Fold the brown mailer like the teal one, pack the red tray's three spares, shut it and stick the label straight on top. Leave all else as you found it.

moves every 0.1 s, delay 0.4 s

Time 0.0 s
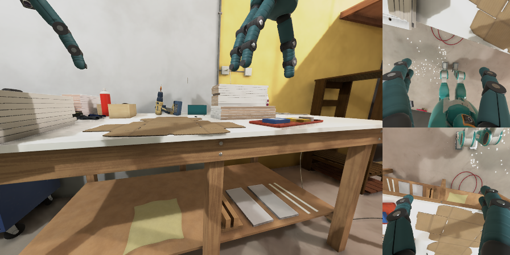C510 R536480314500600499411500454126t500425646i512574647m488574647e608432300 L431478306501600499588500547126t500575645i512426647m488426647e388430246 E472510

hold
R500498500 L500498500
R500493500e500491497 L500492500e499502503
R500486499e501482495 L501485499e498499504
R500480499501500500500e501474493 L500480499501500500500e500493503
R500475500e500470491 L500475500e501488502
R500473500e500469490 L500473500e503485502
R500477500500500501500e500470490 L501476499500500501500e503484500
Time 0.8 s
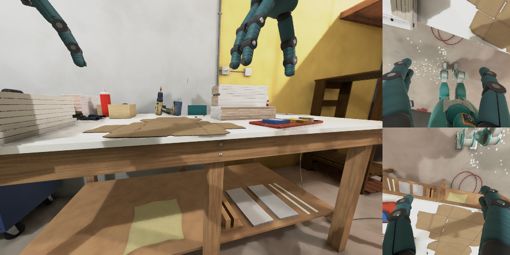C510 R536479314500600499411500454126t500425646i512574647m488574647e608433299 L431476306501600500588500547126t500575645i512426647m488426647e388432246 E472510

R501478500e500469489 L500477499e504482499
R501479499501500500500e500468489 L500479500e503481498
R500478499e499466489 L500478500501500500500e504480497
R500478499e498464487 L500477500e505479496
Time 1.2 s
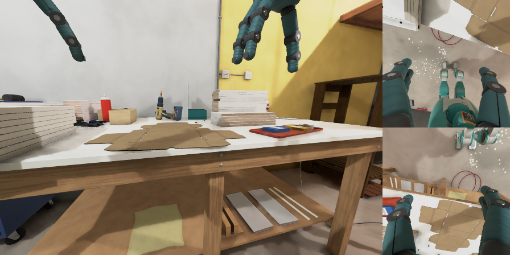C510 R536478312500600500411500454126t500425646i512574647m488574647e609427293 L432475304500600500588500547126t500575645i512426647m488426647e390436246 E472510

R500478500e497464486 L500478499e506479495
R500480500e497466487 L501481499e506480495
R500480500e497466486 L501480500e508480495
R500481500e496465485 L500481500e509480494
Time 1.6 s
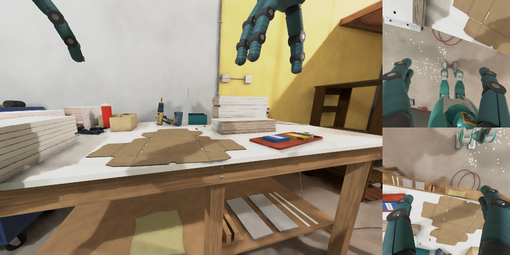C510 R537479311500600501411500454126t500425646i512574647m488574647e609423287 L432475303500600502588499547126t500575645i512426647m488426647e392438243 E472510

R500482500e494465485 L500482500e510481494
R500484500e492466486 L500485500e512483494
R499489501e489466486 L499492501499500500500e514486493
R499496502499500499500e489477492 L498500503498500499500e512493496
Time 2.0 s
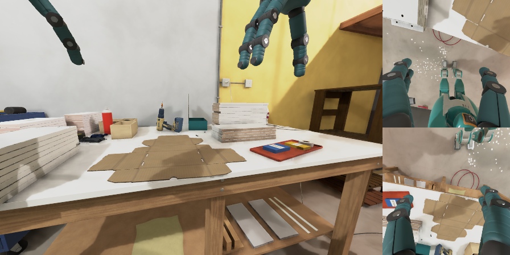C510 R538482309500600501411500454126t500425646i512574647m488574647e607419279 L433478302500600501588499547126t500575645i512426647m488426647e396440239 E472510

R499503503498500499500 L499506503e505502501
L499507502
hold
hold
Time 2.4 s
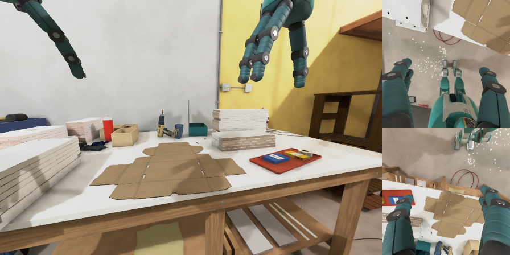C510 R538487309500600501411500454126t500425646i512574647m488574647e604419274 L433484301500600501588500547126t500575645i512426647m488426647e401446237 E472510

hold
B501499497
B505493487
B511485473
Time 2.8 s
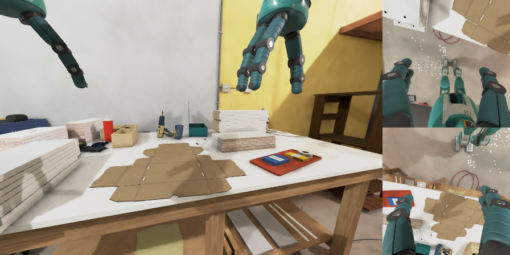C510 R538489310501600499411500454126t500425646i512574647m488574647e602418274 L433487302501600499588499547126t500575645i512426647m488426647e402447237 E472510

B516477459
B519471450
B520470447
B519472450
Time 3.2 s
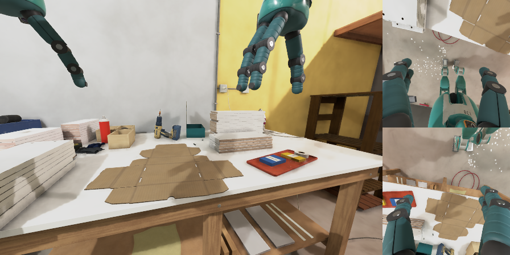C510 R538489309501600499411500454126t500425646i512574647m488574647e603418275 L433486302501600500588499547126t500575645i512426647m488426647e403447238 E472510

B516477458
B511485472
B504494488
hold
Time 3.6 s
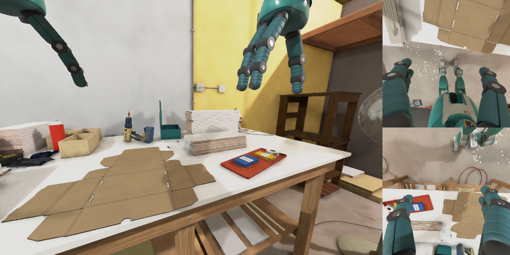C510 R538489310500600499411500454126t500425646i512574647m488574647e600418274 L433486302501600499588500547126t500575645i512426647m488426647e400447232 E472510

hold
hold
hold
hold
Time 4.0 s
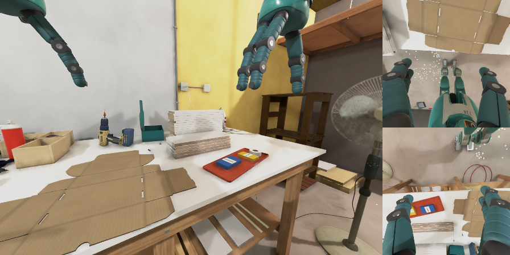C510 R538489310500600499411500454126t500425646i512574647m488574647e602418274 L433486302501600499588500547126t500575645i512426647m488426647e402447237 E472510

hold
hold
hold
L500500500
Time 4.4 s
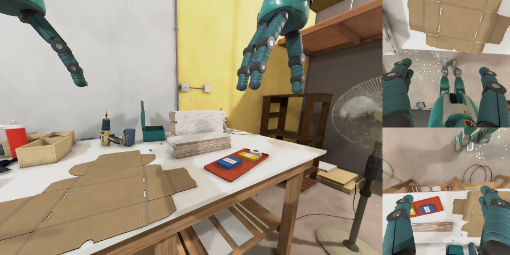C510 R538489309501600499411500454126t500425646i512574647m488574647e602418274 L433486302501600499588500547126t500575645i512426647m488426647e402447237 E472510

E501500
E517506
E545516
E575526
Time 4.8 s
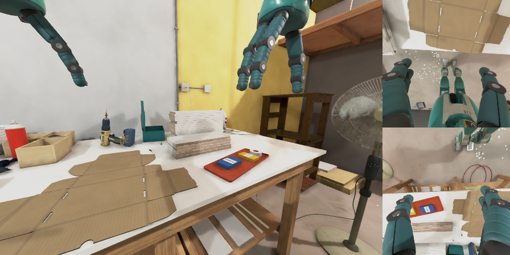C510 R538489309501600499411500454126t500425646i512574647m488574647e602418274 L433486302501600500588499547126t500575645i512426647m488426647e402447237 E472510

E592532
E588531
E563522
hold
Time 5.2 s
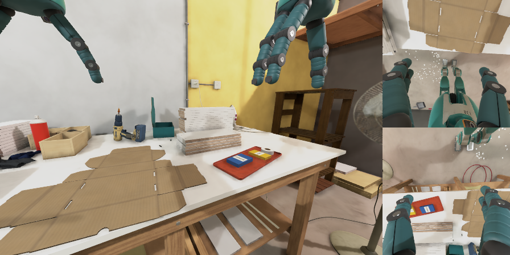C513 R550488303500600499405500468126t500425646i512574647m488574647e608416258 L445485311501600499595499532126t500575645i512426647m488426647e405446252 E481514

hold
hold
hold
hold
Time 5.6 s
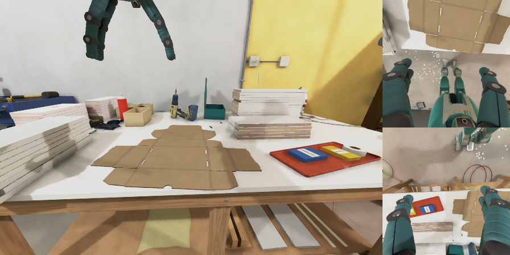C519 R571485284500600499400500499126t500425646i512574647m488574647e613414224 L474483324501600499600499502126t500575645i512426647m488426647e417443280 E499520

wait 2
R501500500
R503499502501501500500
R508497505503503501500
R513496508505505502500
R517495511506506502500
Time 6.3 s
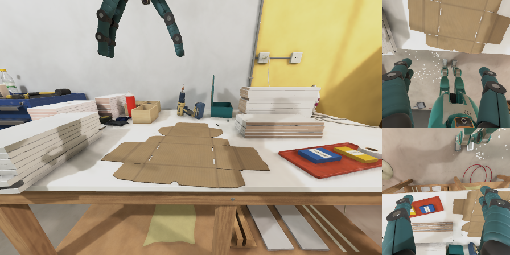C520 R572485283500600499400500500126t500425646i512574647m488574647e613414222 L475482325501600499600499500126t500575645i512426647m488426647e417443281 E500520

R522495513507508503500
R526495515508510504500
R530496516510511504500e519519488
R533498518510512504500
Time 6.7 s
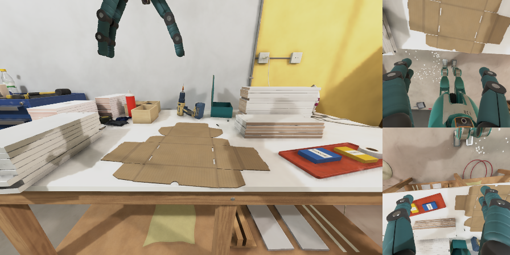C520 R577483286498600505400497507126t500425646i512574647m488574647e617417219 L475482325501600499600499500126t500575645i512426647m488426647e417443281 E500520

R535501519510513506500
R535505520510514507500
R535510521509514507500
R532515523508513507500
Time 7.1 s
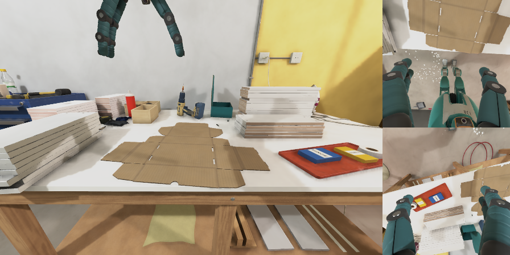C520 R590482294493598520403489522126t500425646i512574647m488574647e625426215 L475482325501600499600499500126t500575645i512426647m488426647e417443281 E500520

R527520526508513508500e516542506
R521525528507513508500e515550513
R512531532506511508500e510552520
R503534535505509508500e504549524 Le501499499
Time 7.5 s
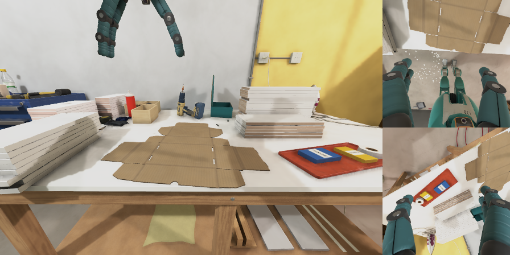C520 R605486304488593535412474539126t500425646i512574647m488574647e634442213 L475482325501600499600499500126t500575645i512426647m488426647e417443281 E500520

R493537538503508508500e498548531
R482532540504506506500e492542534
R472540540502504504500e486543540
R464534543503501502500e481536541
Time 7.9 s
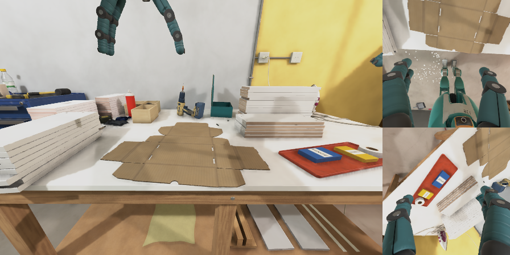C520 R610499318483588545424459551126t500425646i512574647m488574647e639464222 L475483325500600499600500501126t500575645i512426647m488426647e417443282 E500520

R457531542503499499500
R452530539503497496500
R449526538503495493500
R447522535504493491500
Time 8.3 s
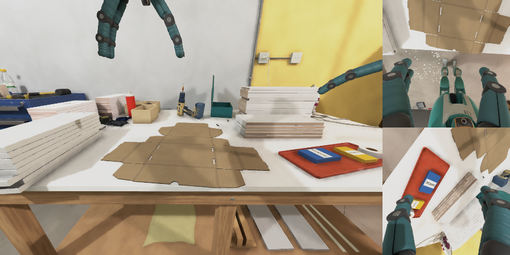C520 R601513334480585549430452553126t500425646i512574647m488574647e635479234 L475483325500600499600500500126t500575645i512426647m488426647e417443282 E500520

R447517532506492489500
R448513528506492487500
R450508524506491487500
R453504520507491487500
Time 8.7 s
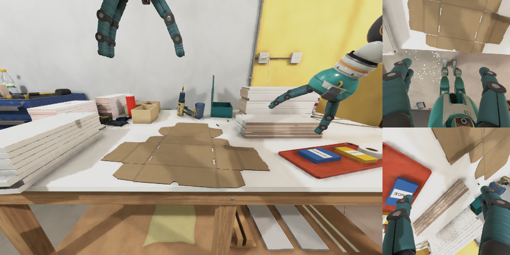C520 R576526353483584552422456545126t500425646i512574647m488574647e619492258 L475482325500600499600500500126t500575645i512426647m488426647e418443281 E500520

R457501517508492487500e470497521
R462499514507493489500e474495518
R467497511506493491500
R473498508505494492500
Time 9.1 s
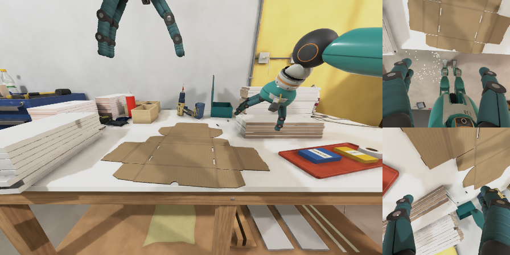C520 R554530365492581558410469530126t500425646i512574647m488574647e602494271 L475482325500600499600500500126t500575645i512426647m488426647e418443281 E500520

R480496506504496494500
R487497503503498496500
R494499501
hold
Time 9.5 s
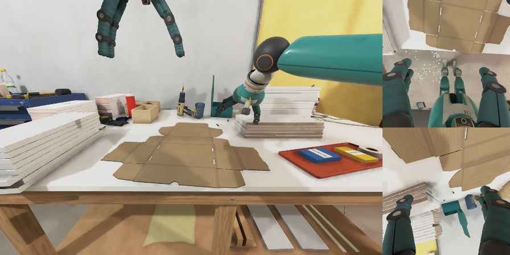C520 R540530369497576565404480519126t500425646i512574647m488574647e594493277 L475482325500600499600500500126t500575645i512426647m488426647e418443282 E500520

hold
hold
Rt500496498i500504498m500504498
Rt500487492i500513493m500513493
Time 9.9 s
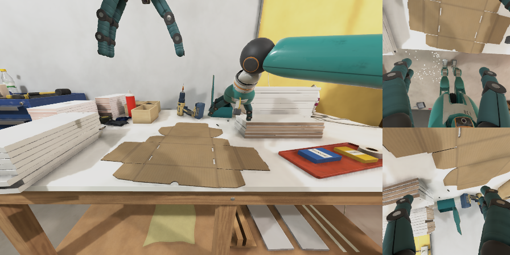C520 R536529371499574567403484516126t500425646i512574647m488574647e589492279 L475482325501600499600499500126t500575645i512426647m488426647e417443281 E500520

Rt500479486i500523487m500523487
Rt500477482i500525484m500525484
Rt500483486i500518487m500518487
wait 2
Rt500499499
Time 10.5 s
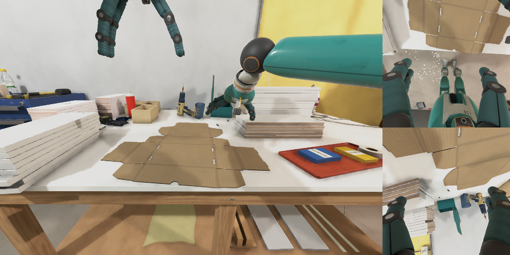C520 R536529371499574567403484516126t500407634i512593636m488593636e589492279 L475482325501600499600499500126t500575645i512426647m488426647e417443281 E500520

hold
L501501500500500499500
L504502500499500497500
L508505499497500495500
L513507499496499491500e499504501
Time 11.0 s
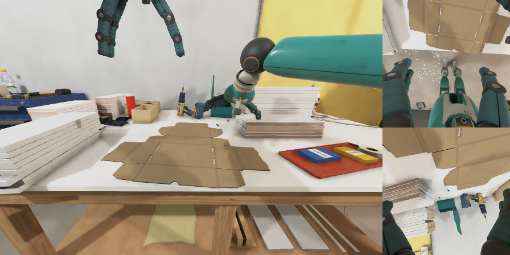C520 R536529371499574567403484516126t500398626i512602629m488602629e589492279 L475482325501600499600499500126t500575645i512426647m488426647e417443281 E500520

L518509499495499487500e496505500
L521509498494498485500e496508501
L524509498493497482500e495512502
L528507500492495478500e494514501
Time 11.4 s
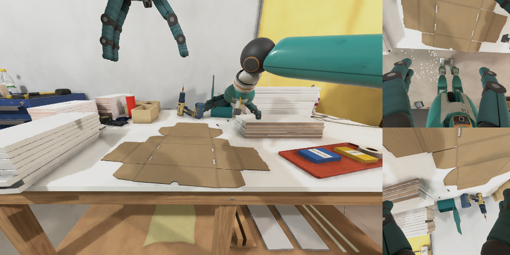C520 R536529371499574567403484516126t500398626i512602629m488602629e589492279 L479484324509600496600491501126t500575645i512426647m488426647e417445282 E500520

L530504502490493476500e493515501
L531500504489491474500e493517501
L531497509489488472500e492520501
L529489516488484470500e491519499
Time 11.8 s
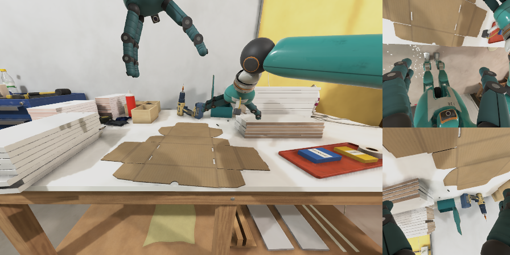C520 R536529371499574567403484516126t500398626i512602629m488602629e589492279 L489487323531594488595469507126t500575645i512426647m488426647e416448282 E500520

L523487523486481469500e491521499
L516485532486478469500e490523498
L509483541486475470500e490523498
L500484549484472470500e491523497
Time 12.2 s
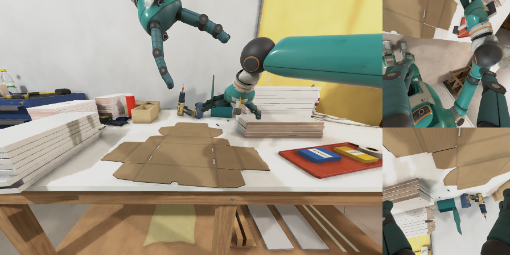C520 R536528371499574567403484516126t500398626i512602629m488602629e589492279 L503486326568571482572437528126t500575645i512426647m488426647e413455283 E500520

L489489555483470472500e492524497
L479492559483468474500e493522496
L470502561482467476500e494522496
L463509559481467478500e495521496
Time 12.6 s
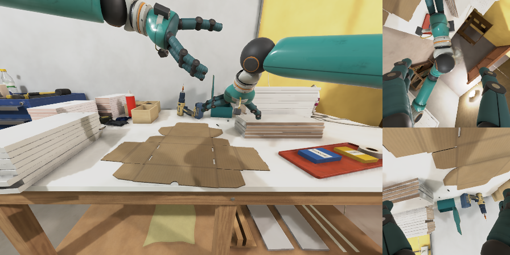C520 R536529371499574567403484516126t500398626i512602629m488602629e589493279 L510477346597524506515426566126t500575645i512426647m488426647e409467282 E500520

L458517555480467481500e496520496
L456526548480468485500e497519496
L456534539479470487500
L458540530478472489500
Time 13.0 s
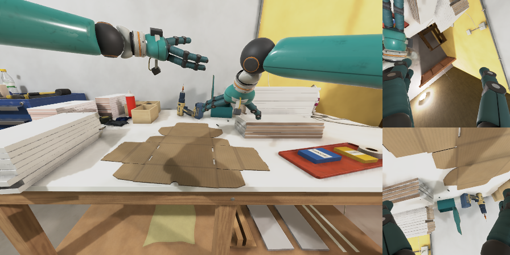C520 R536529371499574567403484516126t500398626i512602629m488602629e589492279 L499476370590499544462448576126t500575645i512426647m488426647e407474281 E500520

L461544521477474492500e500514497
L465546512477477495500e501513497
L469549504477481497500e501513497
L473547498478483498500e501511498
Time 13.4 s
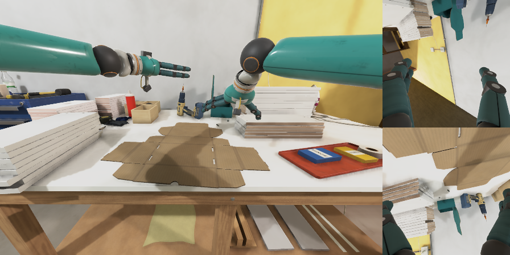C520 R536529371499574567403484516126t500398626i512602629m488602629e589492279 L476492392555506583418487556126t500575645i512426647m488426647e406484279 E500520

L479547491478486498500e501510498
L484541487479489499500e502508498
L487536484480491500500e502507498
R500501500 L490533483482493500500e501506499
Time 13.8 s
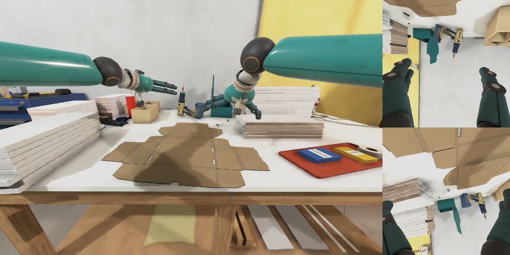C520 R536529371499574567403484516126t500398626i512602629m488602629e589492279 L462511395532530590405506532126t500575645i512426647m488426647e406488278 E500520

L493529483484495500500e501505499
L496521484487497501500e501504499
L498516486489498501500e501503499
L498515488491498500500e501503500
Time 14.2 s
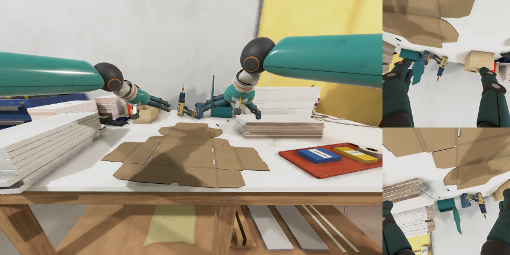C520 R536529371499574567403484516126t500398626i512602629m488602629e589492279 L455531387518559578402515512126t500575645i512426647m488426647e406493277 E500520

L499509492494499500500e501502499
L499504496497500500500
hold
hold
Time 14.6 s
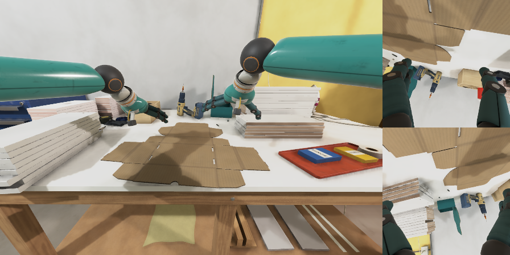C520 R536529371499574567403484516126t500398626i512602629m488602629e589492279 L453540380515572568401516505126t500575645i512426647m488426647e407494277 E500520

hold
hold
hold
hold
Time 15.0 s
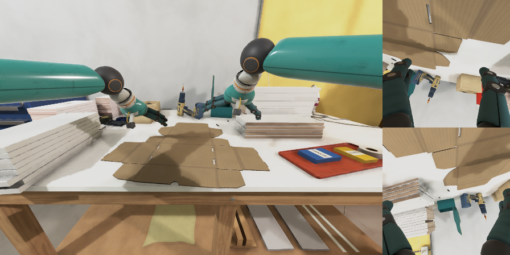C520 R536529371499574567403484516126t500398626i512602629m488602629e589493279 L453541379515574566401516505126t500575645i512426647m488426647e407495277 E500520

Lt500505497i500495497m500495497
Lt500515491i500485492m500485492
Lt500523484i500476486m500476486
Lt500522483i500476484m500476484
Lt500515487
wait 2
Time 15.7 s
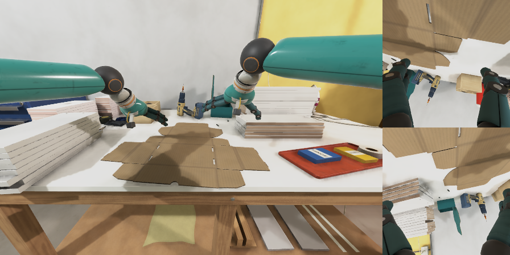C520 R536529371499574567403484516126t500398626i512602629m488602629e589492279 L453541379515574566401516505126t500583641i512418643m488418643e407495277 E500520

hold
R500507501500499500500t500505505i500494504m500494504 L500503500t500495505i500506504m500506504
R500515502t500512510i500487508m500487508 L500507501499500500500t500488510i500513508m500513508
R500518502499500500500t500512510i500487508m500487508 L500509502t500488510i500513508m500513508
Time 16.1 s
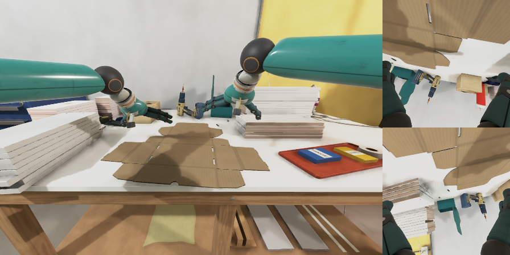C520 R536529371499574567403484516126t500398626i512602629m488602629e589492279 L453541379515574566401516505126t500601626i512399629m488399629e407495277 E500520

R499517502499500500500t500514511i500488508m500488508 L500507502499500500500t500487510i500512508m500512508
R499516502t500513509i500490507m500489507 L500507502t500488508i500511507m500511507
R500517502499499500500t500513508i500488508m500488508 L501507502t500488508i500512508m500512508
R500517503t500507505i500487508m500488508 L500507501499499500500t500489507i500512507m500512507
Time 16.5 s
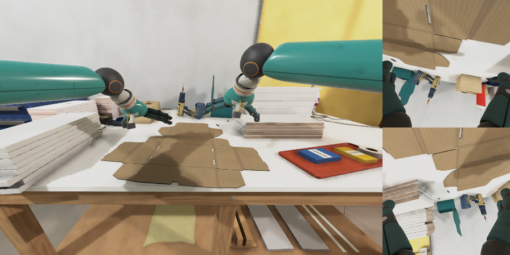C520 R536533371498574567402484515126t500404632i512594634m488594634e588495279 L453543380515574565401516504126t500595632i512406634m488406634e408496277 E500520

R500517502i500494503m500494504 L499508501t500499501i500502501m500502501
R499517502t500503501i500494503m500494503 L500508502t500491504i500508503m500508503
R499517502499500500500t500501500i500499500m500497501 L500508502499500500500t500498501i500503502m500503502
R500516502t500505501i500496502m500494502 L500507502i500503502m500503502
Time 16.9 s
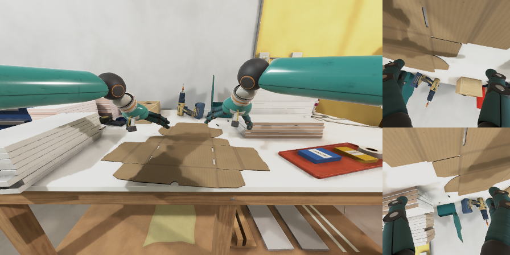C520 R536540372498575566402484515126t500420642i512582642m488581642e586498278 L453546380515575564401516504126t500581642i512419643m488419643e410497277 E500520

R500516502t500502501i500499501m500499501 L500507502i500503502m500503502
R500516501 L500511501t500500501i500500501m500500501
R500516500 L499515500
R500516500 L500516500i500499500m500499500
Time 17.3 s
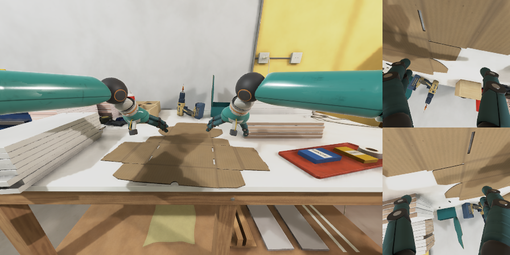C520 R535548373498576565402484515126t500423644i512575646m488575646e584501278 L453550381514576563401516503126t500575645i512426646m488426646e412498278 E500520

R500515500 L500515500t500499500
R500509500 L500509499
L500505499499500500500
R501505500499500501500t500501501 L500505500
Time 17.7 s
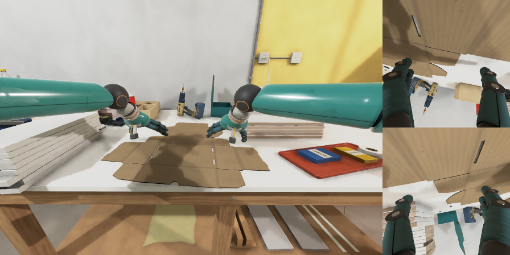C520 R535555374498576565402484515126t500425645i512574647m488574647e582504277 L453555381514576563401516503126t500576646i512426647m488426647e414500277 E500520

Rt500502501
Lt500498501
R502504498499500502500 L499504497
R503504486497499502500t500502501 L501504481497498499500t500497501
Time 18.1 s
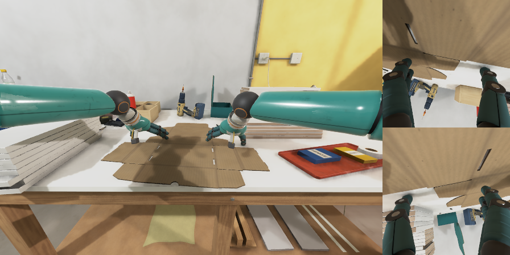C520 R535557374498576565402485514126t500424645i512574647m488574647e581504277 L453557382514576564401515504126t500576645i512426647m488426647e415501278 E500520

R505504472495498502500 L504504463494497498500
R507504465493497503500 L505504455493497498500
R507504464493497503500e530500487 L505504454493496498500
R506505465493497503500 L505504455493496498500t500497501
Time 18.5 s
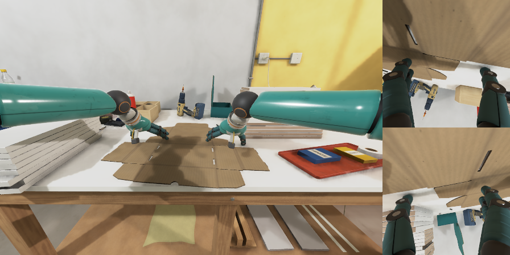C520 R535557374498576565402486514126t500424645i512574647m488574647e581504277 L453557381513576564401514504126t500576645i512426647m488426647e415501278 E500520

R506505465493497503500 L505505455493496498500
R506505464493497503500 L505505454493496497500t500496501
R506504466493497503500t500506500i500495500m500496500 L505504457492496497500e484500489
R504497480492498503500t500513500i500488500m500488500 L503497474492498498500e492494497
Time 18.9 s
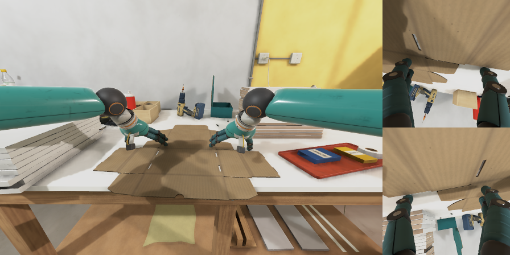C520 R538557359495581558401487509126t500424645i512574647m488574647e595504272 L455557362510581558401513498126t500576645i512426647m488426647e401503270 E500520

R501490493492501503500i500488500 L503491492491499498500
R499485488494511506500t500512500i500489499m500490499 L512489497490499499500t500499501
R498484472496520508500t500508500i500489500m500490499 L522493490489500502500t500502500
R498486463497524509500t500506500i500489500m500489500 L527497485488501503500
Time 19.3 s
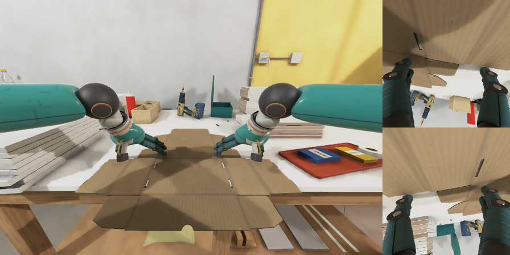C520 R540557344491586551401487504126t500426645i512572647m488572647e602503268 L457557344507586550401512493126t500575645i512426647m488426647e396503267 E500520

R498486463497524509500t500505500i500488500m500488500 L528498486487500503500
R498487464497524509500t500505500i500488500m500488500 L528499487487500503500
R497488464497524508500t500507500i500488500m500489500 L528499486488501504500
R495489464496524508500t500508500i500495500m500490500 L525500487488501504500
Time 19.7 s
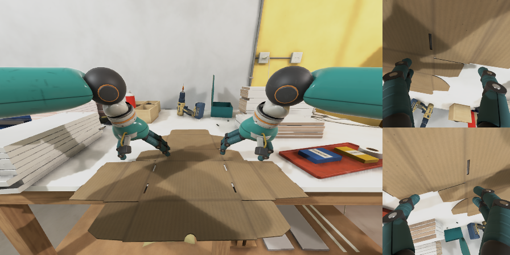C520 R540552338492589545404481521102t500440646i512558647m488559647e604502267 L462554341507592539401511491126t500573646i512426647m488426647e401500271 E500520

R492492464497525509500t500509500i500495500m500495500 L522502489488500503500
R487499464499525510500t500509500i500497500m500496500 L515506493491500502500
R482504464501525512500t500509500e489518496 L508509496494500501500
R478508465501526513500t500502500i500495500m500494500e490509502 L502511499496500500500
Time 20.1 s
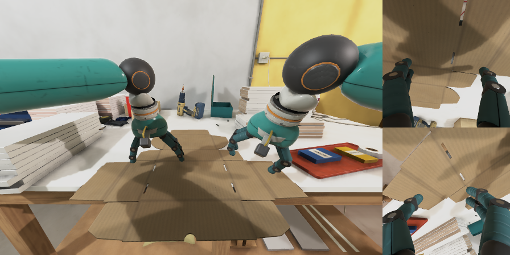C520 R539545321497590544421471554082t500446646i512545647m488545647e606506263 L475553334502598521400504491126t500575646i512426647m488426647e413499278 E500520

R476510465502526513500t500501500i500499500m500499500e488504506 L500512500496500499500
R477511468502526512500t500504500i500496500m500497500e486502508 L500513501495500499500
R480512472502524512500t500503500i500501500m500502500e485502508 L500513501496500500500
R486515480501515508500e491501505 L500509500
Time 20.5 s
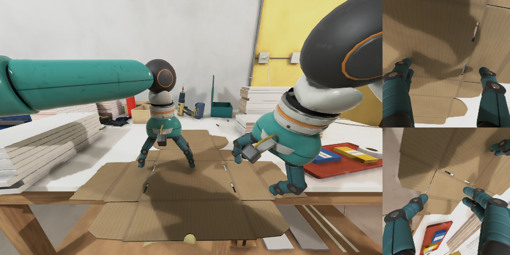C520 R532544303499590543458461582065t500458646i512540647m488539647e601514261 L482555330499600506400499491126t500575646i512426647m488426647e424499281 E500520

R493519488e496503500 Li500501500m500501500
R498520495 L500509499499500501500
R500519498
R500512500 Li500501500
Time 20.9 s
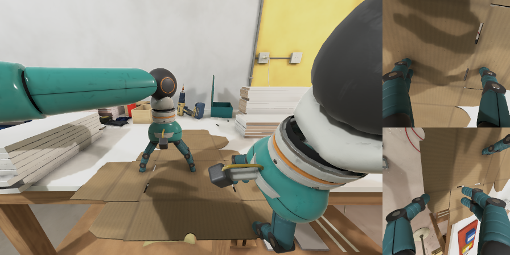C520 R524548291499589546493454589060t500460646i512537647m488537647e596515264 L482559331500600501400500491126t500575645i512425647m488425647e426499281 E500520

hold
hold
L499508499t500498501
hold
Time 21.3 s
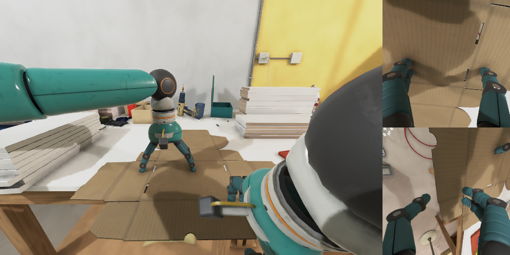C520 R522557287499589546499454589061t500460646i512538647m488539647e596518262 L482559331501600500400501491126t500576645i512426646m488426647e426499281 E500520

hold
R500499502 Lt500497501m500501500
hold
Li500502501
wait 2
R500506505
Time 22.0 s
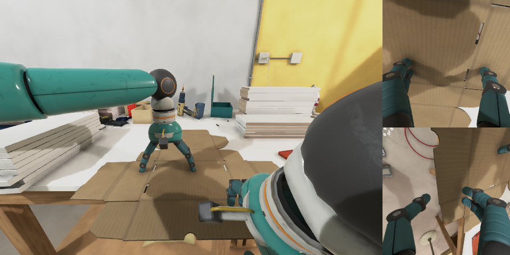C520 R522557287499589545498454589061t500460646i512539647m488539647e596518262 L482559331500600500400500491126t500576645i512425646m488426646e426499281 E500520

R499511511 Lt500497502
R499511517 Li500503502
R499506519 Lt500496502
R499495514
R499485506 Lm500501501
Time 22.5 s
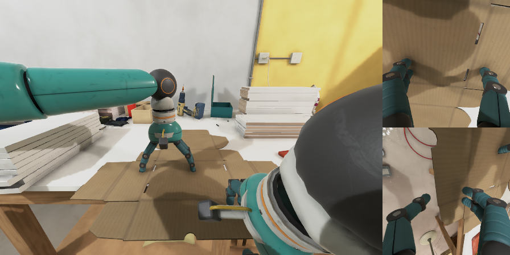C520 R522559290499589545498455589061t500460646i512539647m488539647e596518262 L482559331500600500400500491126t500576645i512425646m488426646e426499281 E500520

R500477505e499488510
R500474507 Lm500502501
R499473511 Lm500502501
R499473516499500500500t500504499 Lt500496501i500504501
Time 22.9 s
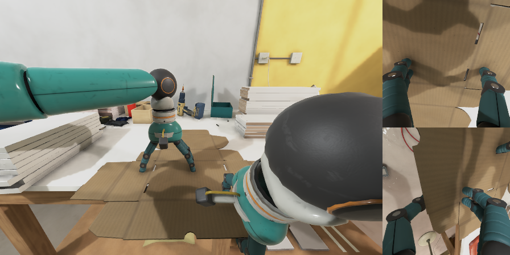C520 R521558295499589545498455589063t500458646i512539647m488539647e596516263 L482558331500600500400500491126t500575646i512425647m488426646e426499282 E500520

R499477522497500500500
R499483526494500500500t500505499
R499489529492500500500
R500495532491500500500t500507499 Lm500502501
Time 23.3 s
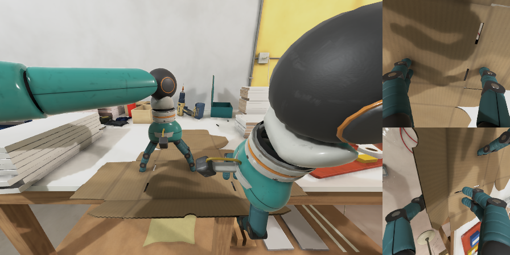C520 R521547299499589545498455589064t500457646i512539647m488539647e595510268 L482558331500600500400500491126t500575646i512425647m488426647e426499282 E500520

R501501531490500500500
R502506529489500500500t500508499 Li500505502
R502511527490500500500t500508500 Lm500503501
R503513523493501500500t500508500 L499508498499501501500
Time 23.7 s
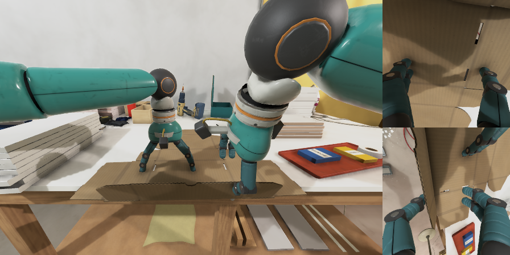C520 R521542311499593535498464593065t500456645i512539647m488539647e592505273 L482559331500600501400500490126t500575645i512425646m488425646e426499281 E500520

R503512518496501500500
R503510512498500500500 Li500505503
R503507507 Li500506503
R502503502500500499500 Lm500504502
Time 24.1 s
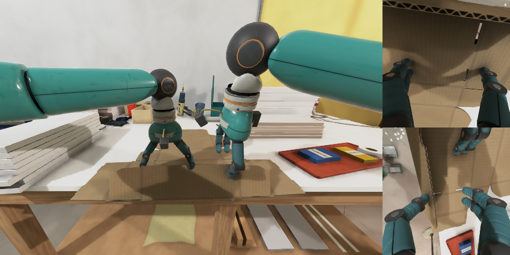C520 R522546322499598521498479598062t500460645i512539647m488539647e587503276 L482559331500600501401500490126t500575645i512425646m488425646e426499282 E500520

R501493494501500499500e504495501
R499483486e507492501 Lt500497502
R498474481502500500500e507488502 L499503498
R501472480501502501500e512481503 L499498497i500507502
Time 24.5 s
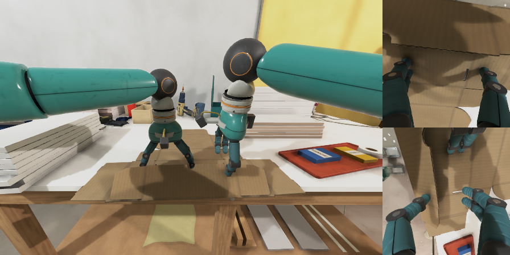C520 R522548324499598519498481598061t500460645i512539647m488539647e586503276 L482558331500600501401500489126t500575645i512425647m488425646e426499282 E500520

R523479488499513506500t500502500e528486492 L499493497
R545490496498524511500t500499500e543499477 L499490498500500501500t500496500i500506500m500505500
R556495500497529514500t500496500e548504467 L500489500t500490499i500509499m500510499
R553497501497528514500t500496500 L501492499i500508498
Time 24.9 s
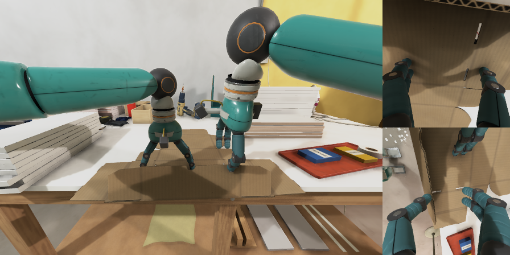C520 R521539318499598521498479598058t500463645i512539647m488539647e588499277 L482558331500600500401500490126t500574646i512426647m488426647e426499281 E500520

R532498501499518508500 L500495500t500492499i500508499m500508499
Rt500498500 Lt500495499i500502499m500502499
R500501500 Lt500501499i500502499m500503499
Lt500500499
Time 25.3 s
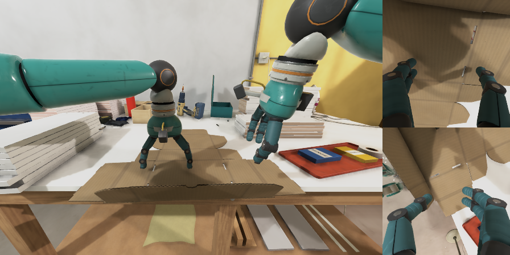C520 R540533316490597520536485592059t500463645i512539647m488539647e604497269 L481554330499600500401499490114t500566647i512436648m488435648e425498282 E500520

Lt500498500i500501500m500502500
Lt500491501i500507501m500507501
R500502500 Lt500498500i500500501m500501500
R499503499 L500502499i500499500
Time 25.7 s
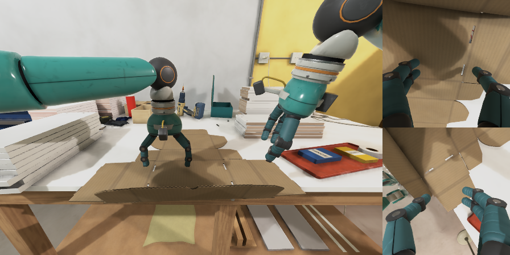C520 R545533316488597521546487588061t500460645i512539647m488539647e611497263 L482553330499600500401499490104t500562646i512442646m488441646e425497282 E500520

Lm500497500
Lm500498500
hold
hold
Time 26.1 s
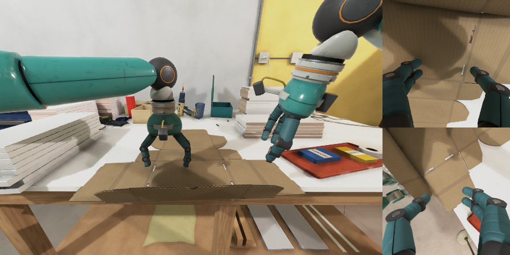C520 R545533316488597521546487588061t500460645i512539647m488539647e611497263 L481553330499600500401499490095t500557646i512445647m488444647e425497282 E500520

R502504508494507508500 L503490494500490499500t500492500i500506500m500506500
R503507516489513516500 L507480487500480499500t500487500i500512500m500512500
R503507519487515518500 L508476485500476500500i500512500
R503507519487515518500 L508476485500476500500i500512500m500512500e499494502
R503508519487515518500 L510477485500476499500t500496500i500512500m500512500e498487504
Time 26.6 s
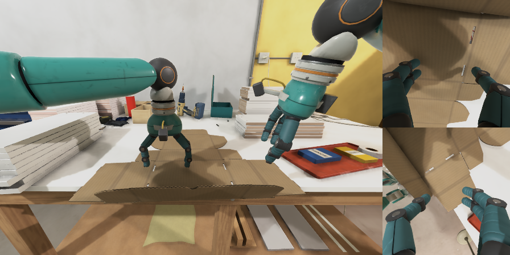C520 R545534317484597518550492586061t500460645i512539647m488539647e611498263 L482551329499600500401500484098t500558645i512443647m488443647e425497282 E500520

R503508518487515518500 L513480483500475498500t500497500i500512500m500512500e497482505
R504507518488515517500 L518486480500473493500t500495500i500512500m500512500e492490501
R503508518488515517500 L522493476502472488500t500493500i500512500m500512500e489507496
R502508518488515518500 L525497473503471485500t500490500i500512500m500512500
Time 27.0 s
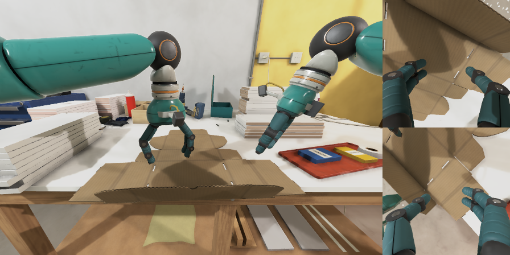C520 R546537326460592505566525571061t500460645i512539647m488539647e608503263 L486541322500600501414500450072t500546646i512457647m488457647e424494283 E500520

R502508518488515518500 L527498472503471484500t500488500i500512500m500512500
R503507518488515517500 L529498472503471485500t500488500i500511500m500511500
R503508517487515517500 L529500472503471485500t500488500i500505500m500505500
R503508517487515518500 L527501474503471485500t500488500i500504500m500505500
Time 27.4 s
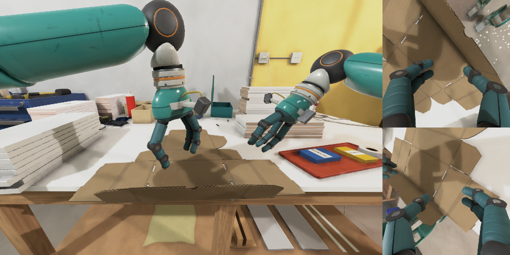C520 R547540334437578500569555547061t500460645i512539647m488539647e604507264 L496536312514599506443513419052t500540646i512471647m488471647e420495282 E500520

R502509517488515518500 L524503478502473486500t500497499i500503499m500504499
R502509518488515517500 L518507486501483491500t500491497i500510497m500510497
R502508517488514516500 L512511494t500498500i500501500m500501500
R501504510493508510500 L507514499t500491498i500505499m500505499
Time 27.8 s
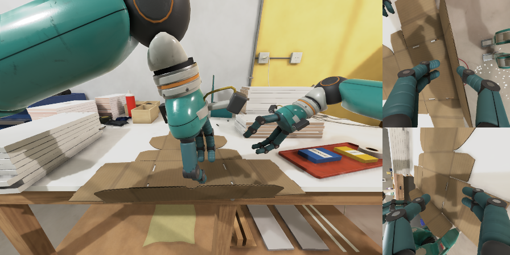C520 R548542342419558503558579518061t500460645i512539647m488539647e598510266 L508536300529593521487526404028t500525646i512480647m488480647e422506277 E500520

R500502503498503503500 L504517502500500500500t500501501i500500501m500500501
L504520506t500497501i500503501m500503501
L505523509i500503501m500503501
L506524511t500497501i500504501m500504501
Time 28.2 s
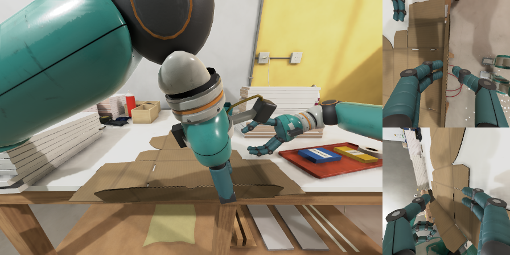C520 R548545348409541511541591496061t500460645i512539647m488539647e593511268 L514539297533590527504527404018t500520644i512485646m488485646e425511275 E500520

L506523510t500496500i500505500m500505500
L503514506t500495500i500505500m500505500
Lt500495500i500506500m500506500
L500501500t500495500i500505500m500500499
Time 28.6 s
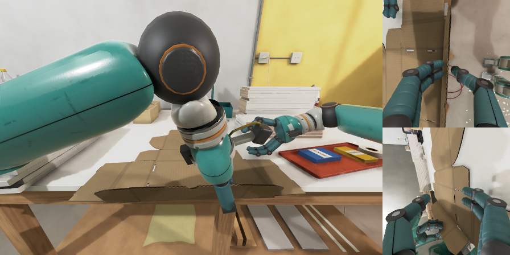C520 R548545348409540512540592495061t500460645i512539647m488539647e593511269 L517549300533590527504527404012t500517645i512488647m488488647e427516273 E500520

Lt500495500m500499500
Lt500495498i500504498m500506498
Lt500487493i500510494m500513494
Lt500480488i500517490m500520490
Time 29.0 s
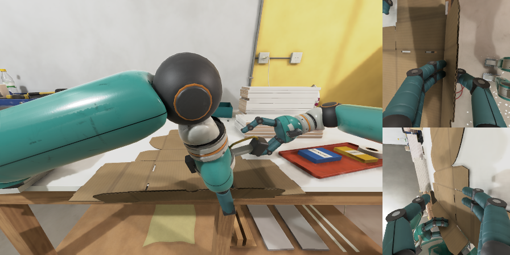C520 R549545348409540512540592495061t500460645i512539647m488539647e593511269 L518553302533590527504527404002t500512646i512494647m488492647e427517272 E500520

Lt500479488i500517491
Lm500518492
hold
R500499500 L500499500
hold
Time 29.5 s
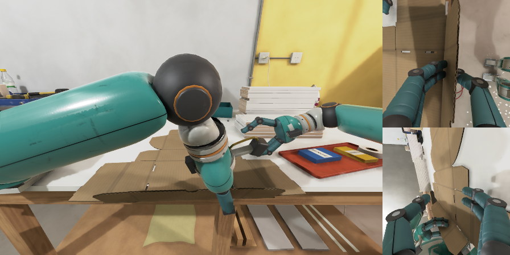C520 R549545348409540512540592495061t500460645i512539647m488539647e593511268 L518553302533590527504527404000t500510645i512495646m488494646e427517272 E500520

hold
hold
L496491496498501499500
L492482492495501497500
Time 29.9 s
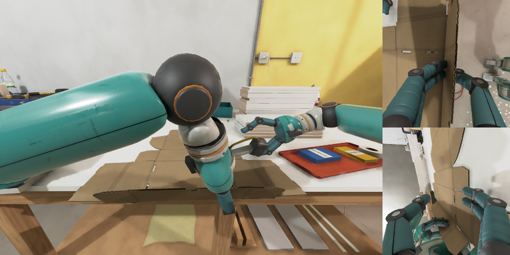C520 R548545348409540512540592495061t500460645i512539647m488539647e593511268 L517553302533590527504528404000t500509645i512495646m488494646e427517272 E500520

R496500496500498502500 L491479490494501497500
R493502492500496504500 L492480489495501497500e490492502
R492503491500495504500 L491480490495501497500
R491502491500495504500 L491480490494501497500
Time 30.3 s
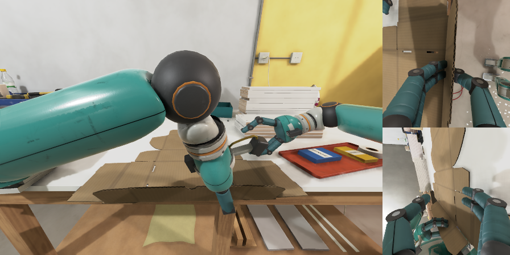C520 R549545348409540512540592495061t500460645i512539647m488539647e593511268 L516550301534591525504526403000t500509645i512495646m488494646e425516272 E500520

R491503491500496505500 L491481490494501497500
R491503491500496505500 L492480490495501497500
R491503491500495504500 L492480490495501498500
R492502492501495504500 L492482491495501498500
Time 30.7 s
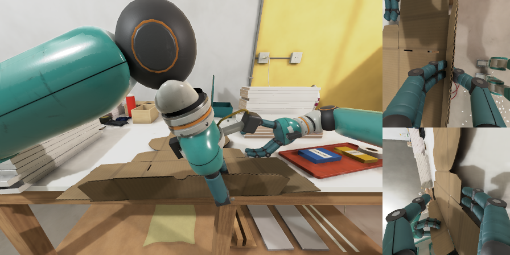C520 R546546345407536506535593498061t500460645i512539647m488539647e591512269 L512541296539590517503518402000t500509645i512496646m488494646e421513273 E500520

R495501495 L495489495496501498500
hold
hold
hold
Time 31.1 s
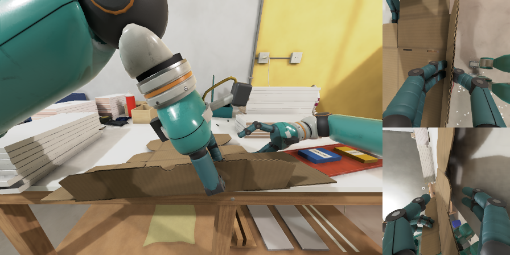C520 R542547341404529500529596500061t500460645i512539647m488539647e588513269 L509532291543590510502510401000t500509645i512496646m488494647e417511273 E500520

hold
R485500497500501500500
R470500495500503500500
R465499494500504500500 Li500515493m500518491
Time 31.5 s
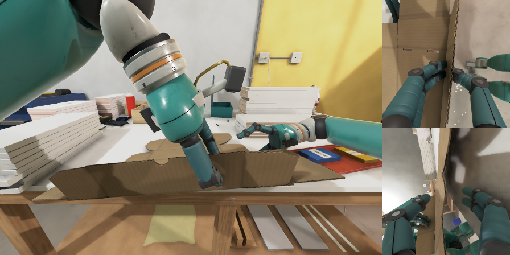C520 R541547340404528499528596501061t500460645i512539647m488539647e588514269 L508531290544590507502507400000t500509645i512496646m488494647e417511273 E500520

R466497496498504499500
R467494499489502493500
R470491501483500488500t500496500i500504500m500504500
R482494497498494490500t500487500i500513500m500513500e497486513
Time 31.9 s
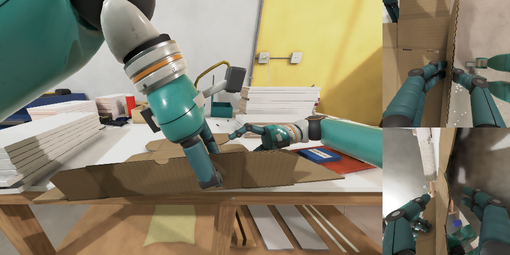C520 R531546339404528502528596500061t500460645i512539647m488539647e587521264 L508531290544590507502507400000t500509644i512496646m488494646e417511273 E500520

R494501491517487494500t500485501i500517500m500515500e502494504
R500502489526483497500t500488500i500517499m500513499e504500499
R500502489527483497500i500512499m500506500
R499502489527483497500i500508499m500502500
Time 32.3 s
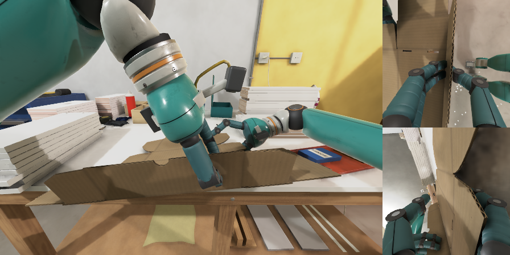C520 R518544337408540496540591490069t500456645i512542647m488542647e585519266 L508531290544589507502507400000t500509645i512495646m488495646e417511273 E500520

R499501489528483498500i500504499 L500499500
R500503488528483497500i500501500
R500503488527483497500i500498500
R499502489527483497500i500496500
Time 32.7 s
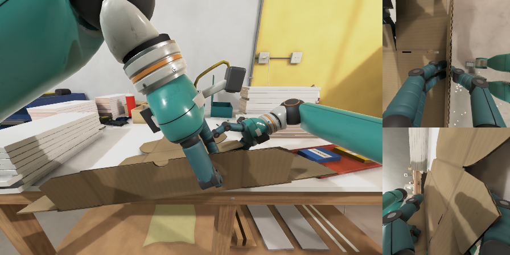C520 R518545333412547491541584537095t500445645i512560646m488554647e587519266 L508531290544589507502507400000t500509645i512495646m488495646e417511273 E500520

R499503490526484498500i500495501 L500501501i500517491m500516491
R501505498521490499500i500495501 L502507504502500501500
R503509507516495501500i500495501 L505513507505500502500
R505511513516497503500t500501501m500498500 L508519510508501503500
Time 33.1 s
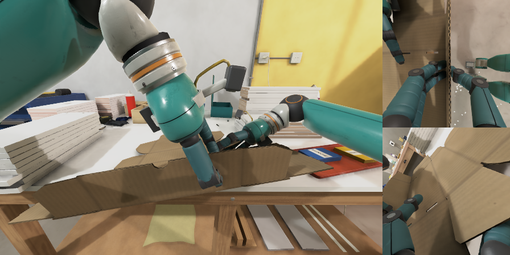C520 R518546328416553490531562572096t500445645i512561646m488554647e589520264 L508531290544589508502507400000t500509645i512495646m488496646e417511273 E500520

R506512516519497504500t500505501i500495501m500495500 L510523512509501504500
R506512516521497503500t500509501i500493501m500493501 L510524513510501504500
R506513516522498503500t500508500m500495500 L510523513510502503500
R506513514524498503500t500506500i500494500m500499500 L510522512507502503500
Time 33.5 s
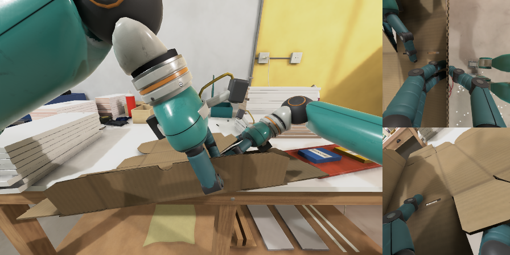C520 R519549330417555497519533592093t500445645i512555647m488554647e590523261 L510536293542590513501514401000t500509645i512495646m488496646e418513272 E500520

R506513513524498503500t500508500i500493500m500498500 L509520512503502503500
R505514509523498502500t500517500i500486500m500491500 L508515510
R504514504522499501500t500527498i500479499m500484499 L506509507501501501500
R502509499521500499500t500528498i500478499m500483499 L502503503
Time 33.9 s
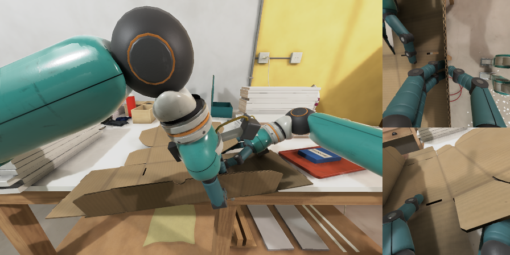C520 R522553337413548510514506599089t500446645i512555647m488548647e588526259 L514548299537590524498526404000t500510645i512494647m488496646e422516272 E500520

R502504496520501498500t500528497i500477498m500486498
R501504494518501498500t500523496i500478497m500488498 Li500519490m500514493
R500503494516500499500t500516497i500478497m500488498 L500500499
R499502493514499499500t500507500i500482498m500491499
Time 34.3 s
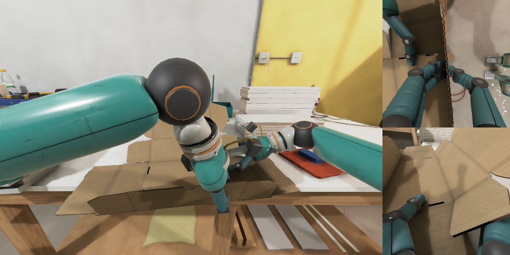C520 R523556339411540520513480597066t500458645i512547647m488536646e587530255 L517553303535590525497528404000t500509645i512494647m488497646e425517272 E500520

R498501492513500499500t500498502i500487499m500497500
R498500493512500500500t500493502i500491499m500501500
R498500494510499500500t500491503i500494500m500503501
Rt500489503i500496500m500504501
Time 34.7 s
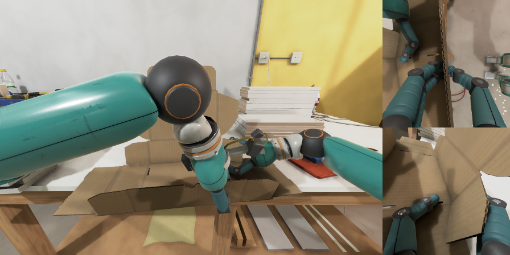C520 R524556337411536529513460591032t500481642i512536646m488524645e588535248 L517553302536590524497527404000t500510645i512494647m488497646e425517272 E500520

Rt500489503i500497500m500504501
R499502497501500500500t500489503 Li500520489m500511494
Rt500489502i500498499m500503500
hold
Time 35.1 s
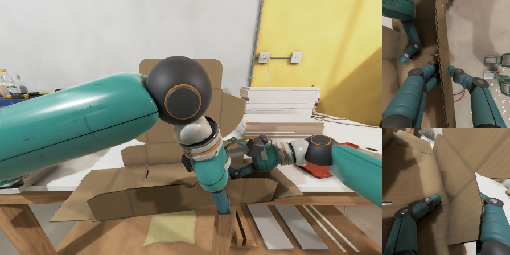C520 R524555336411532533513448585031t500481642i512533647m488525646e588537244 L517553302535590524497527404000t500510645i512493647m488498646e425517272 E500520

Rt500489502
hold
Rt500490503i500498500
hold
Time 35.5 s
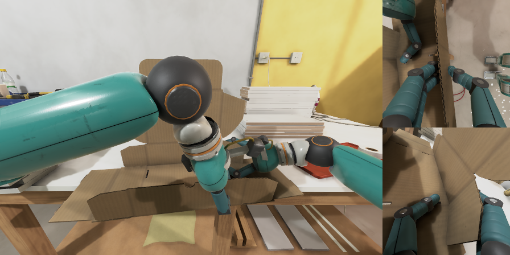C520 R524555336411531534514447584036t500478643i512534647m488529646e588537243 L517553302535590524497527404000t500510644i512493647m488498646e425517272 E500520

hold
R501504499500501500500m500501500 L500499505500502501500
R503504501500503500500 L500499507500504501500i500521488
R504504502500504500500 L500499508501505500500
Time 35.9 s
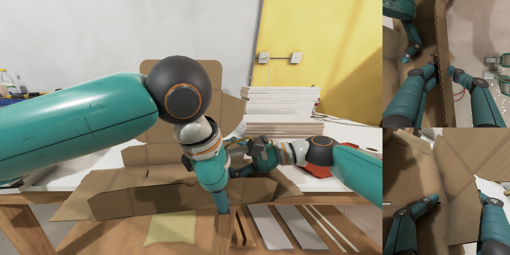C520 R524555336411531534514447584038t500477643i512534647m488530646e588537243 L517553302535590524497527404000t500510644i512493647m488498646e425517272 E500520

R504504502500504500500 L500499508501505500500
R504504502500504500500 L500499508501505500500
R504504502500504500500 L501499507501504500500
hold
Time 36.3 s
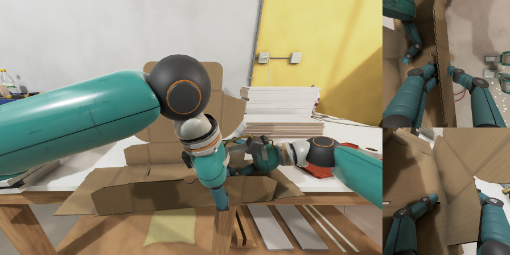C520 R525555337413531537517448583040t500476644i512535647m488530646e589538242 L517553303536591522492527404000t500510644i512493647m488498646e425515273 E500520

R500503499501501500500 L500500503
L500500503500501500500
Li500523487
hold
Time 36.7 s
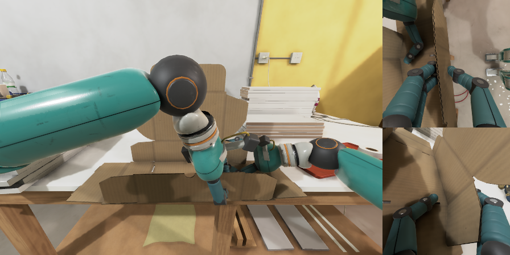C520 R527555338415532542521448583040t500475644i512535647m488531646e589538241 L517552305537591521487527405000t500509644i512493647m488498646e425514273 E500520

L500501502t500485492i500517491m500508496
R499503498501500500500 L500501500t500495498i500506498m500503499
R499503497502500500500 L500501498t500501500i500499500m500499500
R499503497503500500500 L500501496t500502500i500498500m500498500
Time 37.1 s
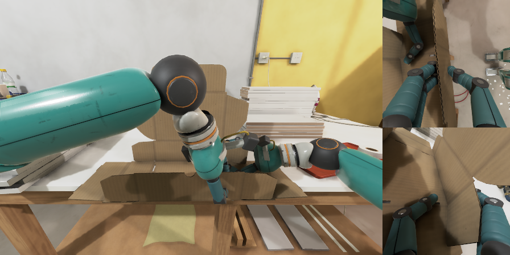C520 R527555339415532542521448583040t500475644i512535647m488531646e589538241 L517552305537591520487526404000t500510644i512493647m488498646e425514273 E500520

R499503498503500500500 L500502495t500503500i500497500m500496500
R499503498 L500502495t500503500i500496500m500496500
L496500496t500513500i500487499m500484500
L478495499497497497500t500525500i500480499m500476500
L460490502493494494500t500529500i500474499m500476501
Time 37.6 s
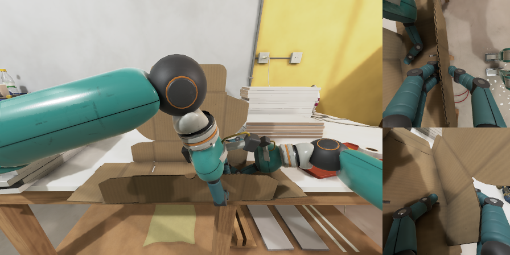C520 R527555338415531543521446582041t500475644i512534647m488531646e589539240 L517552304537590520487527405001t500512645i512491648m488496646e425514273 E500520

L452487503491493493500t500528500i500472500m500469500e454495486
L451486504490493493500t500525500i500471500m500469500
L451487504490493494500t500526501i500472500m500467500
L451488503490493494500t500524500i500471499m500474500
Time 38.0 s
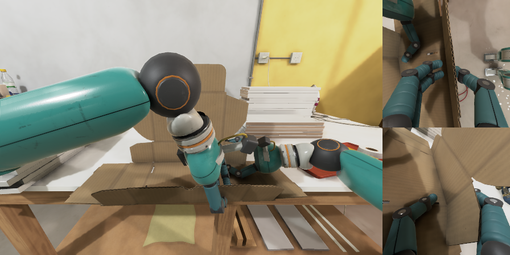C520 R527555338415531543521446581041t500474644i512534647m488531646e589539240 L510551303539590519491524403033t500529645i512478647m488480646e415515270 E500520

L451490503491493493500t500521499i500477499m500478500
L451494505492493493500t500510499m500485499
L450503506495489493500t500505499
L451512506499485493500
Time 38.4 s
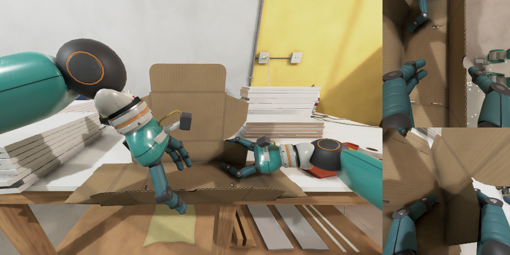C520 R527555338415531543521446581041t500474644i512534647m488531646e589539240 L492546304546588512502512401091t500557646i512448647m488449647e401513264 E500520

L453518508501484494500t500501500
L458519512502484494500
L469518520502490495500
L480516526502497496500
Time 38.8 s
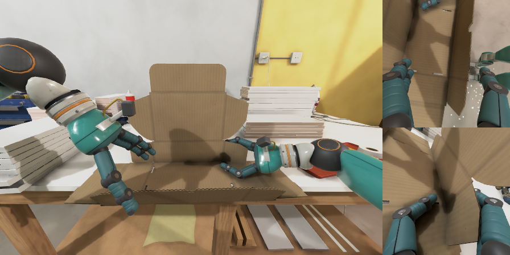C520 R527555338415531543521446581042t500474644i512534647m488531646e589539240 L467544306555583510519500402126t500575645i512425646m488425646e381511246 E500520

L491509528
L498502527
L501500527t500498500
L502500525500501500500
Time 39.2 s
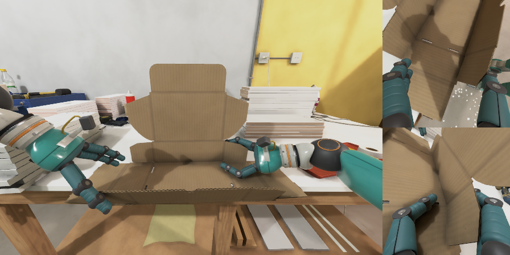C520 R527555338415531543521445581042t500474644i512534647m488531646e589539240 L452551311558578522536500407126t500577645i512425646m488425646e377512237 E500520

L506498517500508500500
R499504499501499500500 L511498509500516500500t500496501i500505500m500506500
L514499504500519501500t500497501i500513500m500513500
L515499501500519501500i500499500m500512500
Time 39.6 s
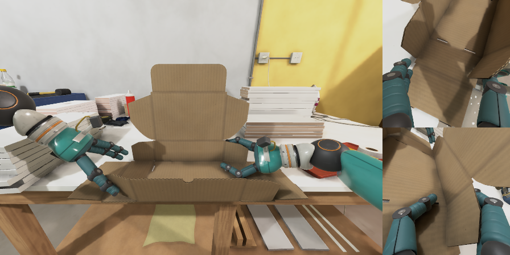C520 R527555338415531544522445581042t500473644i512534647m488531646e589539240 L450553324560577523535500406126t500578644i512425646m488425646e383513246 E500520

L510499498500513500500t500499501i500496500m500511500
L504500494500505500500t500498501i500495500m500503500
L502500492500502500500t500486504i500515502m500506502
L501500492t500474506i500525504m500514503
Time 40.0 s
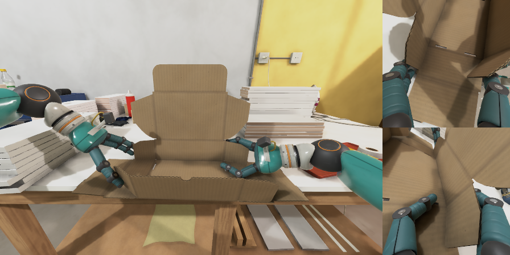C520 R527555338415531543522445581042t500473645i512534647m488531646e589539240 L454553328564577508513500401126t500576644i512432646m488434647e390512256 E500520

L502500493500501500500t500467506i500529503m500523503
L502501493500501500500i500523502
L506501494500499500500t500481500i500522500m500515500
L511502495500497500500t500487497i500519498m500510498
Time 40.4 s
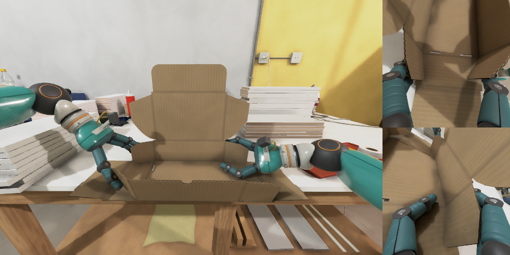C520 R527555338415531543521445581042t500473645i512534647m488531646e589539240 L456552325564577502503500400118t500570646i512433648m488439647e390512255 E500520

L514504495500497500500t500492495i500515497m500507497
L514504496500497500500t500488494i500513497m500508497
L510502498t500489495i500507498m500504498
Lt500497497i500499499m500498499
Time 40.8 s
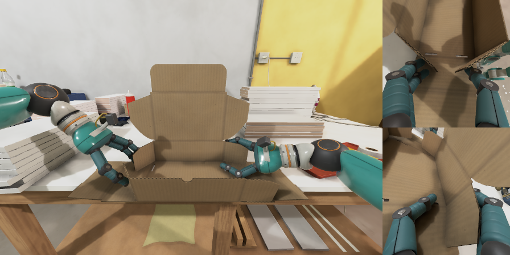C520 R527555338415530543521445581042t500473645i512534647m488531646e589539240 L458552322564577503504500400067t500542651i512455649m488461649e389513254 E500520

Lt500506500i500493500m500493500
Lt500511501i500491500m500490501
Lt500512502i500491501m500491501
L506500500500498500500t500510501i500492501m500492501
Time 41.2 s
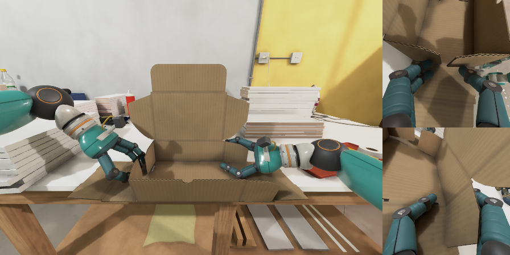C520 R527555338415530543521445581042t500473645i512534647m488531646e589539240 L463554321564577505507500400044t500529645i512468646m488469646e390514253 E500520

L514500500500496500500t500511500i500490500m500491500
L520501500500495500500t500514500i500487500m500488500
L521500500500494500500t500514500i500488500m500489500
L522500501t500512500i500489500
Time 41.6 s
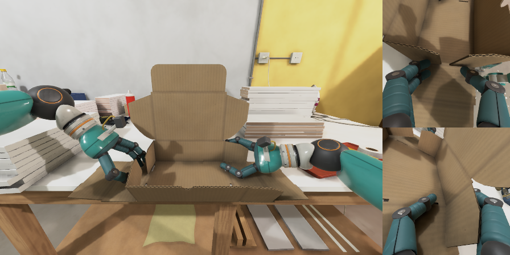C520 R527555338415530543521445581043t500473645i512534647m488531646e589539240 L463553321564577505508500400063t500539646i512460647m488459647e390514253 E500520

L526500501500498499500t500509499i500491499
L523501501t500507499i500493499
L515501500500500500500
L507500500
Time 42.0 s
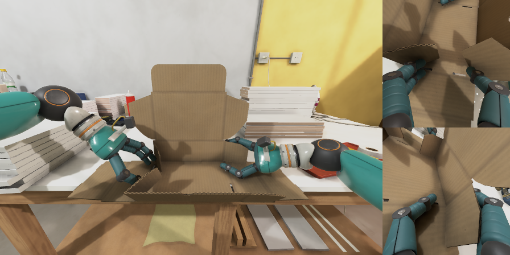C520 R527555338415530543521445581043t500473645i512534647m488531646e589539240 L470553321563577509515500401084t500551646i512451647m488449647e392516254 E500520

L503500500
Lt500500499i500499500
Lt500499500i500500499
L488498501t500494501i500502501m500501500
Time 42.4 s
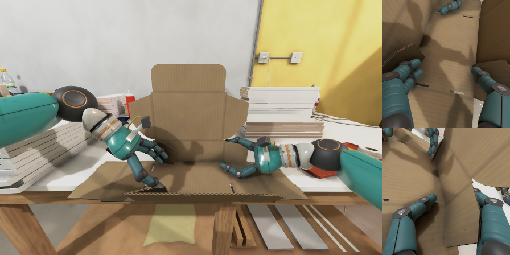C520 R527555338415530543521445581043t500473645i512534647m488531646e589539240 L479553321563577510516500401098t500559645i512443646m488445647e396518257 E500520

L469495502t500491501i500505501m500504500
L462495499500499498500t500498501i500499500m500498499
L469497495501498494500t500519498i500482497m500481497
L476498493502498491500t500535491i500467490m500467490
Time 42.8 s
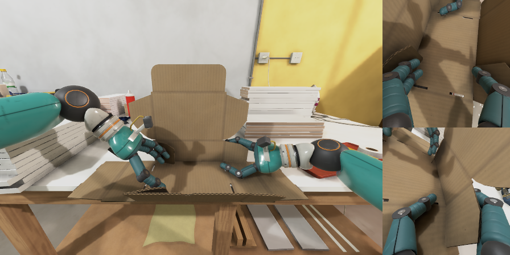C520 R527555338415530543521445581043t500473645i512534647m488531646e589539240 L479553321564576510516500401098t500559645i512443646m488445647e396517257 E500520

L478498492502498491500t500535488i500467488m500467488
L486500489502496489500t500528486i500477489m500476489
L497502484503494485500t500514492
L510503489503494485500t500505497
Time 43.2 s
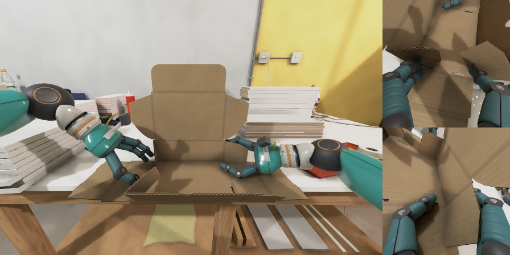C520 R527555338415530543521445581043t500473645i512534647m488531646e589539240 L465551320568573513518500402109t500562646i512436646m488437646e387517248 E500520

L522503501503495488500t500501499
L523502511502499492500t500499500
L514503516501503496500
L507501518501504498500t500499501
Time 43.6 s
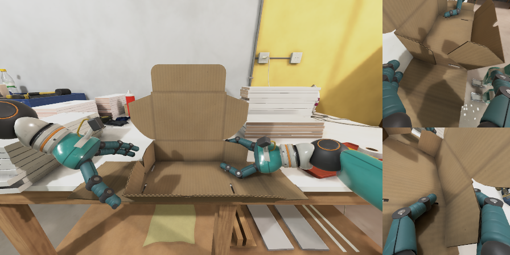C520 R527555338415530543521445581043t500473645i512534647m488531646e589539240 L461551314579558520525500403126t500595632i512408635m488409635e384524235 E500520

L506502518500504498500
L507502514500506499500t500498502
L510502507500509500500
L512502503500511500500t500496503
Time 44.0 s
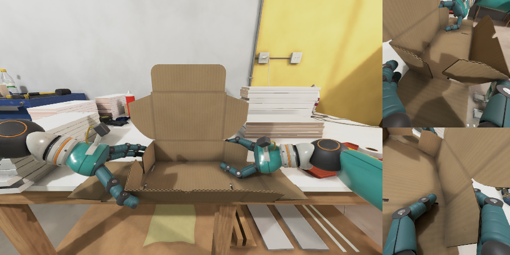C520 R527555338415530543521445581043t500472645i512534647m488531646e589539240 L469551319585548521524500403126t500595631i512408635m488408635e391527240 E500520

L513503502501512500500t500498502i500501501m500500501
L510503501501508501500t500499501i500509507m500509507
Lt500494504i500504503m500504503
L504502498
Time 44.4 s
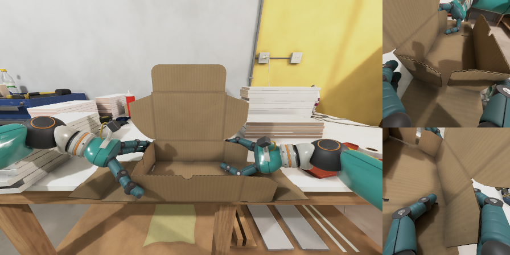C520 R527555338415530543521445581043t500473645i512534647m488531646e589539240 L472551324588547511513499401126t500596631i512408635m488408635e397526249 E500520

L503502497500499500500
L503502497t500497502i500505502
L502502498500499501500
L502502498
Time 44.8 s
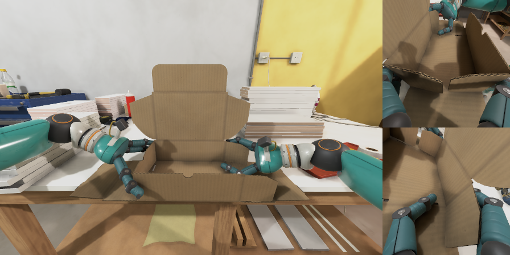C520 R527555338415531543521445581042t500473645i512534647m488531646e589539240 L474552324588547503504500400126t500596631i512408635m488412638e399525252 E500520

hold
hold
R499503500499500500500
R504500499489497499500t500490503i500503501m500505502
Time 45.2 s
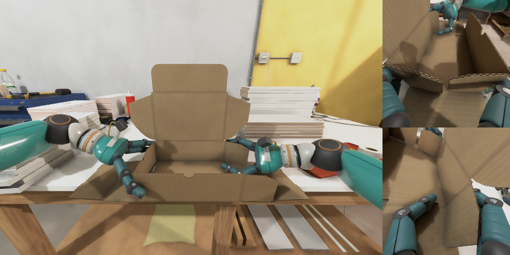C520 R527555338415531543521445581042t500473645i512534647m488531646e589539240 L474552323588547504505499400126t500594632i512410635m488412637e399525251 E500520

R510496498479493498500t500473505i500516502m500519503
R514491498475491497500t500458502i500534501m500536502 L501502501501499500500t500497502i500503502m500501500
R514490498474491497500t500463498i500537498m500538498
R513491498474491497500t500474495 L500502501
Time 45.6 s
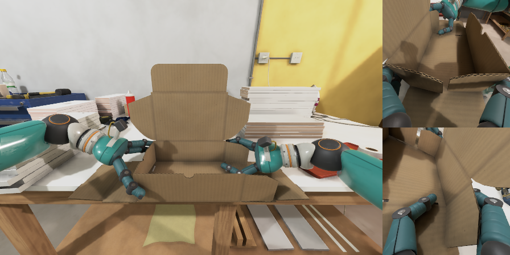C520 R527555338415531542520445581042t500473645i512533647m488531646e589539240 L474552323588547504505499400126t500594632i512410635m488412637e399525251 E500520

R514492497476490495500i500514497m500514497 Li500503503
R519495494486486490500t500494498 L500502502
R524500490497480485500
R526503488502477483500 Li500504502
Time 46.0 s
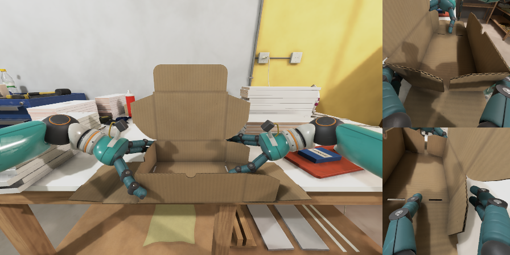C520 R533552336412546514506482598117t500432648i512566648m488566649e594525257 L475552323588547505506500400126t500594632i512410635m488413638e399525250 E500520

R524503487503479484500 L500502500
R515503484503487487500
R506504481502495492500t500501500
R502504479502499494500e519507483
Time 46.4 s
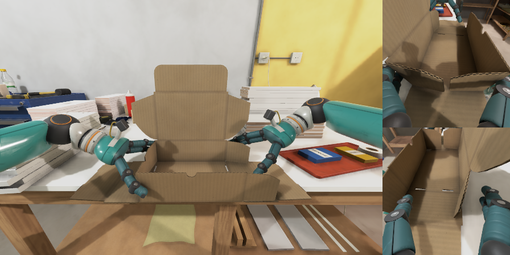C520 R540551333420559488485499599126t500424645i512575646m488575646e593515266 L475552324588547505506500400126t500594632i512409636m488413638e399525251 E500520

R499502480502502495500
R494501486500509497500 Li500502501
R489500493499516500500t500505501i500497501m500495500 L500501500500499500500
R486500497500520501500t500513501m500487500 L500501500i500501501
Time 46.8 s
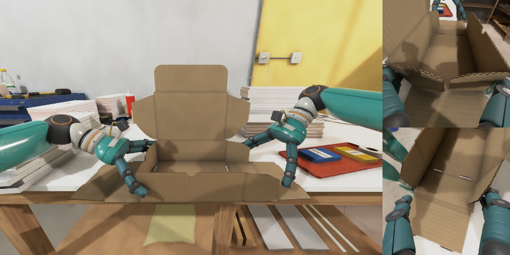C520 R548552324437574476464500593126t500424645i512576646m488575646e599511264 L475552324588547505506500400126t500594632i512411636m488413638e399525251 E500520

R486500499500519500500t500513500
R489500503500512501500t500513501m500489500
R490499507500506502500t500511501m500489500 Lt500496503i500502501
R497501508500503500500m500488500 Lt500501500i500499500
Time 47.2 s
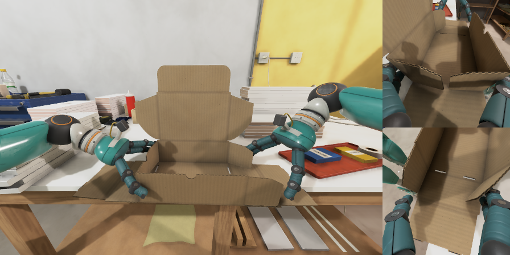C520 R545552319437577488481500598126t500426645i512577646m488572647e605517255 L475552324588547505506500400126t500593632i512411636m488413638e399525251 E500520

R499500507500502500500t500493500m500489500 Lt500503497i500498498m500499499
R499500507500502500500m500489500 Lt500503497i500498498
R498500507500502500500t500497501i500498501m500499500 Lt500502498
R493502505500502500500t500512502i500491503m500495500
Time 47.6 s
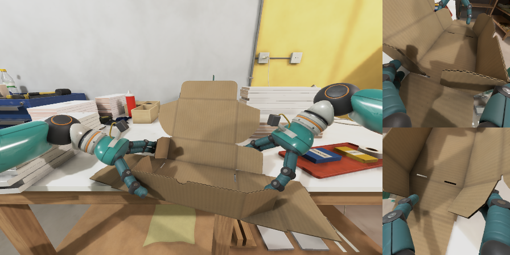C520 R541552321435576497496500600110t500439645i512575646m488557647e605518254 L475552324588547505506500400126t500592633i512412637m488413638e399525251 E500520

R488503503500503500500t500524502i500482505m500489500
R485503502500503500500t500531501i500476506m500481499 L501500501
R484504500500503500500t500520500i500483504m500487499 Li500499500
R482503499500502500500t500515498i500482501m500488498
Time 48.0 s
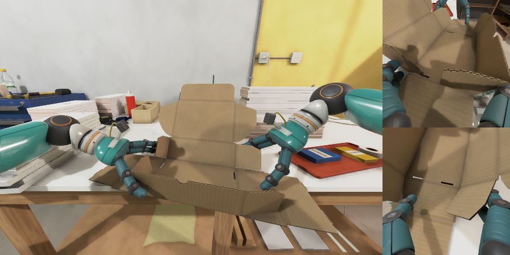C520 R541552324435576499499500600111t500433646i512574646m488547647e604518255 L475552324588547506506500400126t500596630i512410635m488412637e399526250 E500520

R479502498500501499500
R477500498500501500500t500505497i500485498m500493498
R475500497t500479499i500498496m500528501 Lt500497502
R470500496500498501500i500497496m500533501 Lt500496503
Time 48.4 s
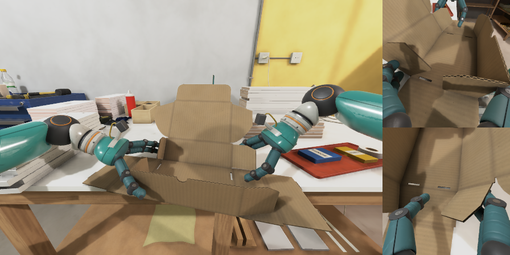C520 R535553325435576503505500600066t500463648i512559651m488532646e601520256 L474552324588547505506500400126t500597629i512410635m488412637e399526250 E500520

R466499497i500496497m500536500 Lt500496504
R469498496501496501500i500488499m500528497
R475498495i500481502 L512501500t500497504
R479498495i500475504 Lt500496503m500505503
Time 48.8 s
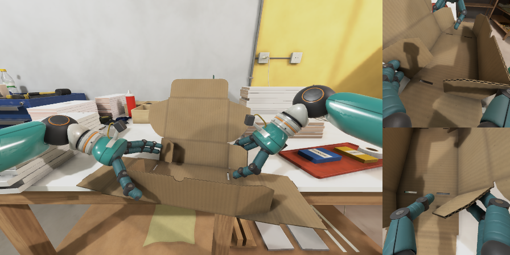C520 R529554326436577506510500600060t500465646i512556648m488530645e599521257 L473552324588547505505500400126t500599628i512410636m488412637e399525250 E500520

Ri500469505m500508500 Lt500499501i500495498m500503502
Ri500465506m500506501 Lt500499500i500494497m500504502
Ri500461506m500504501 Li500493497m500504503
Ri500457505m500502501 Lt500499500i500493496m500505503
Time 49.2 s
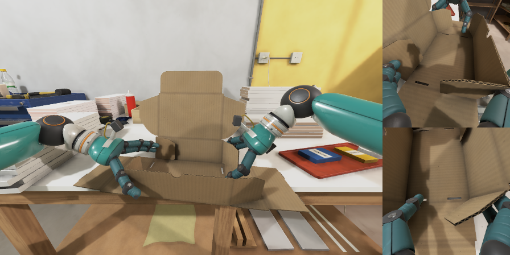C520 R523554326438578507513501599104t500446646i512572640m488561644e596522258 L471552325588547508508501400126t500597630i512411636m488408634e398525249 E500520

R483498494i500455504m500501501 L516501500t500499501i500492495m500506504
Ri500452503m500501501 Lt500499501i500492494m500507504
Ri500451502m500501501 Li500491494m500508505
Ri500450501m500502501
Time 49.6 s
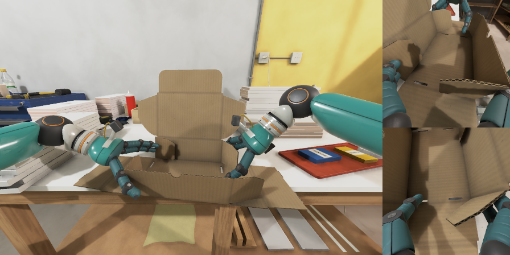C520 R523554326438578508515501599103t500445646i512571641m488561645e595522258 L471552324588547508509501400126t500598629i512411637m488406634e397526249 E500520

R485498492i500449500m500503501 L516501501i500489493m500509505
R501497491i500450499 Lt500497503
R520497492i500451498m500506500 Lt500496503i500487491m500509505
R535502494500487501500i500462496m500499500 L512501504t500496504i500483489
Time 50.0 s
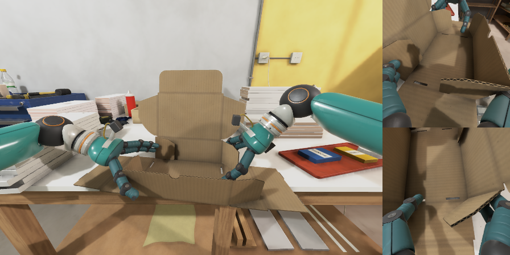C520 R523554327438578509515501599097t500445646i512564644m488555647e595522258 L471552324588547507508501400126t500599627i512411637m488407634e397525249 E500520

R540506496500485500500i500473495m500496499 Lt500495505i500492494m500498499
R528509499i500488497 L503501503i500503501m500495497
R514511500t500501500i500499499 Li500506504m500494497
R504508499500497499500i500507501 L500501497t500499500
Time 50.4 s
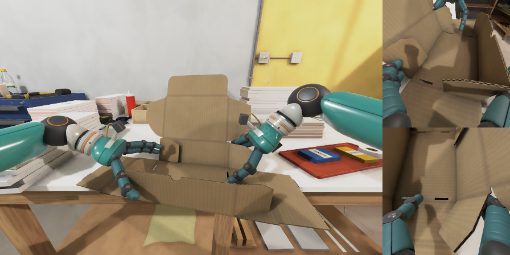C520 R530553325436576507510500599084t500445646i512536647m488558647e600521256 L474552324589546504505501400126t500600627i512404633m488415638e400526251 E500520

Ri500512502 L500501494i500502501
Rt500501500i500514502m500499500 L500500495t500500499
Ri500518501 Lt500501498
R500502500i500518500 Lt500502498
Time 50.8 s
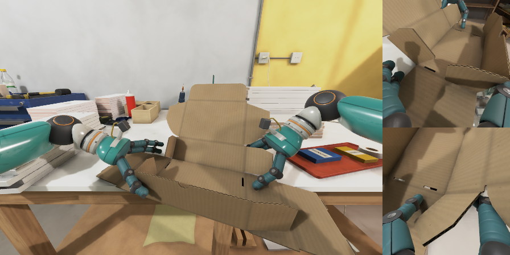C520 R540557325435576500500500600076t500445646i512522645m488553647e602519255 L475553325588547506506500400126t500596631i512405633m488412637e400525251 E500520

Ri500517499
Ri500514499 Lt500502499
Ri500511499
Rt500499500i500508499m500498501
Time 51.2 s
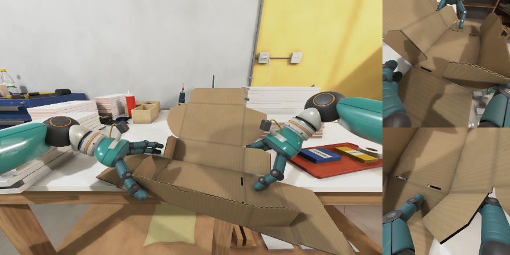C520 R540557325435576499498499600082t500446646i512536647m488554646e602519256 L475553323588547506506500400126t500596630i512407634m488410636e399526250 E500520

Ri500505499
Ri500502499
Ri500500499
R501502499500502501500i500498500 L499500500
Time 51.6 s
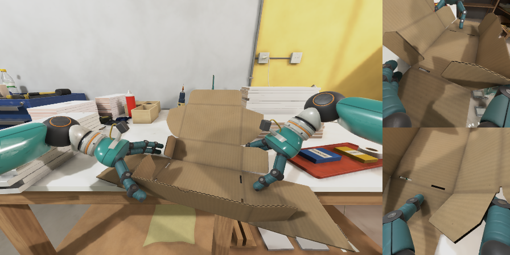C520 R540557325436576499498499600090t500447646i512554647m488554646e602519256 L475553323588547506506500400126t500598629i512407634m488410636e399526250 E500520

R506501498502509505500i500498500 L496500498500496501500
R512498497505516509500i500497501 L492500495500492501500e485500486
R514496496506519511500i500497501 L491499494500491501500i500497498m500495497e484500483
R513495497507519512500i500497501m500501500 L491499494500491502500t500499502i500496498m500494497
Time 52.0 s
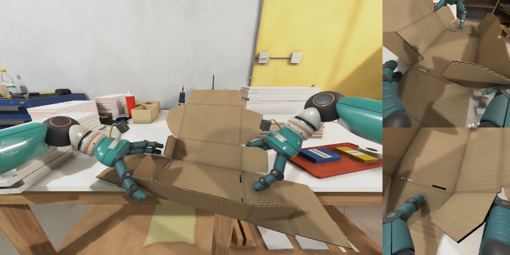C520 R540557325435576500498499600092t500446646i512558646m488553647e602519256 L475553323588547506506500400126t500598628i512407634m488410636e399526250 E500520

R511496500507519511500 L491499495499491502500t500499501m500494497
R508497504506517510500 L492500495499492501500m500497498
R504497512504510506500 L496500497500495500500m500499499
R501498520
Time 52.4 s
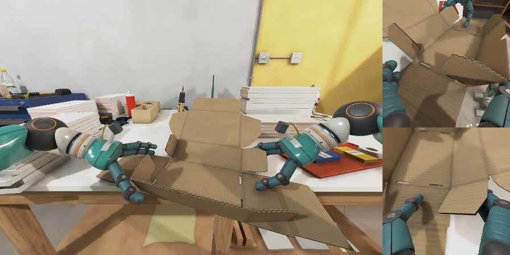C520 R545555324428566521522493597090t500446646i512555646m488552647e608525244 L472552321586548515518500402126t500598629i512406634m488408635e394526245 E500520

R498499526
R495501527
R493500523500496500500
R491499518500493500500
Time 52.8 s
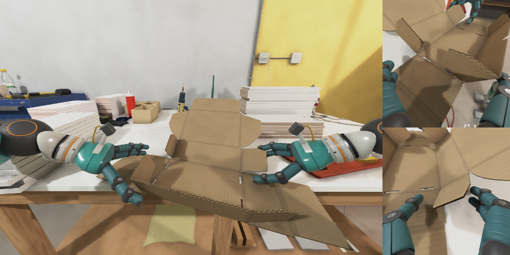C520 R548553328427556541542489590090t500446646i512553647m488553647e608531233 L469552320583550523527500404126t500597630i512403632m488403632e390526239 E500520

R491500517500492500500
R491501517500492500500
R491500517500492500500
R490500516500492499500
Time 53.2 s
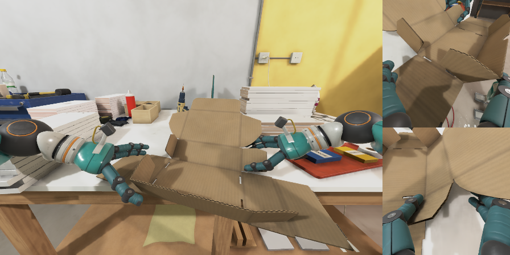C520 R545553340425555536537490592090t500446646i512553647m488553647e602528246 L469552320583550523527500404126t500597630i512403632m488403632e390526239 E500520

R490500516500492499500
R491500517500492500500
R491499517500493500500
R491499515500493500500
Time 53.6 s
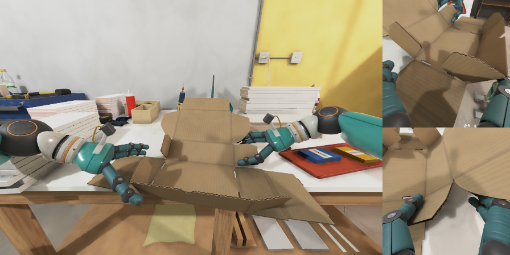C520 R541554347421555526525490596090t500446646i512553647m488553647e595522258 L469552320583550523527500404126t500597630i512403632m488403632e390526239 E500520

R495500508
hold
R500501500
hold
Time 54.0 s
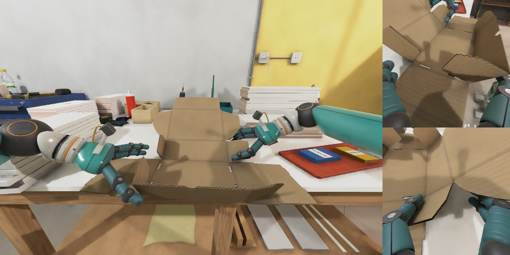C520 R536554354418555517513490599090t500446646i512553647m488553647e586514270 L469552320583550523527500404126t500597630i512403632m488403632e390526239 E500520

R500500500
hold
hold
hold
hold
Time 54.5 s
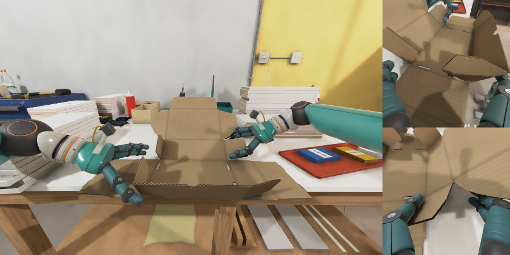C520 R536554355418555516513490599090t500446646i512553647m488553647e585513271 L469552320584550523527500404126t500597630i512403632m488403632e390526239 E500520

R497503493499499504500t500499500i500501500m500501500
R493505486498498508500
R490506483497497510500
R490505484497497511500
R491505484497498511500
R491506485498498510500
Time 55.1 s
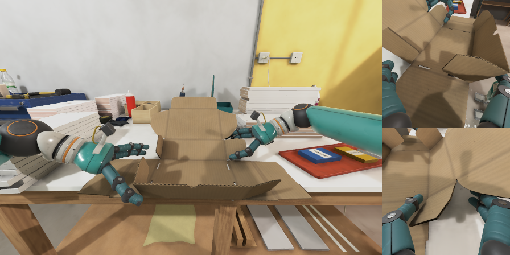C520 R535555351415551514512492599091t500445646i512554647m488553647e585515269 L469552320584550523527500404126t500597630i512403632m488403632e390526239 E500520

R494505491503498505500
R497504496507499501500
R498503499509500499500
R498504499509500499500t500504500m500497500
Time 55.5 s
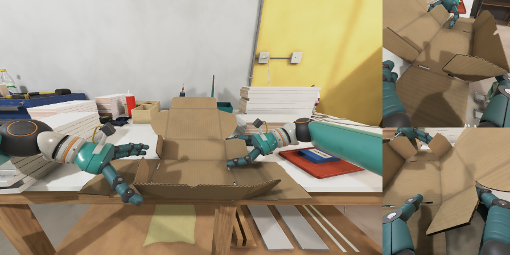C520 R530557344408537510509497600092t500445646i512554647m488553647e583521266 L469552320584550523527500404126t500597630i512403632m488403632e390526239 E500520

R498503498509501498500t500507500i500496500
R498503497510501497500t500518500i500488500m500489500
R499503497511501496500t500526499i500480500m500483500
R500503497511501496500t500527498i500479500m500482500
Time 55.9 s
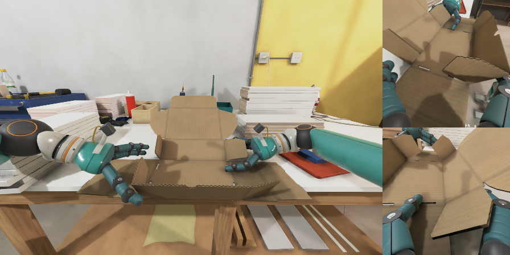C520 R529557343407535513509486599092t500445645i512554647m488553647e584524263 L469552320583550523527500404126t500597630i512403632m488403632e390527239 E500520

R500503496510501497500t500520497i500483499m500486499
R499500496510501498500t500521494i500475496m500480496
R499498495510500498500t500514496
R499497495510500499500t500507499i500487498m500490498 L500499500
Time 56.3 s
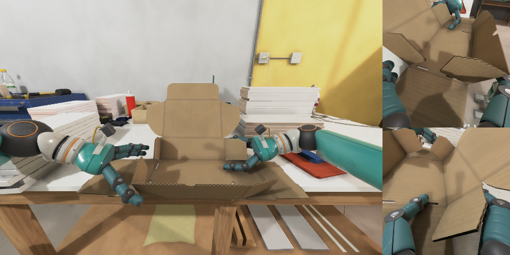C520 R529556342409536518509474596064t500462645i512545647m488541647e586527259 L469553320584550523527500404126t500597630i512403632m488403632e390527239 E500520

R499498495509500499500t500495502i500498500m500501500 Lt500500501
R499499495507500499500t500484504i500508501m500512502
R499499496507500499500t500478504i500514502m500518503
R499500496507501499500t500481503i500514502
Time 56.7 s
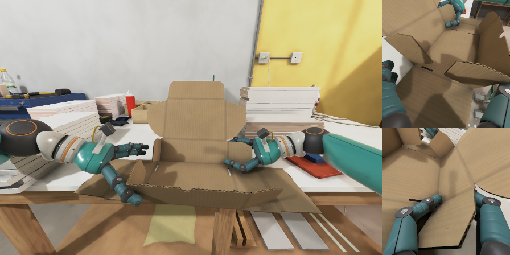C520 R529556340410536524509461591022t500484640i512525645m488521644e587531253 L469552320584550523527500404126t500598629i512403632m488403632e390526239 E500520

Rt500484502i500513501 Lt500498501
Rt500483502i500511500m500504500
Rt500481502i500510500
Rt500480501i500508499
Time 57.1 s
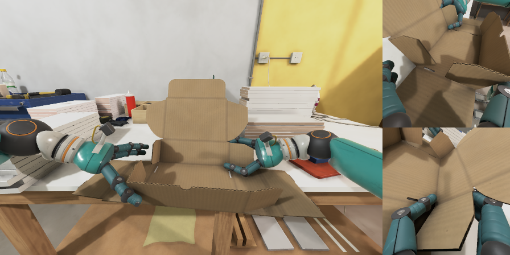C520 R528555339411534529509450586043t500472644i512532646m488533646e588534249 L469552320584550523527500404126t500599629i512403632m488403632e390526239 E500520

Rt500478501
Rt500479501
Rt500479500i500502499
Rt500479500i500501500 Lt500498502
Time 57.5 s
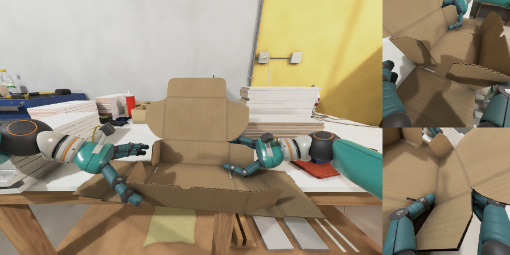C520 R528555339411533530510448585055t500468645i512541647m488539647e589535247 L469552320584550523526500404126t500598629i512403632m488403632e390526239 E500520

R499505499501499498500t500496501i500497500m500495500 Lt500502498i500496497m500495497
R498504502505499498500t500508501i500488500m500488500 L500500502
R498503506509499497500t500510501m500488500 L500500503t500503498
R498501509511500497500t500511500i500488500m500488500 L500500504t500502498
R498498510511500498500t500512500i500488500m500488500 Lt500501499
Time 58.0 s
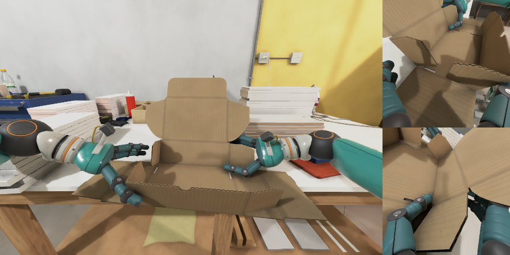C520 R528554339410533530510448585061t500463645i512543646m488539647e589535248 L469552320584550523526499404126t500598629i512403632m488403632e390526239 E500520

R498498507507499499500t500499500i500488500m500488500 L501500502500500499500
R498500505503499501500i500488500m500489500 L501500502
R498501505i500488500m500494500 L500500503
R498502504500499501500t500504499i500501500m500499499 L500501503500501500500
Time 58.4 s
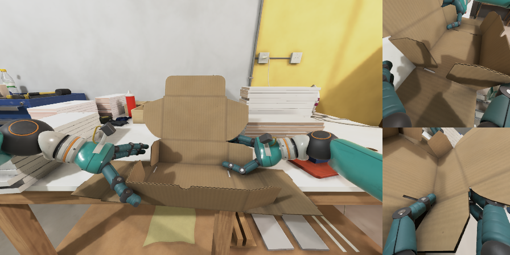C520 R528554341411531533507438578040t500472646i512532646m488526647e587535248 L469552321584550523527500404126t500601626i512401631m488398629e390526239 E500520

R498504502498498501500t500517496i500496498m500494497 L500501503
R498505502497498501500t500526491i500489495m500487494 Lt500499501
R498505502497499501500t500528488i500480492m500482492 L500501502
R498505502498499501500t500521490i500478492m500487494 L500501502
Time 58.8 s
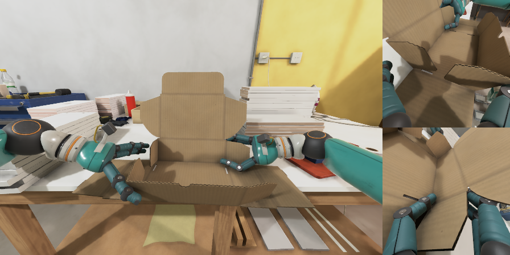C520 R527553343410529533507435576031t500471646i512523647m488515647e585534250 L469552322584549523526500404126t500602626i512401631m488398629e391527240 E500520

R499503501499500500500t500519491i500475491m500490496
Rt500517493 L500500501500500499500
Ri500477492m500495499
Rt500517493m500494498 L500500500500500500500
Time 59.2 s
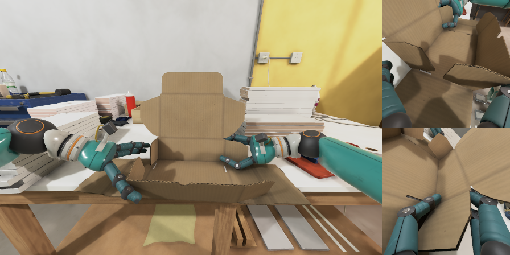C520 R526555344409530529506440580010t500485643i512523646m488502641e584532254 L469552323584549522525500403126t500601626i512401631m488398629e392526241 E500520

Ri500478492m500493497
Ri500479492
Rt500515493m500493497
Rt500514494i500481493
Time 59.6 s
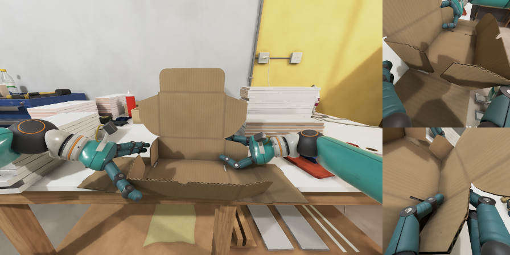C520 R526555344409530529506440580005t500487643i512519645m488499640e584532254 L469552323585548522525500403126t500601626i512401631m488398629e392527241 E500520

R500502500501500500500t500513495i500482494m500495498 L500501501500501500500
R500502500503500500500t500512495i500483494 L500503505500505500500
R500502499504500500500t500511496i500483494 L499505508500508499500
R500501499505500500500m500495498 L499505510500510499500
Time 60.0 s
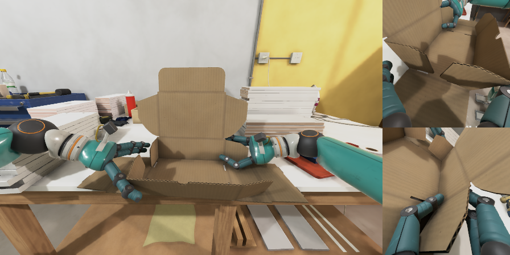C520 R526555344409530529506440580004t500487643i512518645m488499641e584532254 L469552323585548522525500403126t500601626i512401631m488398629e392527241 E500520

R500502499506500500500t500510496i500485495m500496498 L500504509500510499500
R500502499506500500500t500509497i500486496m500497499 L505502507500511500500
R501502499505500500500t500508497i500488496m500498499 L509501506500511500500
Rt500507497i500490496m500499499 L512500506500511500500
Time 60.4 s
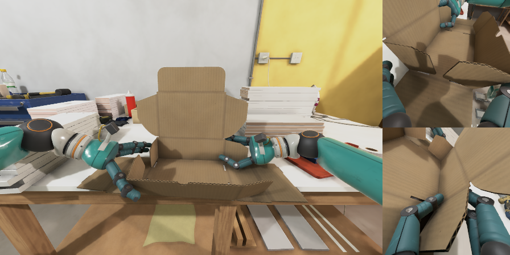C520 R526555344409529530506438578005t500486644i512518646m488499641e584533253 L469554325587547515517500401126t500601626i512401631m488398629e396526247 E500520

R500503499503499501500t500505498i500492497m500499500 L511500505500510501500i500506503m500505503
R500503499503499501500t500503499i500494498m500501500 L506499503t500500501i500513508m500513508
L502498500i500499500
Rt500502499m500502501 L501497497500499500500t500499500i500496498m500512508
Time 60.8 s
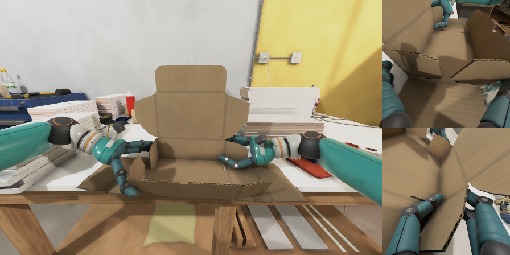C520 R526554344410529532506434575005t500486645i512517646m488499641e584534252 L471554328589546500500500400126t500602626i512401631m488398629e403522257 E500520

Ri500495499m500502501 L501497497m500510507
Rt500501499i500496499m500502501 L500497497500498500500t500496503i500509505m500504502
Rt500502499i500495498m500506503 L500497498i500511507
Rt500502499i500495498 Lt500495504i500507504m500504501
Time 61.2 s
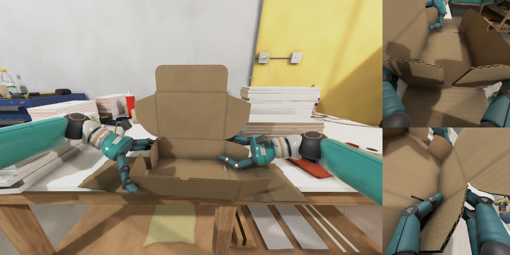C520 R526554344410529532505433574006t500486645i512517646m488500641e584534252 L473554328588547494494500400126t500603626i512403632m488409636e404521259 E500520

Lt500494504m500504502
Lt500494504m500504502
Lt500495504m500505503
Lt500495504i500504502m500506503
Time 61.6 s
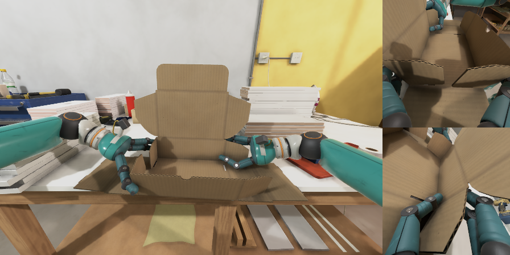C520 R526554344410528532505433574008t500485645i512518646m488502643e584534252 L473553327588547496496499400126t500601627i512406634m488413638e403522258 E500520

L501500500501500500500m500506503
Lt500495504i500505503m500507504
Lt500494504m500507504
L501500500i500505503m500508504
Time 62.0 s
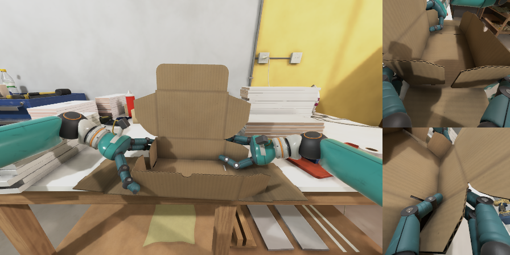C520 R526554344410528532505433574010t500485645i512517646m488506645e584534252 L473552327588547496496499400126t500596630i512408635m488415639e403522258 E500520

Lt500493505i500505503m500509504
Lt500493505i500506503m500510504
Lt500493505m500510505
Ri500496499m500499500 Lt500492505i500506503m500511505
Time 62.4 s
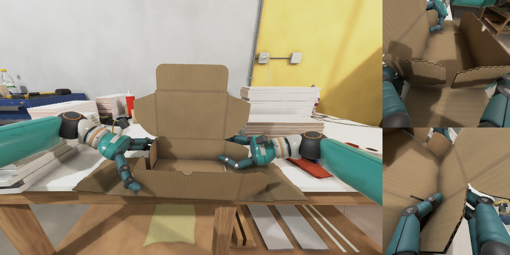C520 R526554344409528532505433574010t500485646i512517646m488506645e584534252 L473552327588547496496499400126t500595631i512411636m488417641e403522257 E500520

R500503500499502501500t500501500i500499500m500499500 Lt500491505m500512505
R500502501496503502500t500499500i500501500m500501500 Lt500490506i500506503m500514505
R499501501495503502500t500497500i500503500m500503500 Lt500489506i500506503m500515505
R499499501495503501500t500495500i500504500m500505500e504499499 Lt500489506i500505503m500515506
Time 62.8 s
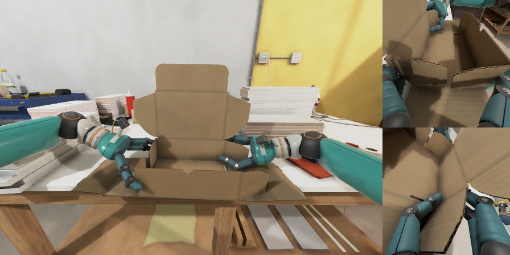C520 R526554344409528531504433574010t500484646i512517646m488506645e584534252 L473552327588547496496499400126t500592633i512414638m488420642e402522257 E500520

R499499500495503501500t500495500i500506500m500506500 Lt500489506i500505503m500517506
R502498500493503501500t500488500i500512500m500518501 Lt500488506m500518506
R508497495484500499500t500482500i500519500m500524502 Lt500486507i500506503m500519507
R515494491476498497500t500476500i500525500m500531502 Li500506503m500520507
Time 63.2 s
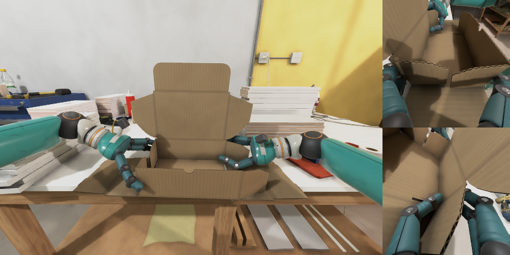C520 R526554344410529532507437577011t500484645i512518646m488506645e585534251 L473552327588547497497499400126t500590635i512418640m488421643e402522257 E500520

R518493490472498496500t500473500i500528500m500532501 Lt500485508i500507503m500521507
R518495489472497495500t500472500i500526500m500532500 Lt500483508i500508503m500522507
R519496488479493492500t500471500i500529500m500526500 Lt500482509m500523507
R521498487486489488500t500476499i500525497m500523499 Lt500481509i500508503m500524507
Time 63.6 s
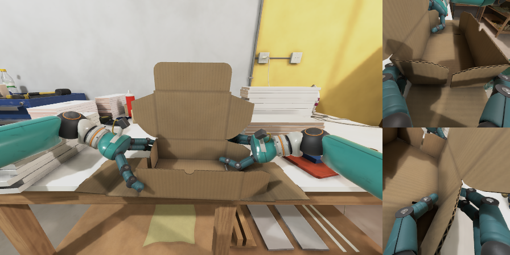C520 R528553342411536528508453588043t500469646i512532647m488525646e590530253 L473552327588547497496500400126t500590635i512419641m488422643e402522257 E500520

R521498486489488486500t500486499i500515498 L500501499t500480509m500525507
R520499486490488486500t500493499i500504499m500511498 L500501498500499500500
R514500489495489488500t500496499m500506499 L500501497500498500500t500483509i500505503m500521507
R508501492500491491500i500499501 L500500497500498500500t500486507i500502501m500518506
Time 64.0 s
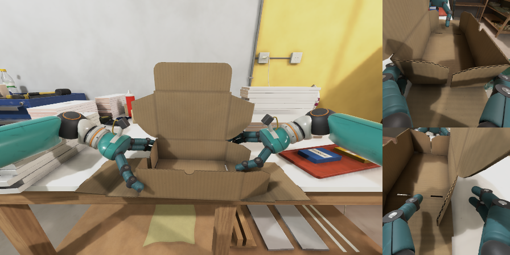C520 R537551337415552505498487599111t500435646i512566647m488561648e594520261 L473552327588547497496500400126t500590635i512421641m488422644e402522257 E500520

R505502493501491492500t500499500 L501500497500498500500t500489506i500500501m500516506
R505502493502491492500 L501501497500498500500t500482509i500506503m500525507
R505502494502492493500t500501500 L500501497500498500500t500481509i500507503m500526507
R504503493502493493500 L500500497500498500500i500509504m500527508
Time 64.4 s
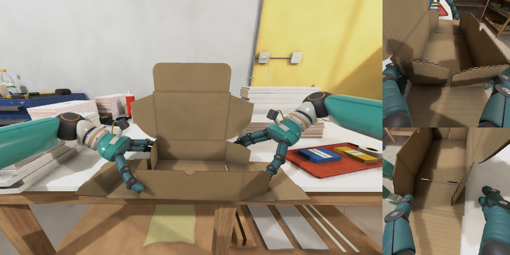C520 R544551331427567485480499598126t500424645i512575646m488575646e595513266 L473552326589546498498500400126t500590635i512420641m488422644e401523255 E500520

R500501491501500496500 Lt500480509m500527507
R497501489500508499500
R494501492500513500500
R491501495500515500500 Li500506502
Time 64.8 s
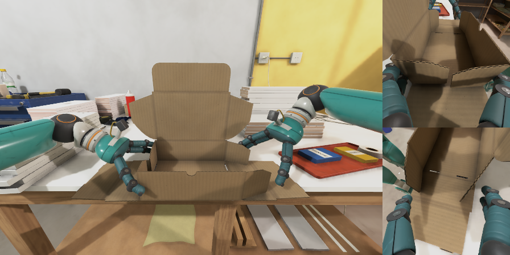C520 R547552328437575479467500595126t500424645i512575646m488575646e596510267 L473553325589546501501500400126t500590635i512420641m488423644e400524253 E500520

R489501496500515500500
R490501496500515501500 L500500500500500501500t500481509i500505502
R494500497500509501500 L500500500
R498500499500503500500 Lt500487507i500499500m500519506
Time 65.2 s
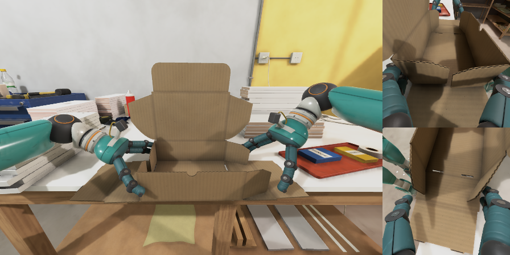C520 R545553325438577485477500597126t500424645i512575646m488575646e600514261 L473552325589546501502500400126t500591634i512421642m488423644e400524253 E500520

Lt500494504i500494498m500514505
Lt500486507i500500501m500523507
Rt500506501i500495501m500495501 Lt500480510i500506503m500527508
Rt500514501i500487501m500487501 Lt500479511i500521508
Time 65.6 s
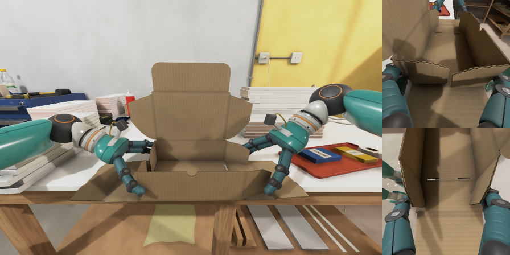C520 R541553323436577498497500600126t500424645i512575646m488575646e603519255 L473552325588547501502500400126t500591634i512421641m488423644e400524253 E500520

Ri500488500m500489500 Lt500480510i500519507m500526508
Rt500510500i500490500m500489500 Lm500527507
R500500501t500507499i500490499m500490499 Lt500485508i500509504m500518506
R500499501t500498500i500489500m500489500 Lt500495503i500502501m500506502
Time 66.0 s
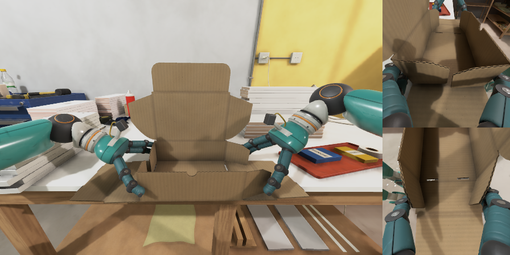C520 R541553323436577498497500600126t500427645i512572647m488573647e603519255 L473553325588547501502500400126t500591634i512419641m488423644e400524253 E500520

R500499501500501500500t500492500i500489500m500489500 Lt500500499i500498500m500499500
Ri500488500m500488500 Lt500501499i500497500m500497500
R499500500t500505500i500497500m500497500 Lt500502498i500496500m500496499
R493501501500502500500t500522501i500490500m500490500 Lt500503497i500497499m500496498
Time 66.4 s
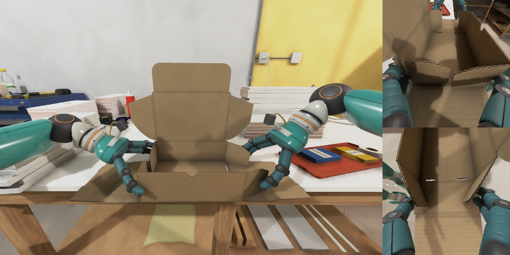C520 R541553323436577498497500600102t500439646i512559647m488558647e603519255 L473552325588547501502500400126t500593634i512423643m488425645e400524253 E500520

R487502502500503500500t500533501i500483500m500484500 Lt500505495i500492495m500489491
R485503502500503500500t500530500i500478499m500481499 Lt500505496i500491493m500490493
R485504502500503500500t500514500i500486499m500490499 L501501500t500505496m500493495
R484503501500503500500t500493500i500503500m500505500 Lt500493507i500502501
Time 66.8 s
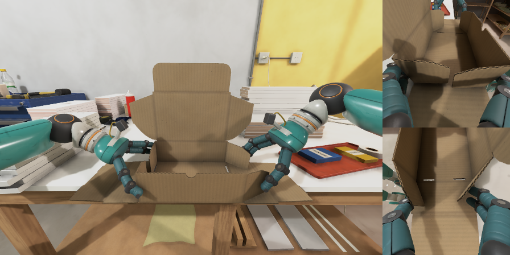C520 R541552324436577499498500600097t500435646i512550647m488548647e602519255 L473553325588547501501500400126t500596631i512417641m488420644e400524253 E500520

R481501500500502500500t500481500i500515501m500514501 L501500500t500497502i500507504m500504502
R479499499500502500500i500516501m500514501 Lt500495504i500510506m500506503
R479499499500502500500t500488499 L501500501t500498501
R476500499 Li500506504
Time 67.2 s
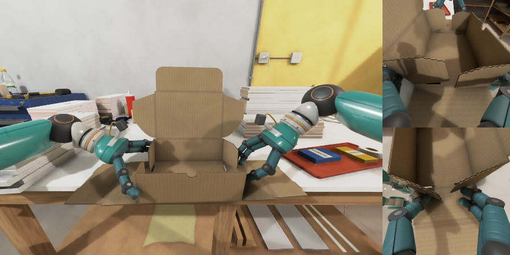C520 R535553325436577502503500600053t500462647i512533646m488532646e600521256 L473553325588547502502500400126t500601626i512407635m488411638e400524253 E500520

R474500499t500496500 Lt500496503i500504503
R480500499t500497500e493500504
R488500500t500497500i500503500
R495500500t500497499i500503499
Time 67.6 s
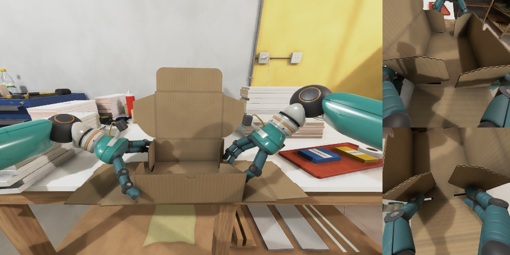C520 R526554324436577504506500600083t500445647i512546647m488546647e595523258 L473553325588547501501499400126t500600627i512411637m488416640e400524253 E500520

R498501500500501500500 L501500501
Lt500496503
R503500500
R519498500
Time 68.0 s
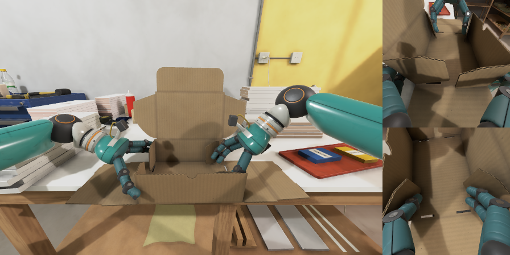C520 R519554324436577504506500600087t500443647i512547647m488546647e593523259 L473553325588547501501499400126t500600628i512410637m488417640e400524253 E500520

R538498500500499500500t500498500 Lt500496503m500501501
R548501500500495500500i500501500
R546506501500491500500 L500500501t500496503i500504502
R529509501t500502500i500504501m500506500 Lt500496503m500501501
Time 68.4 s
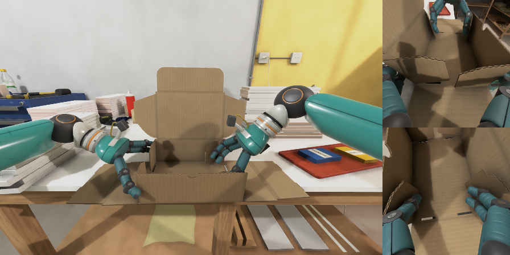C520 R520554324436577504507500600089t500441646i512548646m488546647e595522258 L474553325588547501501499400126t500599628i512411637m488417640e400524253 E500520

R512511501500498500500t500505500m500507500
R503508500t500506499i500503500 L500500497i500503502
L501500495i500503502m500501500
Rt500503500m500506500 Lt500497502i500504502
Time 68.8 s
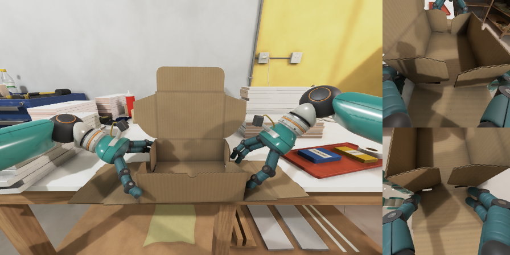C520 R537554324436577500500500600091t500440646i512549646m488546647e601520256 L473553325588547501501500400126t500598629i512411637m488418641e400524254 E500520

Rt500501500 L500500499
Rm500506499
Rm500507499
Li500503502
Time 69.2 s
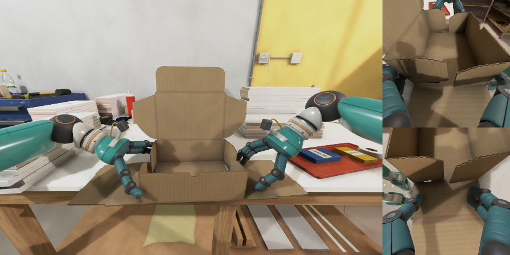C520 R540556325435576500498498600089t500445646i512553647m488550647e602520255 L474553324588547501502499400126t500596630i512412638m488418642e400524253 E500520

Rm500507500
L500499502
Li500503502
Rm500501501 Li500504503
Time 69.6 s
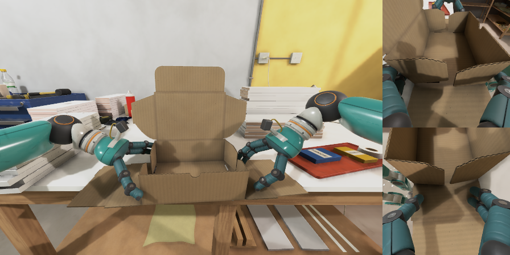C520 R540556325435576500498498600088t500446646i512553646m488551646e602520255 L474553324588547501502499400126t500595631i512413638m488419642e400524252 E500520

Rm500499501 Lt500499501i500504502m500501501
Rm500498501 Lt500498502i500505503m500502502
Rm500497501 Lt500497503i500493495m500491494
Rm500496501 Li500491494
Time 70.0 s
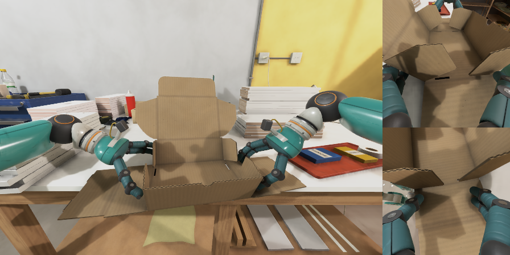C520 R541557325436576500498498600092t500446646i512553646m488558646e602520255 L474553324588547501502499400126t500594632i512415640m488419642e400524253 E500520

Rm500495501 L496500500t500496504i500498499m500506504
Rm500494501 L488500499t500490508i500499500m500510507
Rm500493501 L483501498t500490507i500500501m500510507
Rm500492501 L482501497t500488508i500499499m500512504
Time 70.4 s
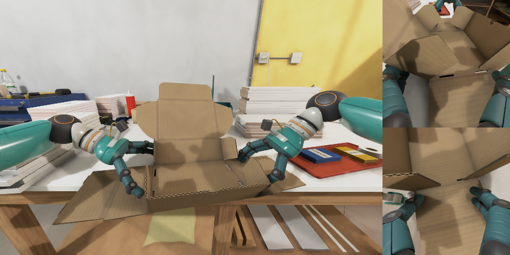C520 R541557325436576500498498600092t500447646i512553646m488558646e602520255 L474553324588547501502500400126t500592634i512415639m488417641e400524253 E500520

L482500497t500488505m500513502
Rm500491502 L482501498t500490503
Rm500490502 L486496499502504502500t500491501m500513500
Rm500490502 L491485502505511505500t500496501m500512500
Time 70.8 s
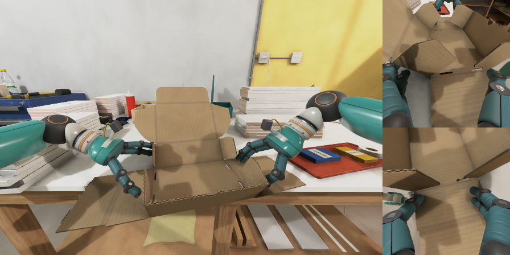C520 R541557325436576501498498600091t500447646i512553646m488557646e602520255 L469553323588547501502500400126t500584640i512412638m488422645e398524251 E500520

Rm500490501 L495477504508516507500t500499501m500512500
Rm500491501 L497476504508517508500t500499500m500512500
Rm500491501 L497476504508517509500t500496500m500512500
Rm500491501 L496476504509517509500t500491500m500512500
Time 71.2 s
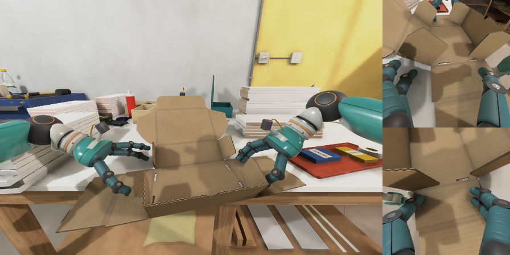C520 R541556325436576501498498600090t500447646i512553646m488555647e602520255 L462551322587549498497502400126t500571645i512411637m488438647e395520252 E500520

L496476504508517509500t500490500m500512500
L497476503508517508500t500491500m500512500
Rm500491500 L498477504508517508500t500494500m500512500
L499479504508517509500t500495500m500512500
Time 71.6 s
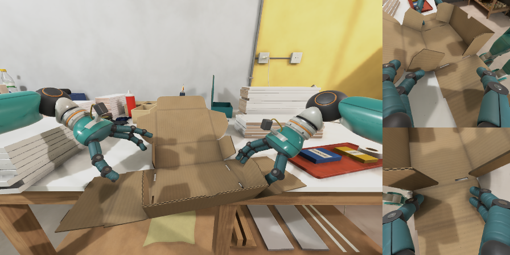C520 R541556325435576501498497600090t500446646i512553646m488554647e602520255 L460542324580559485474511404121t500569646i512411637m488451647e396513260 E500520

L503483505508517509500t500496500m500512500
Rm500493501 L508490507508517508500t500495500m500511500
L512496509509518508500t500495500m500505500
Rm500494501 L514499510509518509500t500495500m500505500e521480517
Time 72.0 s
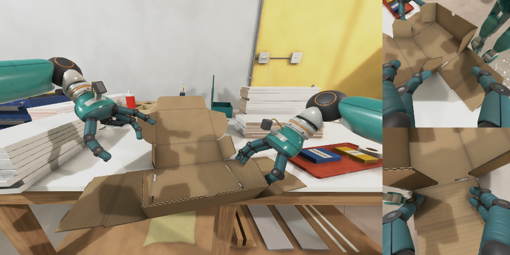C520 R541556325435576501498497600089t500446646i512553646m488552647e602520255 L458531325564572473445519418102t500557646i512411637m488466647e400499271 E500520

Rm500495501 L514500510509517509500t500495500e520476515
L514500509508517509500t500495500m500502500e521479513
L514500509509517509500t500494500
Rm500496501 L514504508509517508500t500495500
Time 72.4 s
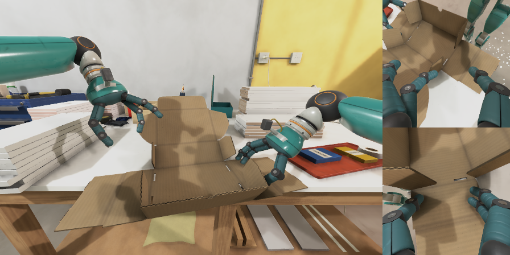C520 R541556325435576501498498600088t500446646i512553646m488551647e602520255 L461528328546583469423520439091t500552646i512411637m488477647e409491279 E500520

L511505506507513506500t500495500
Rm500497501 L507509501503506503500
L505513498t500497500
L504516497t500497500
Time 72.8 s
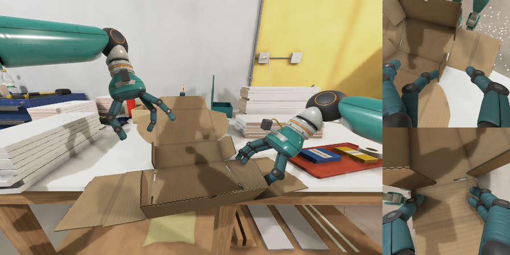C520 R541556325435576501498498600088t500446646i512553646m488551647e602520255 L467528332526592471408515464084t500546646i512411637m488479647e419484284 E500520

Rm500498500 L503513497
Lt500497500
Rm500499500
Lt500509500m500501500
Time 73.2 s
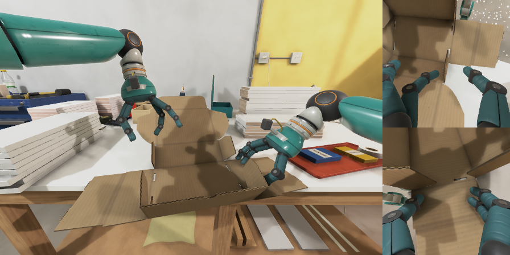C520 R541556325435576501498498600088t500446646i512553646m488551647e602520255 L469532333520594473404512473080t500542646i512411637m488479647e421485285 E500520

Rm500499501 Lt500498499i500510506m500506498
Rm500499501 Li500503502m500501500
Lt500495499i500510507m500499500
Rm500500501 L500502500t500493500i500510506
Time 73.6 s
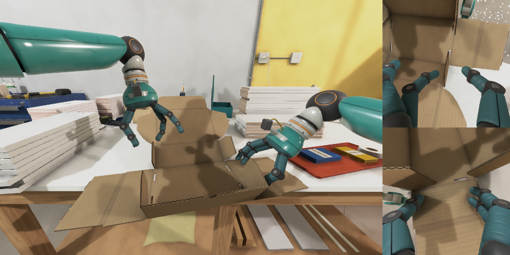C520 R541556325435576500498498600089t500446646i512553646m488551646e602520255 L470535332520594473405512473078t500540646i512411637m488479647e421487284 E500520

Lt500490500i500510506
Lt500489500i500512504
Rm500501500 Lt500489500i500511502
Lt500495500i500512501
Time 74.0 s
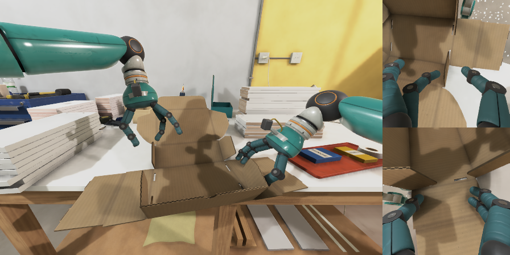C520 R541556325435576500498498600089t500446646i512553646m488552647e602520255 L470535332520594473405512473071t500538645i512419643m488480646e420487284 E500520

Lt500495500i500512500
Lt500497500i500511499
Lt500497500i500511499
Rm500502501 Li500511500
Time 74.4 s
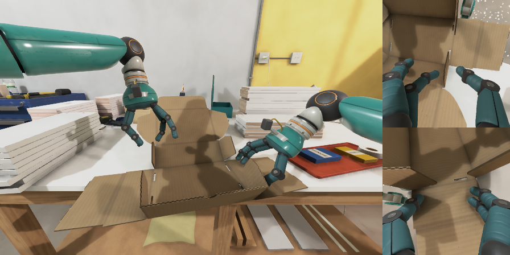C520 R541556325435576500498498600089t500446646i512553646m488552647e602520255 L470535332520594473405512473054t500526645i512432647m488479646e420487284 E500520

Li500513500
Li500513500
Li500512500
Rm500502500 Li500512500
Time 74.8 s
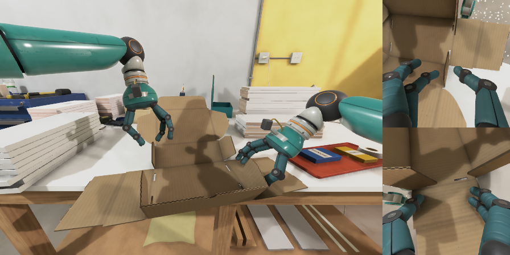C520 R541556325435576500498498600089t500446646i512553646m488552647e602520255 L470535332520594473405512473043t500523645i512446646m488479646e420487284 E500520

Li500512500
Rm500503500 Li500512500
Li500512500
Lt500497500i500501500m500502500
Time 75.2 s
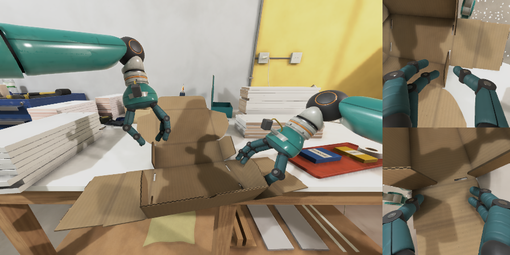C520 R541556325435576500498498600089t500447646i512553646m488552647e602520255 L470535332520594473405512473035t500522645i512462646m488479646e420487284 E500520

Lt500499500i500501500m500501500
Rm500503500 L501505499t500495500i500505500m500504500
L502512497t500495500i500505500m500504500
L503516495500501500500i500505500m500504500
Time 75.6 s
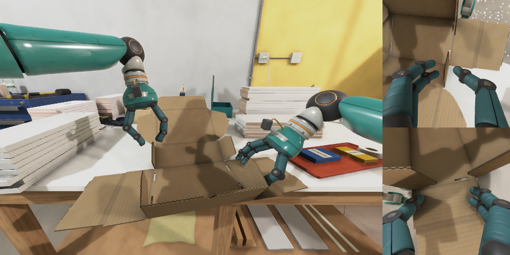C520 R541556325435576500498498600089t500447646i512553646m488552647e602520255 L470535332520594473405512473029t500522645i512473646m488479646e420487284 E500520

Rm500504500 L504515495t500495500i500505500m500504500
L504515495t500496500i500505500m500504500
L503515495t500496500i500505500m500504500
L502510497t500495500i500505500m500505500
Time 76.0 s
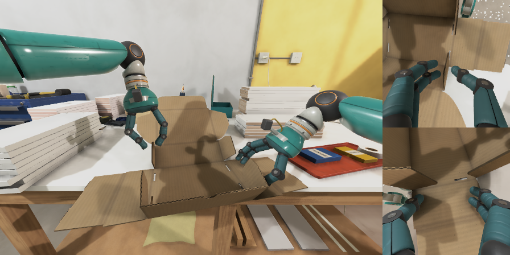C520 R541556325435576500498498600089t500447646i512553646m488552647e602520255 L471540330520594473404512473019t500517645i512477647m488483646e420489283 E500520

Li500505500m500505500
Lt500496500i500505500m500505500
Lt500495500i500505500m500505500
Li500505500m500505500
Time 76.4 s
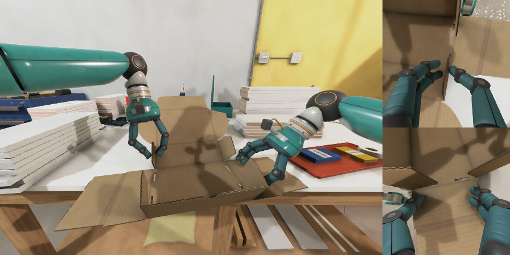C520 R541556325435576500498498600089t500447646i512553646m488553647e602520255 L472545328520594473404513474011t500513645i512482647m488487646e420492282 E500520

Rm500504500 Lt500501500i500505500m500500499
Li500505500m500500499
Li500505500
Li500505500
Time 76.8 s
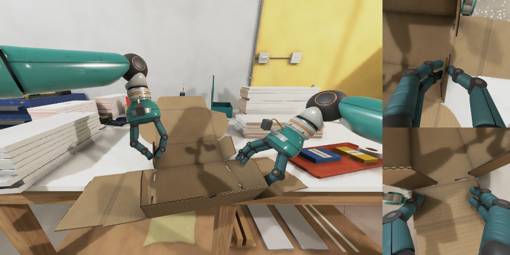C520 R541556325435576500498498600089t500447646i512553646m488553647e602520255 L472545328520594473404513474002t500508646i512488647m488491647e420493282 E500520

Lt500491496i500505498m500506498
Lt500481490i500511494m500513494
L500501501501501500500t500473484i500518489m500519490
L500502502506503501500t500475485m500518491
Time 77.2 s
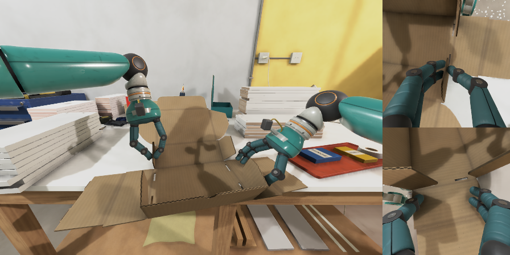C520 R541556325435576500498498600089t500447646i512553646m488553646e602520255 L472545328520594473404513474002t500510646i512492647m488491646e420493282 E500520

L500503504512505502500t500476486
L500504505515505502500
L499505505516505502500t500477487
Rm500499501 L499507505515506502500
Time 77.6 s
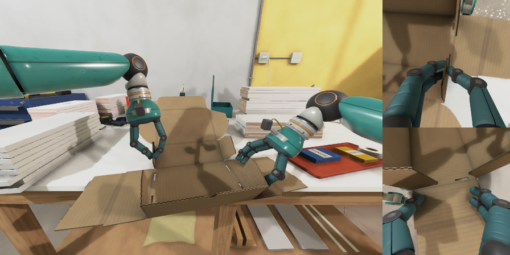C520 R541556325435576500498498600090t500447646i512553646m488554646e602520255 L472545328519595476404513476000t500507644i512493646m488493646e418493282 E500520

Rm500498501 L499509505514506501500
Rm500497501 L499510505514506501500e486503493
Rt500496500i500504500m500500501 L499511505513506501500
R499498499t500488500i500513500m500509500 L499512502510504501500
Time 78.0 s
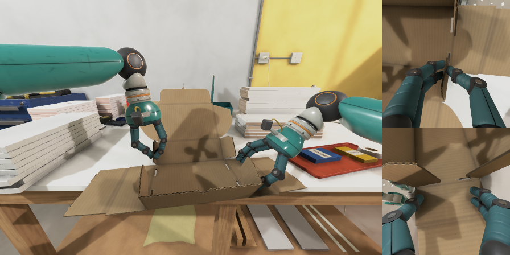C520 R541556325436576500498498600091t500447646i512553646m488557646e602520255 L472547331514599497402514487000t500507644i512492646m488493646e412494279 E500520

R499492499t500479500i500521500m500519500 L499514497506501500500
R497492501498500504500t500474495i500526495m500527493 L499513494504500500500
R495497501499500507500t500477492i500527489m500526489 L499514494504500500500
R494501500500500508500t500474483i500528484m500525484 L499512496
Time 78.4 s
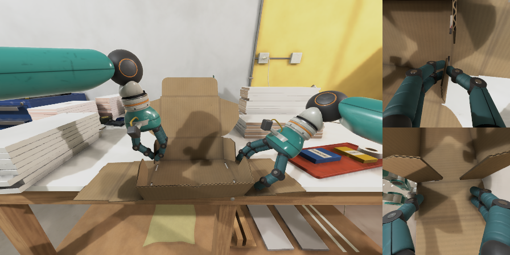C520 R541556324436577500498499600098t500443646i512557647m488559647e602520255 L472550332514598515401514498000t500507644i512492646m488493645e407496276 E500520

R495501500500500508500t500479484i500523485m500520486
R496502500499500508500t500484487 Lt500478487i500521489
R495502500499500509500i500506495
R494502500500500509500
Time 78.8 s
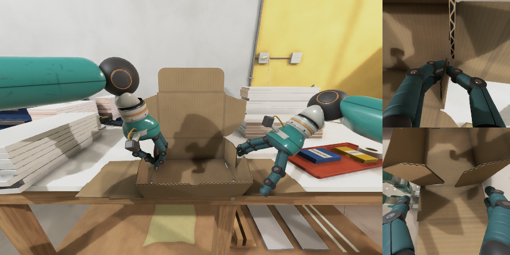C520 R539554324429571499498499600126t500414639i512588639m488589638e602521255 L472553331514596522401515499000t500506644i512492646m488493645e404499274 E500520

R494501501500500508500
R495502501500500508500
R495502500500500508500
R495502500500500508500
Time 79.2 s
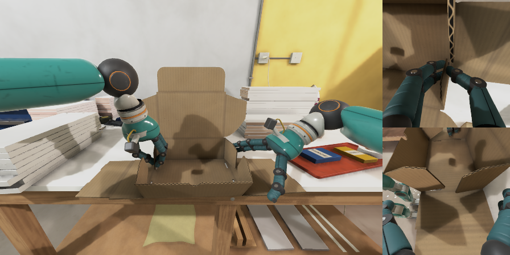C520 R536554324421561499498500600126t500398626i512602629m488601629e600524253 L472553331514596522401515499000t500506644i512492647m488493645e404499274 E500520

R495501500500500508500
R496501500500500506500
hold
R500501501
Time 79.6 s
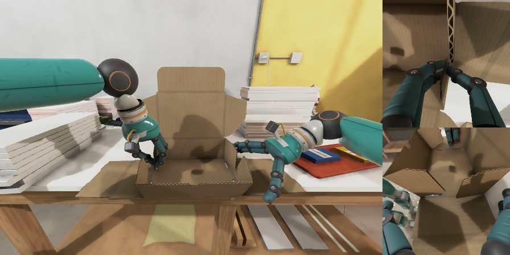C520 R534555324414551499498500600126t500398626i512601629m488601629e597527252 L472553331514596522401515499000t500506644i512492647m488493645e404499274 E500520

hold
hold
R495501502499503499500 L498507499
R490501503499506499500
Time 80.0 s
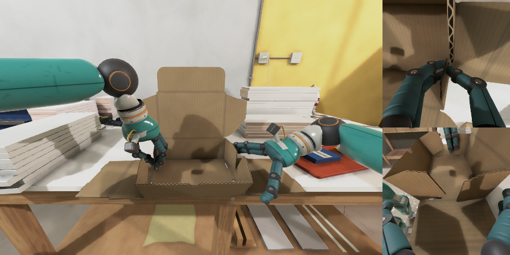C520 R533555324411546499498499600126t500398626i512601629m488601629e596528252 L472553331514596522401515499000t500506644i512492647m488493645e404499274 E500520

R488501503500506500500 L499508499
R488500503500506500500 Lt500479488i500522488
R489500505500502500500
R491500506500496500500 L498507499
R491500507500493500500
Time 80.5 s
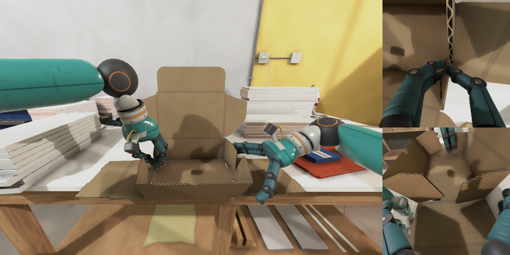C520 R530555325412547503504500600126t500398626i512601629m488601629e595530250 L472553330514596522401515499000t500506644i512492647m488493645e404499274 E500520

R491499507500493500500i500496503m500496503
R494498504i500487508m500487508
R498497501i500487508m500487508
R499497499500501500500i500502499m500488508
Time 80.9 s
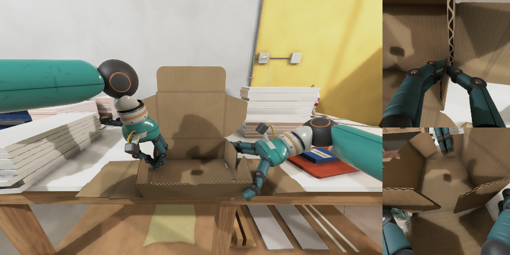C520 R526555327412547503503500600126t500397625i512601629m488601629e592528254 L472554330514596523401515499000t500506644i512492647m488493645e403499274 E500520

R500497498m500493505
R501497498500501500500t500505504i500497502m500496502 Li500523486m500516493
R501496498
Rt500505504i500492505
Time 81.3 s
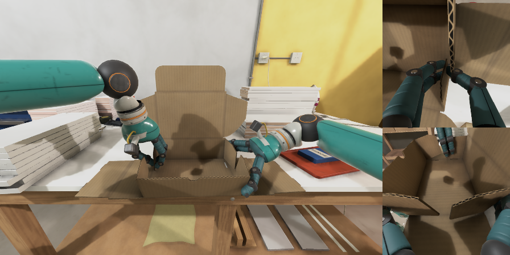C520 R524554328412547499499500600126t500397625i512593634m488590636e591527256 L472554330514596522401515499000t500506644i512492647m488493644e403499273 E500520

Rt500505504i500494503m500496502
Rt500505504m500494503
Rt500505504i500495503m500493504
Rt500506504i500494503m500492504
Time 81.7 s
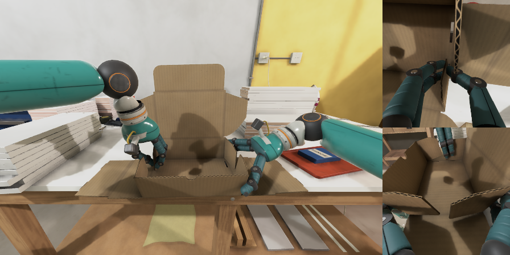C520 R524552327412547500500500600126t500400627i512594634m488586639e592528255 L472554330514596523401515499000t500506644i512492647m488494644e403499273 E500520

Rt500507504i500494503m500492504
Rt500507504i500494503m500491504
Rt500506504i500495503m500491504
Rt500505504i500495503m500491504
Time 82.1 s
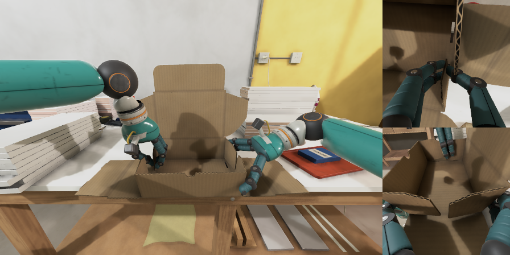C520 R525552327412547500500500600126t500403630i512590636m488583640e592528255 L472554330514596523401515499000t500506644i512492647m488493644e403499273 E500520

Rt500505503m500491504
R500500500501500500500t500504503i500497502m500494503
R502501498501503500500t500501500i500500499m500499500
R504502496501506500500t500499499i500502499m500502499
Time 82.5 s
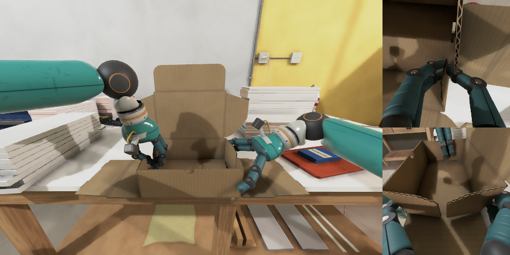C520 R525552327412547500500501600126t500408633i512585639m488580642e592528255 L472554330514596522401515499000t500506644i512492647m488493644e403499273 E500520

R507501496501508500500t500498497i500504497m500504497 Lt500480489i500524485m500516494
R508501496500508500500t500496497i500506497m500505497
R507501496500508500500t500495497i500510495m500508495
R504501496500508500500t500494496i500513493m500518490
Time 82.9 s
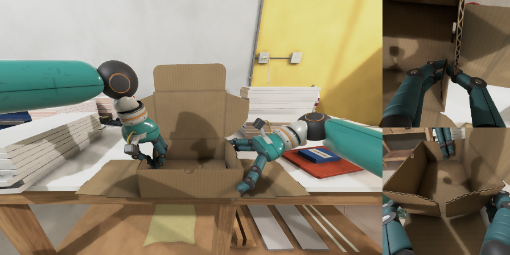C520 R525552326412547502502500600126t500407633i512584639m488579643e593528253 L472554330514596522401515499000t500506644i512492647m488493644e403499273 E500520

R499502495500506500500t500494495i500512493m500517490
R496501497500504500500
R496501504500501500500t500498498m500505496
R497500510500499500500
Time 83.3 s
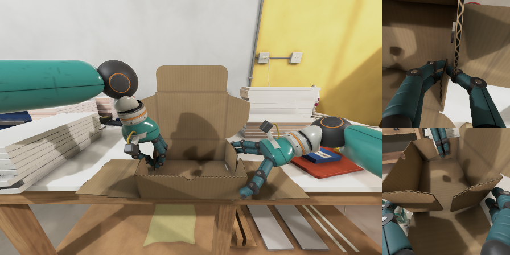C520 R528553324413547514516500599126t500402629i512592635m488586638e597533244 L472554330514596523401515499000t500506644i512492647m488493645e403499273 E500520

R497499512500498500500i500501499
R496500511500497500500m500501499
R493501507500493500500
R491501504500490500500
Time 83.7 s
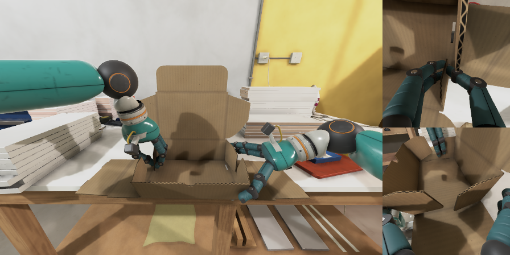C520 R527553325413547518520500598126t500398626i512601629m488601630e596533244 L472554330514596523401515499000t500506644i512492646m488493645e403499273 E500520

R490501502500489500500
R491500501500491500500i500493504m500493504
Ri500487508m500487508
R500500500i500487508m500487508
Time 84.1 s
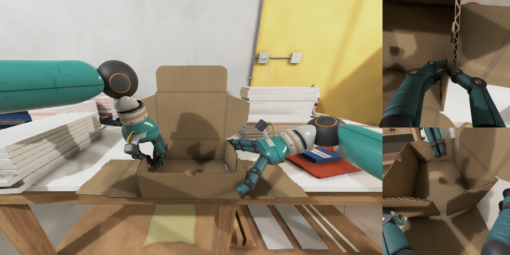C520 R526553328412546512514500599126t500398625i512602629m488602629e594531249 L472554330514596523401515499000t500506644i512492646m488493645e403499273 E500520

R502500499500502500500i500488508m500488508
R502500499t500502502i500500499m500495504
R503500498500502499500t500510508i500497502m500495502 Li500525485m500516494
R503500498500502499500t500519512i500491504m500490504
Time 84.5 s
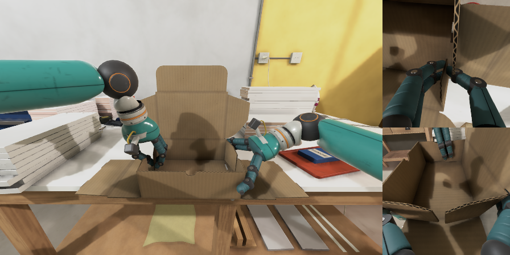C520 R523552328411546501501500600126t500398625i512596632m488596633e591528255 L472554330514596522401515499000t500506644i512492646m488493645e404499273 E500520

R503499499500502500500t500522513i500482508m500485505
R502500499500502500500i500483508m500487505
R501500500t500518509i500482507m500486505
Rt500523512i500481509m500481508
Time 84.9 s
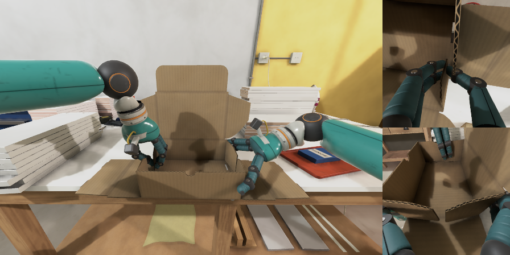C520 R524552327412547503503500600126t500400627i512590636m488586639e592529253 L472554330514596522401515499000t500506644i512492647m488493645e404499273 E500520

Ri500482507m500481507
Rt500524513i500482508m500480508
Rt500526513i500481508m500477508
Ri500481508m500476508
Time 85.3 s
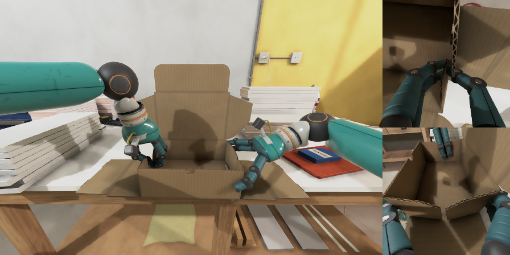C520 R525552326412547504505500600126t500410634i512579641m488577642e593529252 L472555330514597522401515499000t500507644i512492647m488493645e404499273 E500520

hold
Ri500480507
Rt500527512i500481507m500477507 Lt500487493i500517490m500510496
Rt500526512i500482507 Lt500497499i500504498m500503499
Rt500525512i500483507m500478507 L500500500t500501500i500499500m500499500
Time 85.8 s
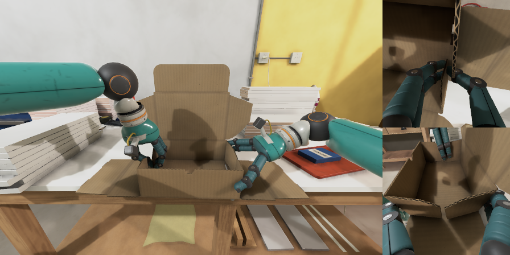C520 R525551327412547505505500600126t500408635i512579643m488577645e593529252 L471555330514597522401514499000t500507644i512493646m488493645e404499273 E500520

Rt500524512 L499500500t500502500i500497500m500498500
Ri500484507 L498500500t500503500i500496500m500496500
Rt500523511i500484506m500479507 Lt500505499i500494499m500494500
Rt500521511i500486506 L497494500t500515500i500487500m500484501
Rt500520510i500487505m500481506 L493477497t500519500i500483500m500482501
Rt500519510i500488505 L490464495t500515501
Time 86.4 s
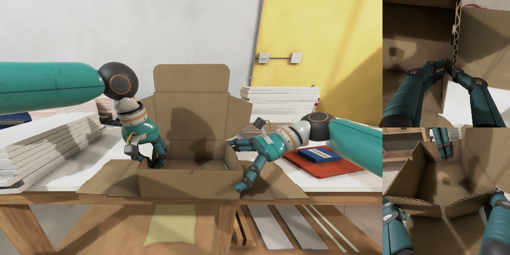C520 R525551327412547505505500600126t500408635i512579643m488577645e593529252 L471555330514597521401515499002t500510645i512490647m488491645e403499273 E500520

Rt500518510i500489505m500482506 L489463494i500491500
L489469493497496498500i500497500m500497500
R500503499500499500500t500517509i500489504 L488481494491485493500
Rt500516509i500490504m500483506 L487492494485474489500
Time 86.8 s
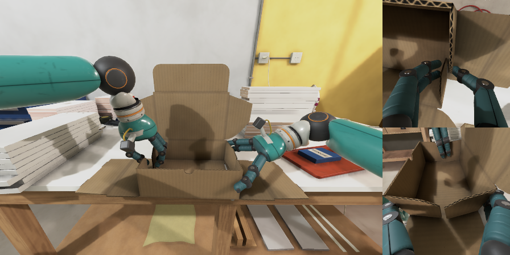C520 R525551327412547505506500600126t500408635i512580643m488577645e593529252 L470550329514597521401515499025t500521645i512480646m488479646e402497273 E500520

R501504498500499500500t500515508 L486500494482470487500
R502504498500498500500m500482506 L486503494482470487500
R502505498m500481506 L486504493483470487500
R501505498500498500500t500516509m500480506 L487504493483470487500
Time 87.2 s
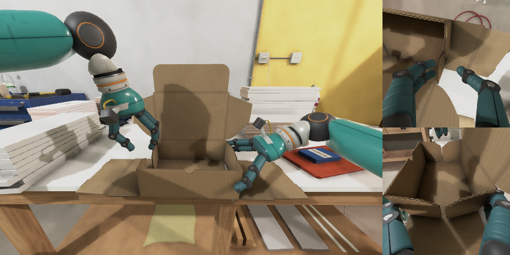C520 R525552327412547505505500600126t500408635i512580643m488577645e593529252 L464537326518597515404521482040t500529646i512472647m488472646e396492271 E500520

R501505498t500517509i500489504 L487504494483471486500
Rm500479506 L486504493483471486500e483508481
Rt500518510i500489505 L486504493483470487500
Rt500519510i500489505m500478507 L486505492483470487500
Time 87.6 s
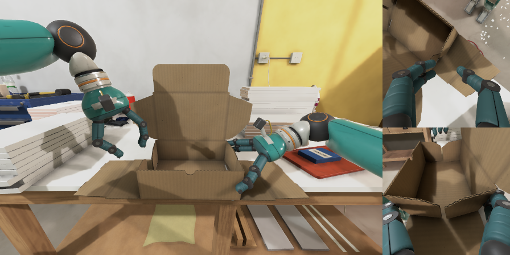C520 R525552326412547503504500600126t500408634i512580643m488577645e593529253 L458537322534594501429526435040t500529646i512472647m488472646e391497266 E500520

Rt500520510i500488505m500476507 L486506489483471487500
Rt500519510m500477507 L486508485487473486500
Ri500488505 L486511478501479485500e470510446
Rt500518510 L486514471514485486500e468510430
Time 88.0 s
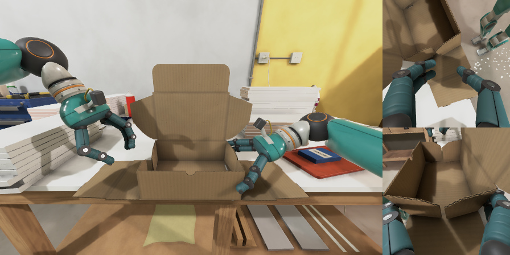C520 R525552326412547503503500600126t500408634i512580643m488577645e593529253 L453539319553585497471515406040t500529646i512472647m488472646e383501256 E500520

Ri500489505 L486515467519488487500e475512424
L487517466518489487500e487517423
L488517466518488487500
Rt500516509i500490504 L488518464519487486500
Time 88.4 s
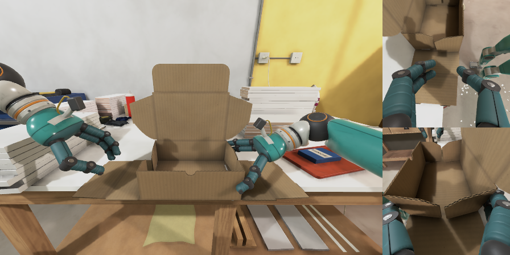C520 R525552326412547503503500600126t500408635i512579643m488577645e593529253 L447543311569571513509509401040t500529646i512472647m488472646e371506233 E500520

Rt500515509i500491504m500479507 L488526470520487488500
Rt500515508m500480506 L490538485522488493500
Rt500514508i500492503m500481506 L494548496523488497500
Ri500493503m500482506 L497551500523488498500
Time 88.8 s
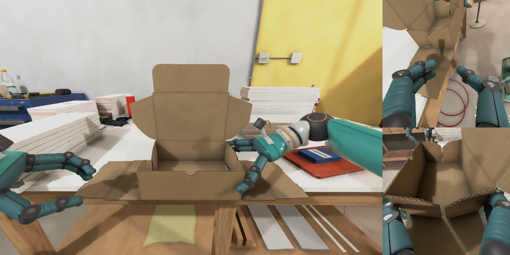C520 R525552326412547502503500600126t500407634i512580643m488576645e593529253 L442549297576548544531533411040t500529646i512472647m488472646e371515198 E500520

Ri500492503 L499544500521490498500
Rt500516509i500492504m500480506 L501525500512494499500
Rm500479506
hold
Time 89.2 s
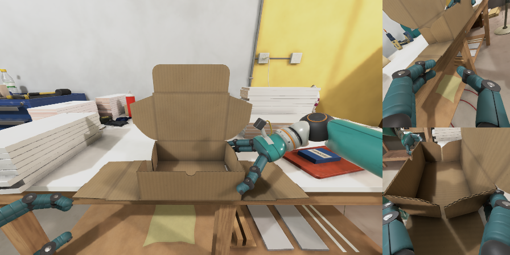C520 R525552326412547503503500600126t500407634i512580643m488576645e593529253 L437563292570524567549553430040t500529646i512472647m488472646e390533180 E500520

hold
hold
L502499511
L504498522
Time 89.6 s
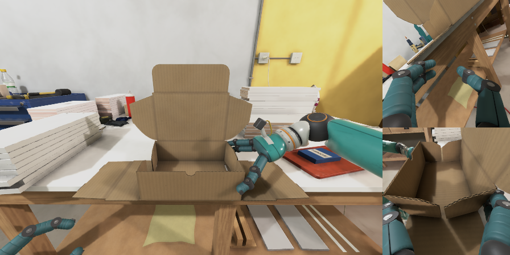C520 R525552326412547503503499600126t500407634i512580643m488576645e593529253 L436574292563509577556564447040t500529646i512472647m488472646e410544178 E500520

L505498526501501500500
L504496524
Rt500515508i500492503m500481506 L503485516501500502500
L501475508502500504500e485494500
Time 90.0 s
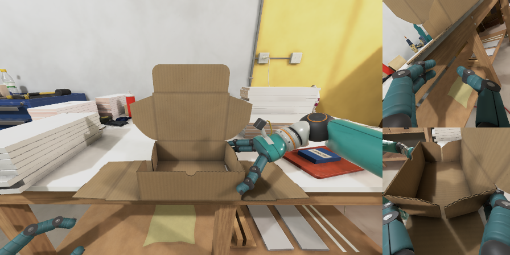C520 R525552326412547503503499600126t500407634i512580643m488576645e593529253 L437574295563509577556564447040t500529646i512472647m488472646e410545182 E500520

L500470504504501505500e482492497
Rt500517510i500491504m500478507 L501469503504501505500
Rt500521511i500488505m500475507 L505468504503505508500
Rt500522511i500487505m500473507 L509467505502509511500i500499500
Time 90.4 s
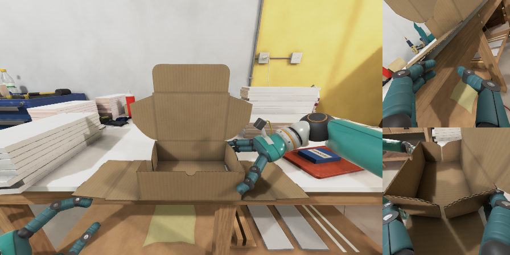C520 R525552326412547503503499600126t500407634i512580643m488576645e593529252 L439569303564509577554566448040t500529646i512472647m488472646e406545187 E500520

L511467505502510513500
Rt500516509i500491504m500480506 L512469505503511514500i500498500
R498505500t500505504i500497502m500493503 L511476507503512514500
R498505501t500499499i500502499m500501499 L510483508503512514500i500497501
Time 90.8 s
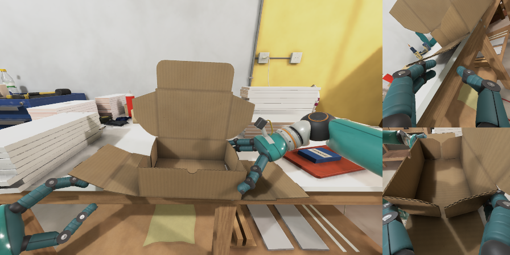C520 R525551326412547503503499600126t500407634i512580643m488576645e593529253 L439557305566511575546572449040t500529646i512473646m488472646e399541188 E500520

R498505501t500498498i500503498m500503498 L510487508503512513500
R498504501 L511488508503513513500
R498502502 L511487509504513514500
R498501501t500501501 L510488508503511513500
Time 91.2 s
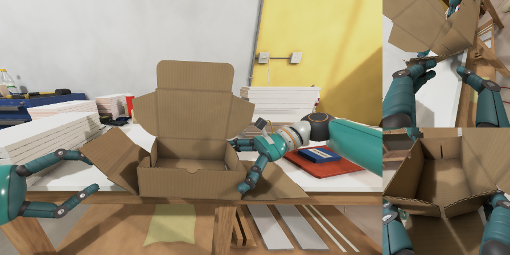C520 R525552326412546503503499600126t500405633i512580643m488576645e593529253 L445543307575525562518582446040t500529646i512473646m488472646e382530201 E500520

R498501500t500504503i500498501 L506493505502507508500
R498501500t500507505i500495503m500497502
Rt500510507i500492504m500494503 L500500500
R499501500500500500500
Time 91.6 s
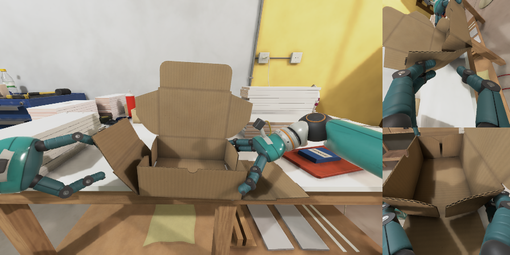C520 R525552327412547503503500600126t500402630i512586639m488579643e592528253 L450538310579538549490586450040t500529646i512472647m488472646e376522214 E500520

Rt500508505 Li500498500
Rt500506504i500497502m500497502
Rt500503502i500500501m500499500
Rt500502501i500501500
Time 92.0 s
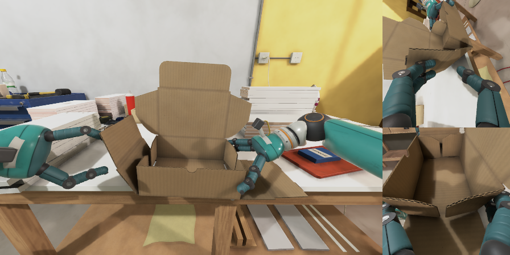C520 R525552327412547502502500600126t500405632i512584640m488578644e592528254 L451537311579541546484586451040t500529646i512472647m488472646e376522216 E500520

Rt500501501m500500499 L505498504501505503500
R500502500t500501500i500499500 L514494512505517510500
R500503500t500501501i500498501m500498501 L521490518508525515500
Rt500502501i500495502m500496502 L524488520508528517500i500499501
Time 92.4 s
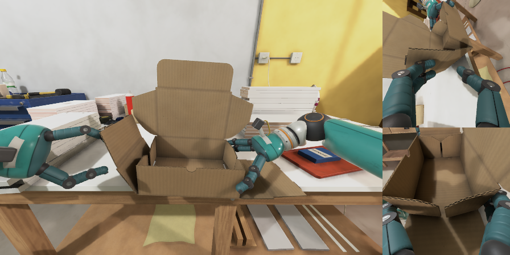C520 R524552327412547502502500600126t500406632i512583641m488579644e592528254 L451537311579541546484586451041t500529646i512471647m488472646e376522216 E500520

R501502499t500507505i500491505m500491504 L520491516506522514500
R503502496t500516509i500483507m500484506 L510495508503511507500
R504502494t500524512i500478508m500477507 L502499501501503502500i500499500
R503502496
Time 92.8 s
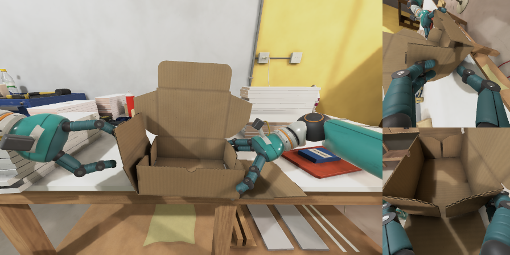C520 R524552327412547502503500600126t500405631i512585640m488579643e592528253 L458534316582550528459585467041t500529646i512471646m488472646e380516237 E500520

Rt500527513i500480507m500472508 Li500499500
Rt500522511i500485506m500478507
Rt500517510i500490505m500483506
Rt500515509i500493504m500485506 L504501502501502502500
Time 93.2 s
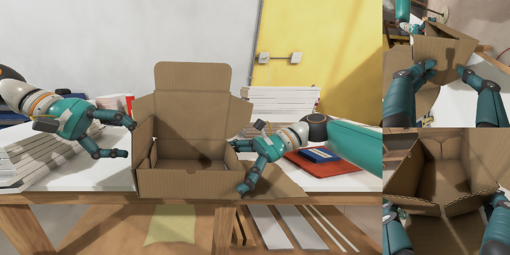C520 R525552326412547503503500600126t500409634i512577643m488576645e593529252 L461532319580557517447582478040t500529646i512472647m488472646e382514244 E500520

Rt500517510i500490505m500481507 L513503507503508506500
Rt500525512i500481507m500473508 L519504512505512508500
Rt500527512i500479507m500471507 L521505513506514509500
Rt500526512i500481506m500472507 L519507511504512512500
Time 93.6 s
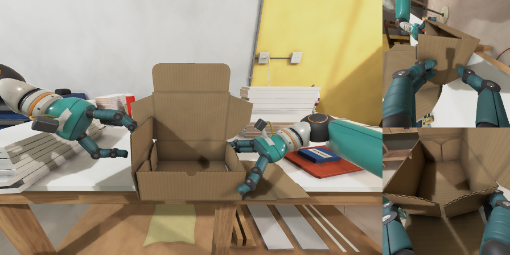C520 R526552326412547502503500600126t500408634i512578643m488576645e593529252 L462532319580558517445581479040t500529646i512472647m488472646e382514245 E500520

Rt500525512i500483506m500474507 L514510511501508517500
L509512510498504521500
Rt500521510i500488504m500479506 L508514510498503522500
Rt500518510i500490504m500481506 L506513509498502523500
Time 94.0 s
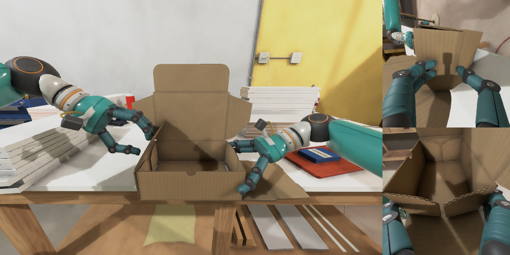C520 R526552326412547503503500600126t500408634i512577644m488575646e593529252 L470534323573568506432574496040t500529646i512473646m488472646e390510257 E500520

Rt500522511i500486505m500476507 L505511505499501523500
Rt500525512i500484506m500473507 L504509502500500522500
Rm500472507 L504509500500499522500i500502501m500501501
L504512500500499522500i500502500
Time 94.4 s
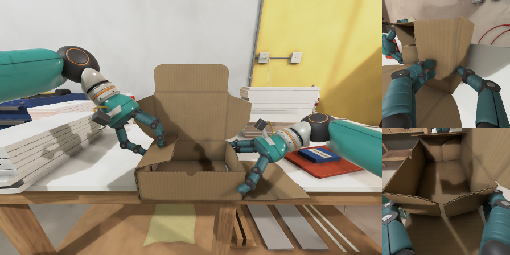C520 R526552326412547503503500600126t500408634i512577644m488576646e593529252 L473540327549587500413549500042t500529646i512470647m488471646e399502270 E500520

L504517500500500521500
L503520500500500520500i500502500
L503521500500500520500m500501500
L502518500500500516500t500495500
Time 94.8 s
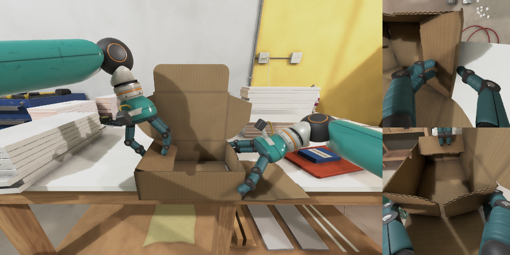C520 R526552326412547503503500600126t500407634i512577644m488576646e593529252 L474544328518598500402518500041t500529646i512471647m488471647e409496278 E500520

L500511499500500509500i500499500
Lt500495500
L498503500t500495499i500506499m500506499
L498503500t500495498i500508498m500507498
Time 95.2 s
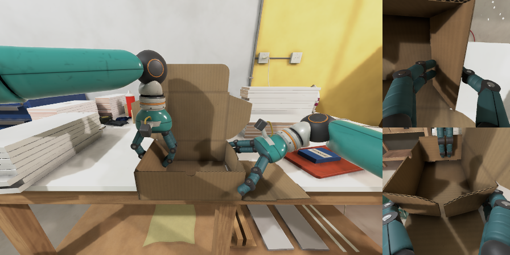C520 R526552326412547503503500600126t500407634i512577644m488576646e593529252 L474552328490600500400490500039t500529646i512473647m488473647e421494282 E500520

Lt500494498i500509498m500509498
L498502500500500497500t500493498i500508498m500508498
L497500500500500493500t500493498i500508498
L496500500500500489500t500492498i500508499m500507499
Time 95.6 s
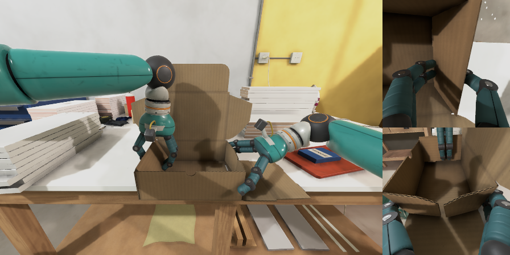C520 R526552326412547503503500600126t500407634i512577644m488576646e593529252 L474552328487599500401487500033t500525645i512475646m488474646e422494282 E500520

L496500500500500488500t500492498i500508498m500508498
Ri500485505m500471507 L496500500499500488500t500492498i500509498m500508498
L496500500499500486500t500492498i500511497m500510497
L496500500500500485500t500492498i500512497m500511497e478506488
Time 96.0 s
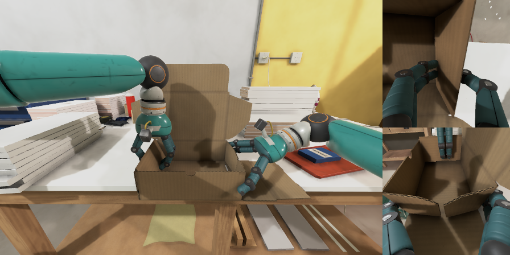C520 R526552326412547503503500600126t500407634i512577644m488576646e593529252 L473552327497600500400497500026t500521644i512478646m488478646e417496280 E500520

L496500500500500485500t500491498i500512497m500512497
Rt500521511i500490505m500475507 L496500500500500485500t500491497i500513495m500513496
Rt500518509i500492503m500478506 L496500500500500485500t500490497i500515495m500514496
Rt500516508i500494503m500480506 L496501500500500485500t500490497i500516494m500515495
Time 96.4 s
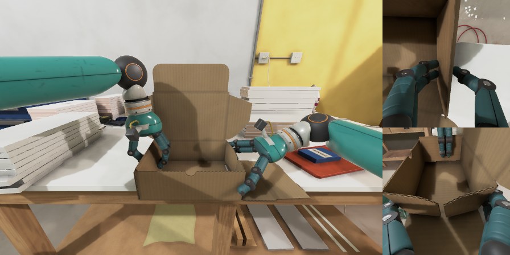C520 R526552326412547502503500600126t500407634i512577644m488575646e593529252 L472552327514599500401514500022t500518643i512479646m488479646e411498277 E500520

Rt500522511i500487505m500473507 L496500500500500485500t500490497i500517494m500516494
Rt500526512i500484505m500470507 L496500501500500487500i500518493m500517493
Rt500527513i500483506m500468507 Li500519492m500519492
Lt500492498i500521491
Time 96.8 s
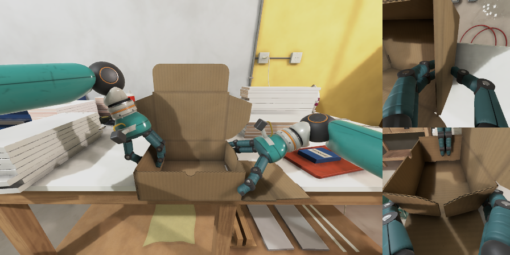C520 R525552326412547502503500600126t500407634i512578644m488576646e593529252 L471552327538593500407538500019t500515642i512479647m488480647e401503270 E500520

Rt500525512i500487505m500471507 Lt500492498m500520491
Rt500521511i500491504m500475507
Rt500516509i500495502m500480506 L499499500500500496500t500490498i500522490m500522490
Rt500514508i500497502m500481506 L498500500500500492500
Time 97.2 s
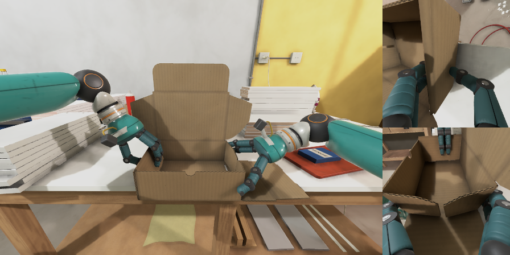C520 R525552326412547503503499600126t500407634i512576644m488575646e593529252 L470552327547588500412547500017t500513641i512479647m488479647e399506267 E500520

Rt500521511i500490504m500474507 L498501500500500491500t500489497i500524489m500523489
Rt500527513i500484506m500468508 L499499501500500494500
Li500525488m500525488
Ri500485505m500468507
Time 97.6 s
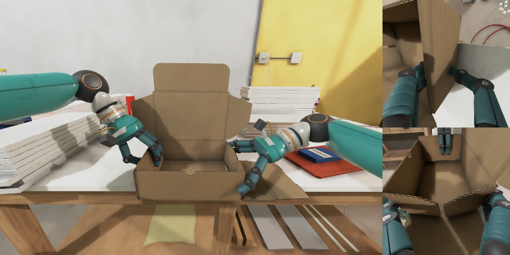C520 R525552326412547503503499600126t500407633i512578644m488575646e593529252 L470552327551586500414551500016t500512641i512480647m488480647e398507266 E500520

Rt500526512i500486505m500469507 L500499500
Rt500525512i500488505m500470507 L499500500500500495500
Rt500522511i500490504m500473507 L498500500500500491500
Rt500519510i500493503m500476506 L498500500500500490500t500491499i500526487
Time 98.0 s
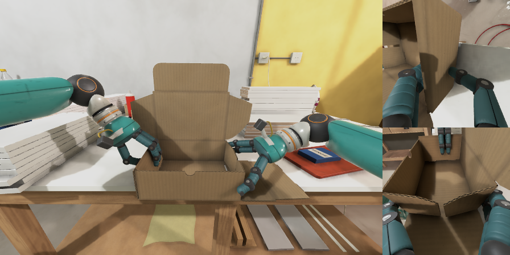C520 R525552326412547503503499600126t500407634i512577644m488575646e593529252 L470552327554584500416554500015t500512641i512480647m488480647e398507265 E500520

Rt500523511i500489504m500472507 L499499500500500493500
Rt500524512m500471507
Ri500488504m500470507 Lt500493499i500527486m500526486
Rt500525512m500469507
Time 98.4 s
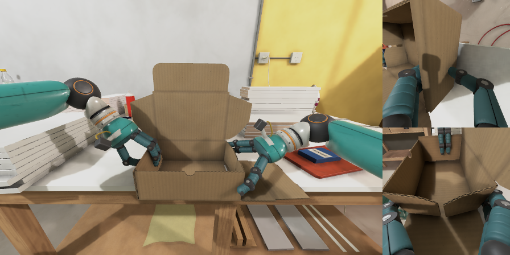C520 R525552326412547503503499600126t500407634i512577644m488575646e593529252 L469553327559581500419559500015t500511640i512479648m488479648e397509264 E500520

L499498500500500495500
Rt500523511i500491504m500472507 L499499500500500491500
Rt500519510i500494503m500475507 L498499500500500490500t500494501m500527486
Rt500517509i500496502m500477506 L499499500500500492500
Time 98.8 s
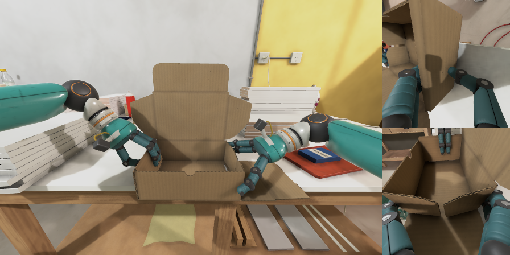C520 R525552326412547503503499600126t500407634i512577644m488575646e593529252 L469553327560580500420560500015t500511640i512479648m488479648e397510263 E500520

Rt500518510i500494503m500475507
Rt500524512i500488504m500469507
Rt500525512i500487505m500468507 Li500528485
Rt500513508i500493503m500483506 L500497500500500498500
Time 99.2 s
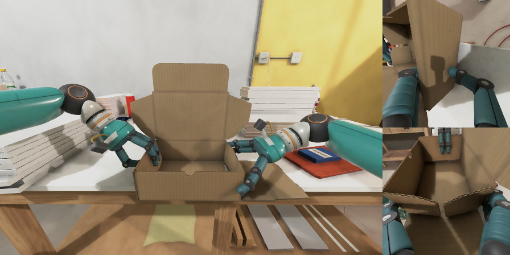C520 R525552326412547503503499600126t500407634i512578644m488575646e593529252 L469553327565576500424565500015t500511640i512479648m488479648e396511262 E500520

Rt500501501i500501500m500499501 L501496500500500505500
Rt500499499i500502499m500501499 L502496500500500511500
L502498500500500513500
Rt500501500m500499500 L502499500500500514500t500492499m500525486
L502499500499500515500t500489497m500523487
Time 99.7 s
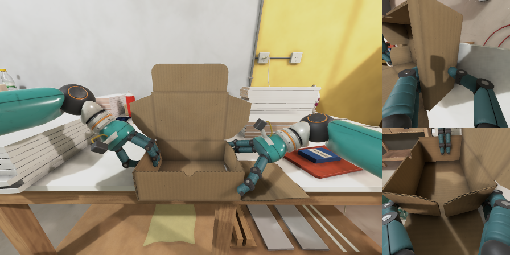C520 R525552326412547503503499600126t500406634i512578644m488576646e593529252 L469553327562578500422562500015t500512640i512480648m488480648e397509263 E500520

Rt500502501i500503499m500501500 L502499500499501512500t500486495i500520489m500520489
Rt500504503i500500501m500497501 L501500500500500505500
Rt500507504i500497501m500494502
Rt500507504i500494502m500492503 L499500499500500499500
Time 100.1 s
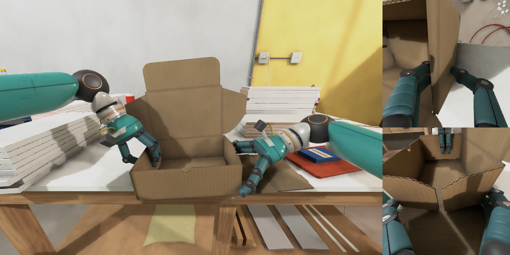C520 R526553326412547502503500600126t500405632i512579643m488577645e593529252 L470552327542591500409542500014t500516644i512485645m488485645e401503270 E500520

Ri500496502
Rt500506504m500493503
Rt500508505i500496502m500491503 L500500500500500500500
R499503500 L501500500500500504500
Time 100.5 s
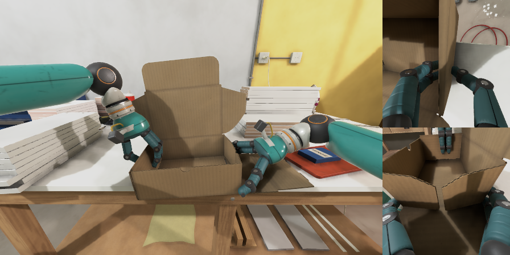C520 R526553326412547502502500600126t500407633i512579644m488577645e593529252 L470552327534594500406534500013t500516644i512486645m488486645e402502271 E500520

R499506500t500506504i500497501m500494502 L503500501500500509500
R498507500i500499500m500495502 L504501500500500511500t500484494m500517491
R498506500t500505503 L504501500500500512500t500487495i500515493m500514493
R498504500 L504502500500500510500t500495498i500505498m500505498
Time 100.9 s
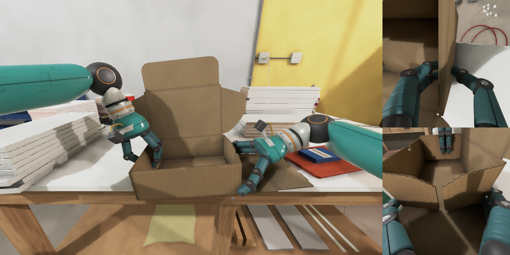C520 R526553326412547502502500600126t500407633i512578644m488576645e593529252 L470552327532595500405532500013t500516644i512486645m488486645e403502272 E500520

R498502500 L504502500500500507500t500500499i500498501m500499501
Rt500506504i500498501m500493503 L503503499500500506500t500501500i500497501m500497501
Rt500507504i500496502m500492503 L503504499500500506500t500501500i500495501m500495501
L503504499500500507500t500502499i500495500m500495500
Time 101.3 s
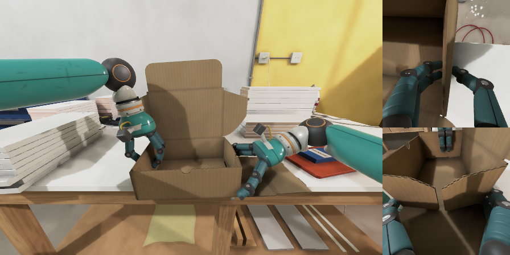C520 R525556326412547502502500600126t500407633i512578644m488576645e592530252 L470552328515599500401515500013t500517645i512488644m488487644e409498276 E500520

L503504499500500507500i500496500m500496500
Rt500507504m500494502 L503506500500500506500i500497500m500497500
Rt500507505i500494503m500493503 L502507500499500505500i500497500m500497500
Rt500508505i500493503 L502508499499500504500t500498500
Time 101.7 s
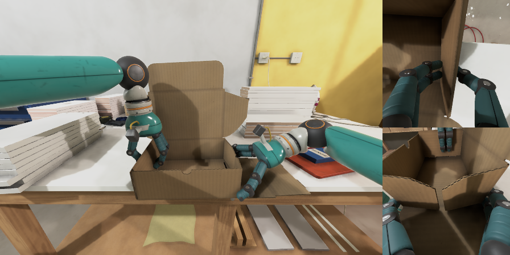C520 R525556326412547502503500600126t500407633i512579643m488576645e592530252 L471553328505600500400505500021t500521645i512484645m488484645e413497279 E500520

L502508499500500504500
Rt500508505 L501506499t500500501i500497502m500497502
Rt500506504i500495502m500495502 L501504500t500497499i500501501m500500501
Rm500496502 Lt500492498i500504500m500504500
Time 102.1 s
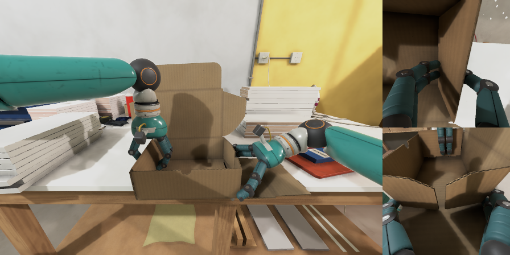C520 R525556326412547503503500600126t500406633i512580643m488576645e592530252 L472554328497600500400497500026t500524644i512481644m488481644e416496280 E500520

Rt500505503i500496502m500496501 Lt500484495i500512497m500512497
Rm500497501 L500502499t500476490i500518494m500518494
Rt500504503 Lt500477490
Rt500505503i500495502 Lt500477490i500516494m500516494
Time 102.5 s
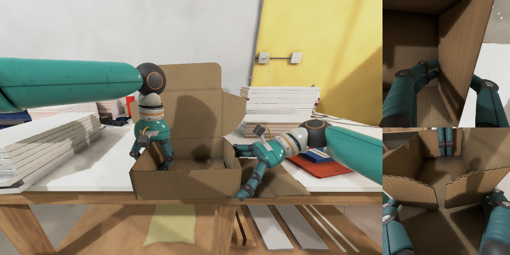C520 R525556326412547503503500600126t500406633i512579643m488576645e592530252 L472556328493600500400493500030t500525645i512478645m488478645e418497281 E500520

Rt500507504i500494502m500495502 Lt500479492i500515494m500515494
L502500500i500515494m500515494
Rt500508505i500494503m500494502
Rt500510506i500491504m500492503 L502500499m500515494
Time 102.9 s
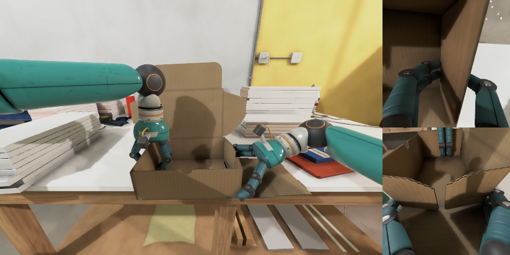C520 R526556326412547503503500600126t500405632i512580643m488576645e592530252 L471557327493600500400493500016t500518642i512485644m488485644e418497280 E500520

Rt500512508i500489505m500490504 L502499499500501495500
Rt500511507i500490504m500492503 L501499499500501490500t500482492
Rt500508505i500493503m500494502 L501499500500500488500i500515493m500515493
Rt500506504i500496502m500497501 L501499500500500487500t500483493
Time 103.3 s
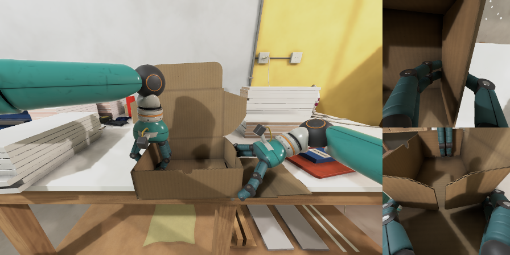C520 R526556326412547503503500600126t500406632i512580643m488576645e592530252 L471557328493600500400493500014t500516643i512486645m488486645e418497280 E500520

Rt500505503i500497501m500498501 L501498499500500487500
Rt500504502i500498501m500499500 L500498499500501486500t500484494m500516493e483504490
Rt500503502i500498501m500500501 L500499500500501486500t500485494m500516492
Rt500505503i500496502m500497501 L500499500500500486500i500516492
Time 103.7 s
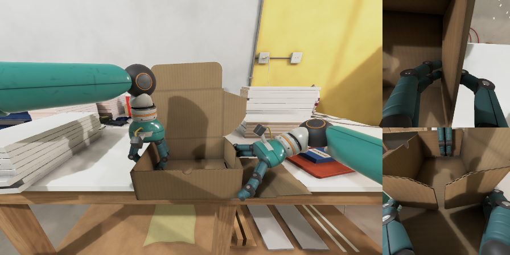C520 R526556326412547503503500600126t500406633i512579643m488575645e592530252 L470556328505600500400505500012t500515642i512486645m488486645e411499277 E500520

Rt500509506i500491504m500493503 L501499499500500490500
Rt500511507i500489504m500490503 Lt500488496i500517492m500517492
Ri500490504m500492503
Ri500491504m500493503 Lt500490497m500517491
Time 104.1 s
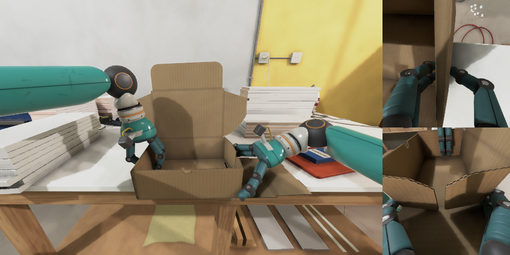C520 R525556326412547503503500600126t500405632i512580643m488577645e592530252 L470556328523597500403523500010t500513641i512486645m488486645e405502273 E500520

Rt500507505i500495503m500496502
R499499498t500503502i500498501m500498501
R501498497500499500500t500499499i500500499m500501500 L502500500
R502497496500498500500t500498498i500501499m500501500 L501499500500500499500
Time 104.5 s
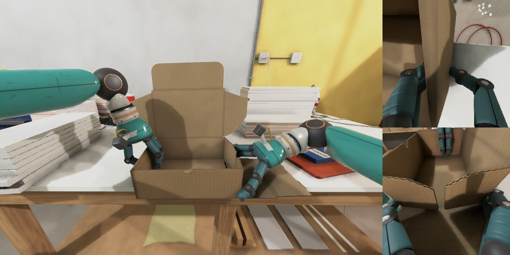C520 R525556326412547503503500600126t500406632i512578643m488575646e592530252 L469556327528596500404528500009t500512641i512486645m488486645e404502272 E500520

R504496494499499500500t500496497i500502498m500502499
R512488487496504500500t500495496i500504498m500503498 L499499501500500500500t500489498i500519491m500520490
R519478479493510501500t500494495i500511493m500512492 L498500500
R517469473492512506500t500498498i500511493m500516489e528505464 Li500519490m500521489
R508464471493511512500t500502501i500509494
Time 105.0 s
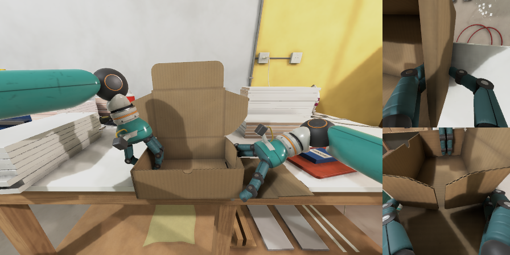C520 R526555324412547501501500600126t500405631i512580642m488577645e594530251 L470556327528596500404528500007t500511640i512487645m488486645e404502272 E500520

R497463472494510514500t500505504i500505496
R487465474494509515500t500503503i500496503m500493505
R472473480495505513500t500510508i500488508m500489507 L499500501500500499500
R456483487496501511500t500512510i500488509 L500501502500500498500
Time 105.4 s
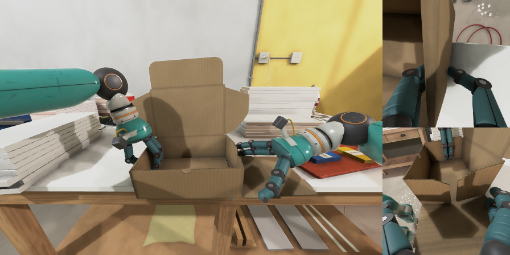C520 R532546317411544508514509599126t500399627i512588637m488586639e602531241 L469556327528596500404528500003t500509641i512489645m488488645e404502272 E500520

R444490492496499509500t500513510i500488508m500488508 L500502502500500497500i500519490m500520490
R438493495497498509500t500513508i500489506m500488506 L500502501500500497500
R437494496497499509500t500515507i500489504m500488505 L499501502
R437495495496499508500t500512505i500495503m500494503 L500501502500500498500
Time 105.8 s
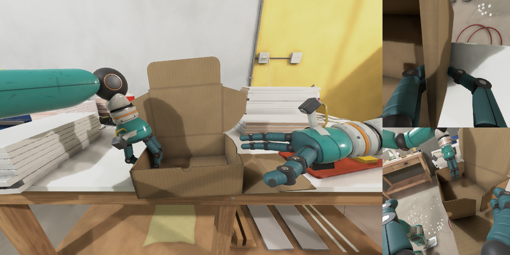C520 R526531306405526517523521595126t500404631i512589637m488588638e603536228 L469556328528596500404528500003t500509641i512489645m488489645e403502272 E500520

R439497495496499508500i500496501m500496501
R443499496497499508500t500498499i500494502m500494502
R450503497498500508500t500494498i500498500m500498500 L499499500500500499500
R460507498500500507500t500501500
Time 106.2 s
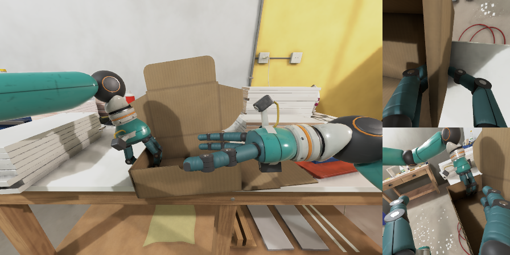C520 R497526303402512514517531594126t500423644i512573646m488573646e585544233 L469557329531595500405531500003t500510641i512490645m488489645e403503271 E500520

R477507499501500504500t500510503i500497501m500496501 L500500500t500491498i500519489m500520488
Rt500505501i500501499m500501499
R500500500
Ri500502499m500502499
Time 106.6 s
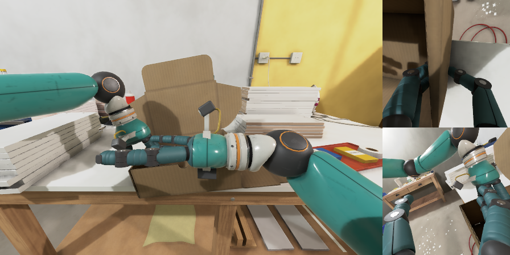C520 R475526301401502513512536592126t500425644i512569647m488569647e572546234 L469557329533595500405533500003t500510641i512490645m488489645e403503271 E500520

Rm500501500
Lt500488497i500521489m500521488
hold
L500499499
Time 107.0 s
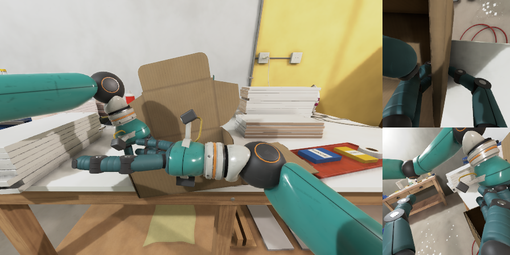C520 R469527301401498513511536593123t500429646i512570647m488570646e567547234 L469557329533594500406533500004t500510642i512490645m488490645e403503271 E500520

hold
hold
R501501500 L501500500500500504500
R502502500 L502500500500500508500
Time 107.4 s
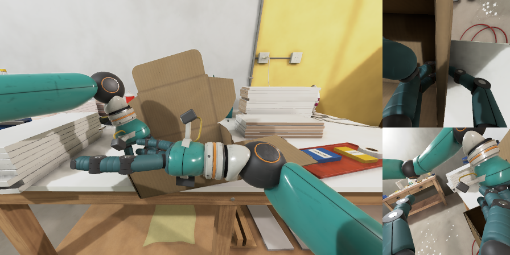C520 R469527301401498513511536593125t500429645i512571647m488570647e567547234 L469557329533594500406533500003t500510643i512490645m488490645e403503271 E500520

R503502500 L503500500501500509500
R503501499 L503501500500500509500
R502501499500499500500 L503502500500500510500
R502501499 L503502500500500509500
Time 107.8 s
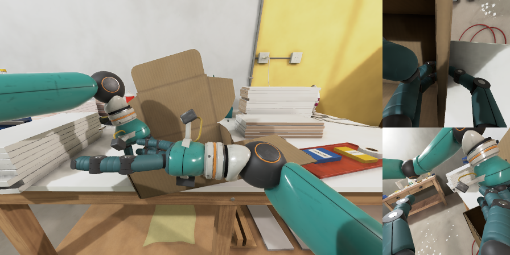C520 R469528301401498513511536593125t500429645i512571647m488570647e567547234 L470557328529596500404529500003t500510643i512490645m488490645e405502273 E500520

L501502500500500505500
hold
hold
L499502500500500500500
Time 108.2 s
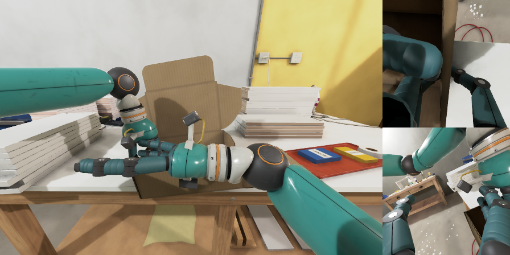C520 R470528300401498512511536593125t500429645i512571647m488570647e568547233 L470557329516599500401516500003t500510643i512490645m488490645e409500276 E500520

R500500501
Lt500488495i500521487m500522487
R499500501
hold
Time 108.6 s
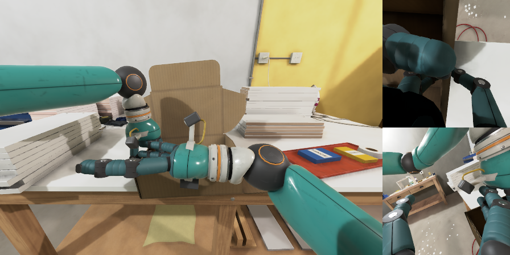C520 R471528300401498512511536593125t500429645i512571647m488570647e568547233 L471557329511599500401511500003t500510643i512490645m488490645e411499277 E500520

hold
hold
R500502500 L500502500500500501500
R500504500 L500501500500500503500
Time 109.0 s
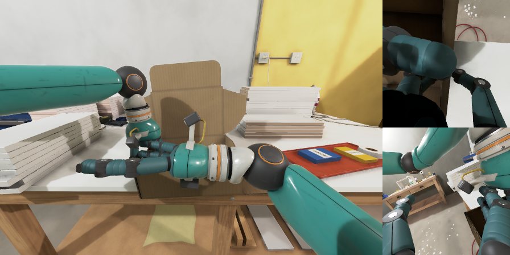C520 R470528301401498512511536593125t500429645i512571647m488570647e568547233 L471557329511599500401511500003t500511643i512490645m488490645e411499277 E500520

R500505500500501500500 L501501500500500504500
R500505500 L501501500500500503500
R500507500
R500511500
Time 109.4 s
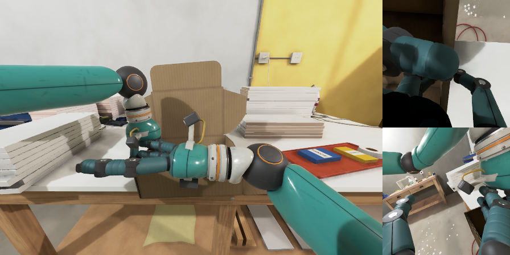C520 R470529301401498512511536593125t500429645i512571647m488570647e568548233 L471557329509600500400509500003t500511643i512491645m488490645e412499277 E500520

R500514499 L500501500500500500500
R500517499m500503499
R500516499m500505498
R500515499m500508497
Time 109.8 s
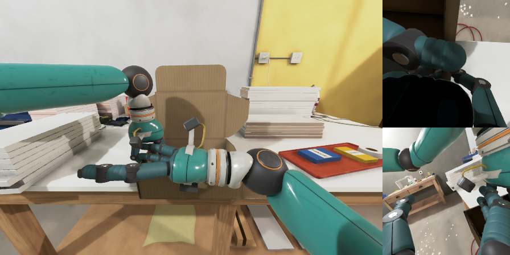C520 R470531301401498513511535593124t500429645i512571647m488569647e567548232 L471557329505600500400505500003t500511643i512491645m488490645e413498278 E500520

Rm500510497
Rm500511496
R500514499m500512496
R500517499m500512496
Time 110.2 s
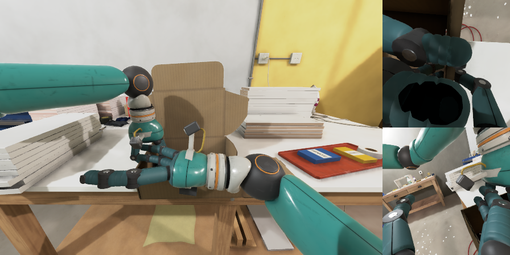C520 R470532301401496513512531594122t500429645i512571647m488564649e566548232 L471557329505600500400505500003t500511643i512491644m488491644e413498278 E500520

R500520500m500513495
R501520500m500514495
hold
Rm500516494
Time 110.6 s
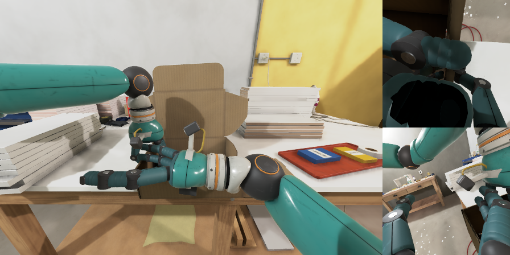C520 R470532301401496513512529595122t500429645i512571647m488566648e566548232 L471557329505600500400505500003t500511643i512491644m488491644e413498278 E500520

Rm500517493
Rm500518493 Lt500490497i500516492m500517491
Rm500519493 Lt500497499i500506497m500506497
Rm500520492 Lt500501500i500499500m500499500
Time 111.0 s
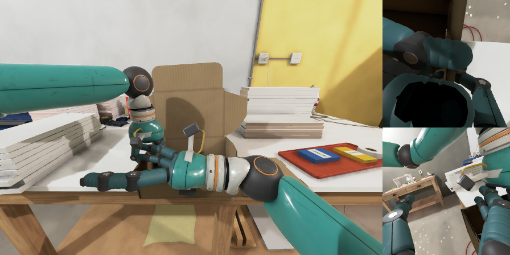C520 R470532301401495513512528595122t500429645i512571647m488565648e566548232 L471557329505600500400505500003t500511643i512491644m488491644e413498278 E500520

Rm500520492 Lt500502500i500498500m500498500
Rm500521491 Lt500503500i500497500m500497500
Lt500504500i500496500m500496500
Rm500522491 Lt500515501i500486501m500486501
Lt500518501i500484501m500484501
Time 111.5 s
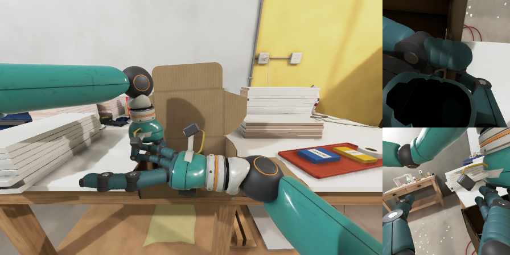C520 R470532301401495513511528595123t500429645i512571647m488566648e566548231 L471557329505600500400505500007t500513643i512489645m488489645e413499278 E500520

Rm500522490 Lt500513501i500486501
Lt500506501m500492501
Li500496501
hold
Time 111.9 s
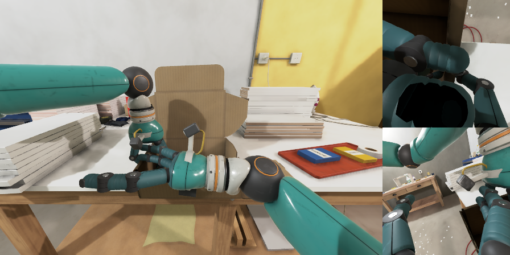C520 R470533301401496513512528595124t500429645i512571647m488568648e566548231 L471557328505600500400505500023t500521644i512482645m488481646e413498278 E500520

Rm500522489
hold
Rm500523489
hold
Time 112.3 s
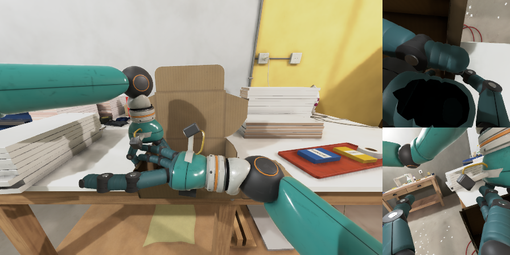C520 R470533301401496513511528595124t500428645i512571647m488569647e566548231 L471557329505600500400505500044t500531645i512470647m488471647e413498278 E500520

R501517502t500505500i500496500m500508495
R501511502t500513500i500488500m500492499 L500497501500500498500
R501503501i500488500m500490499 L501493501500500495500
R500495499t500510500i500489500m500487500 L502492501500501494500
R503488499t500506500i500489500m500487500 L502491500499501494500
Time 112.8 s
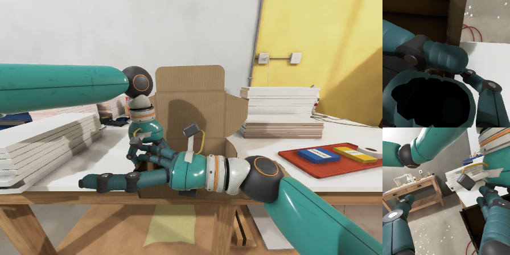C520 R470532301401496513511528595124t500428645i512570647m488569647e566548231 L471557329505600500400505500044t500531645i512470647m488471647e413498278 E500520

R525485500495500496500t500505500i500488500m500487500 L502492500499500495500
R548487501496500490500t500505500i500490500m500494500 L502494499500500495500
R559490502497500488500t500506500i500495500m500495500e546487505 L502498499
R561492503497500488500t500507500i500497500e544484503
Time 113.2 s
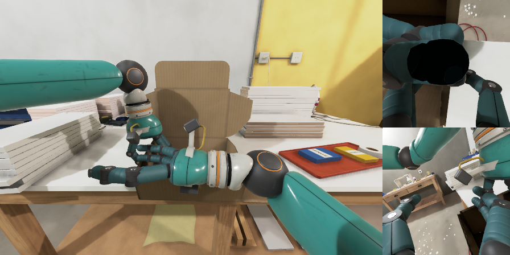C520 R471529300401498513512534593095t500443645i512556647m488555646e568548232 L472553328513599500401513501044t500531645i512470647m488471647e410498277 E500520

R563496505495498489500t500500501i500497500m500495501
R566499507494495491500t500508500i500489499m500489500
R569503509493494492500t500503500i500499500m500500501 L500503499499500500500
R570504509493495492500t500509500i500495500m500496500
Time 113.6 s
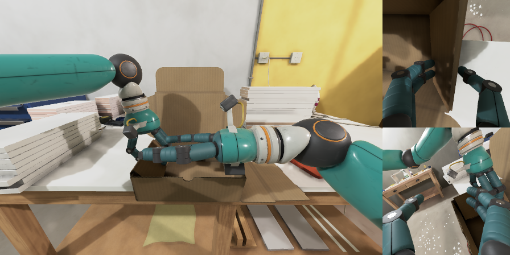C520 R491525301402513513517535592082t500448645i512547647m488547646e582544234 L472551328517598501402517501044t500531645i512470647m488470647e409498277 E500520

R570505509493495492500t500500499i500505500m500505500 L500502500
R564504508493495492500t500499500i500504500
R539502505495497495500
R513502502498499498500
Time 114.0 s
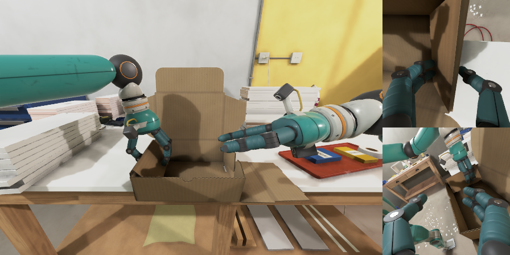C520 R525525304405530504517542589070t500454646i512542647m488542647e605532236 L472551328517598500402517501044t500531645i512470647m488470647e409498276 E500520

hold
hold
hold
hold
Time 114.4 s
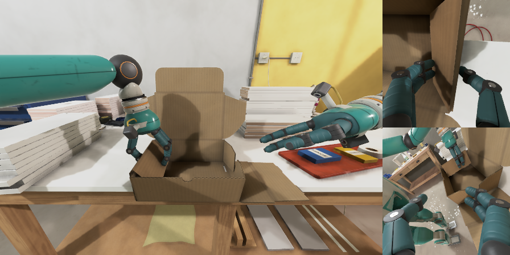C520 R543526306407537497516547587074t500454646i512545647m488545647e612524238 L472551328517598500402517501044t500531645i512470647m488470647e409498276 E500520

R499502500 L500503500i500500499
R499503500
L500503499
hold
hold
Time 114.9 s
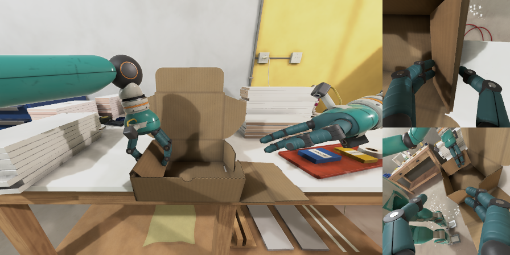C520 R543527307407537497516546587075t500453646i512545647m488545647e612524238 L473551329517598500402517501044t500531645i512470647m488470647e409498276 E500520

hold
R482499506494502498500t500492500i500509500m500509500 L500501500
R463497513489504495500t500485500i500515500m500516500
R456496515487504494500m500514500 Lm500499499
R457496515486505495500 Lt500496500i500503501m500500499
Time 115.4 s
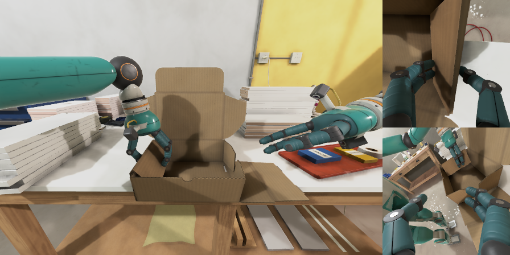C520 R543527307407537497516546587075t500453646i512545647m488545647e612524238 L473552328517598500402517501044t500531645i512470646m488470647e409498276 E500520

R458499514486505495500 L501503499500500505500t500495500i500504501m500501500
R459503512488504495500 L502504497500500510500i500499500m500499500
R461510510493503494500 L502505496500500511500t500499500i500501500m500500501
R463518507498502494500 L501507497500499511500t500491497i500507498m500507498
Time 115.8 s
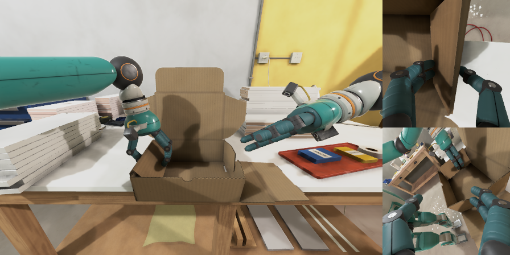C520 R528526312410543495524558578101t500440646i512558647m488559647e605522250 L473552328517598500402517501044t500531645i512470646m488470646e409498276 E500520

R466522505500501494500 L502508496500499512500t500481493i500516496m500515496
R470524503501500495500 L502507496500500512500t500475490i500521494m500520494
R477524502501500497500 L500507497500500508500i500518496m500517496
R483523502500500498500 L498508498499500505500t500475490i500518496
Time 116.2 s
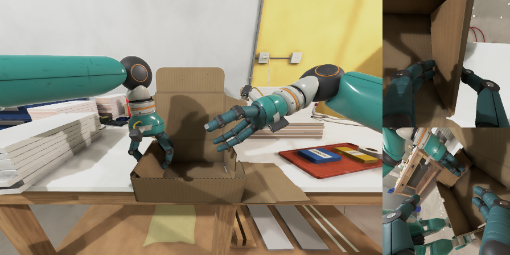C520 R510529317413549493533567567104t500439646i512560647m488560647e595521260 L473553327504600500400504501040t500528645i512471646m488470646e415497279 E500520

R486521501500500498500 L497508498499500504500t500475490
R489519500 L496509498499500504500
R494515500 L495511498499500504500m500515496
R498509501
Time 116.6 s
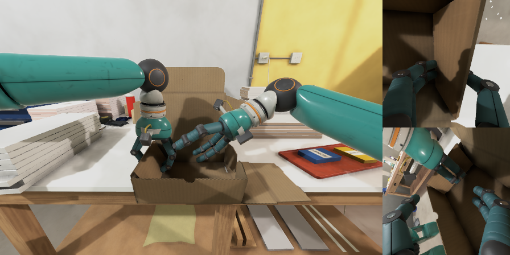C520 R498539318416554494537564567104t500439646i512560647m488560647e587523262 L473554327492600501400492500033t500525644i512475644m488476645e419495281 E500520

R499506501 L494512498500500501500m500516496
R498505501 L492512498499500497500
Rm500502500 L492512499499500494500
R498504500 L492512499499500494500
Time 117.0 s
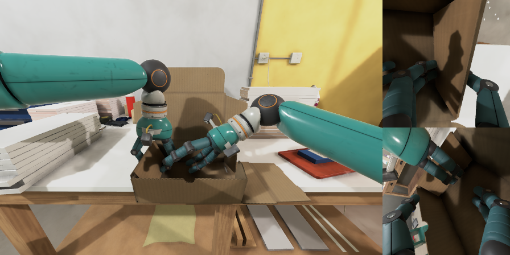C520 R494547318417555494537564567104t500439646i512560647m488560647e584525262 L473554327490600500400490500032t500524644i512475644m488475645e420495281 E500520

Rm500504500 L492511499499500493500
Rm500505500 L492511499499500491500
Rm500506499 L493511499500500490500
Rm500507499 L493510499500500490500
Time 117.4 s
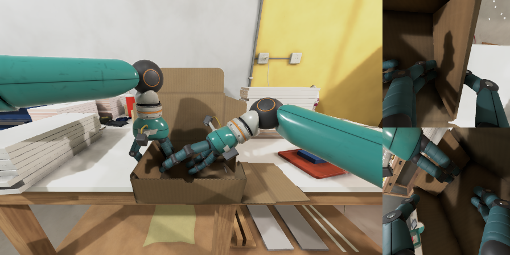C520 R494548318417556494538563568103t500439646i512560647m488557647e584525262 L472554327498600500400498500031t500522643i512474645m488474645e416497280 E500520

Rm500508499 L494509499499500490500t500483494i500522494m500521494
Rm500509499 L494509499499500490500
L495508499499500490500t500486495i500525492m500523492
Rm500510499 L495507499499500491500t500488497m500525492
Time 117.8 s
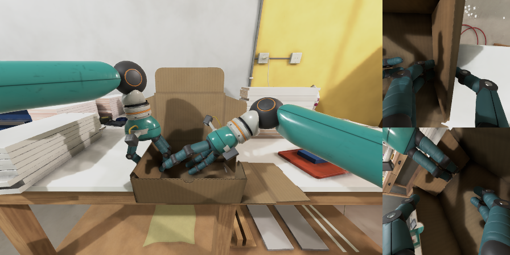C520 R494548318417556495538563568103t500438646i512560647m488557647e584525262 L471555327515599501401515500030t500518641i512471646m488471647e407500275 E500520

Rm500510499 L496507499500500494500
Rm500511499 L497506499
Rm500512498 Lt500490499i500527491m500526491
hold
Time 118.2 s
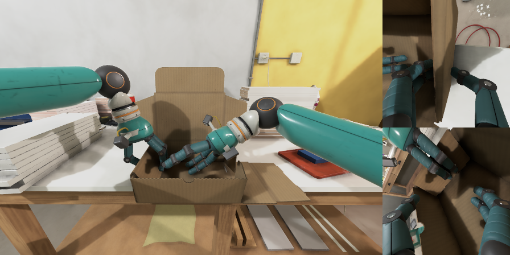C520 R494548318417556495538563568103t500438646i512560647m488557647e584525262 L470555327528596500404528500028t500514639i512469647m488469648e404502272 E500520

Rm500512498 L498506499499500500500
Rm500513497 L500505499499500503500
L503504499499500507500
Rm500513497 L505503499499501509500
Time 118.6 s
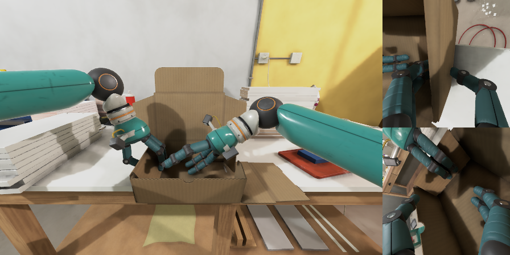C520 R494547318417556494538563568103t500438646i512560647m488558647e584525262 L470555327532595501405532500028t500514639i512469648m488469648e402503271 E500520

Rm500514497 L505504499500501509500
L504505499500500508500t500486495i500525492m500523492
L502506499499500507500
L500507499499500506500t500483493i500522493m500520493
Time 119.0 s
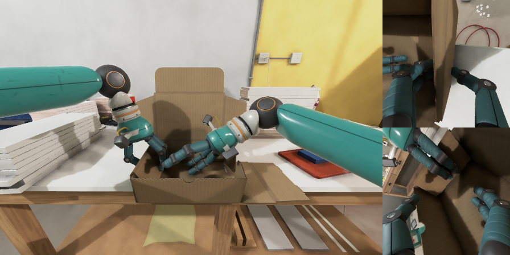C520 R494547318417556494538563568104t500439646i512560647m488559647e584525262 L470555327524597500403524499029t500516641i512470647m488470647e404502273 E500520

Rm500515496 L499508499499500505500e504497504
L498508499499500504500
hold
Rm500515496
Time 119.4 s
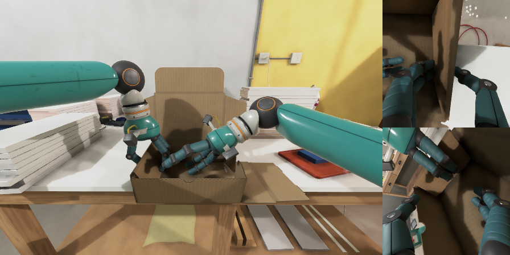C520 R494547318417556494538563568104t500439646i512560647m488559647e584525262 L471554327511599500401511500029t500519643i512473647m488473647e409499276 E500520

Rm500516496 Lt500481493i500520494m500518495
R501501501 L498507499
R507486501499500502500 L500505499
R516469501501500505500t500504500i500496500m500503499 L502502499
R526465500509496509500t500512500i500488500m500486502 L504500498500501500500
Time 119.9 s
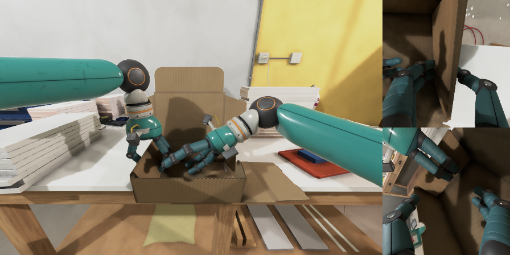C520 R493547318417556494538563568104t500439646i512560647m488559647e584525262 L471554327508600500400508500029t500519643i512473646m488473646e411497278 E500520

R534472499517493513500i500488500m500482503 L505498498500501500500t500485494i500515496m500514496
R537478499520491515500i500488500m500484502 L504498499500501501500t500495498i500505499m500505499
R536483500521491515500i500490500m500487500 L503499500500500503500t500501500i500499500m500499500
R530492503522493513500i500495500m500488500 L501501501500500503500t500502500i500498500m500498500
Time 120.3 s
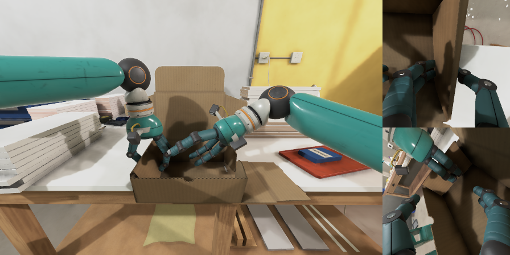C520 R498538318415552495534563570106t500440646i512558647m488569644e587524261 L472554326507600500400507500030t500520643i512473646m488473646e411497278 E500520

R524501505522494510500t500503500i500495500m500490500 L501501500500500503500t500502500i500497500m500497500
R520507506522495509500t500506500m500495500 L501501500500500503500
R519510507522496509500t500499500 L502501500500500503500t500500499i500498500m500498500
R517511506523496510500t500509499i500490499m500491499
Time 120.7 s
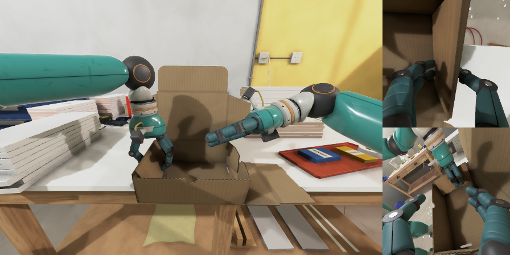C520 R514528318406534498513543590080t500450646i512544647m488549647e595526254 L473553326504600500400504500034t500522644i512471647m488471647e413496279 E500520

R514511505522495509500t500503500i500499500m500498500
R509511504515497506500t500504500i500501500
R505510503508499503500t500501500
R502510500505499502500
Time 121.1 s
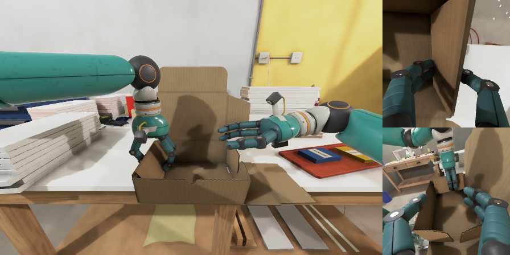C520 R524531321402518501502506600070t500453646i512540646m488542647e594531249 L474553326500600500400500501039t500525644i512469647m488468647e415495280 E500520

R500509500504499502500 Li500500499
R500508500
R500507500
R500506500 Lm500501500
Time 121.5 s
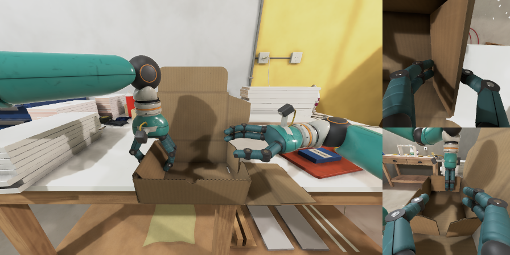C520 R527535322401511500499489599066t500458646i512540646m488540647e591532249 L474553326500600500400500501039t500524643i512468647m488468647e415495280 E500520

R499506500t500504500i500496500m500496500 Li500501500
R499504500500500500500t500507500i500494500m500494500 Lt500499500
R500503500t500507500 Li500501501
R500502500501500500500t500517497i500487498m500487498 Lm500501499
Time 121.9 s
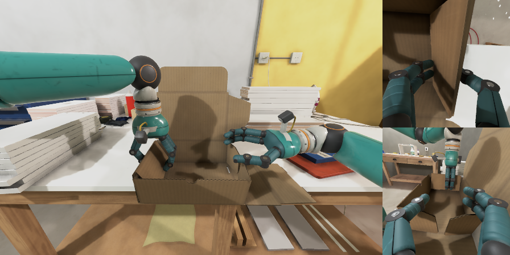C520 R527537322401510500499488599065t500458645i512540646m488540647e591533249 L474553326500600500400500501039t500524643i512468646m488468647e415496280 E500520

R500502500t500526493i500479496m500479496
R500502500501500500500t500527491i500478495m500478495
R500502500t500494502i500503501m500503501
R500502500501500500500i500510503m500511503
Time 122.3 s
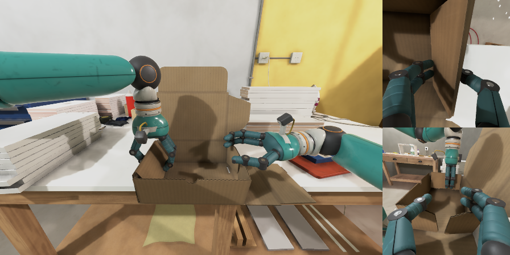C520 R527539323401510500499487599051t500466645i512534646m488534646e590533249 L474553326500600500400500501039t500524643i512468646m488468647e415496280 E500520

R500502500m500516504
Rm500511502
Rt500495501m500503501 Lm500500501
Rm500499500
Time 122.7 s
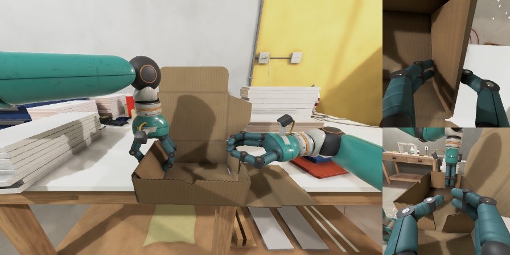C520 R527539323401510500499486599022t500482642i512521644m488521644e590533249 L474553326500600500400500501038t500524643i512469647m488468646e415496280 E500520

Rt500496501m500497499
Ri500501500 Lt500499499i500500499
Rt500493500i500505500m500503499
R501501498t500483500i500513500m500513500
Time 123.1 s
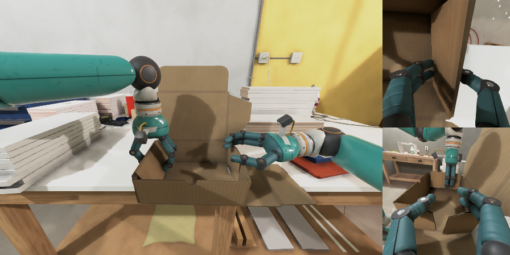C520 R527539323401510500499485599044t500470645i512529646m488533647e590533249 L474553326500600500400500501038t500524643i512469647m488468646e415496280 E500520

R502501497499501500500t500478499i500515500m500519500
R503501498t500480498m500513500
R502500498499501500500t500487498m500505500 Li500502500
R502501498498502500500 Lm500501499
R502501498t500499500i500500501 Lt500500501i500502501
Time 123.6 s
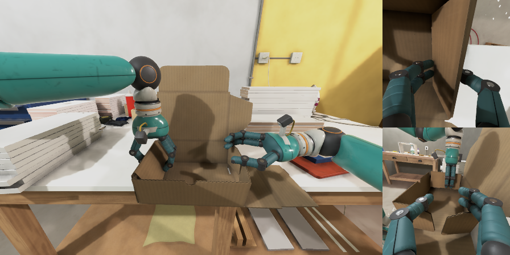C520 R527539322401510500499486599060t500460646i512536647m488537647e590533248 L474553326500600500400500501038t500523643i512469646m488468647e415496280 E500520

R501502499t500509501i500497500m500497500
R501504499t500514501i500494500m500494500
R500505500t500515501i500493500m500493500
R500506500i500496500
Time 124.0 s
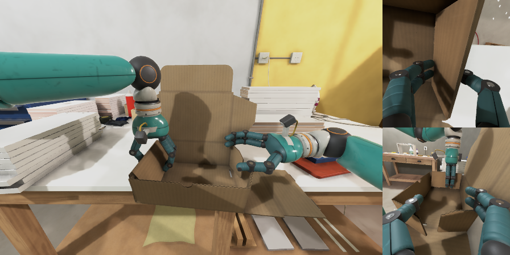C520 R528539321401510502501489599083t500445644i512545646m488545647e591534246 L474553326500600500400500501038t500523643i512470646m488468647e415496280 E500520

Rt500504500i500499500m500497500 Lm500501500
Rt500499500i500502500m500499500
Rt500497500i500503500m500501500
Rt500496500i500504500 Lt500499499i500501499
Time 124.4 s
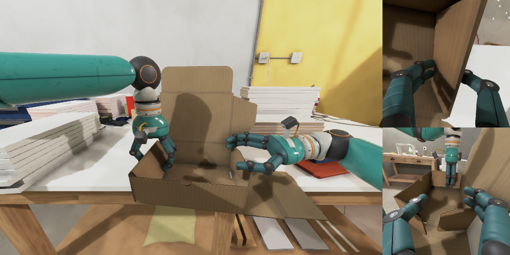C520 R528540321401510502501488599068t500457645i512540647m488542647e591534246 L474553326500600500400500501038t500524644i512470647m488468646e415496280 E500520

Rt500496500m500501500
hold
Ri500502500m500501500
R500503499t500496500i500502500m500502500 Lm500502501
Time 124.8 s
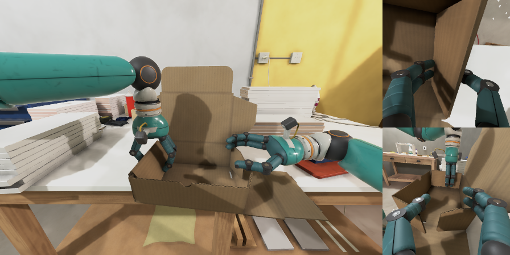C520 R528540321401510502501487599064t500460645i512540647m488542647e591534246 L474553326500600500400500501038t500524644i512470647m488468646e415496280 E500520

R500499497t500482500i500516500m500516500
R501494494t500457493i500538495m500540494
R503490493t500446483i500553484m500554484 Lm500501500
R506489493t500455479 Lt500499500i500500501
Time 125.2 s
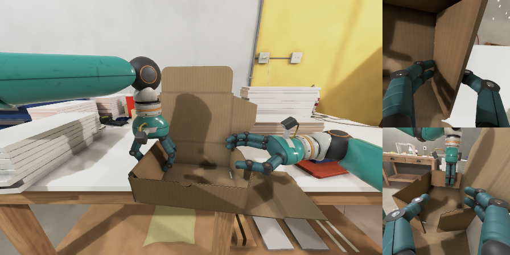C520 R528540321401510502501488599067t500459645i512543647m488543647e591534246 L474553326500600500400500501037t500524643i512470646m488468646e415496280 E500520

R510492493498502499500t500476485i500527485m500531481
R515496492495504497500t500489492m500514490 Lm500500499
R518498491494505496500t500491493m500506495 Lt500499500m500499500
R519499490495505496500t500496496i500502498
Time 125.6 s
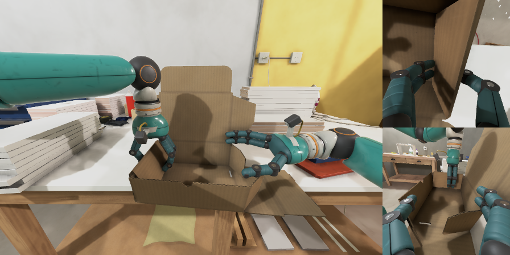C520 R529537319401511502501488599126t500414637i512584640m488584640e594535243 L474553326500600500400500501037t500524643i512471646m488469647e415496280 E500520

R519500491495505496500t500498497m500498501 Lm500501500
R517502493495504496500
R512505495497503495500
R507508498499501495500
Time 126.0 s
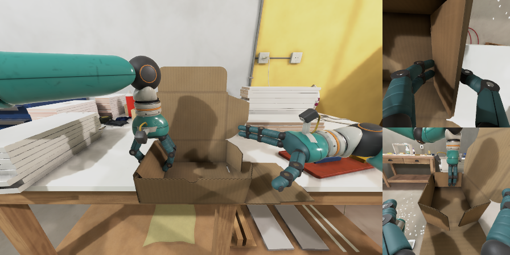C520 R535536316401515507506494600126t500400628i512602629m488604627e598535238 L474553326500600500400500500037t500524643i512470647m488469646e415496280 E500520

R504511499499500495500 Li500501499
R503513500499500494500 Lt500498499
R503514500499500494500
R502513501499500494500 Li500501500
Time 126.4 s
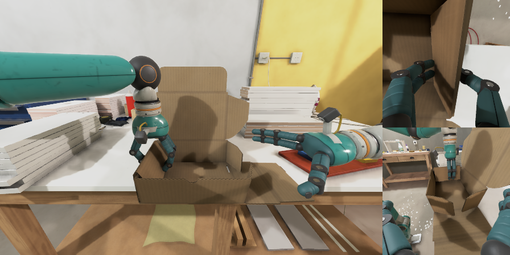C520 R542537312403523512512500599126t500398626i512602628m488601629e605533232 L474553326500600500400500500037t500523643i512470647m488470647e415496280 E500520

R501512501499500494500 Li500502500
R500511501500500495500 Lt500499500
R497510501500500496500 Lm500501500
R494507502499500497500
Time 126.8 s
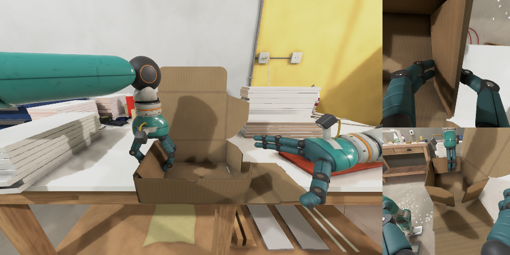C520 R544543312406531511512500599126t500398626i512602628m488601629e606532233 L474553326500600500400500500036t500523643i512470646m488470646e415496280 E500520

R492506502499500497500
R491505502500501497500
R490504503500501497500
R491505503500500497500
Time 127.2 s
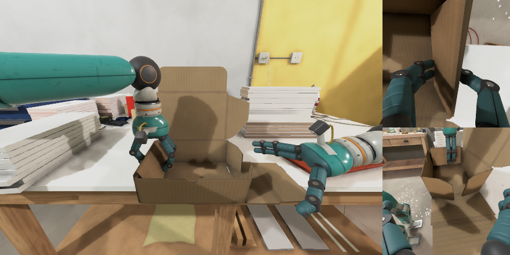C520 R543547313408538511512500599126t500398626i512602628m488601629e606532234 L474553326500600500400500500036t500523643i512470646m488470646e415496280 E500520

R491505503500500497500
R491505503499501497500
R491505502
R491505502500500498500
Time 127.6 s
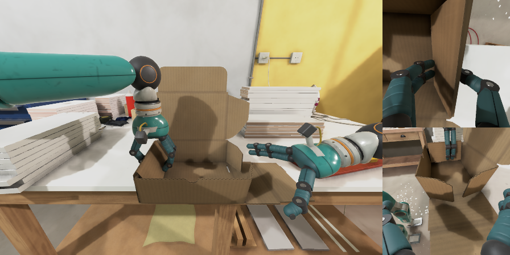C520 R539550314410542512513500599126t500398626i512602628m488601629e605532235 L474553326500600500400500500036t500523643i512470646m488470647e415496280 E500520

hold
Lt500499500
R500500500
hold
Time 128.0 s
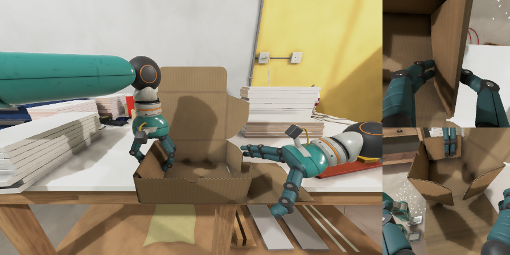C520 R535552315412545512513500599126t500398626i512602628m488601629e603533237 L474553326500600500400500500036t500523643i512470646m488470647e415496280 E500520

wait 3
R500499500
Li500502501
hold
hold
R499499506500498500500
R498499513500495500500 Li500501499
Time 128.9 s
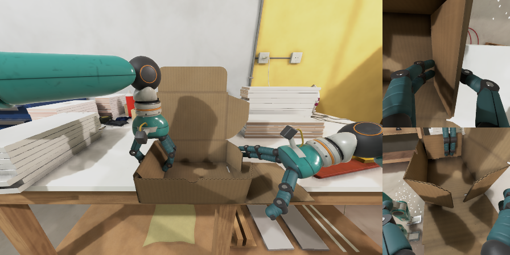C520 R534552315412546512513500599126t500398626i512602628m488601629e603533237 L474553326500600500400500500036t500523643i512470646m488470647e415496280 E500520

R497499514500494499500
R496500512500494499500
R492500509 Lt500500499
R488500505500499500500
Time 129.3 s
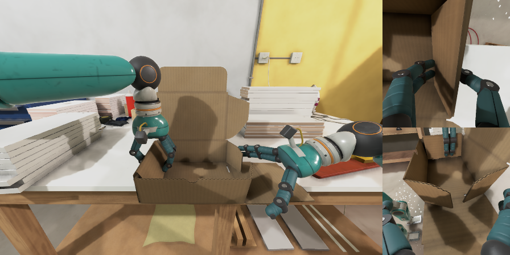C520 R534552317412546510511500599126t500398626i512602628m488601629e601531241 L474553326500600500400500500036t500523643i512471647m488470646e415496280 E500520

R486500502
R486500501t500504504i500495503m500495503
R491500501t500512511i500486509m500487509 Lt500499500
R496500500t500512510m500487508
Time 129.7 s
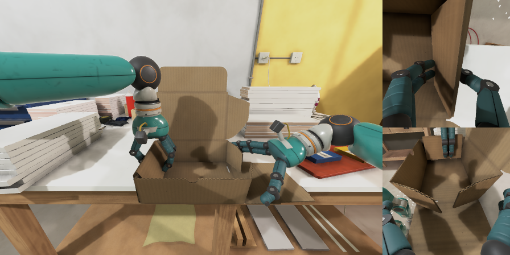C520 R531552322412547504504500600126t500398626i512602628m488601629e598529248 L474553326500600500400500500036t500523643i512471646m488470646e415496280 E500520

R498500500t500513510i500487508m500488508
R498501500t500501500i500502498m500491505
R498501500m500494504 Lt500498500
R497501500t500506503i500498501m500497501
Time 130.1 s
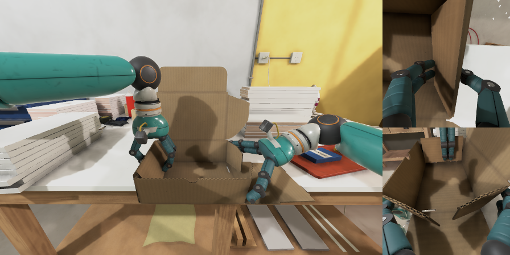C520 R526552322412547504504500600126t500404631i512595633m488594634e596530249 L474553326500600500400500500036t500524643i512471646m488470646e415496280 E500520

Rt500518510i500489507m500490505 Lt500497500
R498500499t500528513i500482509m500482507 Li500499500
R497500500t500527512i500481509m500479508 Li500499500
Rt500524510m500478508 Lt500495499
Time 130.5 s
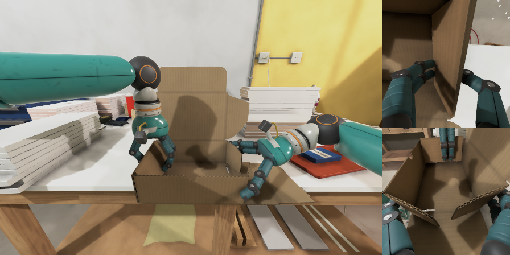C520 R526552322412547504504500600126t500406633i512594633m488586639e596530249 L474553326500600500400500500037t500524643i512471646m488470646e415496280 E500520

Ri500489505m500478508
Rt500523509m500478508 Lt500494498
Ri500490504
Rm500478508 Lt500493498
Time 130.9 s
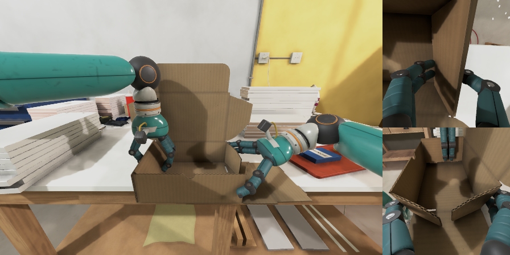C520 R526552322412547503504500600126t500416639i512584639m488583641e596530249 L473553326500600500400500500038t500526644i512471646m488470646e415496280 E500520

Lt500501501i500503500m500504500
L502502499500500501500t500503502i500504500m500505500
Ri500491504m500476508 L501503499500500503500
L500504500499500504500t500502501i500504500m500500501
L500503501500500504500i500504500m500498500
L500503500500500504500i500504501m500498500
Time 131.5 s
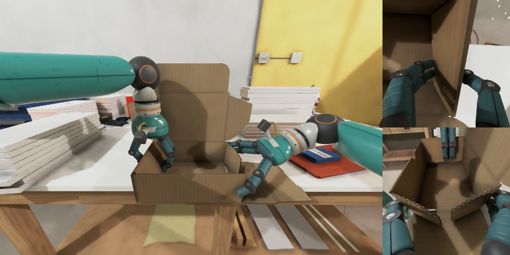C520 R526552322412547503503500600126t500416639i512584639m488583641e596530249 L473553326500600500400500500038t500526644i512470646m488471647e415496280 E500520

L499504500500500503500t500490497i500505499m500508498
Rt500522508m500474508 L497503500t500479494i500511497m500517496
L496503500500500499500t500472489i500516494m500522493
L497502500500500497500i500515494
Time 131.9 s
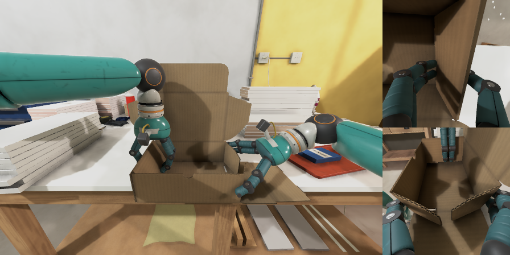C520 R525551322412547503503500600126t500416639i512584639m488583641e595530249 L473554326495600500400495501038t500530646i512475646m488473647e417495281 E500520

L500501500500500496500t500479491i500514495m500514495
L501499500500501494500t500483493m500510497
Ri500492504m500474509 L501499500500501491500t500484494i500509498
L500499499500500489500i500509498m500510497
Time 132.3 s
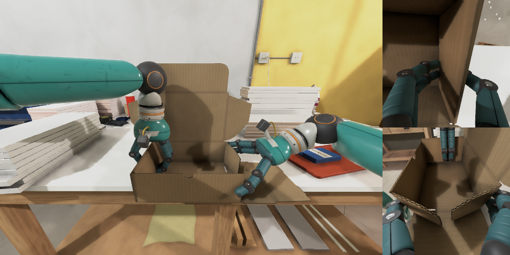C520 R525552322412547503504500600126t500416639i512584639m488583641e596530249 L471555326492600500400492500018t500519643i512484644m488485644e417496281 E500520

L500499499500500488500t500485495i500511497m500512496
R497502500i500492504m500472509 L500499500500501489500t500485494i500512495m500513495
L500500500500501490500t500484493i500513494m500514494
L500500500500500490500t500483493i500515494m500515494
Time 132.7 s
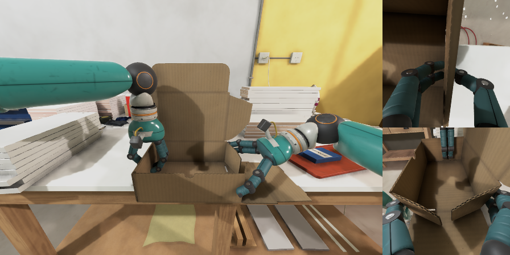C520 R526551322412547503504500600126t500416639i512584639m488583641e596530249 L470556326502600500400502500004t500512641i512490643m488490643e411497278 E500520

L500500500500500491500t500484493i500515493m500515493
L501500500500500494500m500516493
hold
Rt500521508i500493503m500471509
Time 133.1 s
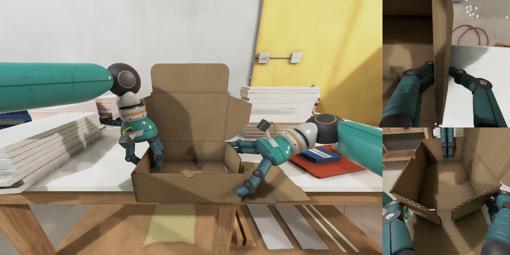C520 R525552322412547503504500600126t500416639i512585638m488583641e596530249 L469556326517599500402517501004t500511642i512490644m488490645e405500274 E500520

hold
L502500500
R498502502m500470509 L502500502t500485494i500516492m500517492
R499502505 L502500504
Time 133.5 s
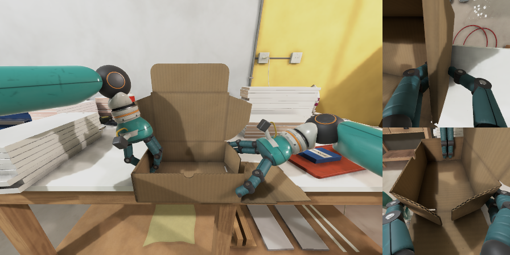C520 R525552322412547503504500600126t500416639i512585638m488583641e596530249 L469555326524597500403524500003t500510642i512490645m488490645e404501273 E500520

R499502506 L502500506
R500501506500500500500t500515506i500495502m500477508 L502500506
R501501504500499500500t500505503i500498501m500493504
R501500503500498500500t500499499i500501499m500501499
R501499502500498500500t500498499i500503499m500502499 Lt500486494i500517491m500517491
R503497500t500497497i500504498m500503497
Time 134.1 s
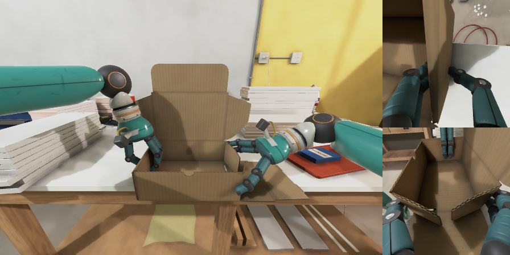C520 R525552324412547503504500600126t500416639i512585638m488583641e595529251 L469555328524597500403524500003t500510642i512490645m488490646e405500274 E500520

R513491491496505500500t500496497i500505498m500503497
R522483480492511501500t500500501i500500501m500501499
R519475473492512507500t500506505i500491507m500502499
R511468472493510513500t500508506i500488508m500503499 L500501500
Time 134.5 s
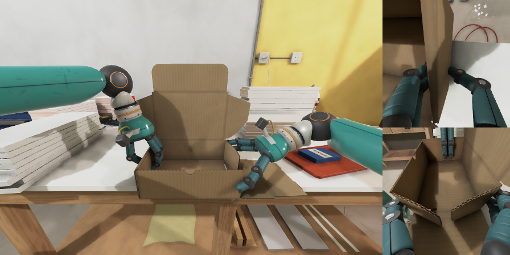C520 R526551325412547501501500600126t500414638i512587637m488585640e595528252 L470555328524597500403524500003t500510642i512490645m488490646e406500274 E500520

R500466473494509515500t500511507i500488508 L500501500500500500500
R490468475495509514500t500510505i500488506 L500501500500500501500
R472476480495505512500t500509504i500490504 L500502500t500487495i500518490m500518490
R456485486495500510500i500494502m500490505
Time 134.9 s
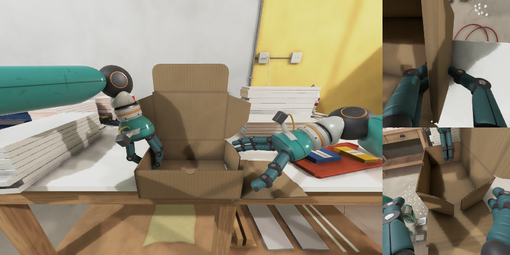C520 R533542316409541510516511598126t500415639i512586639m488588638e604531238 L470555329524597500403524500003t500510642i512490645m488490646e405500274 E500520

R443492490496499509500t500496499i500497501m500495504
R437495492497499509500t500497499m500488508
R435496492496499509500t500498500i500499500m500490507
R436496491496499509500t500502501m500487506
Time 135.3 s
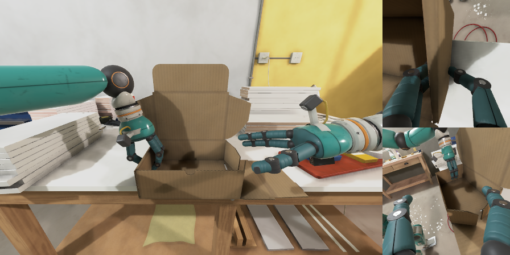C520 R525529307404525517522522595126t500426645i512573646m488590637e601537230 L470555329523597500403523500003t500510643i512490645m488490645e406500274 E500520

R440497492497499509500t500504501m500493503
R445499493497499508500t500504501i500498500
R457501495498499506500t500513505i500489503m500490504
R468504497500500504500t500501500i500501500m500498500
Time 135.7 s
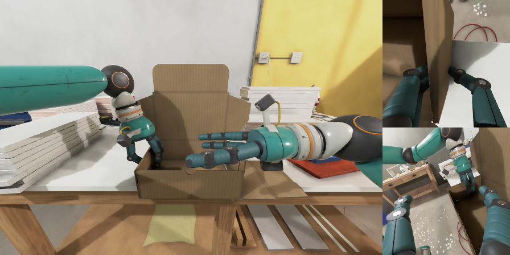C520 R501527303402514514518530594126t500424645i512571647m488580644e590542232 L470555329523597500403523500003t500510643i512490645m488490645e406500274 E500520

R476506499500500503500t500505501i500496501m500494501
R481506500500500503500t500509502i500494502m500492502 Lt500488495i500519489
R489504500t500512502i500491502m500491502
Rt500494497i500506498m500504498
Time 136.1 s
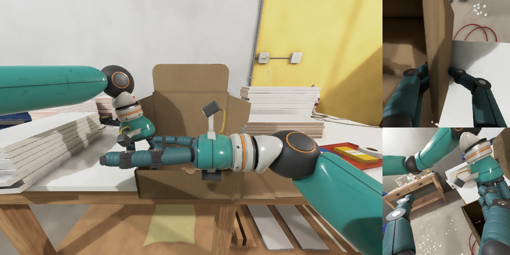C520 R476526300401501512512536593119t500432648i512566648m488570648e571547234 L470555329523597500403523500003t500510643i512490645m488490645e406500274 E500520

Ri500509497
hold
hold
Rt500499500
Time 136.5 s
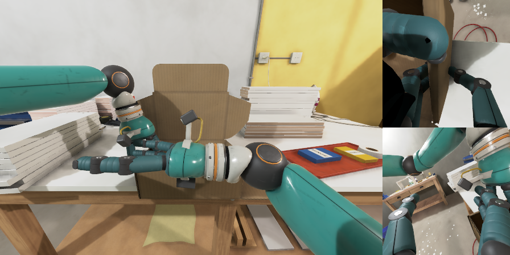C520 R469528300401498512511536593103t500441650i512560650m488562650e567548233 L470555329523597500403523500003t500511643i512490645m488490645e406500274 E500520

R500502501m500501500 L500502500500500501500
R500504502 L500503500500500503500t500489496m500518489
R500506503 L501504500500500504500
R500506504 L501505500500500505500
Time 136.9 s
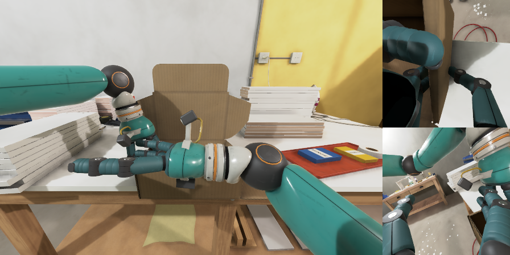C520 R469528300401498512511536593124t500428645i512570647m488570646e567548233 L470555329523597500403523500003t500511643i512490645m488490645e406500274 E500520

R499508503 L501507500499500505500
R499511502 L501508500499500505500
R500515502 L501509500500500505500
R500519501m500503499 L501510500500500506500
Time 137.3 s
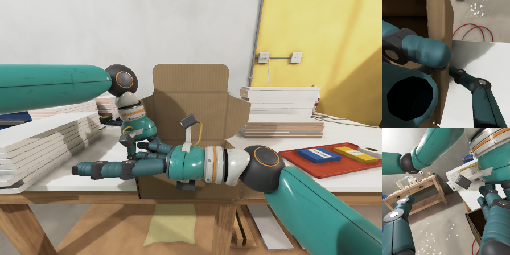C520 R469530301401498512511536593125t500428646i512570646m488570647e566548233 L470556329517599500401517501003t500511643i512491644m488491645e408499276 E500520

R500520501m500506498 L500511500499500505500
Rm500509497 Lt500481490i500512495m500513494
Rm500511497
Rm500513496
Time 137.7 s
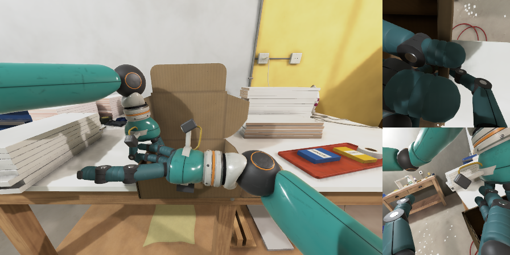C520 R469532302401497513511533594122t500428646i512570646m488565648e565548233 L470556329510599501401510501003t500512643i512491643m488492644e410499277 E500520

R499515500m500514495
R499517500m500515495
R499521500m500516494
R499523501m500517494
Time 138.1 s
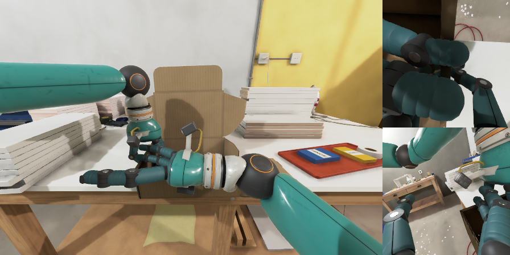C520 R469533302401496513512530595121t500429646i512570646m488564649e565548233 L470557329507600500400507500003t500510641i512490644m488490644e412498278 E500520

Rm500518493
Rm500520492
R500521501m500521492
Rm500522491
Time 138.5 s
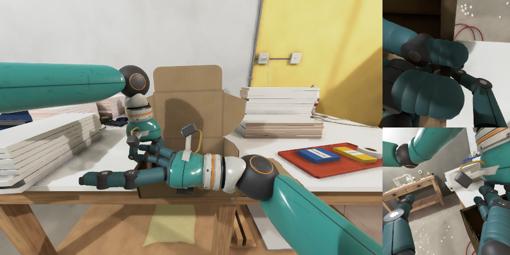C519 R469533302401496513512528595121t500429646i512570646m488564649e565548233 L470557329507600500400507500003t500510641i512490644m488490645e412498278 E500520

Rm500523490 L502508500t500492497i500508497m500508497
Rm500523490 L502507500t500501500i500501500m500501500
Rm500524489 L502506500499500499500i500499500m500499500
Rm500525489 L502505500t500502500i500497500m500497500
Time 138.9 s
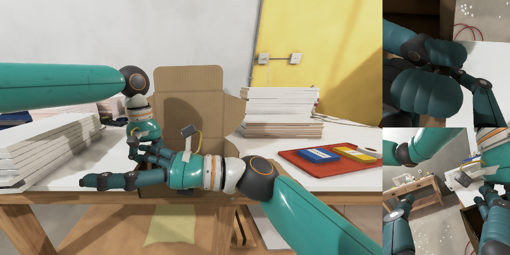C519 R469533302401496513512527595122t500429646i512570646m488564649e565548233 L470557329507600500400507500003t500510641i512489644m488490645e412498278 E500520

Rm500526488 L502504501500500499500t500503500i500496500m500496500
R500521502m500527488 L502501501500501498500t500510502i500489501m500489501
Rm500528487 L501498501t500519503i500485501m500484501
Rm500528487 L500495502500500498500t500522504i500486501m500486501
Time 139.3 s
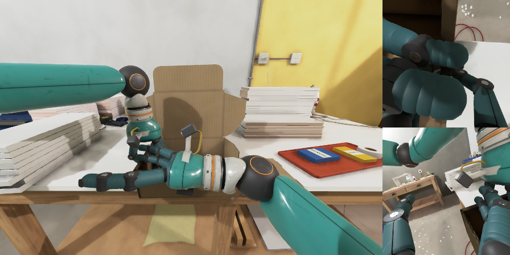C520 R469533302401496513512527595122t500429646i512570646m488565648e565548233 L470557329507600500400507500007t500512641i512488645m488488645e412498278 E500520

R501517502t500509500i500491500m500501497 L500493503500500498500t500511503i500491501
R501508502t500512500i500488500m500493498 L500494503500500497500t500502502i500495501m500495501
R501499501t500512500i500488500m500492499 L501494503
R500490498t500508500i500489500m500490500 L501493501500500498500t500498500
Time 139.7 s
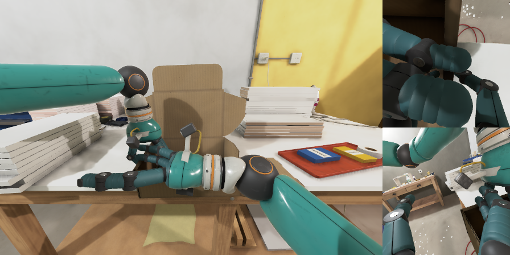C520 R469533302401496513511528595122t500429646i512570646m488566648e565548233 L471556328509600500400509501031t500525643i512477645m488477646e411499278 E500520

R513485499495499498500t500505500i500488500m500488500 L501494500500500498500
R537485500496500493500t500504499i500488500m500488500
R555489502496500489500t500505499i500495500m500496500 L500503499
R561492503497500488500t500507500i500496500m500496500 L500504499499500500500
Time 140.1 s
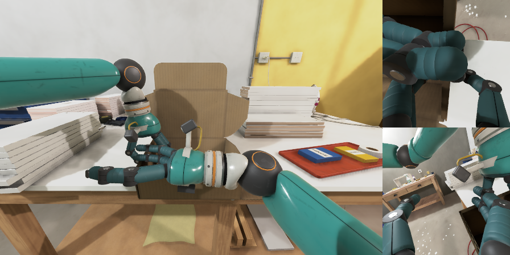C520 R469530301401498513511533594099t500442646i512557647m488558647e567547233 L471552329513599500401513501044t500531646i512471646m488470647e410497277 E500520

R562495504496499489500i500499500m500499500
R564499505494497490500t500503501i500493500m500493500
R568502508493495491500t500501500i500499500m500498500
R570504509493495492500i500499500
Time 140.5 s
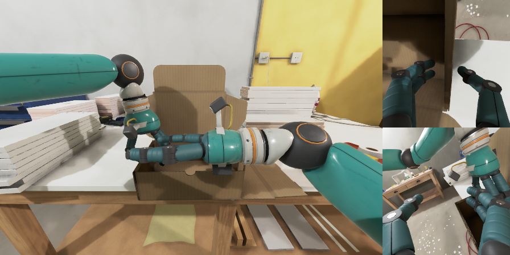C520 R490525302402513513517535592083t500447645i512547647m488548647e585543236 L471551329514599500401514501044t500531645i512471646m488470647e409497277 E500520

R570505510493495492500t500511499i500493500m500493500
R569505510493495492500t500503500i500501500m500501500
R553503507494496493500m500502500
R525502503t500497500
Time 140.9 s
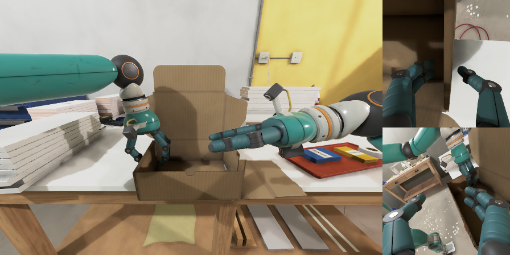C520 R520525305404528505517541590077t500450646i512544647m488544647e603532237 L471551329514599500401514501044t500531645i512471646m488470647e409497277 E500520

R504503501499499499500
R499503500
hold
R502507506504497495500i500501500m500501500 L501501499t500508500i500491500m500492500
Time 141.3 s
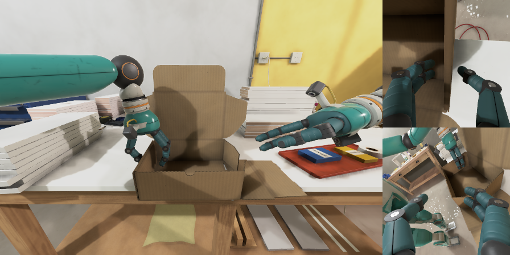C520 R542526308407537498516546587073t500454646i512544647m488544647e612524239 L471552329514599500401514501044t500531645i512471646m488470647e409497277 E500520

R504515517512492487500 L501500497500499501500t500517500i500483500m500483500
R506519525517488482500 L500500496500498502500t500517500i500483500m500483500
R507521527519487480500 L500501495499497503500i500488500
R507522526519487479500 L501501496499498505500
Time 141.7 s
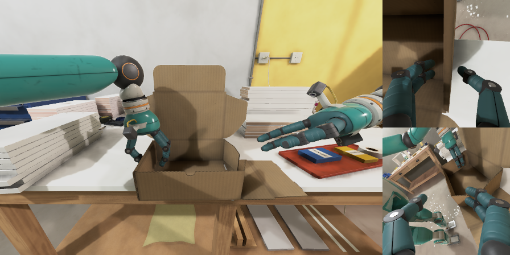C520 R542527309408540496515543589075t500453646i512545647m488545647e612523241 L471552329514599500401514501046t500532645i512469647m488469647e409497277 E500520

R506521523519487479500 L503501498500499508500
R504520517515490484500 L504502499500500510500
R500520510507496492500 L505503500500500511500
R497520505 L505503500499500511500
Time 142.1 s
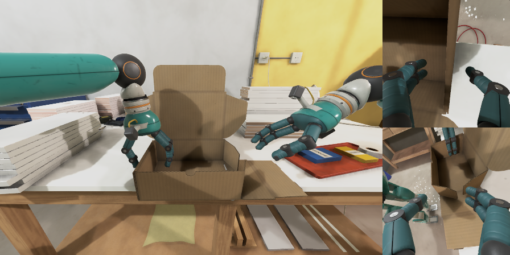C520 R545537320425566495505513599075t500453646i512545647m488546647e609515253 L471551327509600500400509498078t500548645i512453647m488453647e410497278 E500520

R496518502 L504504500499500509500
R496518500 L504505500500500507500
R495518500 L503505500500500507500
R492514500 L503506500500500505500
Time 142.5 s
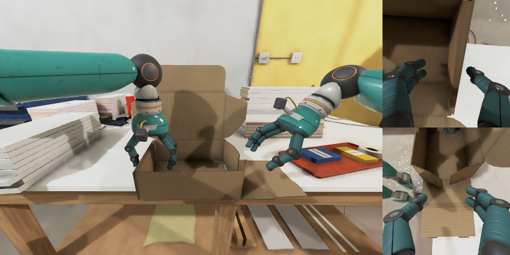C520 R546545325436577498497500600075t500453646i512545647m488546647e607513257 L473552327495600500400495497079t500549645i512453647m488453647e416495280 E500520

R488509500500502500500 L502509499
R484505500500504500500 L500511500
R482503499500504500500 L499511500
R483503499500503500500t500492500i500508500m500507500 L499512500
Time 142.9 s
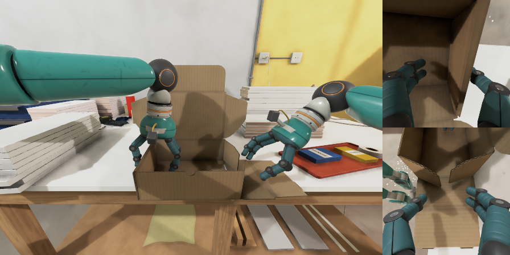C520 R543553325435576498497500600075t500453646i512545647m488546647e604517256 L474554327483599499401483498079t500549645i512453647m488453647e424494283 E500520

R482502501500503500500 Lm500498500
R481501501 Li500497501m500497500
R480500501500502500500 Li500496501m500496500
R478499501500502500500 Li500495501m500495501
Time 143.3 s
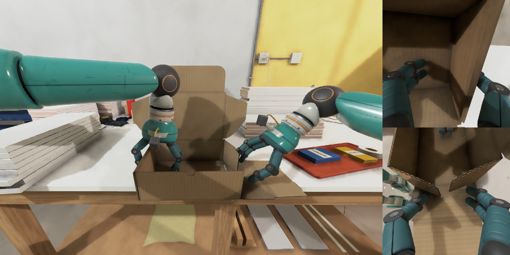C520 R536554325436576502502499600077t500452646i512547647m488547647e602519257 L475556327485599500401485498077t500549645i512454646m488454646e424495283 E500520

R474499500 Li500494501m500494501
R477499501i500501500
R484500501 Li500493502m500493501
R492500501 Li500493502m500493501
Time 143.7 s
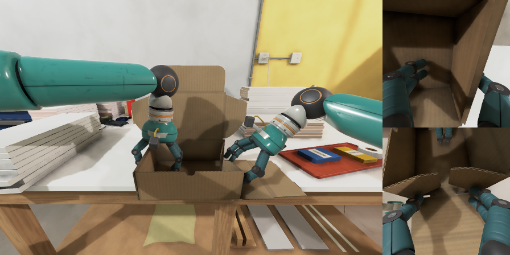C520 R529555325436577504506500600089t500446646i512553647m488552647e599520257 L475556327486599500401486498077t500549645i512455646m488455646e424495283 E500520

R496500501 Li500493502m500492501
Rt500498500 Li500492502
Rt500498499 Li500492501
R510499501 Li500491501m500491500
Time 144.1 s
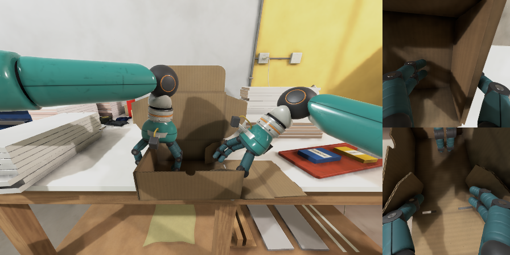C520 R521554325436577504506500600089t500446646i512553647m488552647e595522259 L475556327486599500401486498078t500549645i512454646m488454646e424495283 E500520

R529498501
R548494502500498500500i500502500 Li500491501m500491500
R558490503500493500500
R547491503500492500500t500501501i500500499 Li500491501
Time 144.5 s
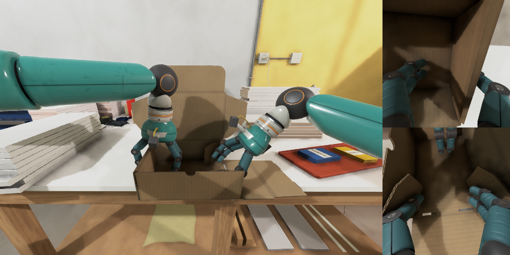C520 R522554325436576504506500600090t500446645i512553647m488552647e595522259 L475556327486599500401486498078t500549645i512454647m488453647e424495283 E500520

R522495503i500499500 Lm500491500
R504499502499499500500 Li500490501
Lm500491500
Lm500491500
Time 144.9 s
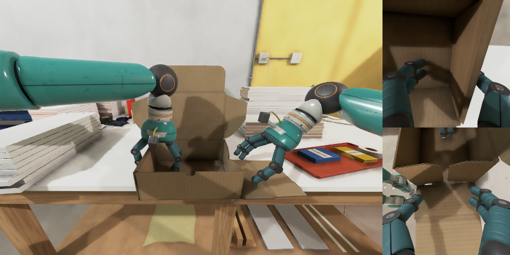C520 R543551325436576500498499600091t500445645i512554647m488552647e604517257 L474556327486599500401486498079t500549645i512453647m488453647e423495283 E500520

hold
Li500490500
R501501503
hold
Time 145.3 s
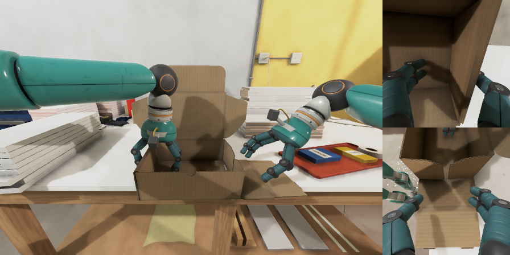C520 R544550325436576498497500600090t500446646i512553647m488552647e605516257 L474556327486599500401486498079t500549645i512453647m488452647e424495283 E500520

Li500489500
hold
hold
R508496497t500508500i500492500m500492500
R516492491501502501500t500512500i500488500m500489500
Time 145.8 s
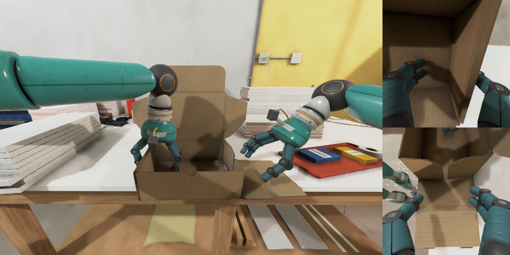C520 R544551326436576498497500600090t500446646i512553647m488552647e605516257 L474556327486599500401486498080t500549645i512453647m488452647e424495283 E500520

R520496479509507507500i500488500m500489500 Lm500492499
R520504466517511513500t500507500i500488500m500488500 L500511499
R519508458519513515500t500504500i500488500m500488500e528527410
R517509456519513516500t500504500i500488500m500488500e515524406 Lm500494500
R516509455519513516500t500507500i500495500m500495500e497524404 Lm500496500
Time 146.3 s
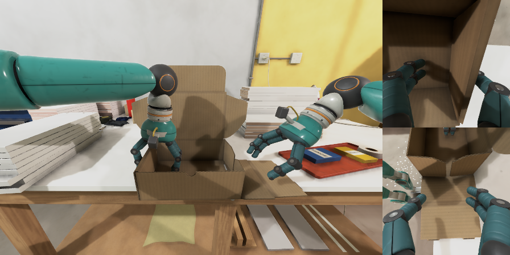C520 R550548321433574506502494600071t500455646i512543647m488544647e611518248 L474556327486599500401486498080t500549645i512452647m488451647e424495282 E500520

R517511455520513515500t500511500i500495500m500495500e479525404 Lm500497500
R514523468522513512500t500504499i500497499m500496499 Lm500498500
R509541487523513508500t500501500i500499500m500499500 Lm500499501
R505551499524513505500t500503500i500498500m500498500 Lm500500501
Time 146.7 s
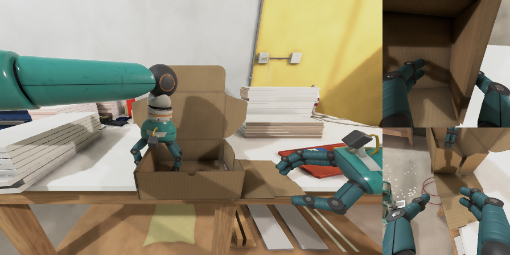C520 R556550305423554535523471593056t500460646i512532647m488532647e619526218 L474556327486599500401486498082t500549645i512452646m488448646e423495283 E500520

R503553502525512503500t500513498i500492499m500492499 Lm500501501
R501538501518509502500t500505500i500498500m500499500 Lm500502501
R499515501 Li500489500m500502501
Lm500503501
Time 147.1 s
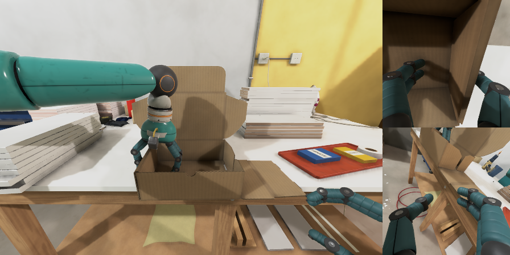C520 R563565294429521567549445568047t500466646i512530647m488529647e595543183 L474556327486599500401486498082t500549645i512452646m488448646e424495282 E500520

R500501501500500499500 Lm500504501
Ri500501500
Lm500505501
hold
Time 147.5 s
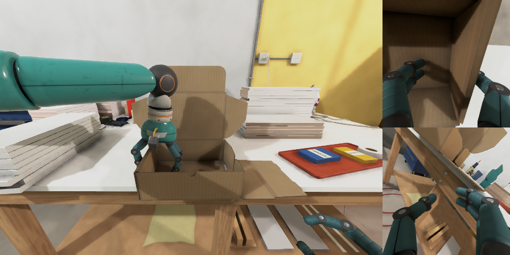C520 R563574295435508575555436554038t500472645i512526646m488527646e582548183 L474556327486599500401486498081t500549645i512452647m488448646e424495282 E500520

Li500488500m500506501
Lm500507501
R500500500
Lm500508501
Li500487500
Lm500509501
hold
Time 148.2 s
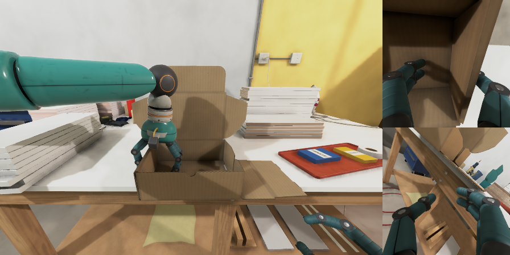C520 R563574295435508575554436554040t500471646i512528646m488528647e582548183 L475556327486599500401486498081t500549645i512453647m488449646e424495282 E500520

R499500504 Lm500509501
R497499513 Li500486499m500510500
R495499522 Li500485499
R495499526
R495495523500500499500 Lm500500501
R497484514501500498500 Lm500495500
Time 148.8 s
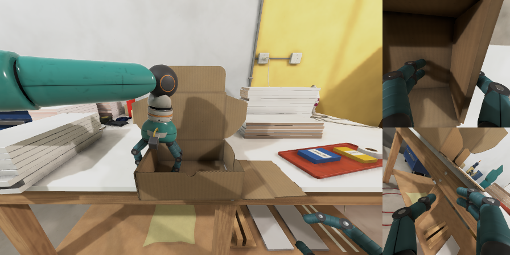C520 R563574296435508575554436554040t500471646i512528646m488528647e582548183 L475556327486599500401486498080t500549645i512453647m488450647e424495282 E500520

R500473507503500496500 Lm500494500
R501470504504500496500 Lm500492500
R499469504503498495500 Li500488501m500492500
R494468504503494491500i500501500 Lm500492500
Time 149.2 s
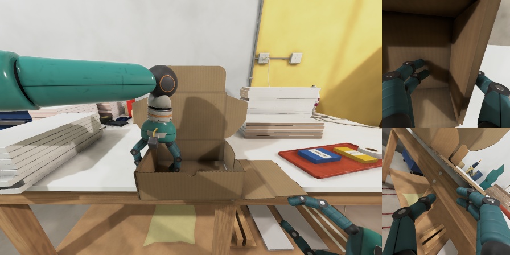C520 R560572305435508575554435554040t500471646i512528646m488528647e583549191 L474556327486599500401486498077t500549645i512451646m488459647e424495282 E500520

R490468505503491488500 Lm500492500
R489468505502490486500 Lm500493500
R489470506502488485500
R486475509504485483500i500502501 Lm500494500
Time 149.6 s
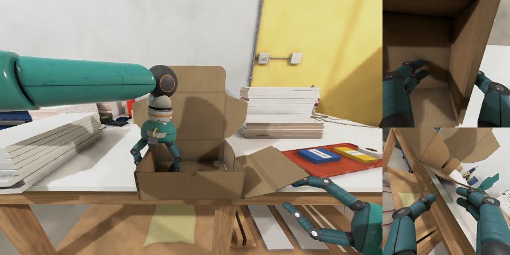C520 R559556307432511573544427552039t500471646i512527646m488528647e591547191 L474556327486599500401486498079t500549645i512451646m488454647e424495282 E500520

R485479512505482481500
R485480513505481480500i500503501
R484482514506480480500 Li500489500
R481486517508477482500 Li500489501
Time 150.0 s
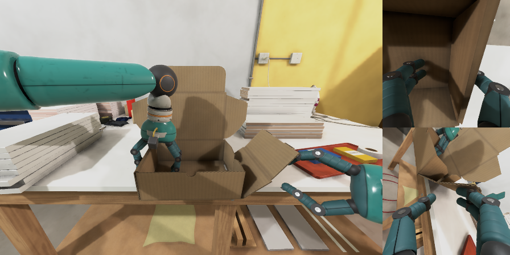C520 R553544309424525560516417554039t500471646i512527646m488528647e604540202 L474556327486599500401486498080t500549645i512451646m488452647e424495282 E500520

R478489519508474483500
R476491520508472483500
R479492517507476485500 Lm500496499
R488495510504487492500 Li500489500m500498499
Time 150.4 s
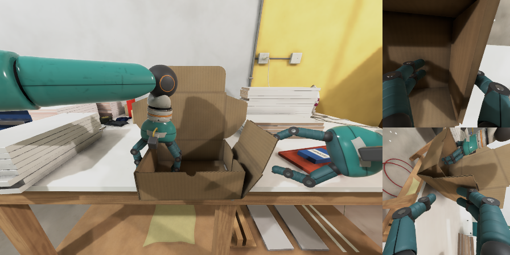C520 R546536315418543538474414543040t500471646i512528647m488528647e613531224 L474556327486599500401486498080t500549645i512451646m488452647e424495282 E500520

R497499504501496498500
R500501501i500502500 Lm500502500
Lm500503501
Lm500504501
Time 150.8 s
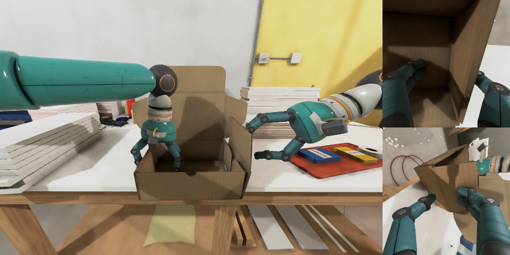C520 R537533320419557516446418521040t500471646i512528647m488528647e610522245 L474556327486599500401486498082t500549645i512452647m488448646e424495282 E500520

hold
R499501501i500501500 Li500488500
Lm500504500
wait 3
R492502506503494496500 Lm500500501
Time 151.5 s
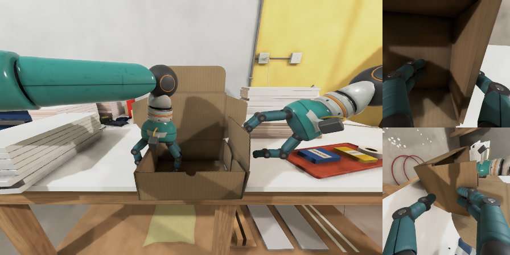C520 R537533320419557516446418521040t500471646i512529646m488528647e610522245 L474556327486599500401486498081t500549645i512452647m488450646e424495282 E500520

R483503511505488492500i500500501 Lm500499500
R479503513506486491500
R480504513505487490500 Lm500499500
R485507512502491485500
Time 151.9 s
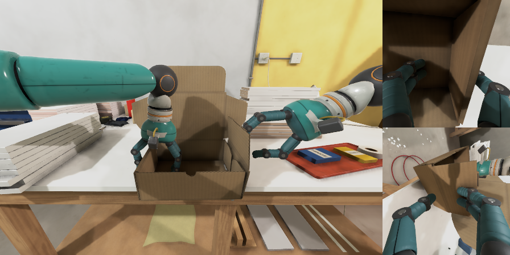C520 R537533320419557516446418521040t500471646i512529646m488528647e610522245 L474556327486599500401486498079t500549645i512452646m488453646e424495282 E500520

R490511511499495481500 Lm500499500
R493513510498497479500
R494514509498497478500i500501500 Lm500498500
R495512507499498477500 Li500488501
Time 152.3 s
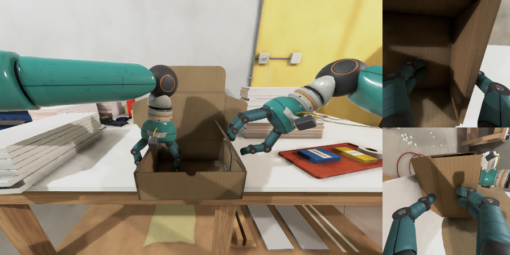C520 R528535325427568504432427501039t500471646i512527647m488528647e601515261 L474556327486599500401486498080t500549645i512452646m488453646e424495282 E500520

R496510504500500477500
R496509502501501478500i500498500
R496510501501501478500m500499500
R496514501500500479500i500498500 Lm500500501
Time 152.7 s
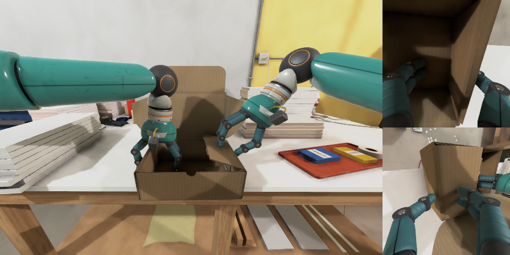C520 R526541329452588499412452498041t500471646i512530647m488528647e594506271 L474556327486599500401486498080t500549645i512452646m488453646e424495282 E500520

R496518501500500480500 Lm500501500
R497521501500501480500 Lm500501500
R498520501500500482500t500504500i500499500
R499515501500500489500t500505500m500501500 Li500488500
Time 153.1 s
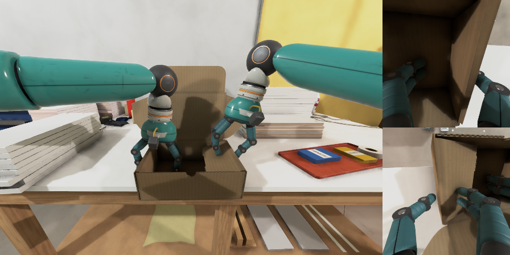C520 R525545329483599500401483498040t500471646i512529647m488528647e584500278 L474556327486599500401486498080t500549645i512452647m488451646e424495282 E500520

R500509501500500497500t500505500
R502505501t500505500
R502505501500500501500t500501500
R501505501t500505498i500496499m500496499
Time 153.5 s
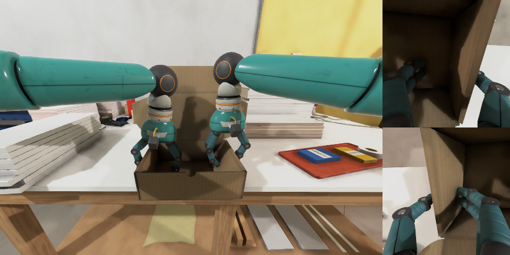C520 R524552329511599500401511498038t500473646i512528647m488528646e574499282 L474556327486599500401486498080t500549645i512452647m488452647e424495282 E500520

R501505501500500502500i500495499
R502505501t500505498m500495499
R503505501500500503500t500505499i500496500m500496500
R503505501i500496500m500496500
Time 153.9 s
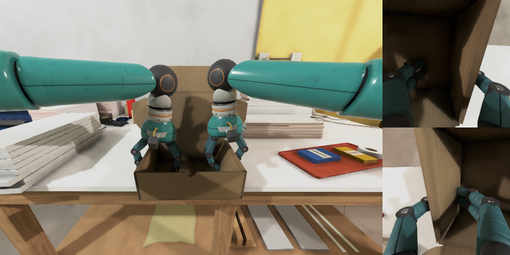C520 R524554329511599501401511498034t500477646i512527646m488528646e575500281 L474556327486599500401486498080t500549645i512452647m488452647e424495282 E500520

R503505501499500503500t500505499i500495499m500496499
R504504501499500506500t500505499i500494499m500494499
R505504500499500509500t500506499i500493499m500493499
R506503500499500511500t500506498i500492498
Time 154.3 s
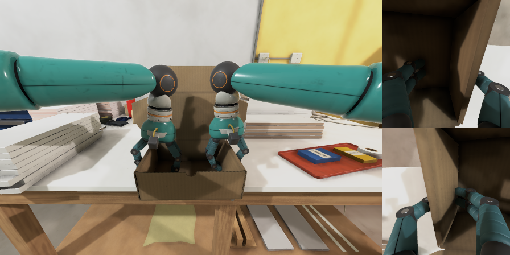C520 R525555329509600501400509499026t500481644i512524646m488525646e577501280 L474556327486599500401486498080t500549645i512452647m488452647e424495282 E500520

R506503501500499511500t500506498i500490498m500491498
R505502501500500511500t500506498i500489497m500489497
R504501501499500511500t500506499i500488497
R504501501499500511500i500487496m500488496 Li500490500
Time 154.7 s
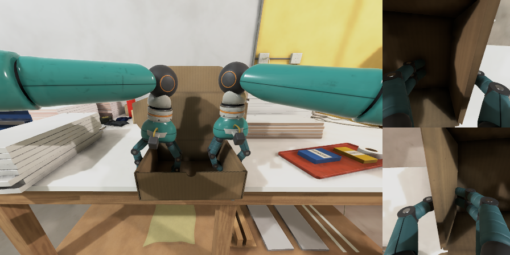C520 R526555329501600500400501499024t500483644i512524646m488524646e580502279 L474556327486599500401486498080t500549645i512451646m488452647e424495282 E500520

R504500501500500510500t500507498i500486496m500487496
R503500501500500507500t500507498i500485495m500486495
Rt500508498i500485495m500486495 Li500491501
hold
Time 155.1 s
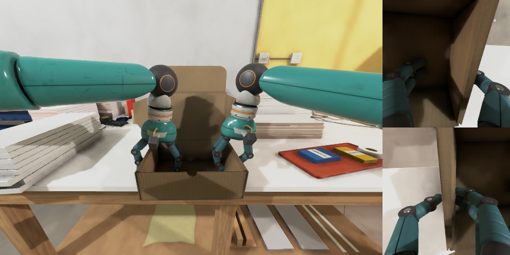C520 R527555329485599500401485498021t500485643i512523646m488523646e586505275 L475556327486599500401486498081t500549645i512451646m488452646e424495282 E500520

Rt500509497i500486495m500487495
Rt500510496i500486495m500487495 Li500492501
Rt500511496m500488495
R499499500t500512496i500488496m500488496 Li500492501
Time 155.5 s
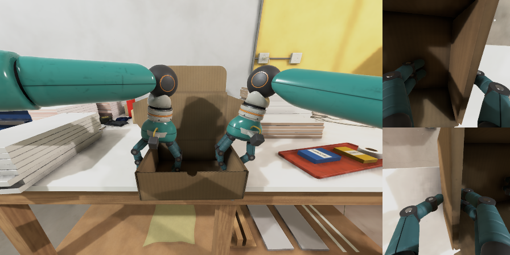C520 R528555329476597500403476498014t500488642i512519646m488519645e589507273 L474556327486599500401486498081t500549645i512450646m488452646e424495282 E500520

R498499500t500513495i500490496
Rt500514494i500489495m500489496 Li500493501
Rt500516493i500487495m500488495
Rm500487495
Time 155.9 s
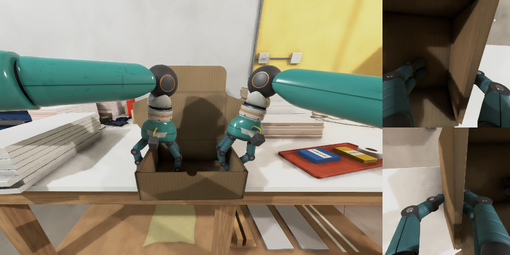C520 R528555329476597500403476498005t500490642i512512644m488512644e590507273 L474556327486599500401486498080t500549645i512451646m488452646e424495282 E500520

Rt500517492i500486494m500486494
Rt500518491i500485493 L499504500
R497500500m500485493 L500493502500500504500i500494501
L503477502500500499500t500509500i500485500m500491500
L505462498501498489500t500515500i500484499m500483500
R499500499 L504456495500496482500t500520501i500484499m500479500e471488496
L504457494500495480500t500513501i500491500e471490494
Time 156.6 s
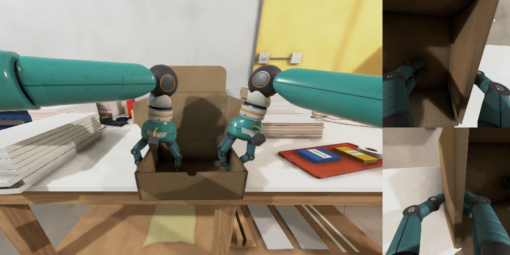C520 R528555329476597500403476498004t500491643i512512645m488512644e590507273 L474556327485599499401485498081t500549645i512449647m488452646e424495283 E500520

R499502499 L509464489500490479500t500508500i500497500
L518477479499482477500t500506499
L522488471498476477500t500504499m500499500
L523490469498474477500t500502499
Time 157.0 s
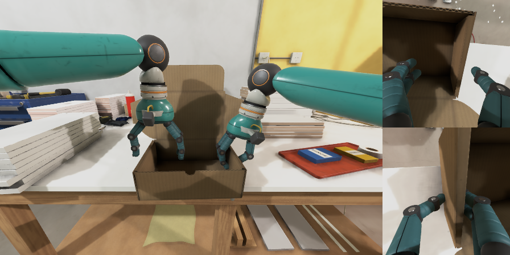C520 R527554329476597500403476498004t500491643i512512645m488512645e590506273 L477538327503600500400503494116t500565646i512430647m488435647e414489282 E500520

L522493473493474478500
L520501480486475479500
R500502501 L518507485481477481500
R500502503 L517509485479477481500
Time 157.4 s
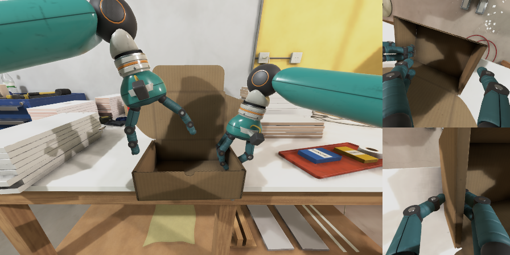C520 R527555329476597500403476498004t500491643i512512645m488512645e589506273 L485528317536593506413536466126t500572646i512430647m488430647e404498274 E500520

R500501504 L517508485480477481500
R500501504500500499500 L517508484480477481500
R500501505 L517508484480477482500
R500501505t500517492i500484492m500484492 L518508484480477482500
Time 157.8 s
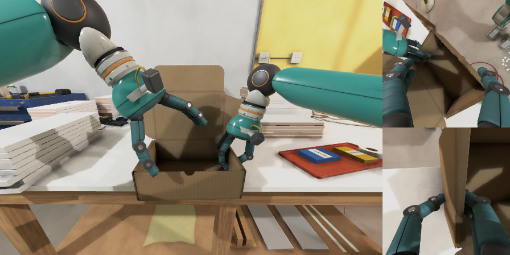C520 R527555329476597500403476498004t500491643i512512645m488512645e589506273 L494528308560580506446546429125t500572645i512430647m488429646e402511266 E500520

R500501503 L519505489479481480500
R500501501 L521500498478487476500
L523496505478491474500
L524495507479493473500
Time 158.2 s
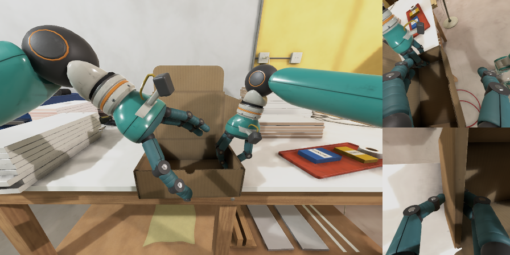C520 R527555331477597500403477498004t500491643i512512645m488512645e588506274 L502530302576565508482532407125t500572645i512430647m488429647e402522257 E500520

L525495506479493473500
L525495506478492473500
L523499504483494479500
L519504502493497488500
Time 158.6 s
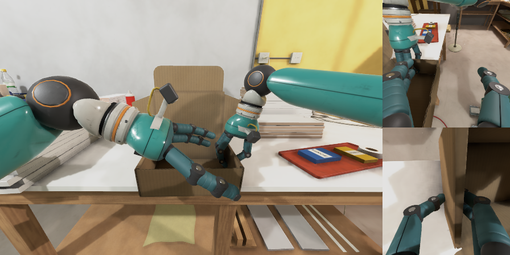C520 R527555332477597500403477498004t500491643i512512645m488512645e587505274 L513529301594534509511495401125t500572645i512430647m488429647e412538244 E500520

L517507500499499495500
L516509500500500497500
L513507500501500498500
L506503499501500499500
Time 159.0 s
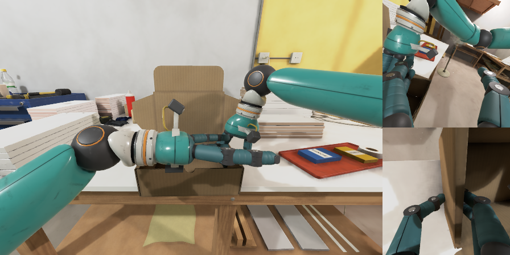C520 R527555332477597500403477498004t500491643i512512645m488512645e587505274 L523527303599503513513464408125t500572645i512430647m488429647e426545236 E500520

hold
hold
hold
hold
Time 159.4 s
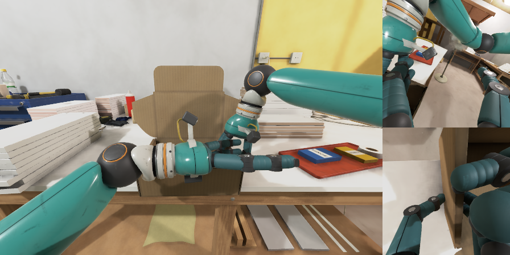C520 R527555332477597500403477498004t500491643i512512645m488512645e587505274 L529529303599498514512464407125t500572645i512430647m488429647e431547235 E500520

hold
R501501499 L500499501
Rt500516492m500483491
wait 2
R500503500500500498500 L500503500
R500504500500500496500 L500505499
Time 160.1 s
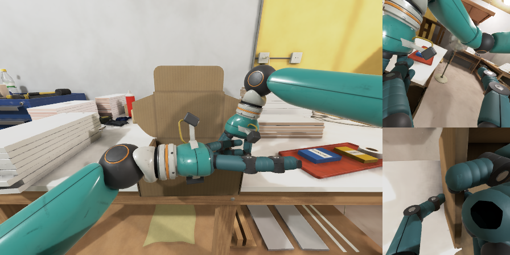C520 R527555332477597500403477498004t500491643i512512645m488512645e588506274 L529529303599498514512464407125t500572645i512430647m488429647e431546235 E500520

R500505500500500495500 L500506499
R499506500500500495500 L500506500
R499507500500500494500 L500509501
R499508500499500494500 L500514501
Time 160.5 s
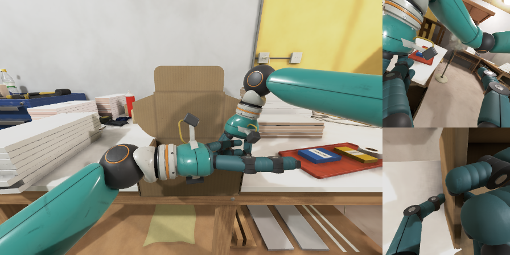C520 R527555332479598500402479498003t500492643i512512645m488512644e587505275 L529530303599498514512464407125t500572645i512430647m488429647e431547235 E500520

R499509501499500494500 L500519501
R499510501500500495500 L501522501
R499510500500500497500 L501521501m500494498
Rt500519489i500485494m500486495 Lm500491497
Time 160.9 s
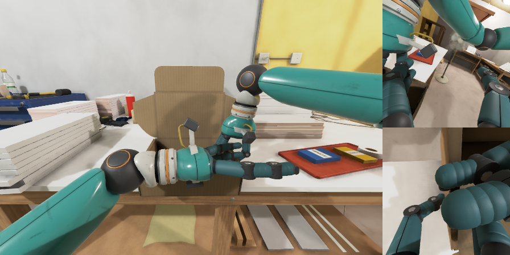C520 R527556332488599500401488498003t500492643i512512645m488512644e584504277 L529532304599497514512467407124t500572645i512430647m488433648e432547234 E500520

Lm500489496
Lm500487496
Lm500486495
L501518500m500484495
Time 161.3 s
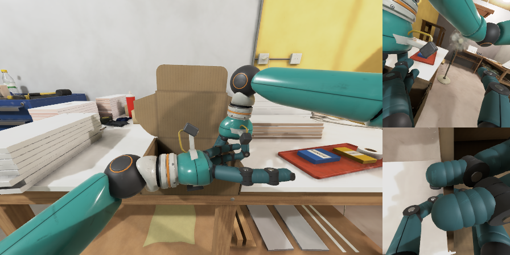C519 R527556332492600501400492498003t500492643i512512644m488512644e582503278 L529534304599496515513471405121t500572645i512430647m488437649e433548234 E500520

L501520500m500484494
Lm500482494
R499509501 L501520501m500482493
Lm500481493
Lm500480492
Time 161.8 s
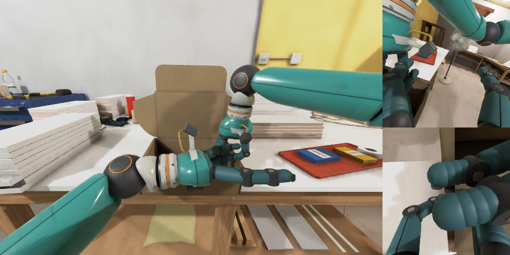C519 R527556332492600501400492498003t500492642i512512645m488512644e582503278 L529534304599496515513472405122t500572645i512430647m488436649e433548234 E500520

Lm500479491
Rt500515493i500488495m500489496 L500516501t500490500i500508500m500499497
Rt500512495i500490496m500491497 L500507501t500487500i500511500m500506498
R500508501t500510496i500492497m500493498 L501499500t500488500i500511500m500508499
R500506500t500509497i500493498m500494498 L501491498t500492500i500510500m500511500
R500504500t500507498i500493498m500495499 L489485499493501502500t500495500i500511499m500513500
R500502500i500494498 L470482502495500507500t500495500i500511500m500512500
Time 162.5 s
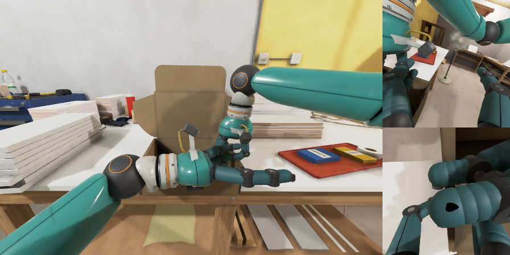C519 R527556332492600501400492498003t500492642i512512645m488512644e582503278 L529534304599497515513472405115t500567646i512434647m488436647e432548234 E500520

R505502504t500506498m500495499 L456484503496500511500t500495500i500511500m500512500
R512502512i500494498 L453486503497500512500t500494500i500505500m500506500
R518502518 L451490498502503514500t500493500i500511500m500511500
R519502519m500493498 L446494490510508517500t500492500i500512500m500512500
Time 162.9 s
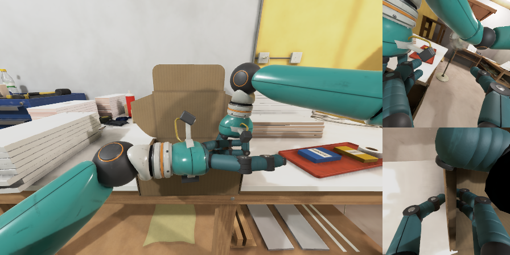C520 R527555332492600501400492498005t500492643i512513645m488514645e583503278 L523527303599504514515465407090t500555646i512449647m488449646e424545237 E500520

R518502518 L442497485516512519500t500491500i500512500m500511500
R518502517 L441499483517513520500t500491500i500505500m500505500
R518501518 L442499483517513520500t500492500i500504500m500503500
R519502518 L442499483517514520500t500501500i500501500m500501500e463470491
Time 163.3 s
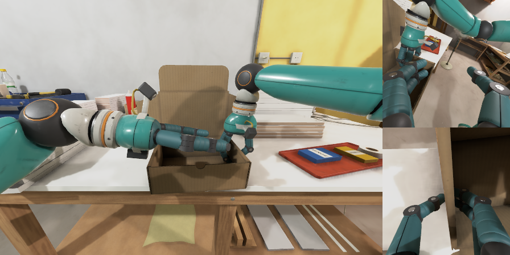C520 R534555339492600501400492498005t500491643i512513645m488514645e583500279 L500523302596525510517474405071t500548646i512460647m488460646e404536240 E500520

R518502518 L442499483517514521500t500498499i500505499m500505499e466470488
R518502518 L442499482518513521500t500497500i500501500m500501500
R514502514t500503499i500497499m500497499 L442499482518513520500t500495500
R507501506t500501500i500500501m500499500 L443498482517514520500t500495500
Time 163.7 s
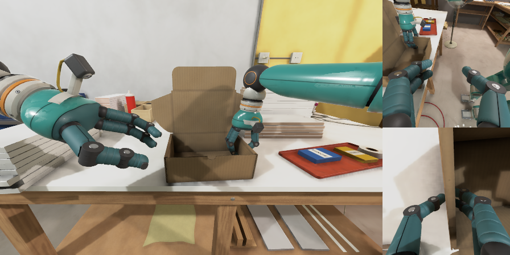C520 R541555346492600500400492498005t500491643i512513646m488514646e582498280 L477522295587549504504500400057t500539646i512466647m488466647e389525239 E500520

Rt500498500i500502500m500502500 L443498482517513521500i500502500m500502500
R500501499500501501500t500497500i500503500m500503500 L442499482517513521500i500499500m500499500e479475464
R500501499t500496500i500504500m500504500 L442499482517513521500e484481460
Rt500489501i500508500m500508500 L443499482517513521500i500499500m500499500e488488456
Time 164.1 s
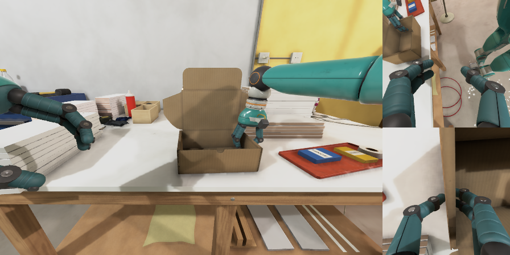C520 R548555353492600500400492498006t500491644i512514646m488514646e577493282 L448521286566575506477528407052t500536646i512467647m488467646e370508228 E500520

R500495499t500481501i500516500m500516500 L456500486513510516500
R500484500t500481501 L479501493506505508500
R501474499t500486501m500510500
R500470494i500505500
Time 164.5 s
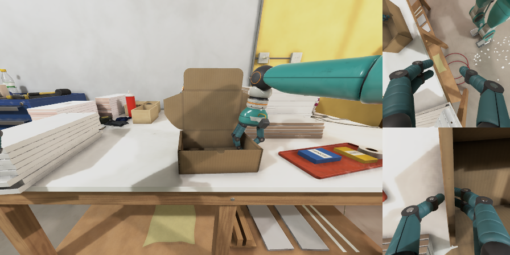C520 R548555353491600501400491499015t500486644i512518646m488518646e578494282 L422520278542589518449539423051t500535645i512467647m488467646e363499210 E500520

R499466492
R500464492
R505472491500501500500t500492500i500508500m500509500
R513485490503505499500t500489500i500511500m500511500e523496492
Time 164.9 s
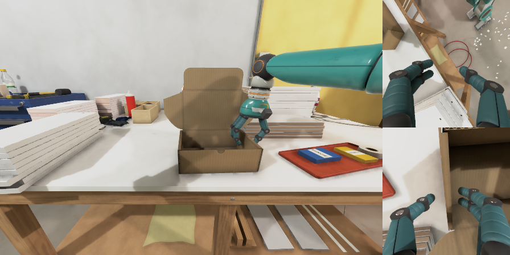C520 R548544352491600501400491499047t500467645i512532646m488532646e581490282 L417520276536591521443540428051t500535645i512467647m488467646e362499205 E500520

R519495490505507497500
R521496490505508497500
R521496490505508497500t500498500i500502500
R520495491505508497500
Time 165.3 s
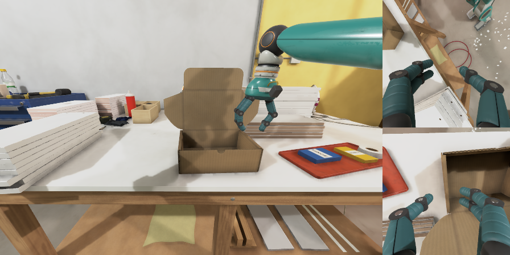C520 R551532348493600503400492502059t500461646i512538646m488538646e589486281 L417520277536591521443540428051t500535645i512467647m488467646e363499205 E500520

R515497493504506498500
R508500496
hold
hold
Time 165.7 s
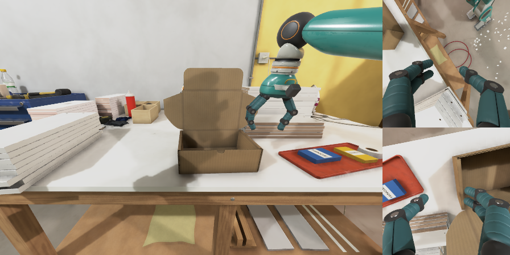C520 R560529344498599513401497513070t500456645i512543646m488543646e600487275 L417520277536591521443540428051t500535645i512467647m488467646e363499205 E500520

E498500
E481500
E452500
E424500
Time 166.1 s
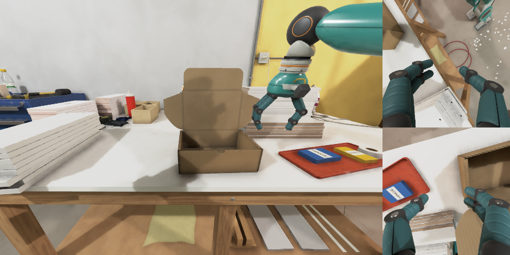C520 R562529343499599514401497516070t500456645i512543646m488543646e602488274 L417520277536591521443540428051t500535645i512467647m488467646e363499205 E500520

E410500
E419500
E447500
hold
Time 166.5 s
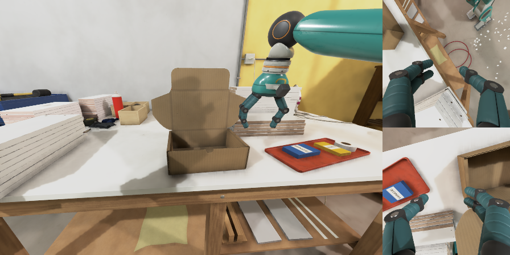C520 R542529351497599514400497499070t500456645i512543646m488543646e593488290 L410520262533591527456540419051t500535645i512467647m488467646e368499183 E491520

hold
hold
hold
hold
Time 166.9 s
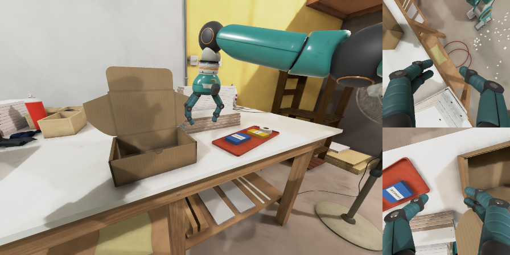C520 R506529358493599512404497472070t500456645i512543646m488543646e572488313 L404520236524591535480540410051t500535645i512467647m488467646e385499149 E475520

hold
R515500497499514500500t500496500i500504500m500504500
R530501493497528500500t500493500i500507500m500507500
R536501492496533501500t500494500
R535501492496533501500e529499494
R535501491496533501500e530493494
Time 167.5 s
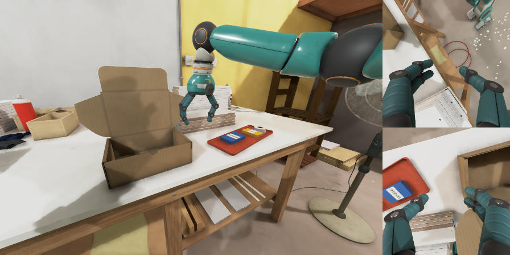C520 R506529358493599512404497473070t500456645i512543646m488543646e573488313 L404520235524591535481540410051t500535645i512467647m488467646e386499148 E474520

R535501491496532501500e530493492
R535500492496533501500e530489491
R536501492495533501500e529490490
R535501492496533501500e527494489
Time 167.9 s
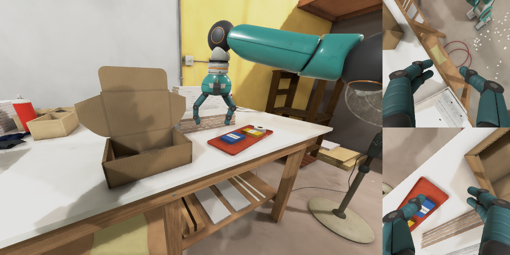C520 R521530355498600509403496523082t500450646i512549646m488549646e586488311 L404520235524591535481540410051t500535645i512467647m488467646e386499148 E474520

R532501493496530501500
R520501495497519500500
R507500498
hold
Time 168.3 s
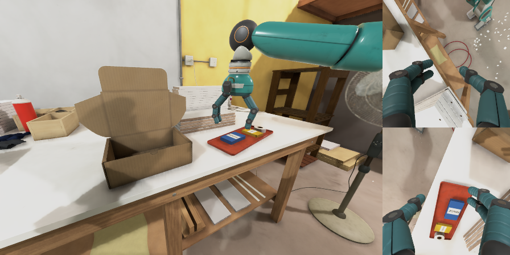C520 R535530351500600504422497563083t500450646i512549646m488549646e596485308 L404520235524591535481540410051t500535645i512467647m488467646e386499148 E474520

hold
hold
hold
B502498500
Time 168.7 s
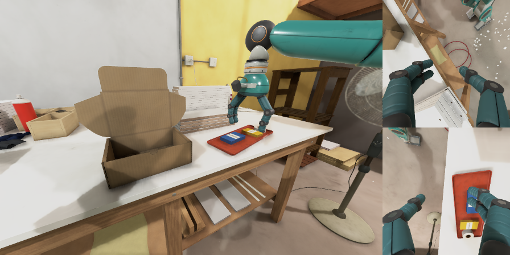C520 R544530349500600500444500583083t500450646i512549646m488549646e603484304 L404520235524591535481540410051t500535645i512467647m488467646e386499148 E474520

B508493501
L500500501 B517485503
B526478504
B532473505
B535470505
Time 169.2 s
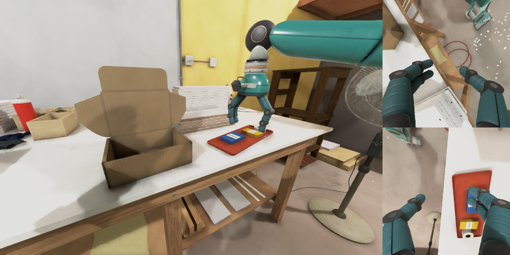C520 R544530349500600500443500582083t500450646i512549646m488549646e603484306 L404520235524591535481540410051t500535645i512467647m488467646e386499149 E474520

B536469505
B533471505
B528476504
B521482503
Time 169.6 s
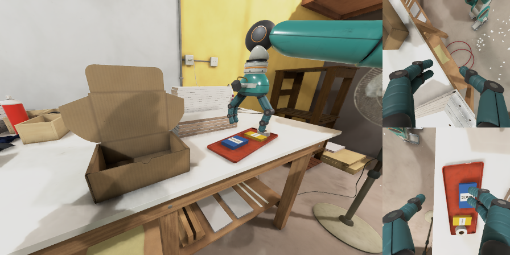C520 R544530349500600500443500582083t500450646i512549646m488549646e603484307 L404520235524591535481540410051t500535645i512467647m488467646e387499150 E474520

B513489502
hold
hold
R498502494506500492500 B500500500
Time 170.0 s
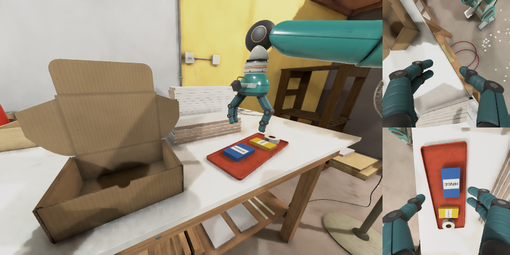C520 R544530349500600499443500582083t500450646i512549646m488549646e602484305 L404520235523591535481539410051t500535645i512467647m488467646e386499148 E474520

R496509493511501485500e492497505
R497523497508501489500e494498504
R499531499e499505500
R501521498
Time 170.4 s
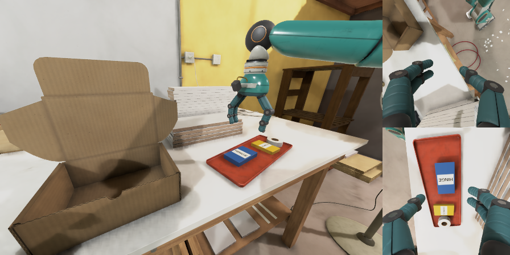C520 R544530349500600500443500582083t500450646i512549646m488549646e602484304 L404520235524591535481539410051t500535645i512467647m488467646e386499148 E474520

hold
R500501500
hold
R499503500t500502500i500499500m500498500
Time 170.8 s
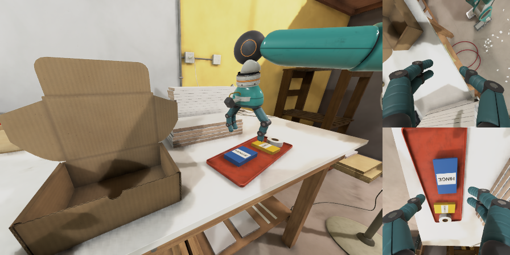C520 R544539347515598510444500583083t500450646i512549646m488549646e601484305 L404520235524591535481539410051t500535645i512467647m488467646e386499148 E474520

R496518498500499500500t500506500i500496501m500496501
R494534496500498500500t500505500i500496500
R496535497t500502500i500498500
R499527499t500504500i500496500m500496500
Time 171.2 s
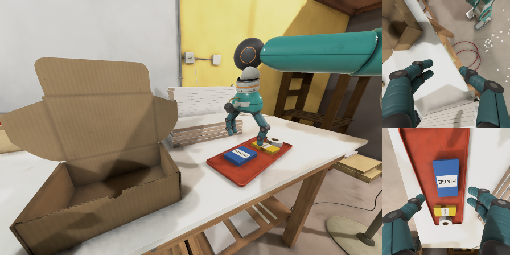C520 R544540347514598510444499583083t500450646i512549646m488549646e601485305 L404520235524591535481539410051t500535645i512467647m488467646e386499148 E474520

R500515500t500499500i500498500m500498500
Rt500499500i500497500m500498500
Rt500499500i500499500m500500499
Rt500504500i500496500m500496500
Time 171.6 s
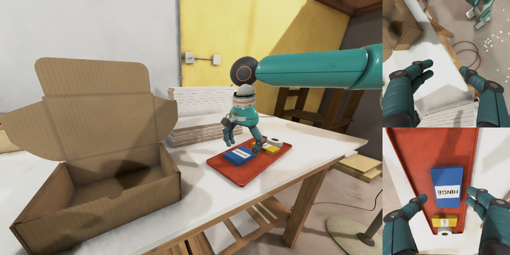C520 R542553346514598510443500582075t500454646i512546647m488546647e599492304 L404520235524591535481539410051t500535645i512467647m488467646e386499148 E474520

R500500500i500495500m500495500
Rt500505500i500495500m500495500
Rt500505500i500495500m500495500
Rt500505500i500495500m500495500
Rt500505500i500495500m500495500
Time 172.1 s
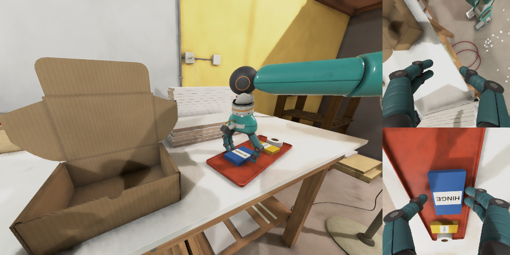C520 R542556346514598510443499582072t500455646i512543647m488543646e599492304 L404520235524591535481540410051t500535645i512467647m488467646e386499148 E474520

Rt500505500i500495500m500495500
Rt500503500i500498500m500498500
Rt500507499i500496499m500496499
Rt500511498i500493499m500493499
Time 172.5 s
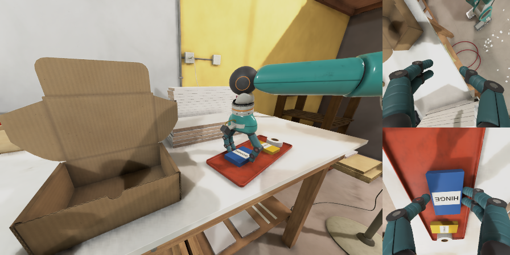C520 R542556346514598510443499582059t500461646i512538647m488537647e599492304 L404520235524591535481539410051t500535645i512467647m488467646e386499148 E474520

hold
R500501500t500511498i500491499m500492499
Rm500491499
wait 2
R500488500
R500475499
R500463500
R499458499t500511498i500488498m500497500
R496458497
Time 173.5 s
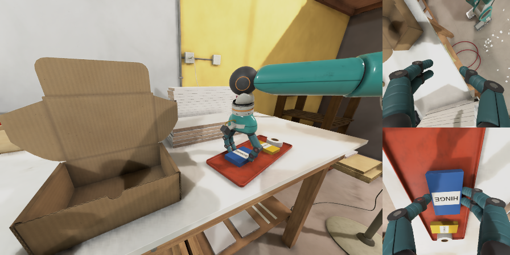C520 R542556346514598511443499582056t500463645i512536647m488536646e599492304 L404520235524591535481539410051t500535645i512467647m488467646e386499148 E474520

R492463494499498500500
R483475487497485500500e493488505
R473486480495472501500e492485506
R467494475495467502500e489490507
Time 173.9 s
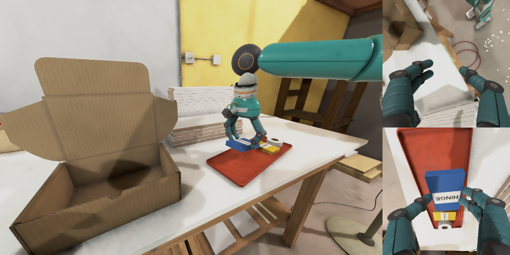C520 R542541346514598511443499582054t500464645i512537647m488532646e600486305 L404520235524591535481540410051t500535645i512467647m488467646e386499148 E474520

R464498472494466502500
R462499472494466502500
R462499472494466503500
R462500475494466503500
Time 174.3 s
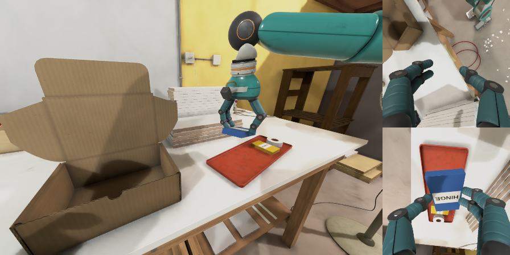C520 R533530339510599509422502562053t500464645i512537647m488532646e596479308 L404520235524591535481539410051t500535645i512467647m488467646e386499148 E474520

R462499479496467502500
R460500485505471503500
R457500490512476505500
R448501490510483503500
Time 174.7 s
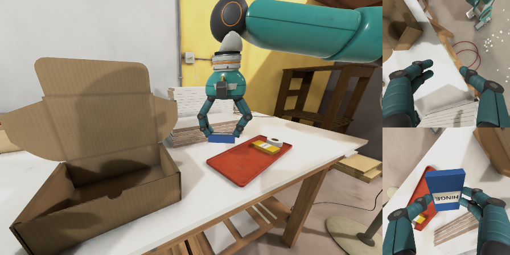C520 R518529327503600505402502521053t500464645i512537647m488532646e589481311 L404520235524591535481539410051t500535645i512467647m488467646e386499148 E474520

R440502489505490501500
R438503488503493500500
R444505487503494500500
R461508490
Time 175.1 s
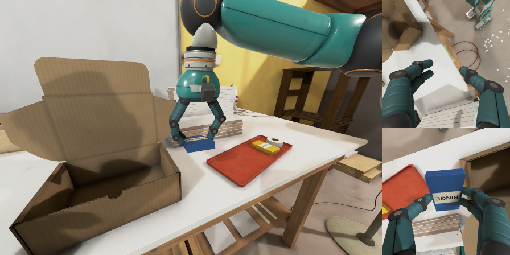C520 R497529320495599512404498473053t500464645i512537647m488532646e570484315 L404520235524591535481539410051t500535645i512467647m488467646e386499148 E474520

R479510495501499500500
R492507499
hold
hold
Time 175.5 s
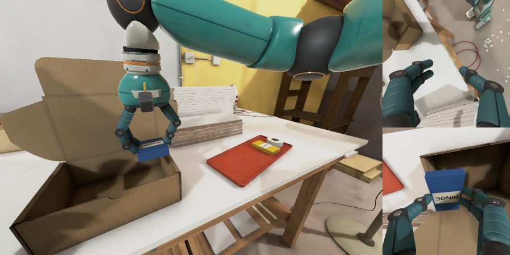C520 R472531314494599516407500463053t500464645i512537647m488532646e547485314 L404520235524591535481539410051t500535645i512467647m488467646e386499148 E474520

R501500500
hold
hold
hold
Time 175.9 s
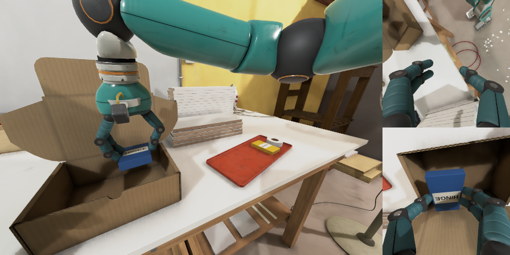C520 R468534314494598516407500462053t500464645i512537647m488532646e545486313 L404520235524591535481539410051t500535645i512467647m488467646e386499148 E474520

R501499500
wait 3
R497517499
R495534497500499500500
R497543497
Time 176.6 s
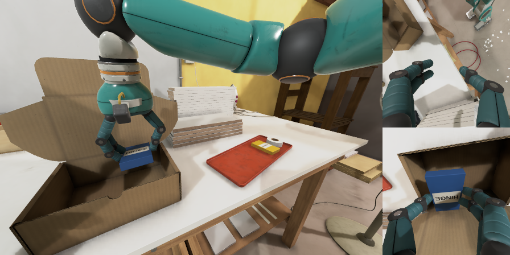C520 R468534314494598516407500462053t500464645i512537647m488532646e545486313 L404520235524591535481539410051t500535645i512467647m488467646e386499148 E474520

R499541499
R500531500
R500518500t500508499i500491499m500498500
R500508500t500503500i500497500m500499500
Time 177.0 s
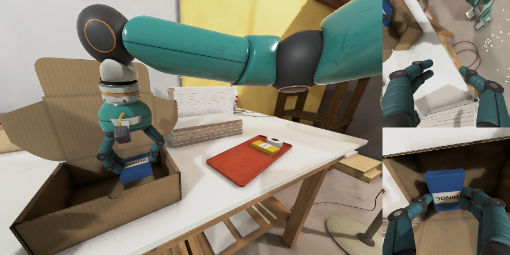C520 R467546313494598516408500462053t500464645i512537647m488532646e545493311 L404520235524591535481539410051t500535645i512467647m488467646e386499148 E474520

Rt500499500i500502500m500501500
Rt500498500i500503500m500502500
Rt500497499i500504500m500504500
Rt500496500i500505500m500506501
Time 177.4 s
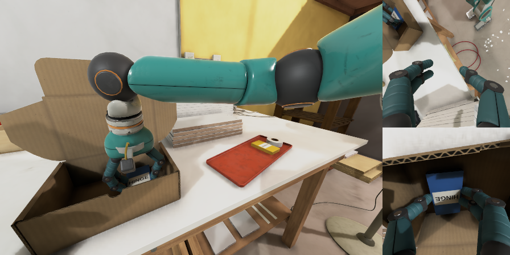C520 R467555313493598516408500462053t500464645i512536647m488532646e545497310 L404520235524591535481540410051t500535645i512467647m488467646e386499148 E474520

R501503500t500496500m500511501
Ri500501500m500514502
R500500500t500499500m500514502
R500485500m500506500
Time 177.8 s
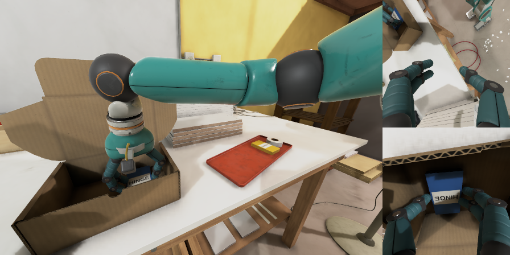C520 R467555313493598516408499462058t500461645i512539647m488531645e545497310 L404520235524591535481539410051t500535645i512467647m488467646e386499148 E474520

R500471499m500499500e499482505
R500462500m500496500
R501459500
R507462501m500498500
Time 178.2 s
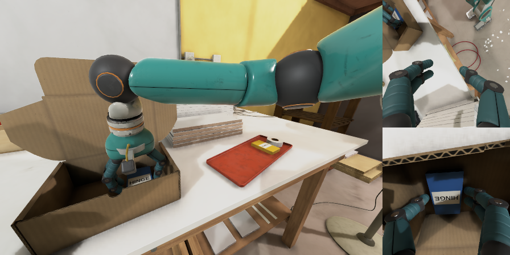C520 R467553313493598516408500462069t500458645i512542647m488545647e545496310 L404520235524591535481539410051t500535645i512467647m488467646e386499148 E474520

R515466503
R533477508499503500500
R550487513497506501500
R561494514497507501500
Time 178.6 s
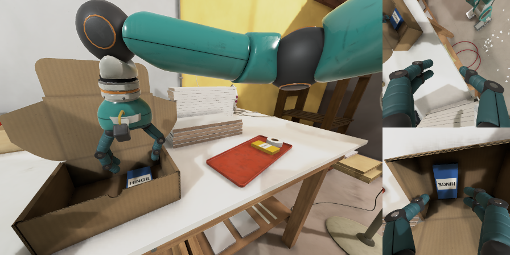C520 R468538313493598516408500462067t500458645i512541647m488542647e545489312 L404520235524591535481539410051t500535645i512467647m488467646e386499148 E474520

R564498513496507500500t500496500i500504500m500504500
R559500511491509497500t500493500i500507500m500507500
R552500510487512494500
R551500517492517495500
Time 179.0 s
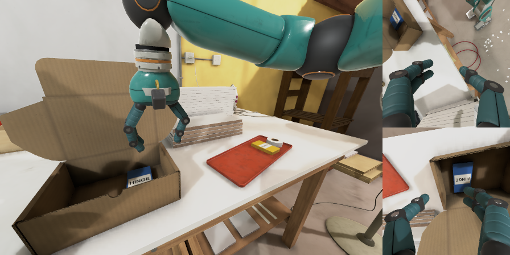C520 R488529318493599514405498468067t500458645i512541647m488542647e565484315 L404520235524591535481540410051t500535645i512467647m488467646e386499148 E474520

R553500526499522498500
R556500533503523499500
R557501537504523498500e539485484
R557501539504523498500
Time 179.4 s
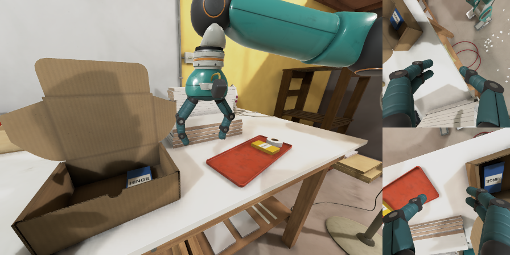C520 R510529322499600502401500483078t500452645i512547647m488547647e581483313 L404520235524591535481540410051t500535645i512467647m488467646e386499148 E474520

R556500539504523499500
R557500538504523499500
R557500538504523498500
R557500538504523498500
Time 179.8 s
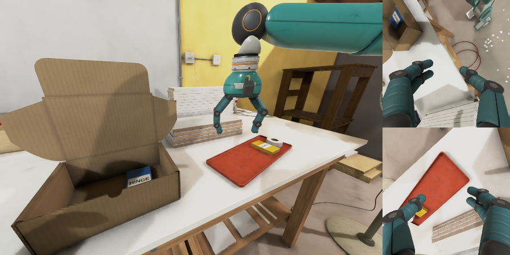C520 R538529340504600506403502523080t500451645i512548647m488548647e603476305 L404520235524591535481540410051t500535645i512467647m488467646e386499148 E474520

R556501538504523499500
R552504535504523499500
R545510531504521498500
R530522521503513498500
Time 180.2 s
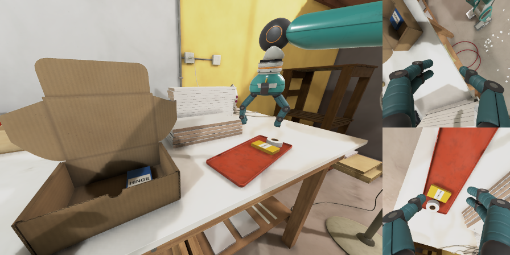C520 R560529355508599509414502551080t500451645i512548647m488548647e611473300 L404520235524591535481540410051t500535645i512467647m488467646e386499148 E474520

R516531511
R506523505
hold
hold
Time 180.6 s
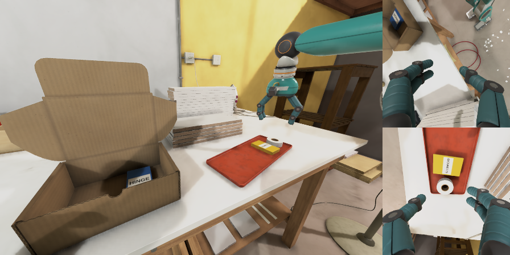C520 R583534370513599511436500577080t500451645i512548647m488548647e612475299 L404520235524591535481540410051t500535645i512467647m488467646e386499148 E474520

R500500499500500500500
R501503500t500502500i500498500m500498500
R505518503t500505500e499504501
R509534504t500504500i500497500m500497500
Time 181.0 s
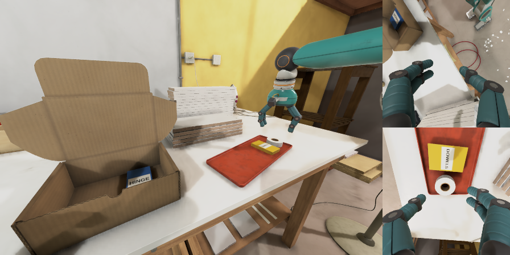C520 R585540371513598511436500577080t500451645i512548647m488548647e612477299 L404520235524591535481540410051t500535645i512467647m488467646e386499148 E474520

R507535503t500502500i500499500m500499500
R503526502t500504500i500496500m500497500
R500515500t500498500i500499500m500499500
Rt500504500i500495500m500495500
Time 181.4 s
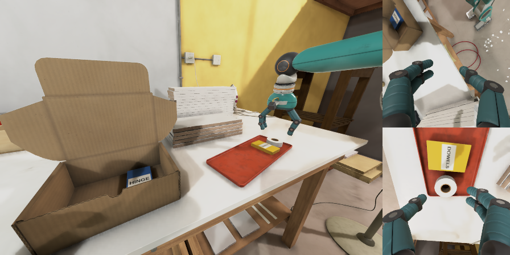C520 R586545372514598511436500577076t500454645i512547647m488547647e612478299 L404520235524591535481539410051t500535645i512467647m488467646e386499148 E474520

Rt500499500i500499500m500498500
Rt500504500i500496500m500496500
R500501500t500505500i500495500m500495500
hold
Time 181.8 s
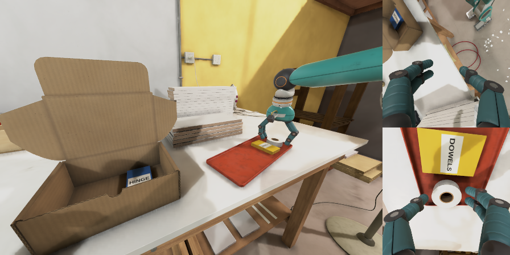C520 R587555373513598511437500577070t500456645i512543647m488544647e610483300 L404520235524591535481540410051t500535645i512467647m488467646e386499148 E474520

Rt500505500i500495500m500495500
Rt500505500i500495500m500495500
Rt500505500i500495500m500495500
Rt500505500i500495500m500495500
Rt500499500i500495500m500499500
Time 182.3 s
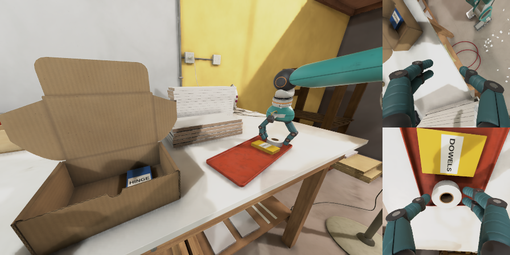C520 R587555373513598511436500577060t500461645i512538647m488539647e610483300 L404520235524591535481539410051t500535645i512467647m488467646e386499148 E474520

Rt500502500i500498500m500498500
Rt500506499i500496499m500495499
Rt500511498i500494499m500493499
Rt500512498m500492499
Ri500493499m500492499
Ri500492498
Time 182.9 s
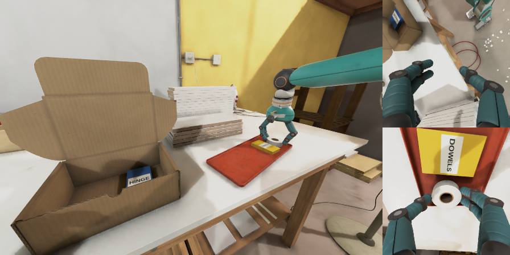C520 R587555373513598511436500577052t500465645i512534647m488535647e610483300 L404520235524591535481539410051t500535645i512467647m488467646e386499148 E474520

Rm500491498
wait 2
R500488500
R500475500
R500464500
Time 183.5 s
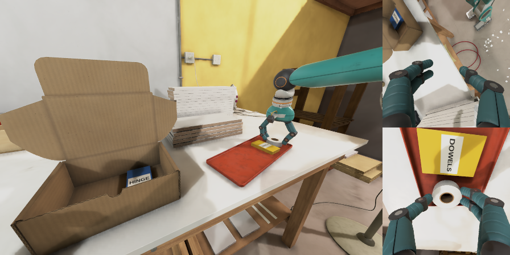C520 R587555373513598511436500577052t500465645i512534646m488535647e610483300 L404520235524591535481539410051t500535645i512467647m488467646e386499148 E474520

R499459499
R495459496
R489464492499499500500
R477475484498492500500
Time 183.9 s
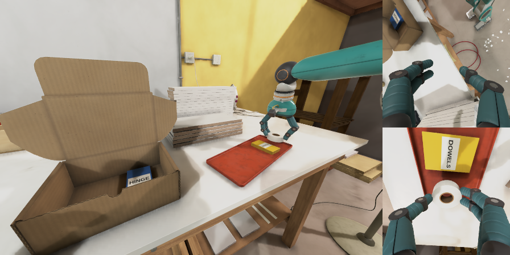C520 R587546373513598512436500577052t500465645i512534646m488535646e612479299 L404520235524591535481540410051t500535645i512467647m488467646e386499148 E474520

R465486477497484501500
R456494471497480501500e501495499
R451499468497480501500
R449500466496480501500
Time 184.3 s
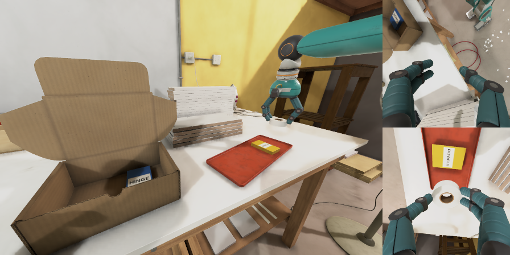C520 R584531370513598511435500576052t500465645i512534646m488535646e613473299 L404520235524591535481539410051t500535645i512467647m488467646e386499148 E474520

R449501466496480501500
R449500467496481502500
R449500466496481502500
R449500466497480501500
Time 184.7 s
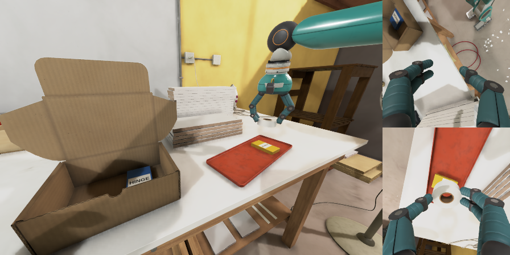C520 R564529357509599510415502553052t500465645i512534646m488535646e613471299 L404520235524591535481539410051t500535645i512467647m488467646e386499148 E474520

R449500467497480501500
R449500467496480501500e469509515
R449500467496480501500
R450500470496480501500
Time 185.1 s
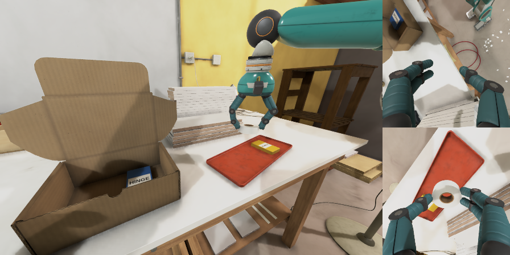C520 R538529339504600507402502521052t500465645i512534646m488535646e604477305 L404520235524591535481539410051t500535645i512467647m488467646e386499148 E474520

R451501474498481502500
R453499483505484504500
R454500489512487505500
R451501490510490504500
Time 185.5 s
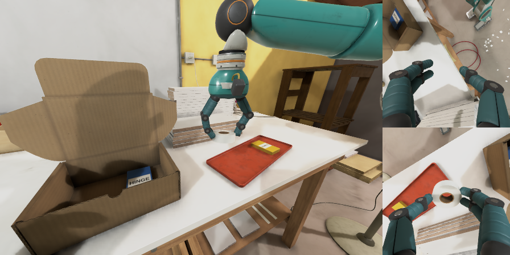C520 R518529326501600503400502494052t500465645i512534646m488535646e592480310 L404520235524591535481539410051t500535645i512467647m488467646e386499148 E474520

R448501487504493502500
R445501484502494500500
R444501482502495500500
R443501481501495500500
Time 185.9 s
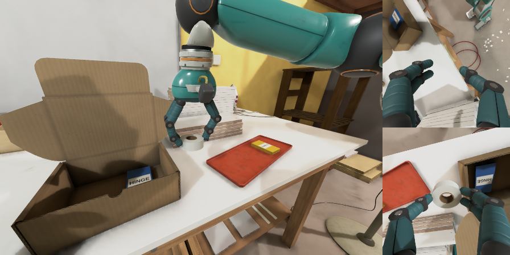C520 R494529319494599513405498470052t500465645i512534646m488535646e571484315 L404520235523591535481539410051t500535645i512467647m488467646e386499148 E474520

R444501481501494500500
R449502482502494500500
R456504485502495501500
R470508489501497501500
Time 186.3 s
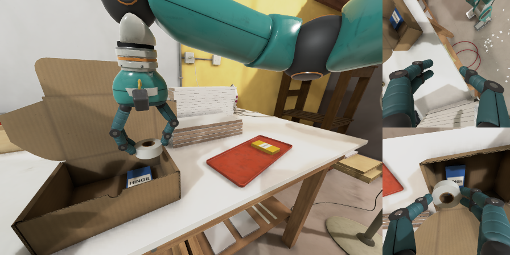C520 R473530312494599514407499463052t500465645i512534646m488535646e552485314 L404520235524591535481539410051t500535645i512467647m488467646e386499148 E474520

R484510495
R494507498
hold
R500500500
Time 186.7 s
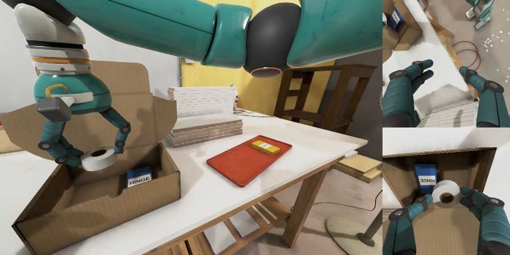C520 R451532304493598516411501455052t500465645i512534646m488535646e528484307 L404520235524591535481539410051t500535645i512467647m488467646e386499148 E474520

hold
R500503501
R500519502
R500536503500499500500
R499544502
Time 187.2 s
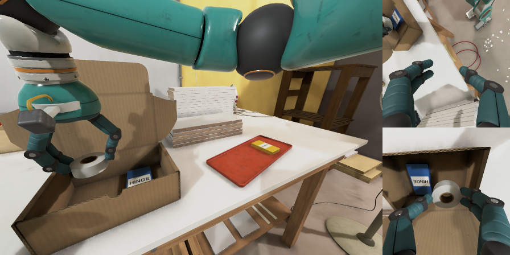C520 R449534304492598516411500455052t500465645i512534646m488535646e526485307 L404520235524591535481540410051t500535645i512467647m488467646e386499148 E474520

R499542501e501518495
R500532500
R501519500t500508499i500495500m500494500
R500508500t500503500i500498500m500498500
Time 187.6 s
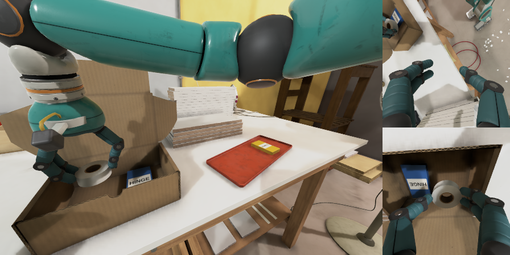C520 R449544304492598516411500455052t500465645i512534646m488535646e527492305 L404520235524591535481539410051t500535645i512467647m488467646e386499148 E474520

R500503500t500499500i500501500m500501500
Rt500498500i500502500m500502500
Rt500497500i500504500m500504500
Rt500496500i500505500m500505500
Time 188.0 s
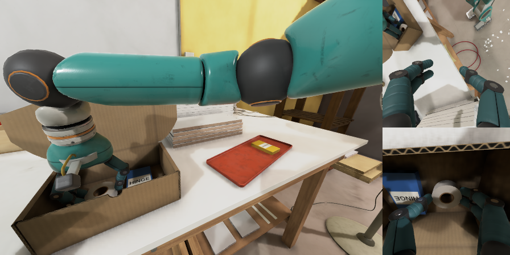C520 R449556304492598516411500455052t500465645i512533646m488535646e527495304 L404520235524591535481540410051t500535645i512467647m488467646e386499148 E474520

Ri500504500m500504500
Rt500497500m500502500
hold
R500492500
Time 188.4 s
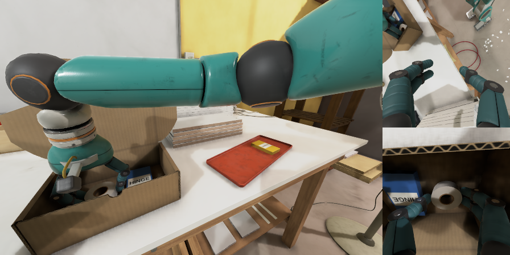C520 R449557304492598516411500455056t500463645i512536646m488537646e527496304 L404520235524591535481539410051t500535645i512467647m488467646e386499148 E474520

R500478500
R500466500
R500461500
R503461500
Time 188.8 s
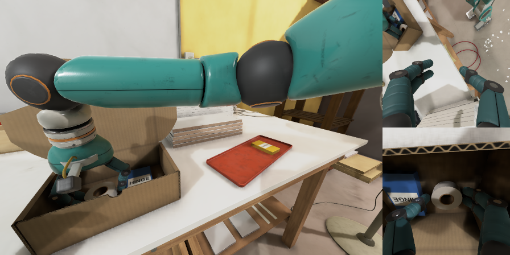C520 R449556304492598516411500455063t500459646i512539646m488540646e527496304 L404520235524591535481540410051t500535645i512467647m488467646e386499148 E474520

R507463501
R518471506499501500500
R533483512499504500500
R545492516499505500500
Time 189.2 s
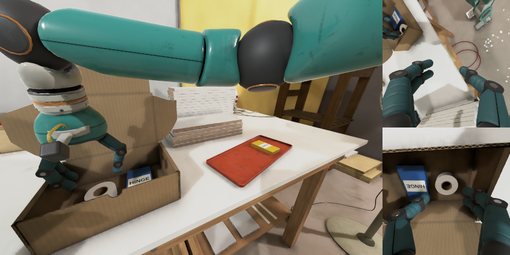C520 R449541304492598516411500454063t500459646i512539646m488540646e527489306 L404520235524591535481540410051t500535645i512467647m488467646e386499148 E474520

R552497518498505500500e550499514
R555499519498506500500
R555499520498506500500
R555500518498506500500
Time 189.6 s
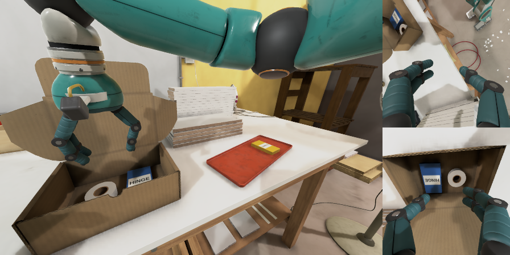C520 R462530309492598515409499459064t500459646i512539646m488540646e540485312 L404520235524591535481540410051t500535645i512467647m488467646e386499148 E474520

R554500515498506500500
R552500512495503497500t500495500i500506500m500505500
R550500509489498494500
R550500512490495494500
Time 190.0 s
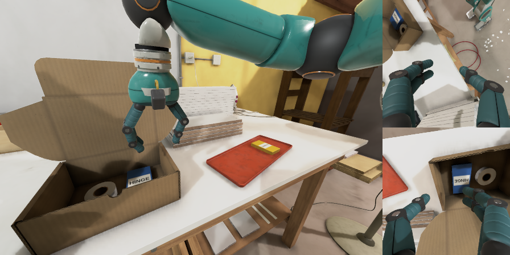C520 R487530317493599513406497467064t500459646i512539646m488540646e564484315 L404520235524591535481540410051t500535645i512467647m488467646e386499148 E474520

R552501521497494497500
R555501530502494500500
R557501537504494502500
R558501540504495502500
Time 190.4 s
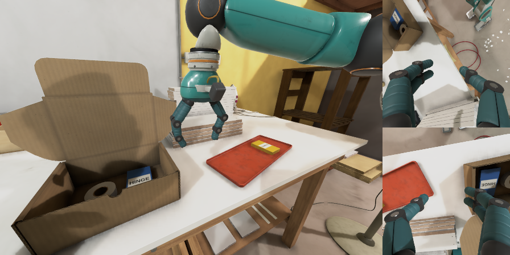C520 R510530322499600502406499466072t500455646i512544646m488544647e584482312 L404520235524591535481540410051t500535645i512467647m488467646e386499148 E474520

R557501540504495502500
R557501540504494502500
R557501540505494501500
R555503539505494501500
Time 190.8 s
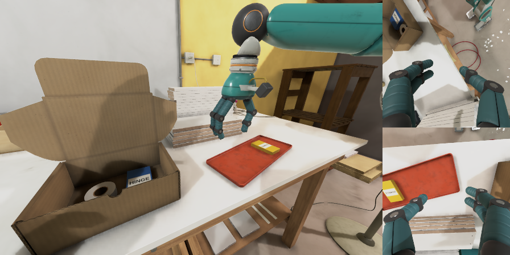C520 R531530336496600506409499459073t500454646i512545646m488545646e600478306 L404520235524591535481540410051t500535645i512467647m488467646e386499148 E474520

R550507535504494502500
R539516527503495501500e508498493
R524529517
R511528508
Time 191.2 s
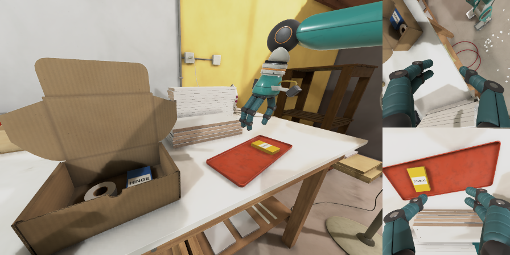C520 R559531356492599512413499450073t500454646i512545646m488545646e616472296 L404520235524591535481540410051t500535645i512467647m488467646e386499148 E474520

R503514502501500500500
hold
hold
hold
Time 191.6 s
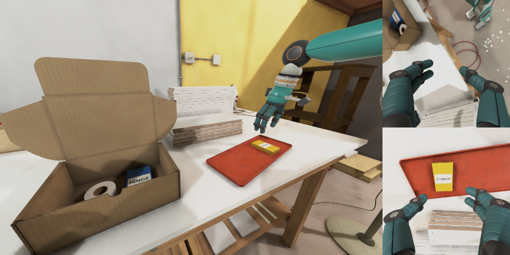C520 R571541364491599514416500446073t500454646i512545646m488545646e618473294 L404520235524591535481539410051t500535645i512467647m488467646e386499148 E474520

hold
hold
R499500500
hold
hold
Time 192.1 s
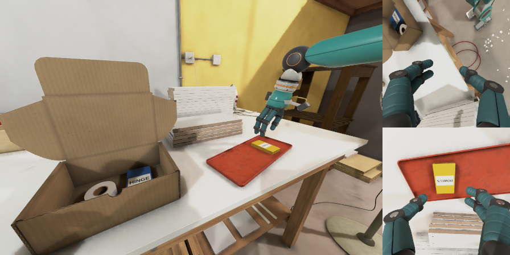C520 R571541364491598515415500447073t500454646i512545646m488545646e618474294 L404520235524591535481539410051t500535645i512467647m488467646e386499148 E474520

hold
R502518498500501500500t500503500i500498500m500498500
R504535496t500506500i500495500m500495500
R504537497500501500500t500501500i500499500m500499500
R502527500t500504500i500496500m500496500
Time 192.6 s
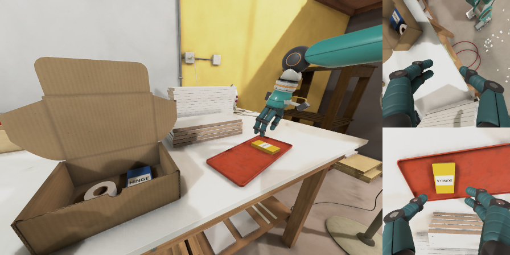C520 R571541364491598515415500447073t500454646i512545646m488545646e618474294 L404520235524591535481539410051t500535645i512467647m488467646e386499148 E474520

R500515500t500501500i500499500m500499500
R500504500t500501500
Rt500499500
Rt500504500i500496500m500496500
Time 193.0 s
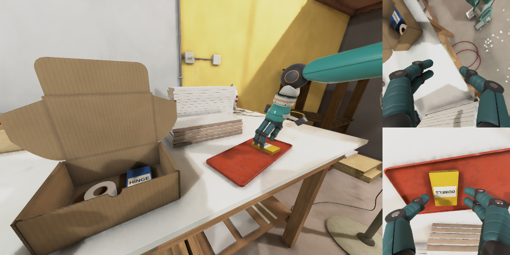C520 R573555363491598515415500448067t500458646i512542646m488542646e618480294 L404520235524591535481539410051t500535645i512467647m488467646e386499148 E474520

R500501500t500505500i500495500m500495500
Rm500495500
Rt500505500i500495500m500495500
Rt500505500i500495500m500495500
Rt500505500i500495500m500495500
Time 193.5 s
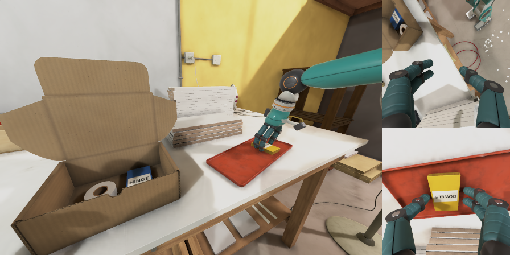C520 R573556363491598515415500448063t500460646i512540646m488540646e618480294 L404520235524591535481540410051t500535645i512467647m488467646e386499148 E474520

Rt500501500i500495500m500495500
Rt500503499i500499500m500498500
Rt500507498i500497499m500496499
Rt500512498i500495499m500494499
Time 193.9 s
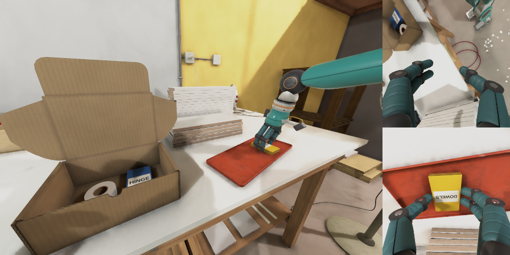C520 R573557363491598515415500448051t500465646i512534646m488534647e618480294 L404520235524591535481540410051t500535645i512467647m488467646e386499148 E474520

Rt500511498i500493499m500493499
Ri500492499m500492499
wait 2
R500488500t500510498
R500475500
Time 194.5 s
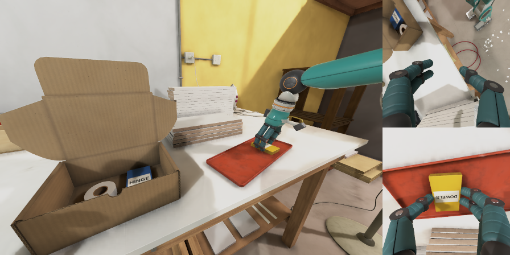C520 R573557363491598515415500448049t500467645i512533646m488533647e618480294 L404520235524591535481539410051t500535645i512467647m488467646e386499148 E474520

R500464500
R499459499
R495458496
R488464491
R473475482498502499500
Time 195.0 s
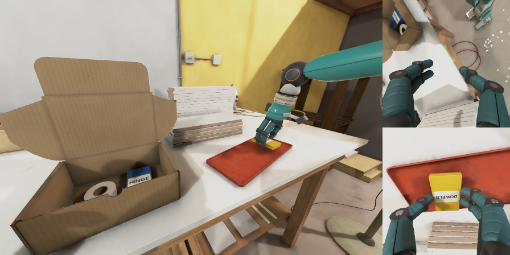C520 R573547363491598515415500448049t500467645i512533646m488533647e619476293 L404520235524591535481540410051t500535645i512467647m488467646e386499148 E474520

R459486473496505498500
R448494466495505498500e484505514
R443498463496505498500e478508518
R441499461496506498500
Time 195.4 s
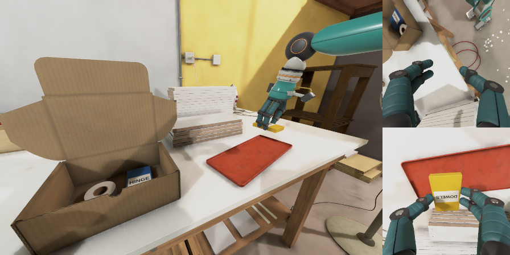C520 R566532359492599514414500449049t500467645i512533646m488533647e619470293 L404520235524591535481539410051t500535645i512467647m488467646e386499148 E474520

R441501461495506499500
R441499461496505499500
R441499462496505498500
R442499465495506498500
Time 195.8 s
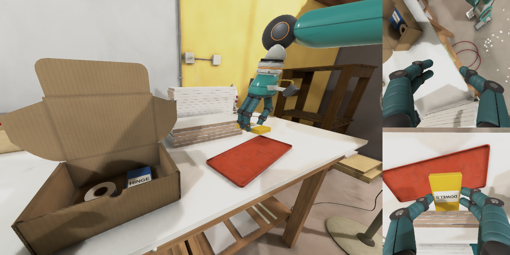C520 R542531342496600509410500456049t500467645i512533646m488533647e610474301 L404520235524591535481539410051t500535645i512467647m488467646e386499148 E474520

R444499471497506499500
R446500482504505503500
R447501490511505507500
R443502491510502505500
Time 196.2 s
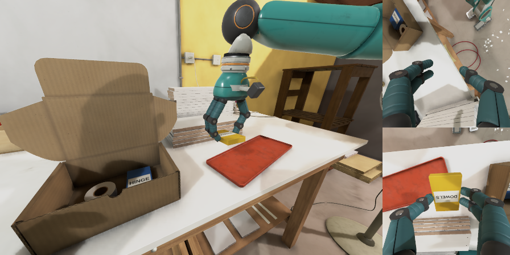C520 R516530326499600503407500464049t500467645i512533646m488533647e589481311 L404520235524591535481539410051t500535645i512467647m488467646e386499148 E474520

R438503489505497502500
R438505487503495500500
R444506487503496500500
R462509490
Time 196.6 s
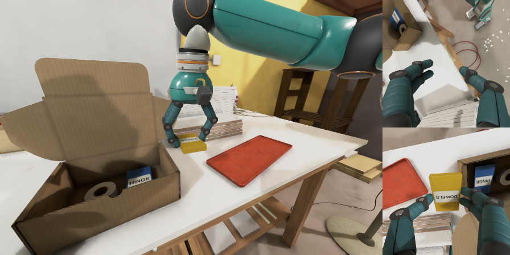C520 R492530319494599513405499470049t500467645i512533646m488533647e568485315 L404520235523591535481539410051t500535645i512467647m488467646e386499148 E474520

R480511494
R492508498
hold
R501500500500499500500
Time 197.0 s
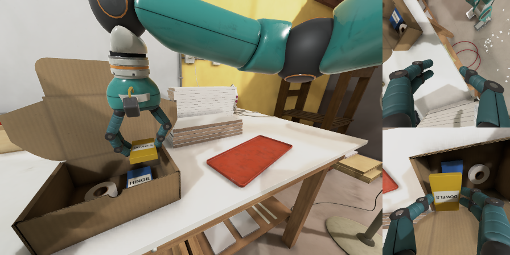C520 R470532314494599516407500464049t500467645i512533646m488533647e549486314 L404520235524591535481539410051t500535645i512467647m488467646e386499148 E474520

hold
hold
hold
hold
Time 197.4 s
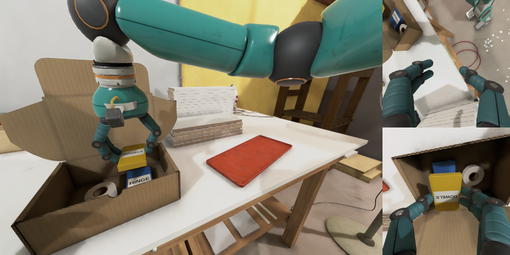C520 R466535313494598516407500464049t500467645i512533646m488533647e544487312 L404520235524591535481539410051t500535645i512467647m488467646e386499148 E474520

R501513501
R502526501e504509499
R501533501
R500532501
R500526500
R501517500t500507499i500494499m500493499
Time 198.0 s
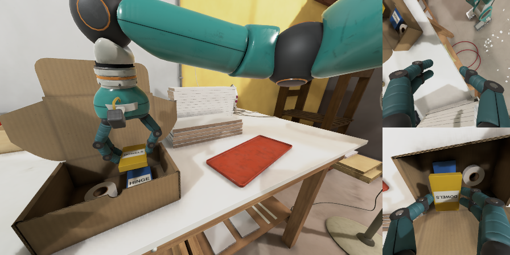C520 R467537314494598516407500464049t500467645i512533646m488533647e544488312 L404520235524591535481540410051t500535645i512467647m488467646e386499148 E474520

R500508500t500502500i500498500m500498500
R500502500t500499500i500501500m500501500
Rt500498500i500502500m500502500
Rt500497500i500504500m500504500
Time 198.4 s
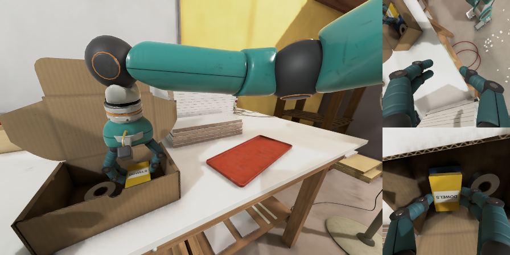C520 R467551314494599516407500464049t500467645i512533646m488533647e545495311 L404520235524591535481540410051t500535645i512467647m488467646e386499148 E474520

Rt500496500i500504500m500505500
Rt500495500i500504500m500504500
Ri500502500m500502500
Rt500498500 E508500
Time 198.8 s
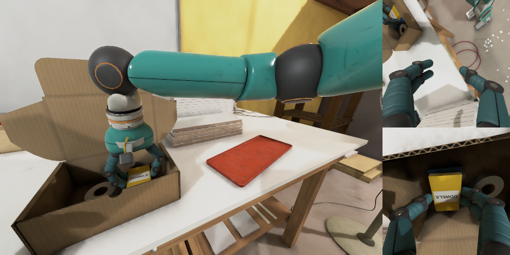C520 R467552314494598516407500464054t500465646i512536646m488535647e545495310 L404520235524591535481539410051t500535645i512467647m488467646e386499148 E474520

E525500
E540500
E540500
hold
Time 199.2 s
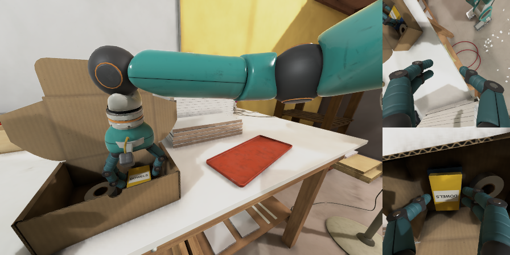C520 R467552314494598516407500464061t500460646i512539646m488539647e545495310 L404520235524591535481539410051t500535645i512467647m488467646e386499148 E474520

hold
hold
hold
hold
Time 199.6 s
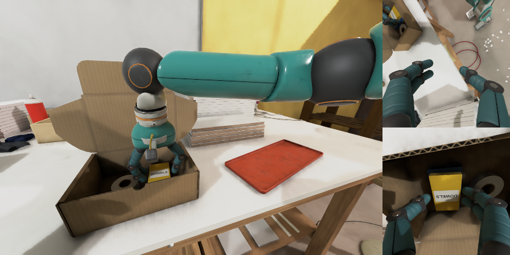C520 R480552318496598517402500478061t500460646i512539646m488539647e557495303 L406520249528591531468539414051t500535645i512467647m488467646e375499165 E483520

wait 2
R500485499 L504496515503501495500
R500471499 L508492530506502491500
R499466500 L510491536507502489500
R500468499 L510491535506502489500
R501469499 L510491535507502489500
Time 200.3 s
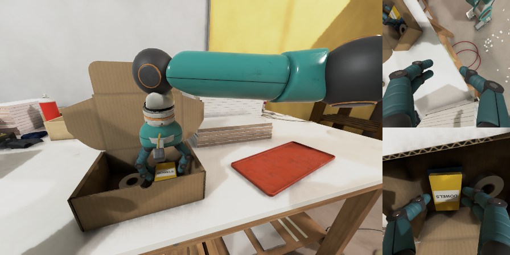C520 R483552318497599517402500480061t500460646i512539646m488539647e559494302 L407520253530590531466540415051t500535645i512467647m488467646e374499171 E484520

R502474500499502501500t500496500i500504500m500504500 L510491535507501489500
R505483501492512505500t500489500i500511500m500511500 L510491535507501489500
R508492502485522510500t500489500i500511500m500511500 L510491535507502489500
R511498502482526512500 L510492535507502489500
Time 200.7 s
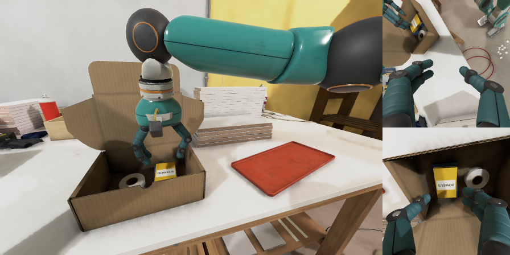C520 R483537318496598517402500480061t500460646i512539646m488539647e559487303 L411516268545581538471553421051t500535645i512467647m488467646e373503183 E484520

R512501502481526513500 L510491535507501489500
R512502502481527513500 L510491535507501489500
R512503501482526513500 L510492535507502489500
R512503501482526513500 L510492535507502489500
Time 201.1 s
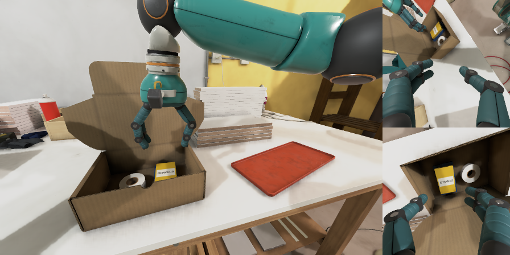C520 R485531318491599507400491499077t500452646i512546647m488546647e562487304 L415512282558569543478564427051t500535645i512467647m488467646e375507192 E484520

R512503501482526513500 L510492535507501489500
R512503501482526513500 L510491535507501489500
R512503500482526512500 L511492534507502489500
R512504500481527512500 L513492533507502489500
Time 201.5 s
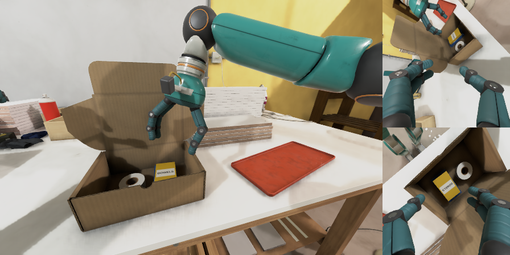C520 R489531318470594486412478542084t500449646i512550646m488550647e574495300 L420508298570553548488574434051t500535645i512467647m488467646e380513205 E484520

R512506501482524515500 L517494530506501490500
R513511502484514523500 L525496524504500494500
R513515502487504529500 L533497519502500498500
R509516502493500521500 L538498515502500500500
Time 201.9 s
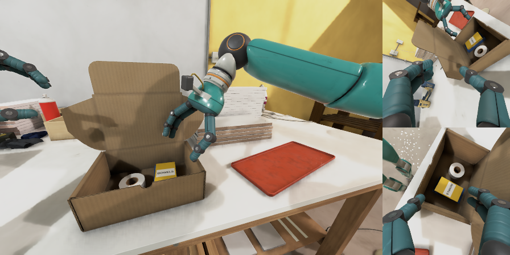C520 R494532318446581479441482579084t500449646i512550646m488550647e586505293 L425504314579535550500582443051t500535645i512467647m488467646e387517218 E484520

R503514501 L538500511503500501500
L524501503509499503500
R499503499 L509501495517499505500
L502501492520500506500
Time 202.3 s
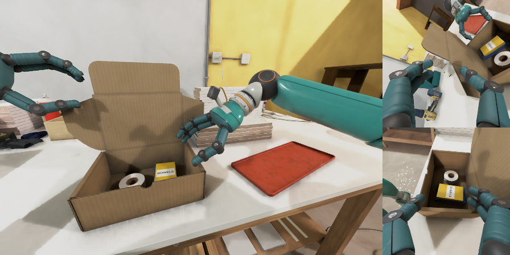C520 R500536319417550475466490594084t500449646i512550646m488550647e596522278 L438501326583524551507585448051t500535645i512467647m488467646e396519230 E484520

L502501492522500507500
L503503490527500508500
L503506488532500510500
L503509488532500510500
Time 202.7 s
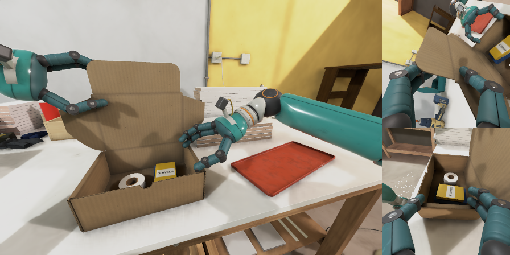C520 R500539319415547475466489594084t500449646i512550646m488550647e596523277 L447501326581519556503593464051t500535645i512467647m488467646e400525227 E484520

Rt500498500 L502512491530500509500
L501515495524500507500t500502501i500502499
L500518498516499505500
L500521500t500506502i500505499
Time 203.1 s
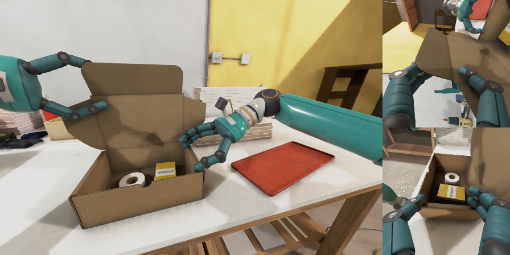C520 R500539319415547475466489594083t500450646i512550646m488550647e595523277 L448503322580505560490599505050t500533645i512466647m488467646e407535220 E484520

Rt500497499 L499523502500500501500t500507501
L499522504494501499500t500506501i500511499
L499522505489501498500t500501500i500513499
Rt500497500 L499519505485500497500t500499500i500514499
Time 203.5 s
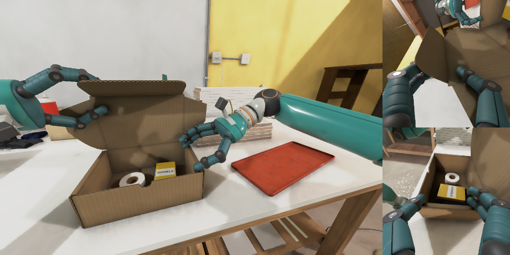C520 R500539319415547475466489594083t500450646i512550646m488550647e595523277 L449508319579493561482592534049t500530645i512461647m488467646e414540216 E484520

Rt500496500 L499517505485500496500i500513499m500506500
L499512504489500497500i500512498m500511499
L499508501495500500500m500515499
L497502497505500503500m500518499
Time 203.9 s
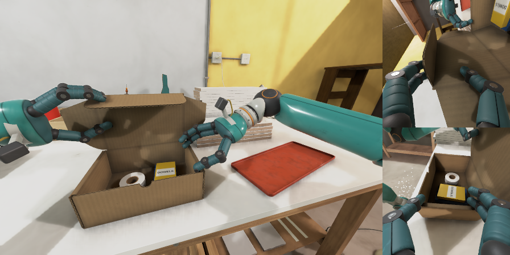C520 R500539319415547475467489594083t500450645i512550646m488550647e595523277 L448516321579497561485596525058t500536646i512463647m488460647e413540215 E484520

L494497492514500505500m500520498
L492493490518500506500i500504499m500520498
R502499500t500503500i500495500m500496500 L489491489518500508500t500495500i500502500m500504499
R509491499t500512500i500488500m500489500 L473491488508501515500t500496499m500501499
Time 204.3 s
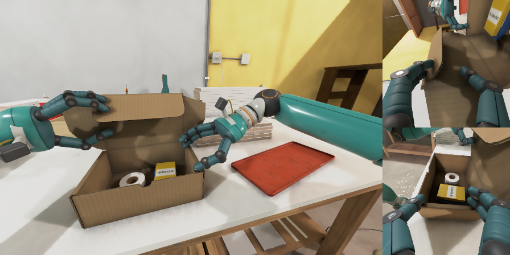C520 R500539319415547475467489594083t500449645i512550646m488550647e595523277 L448519321579500561487598516055t500535646i512470646m488456647e413540215 E484520

R517482499501500499500i500488500m500488500 L460492488496500520500t500490497i500506499m500502499
R519475506502502495500t500509500i500488500m500488500 L465492491482495510500t500486496i500512498m500508499
R518474514503505490500t500505500i500488500m500488500e515472512 L478494496472488497500t500486497i500511498m500509499
R518473518504506488500t500511500i500488500m500488500 L488495500468484491500t500501502i500500501m500501501
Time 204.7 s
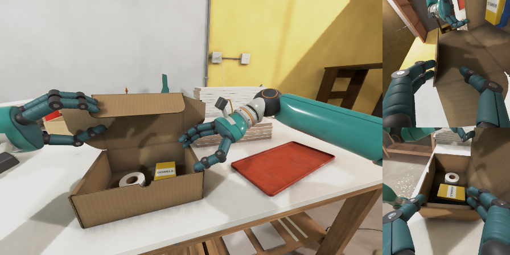C520 R500538319415547475466490594081t500450645i512548646m488548647e597522277 L444515316580494560476589539045t500533646i512471646m488470646e410540212 E484520

R518473519504506487500t500511500i500488500m500488500 L493494502468484490500t500505503m500499501
R518474519503506487500t500512500i500495500m500494500 L495494503468484490500t500498501i500501501m500504500
R517474519503506487500t500505500i500495500m500494500 L495494504468484490500t500501501i500498501m500502501
R515475519504506488500t500505500 L495494504468484489500t500496499i500502500m500502500
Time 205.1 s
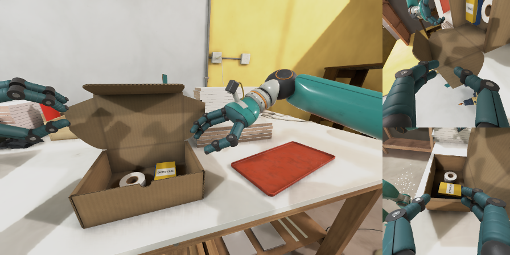C520 R509528323420556481470489595055t500461645i512533646m488534647e603512281 L431513314572521566465593508023t500519642i512482644m488476645e396531208 E484520

R510477519503505488500t500502499m500497499 L495494504468484489500t500503501i500497501
R501480518502503492500t500508498i500494499m500494498 L495494504467484490500e492474526
R492482519t500502500i500499500m500498500 L495494504467484490500
R485485519500500500500t500505499i500496499m500496499 L495495505468483490500
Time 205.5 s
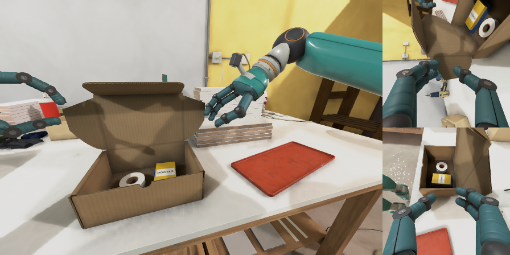C520 R516517332431572491477489597035t500473645i512525646m488525647e605498287 L428511315561544566484588456026t500522645i512480646m488477646e388520213 E484520

R483487517t500498501i500502500m500503501 L494494505468483491500
R489492510 L494494504468484490500
Ri500502501m500503501 L495495504470485491500
L498497503482491495500
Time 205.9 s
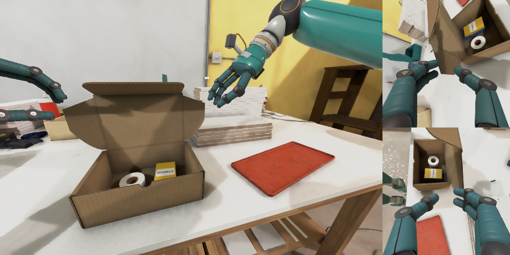C520 R516508340438578496479489597026t500478644i512521646m488521646e598491294 L426509316554565553511557418030t500524646i512477647m488477646e385509225 E484520

L500499501494497498500
hold
hold
R495511499501501501500t500503500i500495500m500495500 L507508504502501501500t500495500i500505500m500503501
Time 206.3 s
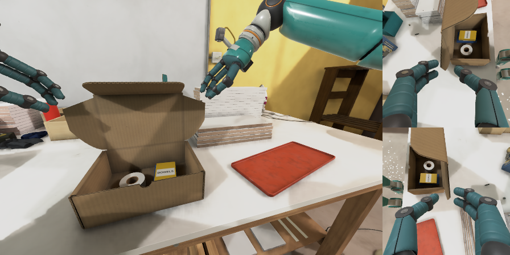C520 R512505344438578496479489597029t500477645i512522646m488523647e594489296 L423507318554577534534517408030t500524646i512477647m488477646e386500234 E484520

R491522498502502501500t500504500 L514516508503502502500t500494500m500504501
R487525499t500504500i500494500m500495500 L516520509i500506500m500504500
R486519500t500504501i500494500m500494500 L513517508t500494500i500506500m500506500
R491511500t500504501i500494500m500495500 L508512504t500494500i500501500m500506500
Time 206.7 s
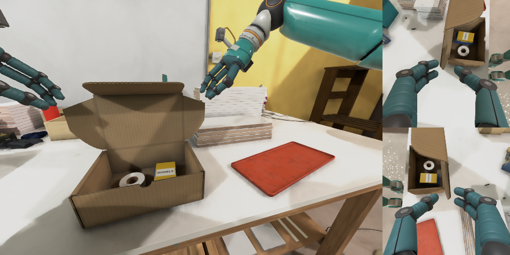C520 R512506344438578496479488597029t500476645i512523647m488523647e595490296 L423507318554578532537511408030t500524646i512477647m488477646e387499236 E484520

R497504499502502500500t500505500i500494500m500494500 L502505501501498500500t500494500
R500501496506512500500t500506500i500494500m500494500 L502501497505489502500t500494500m500506500
R501501493510522501500t500506500i500499500m500494500 L503500494510478505500t500494500m500506500
R501500491513526501500t500505500m500494500 L505500491512473506500t500494500m500506500
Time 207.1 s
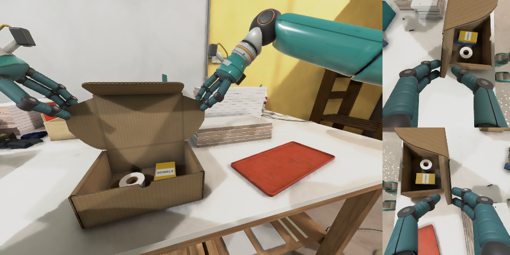C520 R507515343437578498481487597018t500481646i512516647m488517647e593495295 L430515322554578532535514407017t500517646i512484647m488482647e390503237 E484520

R500500491511526501500t500506500m500499500 L506500491510474504500t500494500m500504500
R498500490501524502500t500506500 L507499493502477498500t500496498i500505499m500504498
R496500490491521503500t500503499i500496499m500495498 L508499493494480493500t500491495i500510497m500510495
R496499489486519503500t500507496i500491497m500486495 L509500493490481490500t500486491i500514495m500517492
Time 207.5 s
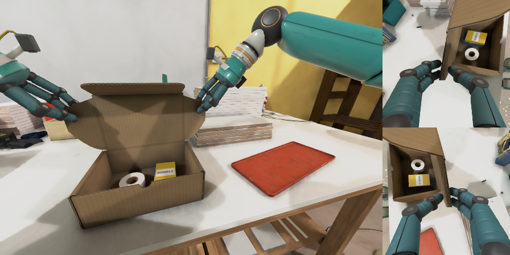C520 R507516342439576521503476597007t500488646i512511647m488511647e601498290 L430516320540576551554525420008t500510646i512483647m488488647e387509228 E484520

R495499488485518504500t500511493i500487495m500479491 L511499493489482489500m500517492
R493499488484517507500t500513493i500488495m500479491 L513499494490483486500t500487493i500508497m500519492
R491500489484517510500t500513493m500480491 L514500495491483482500t500488494
R490501490483517511500t500514493 L513500496492483481500i500508497m500516494
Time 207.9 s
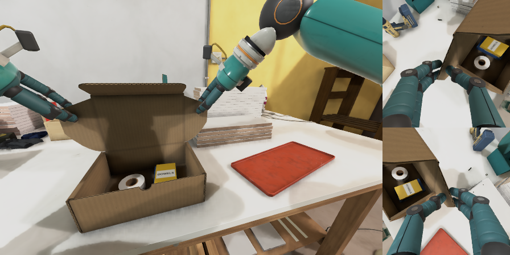C520 R506515338448576539536478591003t500492646i512511647m488514648e600499290 L433515317523576561579522443002t500506645i512488645m488487648e389512228 E484520

R490500490484518512500m500484493 L513500496493483482500m500514495
R489501490489519514500 L514501497497482483500
R489502491493520515500 L515502498502481484500
R488503491495520515500 L516503498504480484500t500485492m500512496
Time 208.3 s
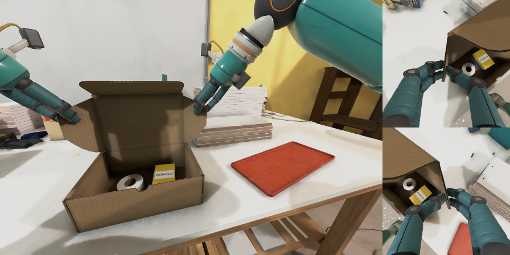C520 R504515333449579535560504580000t500493645i512506645m488509646e595503291 L437515314524579556594496465000t500505644i512491645m488491646e394516231 E484520

R489504491497519515500 L515503498505482485500
R494508488505511512500m500486495 L511508493510490492500
R501513485514502508500 L508513486516498500500
R504516482518498507500 L507515482519502503500
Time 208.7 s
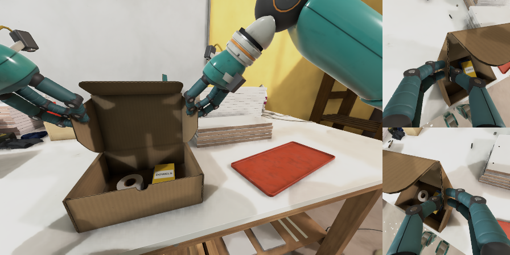C520 R500515329444574539577528557000t500492645i512506645m488508646e593511287 L443516313526573563596472492000t500507645i512491644m488491646e401524229 E484520

R504519482519497507500t500517491i500493497m500487495e525527458 L507518482520503504500
R505526481523497507500 L507525481524504506500
R506534479527496508500 L508533479527504508500e527526412
R505536480525496507500 L507534480525504507500e533518420
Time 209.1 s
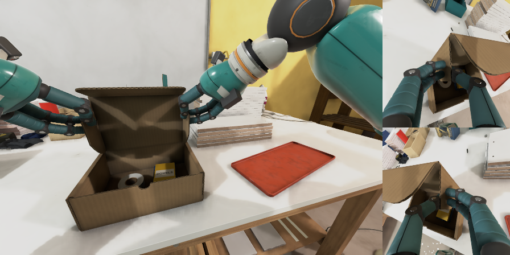C520 R499518324440558554579534551000t500490646i512506645m488507646e598523275 L447519309522558578594466499000t500508646i512491644m488490646e405536214 E484520

R503535485521497505500 L505533485521504506500
R501530491514497503500 L503528491514503505500
R501524495508497501500t500514493i500494498m500490496 L502522495508503503500t500487493i500505498m500510496
R500516498t500505498i500498500m500496499 L502513499t500496498i500502500m500504499
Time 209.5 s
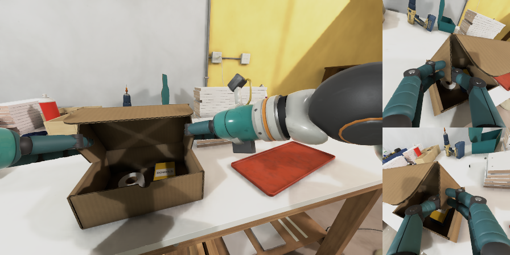C520 R501528316433528568574521564000t500490646i512506645m488508646e607536247 L449528301520529594597480485000t500508646i512491644m488490646e415546181 E484520

R499509499500498499500t500499500i500501500m500501500 L501507500500502500500t500501500i500499500m500499500
Rt500498500i500502500m500502500 Lt500502500i500498501m500498500
Rt500497499i500503500m500503499 L501504501t500503500i500496501m500497500
R500506501t500496499i500504500m500504499 Lt500504500i500495501m500496500
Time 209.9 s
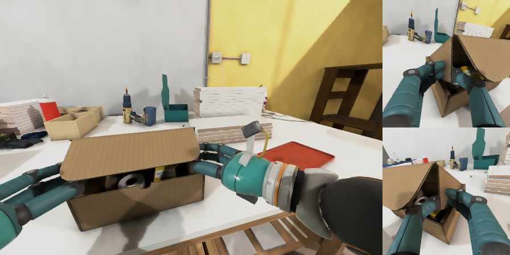C520 R502537312430511571572510569000t500490646i512507644m488508647e606541233 L449537297522511597597490479000t500508646i512491644m488490647e418546170 E484520

Rt500493500i500509502m500507500 Lt500509500i500490502m500493500
Ri500511502m500508500 Lt500507500i500488502m500493500
Rt500497500i500511502m500508501 Lt500505499i500493501m500492500
Ri500503501m500508501 Li500499501
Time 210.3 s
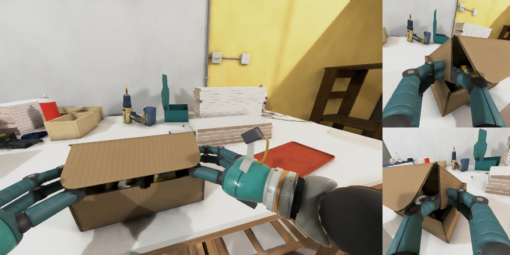C520 R502537312429511570570510570005t500488646i512509645m488511647e606541233 L450537297523511597597490478006t500511646i512489644m488488647e417546170 E484520

R502506502499501499500i500499500m500508501 Li500504501m500493501
R501504502i500497500m500508502 L500502502m500493501
R500503502m500508502 L501501503i500503500m500493502
R500503502m500508502
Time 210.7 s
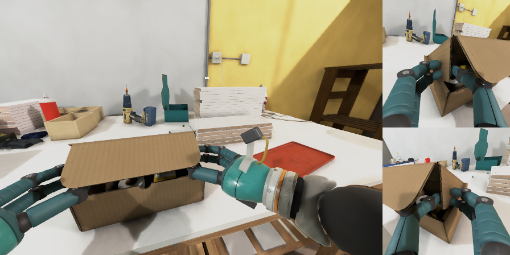C520 R502537312429511569570510571018t500482646i512520646m488514645e607541234 L450537297523511597597490478019t500518646i512479646m488484646e417545170 E484520

L500501502
Rm500506502
Lm500497501
Lm500498501
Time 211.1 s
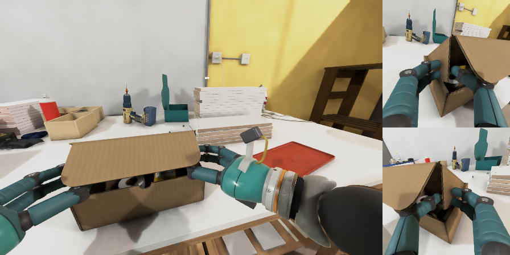C520 R501536312429511570570510570018t500482646i512518646m488517646e606541233 L451537298523511597597490478020t500518645i512482647m488481646e418546171 E484520

Rm500504502 Lm500499501
Ri500499500m500503501 Li500501499m500500501 E508500
E532500
Rm500502501 Li500502499m500501500 E565500
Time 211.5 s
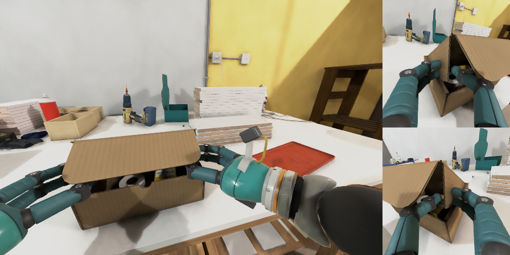C520 R501536312429511570570510570019t500482646i512518647m488519647e606541233 L450537298523512597597490478021t500518645i512482647m488479647e418546171 E484520

L500501500i500501500 E592500
Rm500502501 Lm500501500 E602500
R501503502i500499500 Lm500501500 E591500
Rm500502501 E562500
Lm500502499
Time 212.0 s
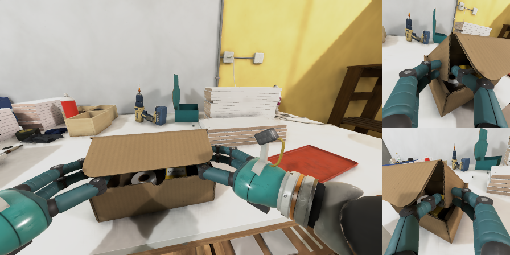C520 R515536310442511580581510557019t500482646i512518647m488519647e605541216 L463537305539512591592490462020t500518645i512483646m488480647e409546186 E494520

Ri500499500m500501500
hold
Lm500502499
Rm500501500 Li500500501
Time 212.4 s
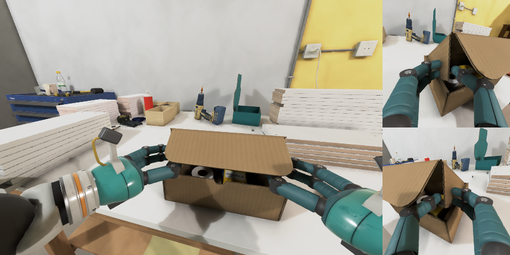C520 R544536299474511596596510525018t500482646i512517647m488518647e594541179 L493537313569512572573490432020t500518645i512483646m488481647e400546221 E515520

Li500500501
Lm500503500
R500499501 L501498499501499500500i500500499
R498493500501499499500 L501495498i500500499
R498493494503496498500i500499499 L498495494503503500500
R500497486504492496500m500499500 L492498489505508501500
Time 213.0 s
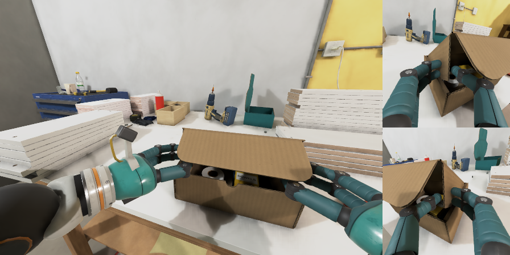C520 R546536298477511597597510522018t500482646i512517647m488518647e593541176 L495537313571512570571490430019t500518645i512483647m488481647e400546223 E516520

R501500482504490495500 L489500485506510502500
R503500482503489495500 L488499485506510502500
R513498487494490493500i500500501m500499500 L483497494499509509500m500500499
R523495493483492491500i500501501e561436521 L476493505490508517500m500499500e459456539
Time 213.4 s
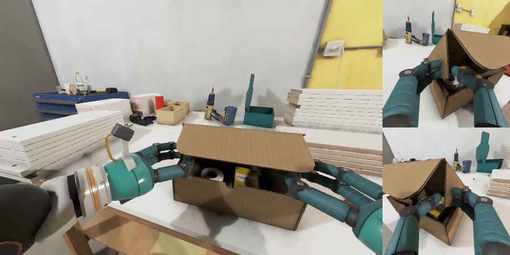C520 R545534295471509595596506528019t500482646i512517647m488519647e597538174 L494536310574509567567494426019t500518645i512483646m488483647e395543224 E516520

R527494499477494489500e558423531 L475490511486507521500e466452545
R524495504476493488500e544423538 L481488510486508522500e475447552
R521495509478493487500e530429542 L487484510487509522500e483439558
R518496515478493487500e516446543 L492480511488510522500e494437560
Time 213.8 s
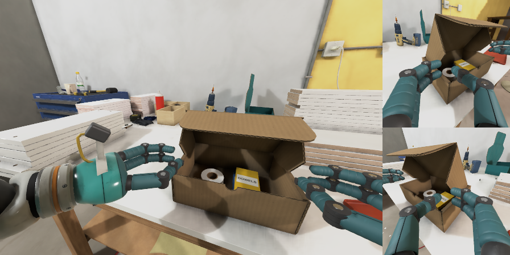C520 R550533289459521589591500542018t500482646i512517647m488518647e616519176 L486534308580521556557501418018t500518645i512483646m488484646e377528234 E516520

R515497519478493488500e505468544 L496477512488509522500e508453554
R510499522478496496500t500497500i500503500m500503500e499486543 L502471509490510521500t500509500i500491500m500491500e522470551
R506502525478503508500 L510463505492513520500t500517500i500483500m500482500e531473553
R504504529478509516500 L517458504494514519500t500517500i500482500m500482500e542475555
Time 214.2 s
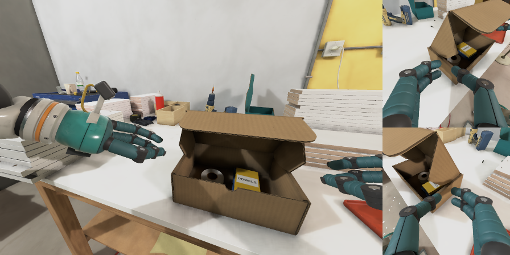C520 R559533292459557571586498552018t500482646i512517647m488517647e630490193 L479528311573557537545501411019t500518645i512483646m488483647e370503258 E516520

R504506533478511518500m500501500 L523456503495514518500t500512500e552475554
R503509534477511519500 L531465499497515518500i500494500
R503509534478512519500 L539478495504515516500
R504509534478512518500 L546489493509515514500
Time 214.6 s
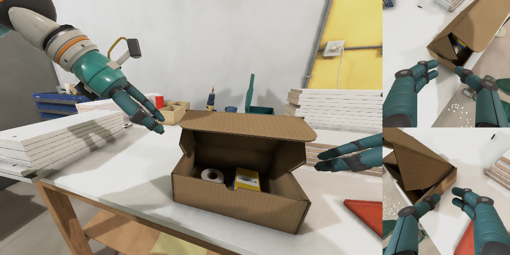C520 R563533301456574552585516550022t500480646i512519647m488519647e629487207 L481516314559578520530501405039t500529645i512473647m488473647e378493275 E516520

R504509534478512518500 L550497492510515513500
R502509534478512518500 L552501491510516513500
R498510532478512517500 L553502491510516513500
R488510528482510514500 L543502493508512511500
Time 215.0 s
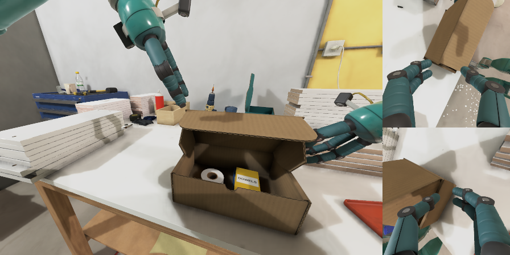C520 R564537318440573532580557519024t500479646i512520647m488520647e620494228 L498503312538592509504509400056t500537645i512464646m488464647e409480300 E516520

R474511523491506507500 L521501496504506505500
R462511519498502501500
R454510516
R460508512
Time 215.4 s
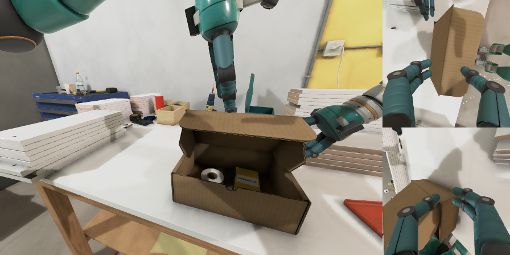C520 R563541330428566521565575488024t500479646i512520647m488520647e609497241 L518504309524596515480520404056t500537645i512464647m488464647e431475305 E516520

R481505506
hold
R501500500
hold
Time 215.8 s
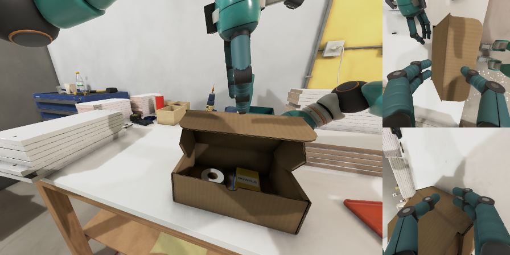C520 R545545338426564520562577483024t500479646i512520647m488520647e597499252 L521504309522596516477521405056t500537645i512464647m488464647e439473306 E516520

R497502496 L504506496
R490505489500502500500 L513517487501502500500
R488505487500503500500e513505487 L515525481504502499500
R493502492 L506526482509500497500
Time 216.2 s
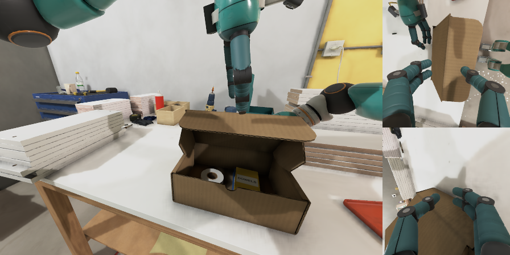C520 R543546339426564521562577483024t500479646i512520647m488520647e594500253 L521504309522596516477521405056t500537645i512464647m488464647e438473306 E516520

R498500498 L497526486512498496500
L495527490514497496500
L497525495514497496500
L500520502513498496500m500501500
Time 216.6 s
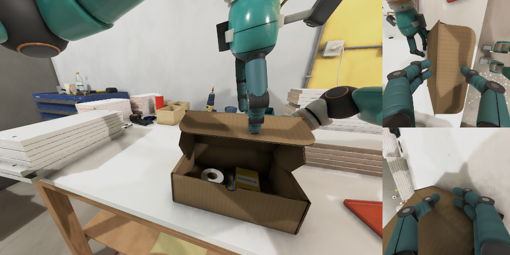C520 R539547335427564523561577481024t500479646i512520647m488520647e598502250 L525513302524594523477528407056t500537645i512464647m488464647e441478305 E516520

L502515507511498496500t500499500
L503511509508499497500
L502512508503500499500
L501515504496500501500
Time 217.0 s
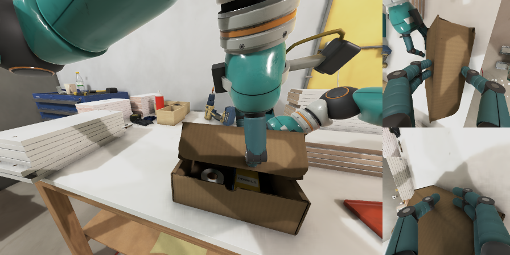C520 R539547335427564522561577481024t500479646i512520647m488520647e598502250 L524523301529586543483548414057t500538645i512464647m488463647e439485304 E516520

L500517500492501503500
L500518499490502503500
L500517498486503504500e498502500
L501513497479504507500e502498501
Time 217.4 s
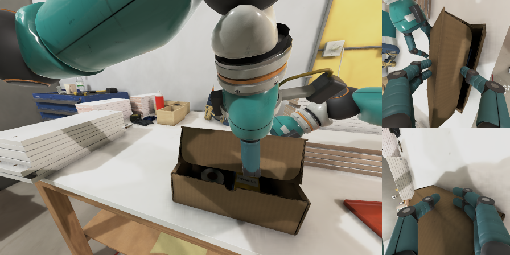C520 R539547335427564522561577481024t500479646i512520647m488520647e598502250 L525528303530584546484552416056t500536645i512464647m488464647e439488303 E516520

Rm500500499 L502507496475504508500t500497500i500502500
L502504497477504506500t500499500i500499500
L500505498480504505500i500499500
L499505498480504506500t500501500i500499500m500504500
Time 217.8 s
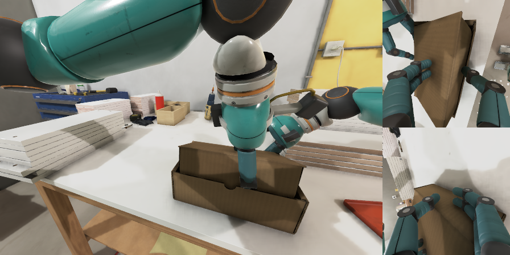C520 R539547335427564522561577481024t500479646i512520647m488520647e598502250 L525535302524593526477532408057t500537645i512464647m488462646e438489303 E516520

L499504499483503505500
Rm500500501 L500502500488502503500m500504500
L500502499492502502500m500504500
hold
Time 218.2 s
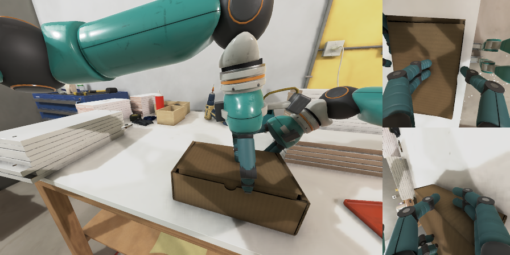C520 R539547335427564522561577481024t500479646i512520647m488520646e598502250 L524537300516599494471499404057t500536645i512464646m488462646e441490303 E516520

L500502498
Lm500503501
hold
R501494503 L500497499t500492500i500507500m500508501
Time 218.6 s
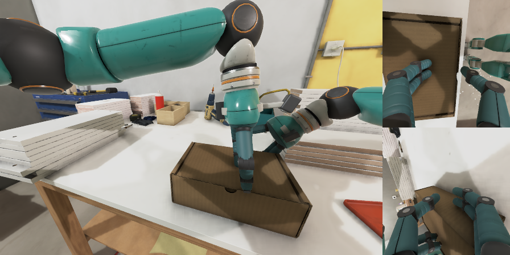C520 R539547335427564523561577481024t500479646i512520647m488520647e598502250 L524537300513598483469488406056t500537645i512464646m488463646e443490302 E516520

R503484508 L500486499t500488500i500512500m500512500
R504473506 L489476502503501497500t500488500i500512500m500512500
R504463496 L465478507512503492500t500489500i500511500m500511500
R501457485499500496500 L446483510518505487500t500496499i500503499m500504499
R498455479496500487500 L440484510520506486500t500498500i500502500m500502500
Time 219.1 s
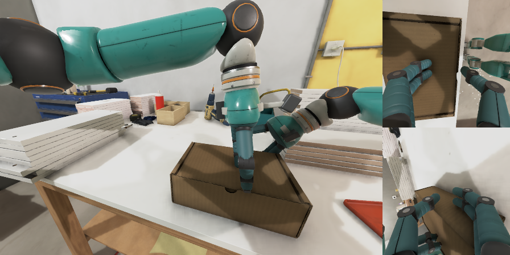C520 R539547335427564522561577481024t500479646i512520647m488520647e598502250 L524537300513598483469487406054t500536646i512465647m488466647e444490303 E516520

R496456476494500480500 L441484511520506486500t500496499i500503499m500503499
R495456474493500478500e506448506 L442485511520505486500t500490497i500507498m500507498
R496465479494500483500 L442486511519505486500t500499500i500500501m500501500
R498483489497500492500 L444487511519505487500t500495499i500504500m500504500
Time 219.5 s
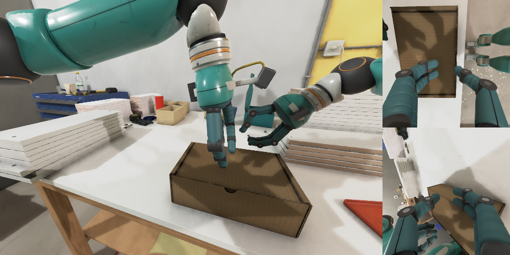C520 R540531334428566522563575481024t500479646i512520647m488520647e603494249 L511528303523597498465506407028t500523645i512477646m488478647e424487303 E516520

R499498497498500498500 L448489511518505488500t500504502i500499501m500498501e432460433
L456489510515504490500t500503501
L462490509513503491500
L466492507512503491500
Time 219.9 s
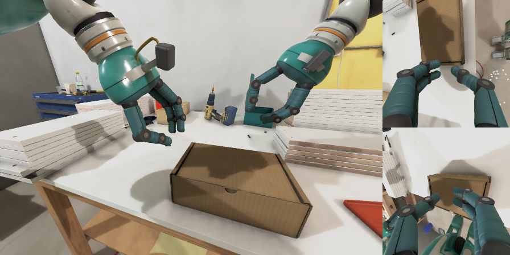C520 R539513324451585516582552476024t500479646i512520647m488520647e606474251 L486521308545586524463542417018t500517644i512481645m488482645e387483287 E516520

L479494504508503494500
hold
hold
L500500501
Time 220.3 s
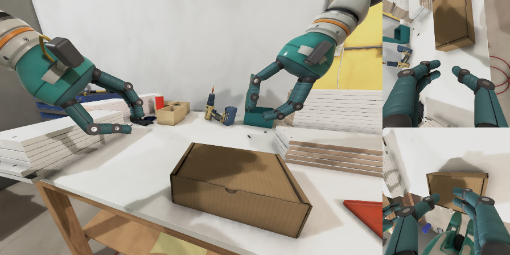C520 R539513323452587514583550475024t500479646i512520647m488520647e606473252 L464515313561568541468568434023t500520645i512481646m488481646e363455255 E516520

hold
B500501500
B499503500
B499505500
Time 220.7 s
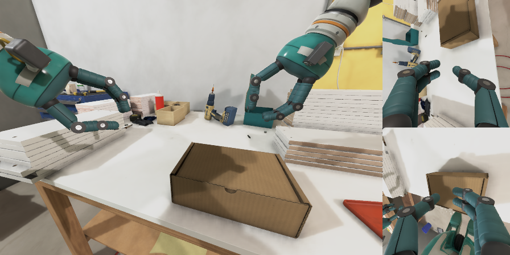C520 R539513323452587514583550475024t500479646i512520647m488520647e606473252 L461514314564564543469572438023t500521645i512481646m488481646e363450253 E516520

B499507500
R500500500 B498510500
B497512500
B497514500
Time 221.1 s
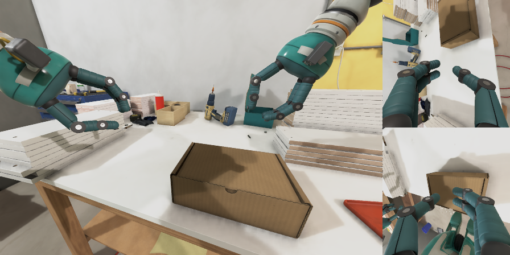C520 R539513323452587514583550475024t500479646i512520647m488520647e605473252 L461514314564564543469572438023t500521645i512481646m488481646e363450253 E516520

L499500500 B497516500
B496518500
B496520500
B496522500
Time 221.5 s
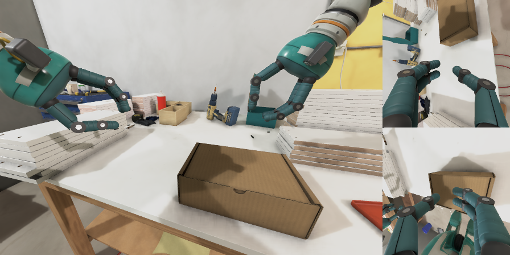C520 R539513323452587514583550475024t500479646i512520647m488520647e605473252 L461514314564564543469572438023t500521645i512481646m488481646e363450253 E516520

B495524500
B494526500
B494527501
B494529501
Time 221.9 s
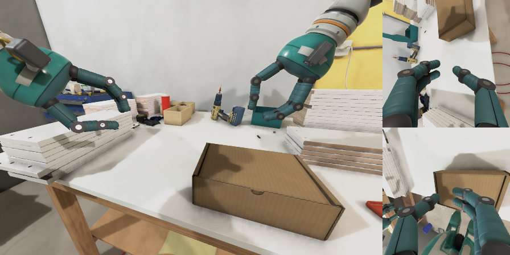C520 R539513323452587515583550475024t500479646i512520647m488520647e604473252 L461514314564564543469572438023t500521645i512481646m488481646e362450253 E516520

B494530500
B494532500
B493533500
B493534500
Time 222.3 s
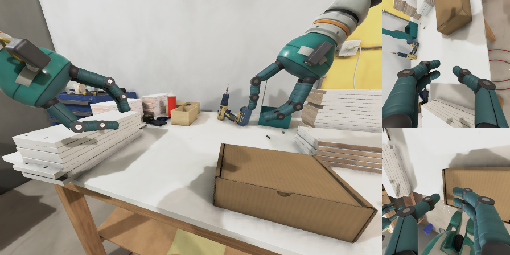C520 R539513323452587515583550475024t500479646i512520647m488520647e604473252 L461514314564564543469572438023t500521645i512481646m488481646e362450253 E516520

B493535500
B493536500
B492537500
B492538500
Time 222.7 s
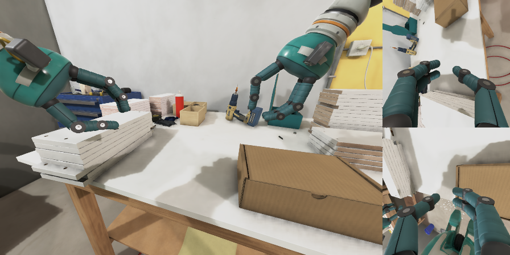C520 R539513323452587514583550475024t500479646i512520647m488520647e604473252 L461514314564564543469572438023t500521645i512481646m488481646e362450253 E516520

B492539500
B492539500
B492539500
B492539501
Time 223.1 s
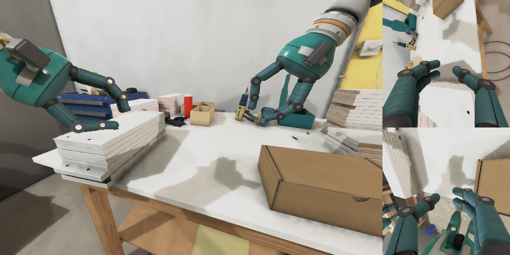C520 R539513323452587514583550475024t500479646i512520647m488520647e603473252 L461514314564564543469572438023t500521645i512481646m488481646e361450253 E516520

B492540501
B492540500
B492540500
B492539500
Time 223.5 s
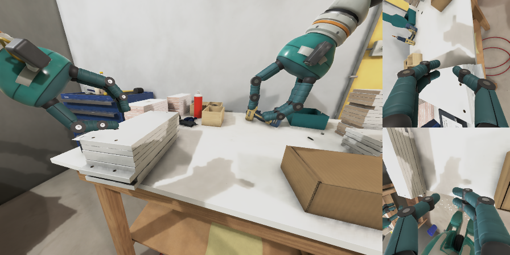C520 R539513323452587514583550475024t500479646i512520647m488520647e606473251 L461514314564564543469572438023t500521645i512481646m488481646e364450253 E516520

B492538500
B492538500
B492538500
B492537500
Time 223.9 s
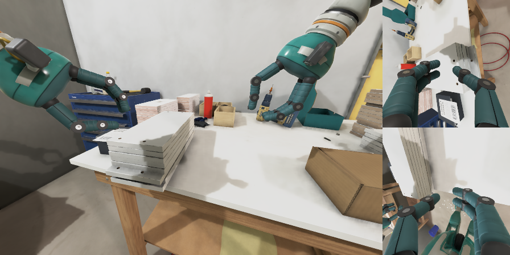C520 R539513323452587514583550475024t500479646i512520647m488520647e606473251 L461514314564564543469572438023t500521645i512481646m488481646e364450253 E516520

B492536500
B493535500
B493534500
B493533501
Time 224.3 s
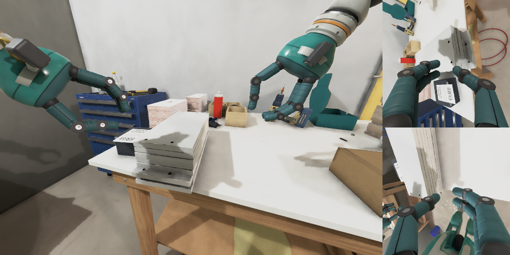C520 R539513323452587514583550475024t500479646i512520647m488520647e604473252 L461514314564564543469572438023t500521645i512481646m488481646e362450253 E516520

B494531501
B494529500
B494528500
B494527500
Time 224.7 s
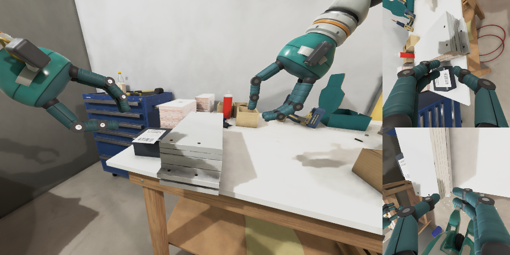C520 R539513323452587514583550475024t500479646i512520647m488520647e606473251 L461514314564564543469572438023t500521645i512481646m488481646e364450253 E516520

B495525500
B495523500
B496522500
B496520500
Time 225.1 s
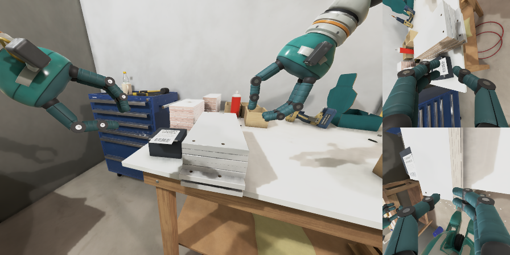C520 R539513323452587514583550475024t500479646i512520647m488520647e604473252 L461514314564564543469572438023t500521645i512481646m488481646e362450253 E516520

B496517500
B497515500
B498513500
B498511500
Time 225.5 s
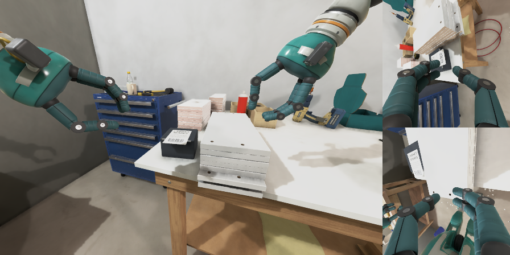C520 R539513323452587514583550475024t500479646i512520647m488520647e605473252 L461514314564564543469572438023t500521645i512481646m488481646e362450253 E516520

B498509500
B498507500
B499505500
hold
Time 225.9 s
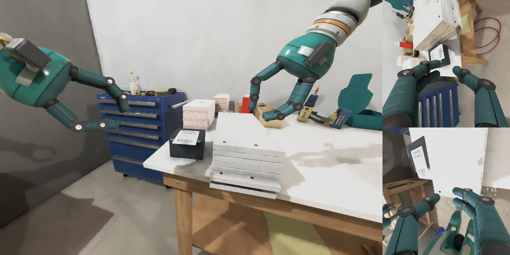C520 R539513323452587515583550475024t500479646i512520647m488520647e606473252 L461514314564564543469572438023t500521645i512481646m488481646e364450253 E516520

hold
hold
hold
hold
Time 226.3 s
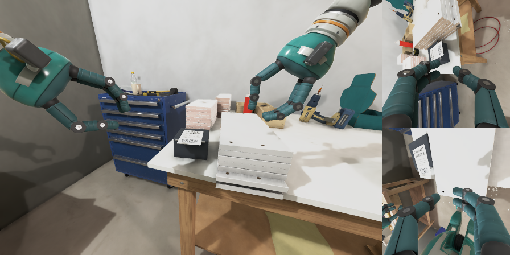C520 R539513323452587515583550475024t500479646i512520647m488520647e606473252 L461514314564564543469572438023t500521645i512481646m488481646e364450253 E516520

hold
hold
hold
L507506502504499499500
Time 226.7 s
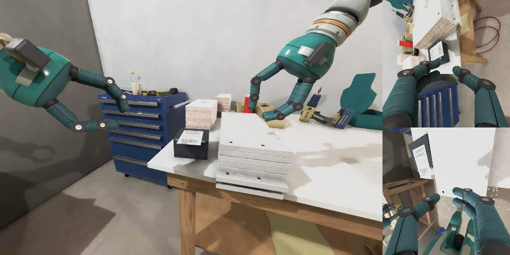C520 R539513323452587514583550475024t500479646i512520647m488520647e606473252 L461514314564564543469572438023t500521645i512481646m488481646e363450253 E516520

L514512505509498497500e493550510
L516514507511497496500
L515513507511496496500
L516512507511496496500
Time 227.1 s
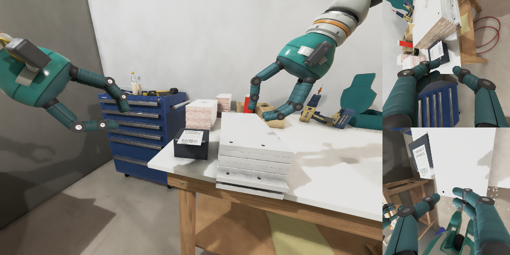C520 R539513323452587515583550475024t500479646i512520647m488520647e606473252 L462515315564563545470574440023t500521645i512480646m488481646e363454254 E516520

L519515508513496496500
L524520510516495495500
L527523512518494494500
L529523512519494494500
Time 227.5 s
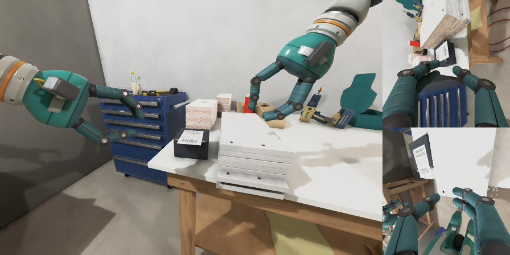C520 R539513323452587515583550475024t500479646i512520647m488520647e606473252 L469521318565550557477585452023t500521645i512480646m488481646e363483256 E516520

L530523512520494493500
L531524512521494493500
L523519507515496496500
L510508502507498498500
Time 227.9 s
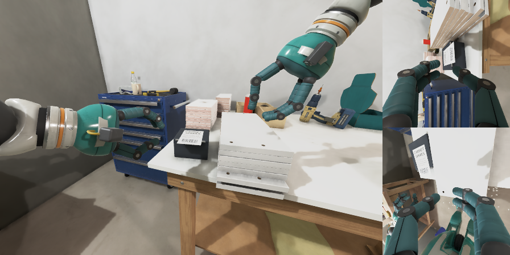C520 R539513323452587514583550475024t500479646i512520647m488520647e606473251 L480530323563528573488596474023t500521645i512480646m488481646e376520250 E516520

hold
L500500500500500500500
hold
hold
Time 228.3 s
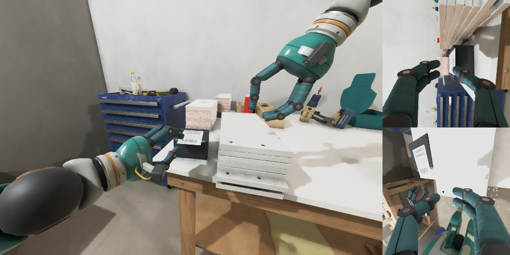C520 R539513323452587514583550475024t500479646i512520647m488520647e606473252 L489537327559508580496600494023t500521645i512480646m488481646e393540238 E516520

hold
L506513513
L512524524
L513518523
L510507517
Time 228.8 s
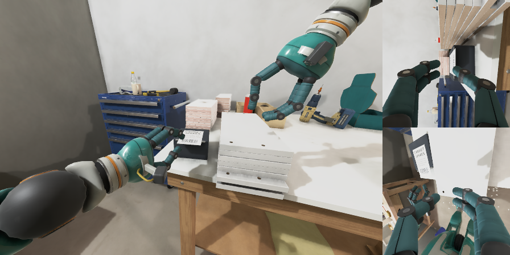C520 R539513323452587514583550475024t500479646i512520647m488520647e606473252 L489537327559507580496600495023t500521645i512480646m488481646e395541237 E516520

L509501514
L509501512
L505501508
hold
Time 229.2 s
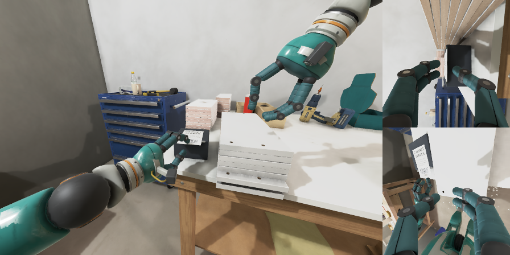C520 R539513323452587514583550475024t500479646i512520647m488520647e606473251 L493543335559507580496600495023t500521645i512480646m488481646e402544240 E516520

hold
Lt500496500i500503500m500503500
Li500504500m500504500
Lt500496500
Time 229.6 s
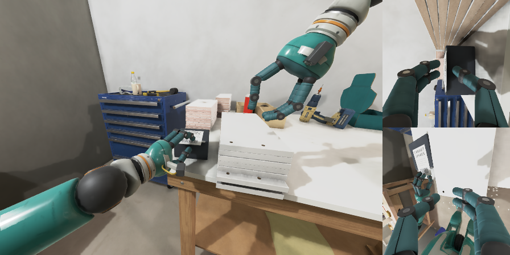C520 R539513323452587514583550475024t500479646i512520647m488520647e606473252 L496544340559507580496600495023t500521645i512480646m488481646e406544244 E516520

Lt500496500i500504500m500504500
Lt500496500i500504500m500504500
Lt500496500i500504500m500504500
Lt500496500i500504500m500504500
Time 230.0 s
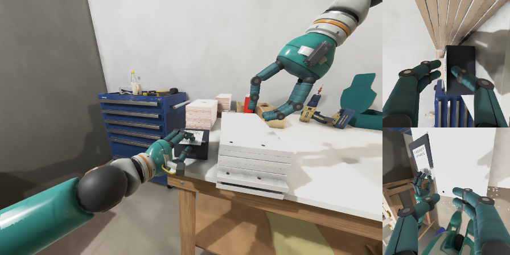C520 R539513323452587514583550475024t500479646i512520647m488520647e606473252 L496544340559507580496600494017t500517645i512483646m488484646e406544245 E516520

Lt500496500i500504500m500504500
Lt500496500i500504500m500504500
Lt500496500i500504500m500504500
Lt500496500i500504500m500504500
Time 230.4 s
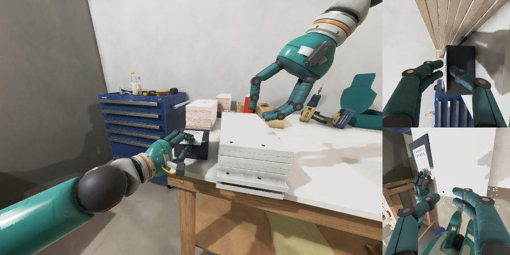C520 R539513323452587514583550475024t500479646i512520647m488520647e606473252 L496544340559507580496600495009t500513645i512487646m488487646e406544245 E516520

Lt500496500i500504500m500504500
Lt500501500i500500499m500499500
Lt500497499i500502499m500502499
Lt500494497i500504498m500504498
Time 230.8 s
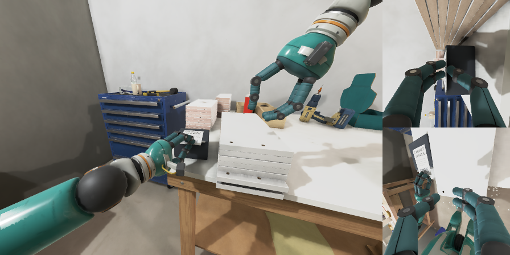C520 R539513323452587514583550475024t500479646i512520647m488520647e606473252 L496544340559507580496600495000t500508645i512492647m488492647e406544245 E516520

Lt500492496i500506498m500506497
hold
Li500506498m500506498
Lt500493497
hold
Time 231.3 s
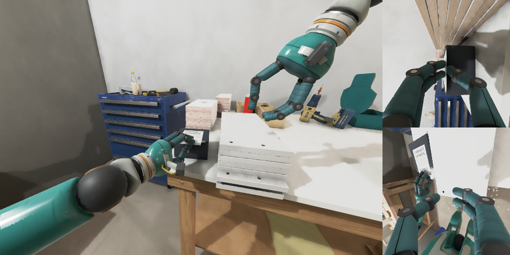C520 R539513323452587514583550475024t500479646i512520647m488520647e606473252 L496544340559507580496600495000t500508645i512492646m488492646e406544245 E516520

L500497500e496496505
L500493500e494495507
L500491500
L500491499t500493497i500506498
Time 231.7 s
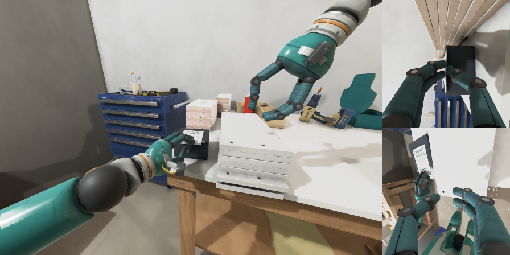C520 R539513323452587514583550475024t500479646i512520647m488520647e606473252 L496544340559507580496600495000t500507645i512493646m488493646e406544245 E516520

L500483499
L500475498
L500470499
L500469499
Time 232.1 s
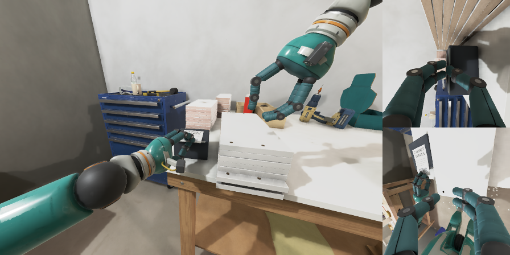C520 R539513323452587514583550475024t500479646i512520647m488520647e606474251 L496541340559507580496600494000t500507645i512493646m488494646e404542247 E516520

L500467500
L500464500
L500461500
L500463500e494481523
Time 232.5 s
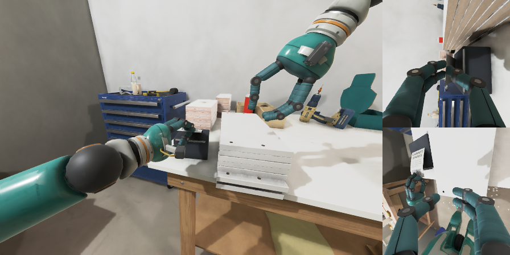C520 R539513323452587515583550475024t500479646i512520647m488520647e606473252 L496530340559507580496600494000t500507645i512493646m488493646e400538254 E516520

L500478500
hold
L500500500
hold
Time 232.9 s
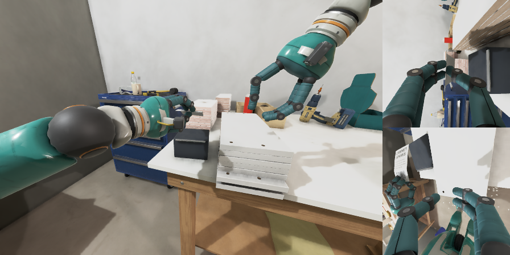C520 R539513323452587514583550475024t500479646i512520647m488520647e606473252 L496514339559507580496600494000t500507645i512493646m488493646e397530264 E516520

hold
hold
hold
B500498500
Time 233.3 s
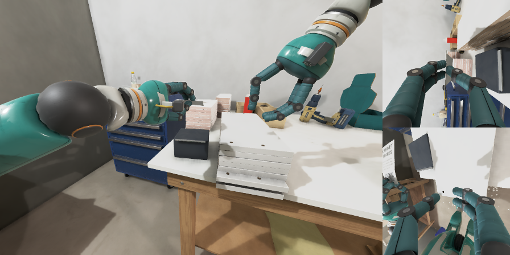C520 R539513323452587514583550475024t500479646i512520647m488520647e606474252 L496510339559507580496600494000t500507645i512493646m488493646e397529265 E516520

B501495500
B502493500
L501500500 B502491500
B502489499
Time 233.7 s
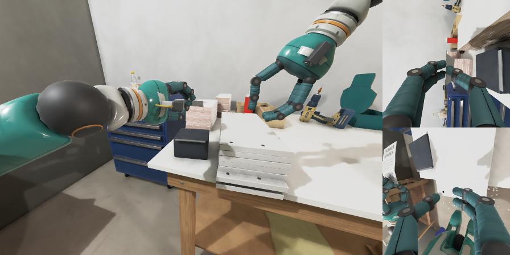C520 R539513323452587514583550475024t500479646i512520647m488520647e606474251 L497510339559507580496600494000t500507645i512493646m488493646e397529265 E516520

B502486499
B503484500
B503482500
B504480499
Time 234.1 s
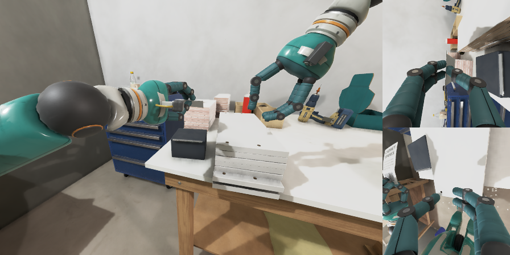C520 R539513323452587514583550475024t500479646i512520647m488520647e606473251 L496510339559507580496600494000t500507645i512493646m488493646e397529265 E516520

B504478499
B505477499
B505475499
B505473499
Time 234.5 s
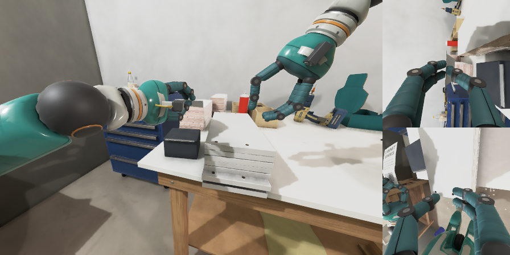C520 R539513323452587514583550475024t500479646i512520647m488520647e607473251 L496510339559507580496600494000t500507645i512493646m488493646e398529265 E516520

B505471499
B506469499
B506468499
B506467499
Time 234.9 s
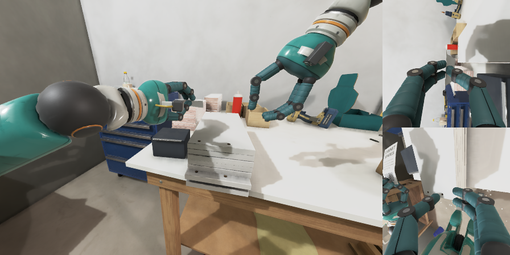C520 R539513323452587514583550475024t500479646i512520647m488520647e607473251 L496510339559507580496600494000t500507645i512493646m488493646e399529264 E516520

Lm500506497 B506466499
B507465499
B507464499
B507463499
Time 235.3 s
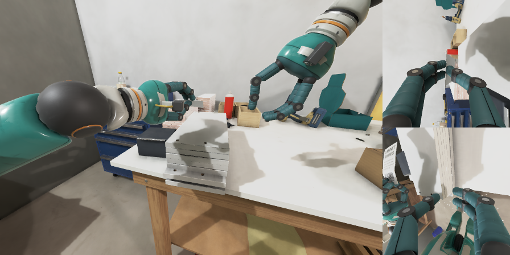C520 R539513323452587514583550475024t500479646i512520647m488520647e606473252 L496510339559507580496600494000t500507645i512493646m488493646e397529265 E516520

B507462499
B507461499
B507461498
B508461498
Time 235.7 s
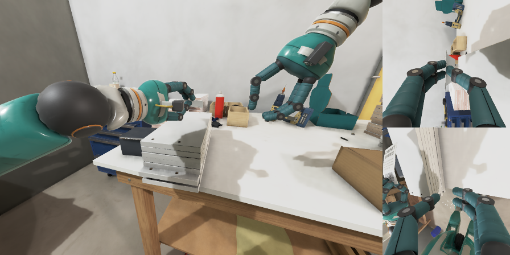C520 R539513323452587514583550475024t500479646i512520647m488520647e608473251 L496510339559507580496600494000t500507645i512493646m488494646e399529264 E516520

B508460499
B508460499
B507461499
B507461499
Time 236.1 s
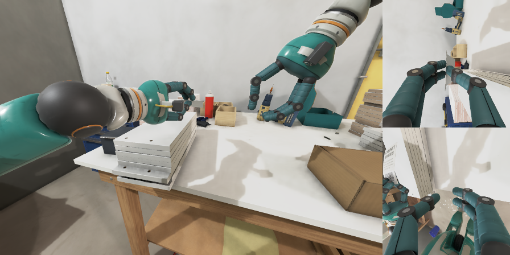C520 R539513323452587514583550475024t500479646i512520647m488520647e608474251 L496510339559507580496600495000t500507645i512493646m488494646e399529265 E516520

B507461499
B507461498
B507462498
B507463499
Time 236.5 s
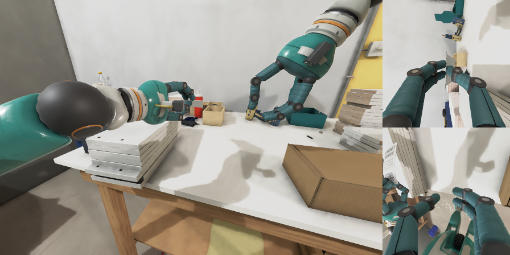C520 R539513323452587514583550475024t500479646i512520647m488520647e608473251 L496510339559507580496600494000t500507645i512493646m488494646e399529264 E516520

B507464499
B507465499
B507466499
B506467499
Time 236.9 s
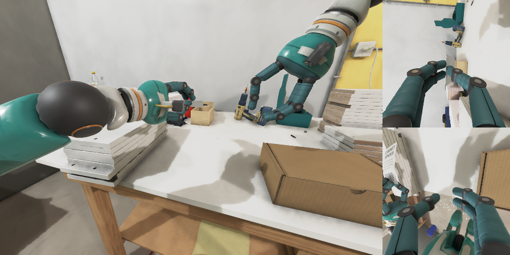C520 R539513323452587514583550475024t500479646i512520647m488520647e608474251 L496510339559507580496600494000t500507645i512493646m488494646e399529265 E516520

B506469499
B506470499
B505471499
B505473499
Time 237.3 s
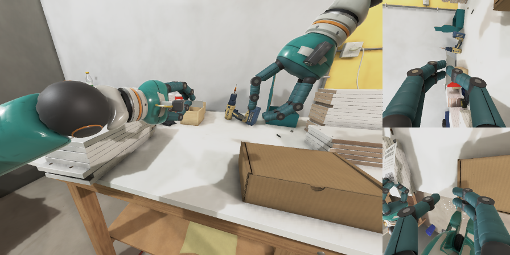C520 R539513323452587514583550475024t500479646i512520647m488520647e607473251 L496510339559507580496600494000t500507645i512493646m488494646e399529264 E516520

B505475499
B504477499
B504479500
B504481500
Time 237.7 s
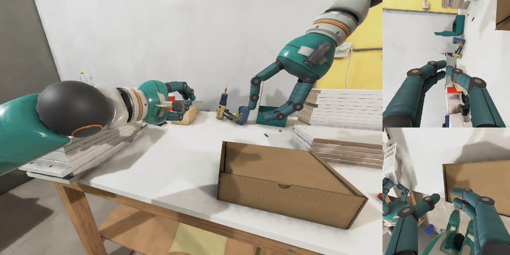C520 R539513323452587514583550475024t500479646i512520647m488520647e607474251 L496510339559507580496600494000t500507645i512493646m488494646e398529265 E516520

B503483499
B503485499
B502487500
B502489500
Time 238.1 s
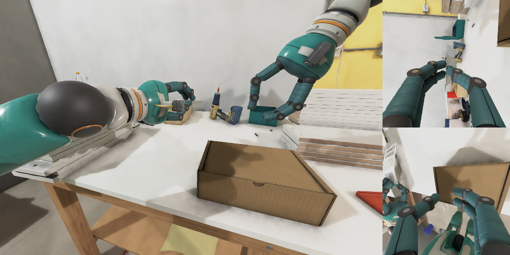C520 R539513323452587515583550475024t500479646i512520647m488520647e607474251 L496510339559507580496600495000t500507645i512493646m488494646e398529265 E516520

B502492500
B501494499
B501496500
hold
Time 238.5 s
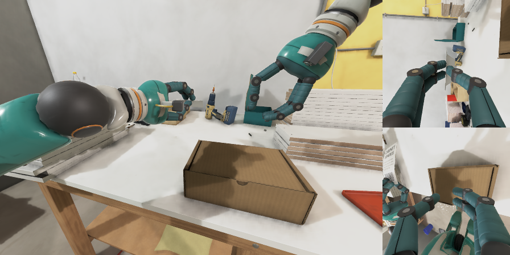C520 R539513323452587514583550475024t500479646i512520647m488520647e606474251 L496510339559507580496600494000t500507645i512493646m488494646e397529265 E516520

hold
hold
Li500507497m500505498
hold
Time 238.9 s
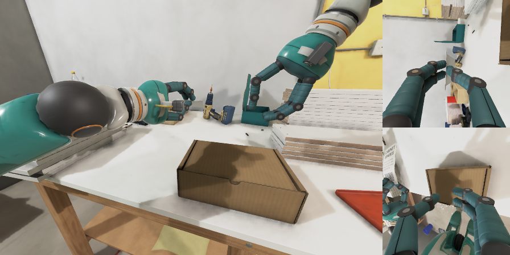C520 R539513323452587515583550475024t500479646i512520647m488520647e606474252 L496510339559507580496600495000t500507645i512493646m488494646e397529265 E516520

hold
R503522509500498500500 L512508484499501499500
R506540516500496500500 L524516468497502498500
R505531511500497500500 L528520462496503498500
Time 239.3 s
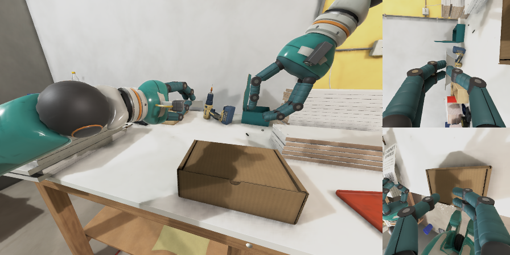C520 R539513323452587514583550475024t500479646i512520647m488520647e606474251 L496510339559507580496600494000t500507645i512493646m488494646e397529265 E516520

R502509504 L528518462497503498500
L528518462497503498500e521520477
L528519462496503498500e521518477
L528519462496503497500e521518474
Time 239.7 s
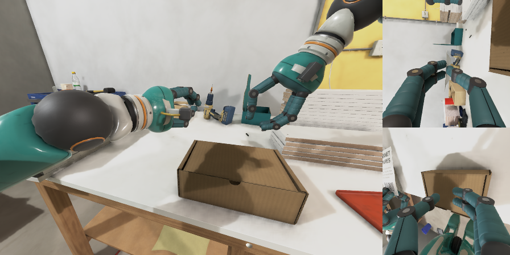C520 R541524327451587512584550477024t500479646i512520647m488520647e603479253 L503515330561508579497600491000t500507645i512493646m488493646e403537259 E516520

L526518465497503498500
L516511479
L505503493
hold
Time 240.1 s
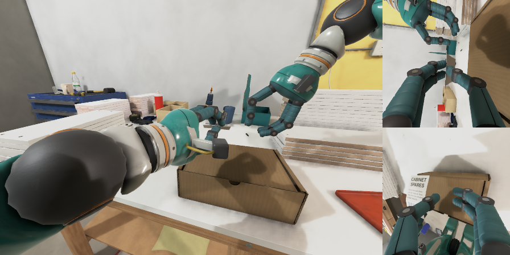C520 R541524327452586513584550478024t500479646i512520647m488520647e603480253 L514522316564510576500599487000t500507645i512493646m488493646e411544251 E516520

hold
R493503500499500498500 L501504502495501501500
R485506500499500495500 L501508503490502502500
R481507501499500494500 L500509503489501503500
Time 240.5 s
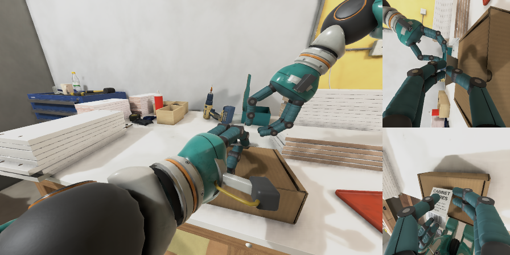C520 R541524327452587513584550478024t500479646i512520647m488520647e603479253 L521527306566511574501599485000t500507645i512493646m488493646e416548243 E516520

R481507501499500495500 L500509503489501503500
R482508501499500497500 L501508502490501503500
R482509501 L501507502492500502500
R480509500 L500507501493500502500
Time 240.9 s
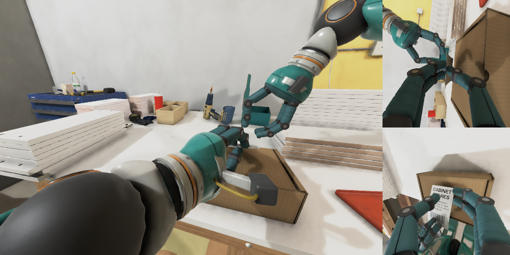C520 R538526327455588512585547478024t500479646i512520647m488520647e600479255 L522529306567517572500597477000t500507645i512493646m488493646e416547246 E516520

R481509500 L500506501493500502500
R488509500 L500503501495500502500
R496510500
R499511500 L500500500500500500500
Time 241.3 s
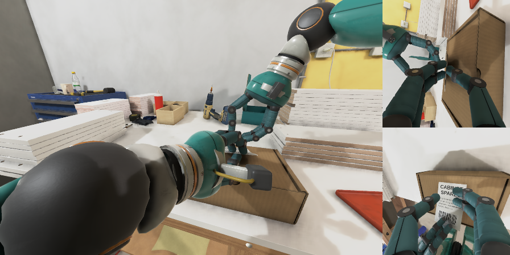C520 R529530328459591511588542477024t500479646i512520647m488520647e594480260 L522533307567531568495592462000t500507645i512493646m488493646e417545252 E516520

R499510500 L500500500499500500500t500495498i500505498m500504498
R500506500 L500499500495500501500t500498499i500502499m500502499
L500498501489500503500t500501500i500499500m500499500
L501499502483500505500t500502500i500498500m500498500e513490525
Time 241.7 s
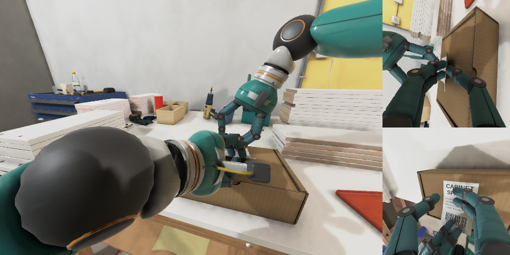C520 R524534327459591511588543477024t500479646i512520647m488520647e592483261 L522535307566536566493590457000t500507645i512493646m488493646e418545253 E516520

L501500503480500506500t500504500i500496500m500496500
L501499504482499505500t500505500i500495500m500495500
L501498505484499504500t500511500i500491500m500491500
L502498505485499504500t500512500i500492500
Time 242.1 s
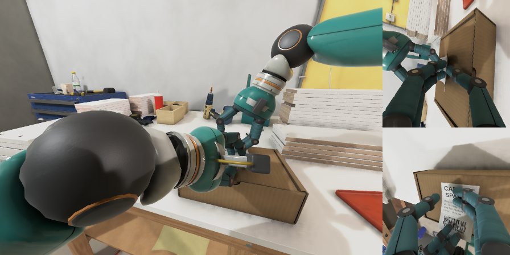C520 R524536327459590511588543477024t500479646i512520647m488520647e592484261 L522535307565546561491584446000t500508645i512493646m488493646e421542259 E516520

L502498505486499504500t500511500
L501499503488500504500t500507500
L501500501489500504500
L500502500489500503500m500499500
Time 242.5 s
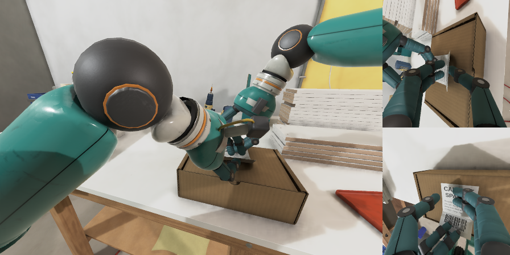C520 R524536327459590511588543477024t500479646i512520647m488520647e591484260 L522535309561563548486568428008t500513645i512488646m488488646e427539266 E516520

L500502499490500503500t500500501
L499501497494500502500t500499500
L499500495t500498500
L498500493t500497500
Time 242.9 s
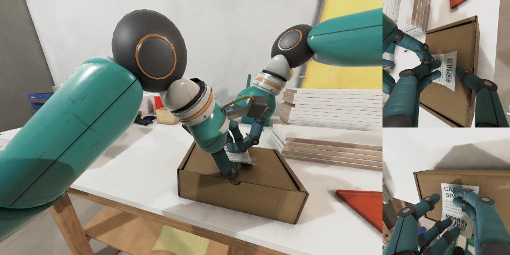C520 R524536327459590511588543477024t500479646i512520647m488520647e591484260 L523535309556576533483550415024t500524645i512482646m488483646e434535273 E516520

R500498500 L498500491
R500488500e501490502 L496499486503500499500t500497500
R500479500499501498500 L492497483505501499500
R502484499497501488500 L477495494506506502500
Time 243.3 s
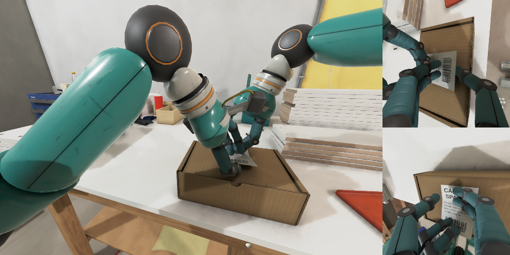C520 R524536327459590511588543477024t500479646i512520647m488520647e591484260 L522535308555579527482543412024t500523645i512482646m488482646e435535274 E516520

R503495498494500478500 L461494508507511505500t500499500
R503501498493500473500 L453493516507514506500t500499500
R503501498493500474500 L453493517507515507500t500499501
R502500499496500484500 L455492516507515507500t500500501
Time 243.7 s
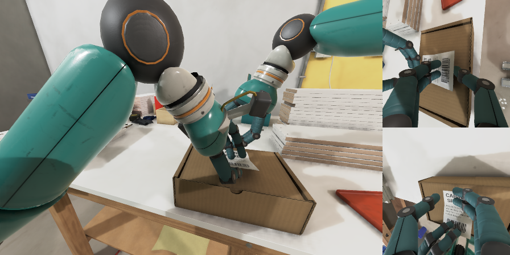C520 R524531327462592510589539476024t500479646i512520647m488520647e590477263 L519534302556577530480547414020t500519645i512482646m488482646e429536271 E516520

L456493515507514507500
R501500500500500499500 L456493515507514507500
L458493515506514506500
R500500500 L474496509504508503500
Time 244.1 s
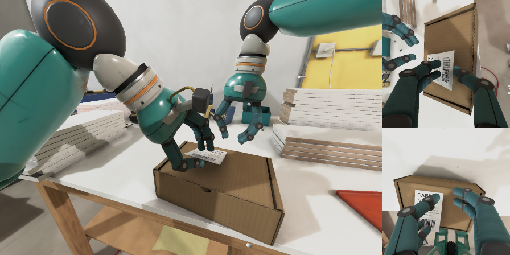C520 R527531326498600501597502475024t500479646i512520647m488520647e576470269 L499531308554579527458554427019t500518646i512482646m488482646e410529273 E516520

L492499503
L500500501500500501500
Lt500501499
hold
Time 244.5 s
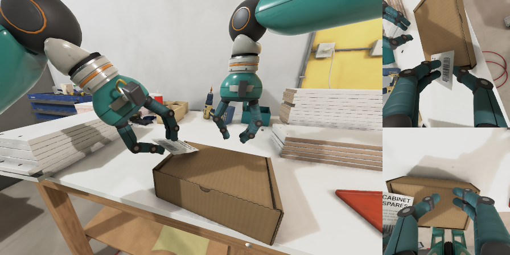C520 R527531326500600500597500475024t500479646i512520647m488520647e575469269 L482528314552582524441555441019t500519646i512482646m488482646e397523272 E516520

R499500500
hold
hold
R499501499
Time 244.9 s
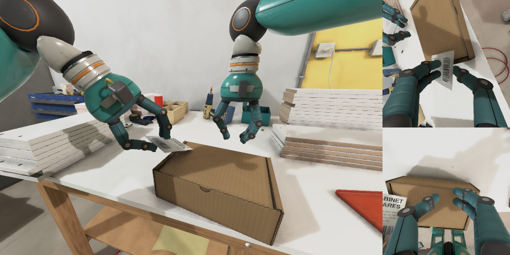C520 R527531326500600500597500475024t500479646i512520647m488520647e575469269 L480528315552582524439555443020t500519646i512482646m488482646e395522272 E516520

hold
hold
hold
L499499499505500493500t500499500
L497499498511499487500
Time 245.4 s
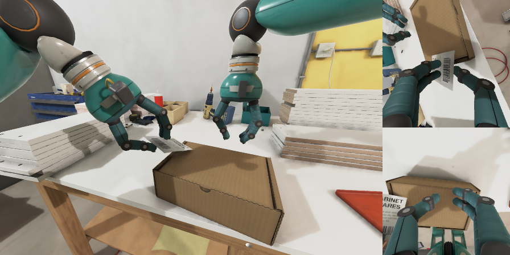C520 R527531326500600500597500475024t500479646i512520647m488520647e575470269 L480528315552582524439555443020t500520645i512482646m488482646e395522272 E516520

L496499497513499485500
L496497497513499484500
L497498498512499484500
L497499498512499485500
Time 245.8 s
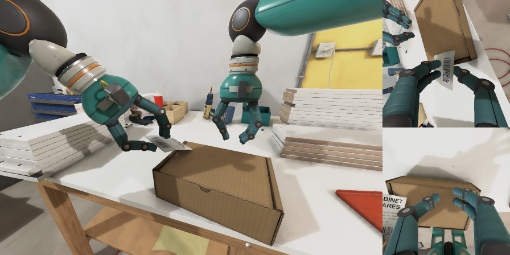C520 R527531326500600500597500475024t500479646i512520647m488520647e575470269 L480528315557577529444562446020t500519645i512482646m488482646e394523269 E516520

L497499498513499485500
L497499498513498485500
L497500498512498484500e506514457
L498500498512499484500t500501501
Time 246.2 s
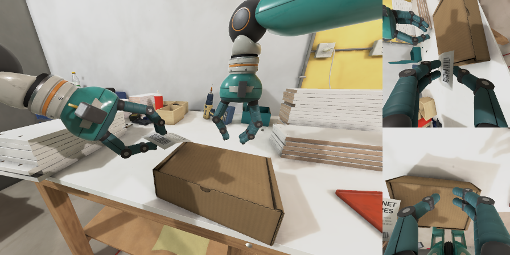C520 R527531326500600500597500475024t500479646i512520647m488520647e575470269 L479526314574551544464585461020t500519645i512482646m488482646e388534245 E516520

L498500498513499485500
L498499498512499486500
L498500499507499491500
hold
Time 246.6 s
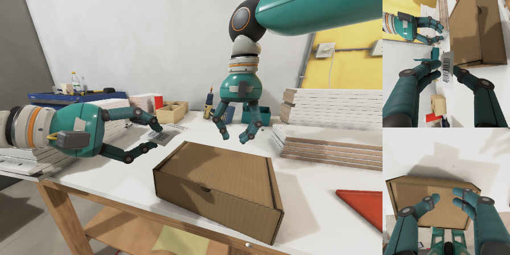C520 R527531326500600500597500475024t500479646i512520647m488520647e576470269 L478525313582524553487597478020t500519645i512482646m488482646e390539227 E516520

L500500501
hold
Lt500499499
hold
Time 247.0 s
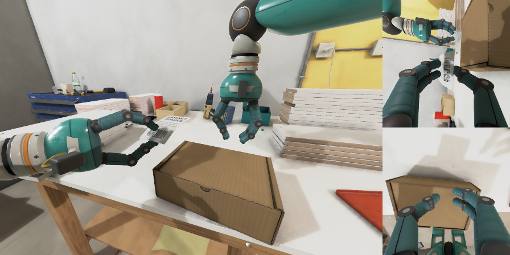C520 R527531326500600501597500475024t500479646i512520647m488520647e576469269 L477524313583506556500599489021t500520646i512482646m488482646e389539220 E516520

hold
hold
hold
hold
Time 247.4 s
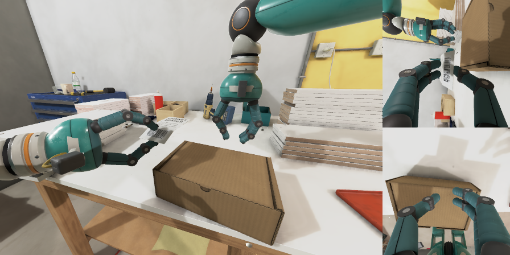C520 R527531326500600500597500475024t500479646i512520647m488520647e576469269 L477524313583506556500599489020t500519645i512482646m488482646e389539221 E516520

R503496496503503509500 L510498496497499503500
R507491491506506518500e545505481 L521496492494499505500
R510490488507506522500e551509474 L525494492493498506500
R508490488508506522500 L524495492492498507500
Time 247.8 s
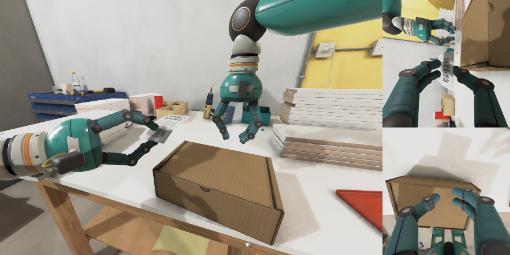C520 R527531326500600500597500475024t500479646i512520647m488520647e576470269 L477524313583506556500599489020t500519645i512482646m488482646e389539221 E516520

R507491488508506522500 L523496492492498507500
R506492489507506520500 L522496493493498507500
R505495494504504513500 L524497492491498507500
L525499492488498506500
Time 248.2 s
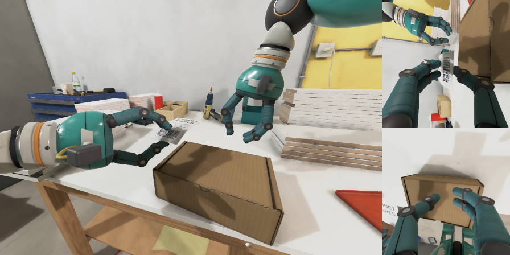C520 R529527322471595512589531468024t500479646i512520647m488520647e596474259 L486523310580520556491597478020t500519645i512482646m488482646e400546224 E516520

L524501493488497506500t500501500e538506523
L524501492488497506500t500501500e538503523
L525501491487498506500t500501501e537500525
L524501492488498506500
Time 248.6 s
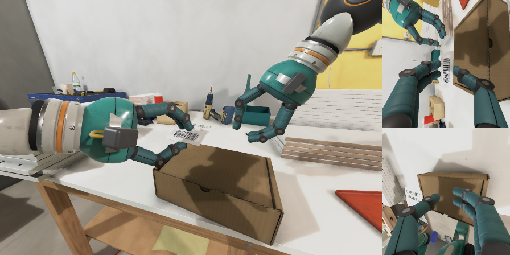C520 R531524319454586521579550465024t500479646i512520647m488520647e606479251 L496522307576533555484593467020t500519645i512482646m488482646e410549230 E516520

L515501495493499504500
hold
Lt500499500
hold
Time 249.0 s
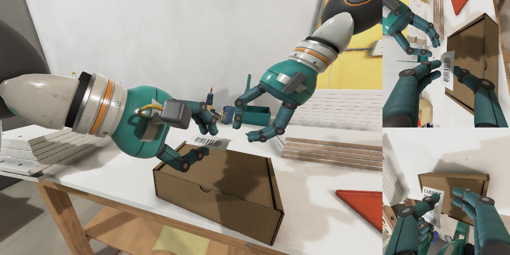C520 R531524319454586521579550465024t500479646i512520647m488520647e606479251 L508523303570551550477582447021t500520646i512482646m488482646e431550243 E516520

hold
hold
Lt500500499
R501499500
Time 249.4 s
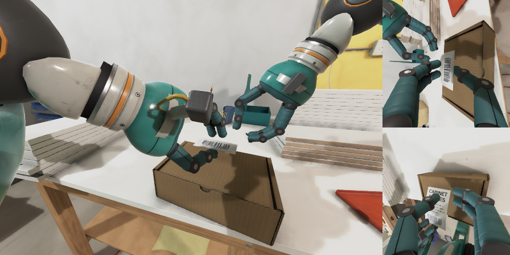C520 R531524319454586521579550465024t500479646i512520647m488520647e606479251 L509523302569553549476581446020t500519646i512482646m488482646e432550244 E516520

hold
hold
hold
R492504501499500498500 L499506501499500500500
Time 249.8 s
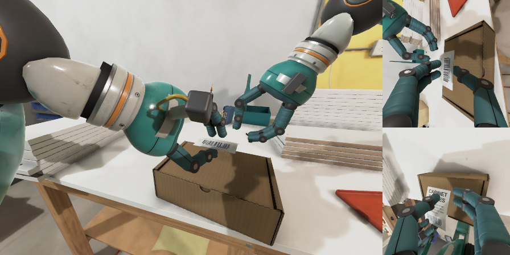C520 R531524319454586520579550465024t500479646i512520647m488520647e606479251 L509523302569553549476581446020t500519645i512482646m488482646e432550244 E516520

R484508503498500495500 L498511501
R480509503497500494500 L497513501499499500500
R480509503498500495500 L498513500499499500500
R480509503499500497500 L499512500498500501500
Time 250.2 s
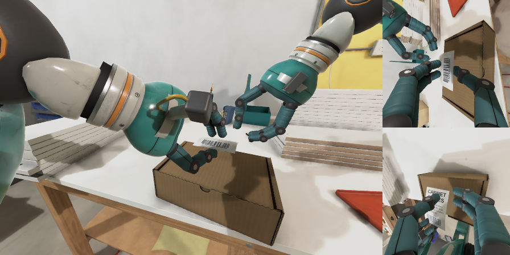C520 R530525319455587520580549465024t500479646i512520647m488520647e605479252 L509524302569553549476580446020t500519645i512482646m488482646e432550244 E516520

R480509502 L500509501497500502500
R480509502 L501508502497500502500
R482509501 L501507501497500501500t500500501
R488510501 L500505500
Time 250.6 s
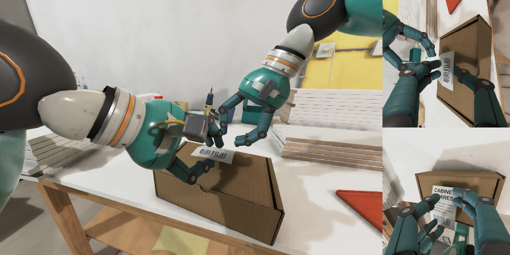C520 R521529321461591517583542464024t500479646i512520647m488520647e597479258 L508530302569555548476579444020t500519645i512482646m488482646e429551240 E516520

R495512501e497503501
R499514500
R500512500
R500508500
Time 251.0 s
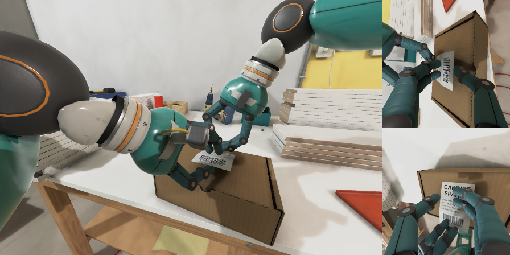C520 R514533321462591517583542464024t500479646i512520647m488520647e591481261 L508533303568558546475576441020t500519646i512482646m488482646e430551240 E516520

hold
hold
Lt500499499
Ri500503501
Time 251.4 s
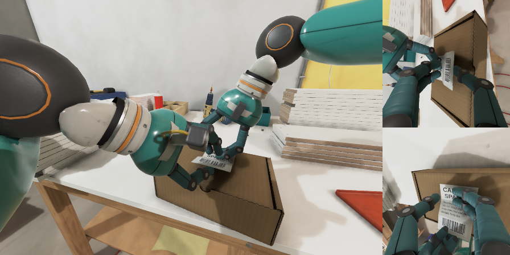C520 R513537321461591517583542464023t500479646i512519646m488519646e591483261 L508533303568558546475576441020t500519646i512482646m488482646e429551240 E516520

R500505501m500502501
R500507501
Ri500504501m500503501
Ri500505502m500504501 L500500501499500500500
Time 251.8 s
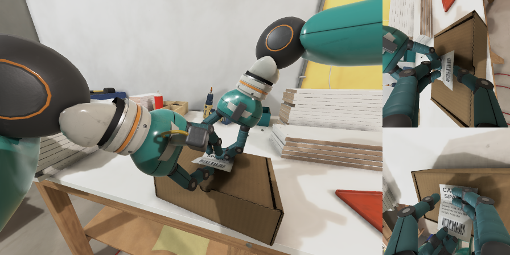C520 R513537321461591517583542463022t500479646i512518646m488519646e591483261 L508533303568558546475576441020t500519646i512482646m488482646e429551240 E516520

Ri500506502m500505502 L500500500497500501500t500501500
Rm500506502 L499500500495500503500
Ri500507503 L499500499494500503500
Ri500508503m500507502 L499500498494500503500
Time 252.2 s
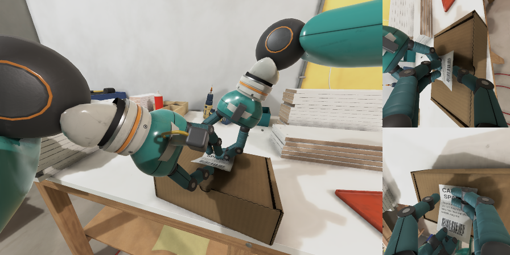C520 R513538321462591517583542464021t500479646i512517645m488517645e591483261 L508533303567558545475576440019t500518645i512482646m488482646e429551240 E516520

Ri500509503m500508502 L498500496494500502500
L497500494495500502500
Ri500509503m500508503 L497500494496500502500
Ri500510503m500508503 L498500495496500502500
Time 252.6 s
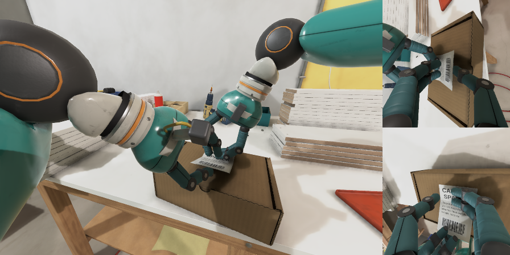C520 R513538321461591517583542463021t500479646i512517645m488517646e591483261 L508534302565564541472570434020t500519646i512482646m488482646e432550244 E516520

Rm500508503 L496500493496500501500
Ri500510504m500509503 L495500491497500501500
Ri500511504 L495500490498500501500
Rm500509503 L496499491
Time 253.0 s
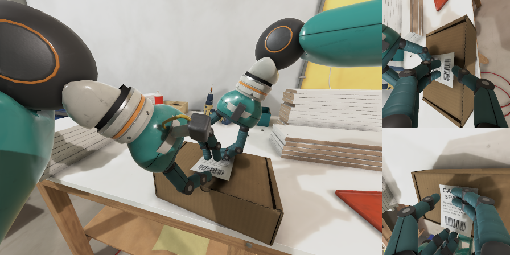C520 R513538322461591517583542464022t500479646i512518646m488518646e591483261 L506534299563569536470564430020t500519645i512482646m488482646e433550246 E516520

L498500495499500501500
Ri500511503m500509503
hold
hold
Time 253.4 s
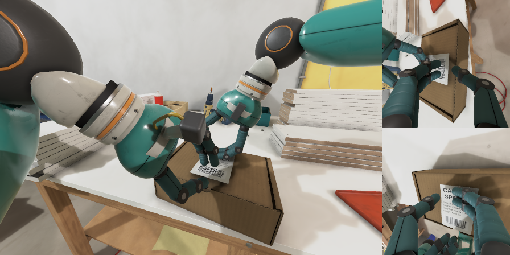C520 R513537322461591518583543464023t500479646i512519646m488519646e591483261 L505534295562570534469562428020t500519645i512482646m488482646e433550245 E516520

Ri500511503
Ri500512503m500510503
L501499502
hold
Ri500512503
hold
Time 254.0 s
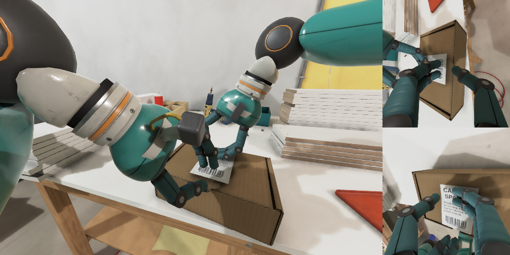C520 R513537322461590518583543464023t500479646i512519646m488519647e591483261 L504534294562571533469561427020t500519645i512482646m488482646e433550245 E516520

hold
R503499499497500494500i500513503m500510502 L489495505
R505492498494500487500 L477490509
R504492498492500484500 L472488512500500499500e476493514
R503496498492501482500i500499500m500496499 L470489513500501500500t500505500i500495500m500495500e461487521
R503500498492501481500i500491498m500492498 L467492517502508504500t500513500i500487500m500487500e446477530
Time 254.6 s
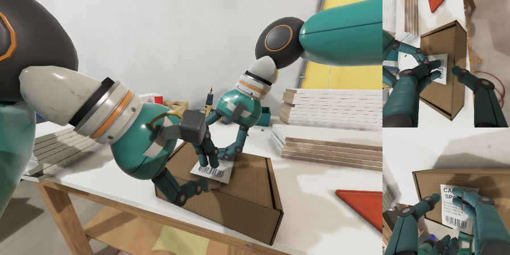C520 R513537322462591517583541464023t500479646i512520647m488520647e590481262 L504533295562571533469561427020t500519645i512482646m488482646e432550246 E516520

R504503498492500482500i500490497 L464494521503514508500t500514500i500485500m500485500e439467533
R503511499495500489500i500492498 L462494524503517509500e447464528
R501515500 L462494525503518509500e453462521
R501506499m500499500 L462495525503518510500e461464516
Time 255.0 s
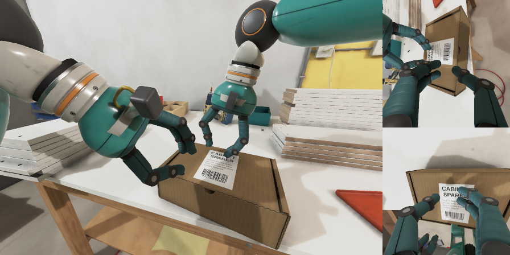C520 R516535320487599506590515460032t500479646i512530649m488527648e578473268 L491528300562571533467561429024t500521645i512480646m488480646e416544255 E516520

R499492499 L464494523504516509500e474471513
R497492494 L478497514502510505500
R495498488 L493501505
R494499487e503510498
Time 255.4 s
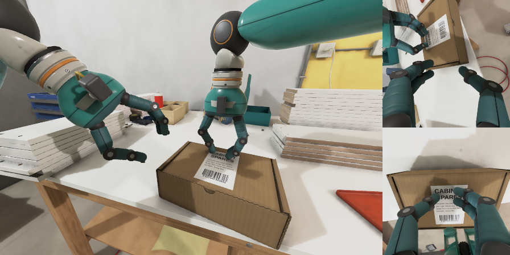C520 R517539320500600500591500460024t500479646i512521647m488521647e573473270 L474526310558579521441558444050t500534645i512467646m488467646e395527265 E516520

R491501486499499500500e499531497
R490502485499498500500e490559493
R496506488500500500500e487564489
R502512495500502500500e492539490
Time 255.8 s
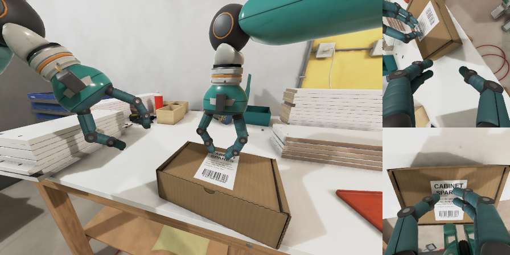C520 R516536317500600500592500460024t500479646i512520647m488520647e574472270 L466524315556582515431556453050t500534645i512467646m488467646e392523267 E516520

R502515499
hold
R500507501
hold
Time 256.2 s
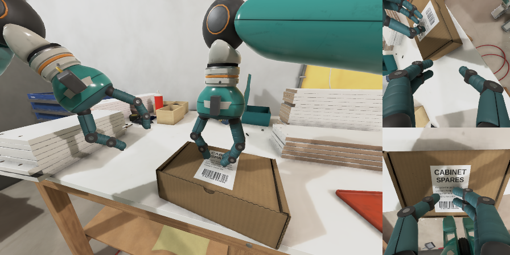C520 R513538311499600500592501460024t500479646i512520647m488520647e571496266 L466524315556582516431556453050t500534645i512467646m488467646e392524267 E516520

Rt500499500
R500503500
R500496500m500499500
R499492497499498500500
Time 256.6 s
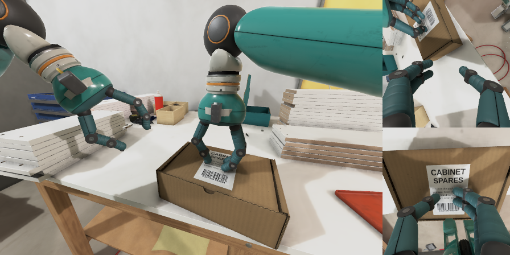C520 R513539311500600501591501460024t500479645i512520646m488521647e570496266 L466525315556582516431556453050t500534645i512467646m488467646e392524267 E516520

R497493489499494501500
R496498482498491502500
R496501480498490502500
R496505485499491501500e509498499
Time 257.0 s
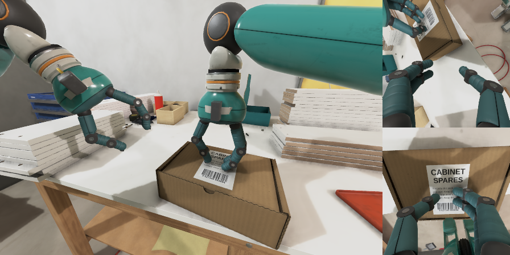C520 R513538311500600500592500460024t500479645i512520647m488520647e570496266 L466525315555582515431555453050t500534645i512467646m488467646e392524267 E516520

R498511493e507495500
R500512498e503499499
R500507500499500501500
hold
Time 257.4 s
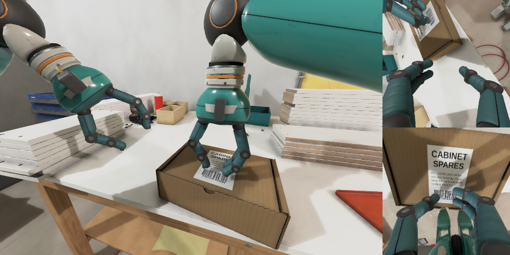C520 R511538303498600498596502474024t500479645i512520647m488520647e573496265 L466525315556582516431556453050t500534645i512467646m488467646e392524267 E516520

Rm500501500
hold
R499502500
R499494500i500501502
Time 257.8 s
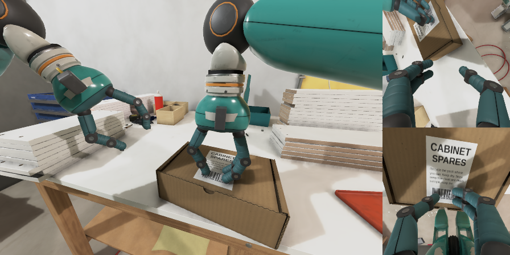C520 R511539303498600498597502474024t500479645i512519646m488519646e574495265 L466525315555582516431556453050t500534645i512467646m488467646e392524267 E516520

R505485499501500505500
R518478497505500512500
R529479495507500518500i500499499
R534481494507500521500
R538483494507499517500t500493500i500507499m500508500
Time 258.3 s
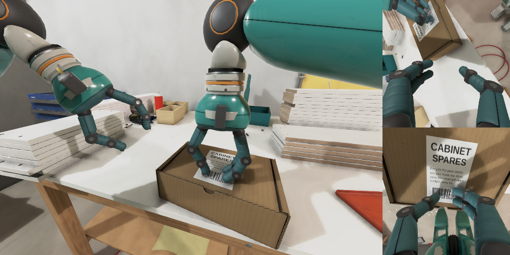C520 R511537302497600497597503475025t500479645i512520647m488520646e576495264 L466525315556582515431556453050t500534645i512467646m488467646e392524267 E516520

R543486492509497509500t500487500i500513500m500513500
R547489490510495503500
R550491489510494502500
R552492490510494502500
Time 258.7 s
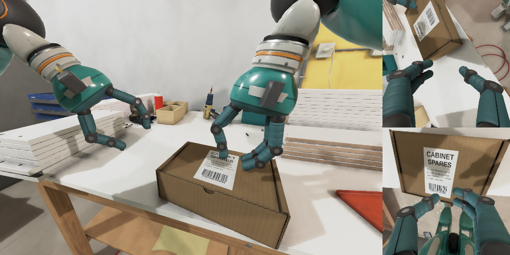C520 R524528301471595508592530476024t500478645i512520646m488520646e597500251 L466525315556582516431556453050t500534645i512467646m488467646e392524267 E516520

R553492489510494501500
R543493491508495501500
R521497496504498500500
hold
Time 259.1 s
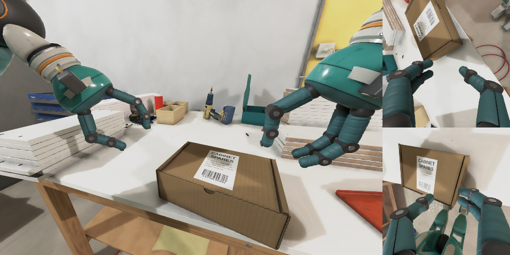C520 R545523296464591520591539489049t500466645i512532647m488532647e614500233 L466525315556582516431556453050t500534645i512467646m488467646e392524267 E516520

hold
hold
hold
hold
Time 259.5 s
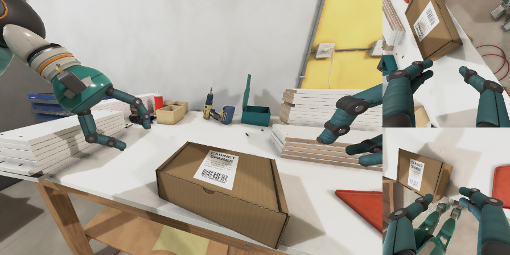C520 R559520294462588527591541497050t500466645i512532647m488533647e621498222 L466525315556582516431556453050t500534645i512467646m488467646e392524267 E516520

hold
R500500500
hold
hold
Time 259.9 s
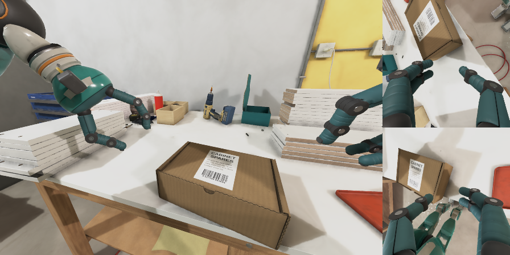C520 R559520294462588527591540497050t500466645i512532647m488533647e621498223 L466525315556582516431556453050t500534645i512467646m488467646e392524267 E516520

hold
hold
hold
hold
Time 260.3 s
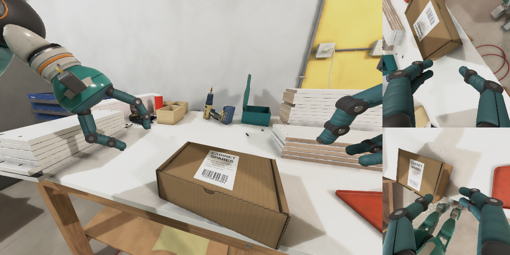C520 R559520294462588527591540497050t500466645i512532647m488533647e621498223 L466525315556582516431556453050t500534645i512467646m488467646e392524267 E516520

hold
hold
hold
hold
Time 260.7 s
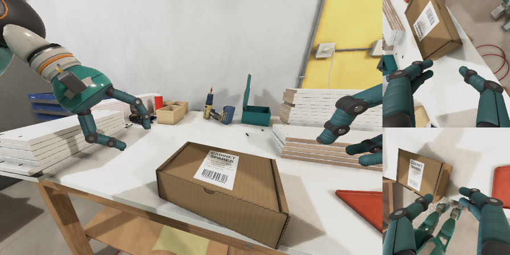C520 R559520294462588527591540497050t500466645i512532647m488533647e621498223 L466525315556582516431556453050t500534645i512467646m488467646e392524267 E516520

done
